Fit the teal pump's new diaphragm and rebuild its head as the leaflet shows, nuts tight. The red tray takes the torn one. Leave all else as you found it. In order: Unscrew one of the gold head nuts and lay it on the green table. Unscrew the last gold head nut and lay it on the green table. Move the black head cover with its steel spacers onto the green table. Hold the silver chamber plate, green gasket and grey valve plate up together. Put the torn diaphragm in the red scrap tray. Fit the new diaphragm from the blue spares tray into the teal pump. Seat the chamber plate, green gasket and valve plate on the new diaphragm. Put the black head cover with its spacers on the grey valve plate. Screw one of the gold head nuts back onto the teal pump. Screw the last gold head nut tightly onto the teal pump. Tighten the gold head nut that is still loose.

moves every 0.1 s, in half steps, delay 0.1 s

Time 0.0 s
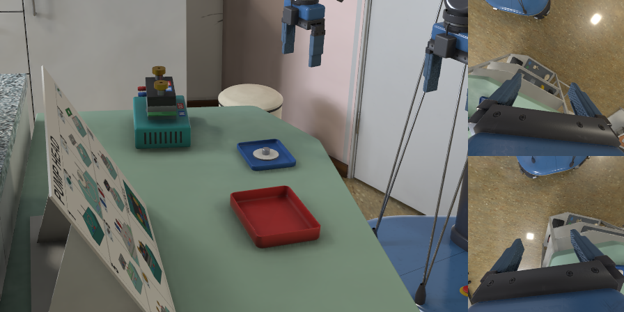C526 R543645675500600500552500414094e601597730 L602630577500600500552500414094e654596633

hold
B501500500
B504501498
L500500500 B509502496
B513503495
B517503493
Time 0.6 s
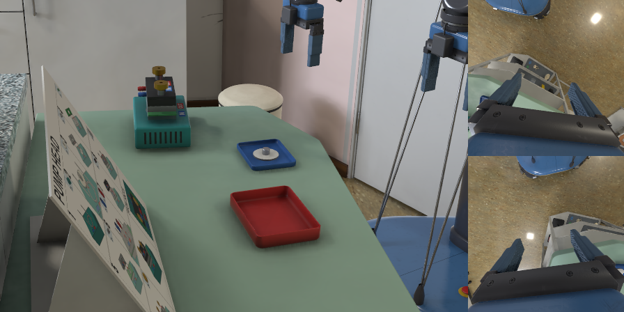C526 R542645675500600500551500414094e599597729 L601630577500600500551500414094e652596632

B521504491
B524505490
B527505489
B530505488
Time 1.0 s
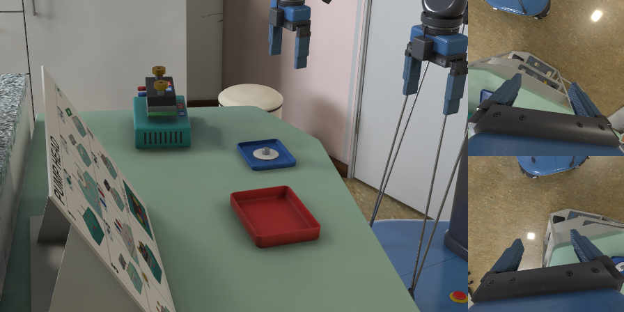C526 R534646672500600500549500413094e593597725 L590630572500600500549500413094e643596626

B532506486
B534507485
B535507485
B537507485
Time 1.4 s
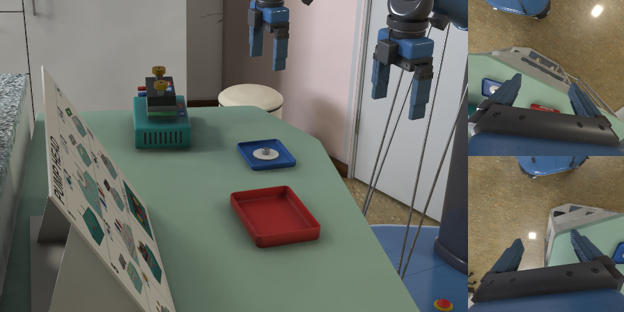C526 R522645668500600500545500411094e583597718 L574630566500600500545500411094e629596617

B537507485
B537507485
B536507484
B535507485
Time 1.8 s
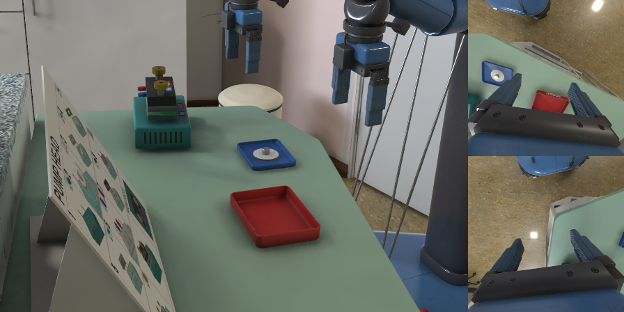C526 R507646663500600500541500409094e571597710 L554630559500600500541500409094e612596608

B534506486
B532506487
B530506487
B527505489
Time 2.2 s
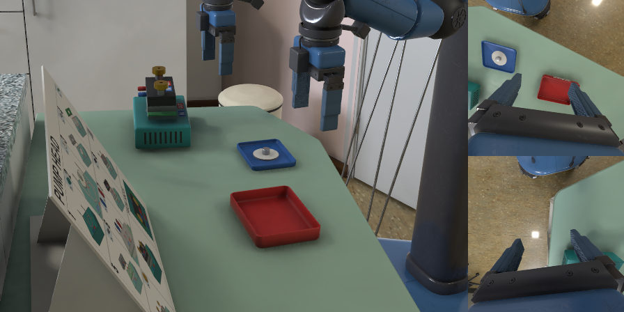C526 R494646660500600500537500407094e559597704 L536630553500600500537500407094e596596600

R502498501 B523504490
B520504491
B516503493
B512502495
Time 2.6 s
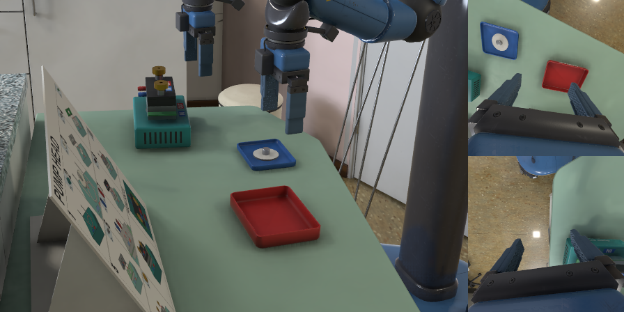C526 R484646658500600500534500406094e551597700 L522630550500600500534500406094e584596595

B508502497
hold
hold
hold
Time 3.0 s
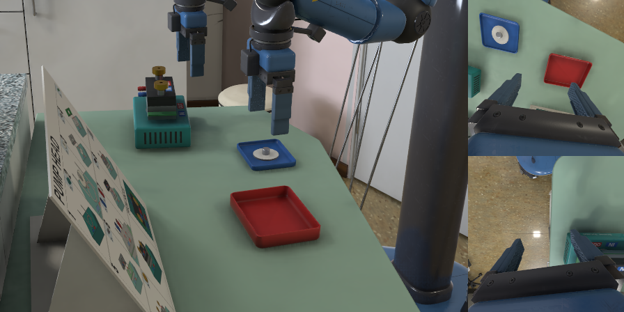C526 R480646657500600500533500406094e548597699 L518630549500600500533500406094e580596593

hold
hold
hold
R498500499500528500460 L485500516500526500460
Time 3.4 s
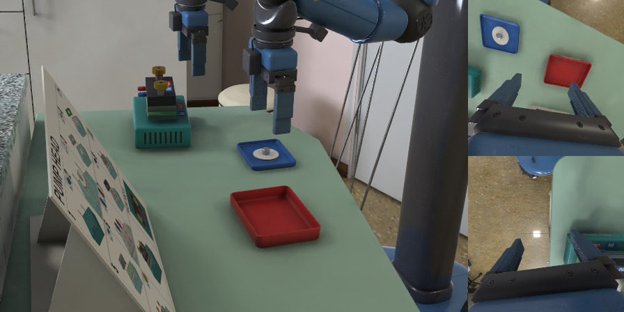C526 R481645657500600500533500406094e548597699 L519630549500600500533500406094e581596593

R500500500500560500460 L471498534500554500460
R502500501500584500460 L458496550500574500460
R502498501500598500500 L450494560500590500460
R500498500500604500500 L444492564500596500472
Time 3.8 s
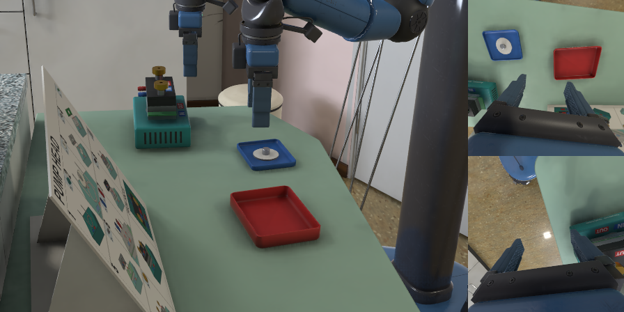C526 R481646657500600500493500400094e548597699 L513630556500600500497500400070e578596594

R500500500500606500500 L444494564500598500500
R500500500500608500500 L444496564500600500500
R500500500500608500464 L444494564502598501500
R500500500500608500500 L447494563502598501500
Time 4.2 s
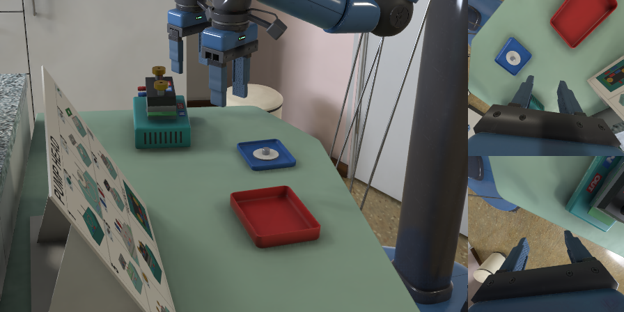C526 R481645657500600500422500437064e548597699 L500629570500600499429500430042e572594597

R500500500499608502500 L447494563500600500500
R500498500499606502500 L446494565500598500500
R500498500500604500500 L444494564502598501500
R500500500500588500500 L444496564502598501500
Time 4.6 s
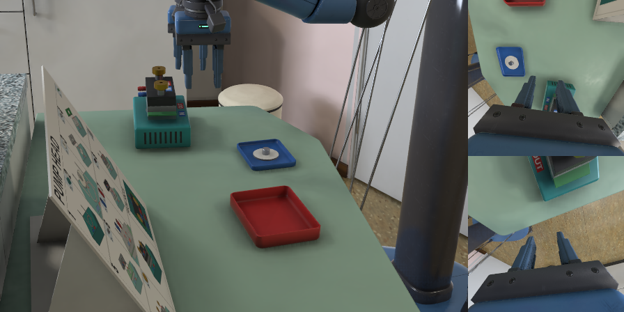C526 R481645657500600500401500514042e548597699 L488628584501600499400501498042e563591600

R500500500500568500500 L446496565502600501500
R502500501500538500500 L446498565502598501500
R500500500500512500500 L448500561499594502500
R500500500 L456500551499580502500
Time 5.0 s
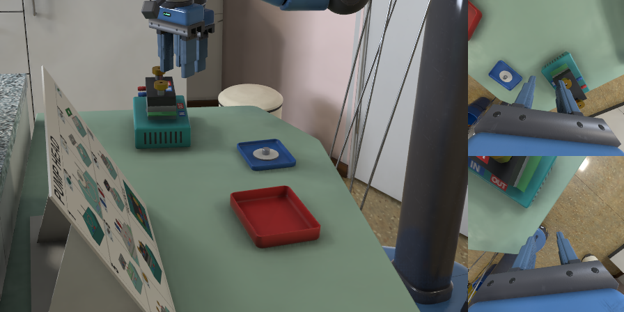C526 R481645657500600500421500561042e548597699 L476627599501600500427501568042e553585605

L467502539502560501500
L483502521502534501500
L496500505
hold
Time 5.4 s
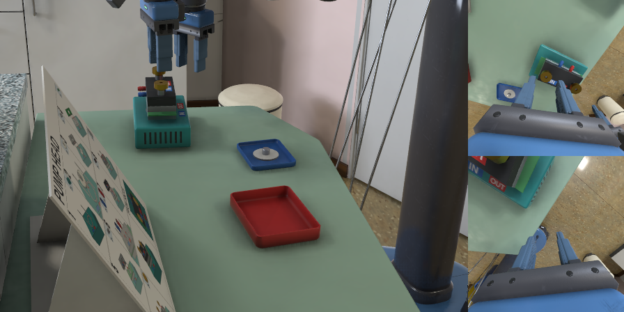C526 R481646657500600500421500562042e548597699 L468628607501600500465500594042e547581608

hold
hold
hold
L500522500
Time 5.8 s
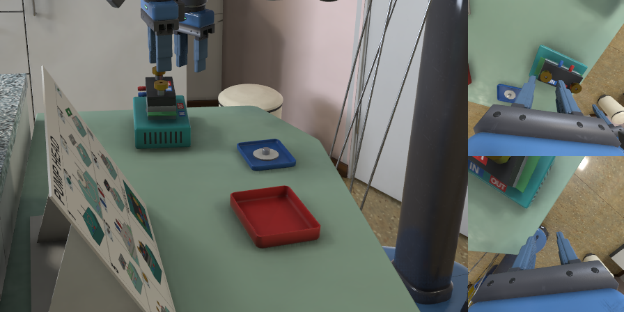C526 R481646657500600500421500562042e548597699 L468628607500600500465500594042e547581608

L500546500
L501550498
L500542500
L502524501
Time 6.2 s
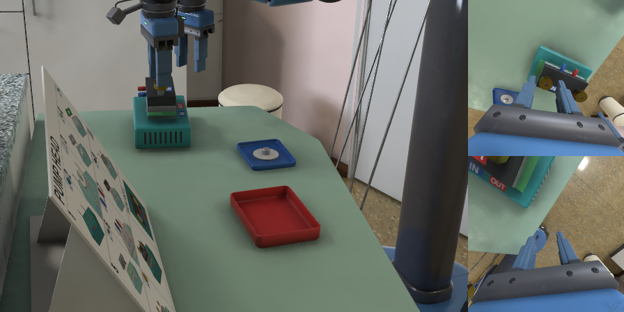C526 R481646657500600500421500562042e548597699 L468636607500600500465500594042e548582608

L502506501
hold
L500500500500500500460
L500500500500500500460
L500498500500500500460
hold
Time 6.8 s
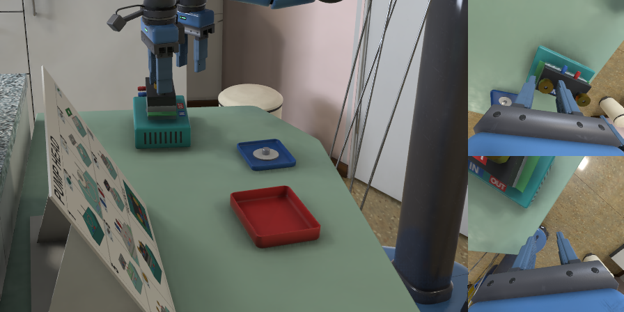C526 R481646657500600500421500562042e548597699 L468639607500600500465500594042e548582608

hold
L502500501500500500472
hold
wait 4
L500500500500450500500
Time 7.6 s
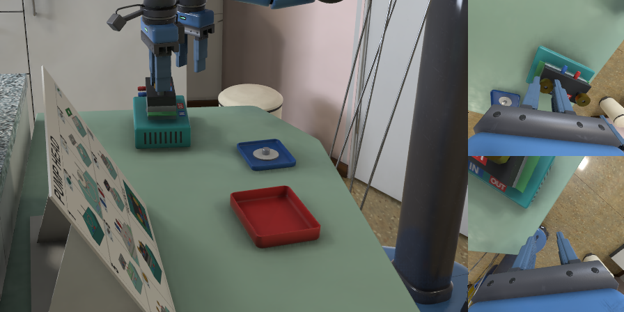C526 R481646657500600500421500562042e548597699 L468638607500600500465500594026e548582608

L500500500500400500500
L500500500500386500500
L500500500500384500500
L500500500500384500500
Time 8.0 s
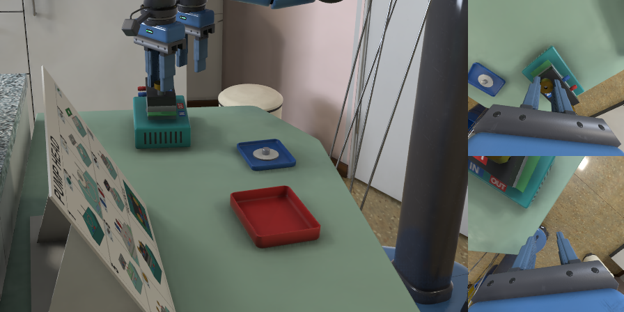C526 R481646657500600500421500562042e548597699 L468638607500600500419500558025e548582608

L499500502500384500500
L499500502498384499500
L499500502498384499500
L497500501500384500500
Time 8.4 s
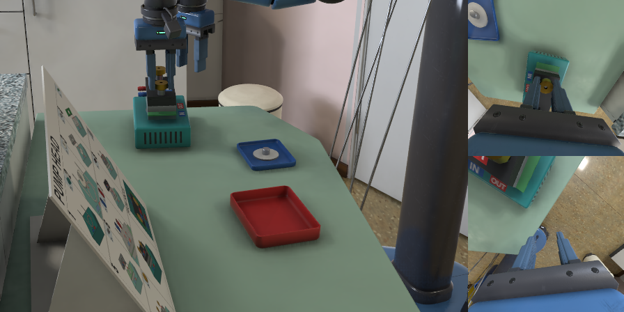C526 R481645657500600500421500562042e548597699 L469638607500600500404500472025e548582608

L497500501500384500500
L497500501500384500500
L497500501500384500500
L496500500500384500500
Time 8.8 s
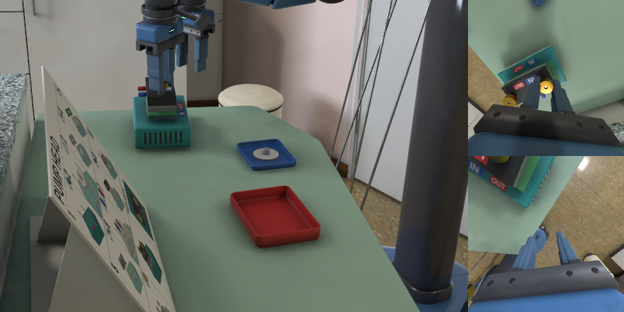C526 R481645657500600500421500562042e548597699 L469638607500600500451500413025e548582608

L496500500500382500500
L496500499499382502500
L496500499499384502500
L496500499500384500500
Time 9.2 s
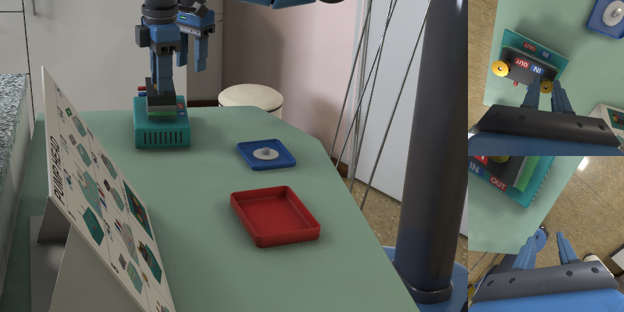C526 R481645657500600500421500562042e548597699 L469638608500600500548500412025e548582608

L496500499498384499500
L496500499498384499500
L497500497498384499500
L497500497498384499500
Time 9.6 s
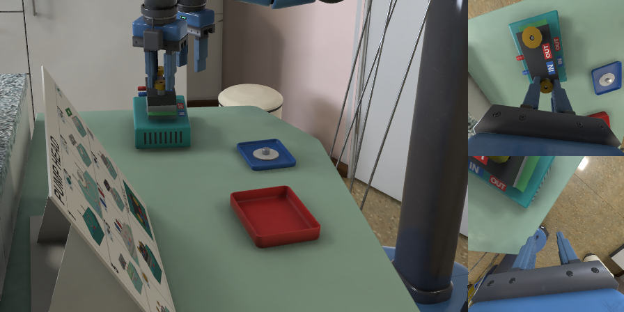C526 R481645657500600500421500562042e548597699 L469638608500600501598500483025e548582608

L499500497498382499500
L499500497498382499500
L499500497498392499510
L499500497498434499500
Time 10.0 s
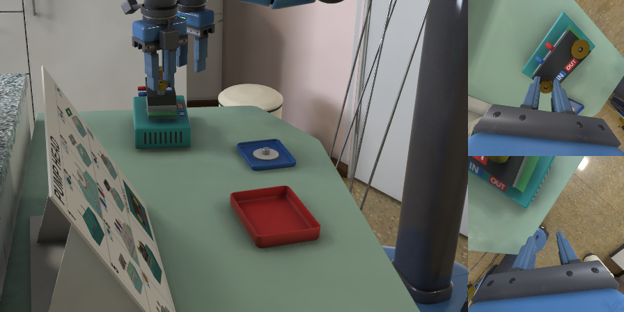C526 R481646657500600500421500562042e548597699 L468638608500600501575500566025e548582608

L501502498498478499500
hold
hold
hold
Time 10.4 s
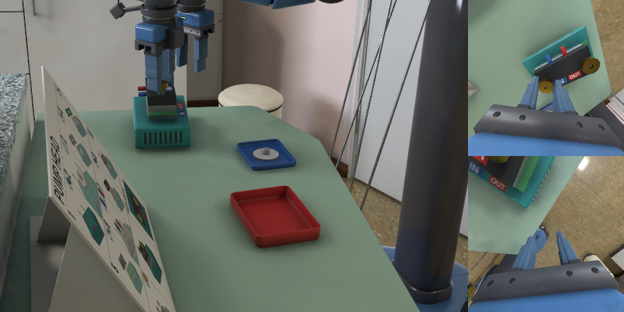C526 R481646657500600500421500562042e548597699 L468638607500600500552500585035e548582608

L500498500500508500500
L500498500500548500500
L500498500500592500500
L500500500500610500500
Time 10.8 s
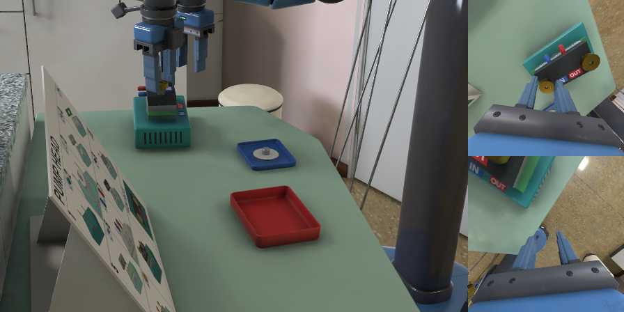C526 R481646657500600500421500562042e548597699 L468638607500600500565500576035e548582608

L500500500500612500500
L502500501500612500500
L502498501500614500500
L500498500500614500500
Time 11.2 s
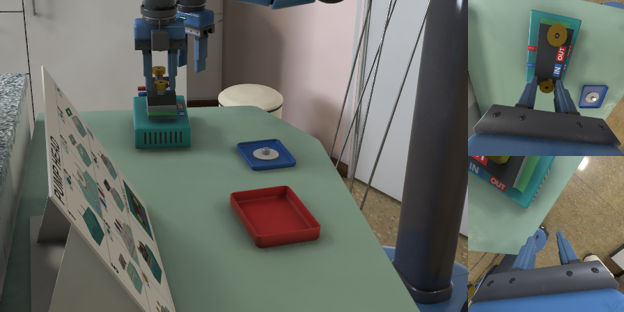C526 R481646657500600500421500562042e548597699 L468638607500600500600500500035e548582608

L500500500501612498500
L500500500501612498500
L500500500500614500500
L500500500500614500500
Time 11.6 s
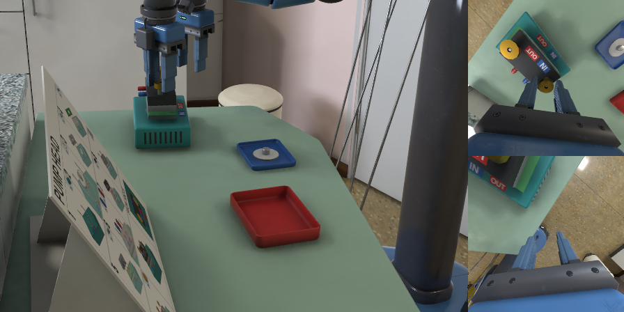C526 R481646657500600500421500562042e548597699 L468638607500600500565500424035e548582608

L500500500500612500500
L500498500500612500500
L502498501500614500500
L502500501500614500500
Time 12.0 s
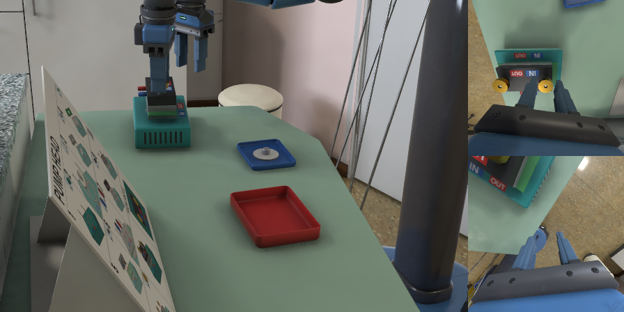C526 R481646657500600500421500562042e548597699 L468638607500600500483500401035e548582608

L500500500500612500500
L500500500500612500500
L500498500500614500500
L500498500500614500500
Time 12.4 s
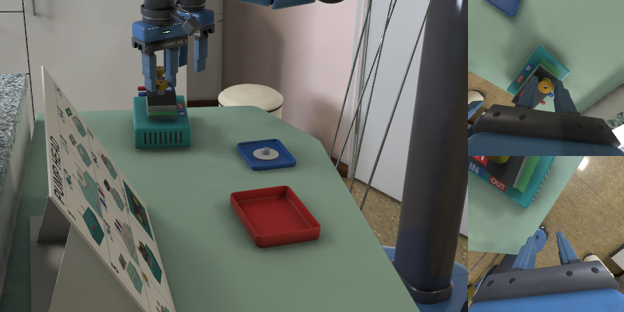C526 R481646657500600500421500562042e548597699 L468638607500600500414500450035e548582608

L500500500500612500500
L500500500500614500500
L500500500500614500500
L502500501500612500500
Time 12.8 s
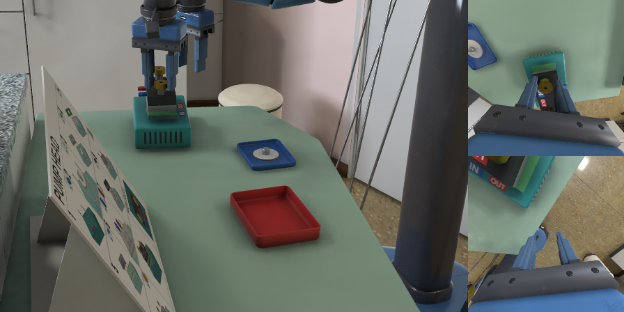C526 R481646657500600500421500562042e548597699 L468638607500600500406500534035e548582608

L502498501500604500465
L500498500500566500500
hold
hold
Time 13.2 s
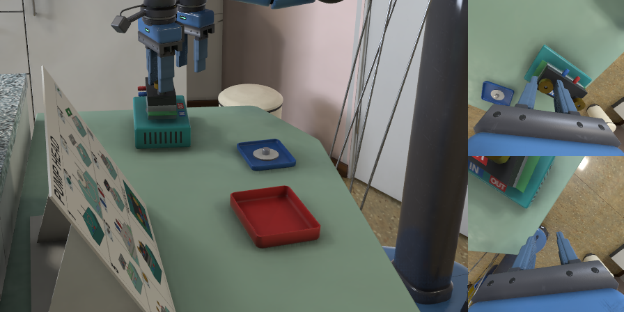C526 R481646657500600500421500562042e548597699 L468638607500600500451500587035e548582608

L500500500500500500500
hold
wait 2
L500500500500450500500
L500500500500400500500
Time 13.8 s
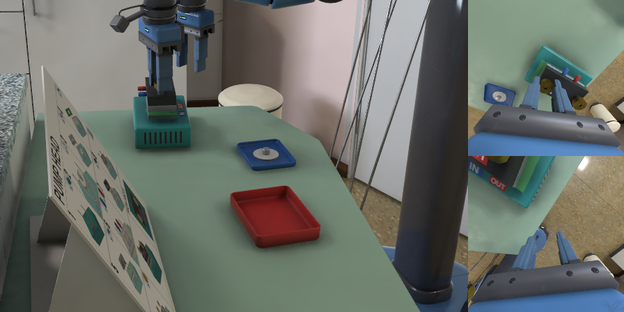C526 R481646657500600500421500562042e548597699 L468638607500600500453500588026e548582608

L500500500500386500500
L500500500500384500500
L499500502500384500500
L499500502500384500500
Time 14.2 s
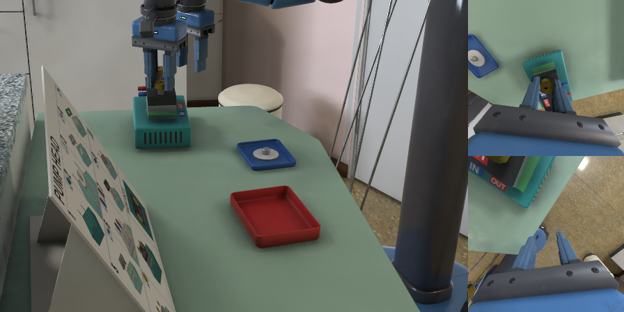C526 R481646657500600500421500562042e548597699 L469638607500600500403500525026e548582608

L499500502500384500500
L497500501498384499500
L497500501498384499500
L497500501500384500500
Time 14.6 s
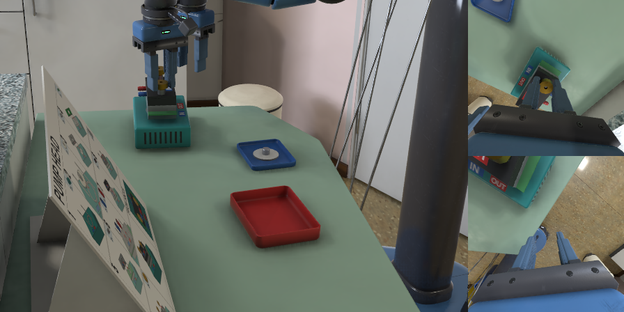C526 R481645657500600500421500562042e548597699 L469638607500600500420500440026e548582608

L497500501499384502500
L496500500499384502500
L496500500499384502500
L496500500499384502500
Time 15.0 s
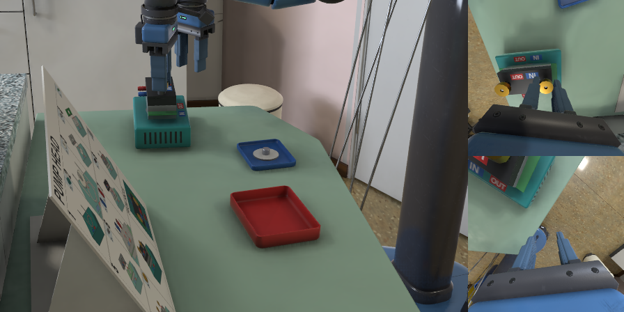C526 R481645657500600500421500562042e548597699 L469638607501600500497500400026e548582608

L496500499497382501500
L496500499498384499500
L496502499500384500500
L496502499500384500500
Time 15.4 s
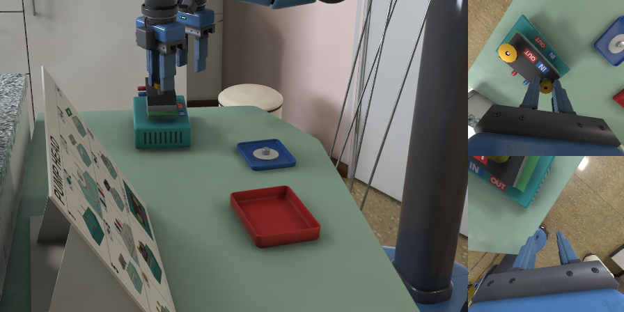C526 R481645657500600500421500562042e548597699 L469638608500600500576500435026e548582608

L497502497498384499500
L497502497498384499500
L499502497498384499500
L499502497498384499500
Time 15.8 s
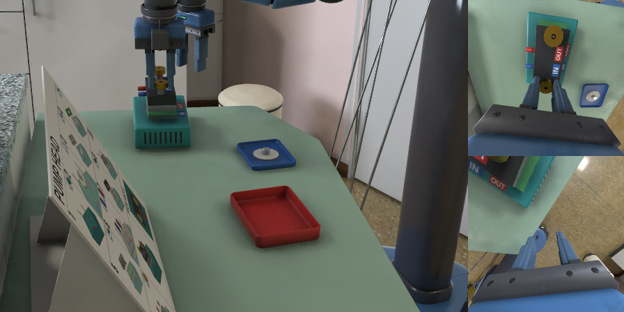C526 R481645657500600500421500562042e548597699 L469638608500600500598500519026e548582608

L499502497500384500500
L499502497500390500510
L501502498500432500509
hold
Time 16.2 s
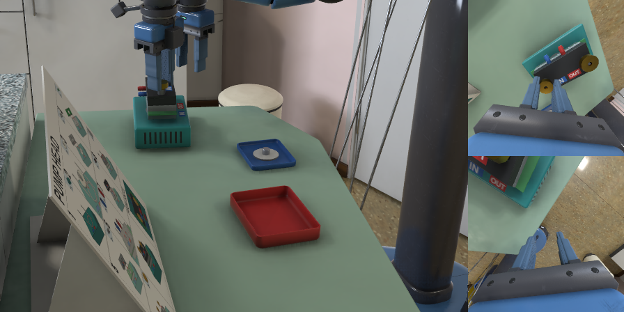C526 R481646657500600500421500562042e548597699 L468638608500600500549500587026e548582608

L501502498
L501502498498500499500
hold
L500498500500508500500
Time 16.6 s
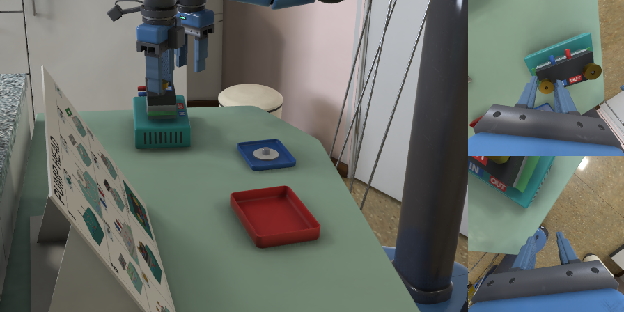C526 R481646657500600500421500562042e548597699 L468639607500600500540500592035e548582608

L500498500500548500500
L500498500500592500500
L500500500500610500500
L502500501500614500500
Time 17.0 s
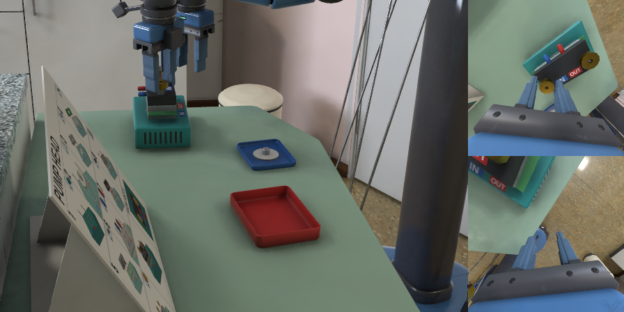C526 R481646657500600500421500562042e548597699 L468638607500600500570500571035e548582608

L502500501500614500500
L500500500500612500500
L500500500501612498500
L500498500501614498500
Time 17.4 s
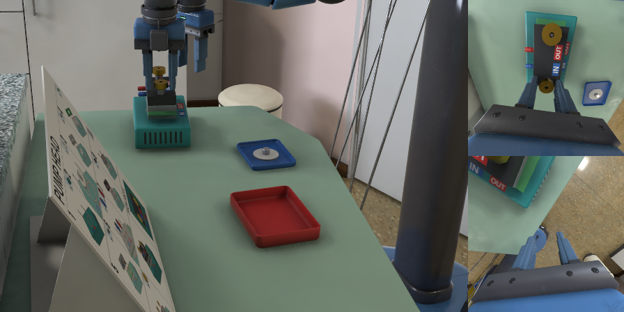C526 R481646657500600500421500562042e548597699 L468639607500600500600500492035e548582608

L500498500500612500500
L500500500500612500500
L502500501500614500500
L500498500500614500500
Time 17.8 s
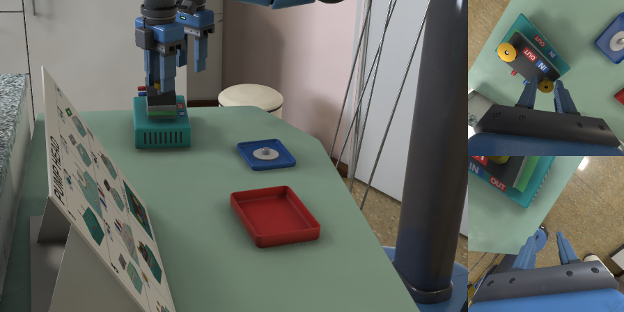C526 R481646657500600500421500562042e548597699 L468638607500600500559500419035e548582608

L500500500501612498500
L500500500501612498500
L500500500500614500500
L500500500500614500500
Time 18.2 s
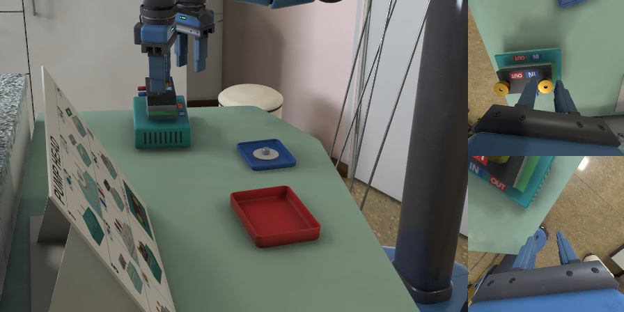C526 R481646657500600500421500562042e548597699 L468638607500600500476500403035e548582608

L502498501500612500500
L502498501500614500500
L500500500500614500500
L500500500500614500500
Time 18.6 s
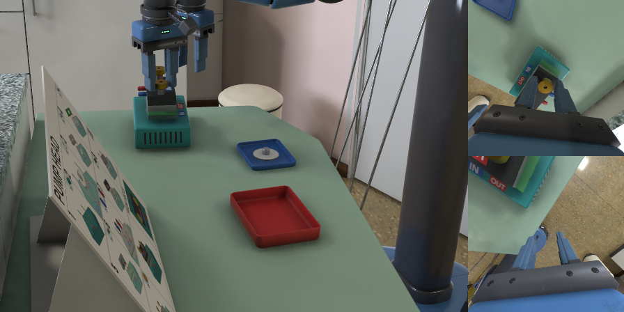C526 R481646657500600500421500562042e548597699 L468638607500600500410500457035e548582608

L500500500500612500500
L500500500500612500500
L500500500500614500500
L500498500500606500465
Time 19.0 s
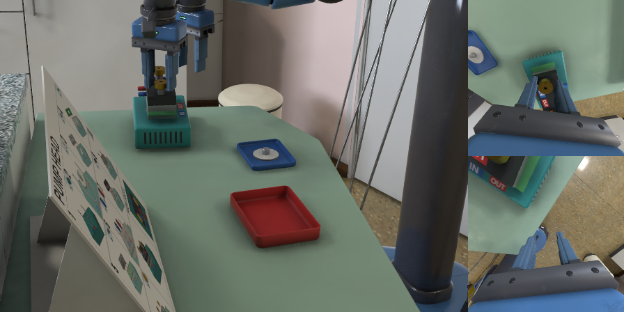C526 R481646657500600500421500562042e548597699 L468639607500600500409500541035e548582608

L502498501500564500500
L502500501500522500500
L500500500
hold
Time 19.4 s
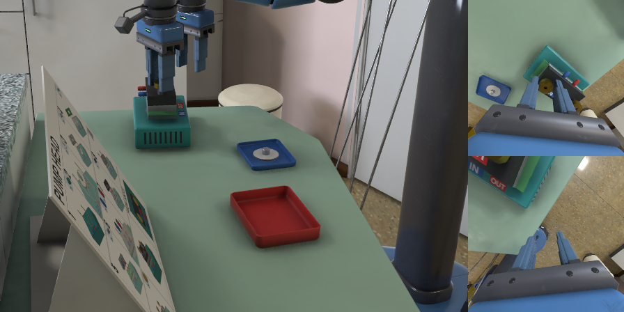C526 R481646657500600500421500562042e548597699 L468638607500600500441500581027e548582608

hold
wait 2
L500500500500450500500
L500500500500402500500
L500500500500388500500
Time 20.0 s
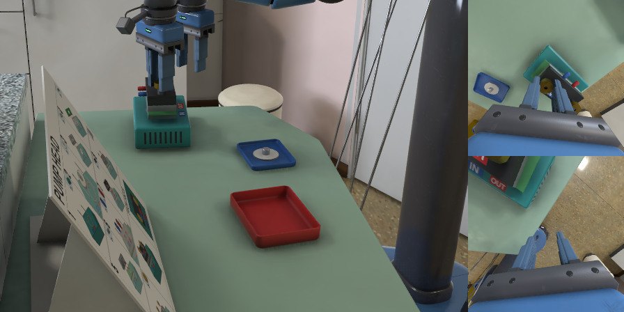C526 R481646657500600500421500562042e548597699 L468638607500600500429500570026e548582608

L500500500500388500500
L500500500500388500500
L497500501500388500500
L497500501500386500500
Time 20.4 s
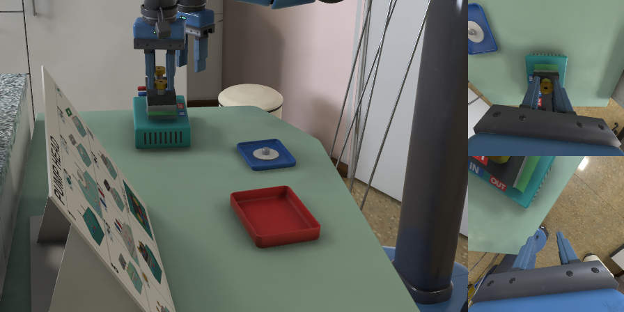C526 R481646657500600500421500562042e548597699 L469638607500600500400500492026e548582608

L497500501500386500500
L497500501500386500500
L498500499500386500500
L498500499500388500500
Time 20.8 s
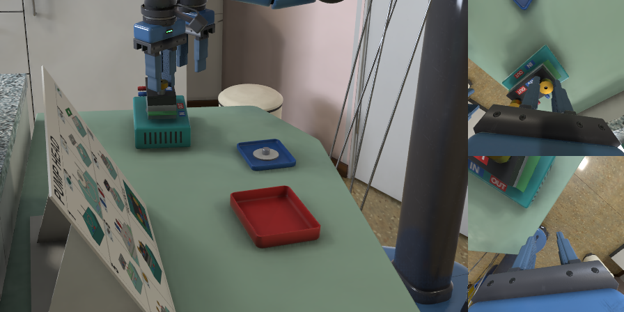C526 R481645657500600500421500562042e548597699 L469638607500600500442501418026e548582608

L498500499498388499500
L498500499498386499500
L496500499499386502500
L496500499499386502500
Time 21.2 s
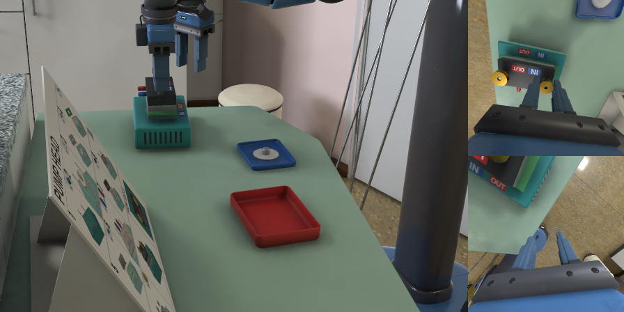C526 R481645657500600500421500562042e548597699 L469638607501600500515500401026e548582608

L496500499497388501500
L496500499498388499500
L496500499500386500500
L498500499500386500500
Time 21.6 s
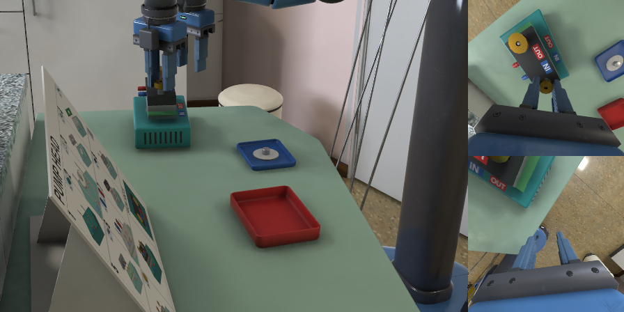C526 R481645657500600500421500562042e548597699 L469638608500600500590500457026e548582608

L499500497498386499500
L499500497498386499500
L499500497498386499500
L499500497500386500500
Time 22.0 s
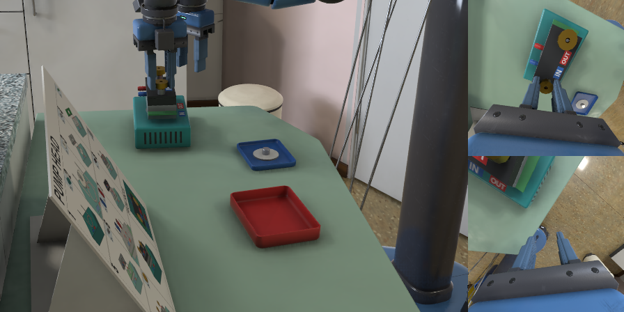C526 R481646657500600500421500562042e548597699 L469638608500600500591500542026e548582608

L499500497500394500510
L499502497498436499508
L498502499498478499500
hold
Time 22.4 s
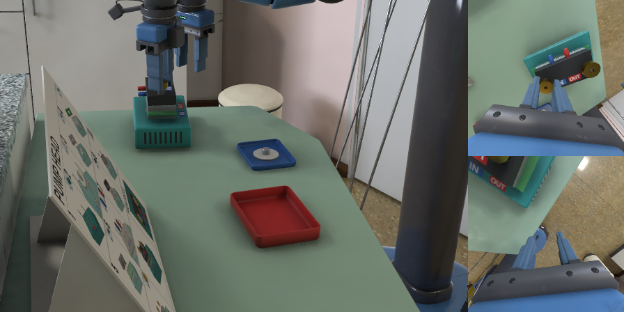C526 R481645657500600500421500562042e548597699 L468638607500600500541500591027e548582608

L500500500500508500500
L502498501500544500500
L502498501500582500500
L502500501500600500500
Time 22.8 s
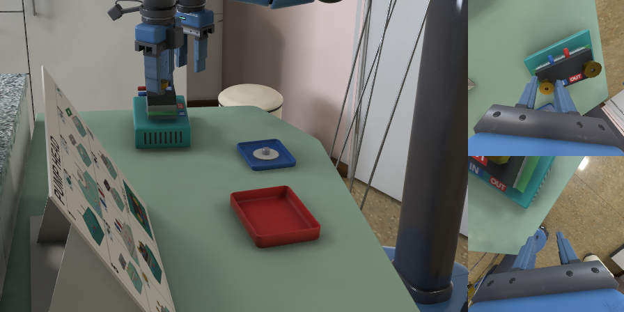C526 R481646657500600500421500562042e548597699 L468639607500600500546500589034e548582608

L500500500500602500500
L500500500500602500500
L500500500500602500500
L500500500501602498500
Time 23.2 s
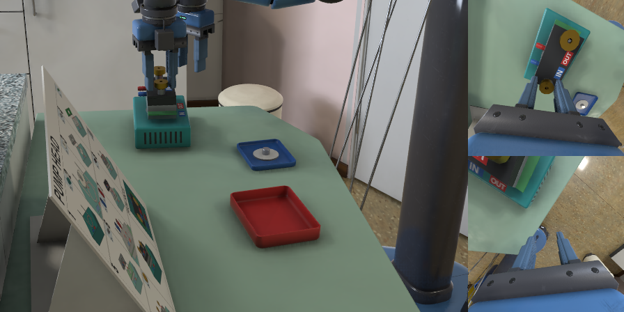C526 R481646657500600500421500562042e548597699 L468638607500600500597500524034e548582608

L500498500501602498500
L503498499502602501500
L503500499502602501500
L500500500500602500500
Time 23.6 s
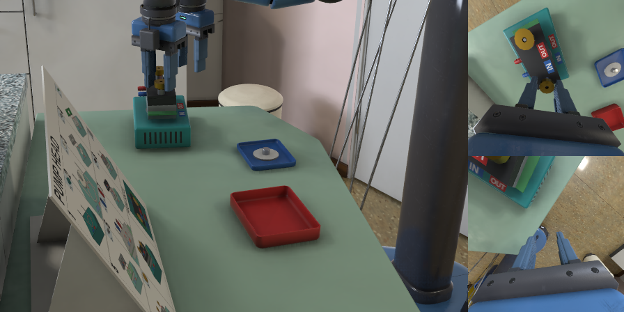C526 R481646657500600500421500562042e548597699 L468638607500600500585500448034e548582608

L500498500500600500500
L500498500500602500500
L500500500500602500500
L500500500500602500500
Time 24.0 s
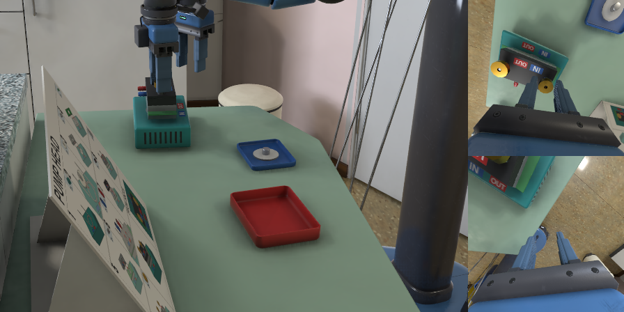C526 R481646657500600500421500562042e548597699 L468638607500600500524500403034e548582608

L500500500500594500465
L500500500500558500500
hold
hold
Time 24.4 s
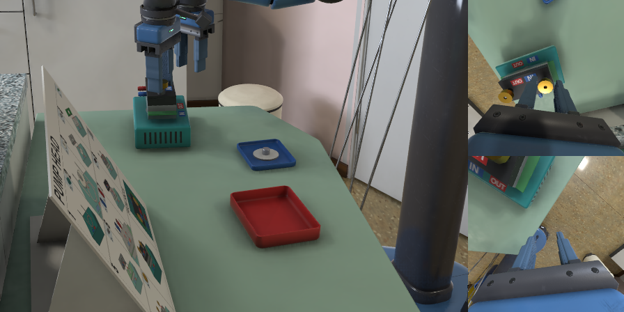C526 R481646657500600500421500562042e548597699 L468639607500600500461500408034e548582608

L500498500
hold
hold
hold
L501498498500456500500
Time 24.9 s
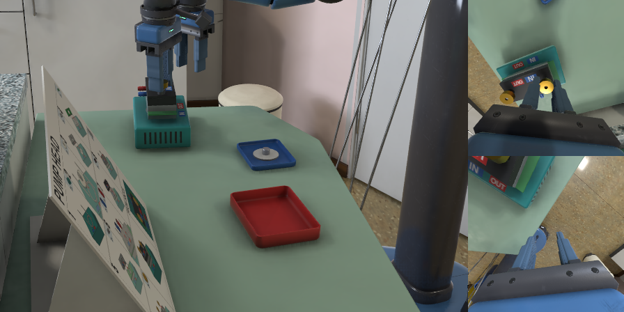C526 R481646657500600500421500562042e548597699 L468639607500600500460501408026e548582608

L501498498500410500500
L501498498498394499500
L500498500498394499500
L500498500498394499500
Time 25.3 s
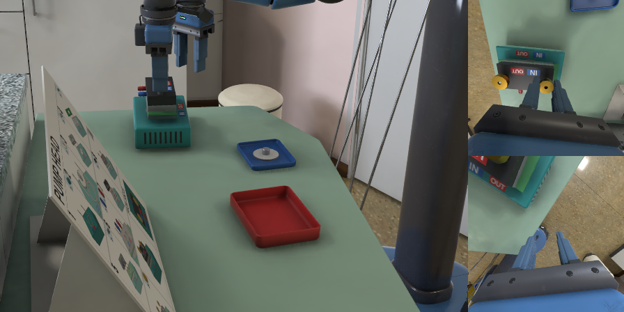C526 R481646657500600500421500562042e548597699 L468639607500600501514500401026e548582608

L500498500499394502500
L500498500497394501500
L500498500498394499500
L500498500500394500500
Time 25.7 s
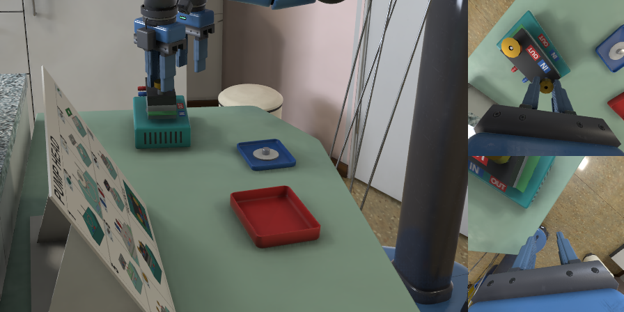C526 R481646657500600500421500562042e548597699 L468639607500600500582500443026e548582608

L500498500500394500500
L499498502500394500500
L497498501500392500500
L497500501500392500500
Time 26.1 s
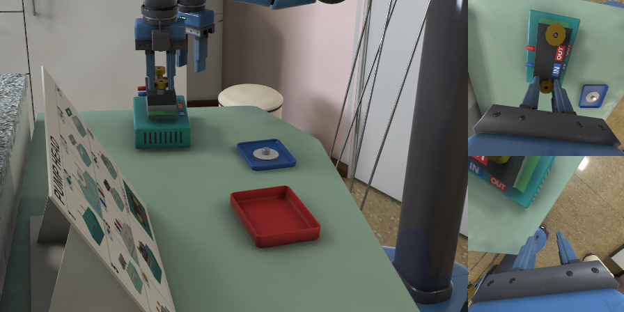C526 R481646657500600500421500562042e548597699 L469638607500600500598500520026e549582608

L497500501500394500500
L497500501500394500500
L498498499500402500500
L498496499500440500500
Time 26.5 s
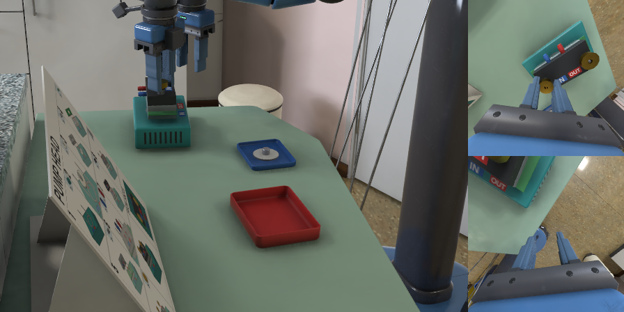C526 R481645657500600500421500562042e548597699 L469638607500600500552500586026e548582608

L497494501499480502500
L497494501499496502500
hold
L498498499
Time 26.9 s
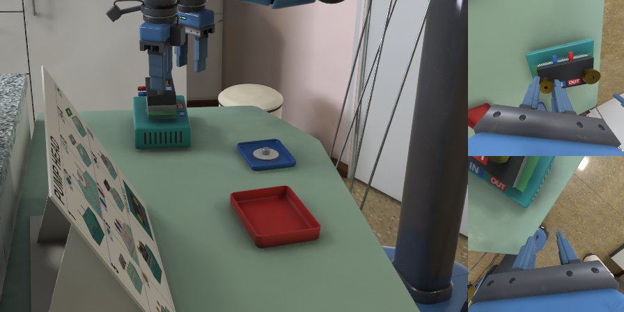C526 R481646657500600500421500562042e548597699 L469638607500600500526500597026e548582608

hold
R499498497 L498496499
R488488480500498500500 L498484499
R478478459500494500500 L501476496
R469466438500492500500 L521488480500504500500
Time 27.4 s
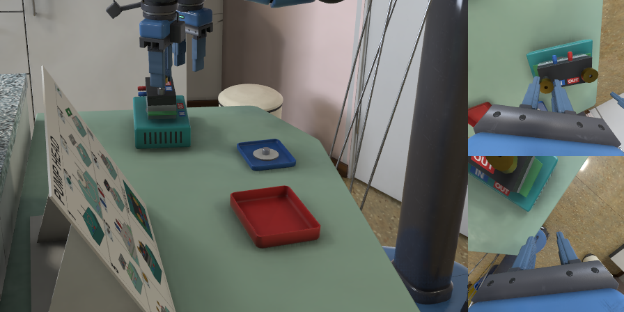C526 R479644654500600500421500561042e547597698 L468635607500600500526500597026e548582608

R461460424500490500500 L542508461500506500500
R457458418500490500500 L550528449500506500500
R461460420500490500500 L552546445501508498500
R467474433498492499500 L549558447
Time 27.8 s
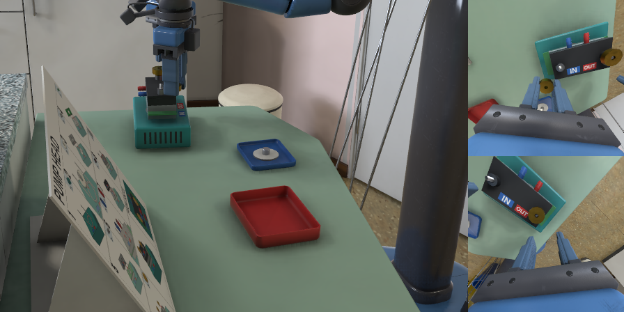C526 R470635637500600501416500555042e535591686 L477639598500600500530500595026e555587605

R473488448497494501500 L545562451500504500500
R484496474499496502500 L541564456
R494498493 L540566460497498501500
L534568468497496501500
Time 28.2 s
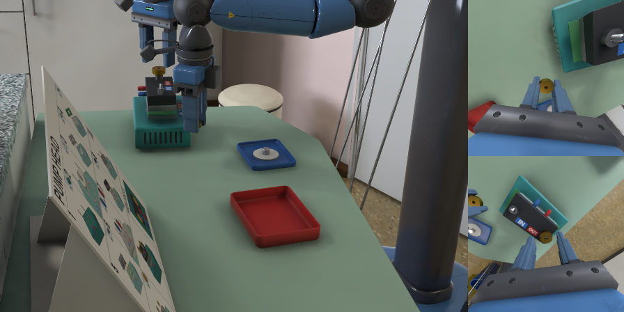C526 R466633628500600500414500551042e527584678 L487653588500600500533500595026e565591602

R502498501 L526566478500494500500
L513550488
L505532498500500500515
hold
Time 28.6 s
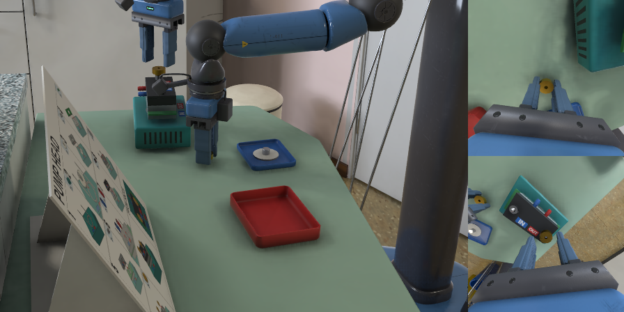C526 R466633628500600500414500551042e527584678 L492665583500600500529500596026e568593601

L499502502
hold
hold
hold
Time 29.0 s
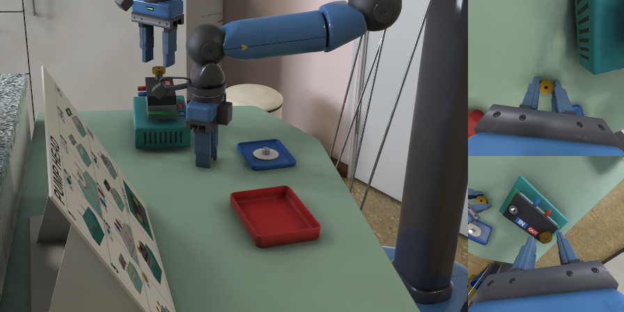C526 R466633628500600500414500551042e527584678 L492667584500600500530500595027e568593601

hold
R500500500
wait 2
R500512500
R502522501
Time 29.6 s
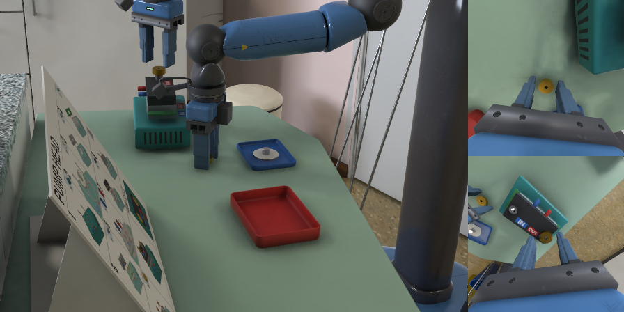C526 R466633628500600500414500551042e527584678 L492667584500600500530500595041e568593601

R502524501
R500520500
R500512500
hold
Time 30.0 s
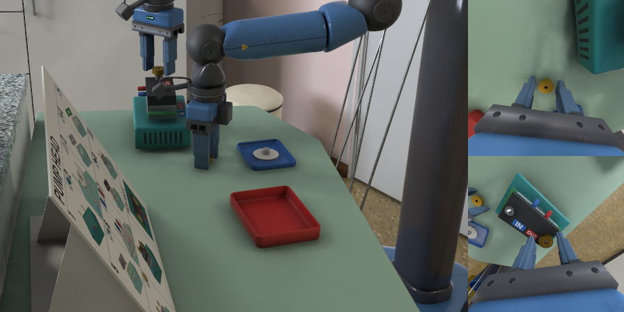C526 R466638628500600500414500551042e528585678 L492667584500600500530500595041e568593601

hold
R502498501500500500460
R500498500500500500460
R500500500500500500460
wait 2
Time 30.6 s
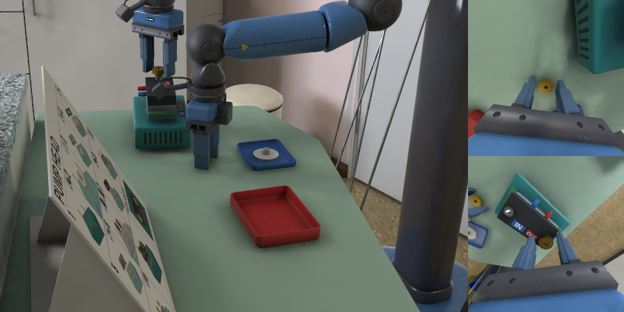C526 R466638628500600500414500551042e528585679 L492667584500600500530500595041e568593601

R500498500500500500472
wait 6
R500496500
hold
hold
R500496500500450500500 L500482500
R500496500500400500500 L500468500500506500536
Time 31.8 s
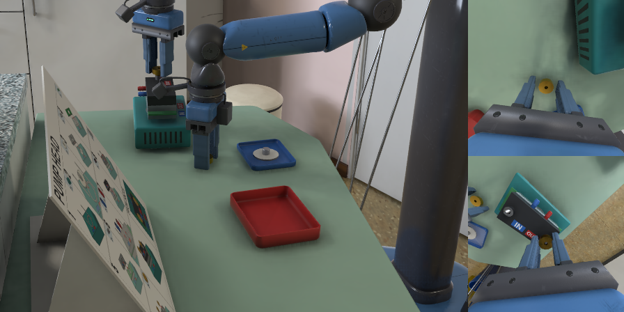C526 R466639628500600500414500551027e528585679 L492667584500600500530500595041e568593601

R500496500500386500500 L500478500500538500500
R500496500500384500500 L502494501500574500500
R500496500500384500500 L502498501500594500500
R500496500500384500500 L500500500500602500500
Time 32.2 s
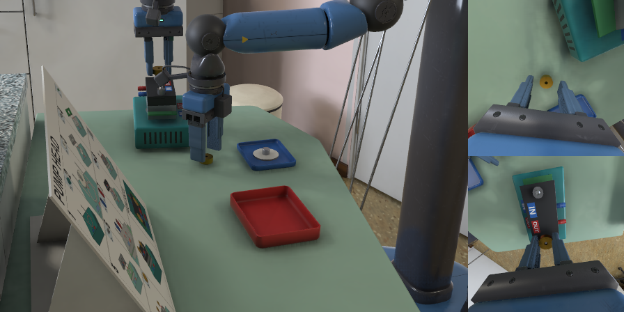C526 R466638628500600500404500472027e528585679 L492663584500600500556500583057e569593601

R500496500500384500500 L500500500500604500500
R500496500500384500500 L500500500500606500500
R500496500500384500500 L502500501500606500500
R500496500500384500500 L502498501500606500500
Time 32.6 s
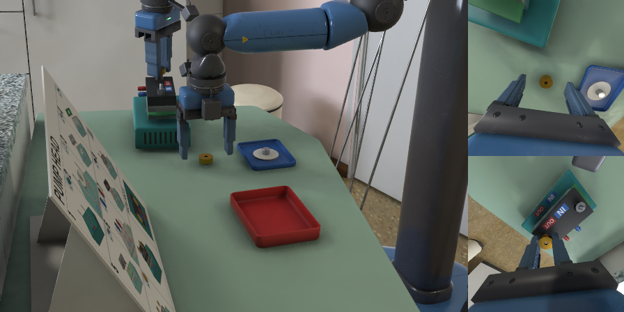C526 R466638628500600500462500408027e528585679 L492663584500600500599500517077e569593601

R500496500500384500500 L500498500500606500500
R500498500500384500500 L500500500501606498500
R500498500500384500500 L500500500501606498500
R500498500500382500500 L500500500500606500500
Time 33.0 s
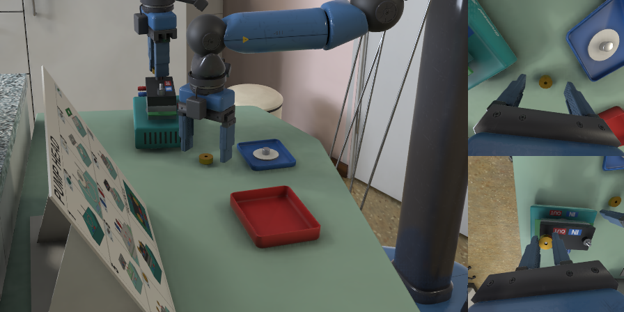C526 R466638628500600500548500412027e528585679 L492663584500600500580500440077e569593601

R500498500500382500500 L500500500500606500500
R500498500500384500500 L500498500500606500500
R500498500500384500500 L500498500500606500500
R500498500500384500500 L502500501500606500500
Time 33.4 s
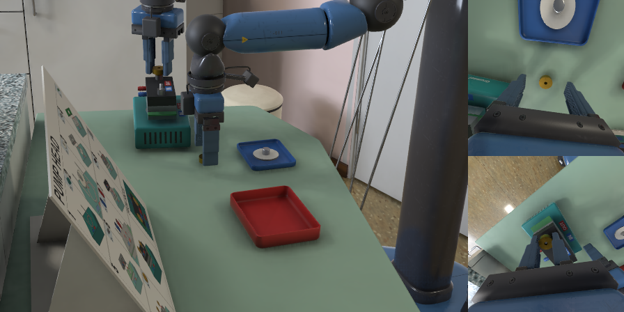C526 R466638628500600500599500483027e528585679 L491663584500600500510500401077e569593601

R500498500500384500500 L502500501500606500500
R500498500500384500500 L500500500500606500500
R500498500500384500500 L500500500500606500500
R500498500500384500500 L500498500500602500500
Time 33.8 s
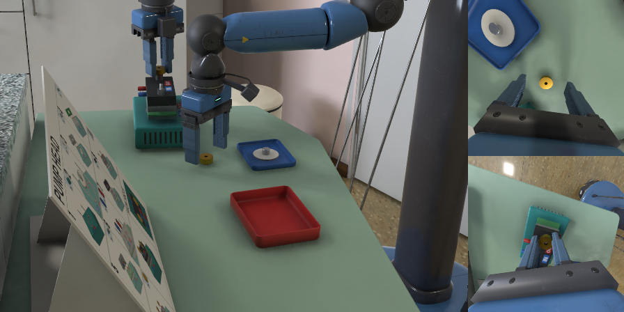C526 R466638628500600500575500566027e528585678 L492663584500600500434500425077e569593601

R500498500500384500500 L500498500500586500500
R500498500500392500510 L500500500500566500500
R500498500500432500508 L500500500500538500500
hold
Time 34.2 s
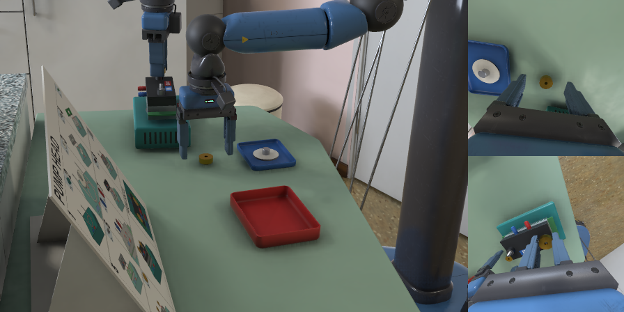C526 R466638628500600500498500600027e528585678 L492663584500600500402500481077e569593601

hold
R502500501500508500500
R502500501500548500500
R500500500500592500500
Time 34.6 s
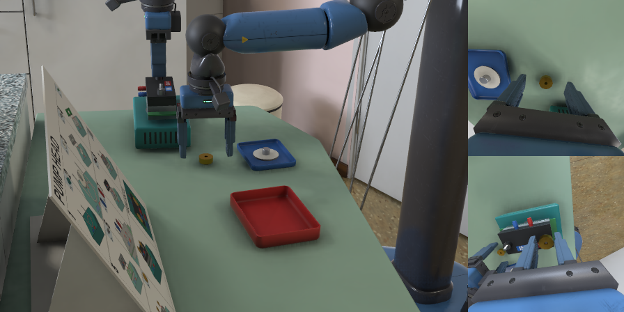C526 R466638628500600500490500599035e528585678 L491663584500600500401500487077e569593601

R500500500500610500500
R500500500500612500500
R502498501500614500500
R502498501500612500500
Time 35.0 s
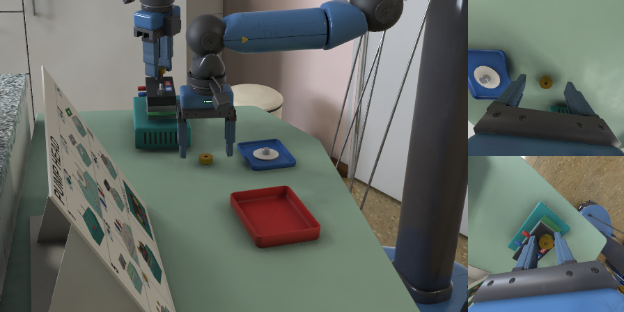C526 R466638628500600500563500578035e528585678 L491663584500600500401500486077e569593601

R500500500500612500500
R500500500500614500500
R500500500500614500500
R500500500500614500500
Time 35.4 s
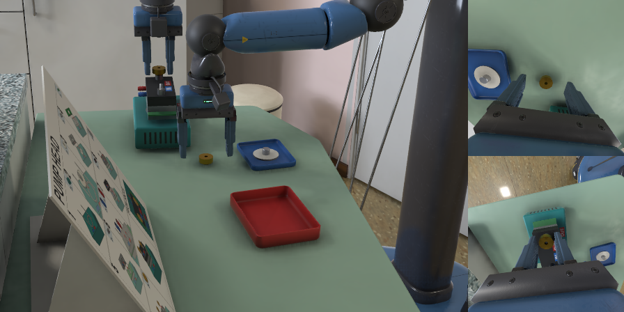C526 R466638628500600500600500502035e528585678 L492663584500600500401500486077e569593601

R500498500500612500500
R500498500500612500500
R502500501500614500500
R502500501500614500500
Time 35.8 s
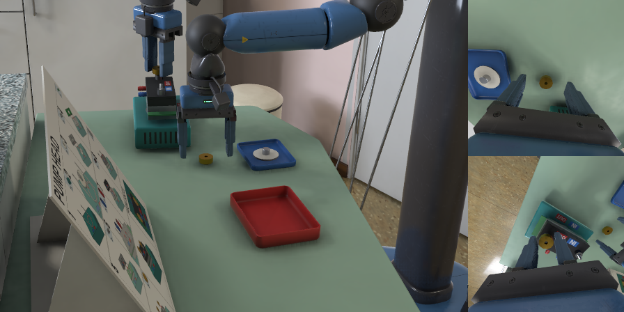C526 R466638628500600500566500425035e528585678 L492663584500600500401500486077e569593601

R500498500500614500500
R500498500500612500500
R500500500500612500500
R500500500500612500500
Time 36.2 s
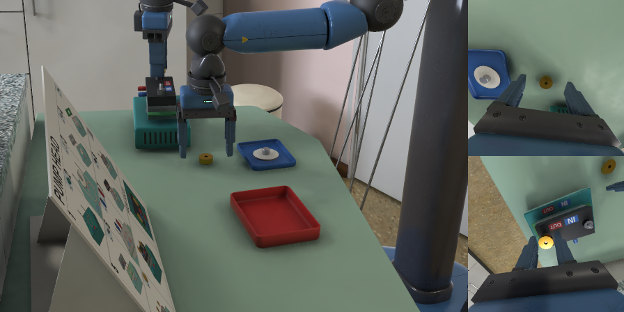C526 R466638628500600500485500401035e528585678 L492663584500600500401500486077e569593601

R500498500500612500500
R500498500500614500500
R500500500499614502500
R500500500499612502500
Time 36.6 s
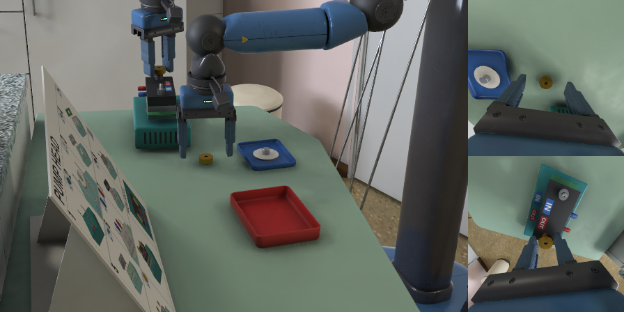C526 R466638628501600500414501448035e527585678 L491663584500600500401500486077e569593601

R502500501500612500500
R502500501500606500465
R500500500500566500500
R500498500500522500500
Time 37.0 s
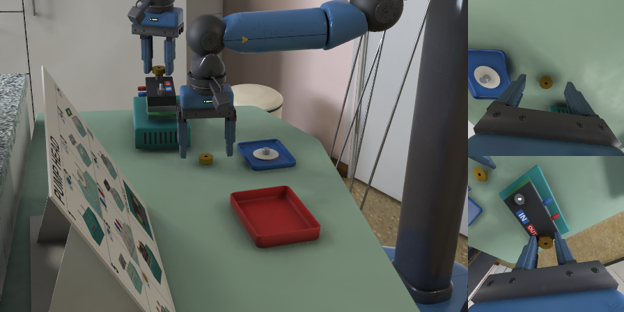C526 R466638628500600500405500530035e528585679 L492663584500600500401500486077e569593601

hold
hold
R500500500
hold
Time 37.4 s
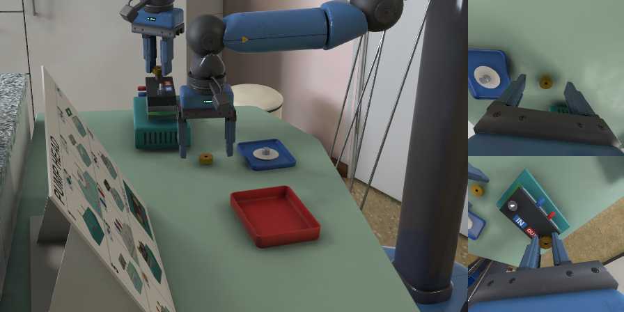C526 R466638628500600500408500539025e528585679 L492663584500600500401500486077e569593601

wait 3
R500502500
hold
hold
R500502500500450500500
R500502500500400500500
R500502500500384500500
R500502500500384500500
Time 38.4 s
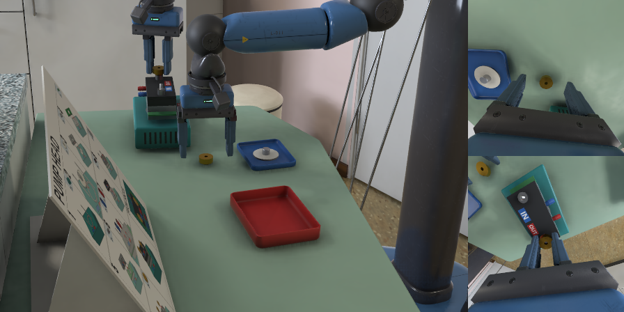C526 R466638628500600500400500502025e528585678 L492663584500600500401500486077e569593601

R500502500500382500500
R500502500500382500500
R500502500500382500500
R500502500500382500500
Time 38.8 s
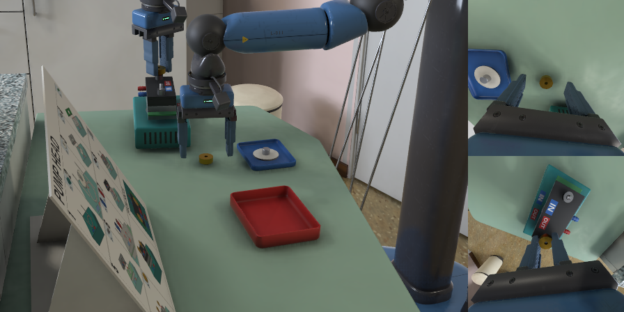C526 R466638628500600500435500424025e528585678 L492663584500600500401500486077e569593601

R500502500500382500500
R500504500500382500500
R500504500500382500500
R500504500500384500500
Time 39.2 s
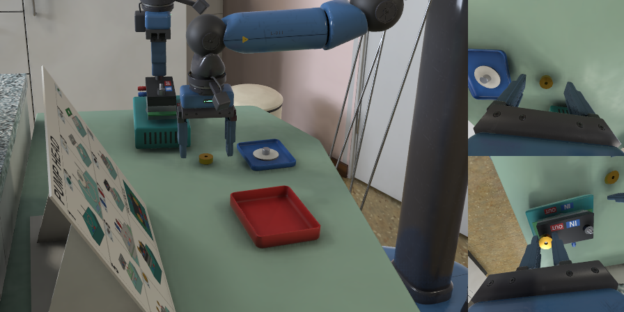C526 R466638628500600500519500402025e528585678 L492663584500600500401500486077e569593601

R500504500500382500500
R500504500500382500500
R500504500500382500500
R500504500500382500500
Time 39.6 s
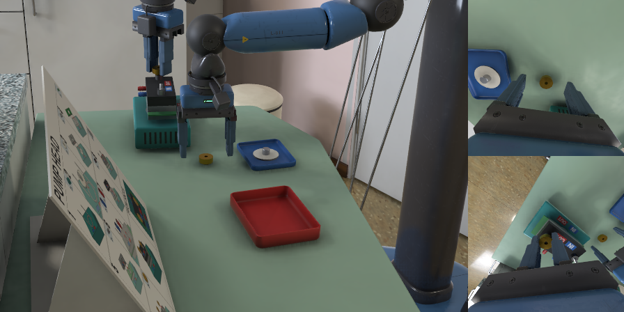C526 R466638628500600500589500454025e528585678 L492663584500600500401500486077e569593601

R500504500500382500500
R500504500500384500500
R500504500500384500500
R500504500500382500500
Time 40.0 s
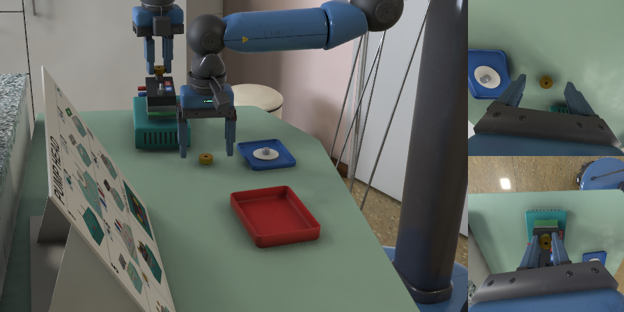C526 R466638628500600500592500540025e528585678 L492663584500600500401500486077e569593601

R500504500500382500500
R500504500500382500500
R500504500500382500500
R500504500500390500510
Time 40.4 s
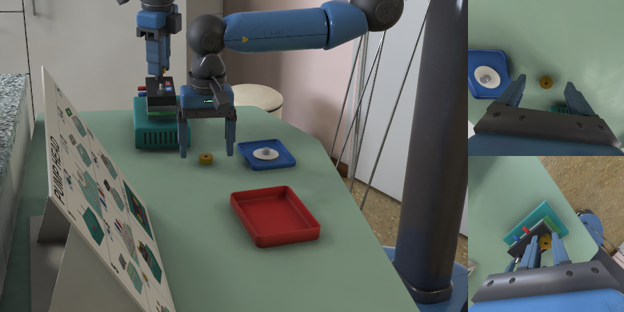C526 R466638628500600500526500597025e528585679 L492663584500600500401500486077e569593601

R500504500500432500500
R500504500500476500500
hold
hold
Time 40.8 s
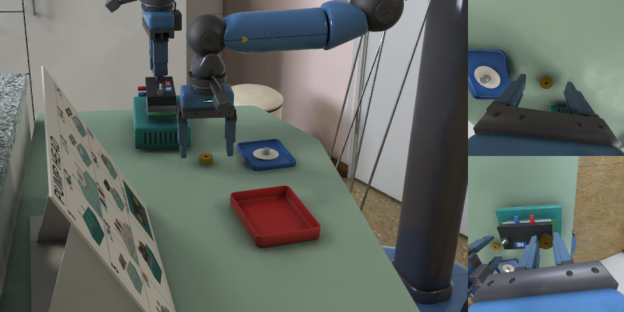C526 R466638628500600500474500597035e528585679 L492663584500600500401500486077e569593601

hold
R502498501500508500500
R502498501500548500500
R500500500500592500500
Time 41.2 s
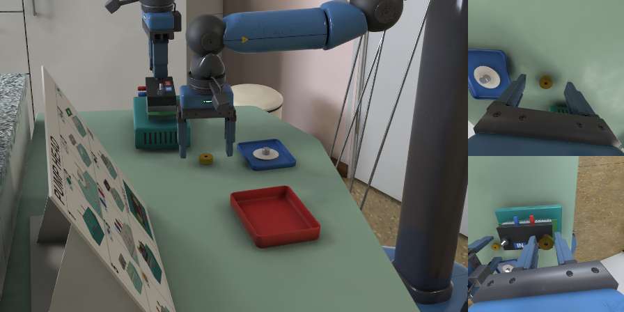C526 R466638628500600500476500597035e528585679 L491663584500600500401500486077e569593601

R500500500500610500500
R500500500500612500500
R500500500500612500500
R502500501500612500500
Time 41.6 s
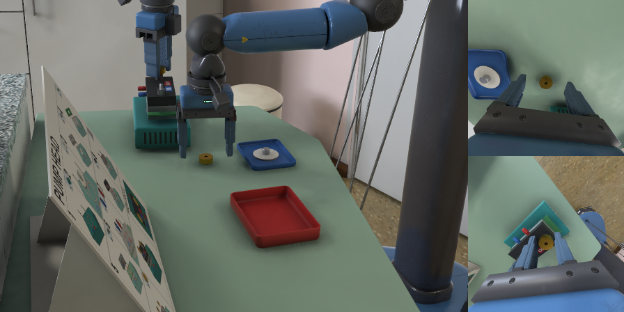C526 R466638628500600500551500586035e528585679 L491663584500600500401500486077e569593601

R502498501500614500500
R500498500500614500500
R500500500500614500500
R500500500500612500500
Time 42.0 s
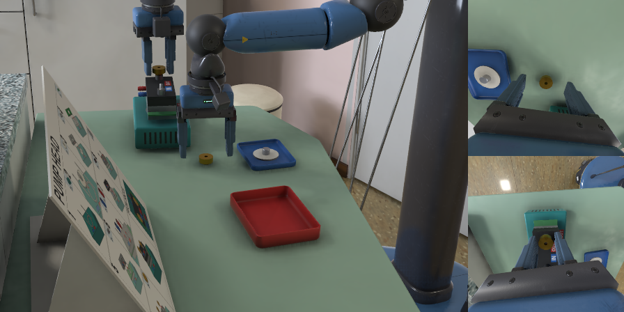C526 R466638628500600500599500516035e528585679 L492663584500600500401500486077e569593601

R500500500500612500500
R500500500500614500500
R502500501500614500500
R502498501500614500500
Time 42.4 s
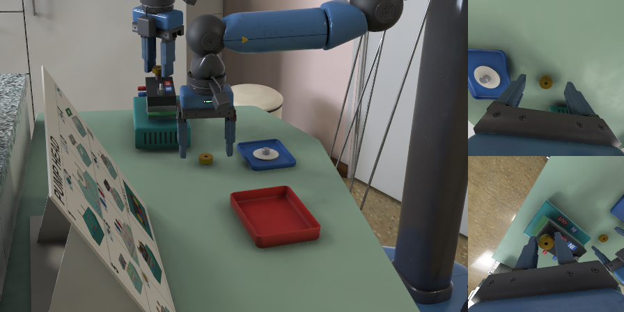C526 R466638628500600500576500435035e528585678 L491663584500600500401500486077e569593601

R500498500500612500500
R500500500500612500500
R500500500498614499500
R500500500498614499500
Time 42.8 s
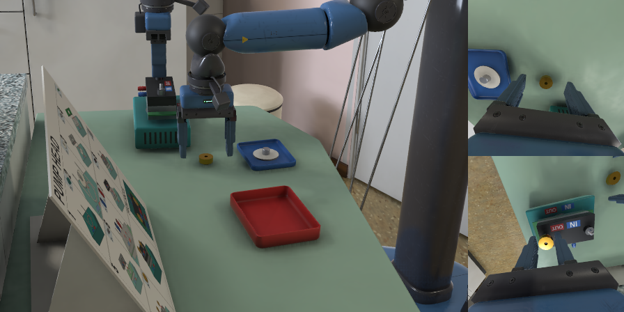C526 R466638628500600501499501400035e528585678 L492663584500600500401500486077e569593601

R500498500500612500500
R500498500500612500500
R500500500500612500500
R502500501500614500500
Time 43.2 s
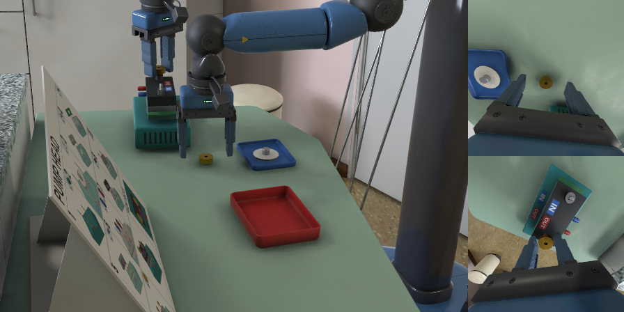C526 R466638628500600500423500437035e528585678 L491663584500600500401500486077e569593601

R500498500500614500500
R500500500500604500465
R500500500500564500500
R502500501500522500500
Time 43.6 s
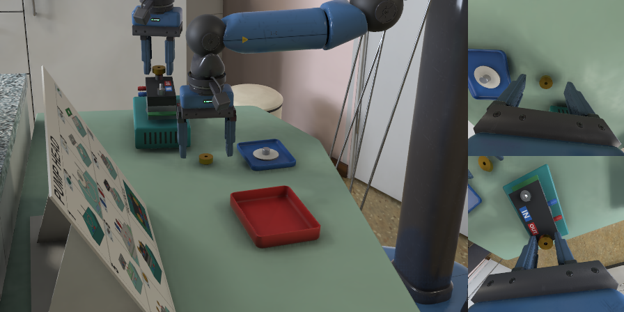C526 R466638628500600500401500516035e528585679 L491663584500600500401500486077e569593601

hold
hold
hold
hold
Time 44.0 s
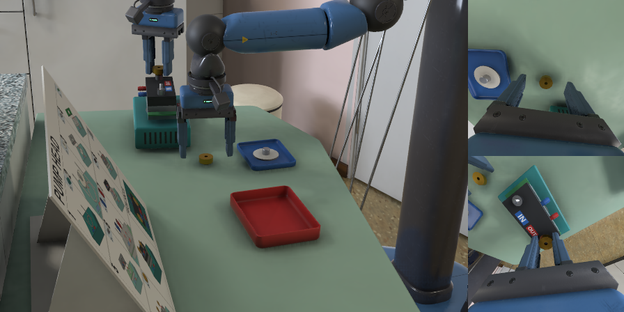C526 R466638628500600500403500525027e528585679 L491663584500600500401500486077e569593601

hold
R500500500500452500500
R500500500500404500500
R500500500500388500500
R500500500500388500500
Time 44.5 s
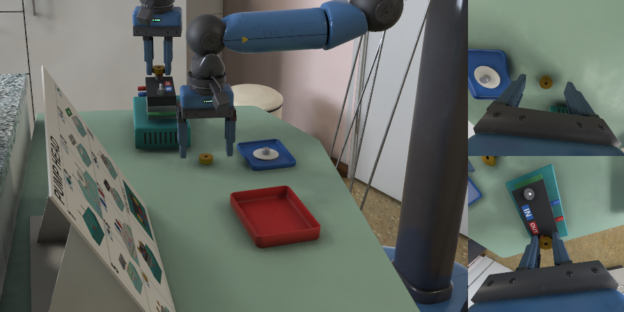C526 R466638628500600500400500500027e528585679 L492663584500600500401500486077e569593601

R500500500500386500500
R500500500500386500500
R500500500500386500500
R500500500500388500500
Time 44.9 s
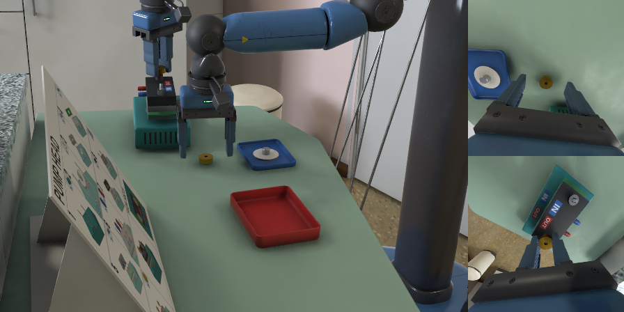C526 R466638628500600500444500417027e527585678 L492663584500600500401500486077e569593601

R500500500500388500500
R500500500500386500500
R500500500500386500500
R500500500500388500500
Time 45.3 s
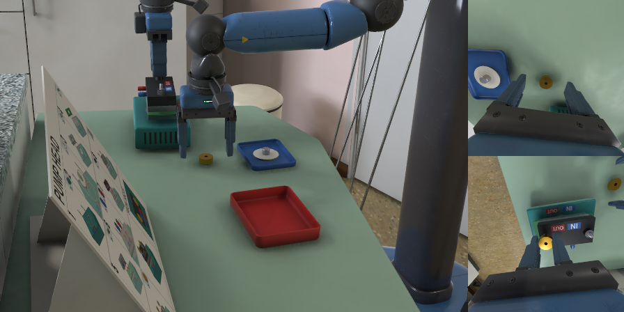C526 R466638628500600500528500404027e528585678 L492663584500600500401500486077e569593601

R500500500500388500500
R500500500500386500500
R500500500500386500500
R500500500500388500500
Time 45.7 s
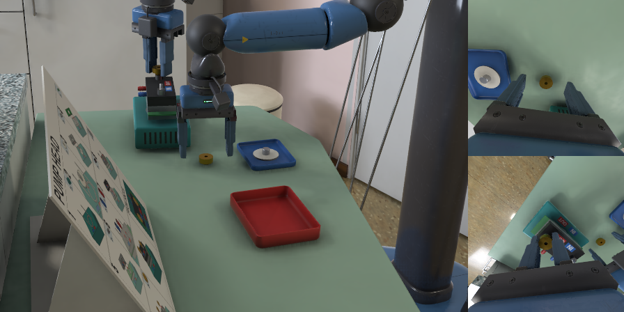C526 R466638628500600500592500460027e528585678 L492663584500600500401500486077e569593601

R500500500500388500500
R500500500500386500500
R500500500500386500500
R500500500500388500500
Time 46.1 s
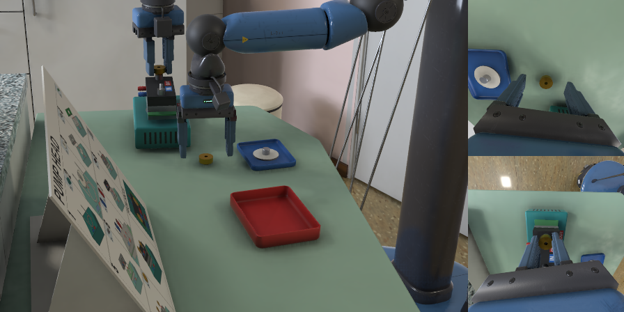C526 R466638628499600500590500544027e528585679 L492663584500600500401500486077e569593601

R500500500500388500500
R500500500500386500500
R500500500500386500500
R500500500500394500510
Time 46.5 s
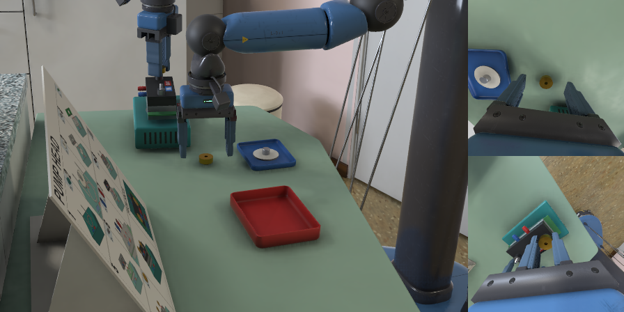C526 R466638628500600500535500594027e528585679 L492663584500600500401500486077e569593601

R500500500500434500508
hold
hold
R500500500500508500500
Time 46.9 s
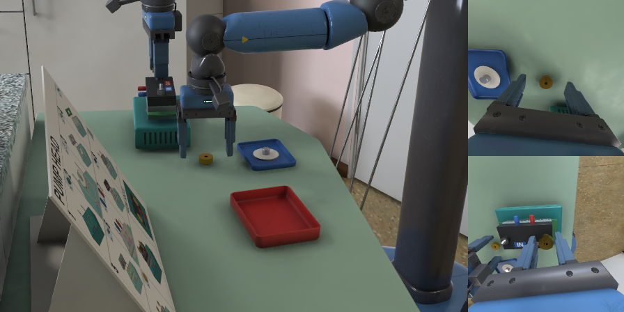C526 R466638628500600500474500596035e528585679 L492663584500600500401500486077e569593601

R500500500500544500500
R500500500500582500500
R500498500500598500500
R502498501500600500500
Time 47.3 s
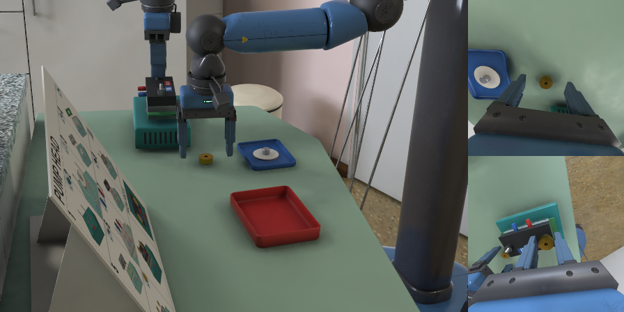C526 R466638628500600500507500600035e528585679 L491663584500600500401500486077e569593601

R502500501500602500500
R500500500500602500500
R500500500500602500500
R500500500500602500500
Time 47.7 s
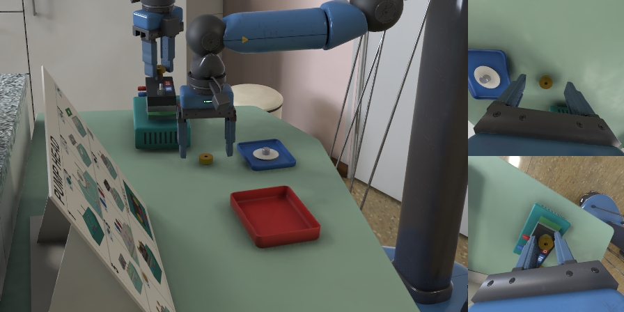C526 R466638628499600500575501566035e528585679 L491663584500600500401500486077e569593601

R502500501501600498500
R500498500500600500500
R500498500500602500500
R500500500500602500500
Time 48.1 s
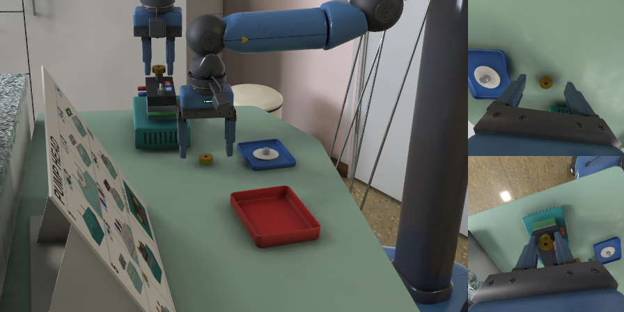C526 R466638628500600500600500494035e528585678 L491663584500600500401500486077e569593601

R500500500500602500500
R500498500500602500500
R500498500500602500500
R500500500500594500465
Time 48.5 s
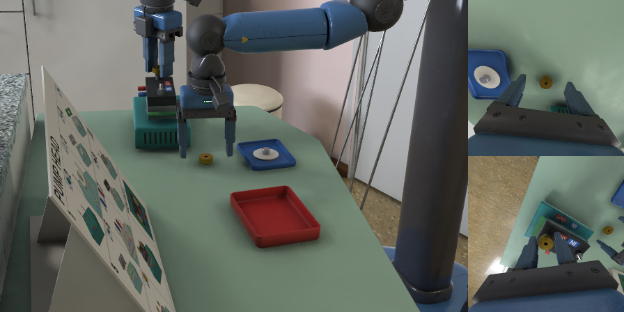C526 R466638628500600500566500425035e528585678 L491663584500600500401500486077e569593601

R500500500500558500500
hold
hold
hold
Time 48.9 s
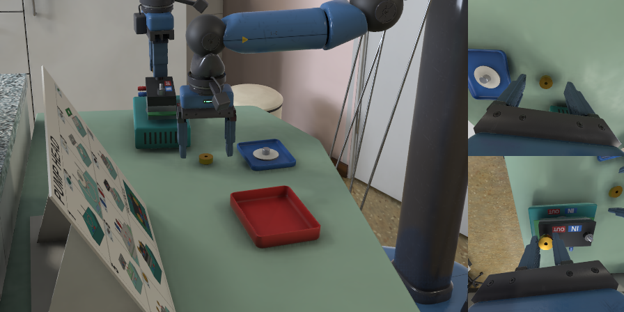C526 R466638628500600501526501403027e527585678 L491663584500600500401500486077e569593601

hold
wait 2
R502498501500456500500
R502498501500410500500
R502498501498394499500
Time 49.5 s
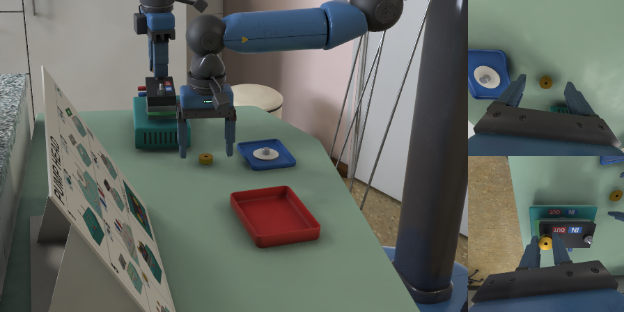C526 R466638628500600501539501408027e528585678 L491663584500600500401500486077e569593601

R502498501498394499500 L502498501
R502498501500394500500
R500498500500394500500
R500498500500394500500
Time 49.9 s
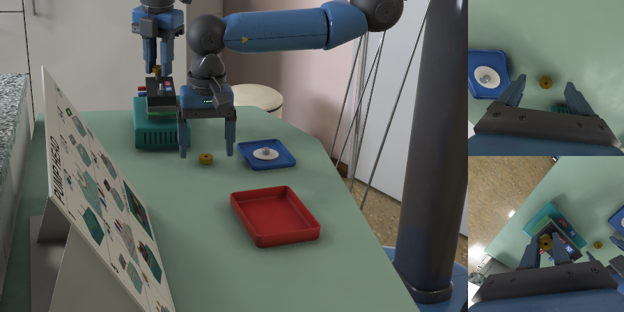C526 R466638628500600500594500466027e528585678 L492663583500600500401500486077e569593601

R500500500500394500500
R500500500500394500500
R500500500500392500500
R500500500500392500500
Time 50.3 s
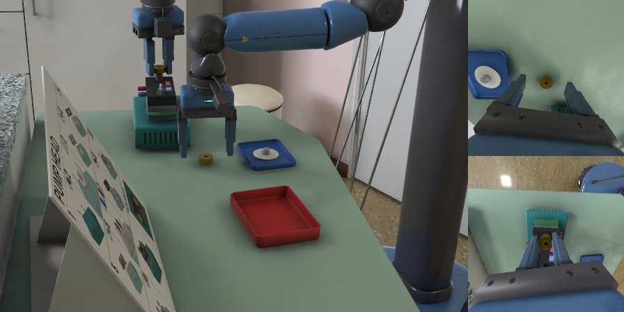C526 R466638628500600500589500545027e528585679 L492663584500600500401500486077e569593601

R500500500500394500500
R500500500500394500500
R500500500500394500500
R500500500500394500500
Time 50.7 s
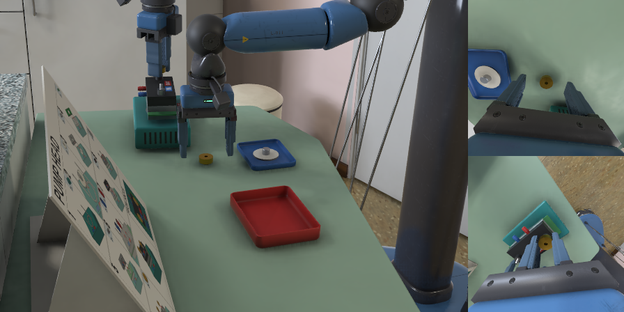C526 R466638628500600500527500596027e528585679 L492663584500600500401500486077e569593601

R500498500500402500500
R500496500500438500500
R500494500
R500494500
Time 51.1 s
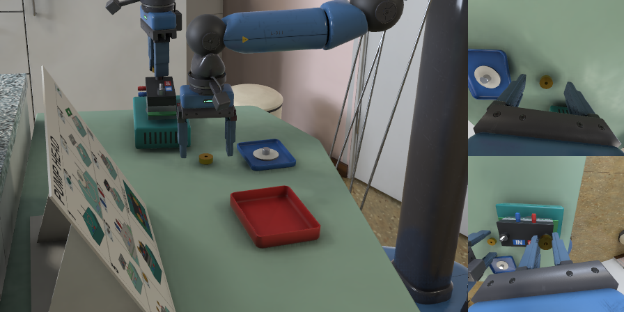C526 R466638628500600500462500592027e528585679 L492663584500600500401500486077e569593601

R500496500500500500500
hold
hold
R500486500 L488482513
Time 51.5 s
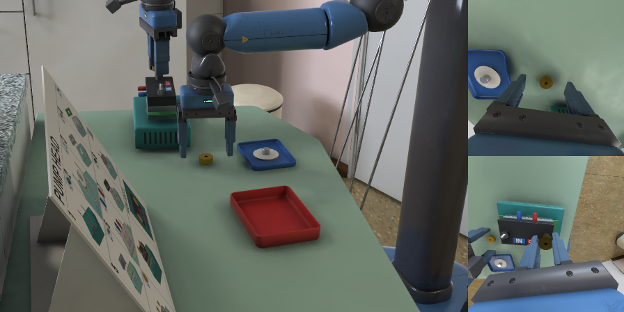C526 R466637628500600500460500592027e528585679 L492663584500600500401500486077e569593601

R506476502500502500500 L474464526
R529488514500514500500 L463446539
R554510526500526500500 L457434548
R566528533500534500500 L457428549
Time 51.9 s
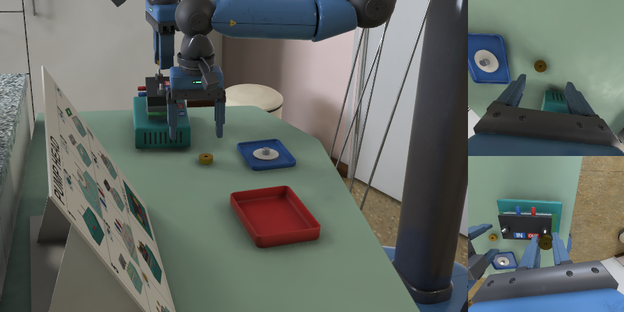C526 R470635630500600500467500595027e530586680 L485654590500600500401500486077e565592602

R570542535500536500500 L454428551
R568554534500536500500 L451430552
R565560532500538500500 L451438552
R560564528501538498500 L456458545
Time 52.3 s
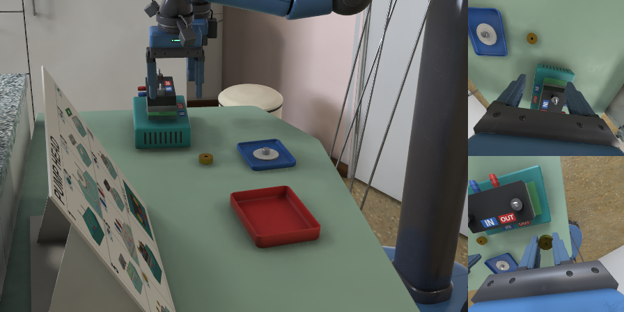C526 R485645638499600500495500600027e543594689 L475638602500600500401500486077e556587605

R554566526501536498500 L465476538
R543570522500534500500 L480490522
R531568514500530500500
R517552507500518500500
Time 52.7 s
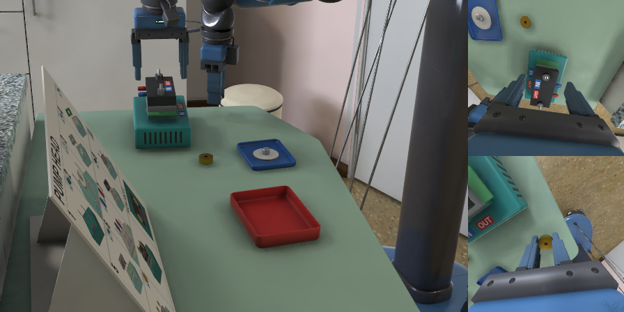C526 R496661643500600500522500597027e553598697 L468634608500600500401500486077e548582608

R506532502500506500515
R500514500
hold
R500500500 L500498500
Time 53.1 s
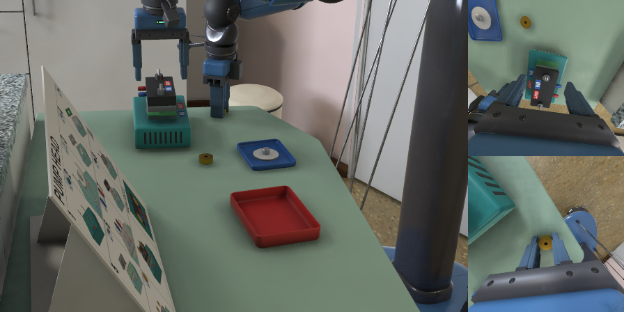C526 R497667643500600500528500596027e554598698 L469634608500600500401500486077e548582608

hold
hold
hold
hold
R500482500 L500526500
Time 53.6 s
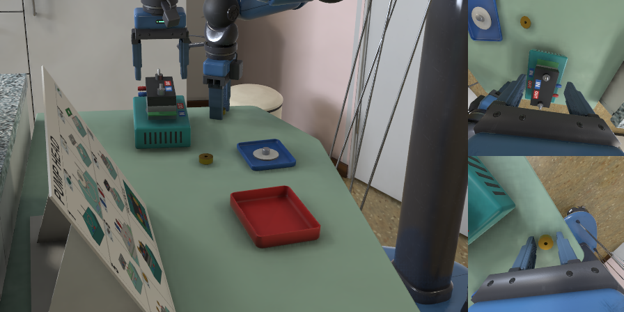C526 R497667643500600500528500596042e554598698 L469633608500600500401500486077e548582608

R500468500500506500536 L497552501
R500478500499532502500 L500558500500502500500
R500492500500560500500 L500548500500502500460
R500498500500578500500 L500526500500500500460
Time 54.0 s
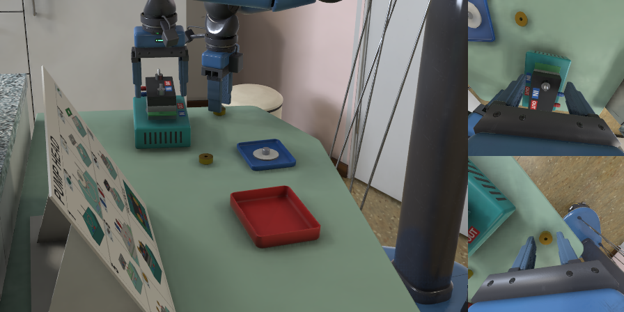C526 R497663643500600500544500590050e555598699 L468644608501600500401501487077e548582608

R500500500500586500500 L500506500499500502460
R500500500500588500500 L500500500499500502460
R500498500500586500500 L502500501500500500460
R500500500500572500500 L500500500500500500490
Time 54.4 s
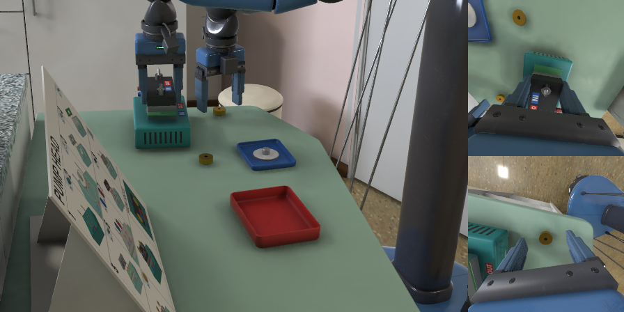C526 R497663643500600500590500545078e555598699 L468646608500600500401500487056e548582608

R500500500500552500500 L500500500500500500490
R500500500500528500500 L500500500500500500490
hold
hold
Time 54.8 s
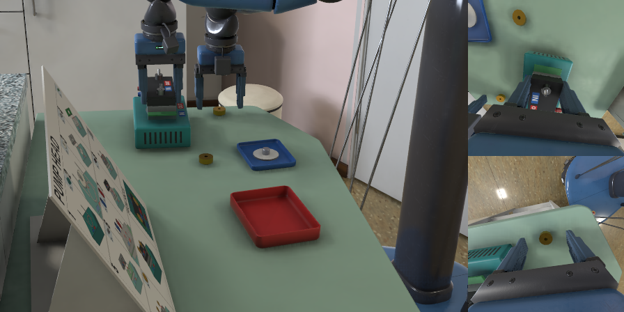C526 R497663643500600500599500513078e555598699 L468646608500600500401500487056e548582608

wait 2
L500480500
L500458500
L500444500
R501496498 L501442498
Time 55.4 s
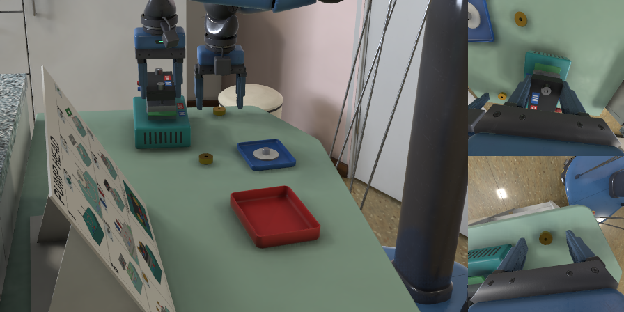C526 R497663643500600500599500513078e555598699 L468642608500600500401500487056e548582608

R494480489 L502456479500506500500
R485460479500502500500 L503474456500510500500
R474442468 L504486437501512498500
R468428461500504500500 L505494429500512500500
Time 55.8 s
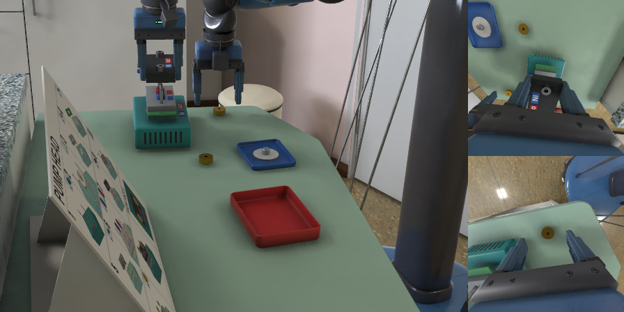C526 R495658641500600500599500513078e553598697 L469632603500600499400500491056e548582606

R464424460 L507500429
R463426457500502500500 L507506434500502500500
R456434454 L507510445500500500500
R446444452 L507514455500496500500
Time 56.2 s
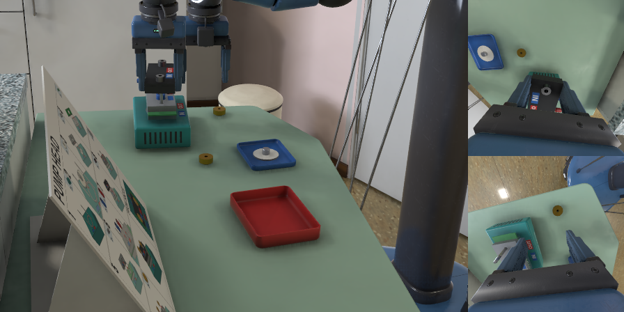C526 R488642632499600500599501511078e544594688 L470633588500600500400500497056e548582600

R434464454501498498500 L506518464500494500500
R428480454500496500500 L506522470500496500500
R438492462500496500500 L506526474500496500500
R453498473 L506526479500494500500
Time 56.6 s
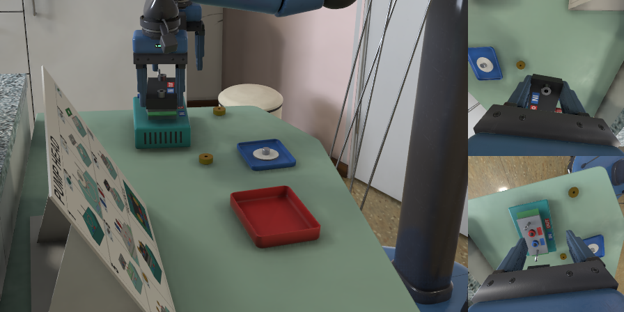C526 R474634621500600500599500512078e531585676 L471637579500600500400500494056e549582597

R475500488 L507526481500494500500
R494498498 L507526483
L506528485500496500500
L505530487
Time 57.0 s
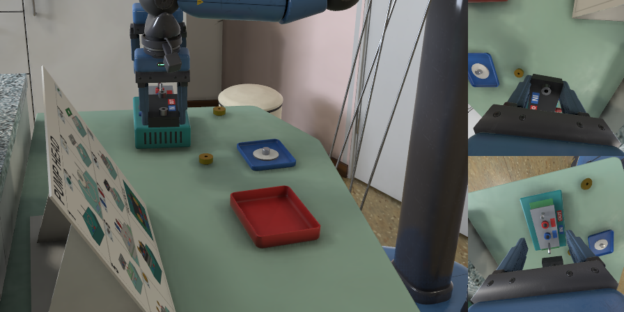C526 R467633618501600500599499513078e525580672 L472643574501600500400501490056e550582595

L504532489499498502500
L504532489
L504532491502498501500
L506532491
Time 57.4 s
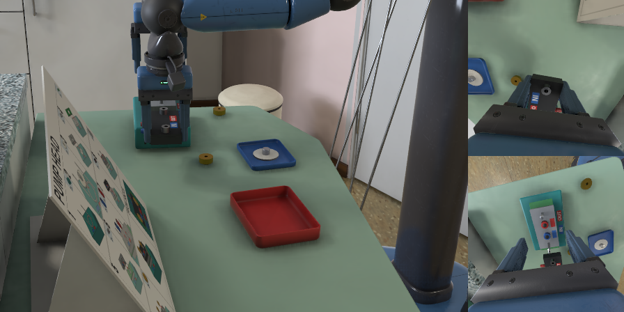C526 R467633618500600500599500513078e526580672 L473651572500600499401500488056e550582594

L505532493500498500500
L502534494
L501534496
L501534498
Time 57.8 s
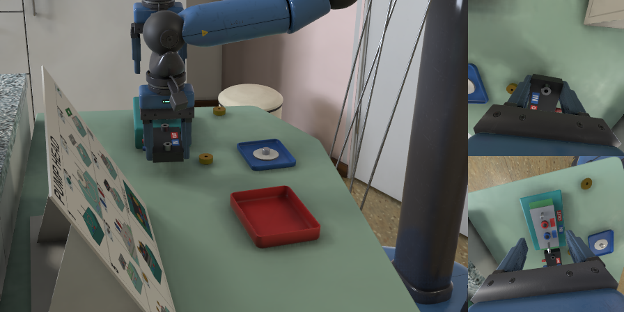C526 R467633618500600500599500513078e526580672 L474659570500600500401500487056e548580592

L501530498
L501524498500500500522
L502514501
hold
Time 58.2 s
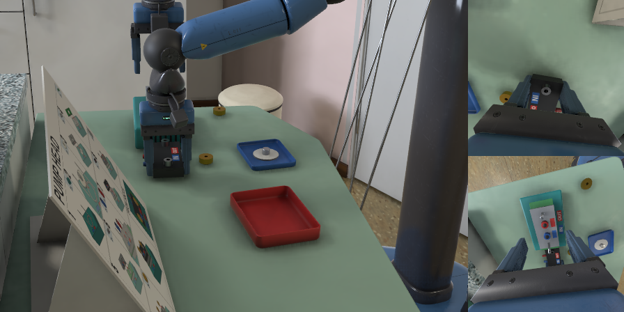C526 R467633618500600500599500513078e526581672 L474666569501600500401501487056e545578591

hold
hold
L500500500
hold
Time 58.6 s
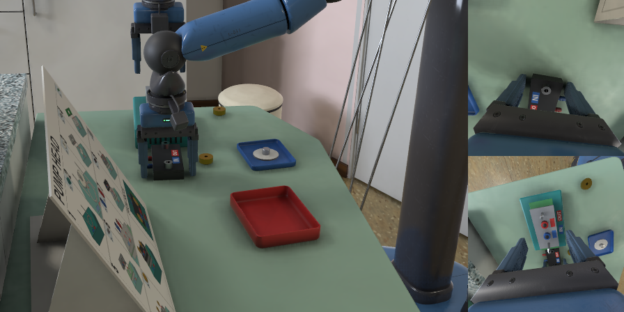C526 R467633618500600500599500513078e526580672 L474667570500600500401500487078e545577591

hold
hold
R500526500 L500488500
R500552500500498500500 L502474501
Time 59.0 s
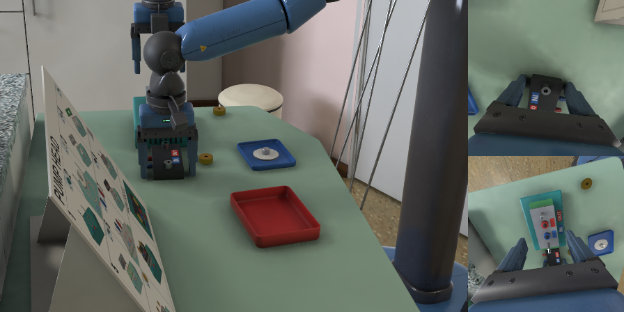C526 R467633618500600500599500513078e526580672 L474667569501600500401501487078e545577591

R502562501 L502464501
R502558501 L501460503500500500460
R502552501 L498456516500500500460
R500544500499500502460 L497458533500500500460
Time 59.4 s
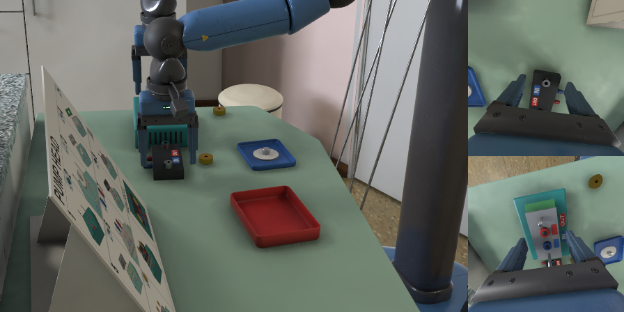C526 R467646618501600501599499514078e525580672 L474659570500600500401500487078e548580592

R500524500499500502460 L496460548500500500460
R500506500500500500460 L495468556500500500473
R500498500500500500460 L494482552
R499498502500500500460 L496494537
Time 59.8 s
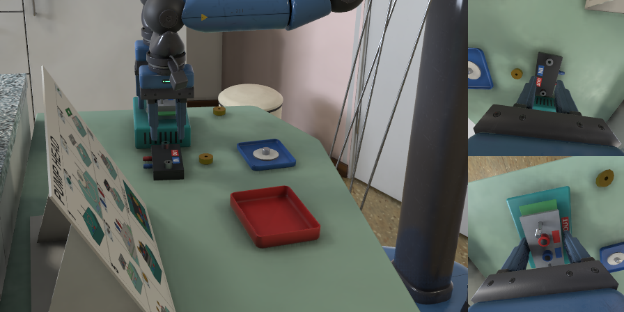C526 R467652618500600500599500514068e525580671 L474652578500600500401500487038e551583597

R500498500500500500490 L499498519
R500498500500500500490
R500498500499500502490
hold
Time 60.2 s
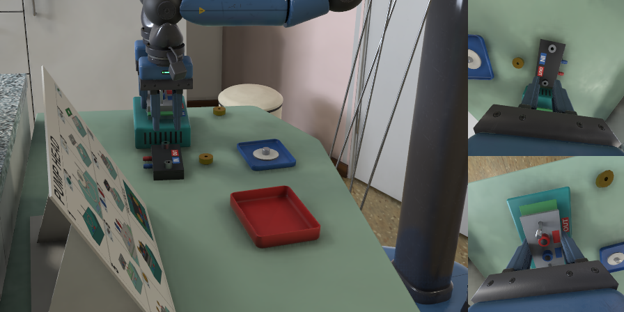C526 R467652618500600501599500514056e525580671 L473650585500600500401500487028e551584599

hold
hold
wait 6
R500480500
R500462500
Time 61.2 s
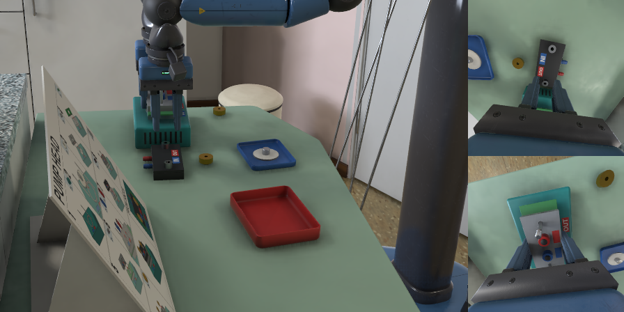C526 R467652618500600500599500514056e525580671 L473650584500600500401500487028e551584599

R500446500
R500434500
R500428500
R506434502
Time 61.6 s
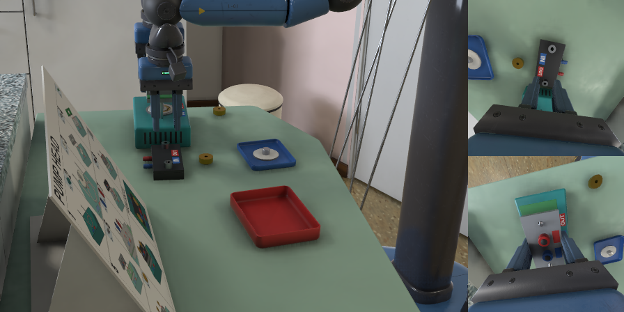C526 R467641618499600500599501514056e526581672 L473650584500600500401500487028e551584599

R528460516
R554490532501500498500 L500496504500498500500
R567512542 L498484516
R571522543 L496470533500498500500
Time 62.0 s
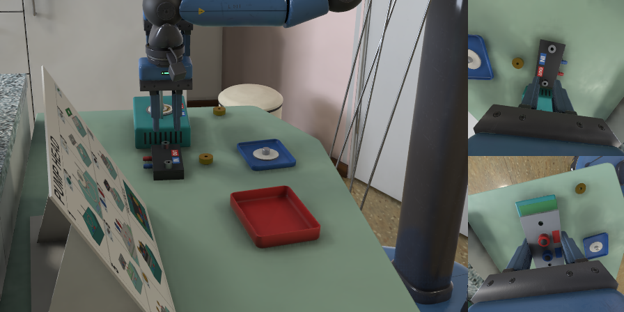C526 R473633621500600500599500514056e531585676 L473650585500600500401500486028e551584599

R573528544 L494456547500496500500
R571530543 L491446559500494500500
R569532543 L490448567
R569532543 L489454571
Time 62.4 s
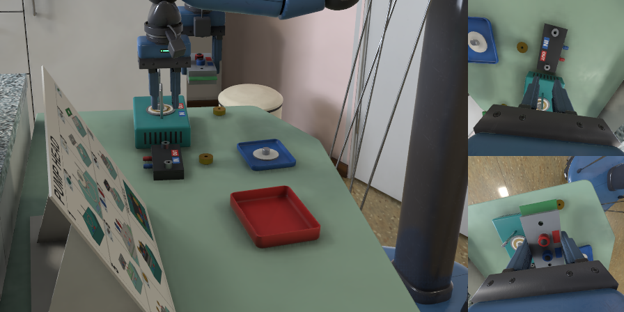C526 R489639631500600500599500514056e544594687 L471641594500600500401500483028e551584603

R569532543 L489468577500502500500
R567532542 L488480579500506500500
R557526536 L489492566
R542518525 L490500548
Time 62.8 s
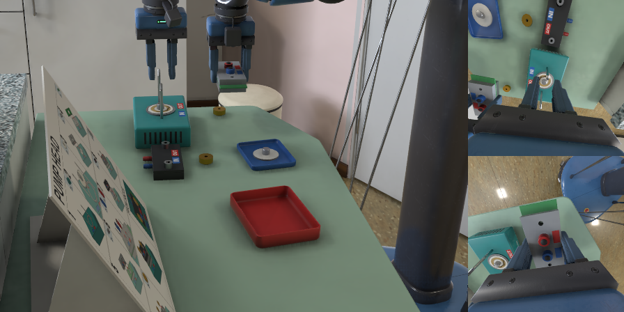C526 R504647640500600500599500514056e557599699 L468633611500600499401500485028e548582610

R523510513 L495502524502502501500
L498500506
R501498498
hold
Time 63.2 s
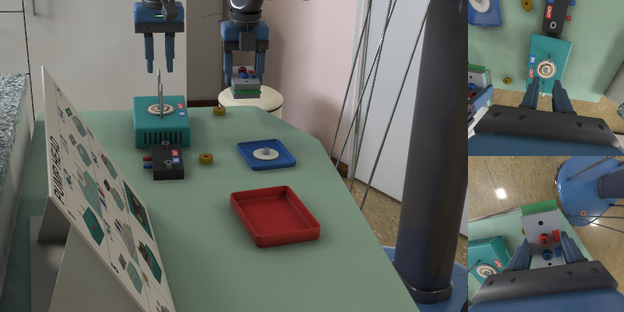C526 R510650644500600500599500514056e562599704 L467634618500600500401500486028e547581612

L502504501
L501526503
L501552503
R500498500 L500562500
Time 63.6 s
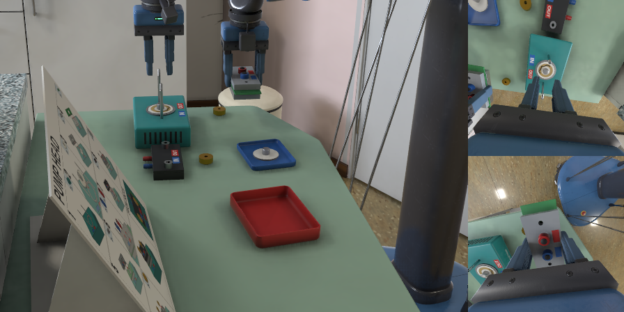C526 R510650644500600500599500514056e561599704 L467636618500600500401500486028e547581612

L501562498
L501556498
L500546500
L500526500
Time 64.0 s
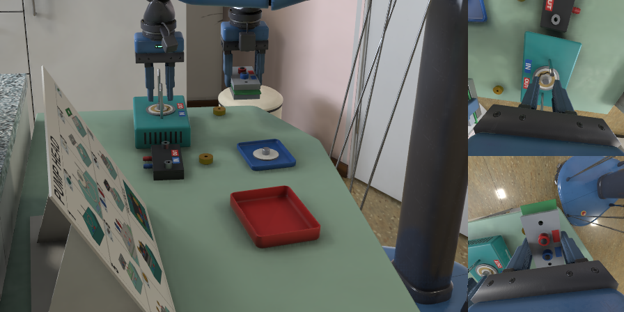C526 R510650644500600500599500514056e561599704 L467650618500600500401500486028e546580612

hold
hold
L502498501500500500472
hold
hold
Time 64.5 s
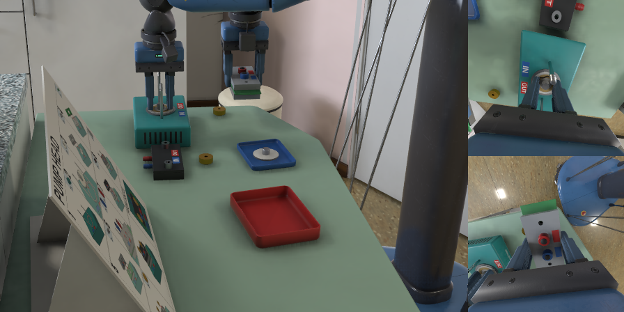C526 R510650644500600500599500514056e561599704 L467653618500600500401500486028e545580612

hold
hold
hold
hold
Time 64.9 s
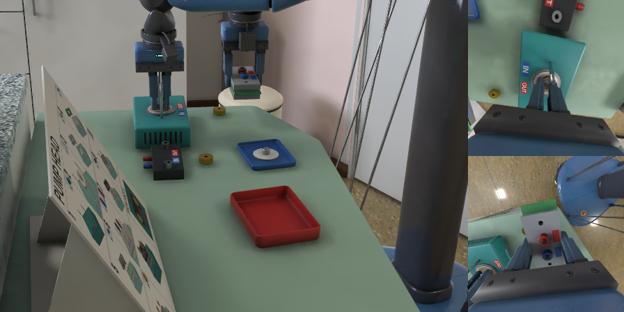C526 R510650644500600500599500514056e561599704 L467653618500600500401500486013e546580612

hold
L500484500
L500464500
L502444501
L502430501
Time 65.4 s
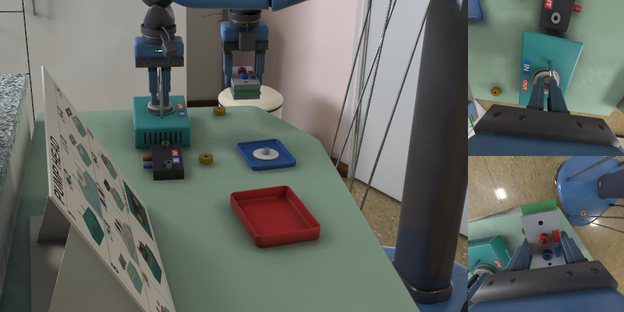C526 R510650644500600500599500514056e561599704 L467650618500600500401500486013e546580612

L500428500
L504438495
L518460471
L536484443
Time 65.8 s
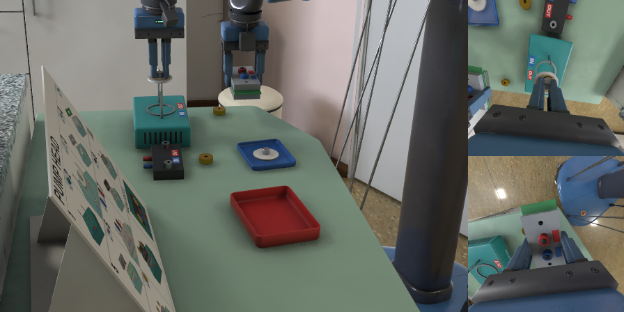C526 R510650644500600500599500514056e561599704 L467635617500600500401500486012e547581612

L548502424
L550510417
L551512415
L553514416
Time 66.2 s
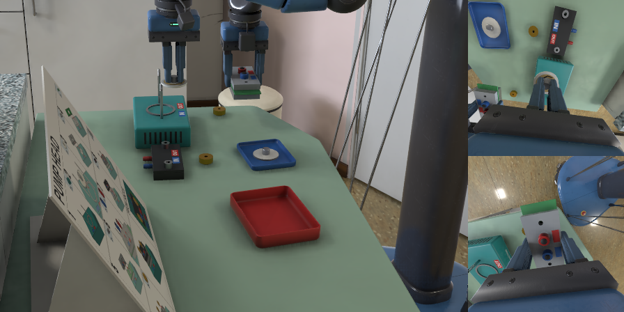C526 R510650644500600500599500514056e561599704 L477634602500600500401500487012e556587606

L552516418
L550518417
L550518417
L550520417
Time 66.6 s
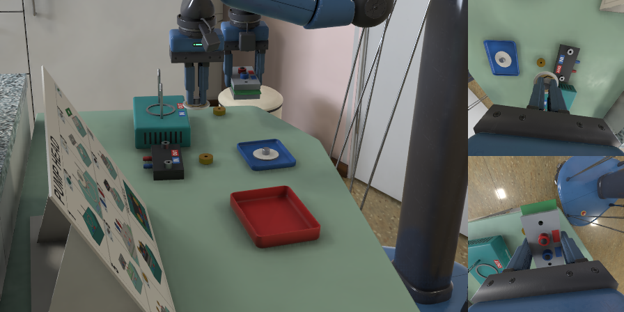C526 R510650644500600500599500514056e561599704 L488637583500600500401500487012e565592600

L552522418
L550520417
L550522417
L550524417
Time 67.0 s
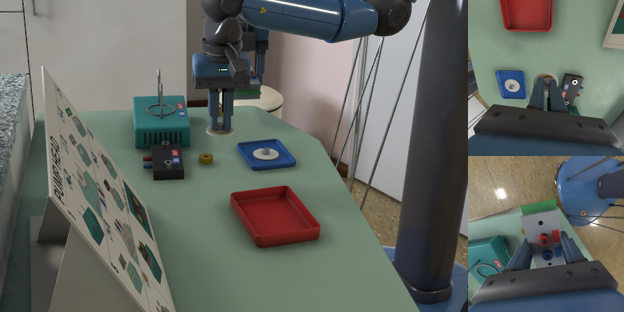C526 R510650644500600500599500514056e561599704 L499642565500600501401500487012e572594596

L552526419
L549526421
L549530421
L547534420
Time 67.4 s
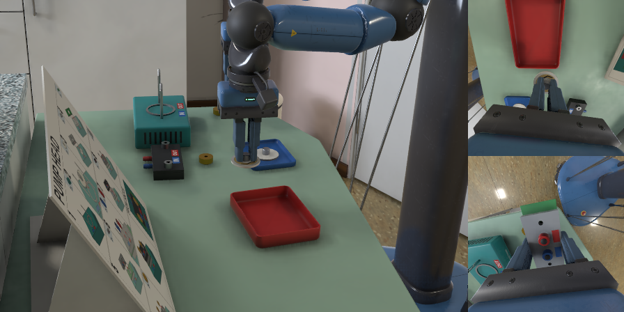C526 R510650644500600500599500514056e561599704 L511648546500600501401500487012e577594591

L543540431
L536548443
L519554469
L506550491498500499516
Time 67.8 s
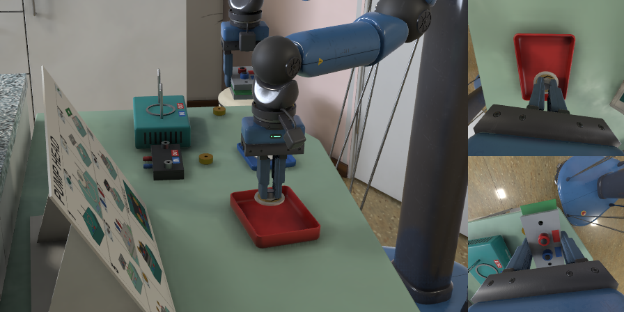C526 R510650644500600500599500514056e561599704 L519656532500600501401500487012e578593585

L502530501
L499508502
hold
hold
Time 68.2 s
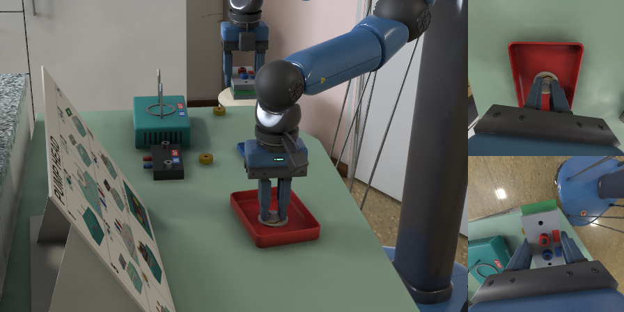C526 R510650644500600500599500514056e561599704 L521665529500600500401500487026e577593584

hold
hold
hold
L500480500
L500460506
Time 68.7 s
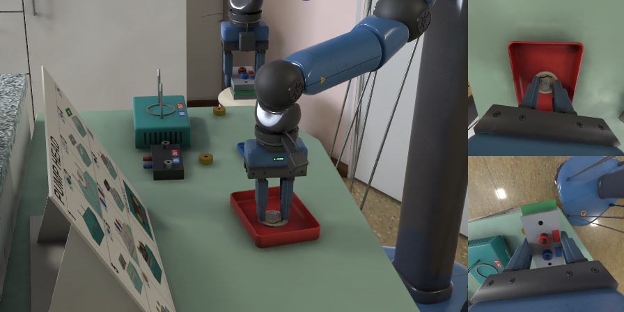C526 R510650644500600500599500514056e561599704 L521665529500600500401500486028e577593584

L501462535
L501472567
L500482591
L500492601
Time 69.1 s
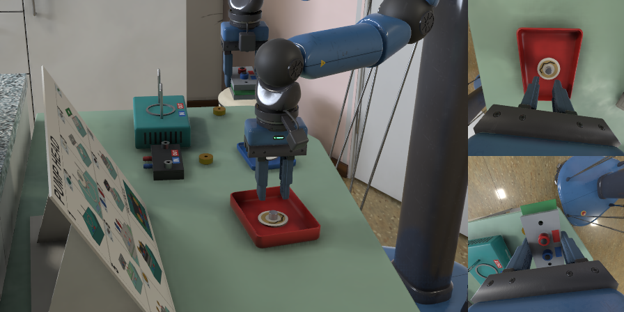C526 R510650644500600500599500514056e561599704 L521658535500600500401500486028e581595590

L500500603
L500502603
L500504603
L500504603
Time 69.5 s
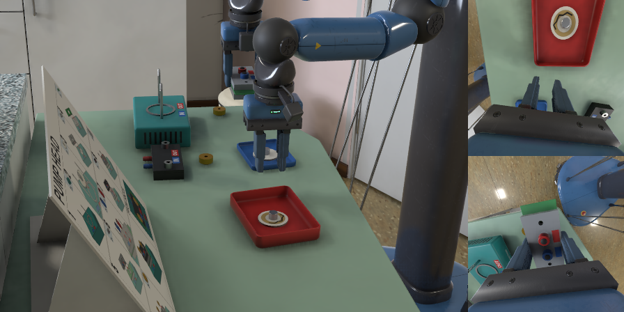C526 R510650644500600500599500514056e561599704 L521656560500600499401500486028e589599601

L500506603
L499508599
L499508584
L500508565
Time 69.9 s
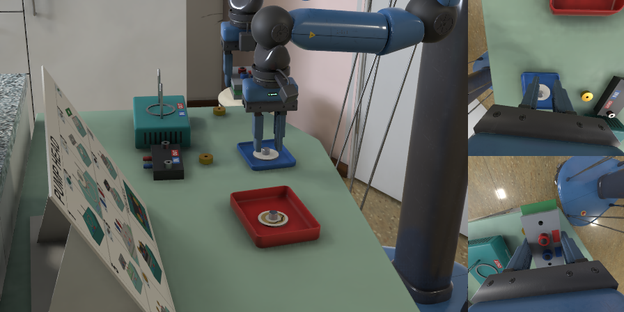C526 R510650644500600500599500514056e561599704 L520658582500600499401500486028e596600606

L499504534
hold
L500500500
hold
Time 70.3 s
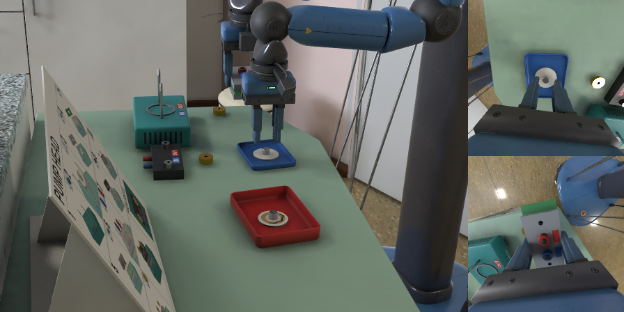C526 R510650644500600500599500514056e561599704 L520659591500600500401500486028e598600608

L502502501
L501514503
L499524502
L500526500
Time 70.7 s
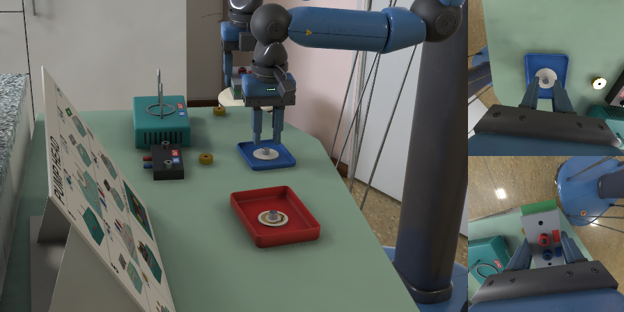C526 R510650644500600500599500514056e561599704 L521660591500600500401500486028e598600608

L500522500
L502514501
hold
hold
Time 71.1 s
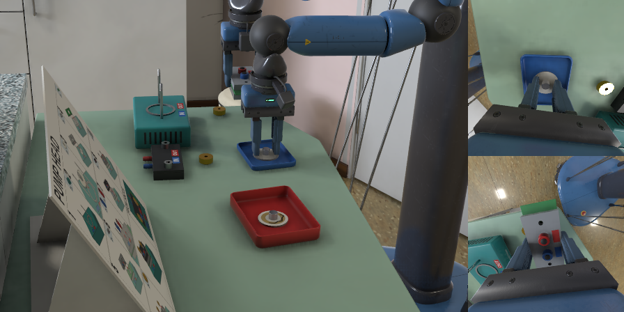C526 R510650644500600500599500514056e561599704 L520665591500600500401500486028e598600607

L500498500500500500472
hold
hold
hold
hold
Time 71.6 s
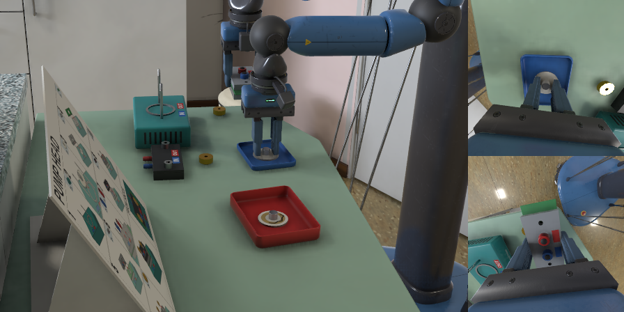C526 R510650644500600500599500514056e561599704 L520665591500600500401500486017e598600607

hold
hold
hold
L500484500
L497466501
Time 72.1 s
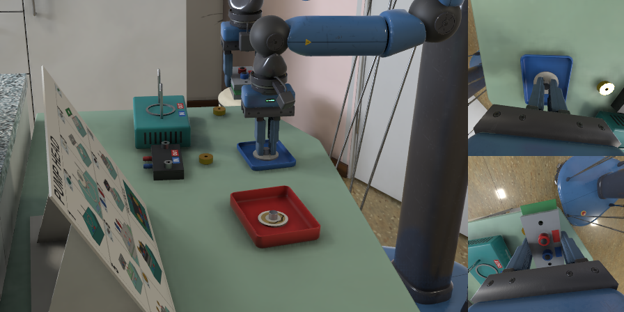C526 R510650644500600500599500514056e561599704 L520664591501600500401501486013e598600607

L478450511
L456440523500502500500
R500498500 L437438535
L423442542
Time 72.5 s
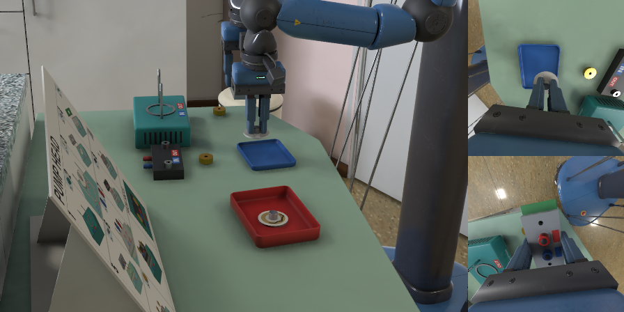C526 R510650644500600500599500514056e561599704 L514653594500600500401500487013e594599607

L418446545
L419450545502498501500
L417452546
L415454546
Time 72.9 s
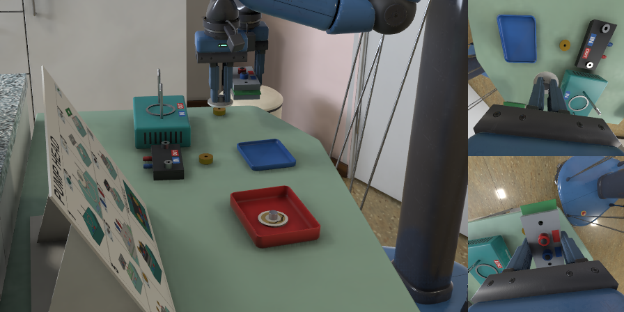C526 R510650644500600500599500514056e561599704 L495641604500600500401500486013e577596607

L413460545
L409468543
L411482540
L422502533
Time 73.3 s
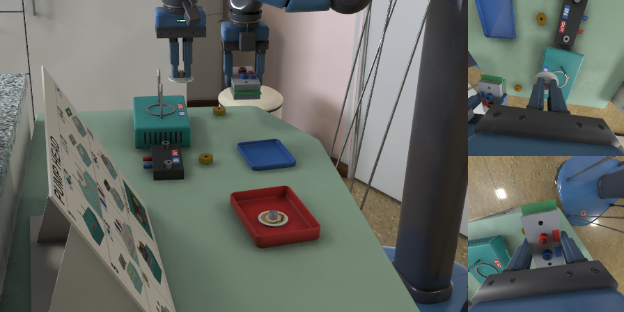C526 R510650644500600500599500514056e561599704 L475634614501600500401501487013e557588610

L454536518
L485566505
L502572501
L504560500
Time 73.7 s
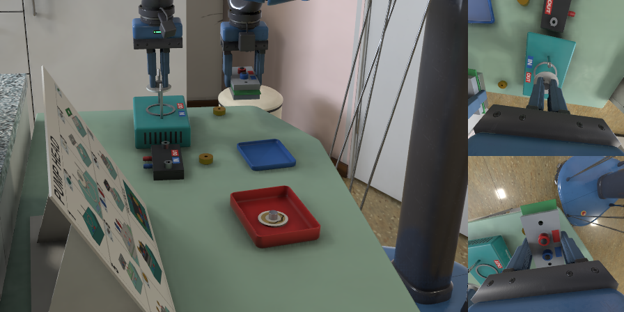C526 R510650644500600500599500514056e561599704 L467643618501600500401501486013e546580612

L503534499
L501510498
hold
hold
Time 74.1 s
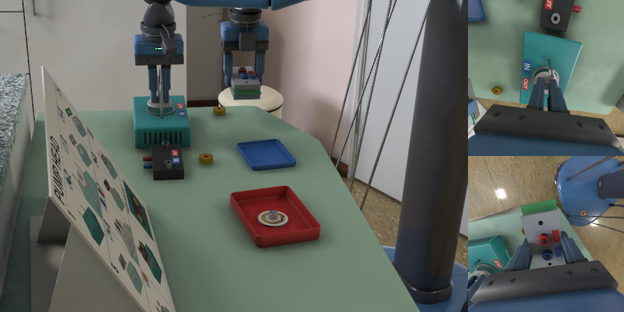C526 R510650644500600500599500514056e561599704 L467650618500600500401500486013e546580612

hold
hold
L502498501
L502498501
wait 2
L502502501
L502506501
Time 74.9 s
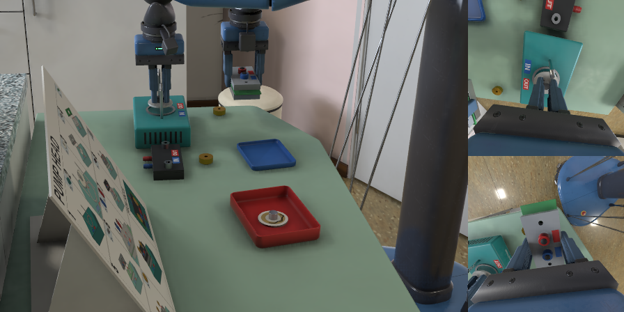C526 R510650644500600500599500514056e561599704 L467650618500600500401500486013e546581612

L502510501
L500510500
L500510500
L500510500
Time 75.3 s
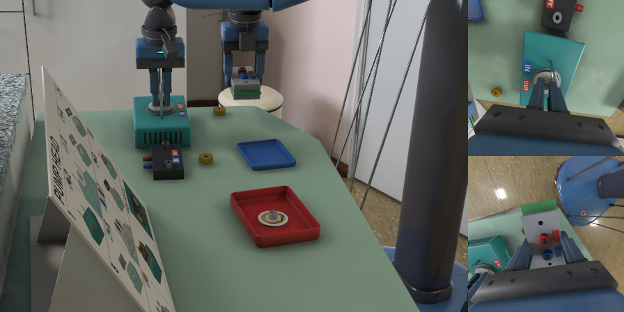C526 R510650644500600500599500514056e561599704 L467652618500600500401500486013e546580612

L500506500498500499515
L500502500
hold
hold
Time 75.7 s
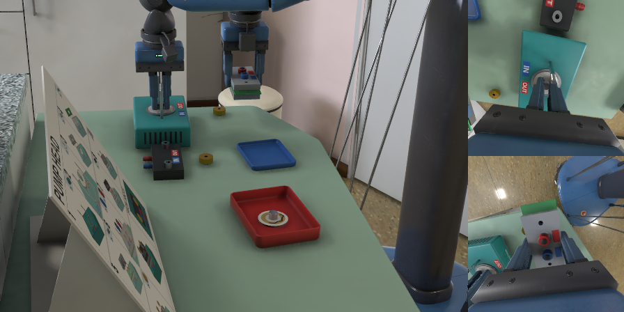C526 R510650644500600500599500514056e561599704 L467653618501600500401500487013e545580612

hold
hold
hold
hold
L502484501
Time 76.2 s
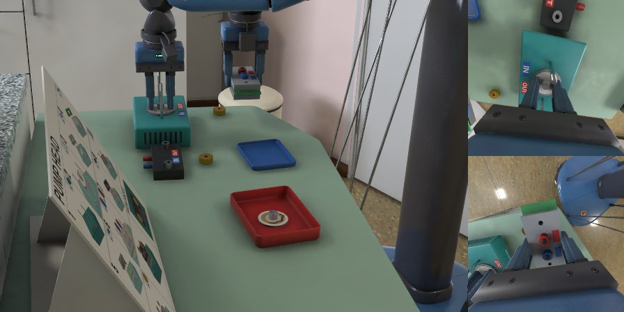C526 R510650644500600500599500514056e561599704 L467653618500600500401500486028e545580612

L502466501
L502448501
L501436498
L500434500
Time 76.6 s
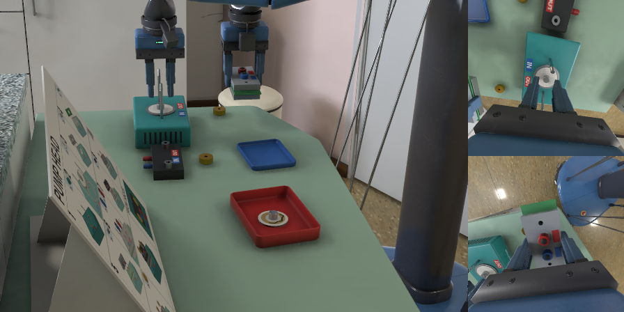C526 R510650644500600500599500514056e561599704 L467645618500600500401500486028e547581612

R496496499 L501442496500500500540
R481490488 L504460469500502500540
R464480477 L507482440500504500540
R445470465 L510504422500506500540
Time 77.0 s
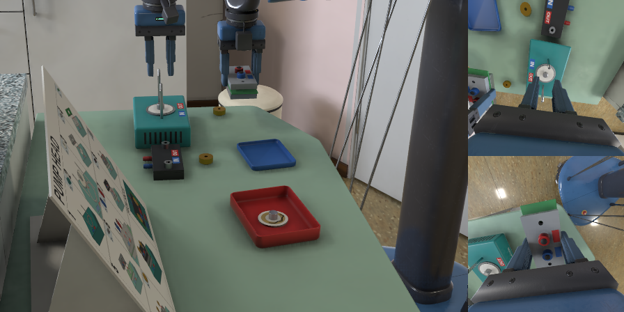C526 R507648642500600500599500514056e560599703 L468634613500600500401500488031e547581611

R433464458 L513520413501506498540
R428462454 L513532413
R428462454 L511538418
R427460456 L512544421
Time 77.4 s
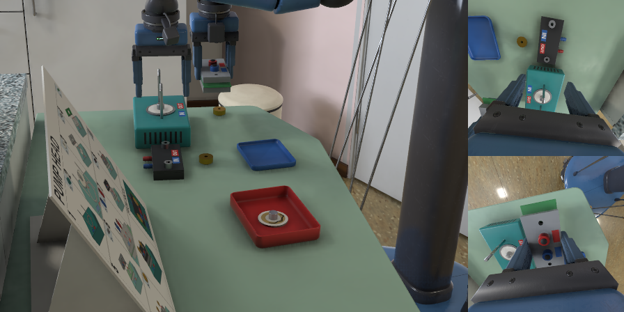C526 R492641633500600501599499514056e548596691 L470639594501600500400501491078e549583604

R427462456 L511548423499498502500
R427466456 L513548425499496502500
R429472457 L513548430500496500500
R439482463 L512542442500496500500
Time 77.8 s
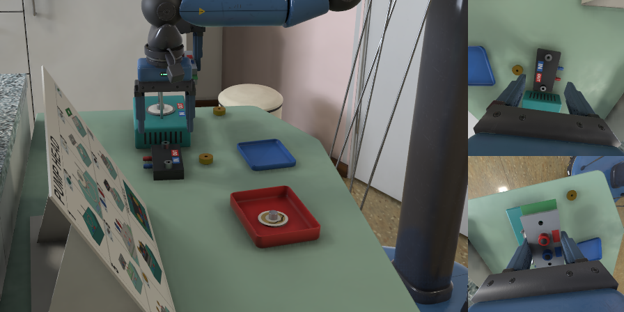C526 R475634623500600501599499514056e534588679 L473650577500600500401500489078e550583597

R452490470 L510530459
R468494483 L504516478497498501500
R483496493
hold
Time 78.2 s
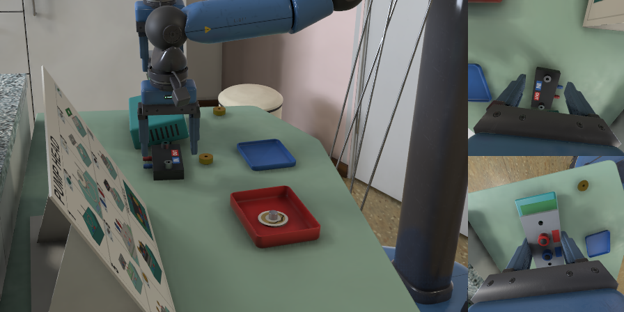C526 R468632618502600501599498514056e525580672 L475656570500600500401500487078e550581592

hold
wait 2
L498502499
L496502499
L496502499
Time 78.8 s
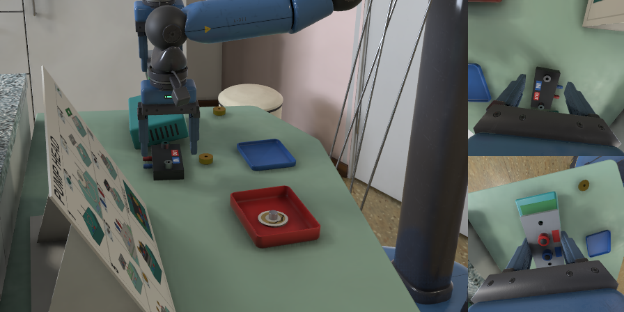C526 R468632618501600501599498513056e525580672 L475656570500600500401500487078e550581593

hold
hold
hold
R487500488 L498522499
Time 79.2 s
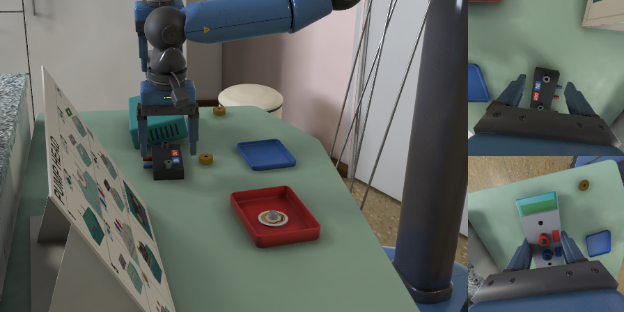C526 R468632618501600501599498513056e525580672 L475656570500600500401500487078e549581592

R482500480498500506500 L498546499
R484500485 L498550499
R490500494 L498542499
R494500498497500501500 L498524499
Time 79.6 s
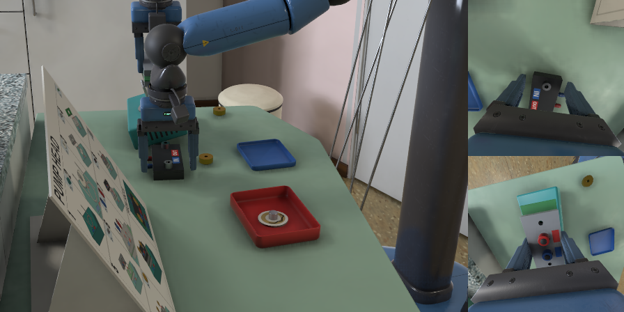C526 R466632616500600501599500513056e524578670 L475665570500600500401500487078e547579592

hold
hold
L500500500500500500460
L498500499500500500460
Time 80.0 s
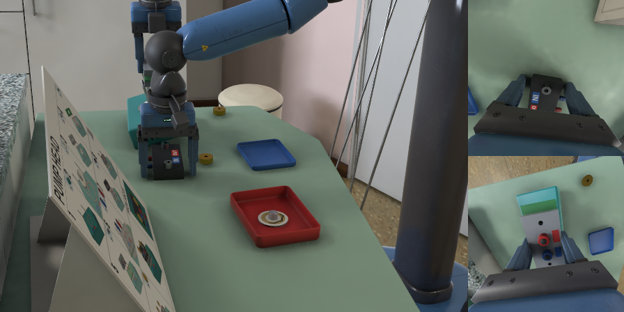C526 R466632615501600500599499513056e524578670 L475666569500600500401500487078e545578591

L497502501500500500460
L497502501501500498460
L500500500501500498460
L500500500500500500490
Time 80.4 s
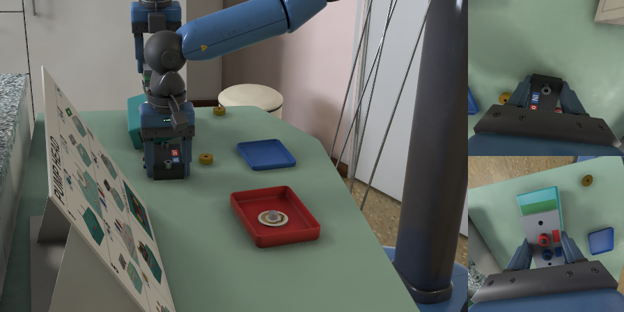C526 R466632615501600500599499513056e524578670 L474666570500600500401500487056e545577591

L498500499500500500490
L498500499500500500490
hold
hold
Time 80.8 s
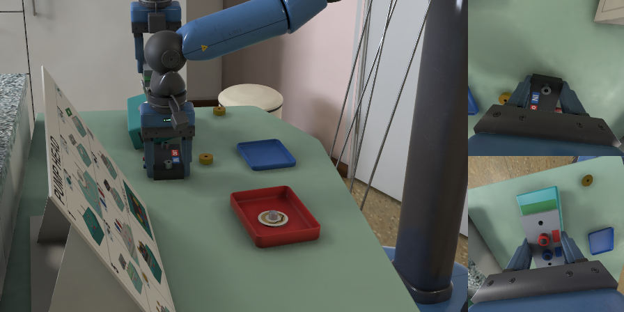C526 R466632615501600500599499513056e524578670 L474667570500600500401500487056e545577591

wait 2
R488500493 L500490500
R481500488499500504500 L498480499
R485500490 L493472495
L488466491
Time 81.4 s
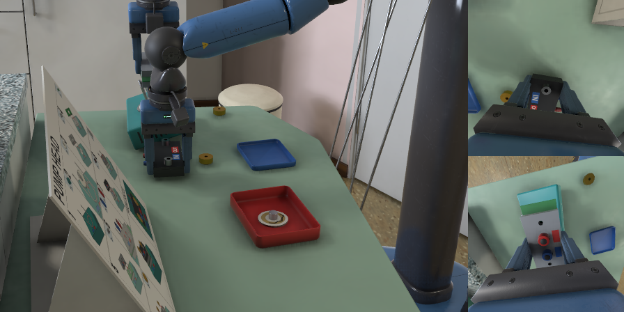C526 R465632614501600501599499513056e522577669 L474664570500600499401500487056e546579592

L485468490
L483476489
L488488491
hold
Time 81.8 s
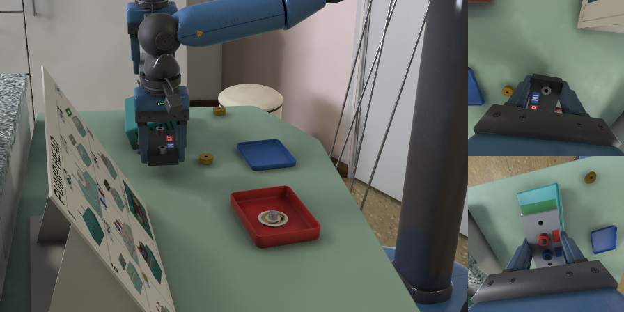C526 R464632614500600500599499513056e522576668 L472658568500600500401500487056e545577591

hold
hold
hold
R489500496
R484500491
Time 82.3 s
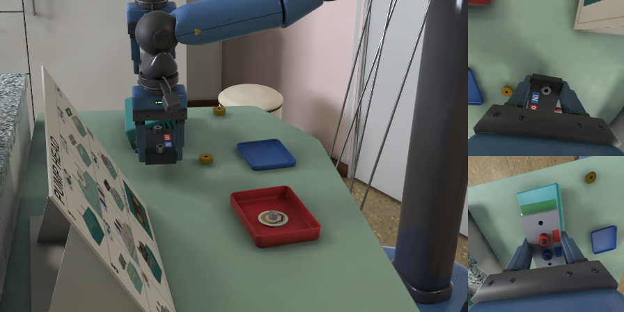C526 R464632614501600500599499513056e522576668 L471657567500600499401500487056e544577590

hold
L498500499
hold
R494500500
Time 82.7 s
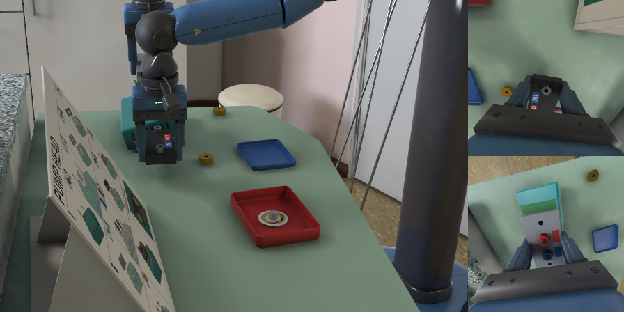C526 R463632613500600500599500514056e521575667 L471657567500600500401500487056e544577590

R494500500 L498500499502500501500
R489500496499502504500 L488500493
R481500493499504504500 L477500487
R483500493 L480498490500502500500
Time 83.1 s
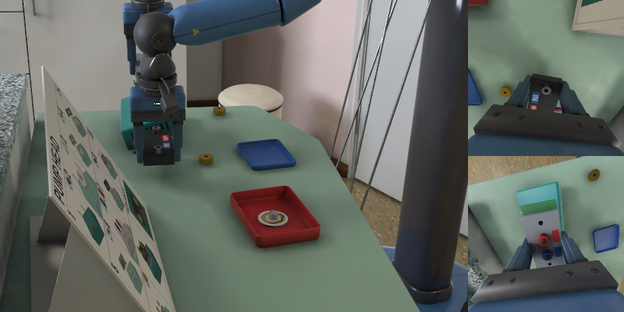C526 R462632612500600500599500513056e521575667 L470657566500600500401500487056e543575589

hold
hold
hold
hold
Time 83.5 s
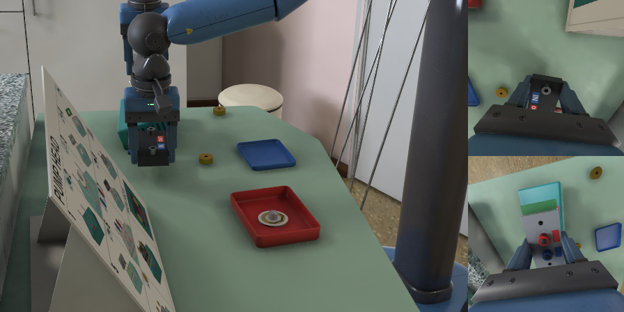C526 R461632612500600500599500513056e520573666 L468657565500600500401500488056e540572588

hold
R484500498499506502500
R477500497499508502500 L498500499
R481500499
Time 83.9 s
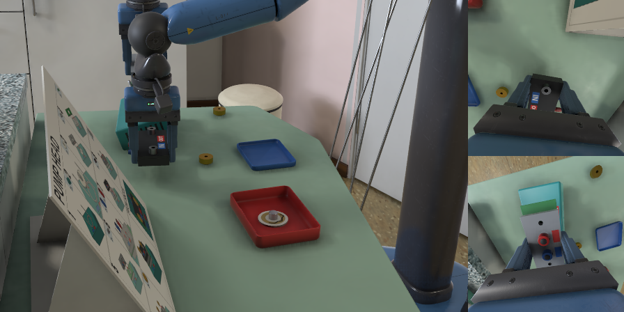C526 R460632612501600500599499511056e519573666 L468657565500600500401500488056e540572588

hold
hold
R487500495500504504500 L493484497501502498500
R482500491 L485468494501504498500
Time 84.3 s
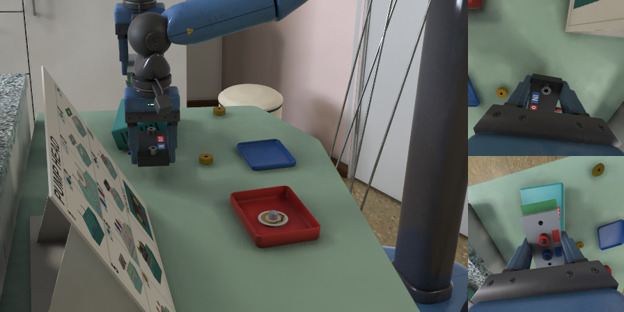C526 R459632611501600500600499510056e518571666 L468657565500600500401500488056e540572588

L480464492500504500500
R491500494 L481472493
L490484494502502501500
hold
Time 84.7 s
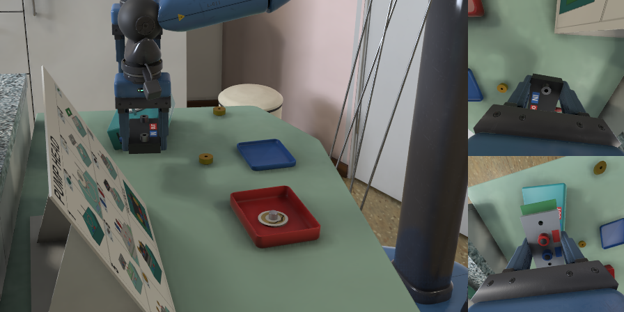C526 R458632611500600500600500509056e516569664 L464650563500600500400500490056e537569587

hold
L497500501
hold
L498500499
R493504497
R491508496
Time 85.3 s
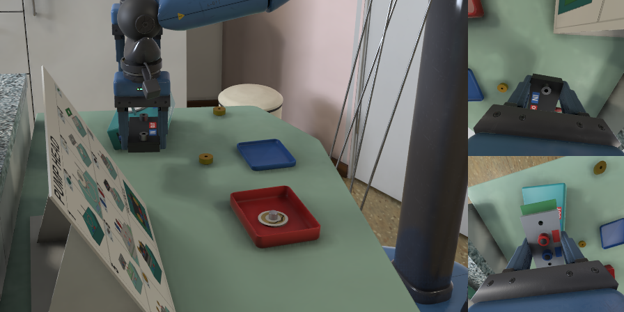C526 R458632610500600500600500509056e516569664 L464650563500600500400500491056e537569587

R491512496
R492514499
R494514500
R493516501
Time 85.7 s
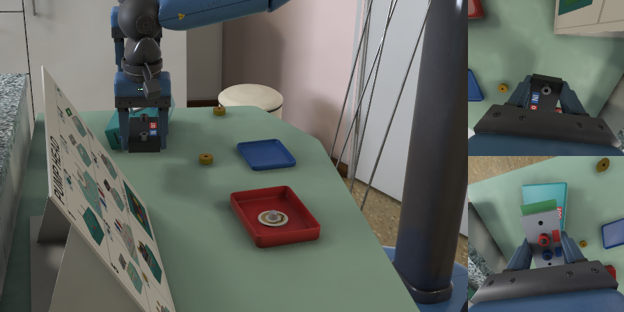C526 R457634610500600500600500509056e516568664 L464650563500600500400500491056e537569587

R497498501500500500500
R496496500
R491498501501502503500
hold
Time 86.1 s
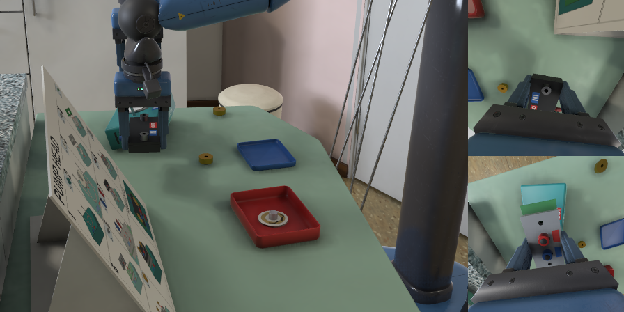C526 R458634610501600500600499510056e516568664 L464650563500600500400500491056e537569587

hold
hold
R494500500499502504500
R491500501
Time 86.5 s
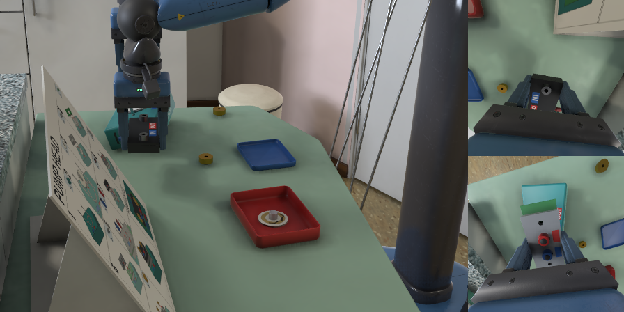C526 R458634610501600500600499509056e516568664 L464650563500600501400500491056e537569587

R490502503
R493506501500502504500
R496510500
R496514500
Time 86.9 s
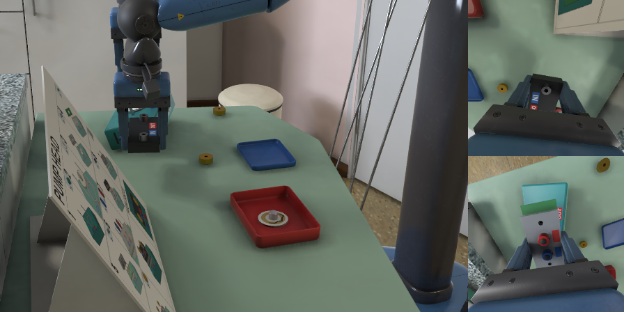C526 R457634610500600500600500509056e516569664 L464650563500600501400500491056e537569587

R494516500
R496500499500500500500
R496498500
hold
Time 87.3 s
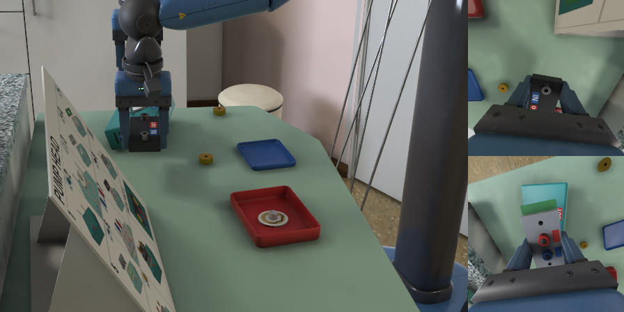C526 R458635610500600500600500510056e516568664 L465650563500600500400500491056e537569587

hold
hold
hold
R494500500
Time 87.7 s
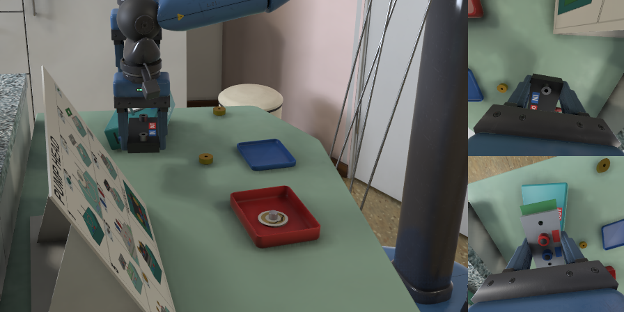C526 R457635610501600500600499510056e516568664 L464650563500600500400500491056e537569587

hold
R490502498500504504500
R488502497
hold
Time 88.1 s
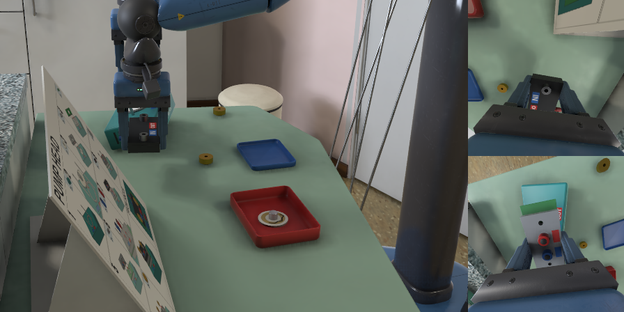C526 R457635610500600500600500509056e516568663 L464650563500600500400500491056e537569587

R493502497
R494504498
R497504497
R498502499
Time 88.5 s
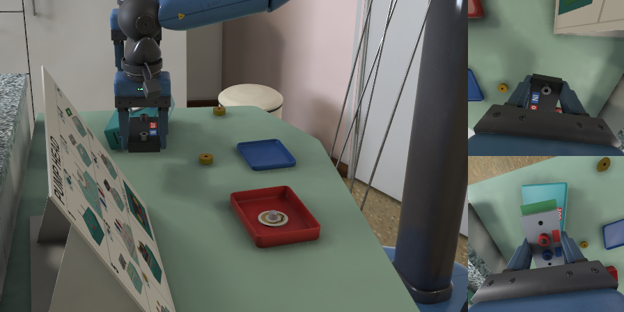C526 R457635610500600500600500508056e516568663 L464650563500600500400500491056e537569587

R497502501499500502500
R495502502
R494502504
hold
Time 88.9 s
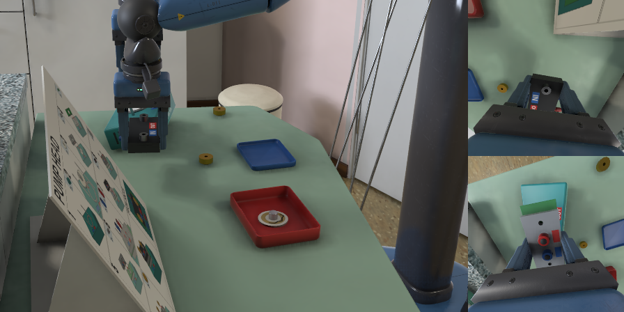C526 R458635610500600500600500509056e516569664 L464650563500600501400500491056e537569587

R491502505
R490502504
R490502504
hold
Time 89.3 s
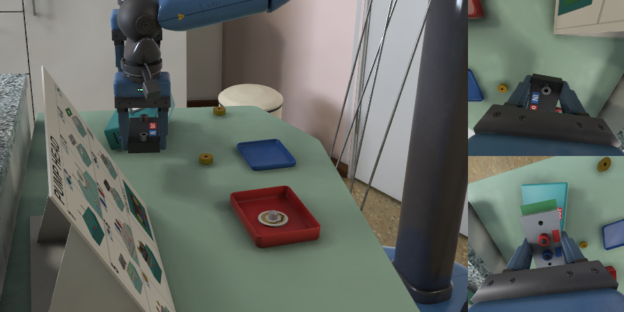C526 R457635610500600500600500509056e516568664 L464650563500600501400500491056e537569587

R491502501
hold
R492504499
hold
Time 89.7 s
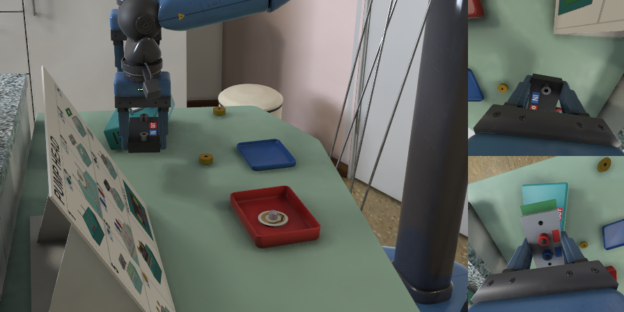C526 R457635610500600500600500509056e515568663 L464650563500600500400500491056e537569587

R496504500
hold
hold
hold
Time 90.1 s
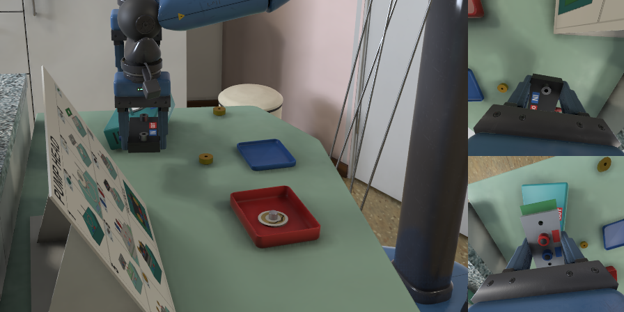C526 R457635610500600500600500509056e516568663 L464650563500600500400500491056e537569587

hold
R495506502
R493510501
R493516501
R496520500
R496498500
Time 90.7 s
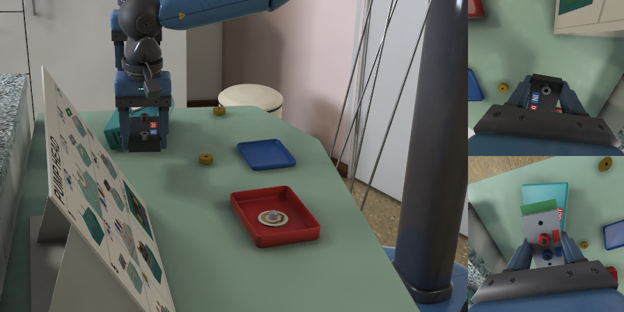C526 R457635610499600500600501509056e516568663 L465649563499600500400500491056e537569587

hold
hold
hold
R497502501499500502500
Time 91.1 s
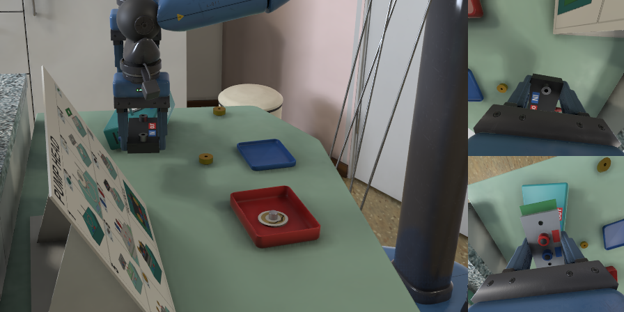C526 R457635610500600500600500509056e516568664 L464650563500600501400500491056e537569587

hold
R494502500
R492498499
R490492498
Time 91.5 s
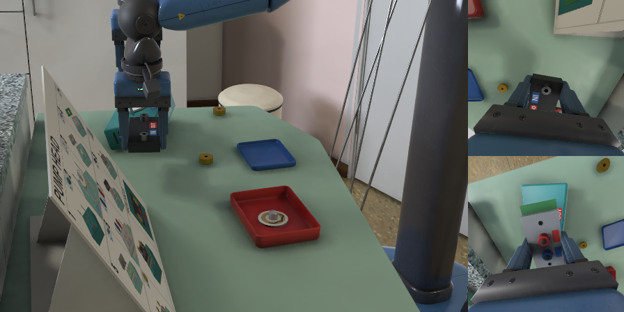C526 R457635610500600500600500510056e516568663 L464650563500600500400500491056e537569587

R490488498499502504500
hold
hold
hold
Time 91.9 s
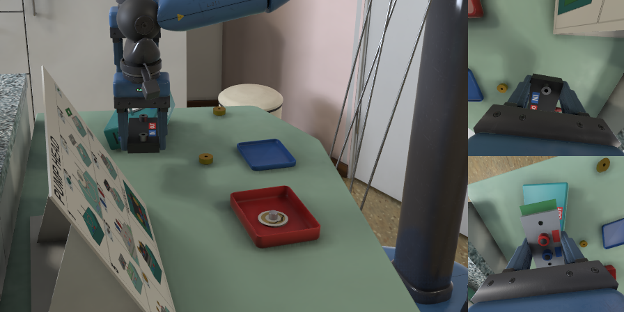C526 R457634610500600500600500509056e515568663 L464650563500600501400500491056e537569587

hold
hold
R497502503
R499506504
R497510503
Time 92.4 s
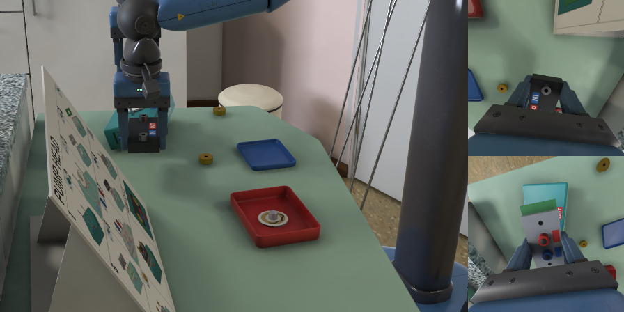C526 R457634610500600500600500509056e516568664 L464650563500600501400500491056e537569587

R497514503
R495514502
R495516502
R496496500500502500500
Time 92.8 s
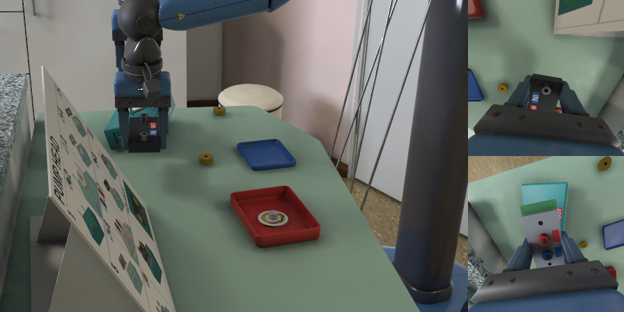C526 R458635610500600499600500510056e516569664 L464650563500600500400500491056e537569587

R497496501
hold
hold
hold
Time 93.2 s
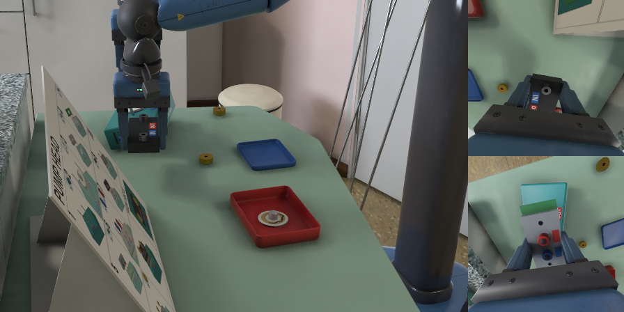C526 R458635610501600499600499509056e516568664 L464650563500600501400500491056e537569587

hold
R488502502500502504500
R487502499
hold
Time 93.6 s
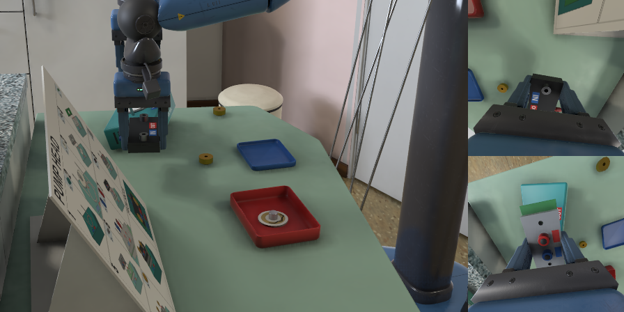C526 R457635610500600499600500509056e516568664 L464650563500600501400500491056e537569587

R497502497
hold
R499502497
R498502499
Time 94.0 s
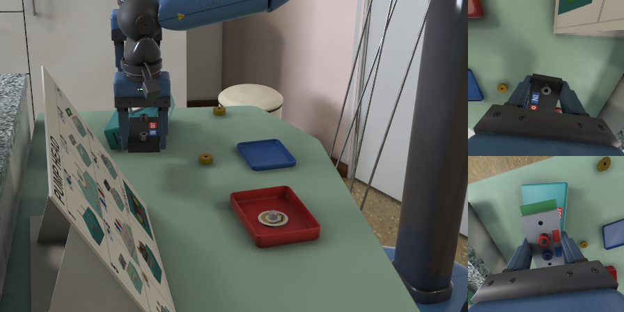C526 R457635610500600500600500509056e516568663 L464650563500600500400500491056e537569587

R497502501
R496502505
R495502507
R491502507
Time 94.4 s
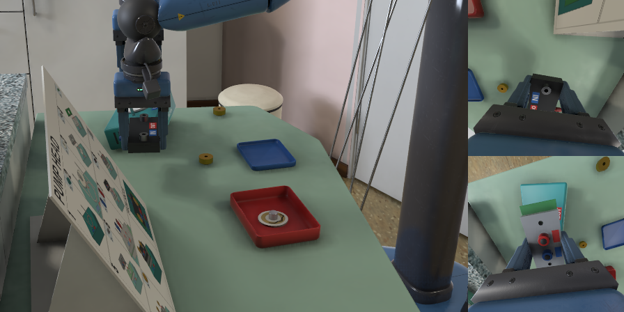C526 R458635610500600499600500509056e517569664 L464650563500600501400500491056e537569587

R489502506
R489502506
R490502504
R488502502
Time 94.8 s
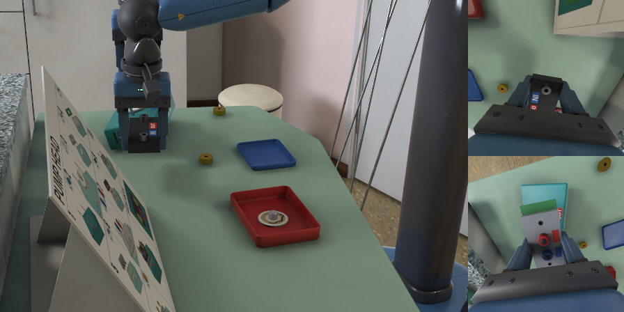C526 R457635610500600499600500510056e516569664 L464650563500600501400500491056e537569587

R491502501
R493502497
hold
R494502498
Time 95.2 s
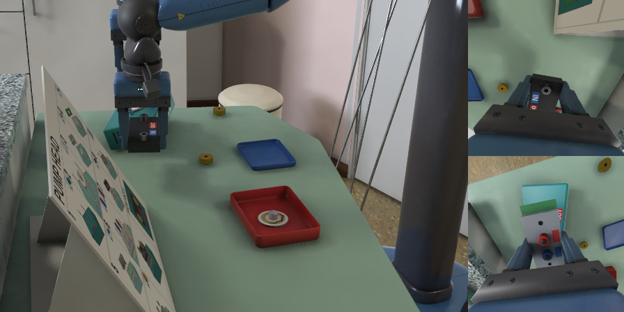C526 R457635610500600500600500509056e515568664 L464650563500600500400500491056e537569587

R496502499
R498502499
hold
hold
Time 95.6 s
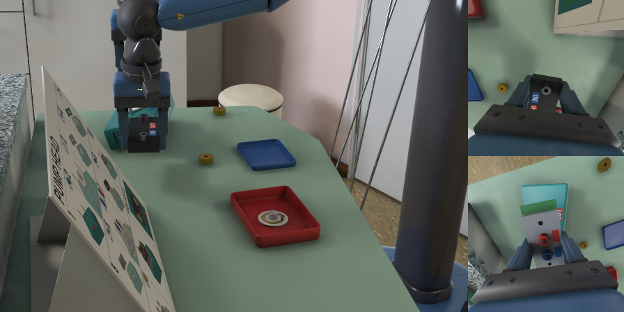C526 R457635610500600500600500509056e516569664 L464650563500600500400500491056e537569587

R494502500
hold
R494506500
R494512500
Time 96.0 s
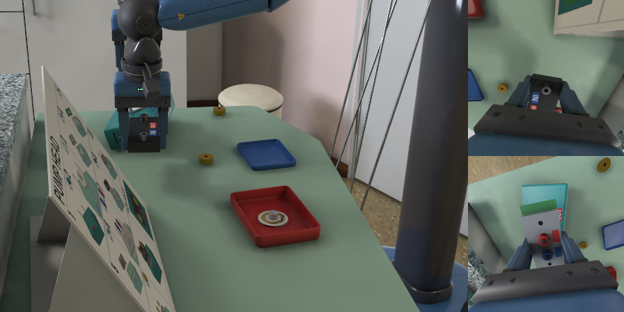C526 R457635610500600500600500509056e516569664 L464650563500600500400500491056e537569587

R496514500
R498500499500500500500
hold
R491500501499502502500
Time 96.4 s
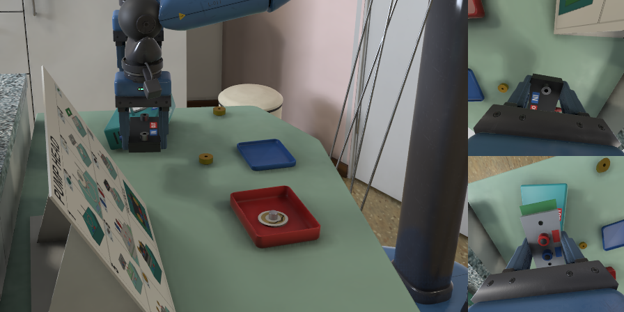C526 R458635610501600500600499510056e516569664 L464650563500600500400500491056e537569587

R492500499
hold
hold
hold
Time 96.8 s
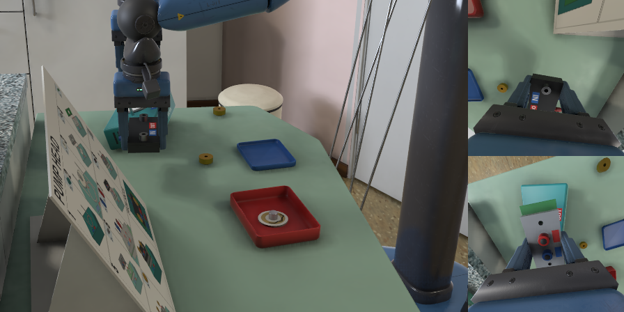C526 R458635610500600500600500509056e516568664 L464650563500600500400500491056e537569587

R490500498500502504500
R488502497
R491502496
R496502494
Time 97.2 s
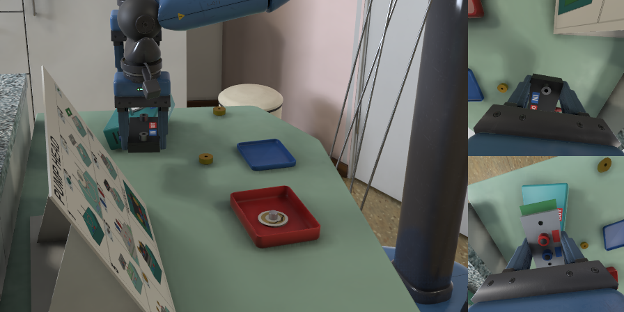C526 R457635610500600500600500509056e515568663 L464650563500600500400500491056e537569587

R498502495
R499502497
R498502499
R497502501
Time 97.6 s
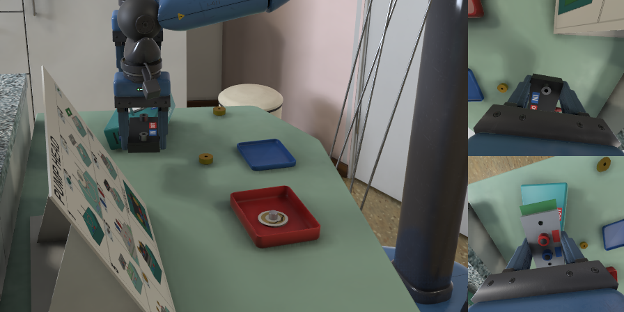C526 R458635610500600500600500509056e516568663 L464650563500600500400500491056e537569587

R497502503
R493502506
R491502507
R489502506
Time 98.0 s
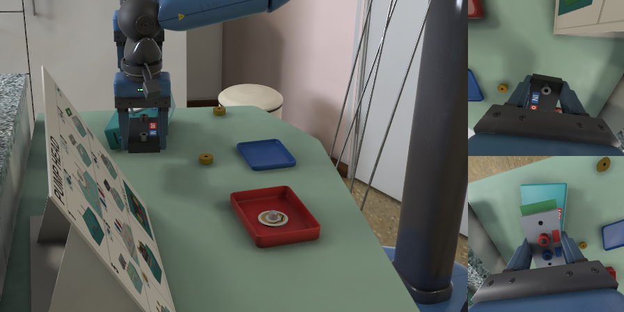C526 R458635610500600500600500510056e517569664 L464650563500600501400500491056e537569587

R489502506
R490502504
R488502502
R489504500
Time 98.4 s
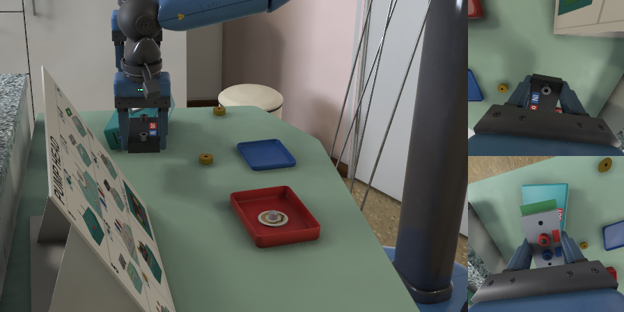C526 R457635610500600500600500510056e516569664 L464650563500600501400500491056e537569587

R492504499
R493504497
R496504499
R498504499
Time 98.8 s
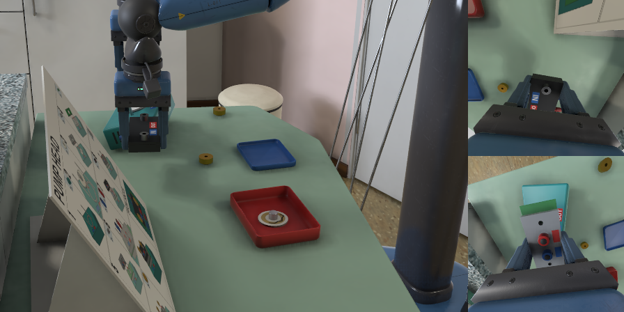C526 R457635610500600500600500509056e515568663 L464650563500600500400500491056e537569587

hold
hold
R496504500
R494508500
R494512500
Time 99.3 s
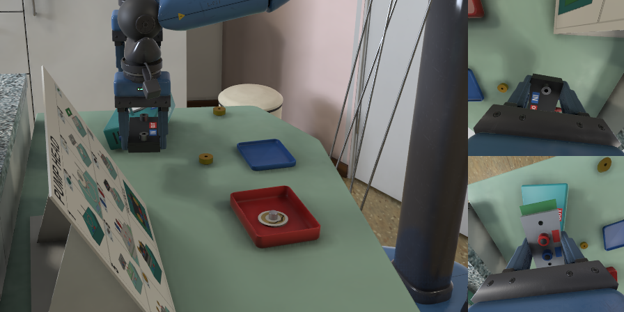C526 R457635610499600500600501509056e516569664 L464650563500600500400500491056e537569587

R494516500
R496500499500500500500
hold
hold
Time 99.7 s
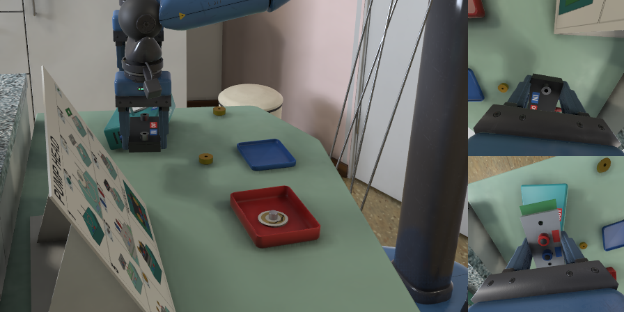C526 R458635610500600500600500510056e516569664 L464650563500600500400500491056e537569587

hold
hold
hold
hold
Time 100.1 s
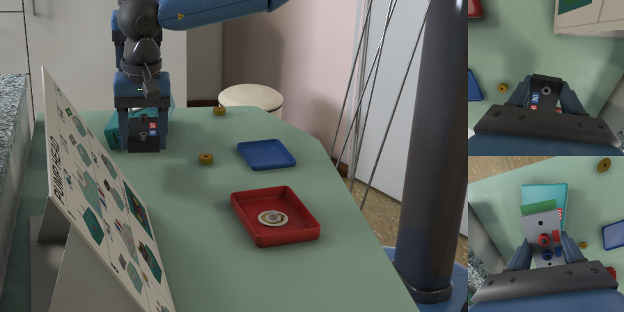C526 R458635610500600500600500510056e516568664 L464650563500600500400500491056e537569587

R492494499
R492488499
hold
hold
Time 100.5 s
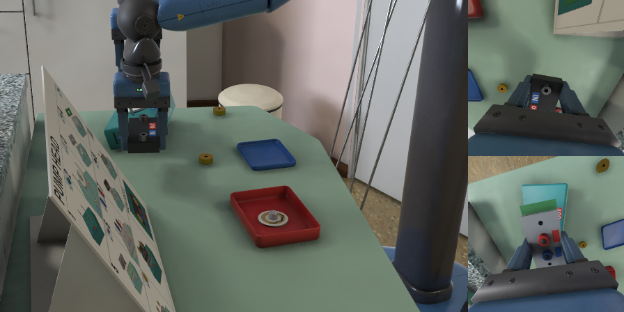C526 R457634610500600500600500510056e516568664 L464650563500600501400500491056e537569587

hold
hold
hold
R492500499499498504500
R492502499
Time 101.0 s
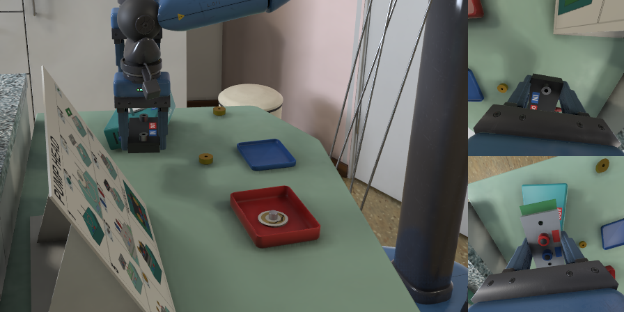C526 R458634610500600500600500510056e516568664 L464650563500600501400500491056e537569587

R492504499499498504500
R493504497501496503500
R500498500500502500500
R500498500
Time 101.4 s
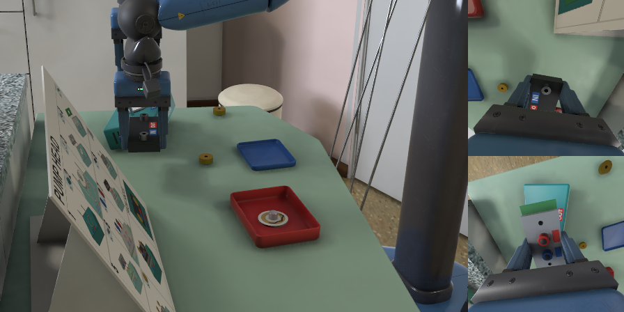C526 R457634610500600500599500513056e515568663 L464650563500600500400500491056e537569587

R494498500499502502500
hold
hold
hold
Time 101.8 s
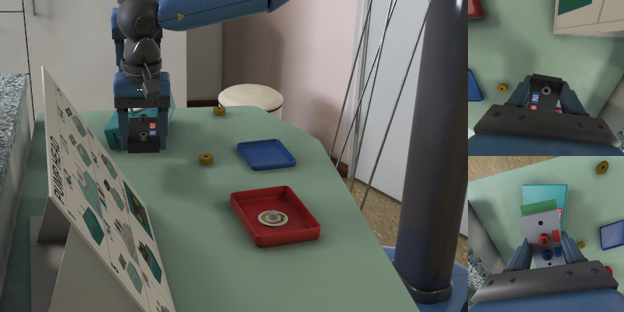C526 R458634610501600500599499512056e516568663 L464650563500600501400500491056e537569587

R491500496
R489502496
R493502495
R495502496
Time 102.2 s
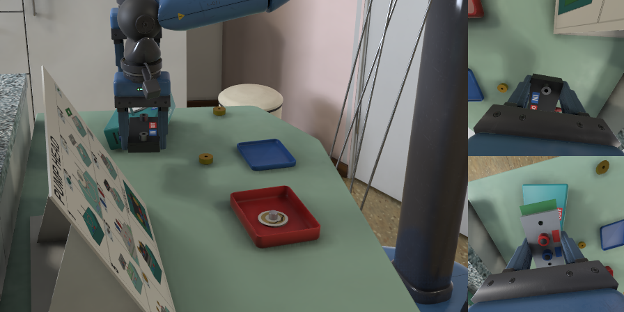C526 R457634610501600500599499512056e515567663 L464650563500600500400500491056e537569587

R497502497
R499502497
hold
R497500501
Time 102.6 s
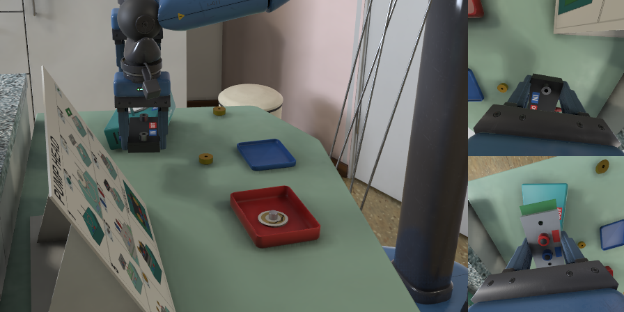C526 R458634609501600500599499512056e516568663 L464650563500600500400500491056e537569587

R495500502
R491500505
hold
R491500507
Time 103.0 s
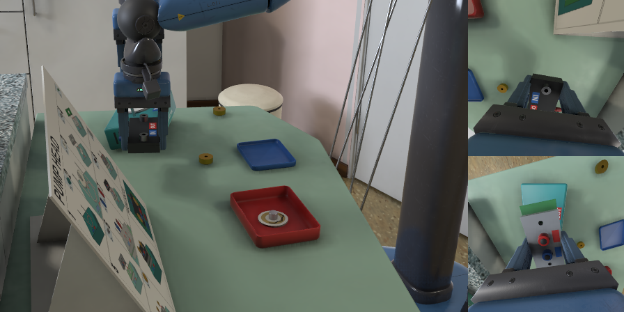C526 R458634609501600500599499512056e516569664 L464650563500600501400500491056e537569587

R489502506
R488502504
R489502500
R490502498
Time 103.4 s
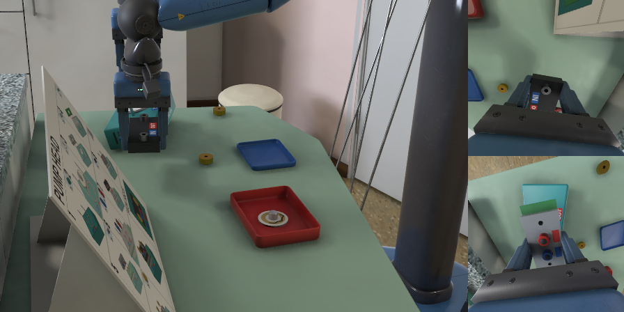C526 R458634610501600499599499512056e516568664 L464650563500600501400500491056e537569587

R493502497
hold
R497502497
R498502499
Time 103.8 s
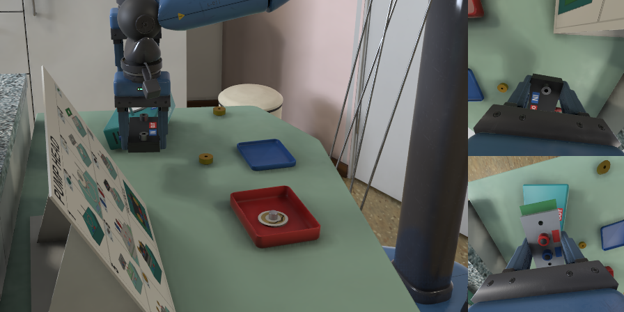C526 R457634610501600500599499512056e515568663 L464650563500600500400500491056e537569587

hold
hold
hold
R494504500
R494508498
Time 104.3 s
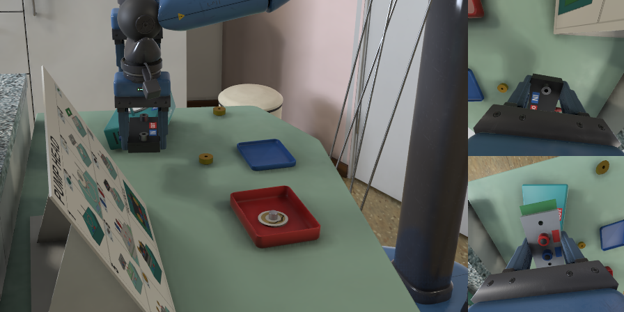C526 R458634610501600500599499512056e516568664 L464650563500600500400500491056e537569587

R494512498
R494514500
R498500499500500500500
R496500500
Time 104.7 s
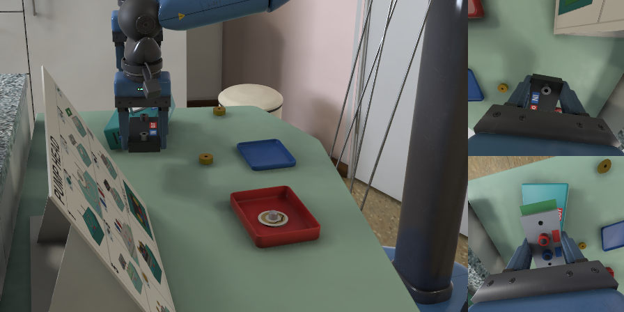C526 R458635610501600500599499512056e516568663 L464650563500600500400500491056e537569587

R491500501499502502500
hold
hold
hold
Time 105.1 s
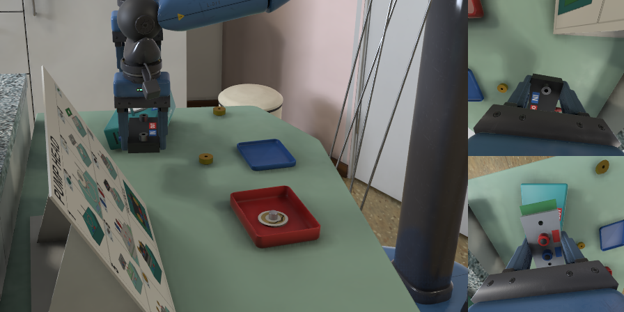C526 R458635610502600500599498512056e515568663 L464650563500600501400500491056e537569587

R493500501500502504500
R496500500
R502500501
R506502500499502504500
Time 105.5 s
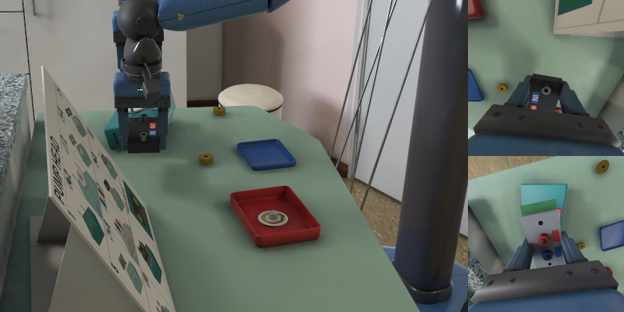C526 R459635610502600500599498512056e516568663 L464650563500600501400500491056e537569587

R509502499
R511502500
R509502499
R506500500
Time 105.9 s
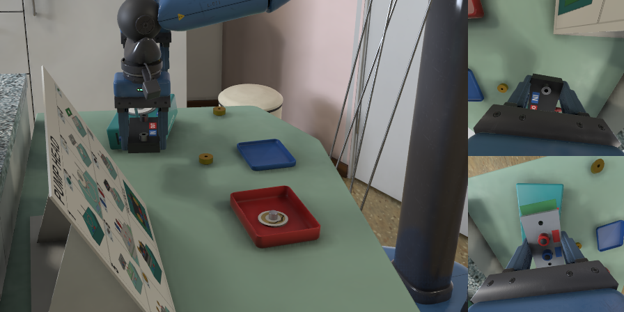C526 R462636609502600500599498512056e519571664 L464650563500600501400500491056e537569587

R504500500
R503500499
R503500499
R500500500
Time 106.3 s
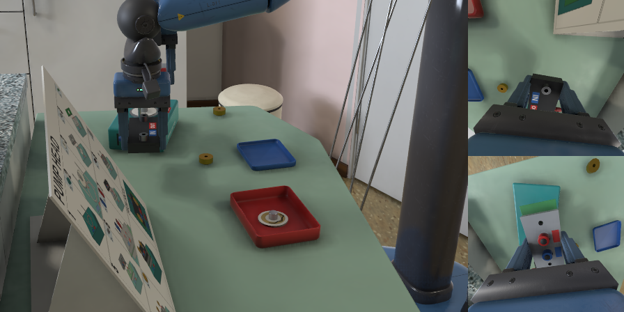C526 R465637609502600500599498512056e521573665 L464650563500600501400500491056e537569587

R504500500
R506500500
R511500500
R513498501
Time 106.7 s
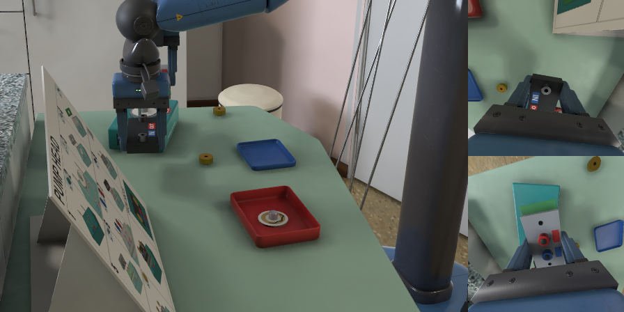C526 R466637609500600500599500511056e522575666 L464650563500600501400500491056e537569587

R513496501
R509496499
R507494499
R506488500
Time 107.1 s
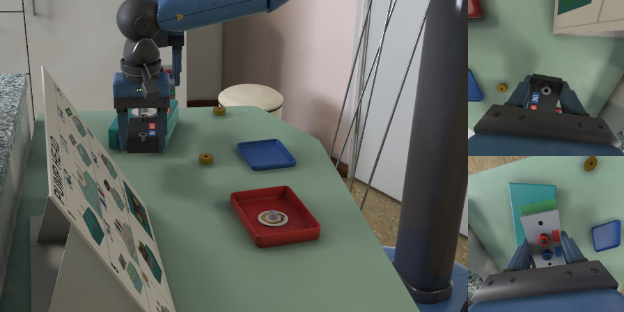C526 R468637609500600500599500511056e524576666 L464650563500600501400500491056e537569587

R504478501
R502472501
R502470501
R500478500
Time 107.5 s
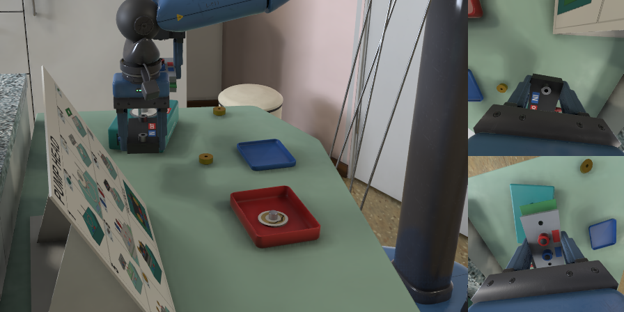C526 R468633609500600499599500511056e524577666 L464650563500600501400500491056e537569587

R499488502
R494494504500506500500
R487496510500512500500
R481498514500516500500
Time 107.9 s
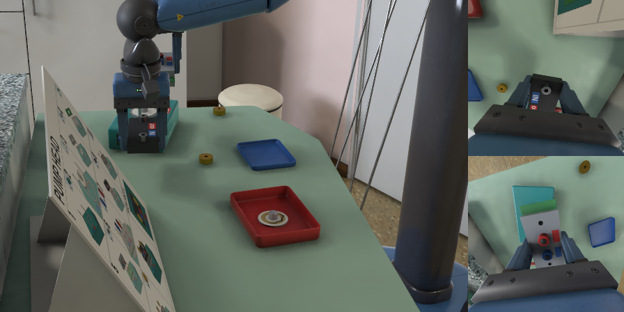C526 R467631609500600500600500508056e524576666 L464650563500600501400500491056e537569587

R476498516500518500500
R474496517500520500500
R476496516500520500500
R484496513500514500500
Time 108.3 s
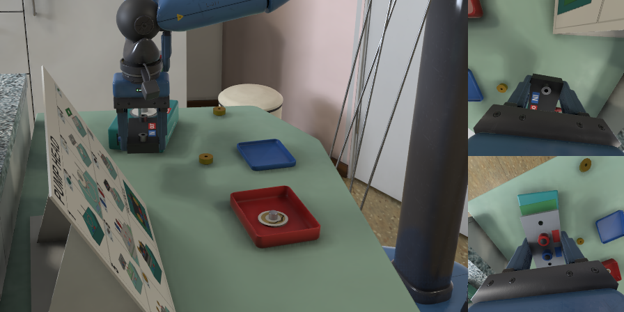C526 R462631613500600500600500494056e521575667 L464650563500600501400500491056e537569587

R490496509500508500500
R496496505
hold
hold
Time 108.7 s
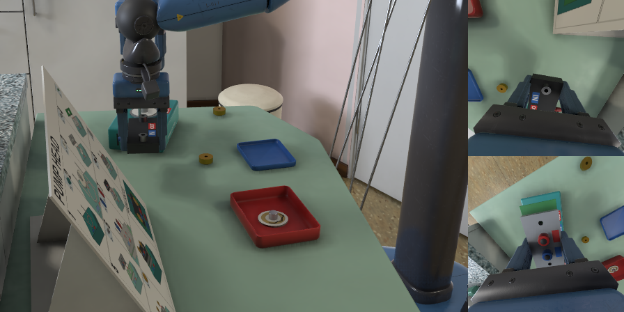C526 R460631614500600500599500488056e519574668 L464650563500600501400500491056e537569587

hold
hold
R502498501
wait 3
R503498499499502502500
R501502498
R501506498500502500500
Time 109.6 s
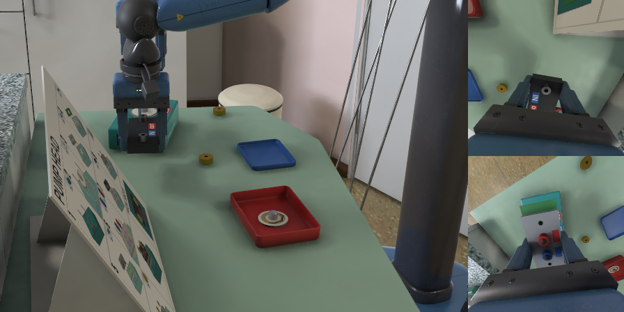C526 R460631614500600499599500487056e520574668 L464650563500600501400500491056e537569587

R501508498
R501508498
R500508500
R502508501
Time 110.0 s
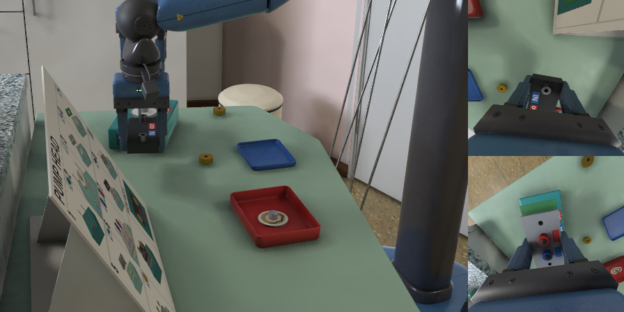C526 R460633614500600500599500487056e519574668 L464650563500600501400500491056e537569587

R502506501
R502508501
R502508501
R502508501
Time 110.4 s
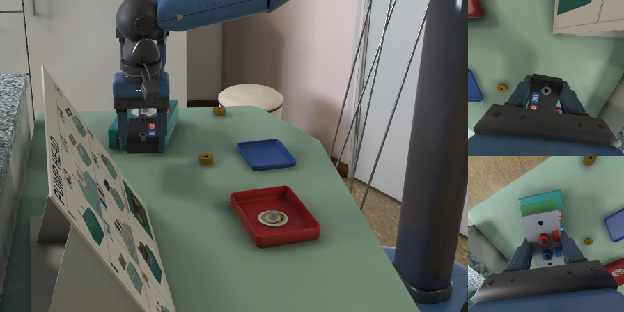C526 R460636614500600500599500487056e519574668 L464650563500600501400500491056e537569587

R502506501
R502506501
R502508501
R502508501
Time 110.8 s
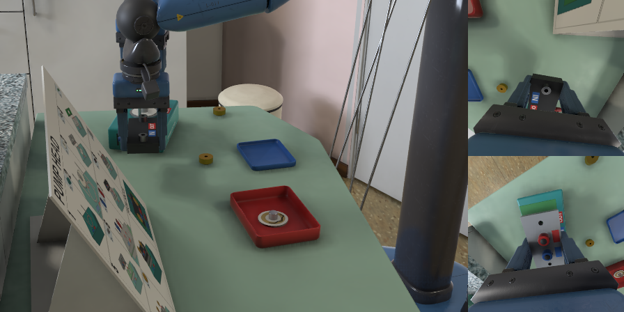C526 R460638614500600500599500487056e519574668 L464650563500600501400500491056e537569587

R503508499
R503508499
R502506501
R504506501
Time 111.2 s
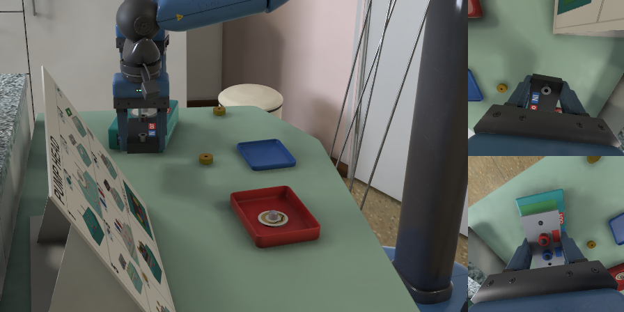C526 R460641614500600500599500487056e519574667 L464650563500600501400500491056e537569587

R502508501
R504510501
R502496501
hold
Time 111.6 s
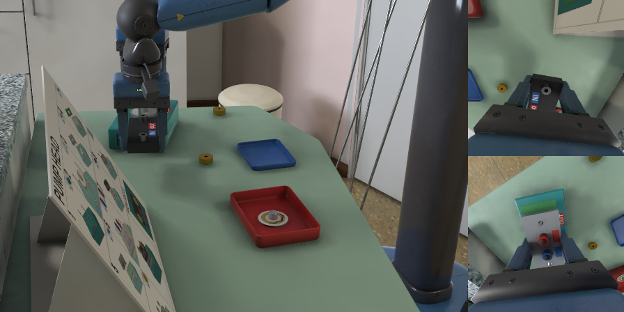C526 R459642614499600500599501487056e519573667 L464650563500600501400500491056e537569587

hold
hold
hold
hold
hold
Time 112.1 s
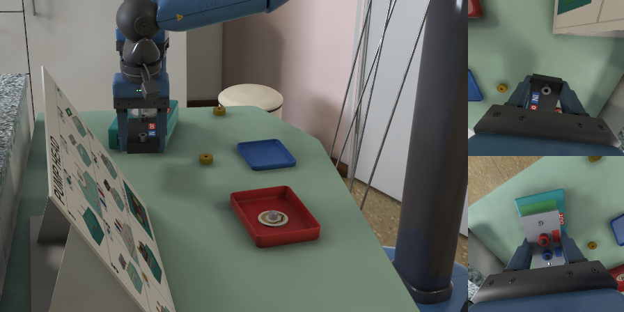C526 R460642614500600499599500487056e519573667 L464650563500600501400500491056e537569587

R503496499
hold
R503498499
R502502501
R504504501
R504506501
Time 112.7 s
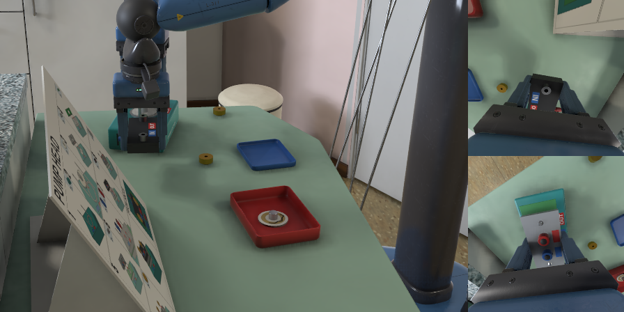C526 R459642614500600500599500487056e519573667 L464650563500600500400500491056e537569587

R504508501
R502498501
hold
hold
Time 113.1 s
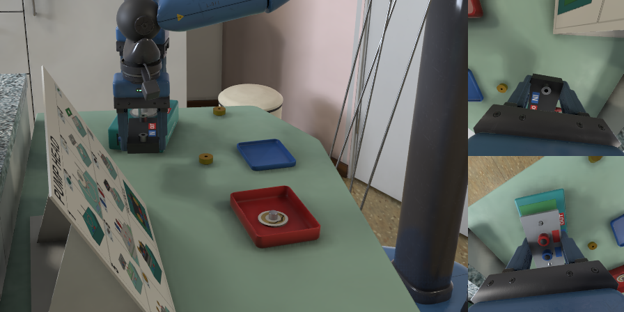C526 R460642614500600500599500487056e519573667 L464650563500600501400500491056e537569587

hold
hold
R502498501500500500500
hold
R501498498
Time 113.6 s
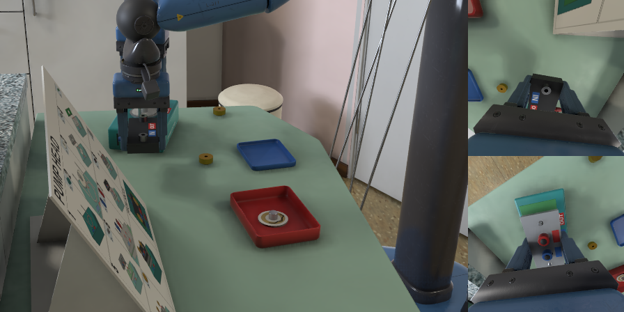C526 R460642614500600500599500487056e519573667 L464650563500600501400500491056e537569587

R501500498
R501500496
R503500497
R505500498
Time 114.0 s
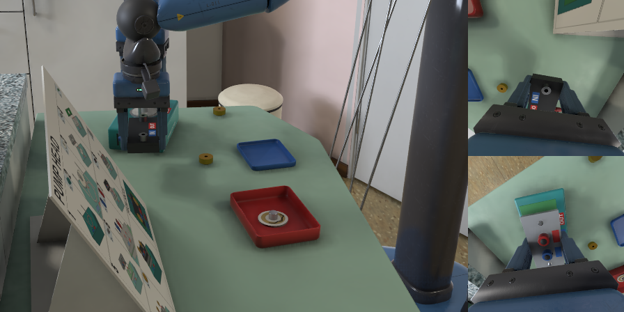C526 R459642614500600500599500487056e518573667 L464650563500600500400500491056e537569587

hold
R506500500
R507500503
hold
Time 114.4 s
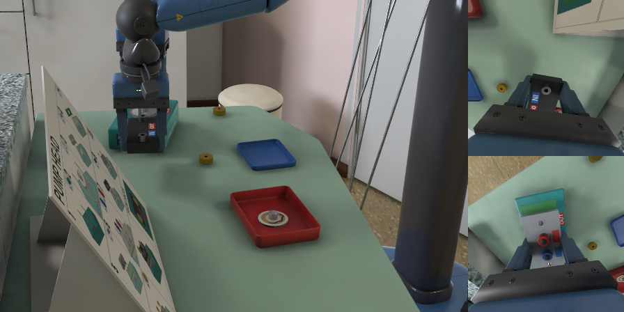C526 R460642614500600500599500487056e519573667 L464650563500600500400500491056e537569587

R507500505
R505500504
R502500505
hold
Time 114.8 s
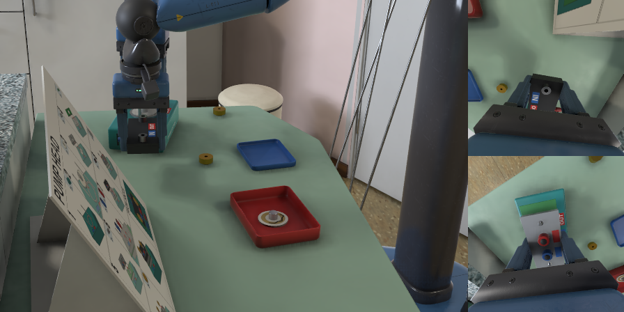C526 R460642614500600500599500487056e519574667 L464650563500600501400500491056e537569587

R501500503
R499500502
R500500500
R499500497
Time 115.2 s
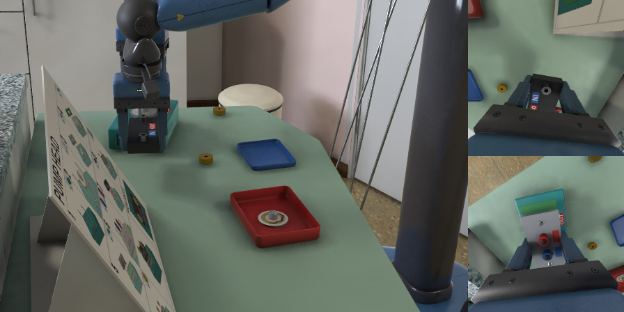C526 R460642614500600500599500487056e519573667 L464650563500600501400500491056e537569587

R501500498
R503500499
R504500501
hold
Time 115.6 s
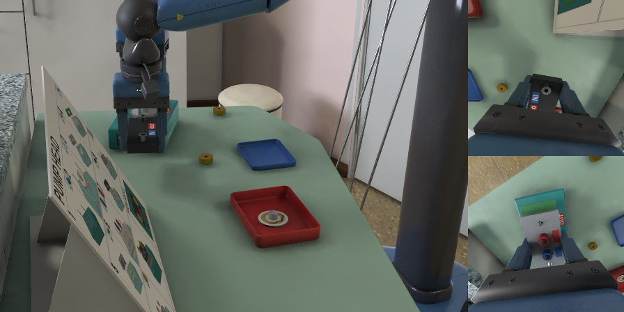C526 R459643614500600500599500487056e519573667 L464650563500600501400500491056e537569587

hold
hold
R502498501
R503502499
hold
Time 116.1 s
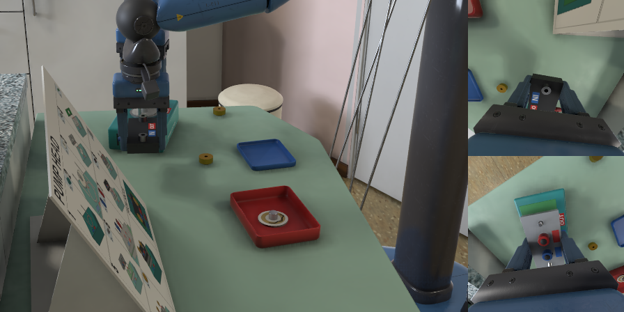C526 R459643614500600500599500487056e519573667 L464650563500600501400500491056e537569587

hold
hold
R504514501
R504532501
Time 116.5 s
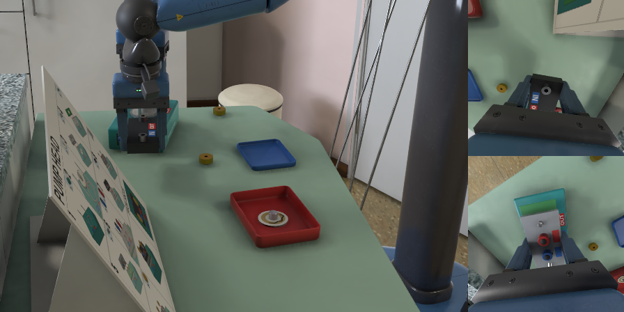C526 R459644614500600500599500487056e519573667 L464650563500600501400500491056e537569587

R504536501
R504532500500502500522
R504518500
R504510501
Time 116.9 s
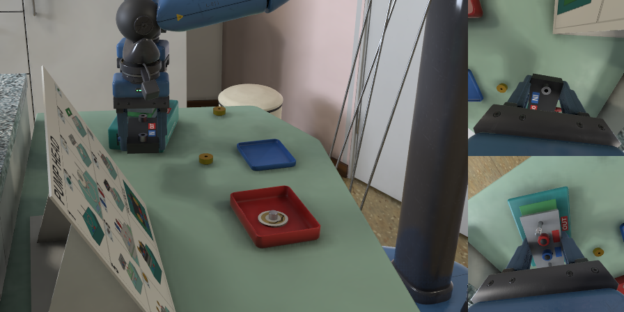C526 R459651614500600500599500487056e517571666 L464650563500600500400500491056e537569587

hold
R504508501
R500500500500500500500
hold
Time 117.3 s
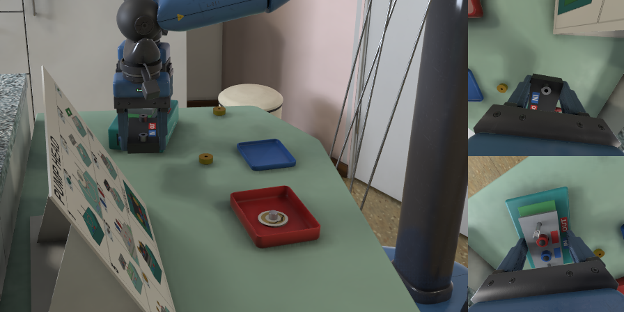C526 R460652614500600500599500487078e517571666 L464650563500600501400500491056e537569587

hold
hold
hold
R498500499
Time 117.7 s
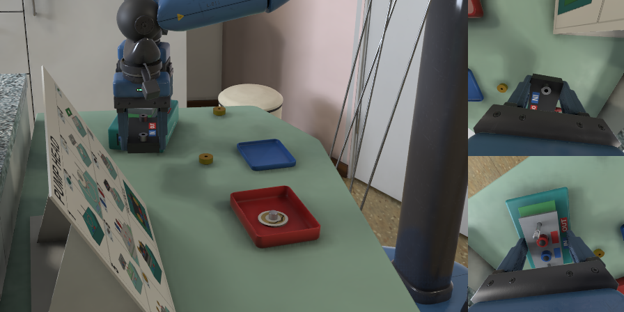C526 R460652614500600500599500487078e517571666 L464650563500600500400500491056e537569587

hold
hold
hold
R502472501 L498482510500502500500
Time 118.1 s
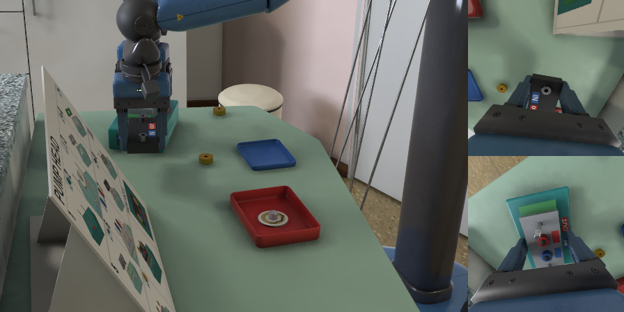C526 R460652614500600500599500487078e517570665 L464650563500600501400500491056e537569587

R502442501 L496464520500504500500
R502422501 L495456524500506500500
R505418504500496500464 L497458525500506500500
R527440517500474500500 L497460525500506500500
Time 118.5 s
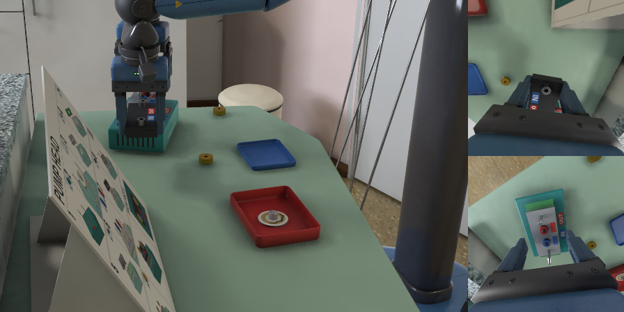C526 R460639614499600499599500487078e519574667 L463643567500600500400500494056e539571589

R554472532501448498500 L496460526500506500500
R573500544501436498500 L496462533502506501500
R579516551500432500500 L495466539502506501500
R575532554502432501500 L494472547501506498500
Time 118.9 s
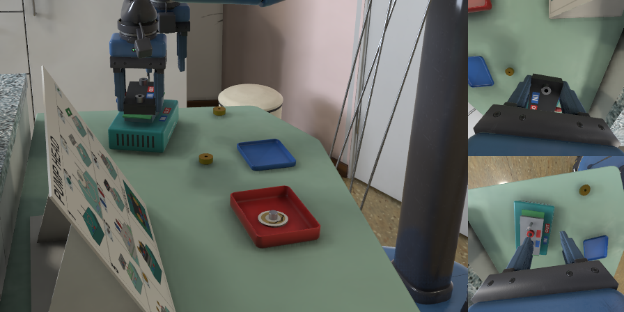C526 R472634621500600499597500526048e528583675 L462635574499600501400499499056e540573592

R570544552503436499500 L492478553500506500500
R562556550501438498500 L491486561500508500500
R555564550500436500500 L491492570500508500500
R552566549500436500500 L491496576500510500500
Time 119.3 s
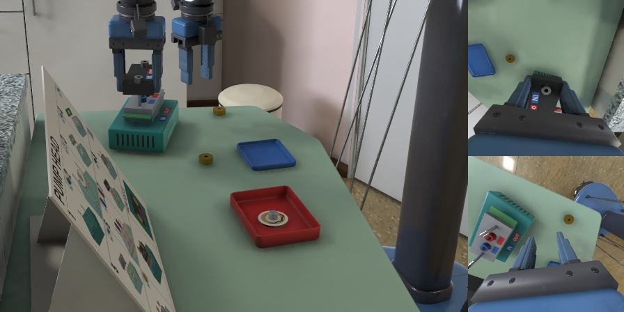C526 R487645633500600500572500569042e542593687 L460631586500600500400500504056e539574598

R548562547500438500500 L491500576502510501500
R540552540500446500500 L493504566502508501500
R530538532500458500500 L496508552500506500500
R517520516500478500500 L497512529
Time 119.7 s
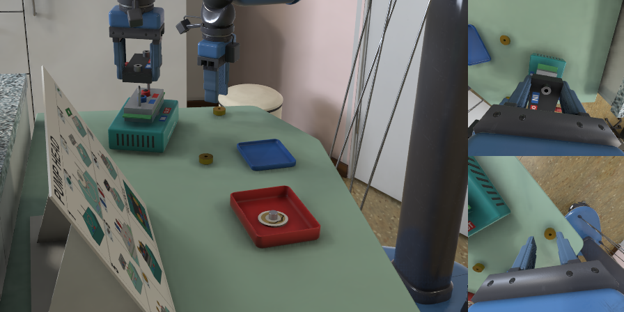C526 R496658642500600500536500593042e553598697 L458631602500600500401500511056e538574605

R507506505 L497514507
L500508500
L501502498
hold
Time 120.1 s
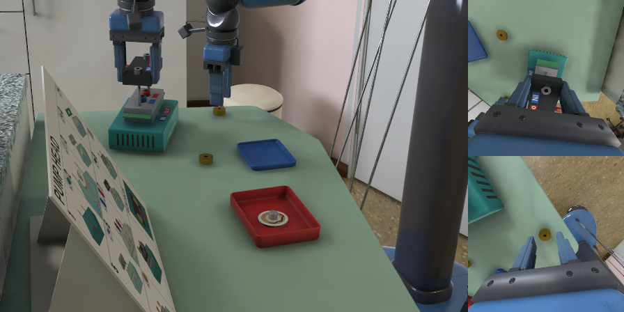C526 R498659644500600500530500595042e555598699 L458634604500600500401500512056e538573607

hold
hold
hold
L502498501
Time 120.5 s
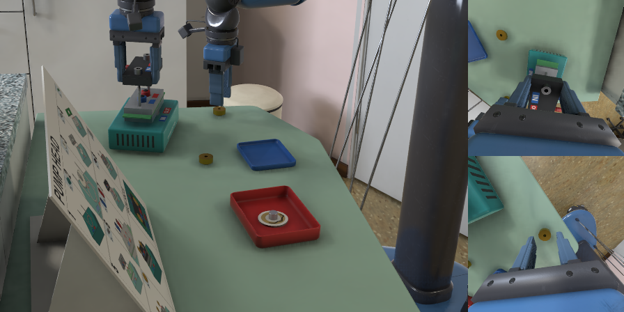C526 R498659644500600500530500595042e555598699 L458634604500600500401500512056e538573606

hold
hold
hold
L502500501501502498500
L502504501
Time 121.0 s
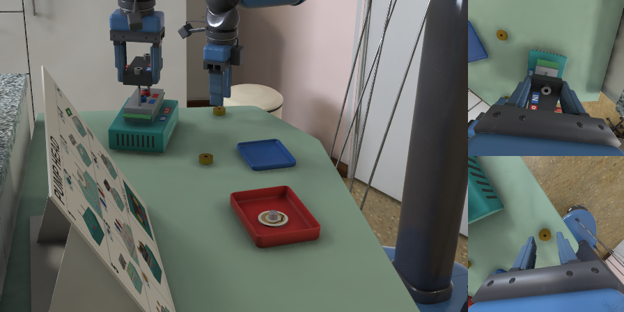C526 R498659644500600500530500595042e555598699 L458634604500600500401500512056e538574606

L500508500
L500508500
L500508500
L500508500
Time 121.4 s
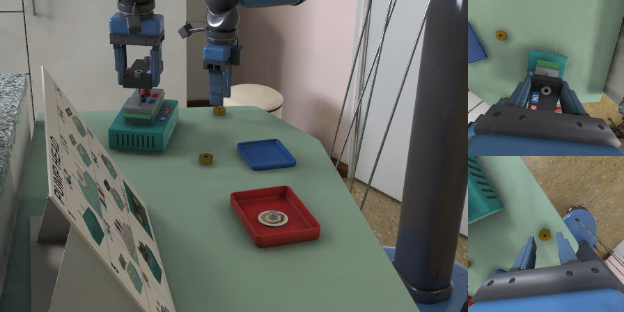C526 R498659644500600500530500595042e555598699 L458636604500600500401500513056e538573606

L500508500
L502510501
L502510501
L502508501
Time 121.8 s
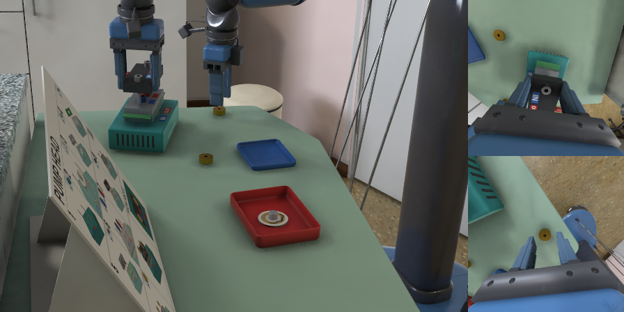C526 R498659644500600500530500595042e555598699 L458638604500600500401500512056e538573606

L500508500
L500510500
L500512500499500502500
L501510503
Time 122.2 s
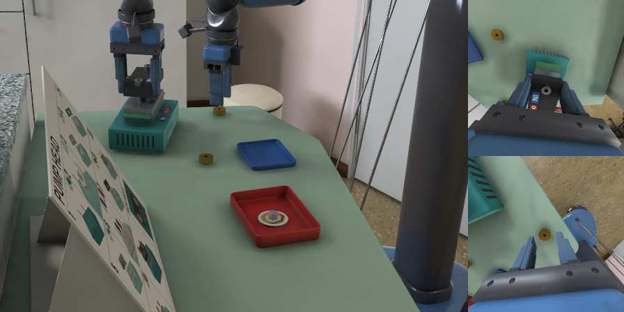C526 R498659644500600500530500595042e555598699 L458640604500600501401500512056e537573606

L500508500
L500508500
L500508500
L502510501
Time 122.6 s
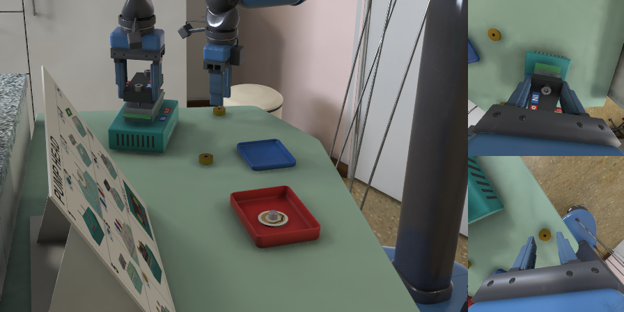C526 R498659644500600500530500595042e555598699 L458643604500600500401500513056e537573606

L502508501
L502508501
L500508500500500500522
hold
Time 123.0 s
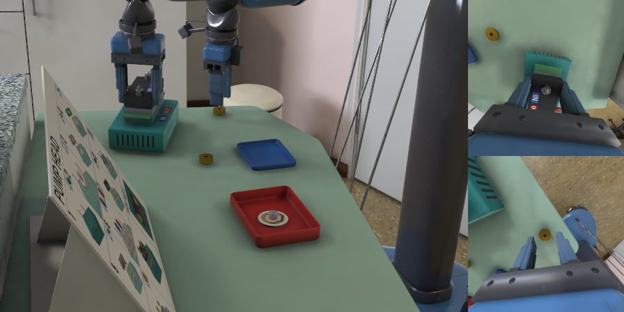C526 R498659644500600500530500595042e555598699 L458645604500600500401500512056e537573606

hold
hold
hold
hold
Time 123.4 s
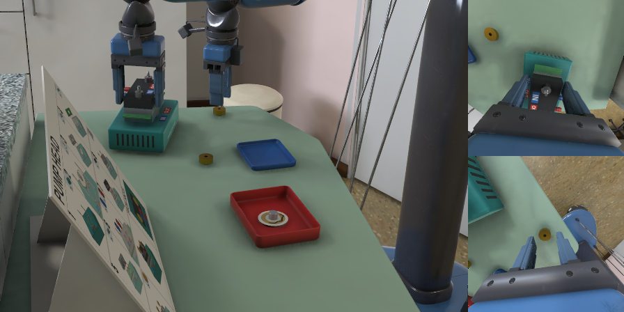C526 R498659644500600500530500595042e555598699 L458646604500600500401499513074e537572606

hold
hold
R498516499500496500500 L502484501
R497532497500494500500 L502466501
R499534497 L500452500
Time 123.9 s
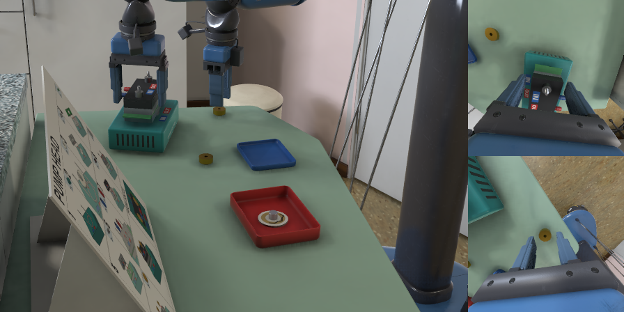C526 R497661644500600500529500596042e555598699 L458644604500600500401500513078e537573606

R500528500500500500460 L501446498501494498464
R500514500502500501460 L509464493501464498500
R500504500500500500460 L520488488500430500500
L527506485500408500500
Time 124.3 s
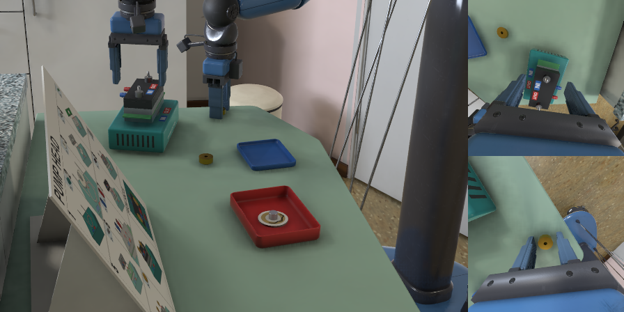C526 R497667643500600500528500596042e554598698 L459635604500600501400500501078e539574606

R502500501500500500467 L528514483500400500500
L528518483500398500500
R500498500 L528518483500398500500
L526518483500398500500
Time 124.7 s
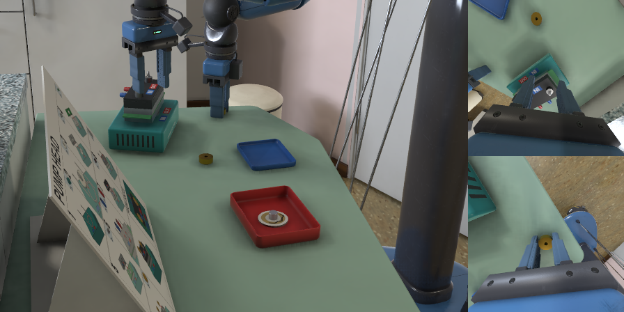C526 R497667643500600500528500596027e554598698 L465637600499600500426500433042e545580605

L526520483501396498500
L526520483501398498500
L527520485500398500500
L527520485500398500500
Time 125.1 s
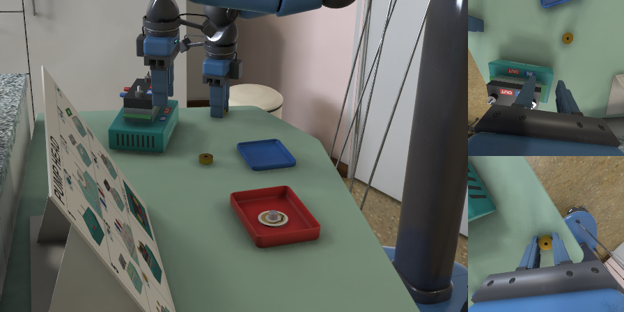C526 R497667643500600500528500596027e554598698 L471641596500600500496500400042e551584603

L526520484500396500500
L526522484500396500500
L526522483500398500500
L526522484500398500500
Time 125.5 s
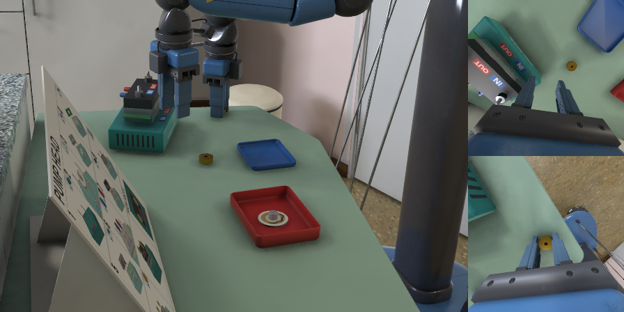C526 R497667643500600500528500596027e554598698 L477646593499600500569500427042e556587603

L526520484498396499500
L527520485500398500500
L527522485500398500500
L526522484500398500500
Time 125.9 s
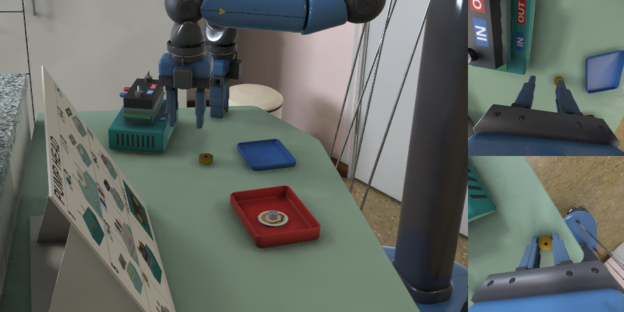C526 R497667643500600500528500596027e554598698 L483651589500600500600500498042e562590602

L526522484500398500500
L526522484500398500500
L523520486500400500500
L522518489500416500500
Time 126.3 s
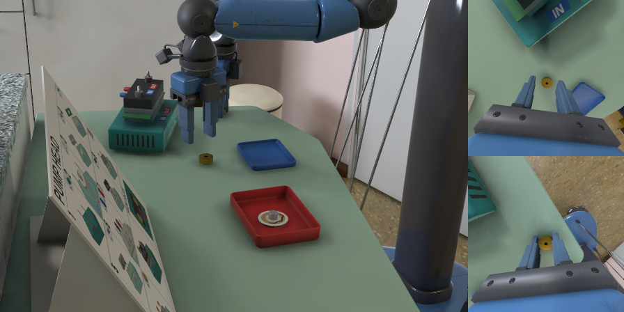C526 R497667643500600500528500596027e554598698 L488656586500600500572500570042e566592601

L516514491498436499500
L509506495498464499500
hold
L500500500
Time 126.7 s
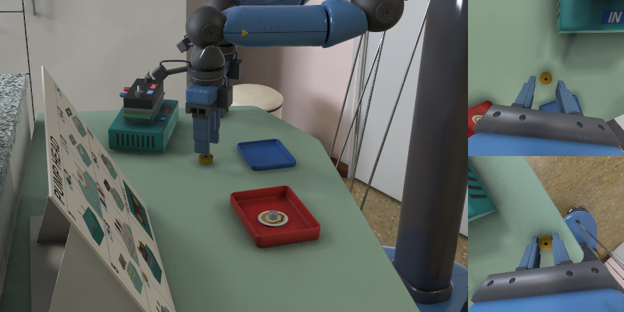C526 R497667643500600500528500596027e554598698 L492659584501600500530500595042e569593601

hold
R500498500 L500502500
R500490500 L500516500
R498476499500498500500 L497530501
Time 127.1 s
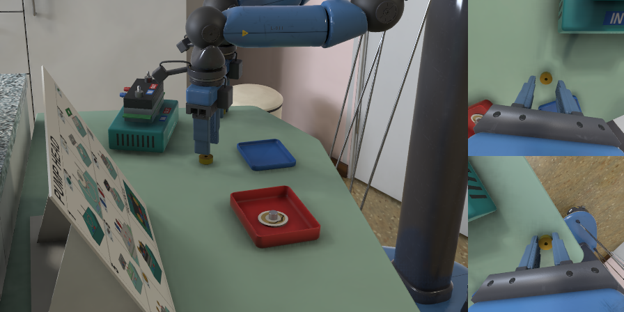C526 R497667643500600500528500596027e554598698 L492659584501600500530500595042e569593601

R484454491500486500500 L497534501
R467434480500476500500 L500528500502500501460
R449426471500470500500 L500516500501500503460
R437426464500466500500 L500504500499500502460
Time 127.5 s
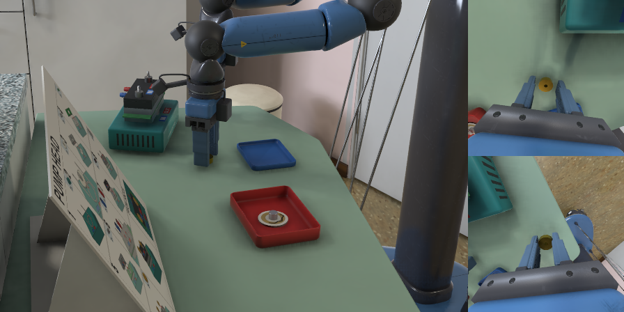C526 R494657641500600500518500598027e552598696 L492666584501600500530500595042e568593601

R431428462502466501500
R429430461502466501500
R427436462500466500500 L500500500500500500472
R425442461500468500500
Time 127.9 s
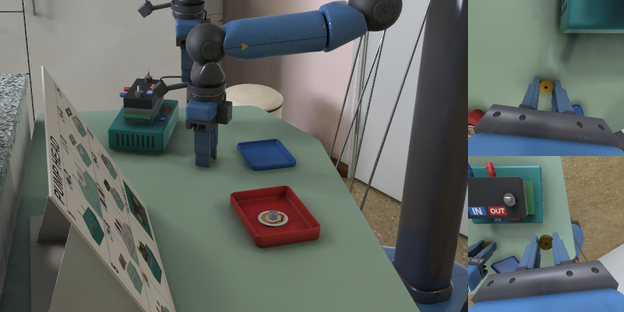C526 R479641633500600501492499600027e538592685 L492667584500600500530500595026e568593601

R426460464500470500500
R433480469500474500500
R460498482499486502500
R488510493499496502500
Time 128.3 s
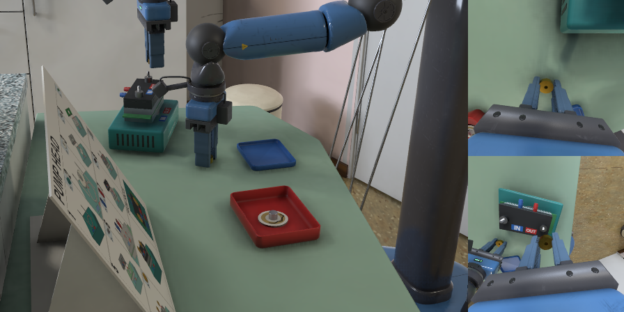C526 R462633625501600501469499595027e524581675 L491667584500600500530500595026e568593601

R502510501
hold
R502500501
hold
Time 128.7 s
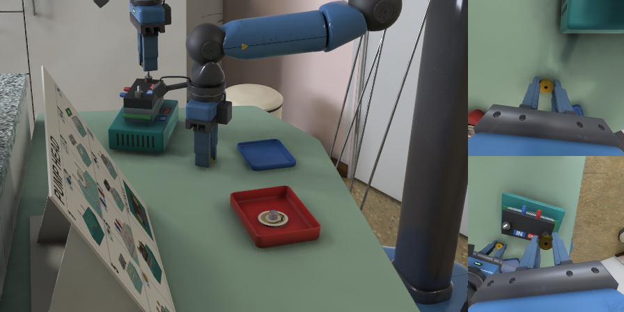C526 R461634624500600501467499594027e523580674 L491667584500600500530500595026e568593601

hold
hold
R500502500
R500506500
R500508500
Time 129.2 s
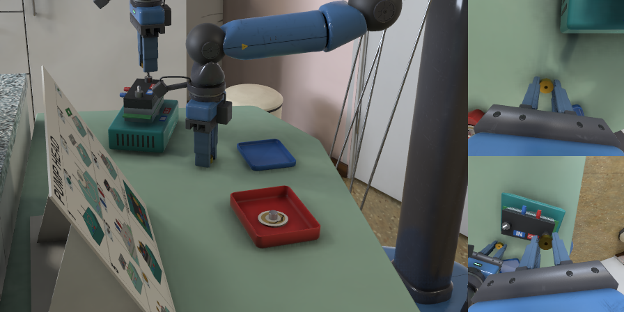C526 R461635624500600501467499595027e523580674 L491667584500600500530500595026e568593601

R500508500
R500508500
R500508500
R500508500
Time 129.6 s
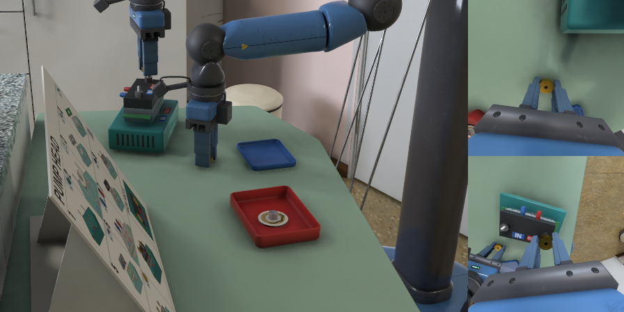C526 R461637624500600501467499595027e523580674 L491667584500600500530500595026e568593601

R500508500498500499500
R500506500
hold
hold
R500502500500550500500 L500490500
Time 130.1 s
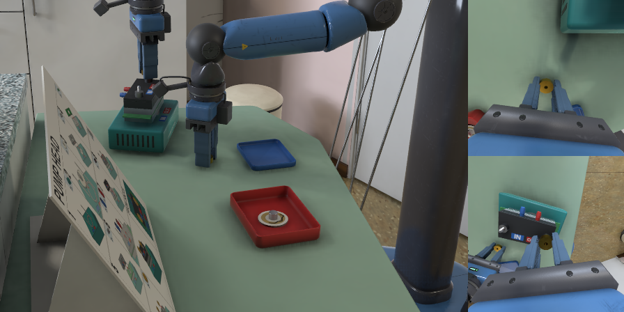C526 R461638624500600500467500595027e523580675 L492667584500600500530500595026e568593601

R500502500500600500500 L500482500500496500500
R500502500500614500500 L500486500500480500500
R500502500500616500500 L500494500501468498500
R500502500500616500500 L500500500501476498500
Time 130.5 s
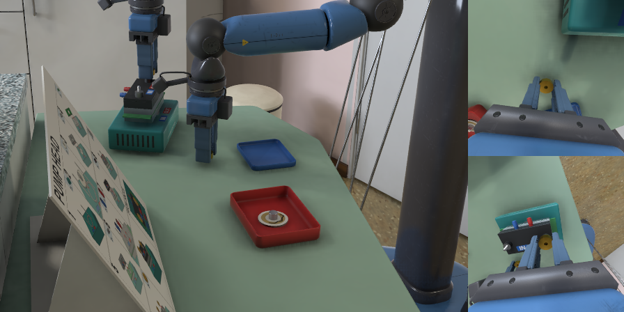C526 R461638624500600500515500599027e523580675 L491665584500600500527500596026e569593601

R500502500500618500500
R500502500500618500500
R500500500500616500500
R500500500500616500500
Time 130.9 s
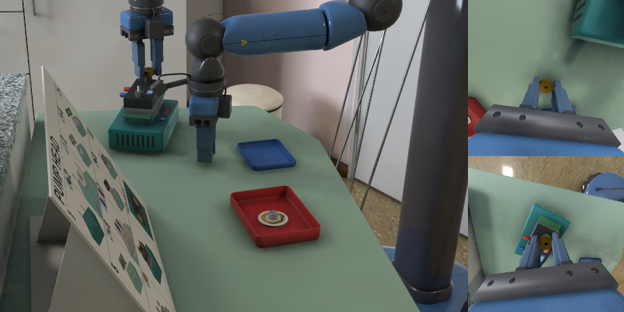C526 R461638624500600500592500540027e523580675 L492664584501600500513500599026e568593601

R500500500500616500500
R500500500500616500500
R500500500500616500500
R500500500500616500500
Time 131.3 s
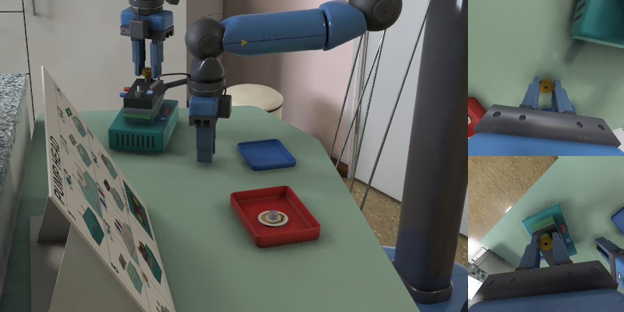C526 R461638624500600500589500453027e523580675 L491664584501600500513500599026e568593601

R500500500500616500500
R500500500500616500500
R500500500500616500500
R500500500500616500500
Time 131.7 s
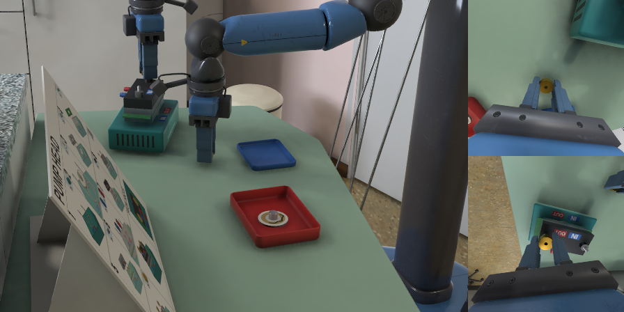C526 R461638624500600500519500402027e523580675 L491664584501600500513500599026e568593601

R500500500500616500500
R500500500500616500500
R500500500500616500500
R500500500500616500500
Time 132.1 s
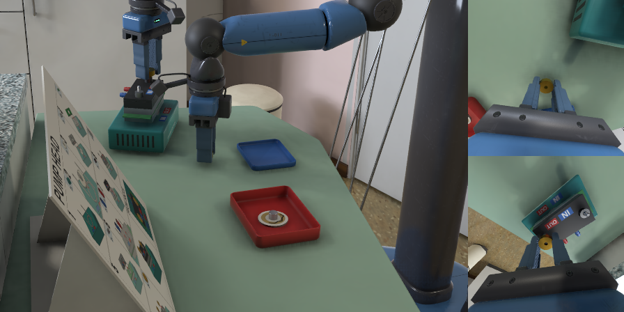C526 R461638624500600500435500424027e523580675 L491664584501600500513500599026e568593601

R500500500500616500500
R500500500500618500500
R500500500500610500510
R500500500500566500508
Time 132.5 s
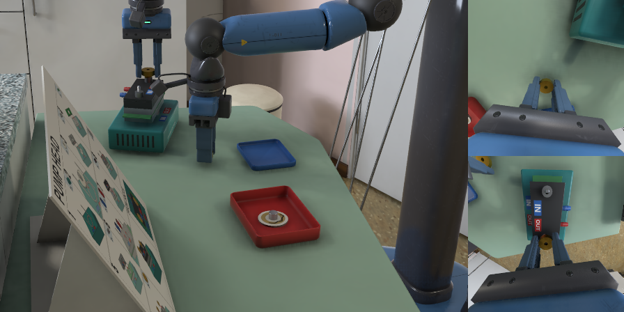C526 R461638624500600500400500503027e523580674 L491664584501600500513500599026e568593601

R500500500500522500500
hold
hold
hold
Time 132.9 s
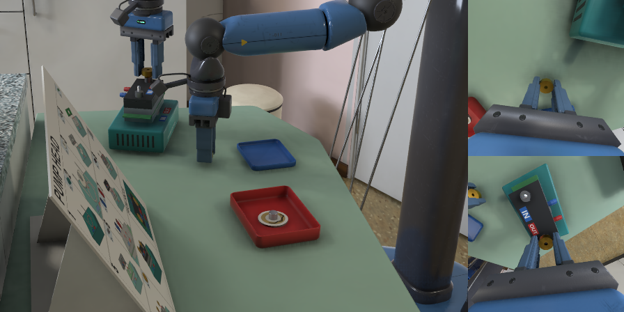C526 R461638624500600500405500533035e523580674 L491664584501600500513500599026e568593601

R500500500500492500500
R502500501500452500500
R502498501500408500500
R500498500500390500500
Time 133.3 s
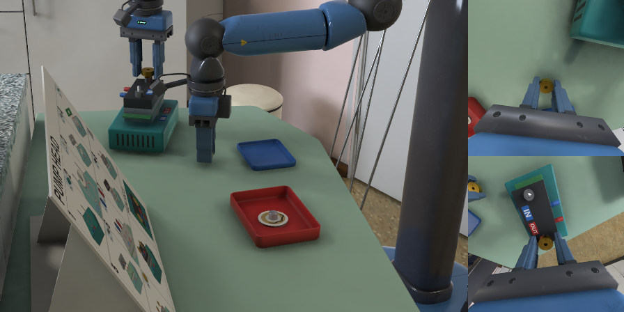C526 R461639624500600500401500517035e523580674 L491664584501600500513500599026e568593601

R500500500500388500500
R500500500500386500500
R502500501500386500500
R502498501500388500500
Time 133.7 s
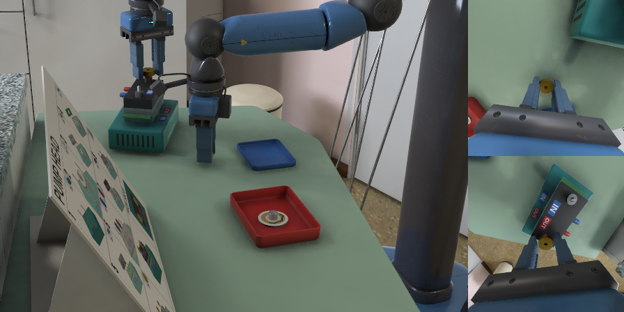C526 R461639624500600500423500436035e523580674 L491664584501600500513500599026e568593601

R500498500500386500500
R500500500500386500500
R500500500500388500500
R500500500500388500500
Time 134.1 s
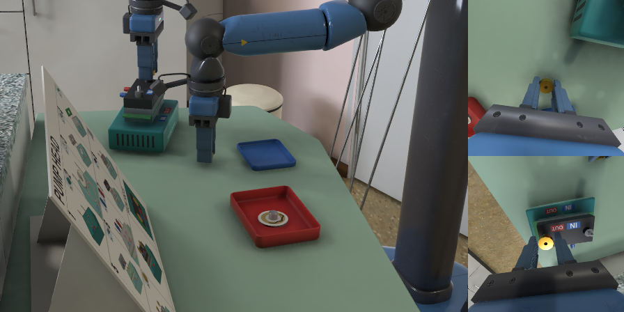C526 R461638624499600500499500400035e523580675 L491664584501600500513500599026e568593601

R500498500500386500500
R502498501501386498500
R502500501500388500500
R500500500500388500500
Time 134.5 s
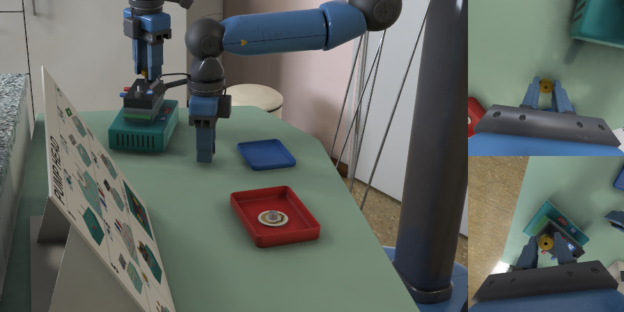C526 R461638624500600500576500435035e523580675 L491664584501600500513500599026e568593601

R500500500500386500500
R500498500500386500500
R501500503500388500500
R500500500500388500500
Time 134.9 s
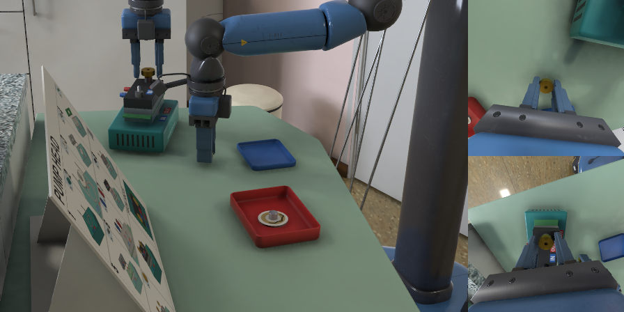C526 R461638624500600500599500517035e523580675 L491664584501600500513500599026e568593601

R500500500500386500500
R500498500499386502500
R502498501500388500500
R502500501500388500500
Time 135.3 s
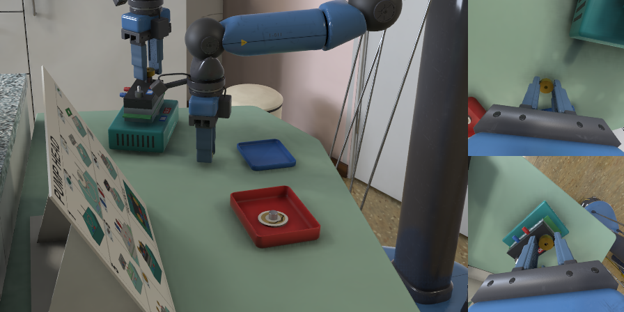C526 R461638624500600500551500586035e523580675 L491664584501600500513500599026e568593601

R500500500500396500465
R500500500500436500500
R500498500500478500500
R500498500500496500500
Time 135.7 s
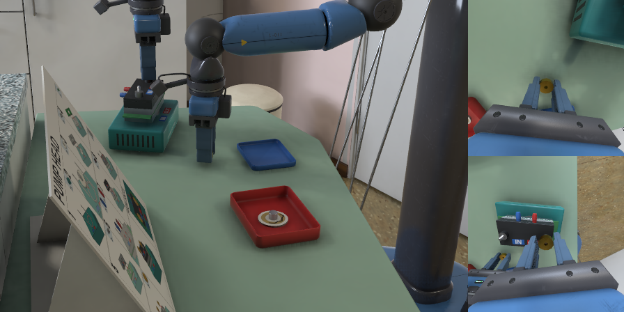C526 R461639624500600500482500598026e523580674 L491664584501600500513500599026e568593601

hold
hold
R500498500500550500500
R500498500500600500500
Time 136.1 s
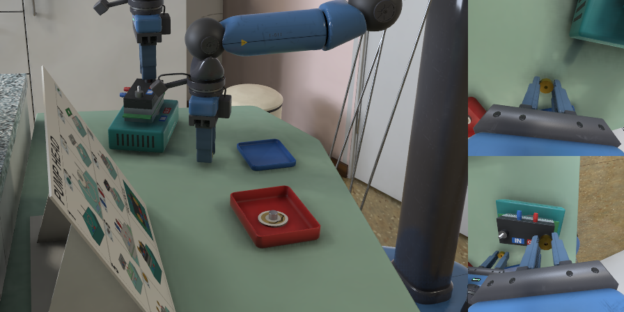C526 R461639624500600500486500599025e523580674 L491664584501600500513500599026e568593601

R500498500500614500500
R500498500500616500500
R500498500500616500500
R500498500500616500500
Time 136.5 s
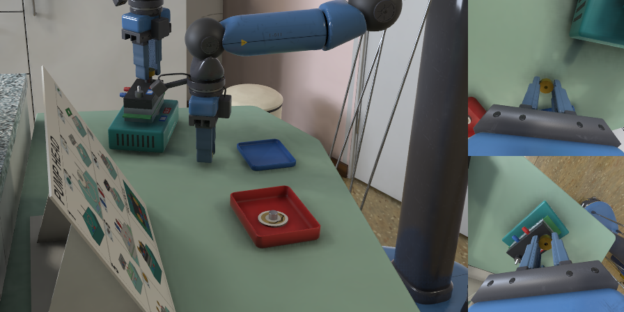C526 R461639624500600500567500574025e523580675 L491664584501600500513500599026e568593601

R500498500500616500500
R500498500500616500500
R500498500500618500500
R500498500500616500500
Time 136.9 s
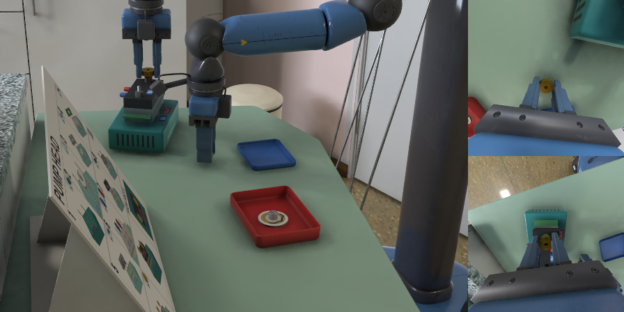C526 R461639624500600500600500494025e523580675 L491664584501600500513500599026e568593601

R500498500500616500500
R500498500500616500500
R500498500500616500500
R500498500500616500500
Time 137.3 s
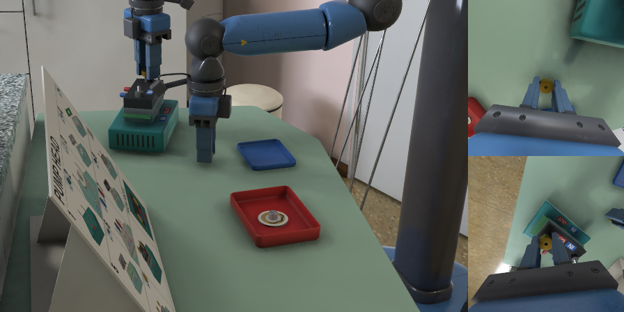C526 R461639624500600499557500418025e523581675 L491664584501600500513500599026e568593601

R500498500500616500500
R500498500500618500500
R500498500500616500500
R500498500500616500500
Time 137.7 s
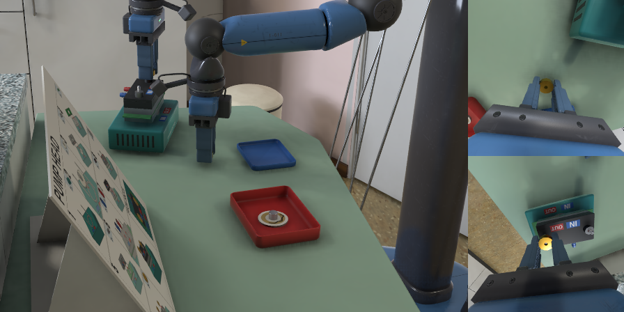C526 R461639624500600500472500404025e523581675 L491664584501600500513500599026e568593601

R500498500500616500500
R500498500500616500500
R500498500500616500500
R500498500500618500500
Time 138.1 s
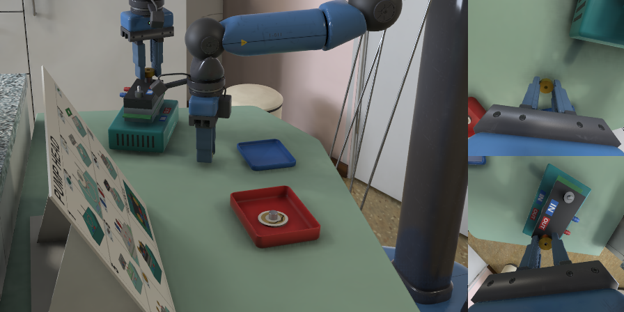C526 R461639624500600500408500462025e523580675 L491664584501600500513500599026e568593601

R500498500500618500500
R500498500500608500510
R500498500500566500500
R500498500500522500500
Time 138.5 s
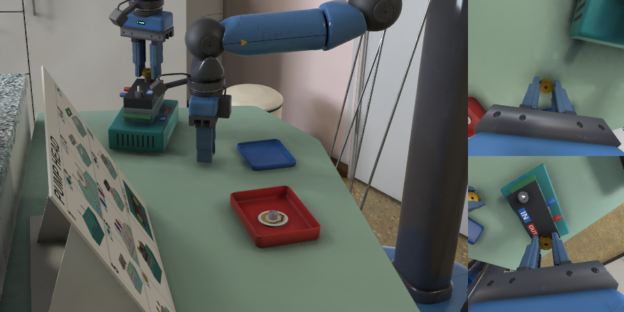C526 R461639624500600500409500541025e523580674 L491664584501600500513500599026e568593601

hold
hold
hold
R502500501500492500500
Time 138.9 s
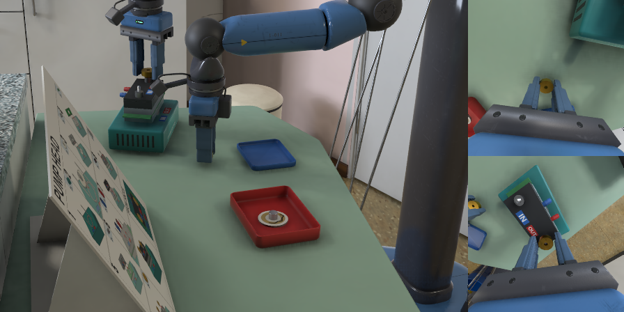C526 R460638624500600500411500545035e523580674 L491664584501600500513500599026e568593601

R502500501500452500500
R502500501500408500500
R502498501500390500500
R500498500500388500500
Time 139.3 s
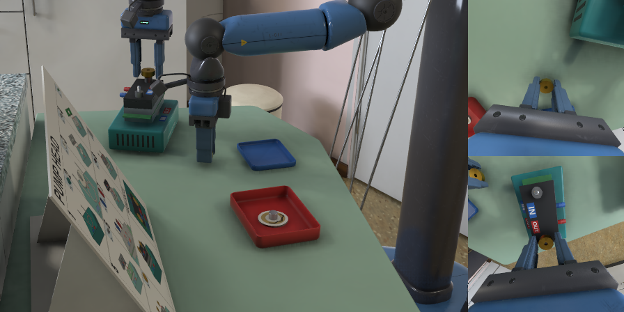C526 R461639624500600500400500499035e523580675 L491664584501600500513500599026e568593601

R500500500500386500500
R499500502500386500500
R499500502501388498500
R500498500501388498500
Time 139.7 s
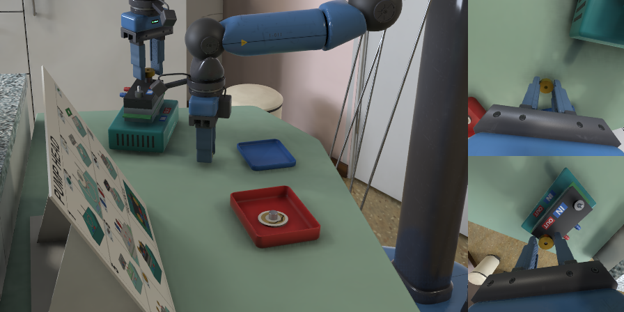C526 R461639624500600500436500423035e523580675 L491664584501600500513500599026e568593601

R501498498500388500500
R502500501500386500500
R502500501500386500500
R500500500500386500500
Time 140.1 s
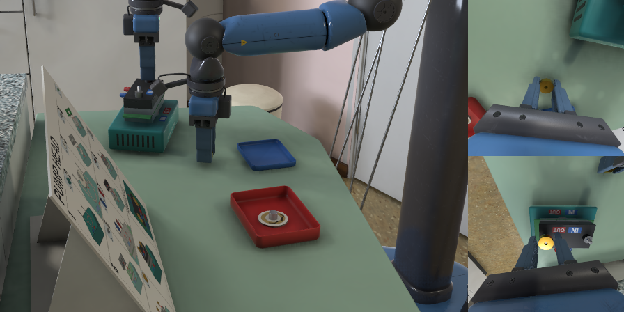C526 R461639624500600500518500402035e523580675 L491664584501600500513500599026e568593601

R500500500500388500500
R500498500500388500500
R502498501500386500500
R502500501500386500500
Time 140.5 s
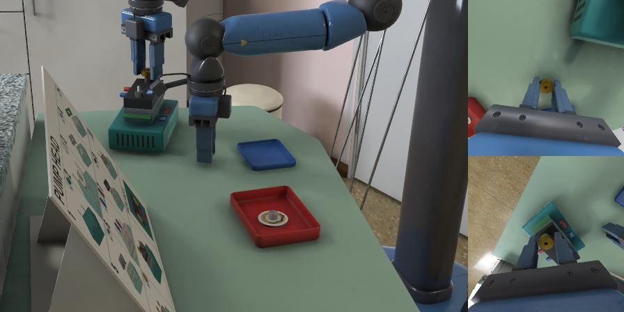C526 R461638624500600500587500450035e523580675 L491664584501600500513500599026e568593601

R500500500500388500500
R500498500500388500500
R500498500500388500500
R500500500500386500500
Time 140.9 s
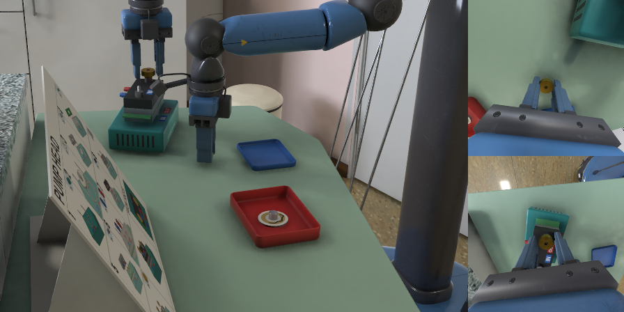C526 R461638624500600500594500534035e523580675 L491664584501600500513500599026e568593601

R500500500500386500500
R502500501500388500500
R502498501500386500500
R500498500500394500465
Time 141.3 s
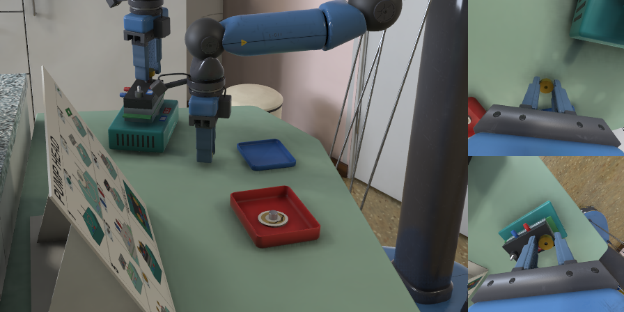C526 R461639624500600500534500594035e523580675 L491664584501600500513500599026e568593601

R500500500500436500500
R500500500500478500500
hold
hold
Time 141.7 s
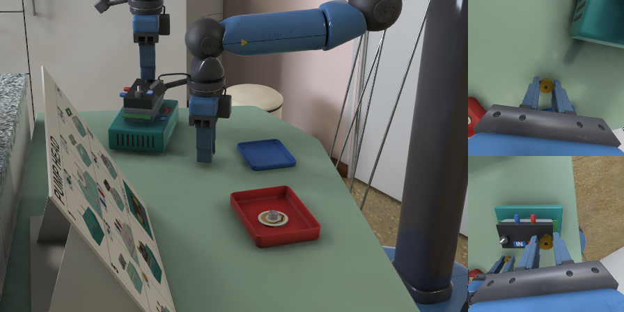C526 R461639624500600500494500600027e523580674 L491664584501600500513500599026e568593601

hold
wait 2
R500498500500550500500
R500498500499598502500
R500498500499612502500
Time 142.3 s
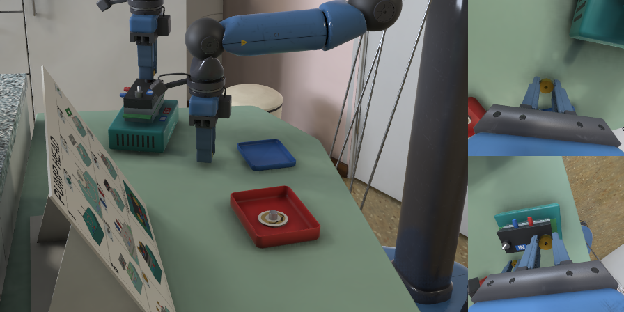C526 R461639624500600500521500598026e523580674 L491664584501600500513500599026e568593601

R500498500500612500500
R500498500500612500500
R500498500500612500500
R500498500500614500500
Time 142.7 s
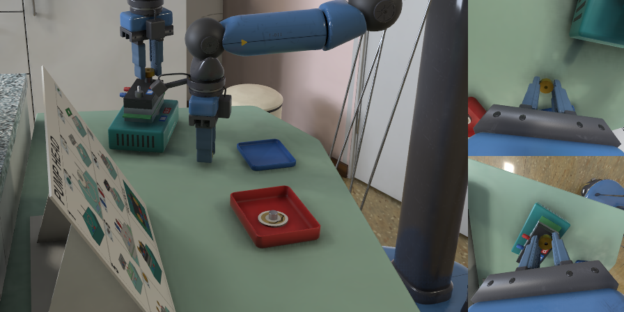C526 R461639624500600500588500548026e523580675 L491664584501600500513500599026e568593601

R500498500500614500500
R500498500500614500500
R500498500500614500500
R500498500500612500500
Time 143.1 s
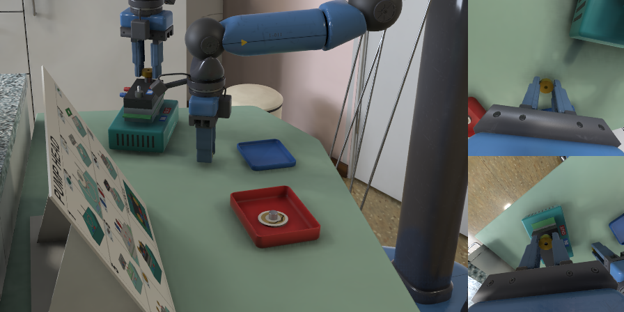C526 R461639624500600500593500463026e523580675 L491664584501600500513500599026e568593601

R500498500500612500500
R500498500500614500500
R500498500500614500500
R500498500500612500500
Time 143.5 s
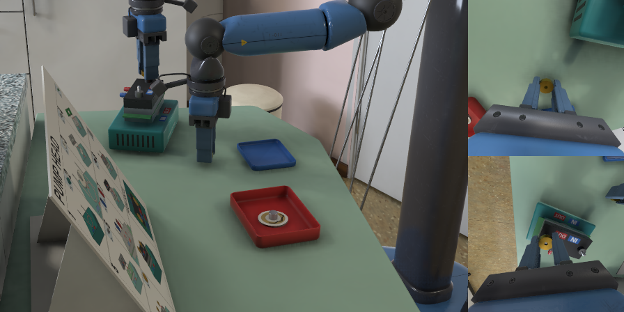C526 R461639624500600500531500405026e523580675 L491664584501600500513500599026e568593601

R500498500500612500500
R500498500500614500500
R500498500500614500500
R500498500500614500500
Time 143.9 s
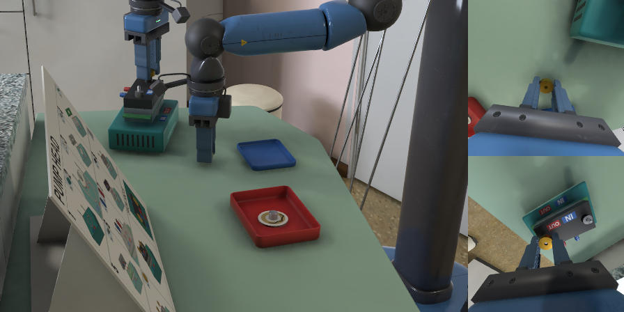C526 R461639624500600500447500415026e523581675 L491664584501600500513500599026e568593601

R500498500500612500500
R500498500500612500500
R500498500500612500500
R500498500500614500500
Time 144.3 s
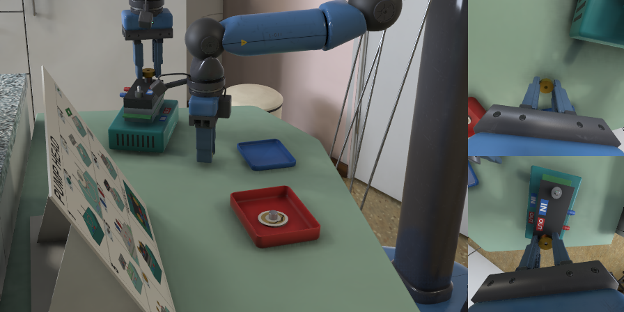C526 R461639624500600500401500485026e523580675 L491664584501600500513500599026e568593601

R500498500500606500515
R500498500500564500500
R500498500500522500500
hold
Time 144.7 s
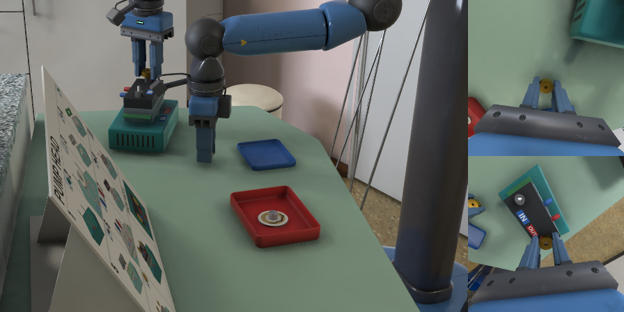C526 R461639624500600500410500544026e523580675 L491664584501600500513500599026e568593601

hold
hold
hold
hold
hold
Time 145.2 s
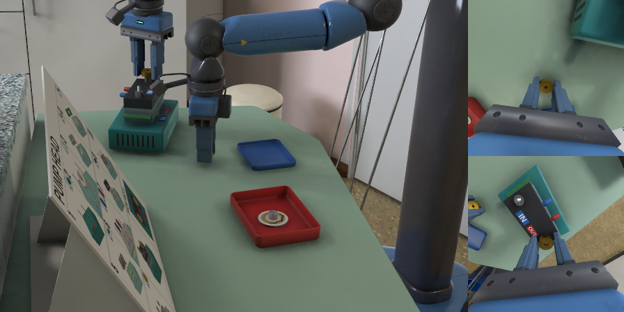C526 R460638624499600500411500545039e523580674 L491664584501600500513500599026e568593601

hold
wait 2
R501484503 L488474513500504500500
R500474506500494500500 L475450525500508500500
R496486531500468500500 L460434536500510500500
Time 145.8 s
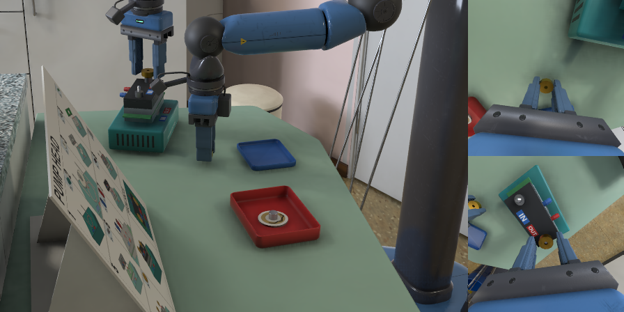C526 R461637624500600500411500545041e523580675 L490662585500600500514500599026e568593601

R491506559500438500500 L448426544500510500500
R489524577500420500500 L440422547500510500500
R488540584501414498500 L437422544500510500500
R486548583501412498500 L432426540500508500500
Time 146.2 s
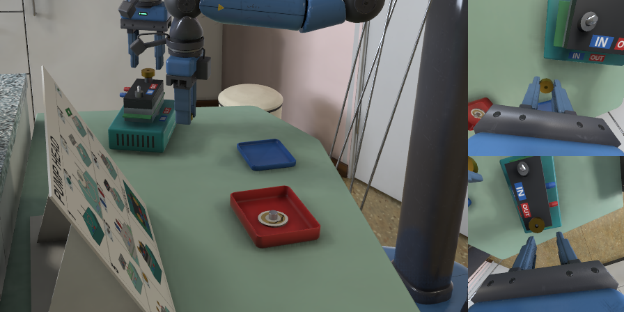C526 R459638635499600500400499506041e525584681 L480647593500600500522500598026e559589603

R488546579500412500500 L426434533500506500500
R491538565500426500500 L426456529500508500500
R494530547500446500500 L431478526502510501500
R497516525500470500500 L459500516502508501500
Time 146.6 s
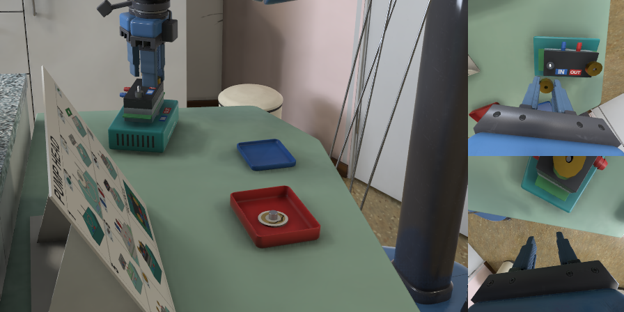C526 R456648653500600500416500445041e527588690 L464633601500600500528500596026e543578605

L487510506
L500508500
L503502499
hold
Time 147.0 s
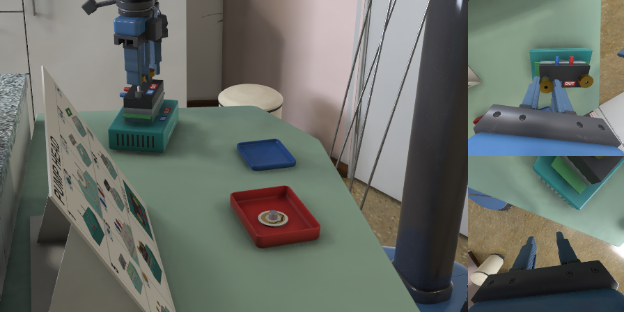C526 R456650656500600500424500435041e527589691 L458634604500600500531500595026e538573606

hold
R499500502 L500500500
L500504500
L501506498
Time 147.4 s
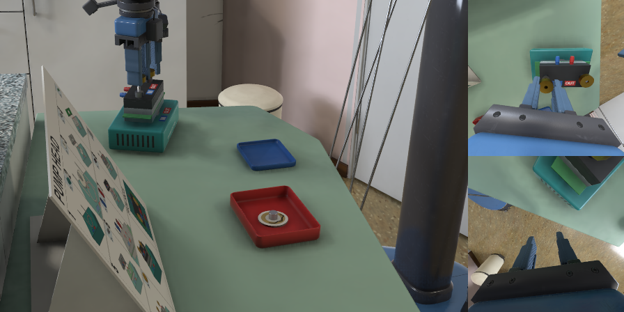C526 R456650656500600500424500435041e527589691 L458634603500600500531500595026e538573606

L501508498
L502508501
L502508501
L500508500
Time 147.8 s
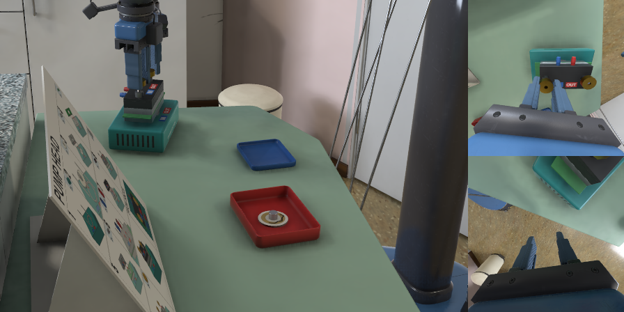C526 R456650656500600500424500435041e527589691 L458636603500600500531500595026e538573606

L500508500
L500508500
hold
hold
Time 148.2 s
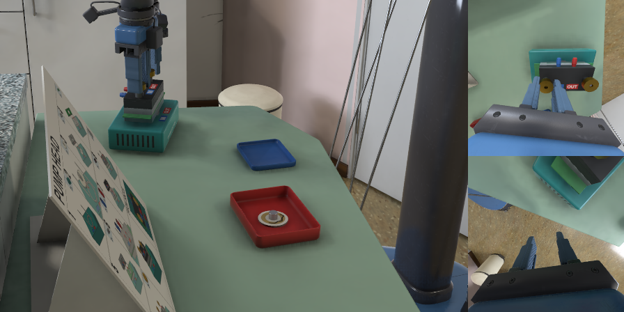C526 R456650656500600500424500435041e527589691 L458638603500600500531500595026e538573606

hold
R500500500500472500500 L500502500500550500500
R500500500500442500500 L500502500500600500500
R500500500500420500500 L500502500500616500500
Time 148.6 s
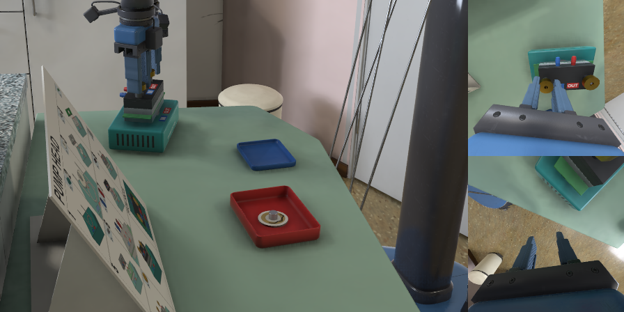C526 R456650656500600500430500429041e527589691 L458638603500600500546500589026e538573606

R500498500500404500500 L500502500500616500500
R500498500499398502500 L500502500500616500500
R500500500500396500500 L502502501500618500500
R500500500500396500500 L502502501500618500500
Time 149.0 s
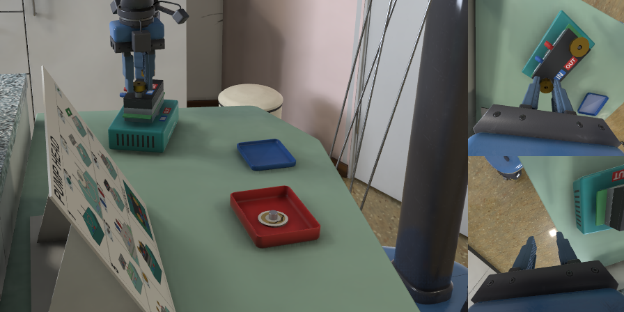C526 R456650656500600500492500400041e528589691 L458638603500600500598500521026e538573606

R499500497500394500500 L502502501500618500500
R500500500500396500500 L502502501500618500500
R500498500500396500500 L502502501500618500500
R502498501500396500500 L502502501500616500500
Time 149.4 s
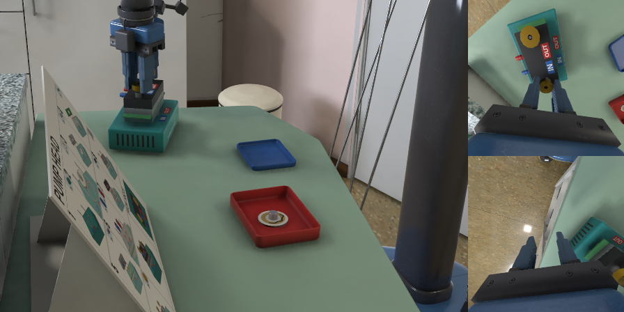C526 R456650656500600500567500425041e527589691 L458638603500600500577500436026e538573606

R502500501500394500500 L502502501500616500500
R500500500500396500500 L502502501500616500500
R500498500500396500500 L502502501500616500500
R500498500499394502500 L502502501501616498500
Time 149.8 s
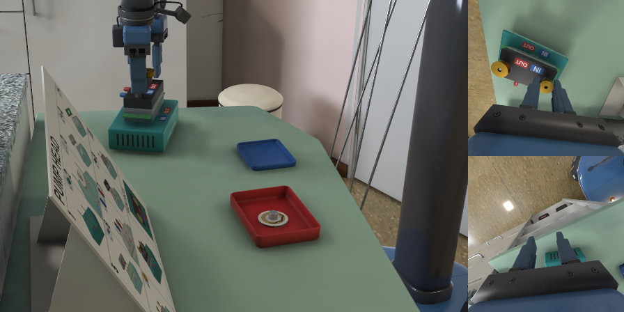C526 R456650656501600500600499496041e527589691 L458638603500600500499500400026e538573606

R500500500499396502500 L503500499501616498500
R500500500500396500500 L503500499500616500500
R500500500500396500500 L503500499500616500500
R503498499500396500500 L503500499501616498500
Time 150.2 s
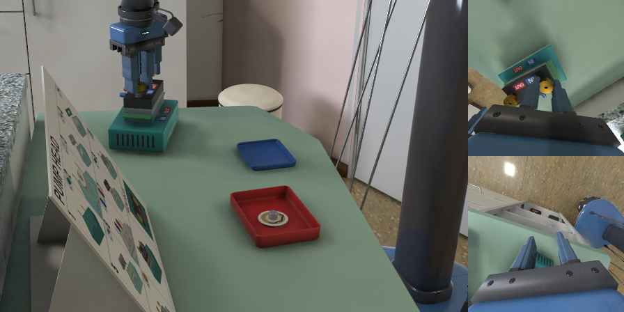C526 R456650656500600500571500570041e527589691 L458638603500600500421500439026e538573606

R503498499500398500500 L503500499501616498500
R500500500500414500500 L503500499500616500500
R500500500500436500500 L503500499500618500500
R500498500500464500500 L500500500500618500500
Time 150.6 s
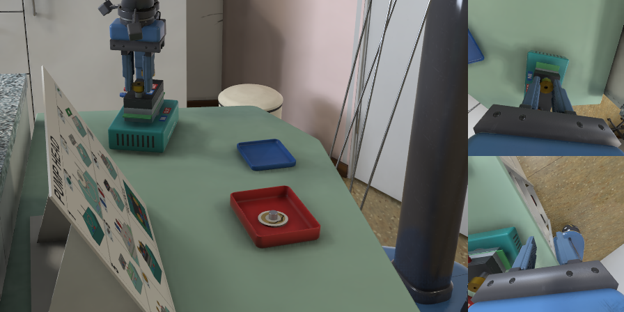C526 R456650656501600500505500600041e527589691 L458638603500600500403500523026e538573606

L501500498500608500510
L501500498500566500508
hold
hold
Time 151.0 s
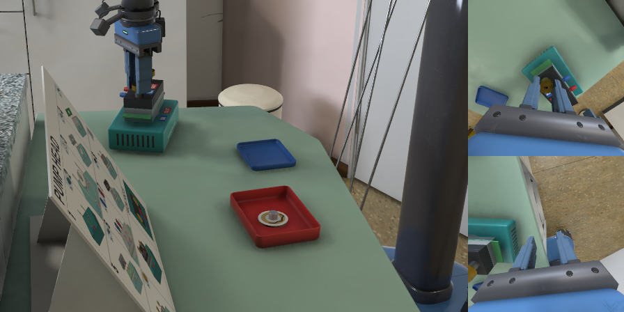C526 R456650656501600500489500599041e527589691 L458638603500600500444500583026e538573606

L500500500500492500500
L499498502500452500500
R502500501 L499498502500408500500
L502498501500390500500
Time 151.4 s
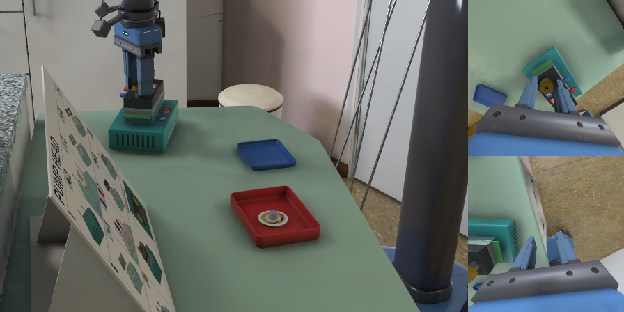C526 R456650656501600500489500599041e527589691 L458638603500600500432500573034e538573606

L502500501500388500500
L500500500500388500500
L500500500500388500500
L500498500500386500500
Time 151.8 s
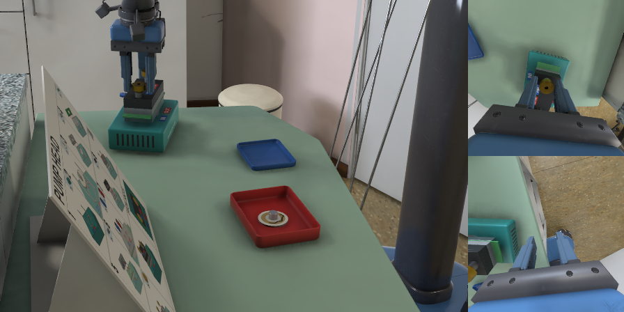C526 R456650656501600500490500599041e527589691 L458638603500600500400500496034e538573606

L500500500500386500500
L500500500500386500500
L500498500500388500500
L500498500500388500500
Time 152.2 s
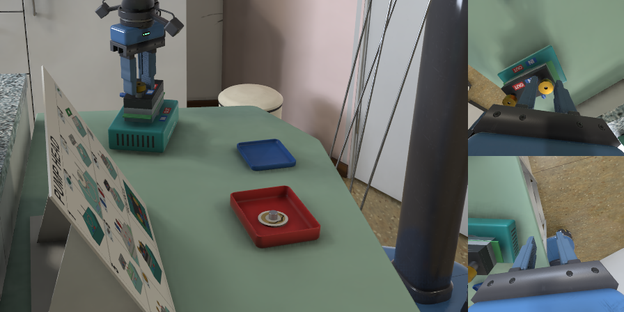C526 R456650656501600500490500599041e527589691 L458639603500600500430500428034e538573606

L502500501500386500500
L502500501500386500500
L500500500500388500500
L500498500500388500500
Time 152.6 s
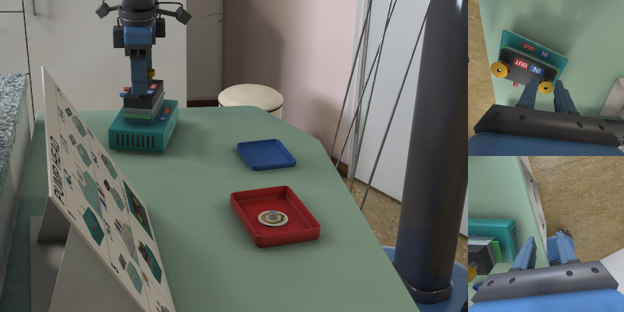C526 R456650656501600500490500599041e527589691 L458638603500600500521500402034e538573606

L500498500500386500500
L500500500500386500500
L500500500500388500500
L500498500500388500500
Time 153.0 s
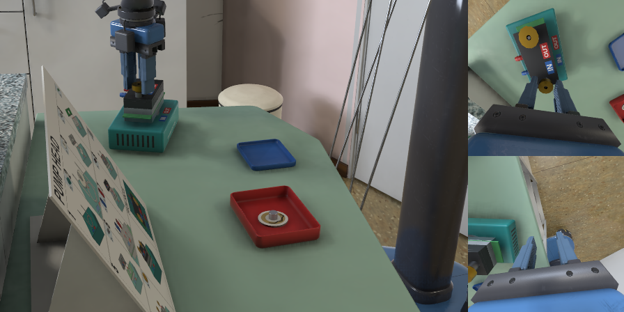C526 R456650656501600500490500599041e527589691 L458638603500600500588500453034e538573606

L502498501499386502500
L502500501499386502500
L502500501500386500500
L500500500500388500500
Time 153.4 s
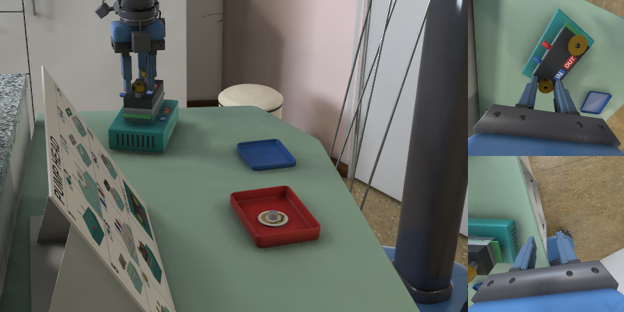C526 R456650656501600500490500599041e527589691 L458638603500600500593500538034e538573606

L500500500500396500465
L500498500500436500500
L500498500500478500500
hold
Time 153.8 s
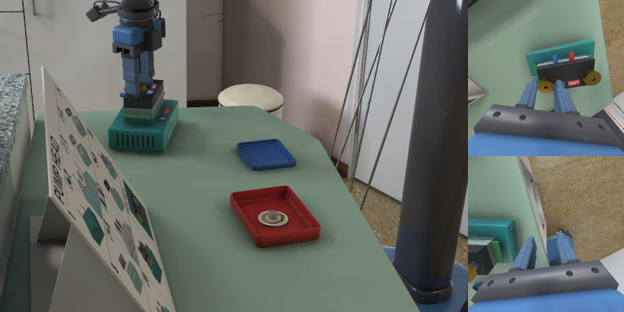C526 R456650656501600500490500599041e527589691 L458638603500600500546500589034e538573606

hold
hold
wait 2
L500500500500550500500
L500500500500600500500
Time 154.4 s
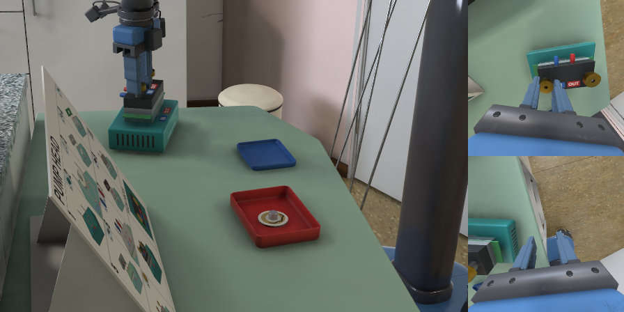C526 R456650656501600500490500599041e527589691 L458638603500600500544500590026e538573606

L500500500500614500500
L500500500500616500500
L500500500500616500500
L502500501500616500500
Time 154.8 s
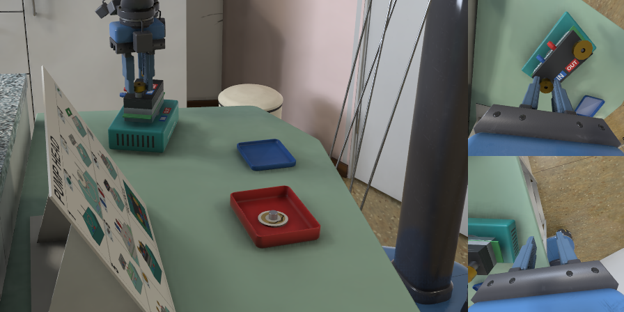C526 R456650656501600500490500599041e527589691 L458638603500600500596500529026e538573606

L502500501500616500500
L502500501500616500500
L502500501501618498500
L502500501501616498500
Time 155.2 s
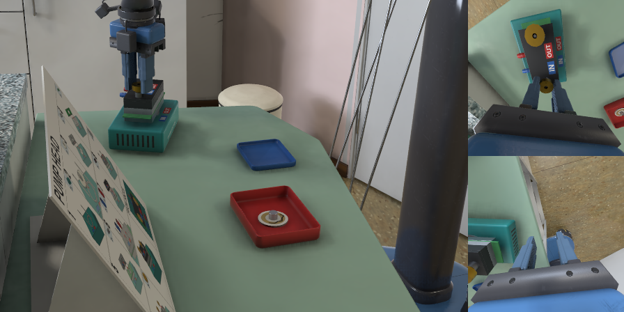C526 R456650656501600500490500599041e527589691 L458638603500600500582500443026e538573606

L502500501500616500500
L502500501500616500500
L502500501501616498500
L503500499501616498500
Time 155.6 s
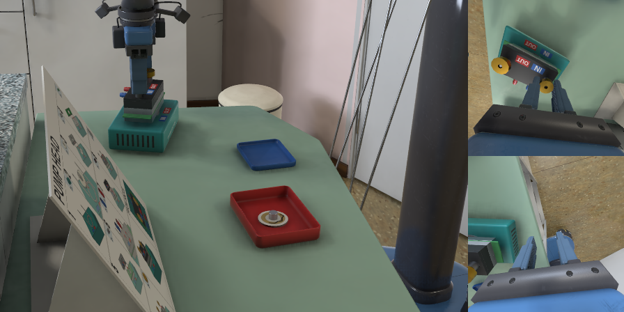C526 R456650656501600500490500599041e527589691 L458638603499600500507500400026e538573606

L503500499500616500500
L503498499500616500500
L503498499500616500500
L503498499500616500500
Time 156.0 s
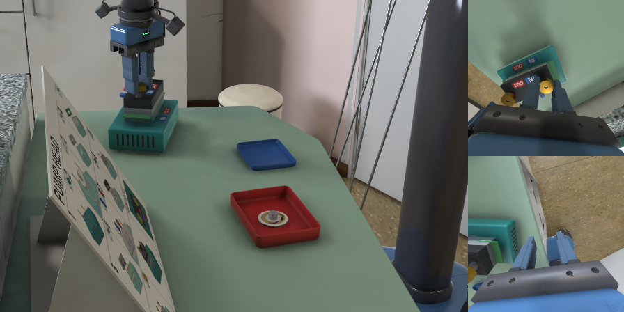C526 R456650656501600500490500599041e527589691 L458638603500600500426500432026e538573606

L503498499500616500500
L503498499500616500500
L501498498500616500500
L501498498500616500500
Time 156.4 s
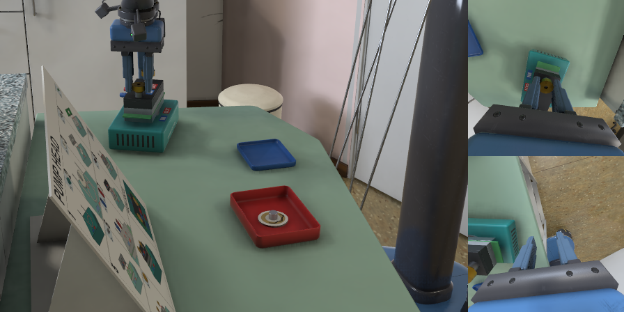C526 R456650656501600500490500599041e527589691 L458639603500600500401500515026e538573606

L501498498500616500500
L501498498500608500510
L501498498500568500508
hold
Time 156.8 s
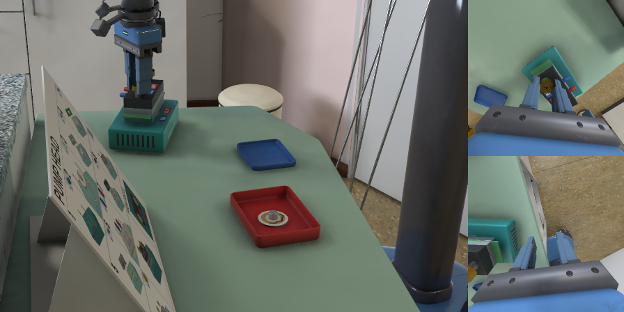C526 R456650656501600500490500599041e527589691 L458639603500600500448500585026e538573606

hold
L500498500500492500500
L499500502500452500500
L499500502500408500500
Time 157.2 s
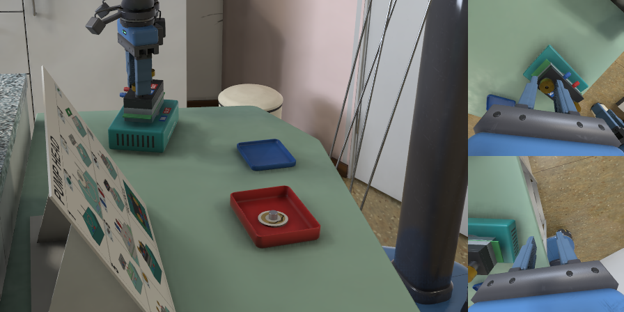C526 R456650656501600500489500599041e527589691 L458638603500600500455500589034e538573606

L502498501500390500500
L502498501500388500500
L500500500500388500500
L500500500500386500500
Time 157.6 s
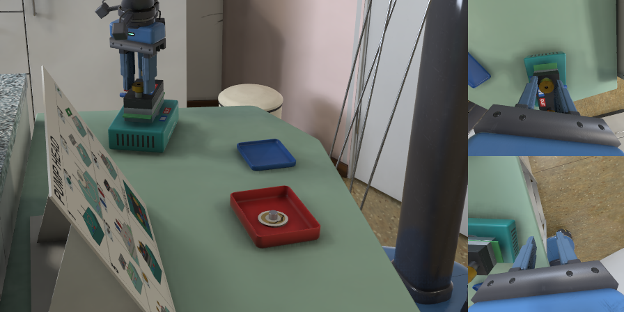C526 R456650656501600500490500599041e527589691 L458638603500600500405500532034e538573606

L500500500500386500500
L500500500500388500500
L500498500500388500500
L500498500500386500500
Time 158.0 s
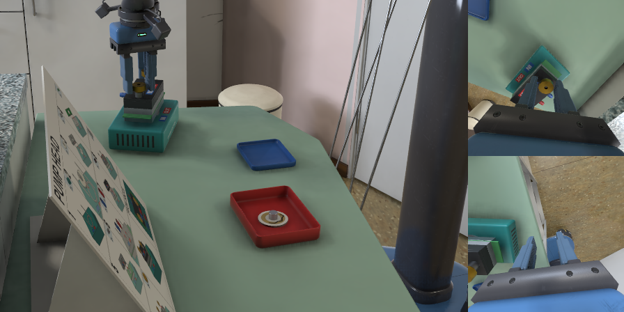C526 R456650656501600500490500599041e527589691 L458639603500600500415500448034e538573606

L502500501500386500500
L502500501500388500500
L500500500500388500500
L500498500500386500500
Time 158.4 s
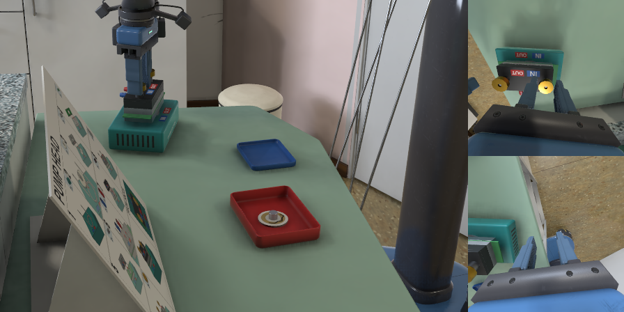C526 R456650656501600500490500599041e527589691 L458638603500600500485500401034e538574606

L500498500500386500500
L500500500500388500500
L500500500500388500500
L502498501500388500500
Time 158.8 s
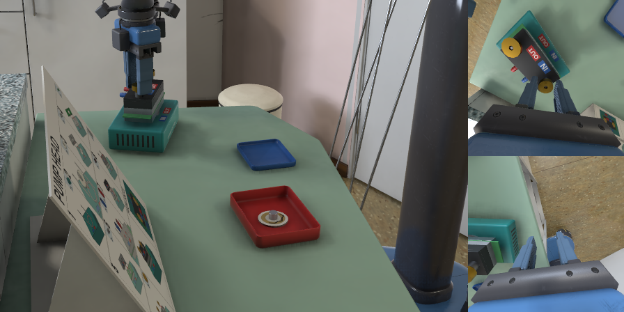C526 R456650656501600500490500599041e527589691 L458638603500600500566500425034e538573606

L502498501500388500500
L500500500500386500500
L500500500499386502500
L500500500499388502500
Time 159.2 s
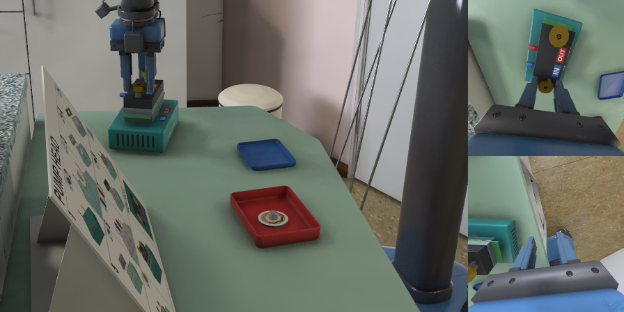C526 R456650656501600500490500599041e527589691 L458638603500600500600500503034e538573606

L502500501500386500500
L500498500500394500465
L500498500500436500500
L500500500500478500500
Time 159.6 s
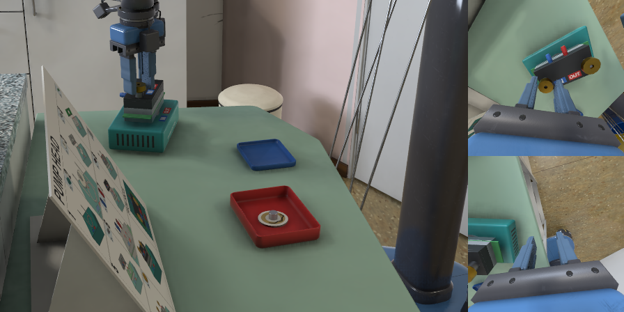C526 R456650656501600500490500599041e527589691 L458638603500600500564500577034e538573606

hold
hold
hold
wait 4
L502502501500548500500
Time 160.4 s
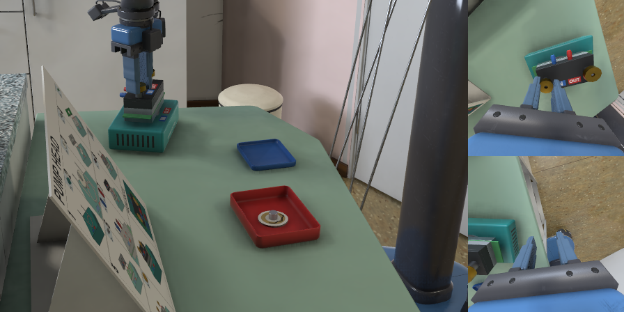C526 R456650656501600500490500599041e527589691 L458638603500600500556500583025e538573606

L502502501500598500500
L502502501500612500500
L502502501500614500500
L502502501500614500500
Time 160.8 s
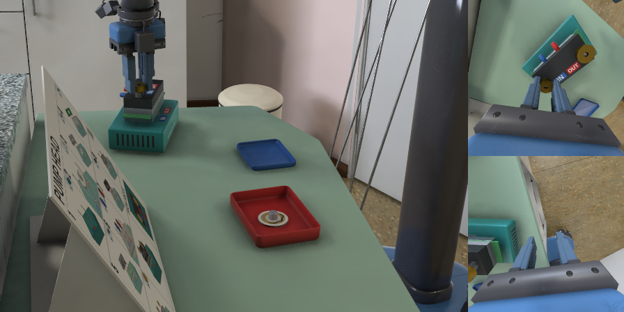C526 R456650656501600500490500599041e527589691 L458638603500600500592500539025e538573606

L502502501500614500500
L502502501500616500500
L502502501500614500500
L502502501501614498500
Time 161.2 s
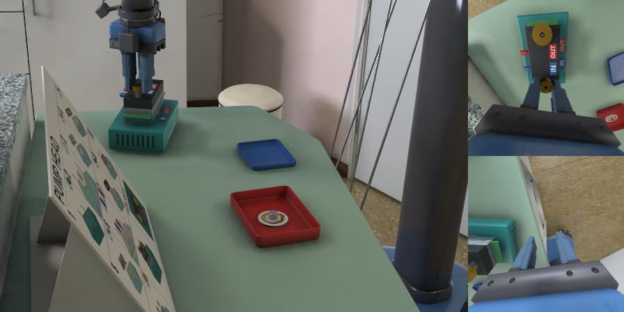C526 R456650656501600500490500599041e527589691 L458638603500600500589500454025e538573606

L503500499501614498500
L503500499501614498500
L503500499501614498500
L503500499500612500500
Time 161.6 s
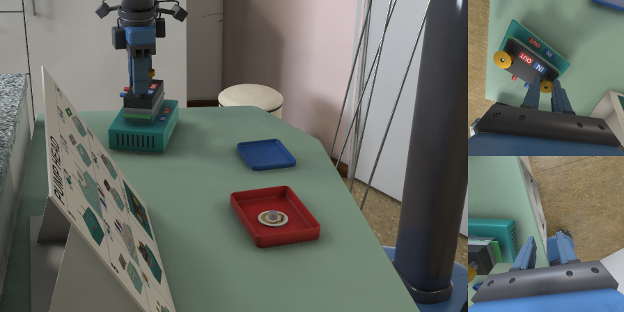C526 R456650656501600500490500599041e527589691 L458638603499600500521500402025e538573606

L503500499500614500500
L503500499501614498500
L503500499500612500500
L503500499500612500500
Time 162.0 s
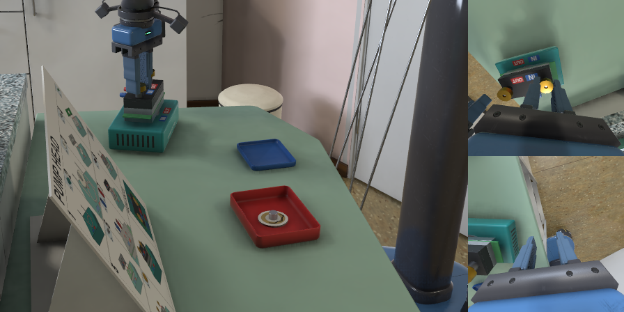C526 R456650656501600500490500599041e527589691 L458638603500600500439500421025e538573606

L503500499498612499500
L503500499498614499500
L503500499500614500500
L503500499500614500500
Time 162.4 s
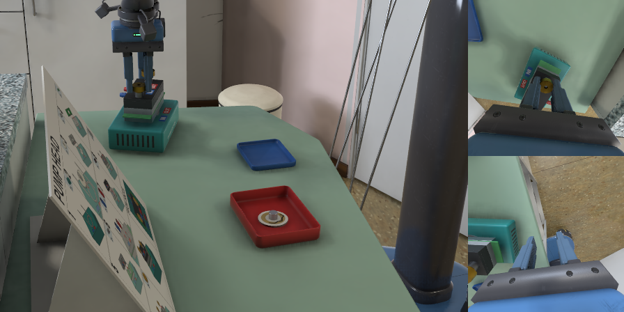C526 R456650656501600500490500599041e527589691 L458639603500600500400500496025e538573606

L503500499500614500500
L503500499500612500500
L503500499500604500510
L503500499500564500500
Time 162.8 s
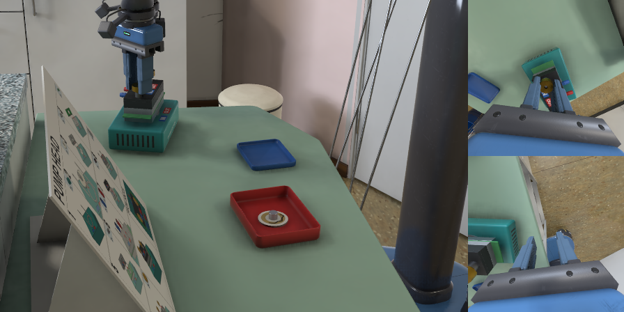C526 R456650656501600500490500599041e527589691 L458639603500600500433500574025e538573606

L503500499500522500500
hold
L498498499500492500500
L497498501500452500500
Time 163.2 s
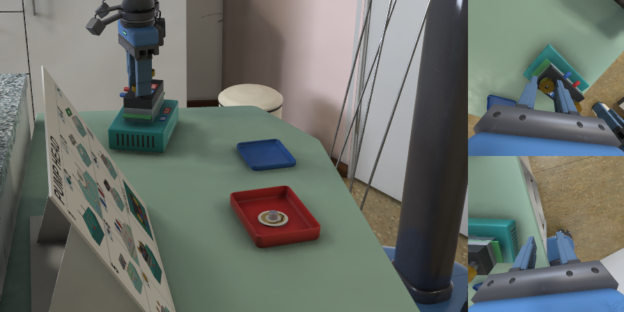C526 R456650656501600500489500599041e527589691 L459639603500600500457500590035e538573606

L499498502500412500500
L502500501500396500500
L500500500498392499500
L500498500498390499500
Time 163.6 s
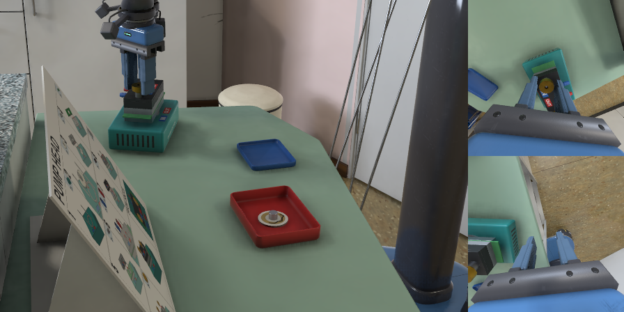C526 R456650656501600500490500599041e527589691 L458639603500600501416500554035e538573606

L500498500499390502500
L502500501500392500500
L500500500500392500500
L500498500500392500500
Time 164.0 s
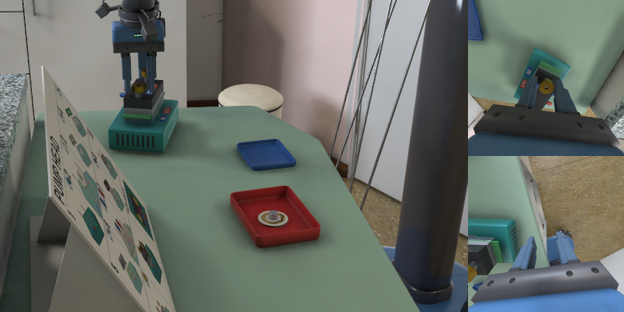C526 R456650656501600500490500599041e527589691 L458639603500600500404500473035e538573606

L500500500500392500500
L500500500500392500500
L500498500500390500500
L500498500500390500500
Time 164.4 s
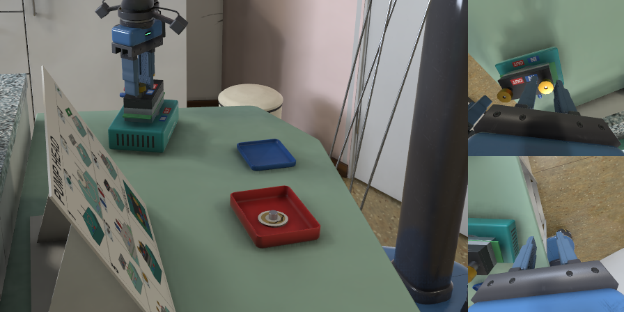C526 R456650656501600500490500599041e527589691 L458639603500600500455500410035e538573606

L500500500500392500500
L502500501500392500500
L502498501500392500500
L500500500500392500500
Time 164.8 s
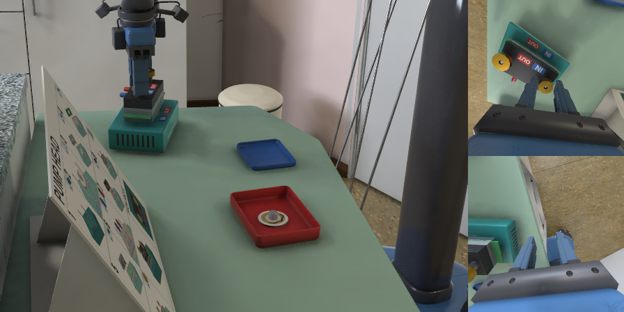C526 R456650656501600500490500599041e527589691 L458639603500600500537500407035e538573606

L500500500500392500500
L500498500500390500500
L500498500500398500465
L500500500500438500500
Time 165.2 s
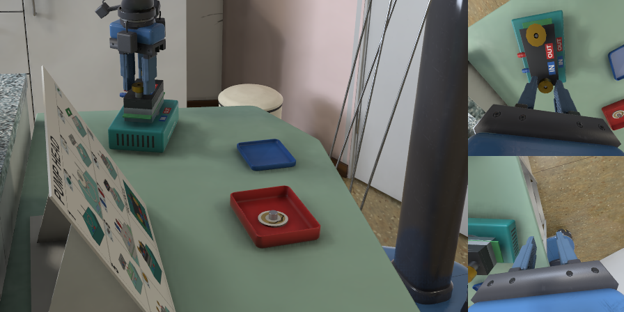C526 R456650656501600500490500599041e527589691 L458639603500600500594500466035e538573606

L502500501500480500500
hold
hold
hold
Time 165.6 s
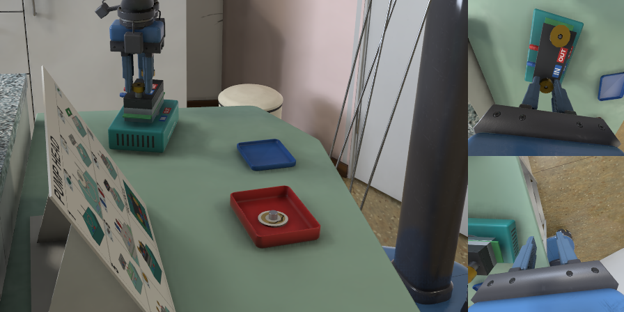C526 R456650656501600500490500599041e527589691 L458639603500600500600500493026e538573606

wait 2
L502498501500548500500
L502498501500594500500
L502498501500610500500
L502498501500612500500
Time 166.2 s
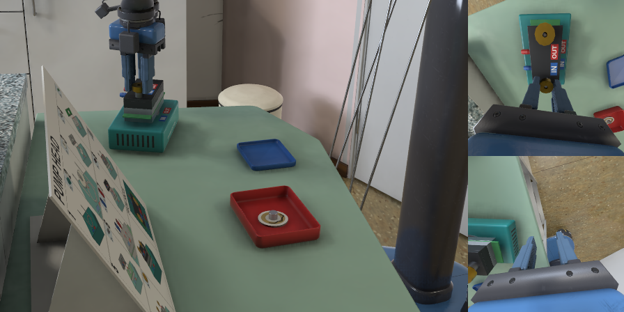C526 R456650656501600500490500599041e527589691 L458639603500600500591500458026e538573606

L502498501500610500500
L503498499500610500500
L503498499500610500500
L503498499500610500500
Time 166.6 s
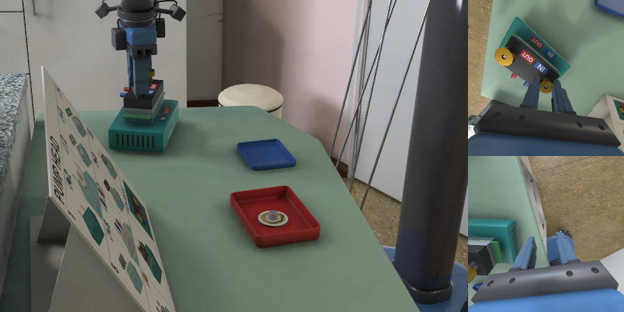C526 R456650656501600500490500599041e527589691 L458639603500600500528500404026e538573606

L503498499500612500500
L503498499500610500500
L503498499500610500500
L503498499500610500500
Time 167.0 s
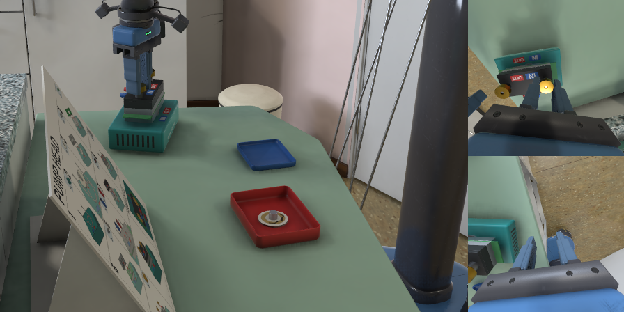C526 R456650656501600500490500599041e527589691 L458639603500600500447500415026e538573606

L503498499500610500500
L503498499500612500500
L503498499500612500500
L503498499500610500500
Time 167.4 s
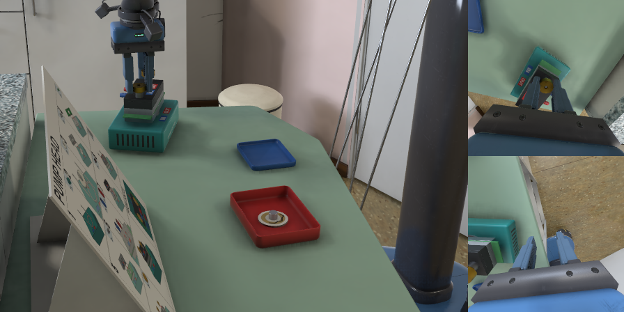C526 R456650656501600500490500599041e527589691 L458639603500600500401500485026e538573606

L503498499500610500500
L503498499500610500500
L503498499500612500500
L503498499500604500515
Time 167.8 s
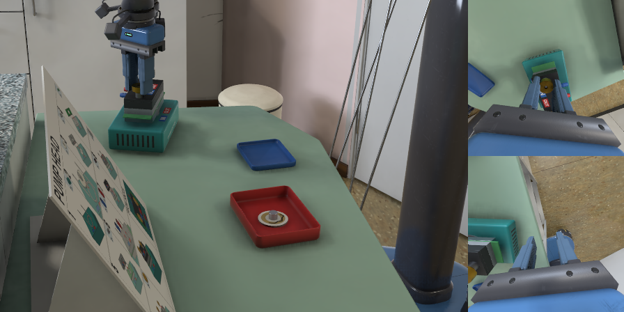C526 R456650656501600500490500599041e527589691 L458639603500600500423500564026e538573606

L501498498500564500500
hold
hold
hold
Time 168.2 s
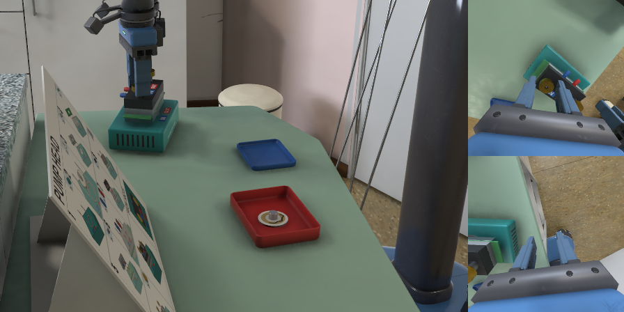C526 R456650656501600500489500599041e527589691 L458639603500600500463500593041e538573606

hold
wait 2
L499498502
hold
hold
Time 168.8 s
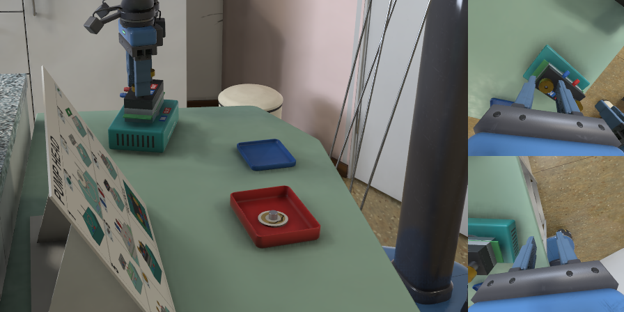C526 R456650656501600500490500599041e527589691 L458639603500600500463500593041e538573606

hold
L502484501
R500496496500498500500 L508472497498496499500
R502478479500496500500 L533476483498468499500
R505458461500494500500 L563486467500436500500
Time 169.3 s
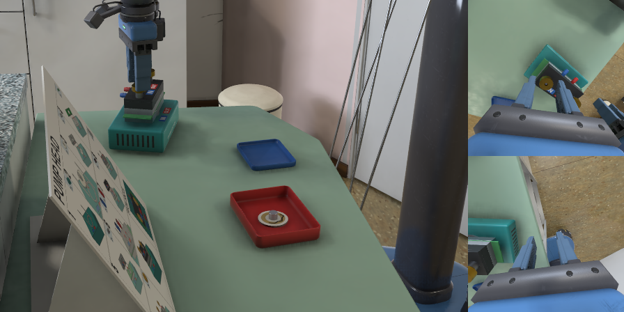C526 R456650656501600500489500599041e527588691 L458636603500600500462500593041e539574606

R510440442500490500500 L583496454500418500500
R514432426500488500500 L592506448501412498500
R517444414500482500500 L594514449501408498500
R517466410500478500500 L595516450500408500500
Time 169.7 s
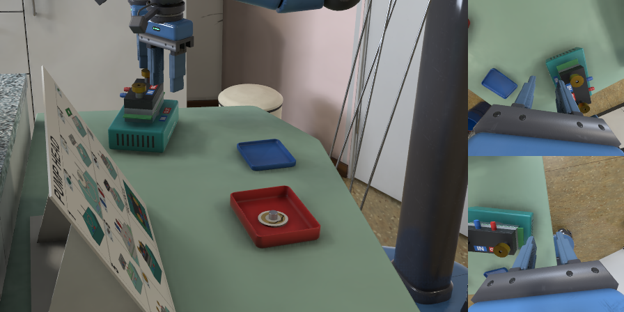C526 R458638643500600500482500598041e525586685 L475634594500600500418500557041e554586603

R513488419500480500500 L593518451500408500500
R510502437500486500500 L593518451501408498500
R507504466 L593518451501408498500
L589518454501412498500
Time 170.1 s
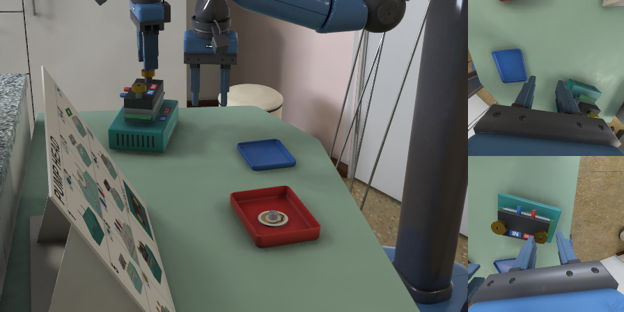C526 R461634626500600501468499595041e523581675 L496638583499600500401499489041e572594601

R500500500 L576514461499426497500
R499500502 L557510471498444499500
L530506484498470499500
hold
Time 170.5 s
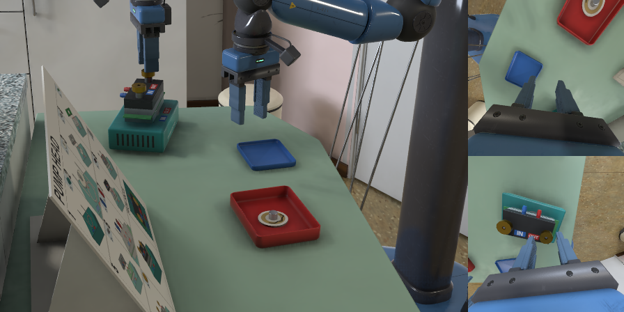C526 R461634624500600500468500595041e523580674 L512641575499600500422500437041e586598602

R500500500500498500500
L500500500
hold
hold
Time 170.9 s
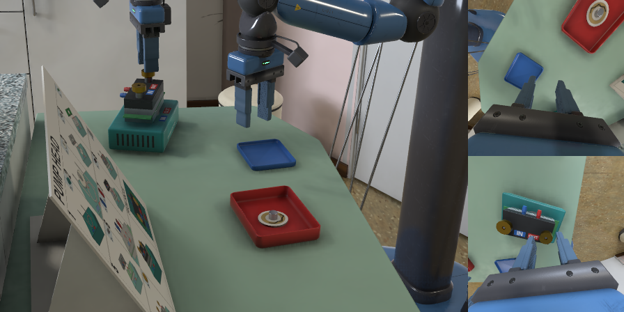C526 R461634624500600500467500594041e523580674 L513641574500600500425500434041e586598602

hold
hold
hold
L501500498
hold
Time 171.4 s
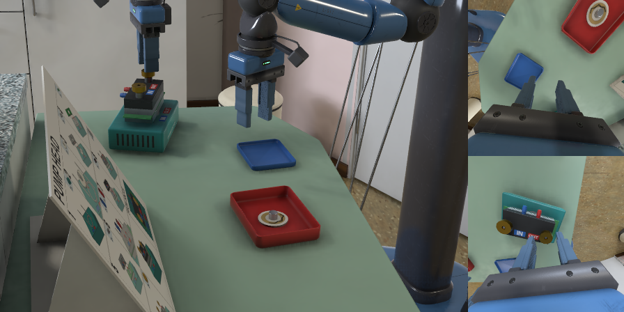C526 R461634624500600500467500594041e523580674 L513641574500600500424500434041e586598602

hold
hold
R500516500
R499530502500500500460
R499520502500500500460
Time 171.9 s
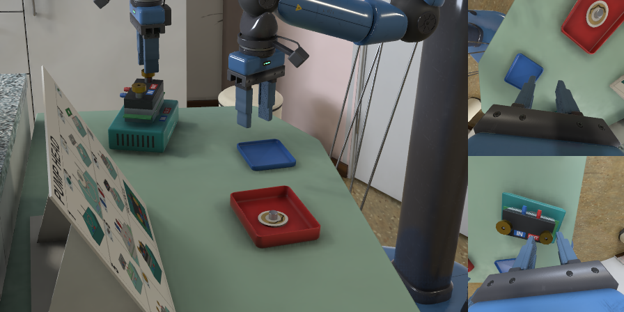C526 R461635624500600501467500594041e523580674 L514641574500600500424500434041e586598602

R500506500500500500460
R501500498499500502461
hold
hold
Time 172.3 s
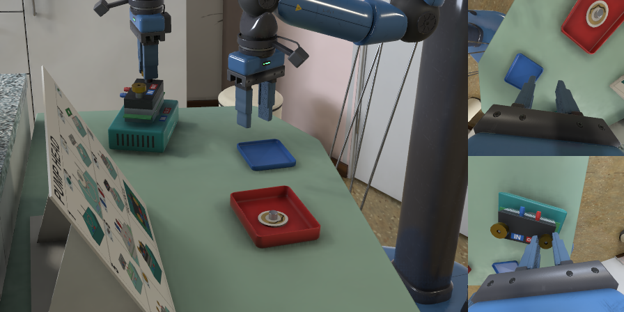C526 R461638624500600500467500594027e523580675 L514641574500600500424500434041e586598602

hold
hold
R500500500500548500500
R500500500500594500500
R500500500500608500500
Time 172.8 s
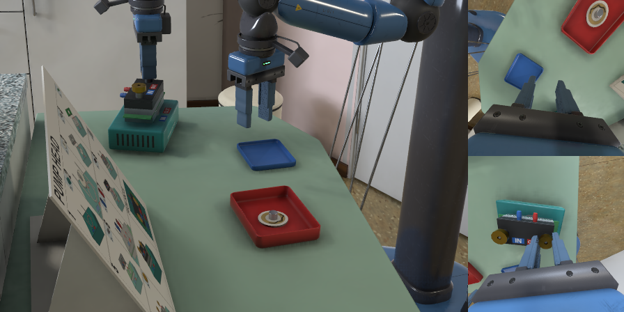C526 R461638624500600500492500600027e523580675 L514641574500600500424500434041e586598602

R500498500500608500500
R499498502500608500500
R499498502500608500500
R499498502500610500500
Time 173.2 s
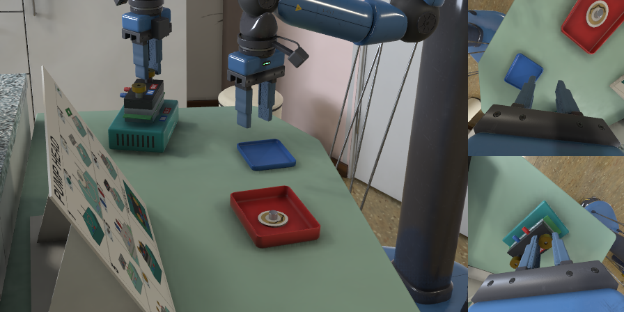C526 R461638624500600500568500573027e523580675 L514641573500600500424500434041e586598602

R500498500500610500500
R500498500500608500500
R499498502500608500500
R499498502500610500500
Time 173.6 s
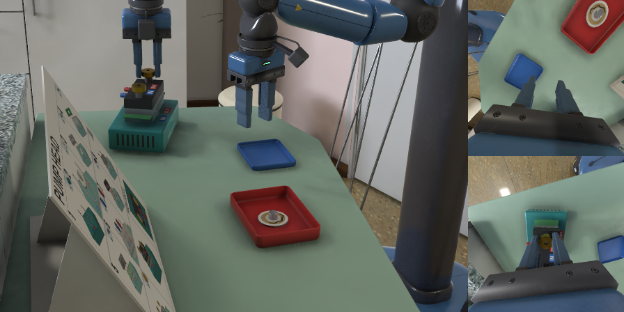C526 R461638624500600500600500499027e523580674 L514641574500600500424500434041e586598602

R499498502500610500500
R501498503500608500500
R502498501500608500500
R502498501500610500500
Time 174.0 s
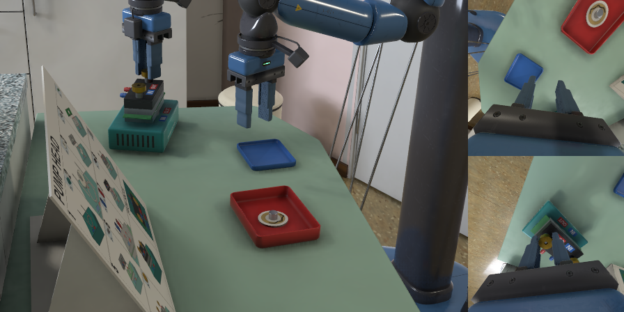C526 R461638624500600500566500425027e523580675 L514641573500600500424500434041e586598602

R502498501500610500500
R502498501500610500500
R502498501500604500500
R502498501500578500500
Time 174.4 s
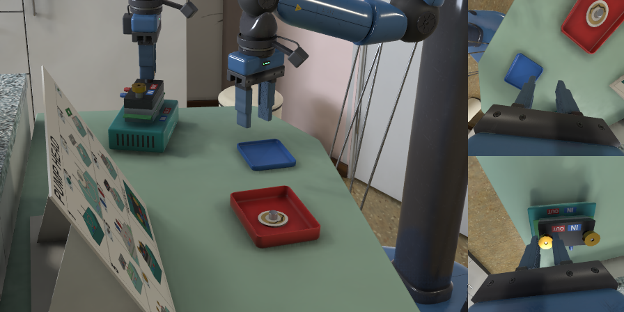C526 R461638624500600500489500401027e523580675 L513641574500600500424500434041e586598602

R502498501500552500500
R502498501500540500500
R502498501500538500500
R502498501500538500500
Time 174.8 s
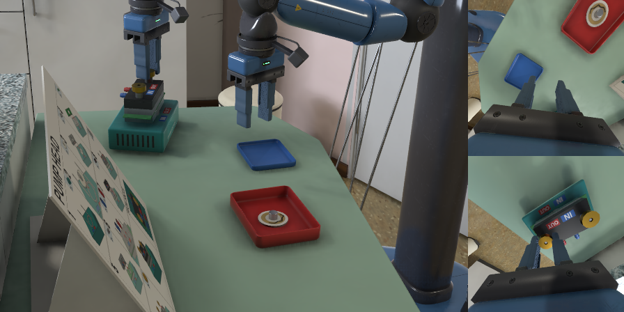C526 R461638624500600500451500413027e523581675 L513641574500600500424500434041e586598602

R502498501500542500500
R500498500500568500500
R500498500500590500500
R500498500500576500500
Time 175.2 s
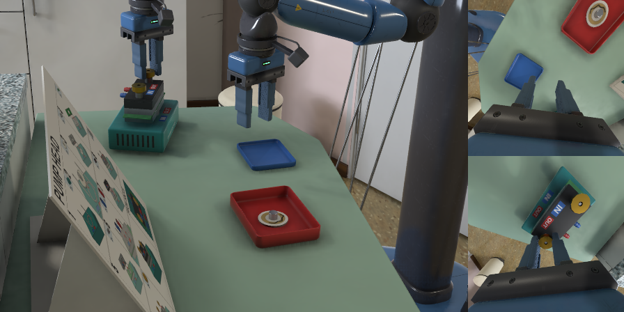C526 R461638624500600500419500442027e523581675 L514641574500600500424500434041e586598602

R500498500500552500500
R500498500500540500500
R500498500500538500500
R500498500500538500500
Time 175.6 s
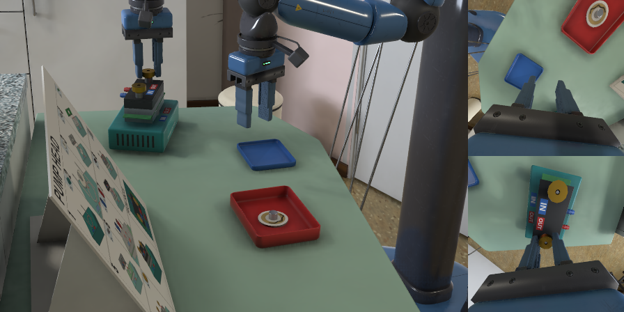C526 R461638624500600500402500478027e523580675 L514641574500600500424500434041e586598602

R500498500500542500500
R500498500500566500500
R500498500500586500517
R500500500500482500500
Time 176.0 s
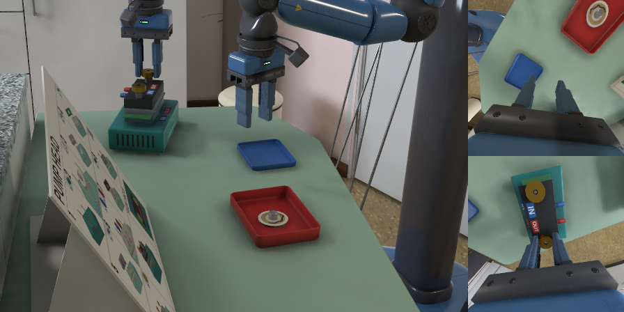C526 R461638624500600500402500520027e523580675 L514641574500600500424500434041e586598602

hold
hold
hold
hold
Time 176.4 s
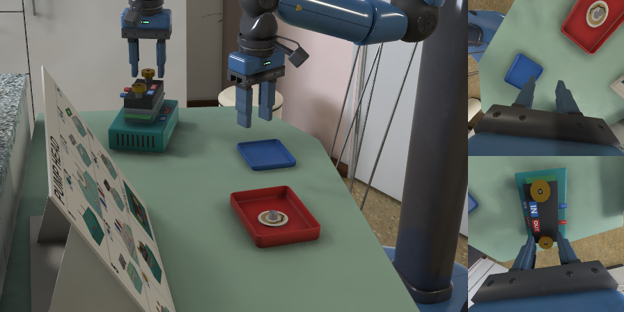C526 R461638624500600500400500503042e523580675 L514641574500600500424500434041e586598602

R502486501
R504472506500498500500
R512474535500488500500
R524486570500478500500
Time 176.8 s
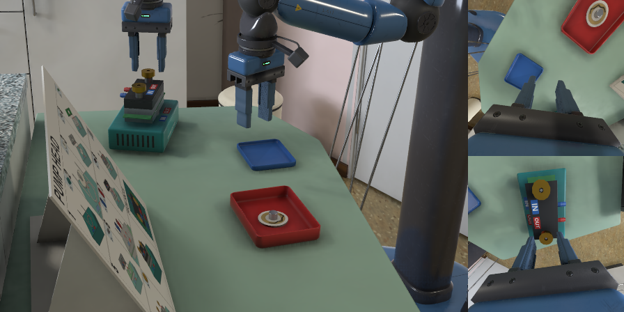C526 R461635626500600500400500501042e523581675 L514641573500600500424500434041e586598602

R530496592500472500500
R535506602500470500500
R535512607501470498500
R534516604501470498500
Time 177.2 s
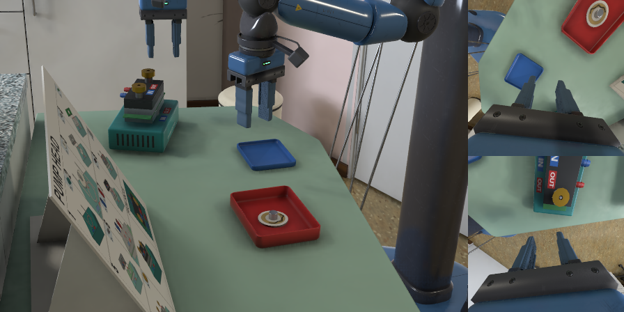C526 R468634646500600499402499480042e533590687 L514641574500600500424500434041e586598602

R535518602500468500500
R535518602502468501500
R536516605503470499500
R535516600503470499500
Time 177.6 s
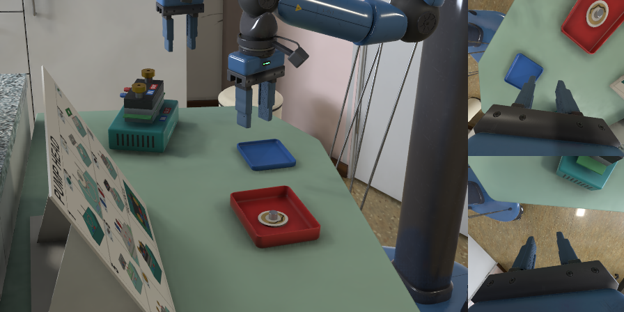C526 R475638669500600499410499457042e545597700 L514641573500600500424500434041e586598602

R529516585500474500500
R522512565500480500500
R512506535
R503502510503498499500
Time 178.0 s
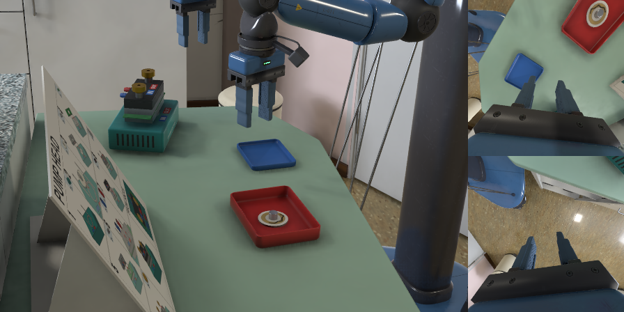C526 R481641686500600499418499442042e556599707 L514641574500600500424500434041e586598602

hold
hold
hold
hold
hold
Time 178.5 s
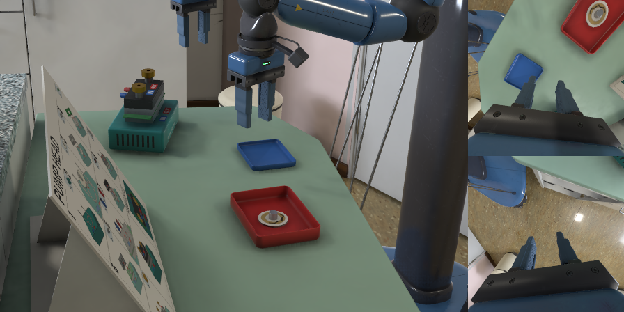C526 R481641686500600500419500442042e556599707 L514641573500600500424500434041e586598602

hold
hold
hold
hold
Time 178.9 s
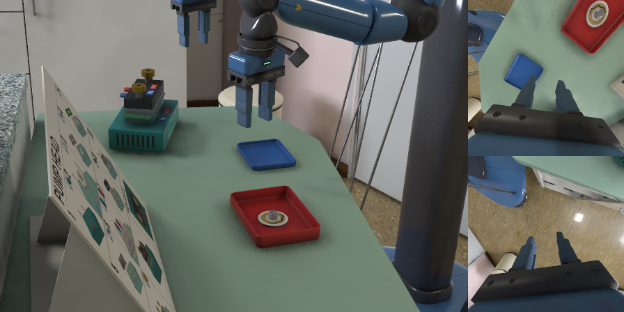C526 R481641686500600500419500442042e556599707 L514641574500600500424500434041e586598602

hold
hold
hold
hold
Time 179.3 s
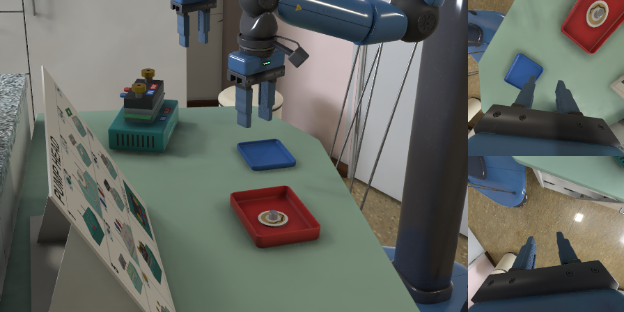C526 R481641686500600500419500442042e556599707 L514641574500600500424500434041e586598602

done
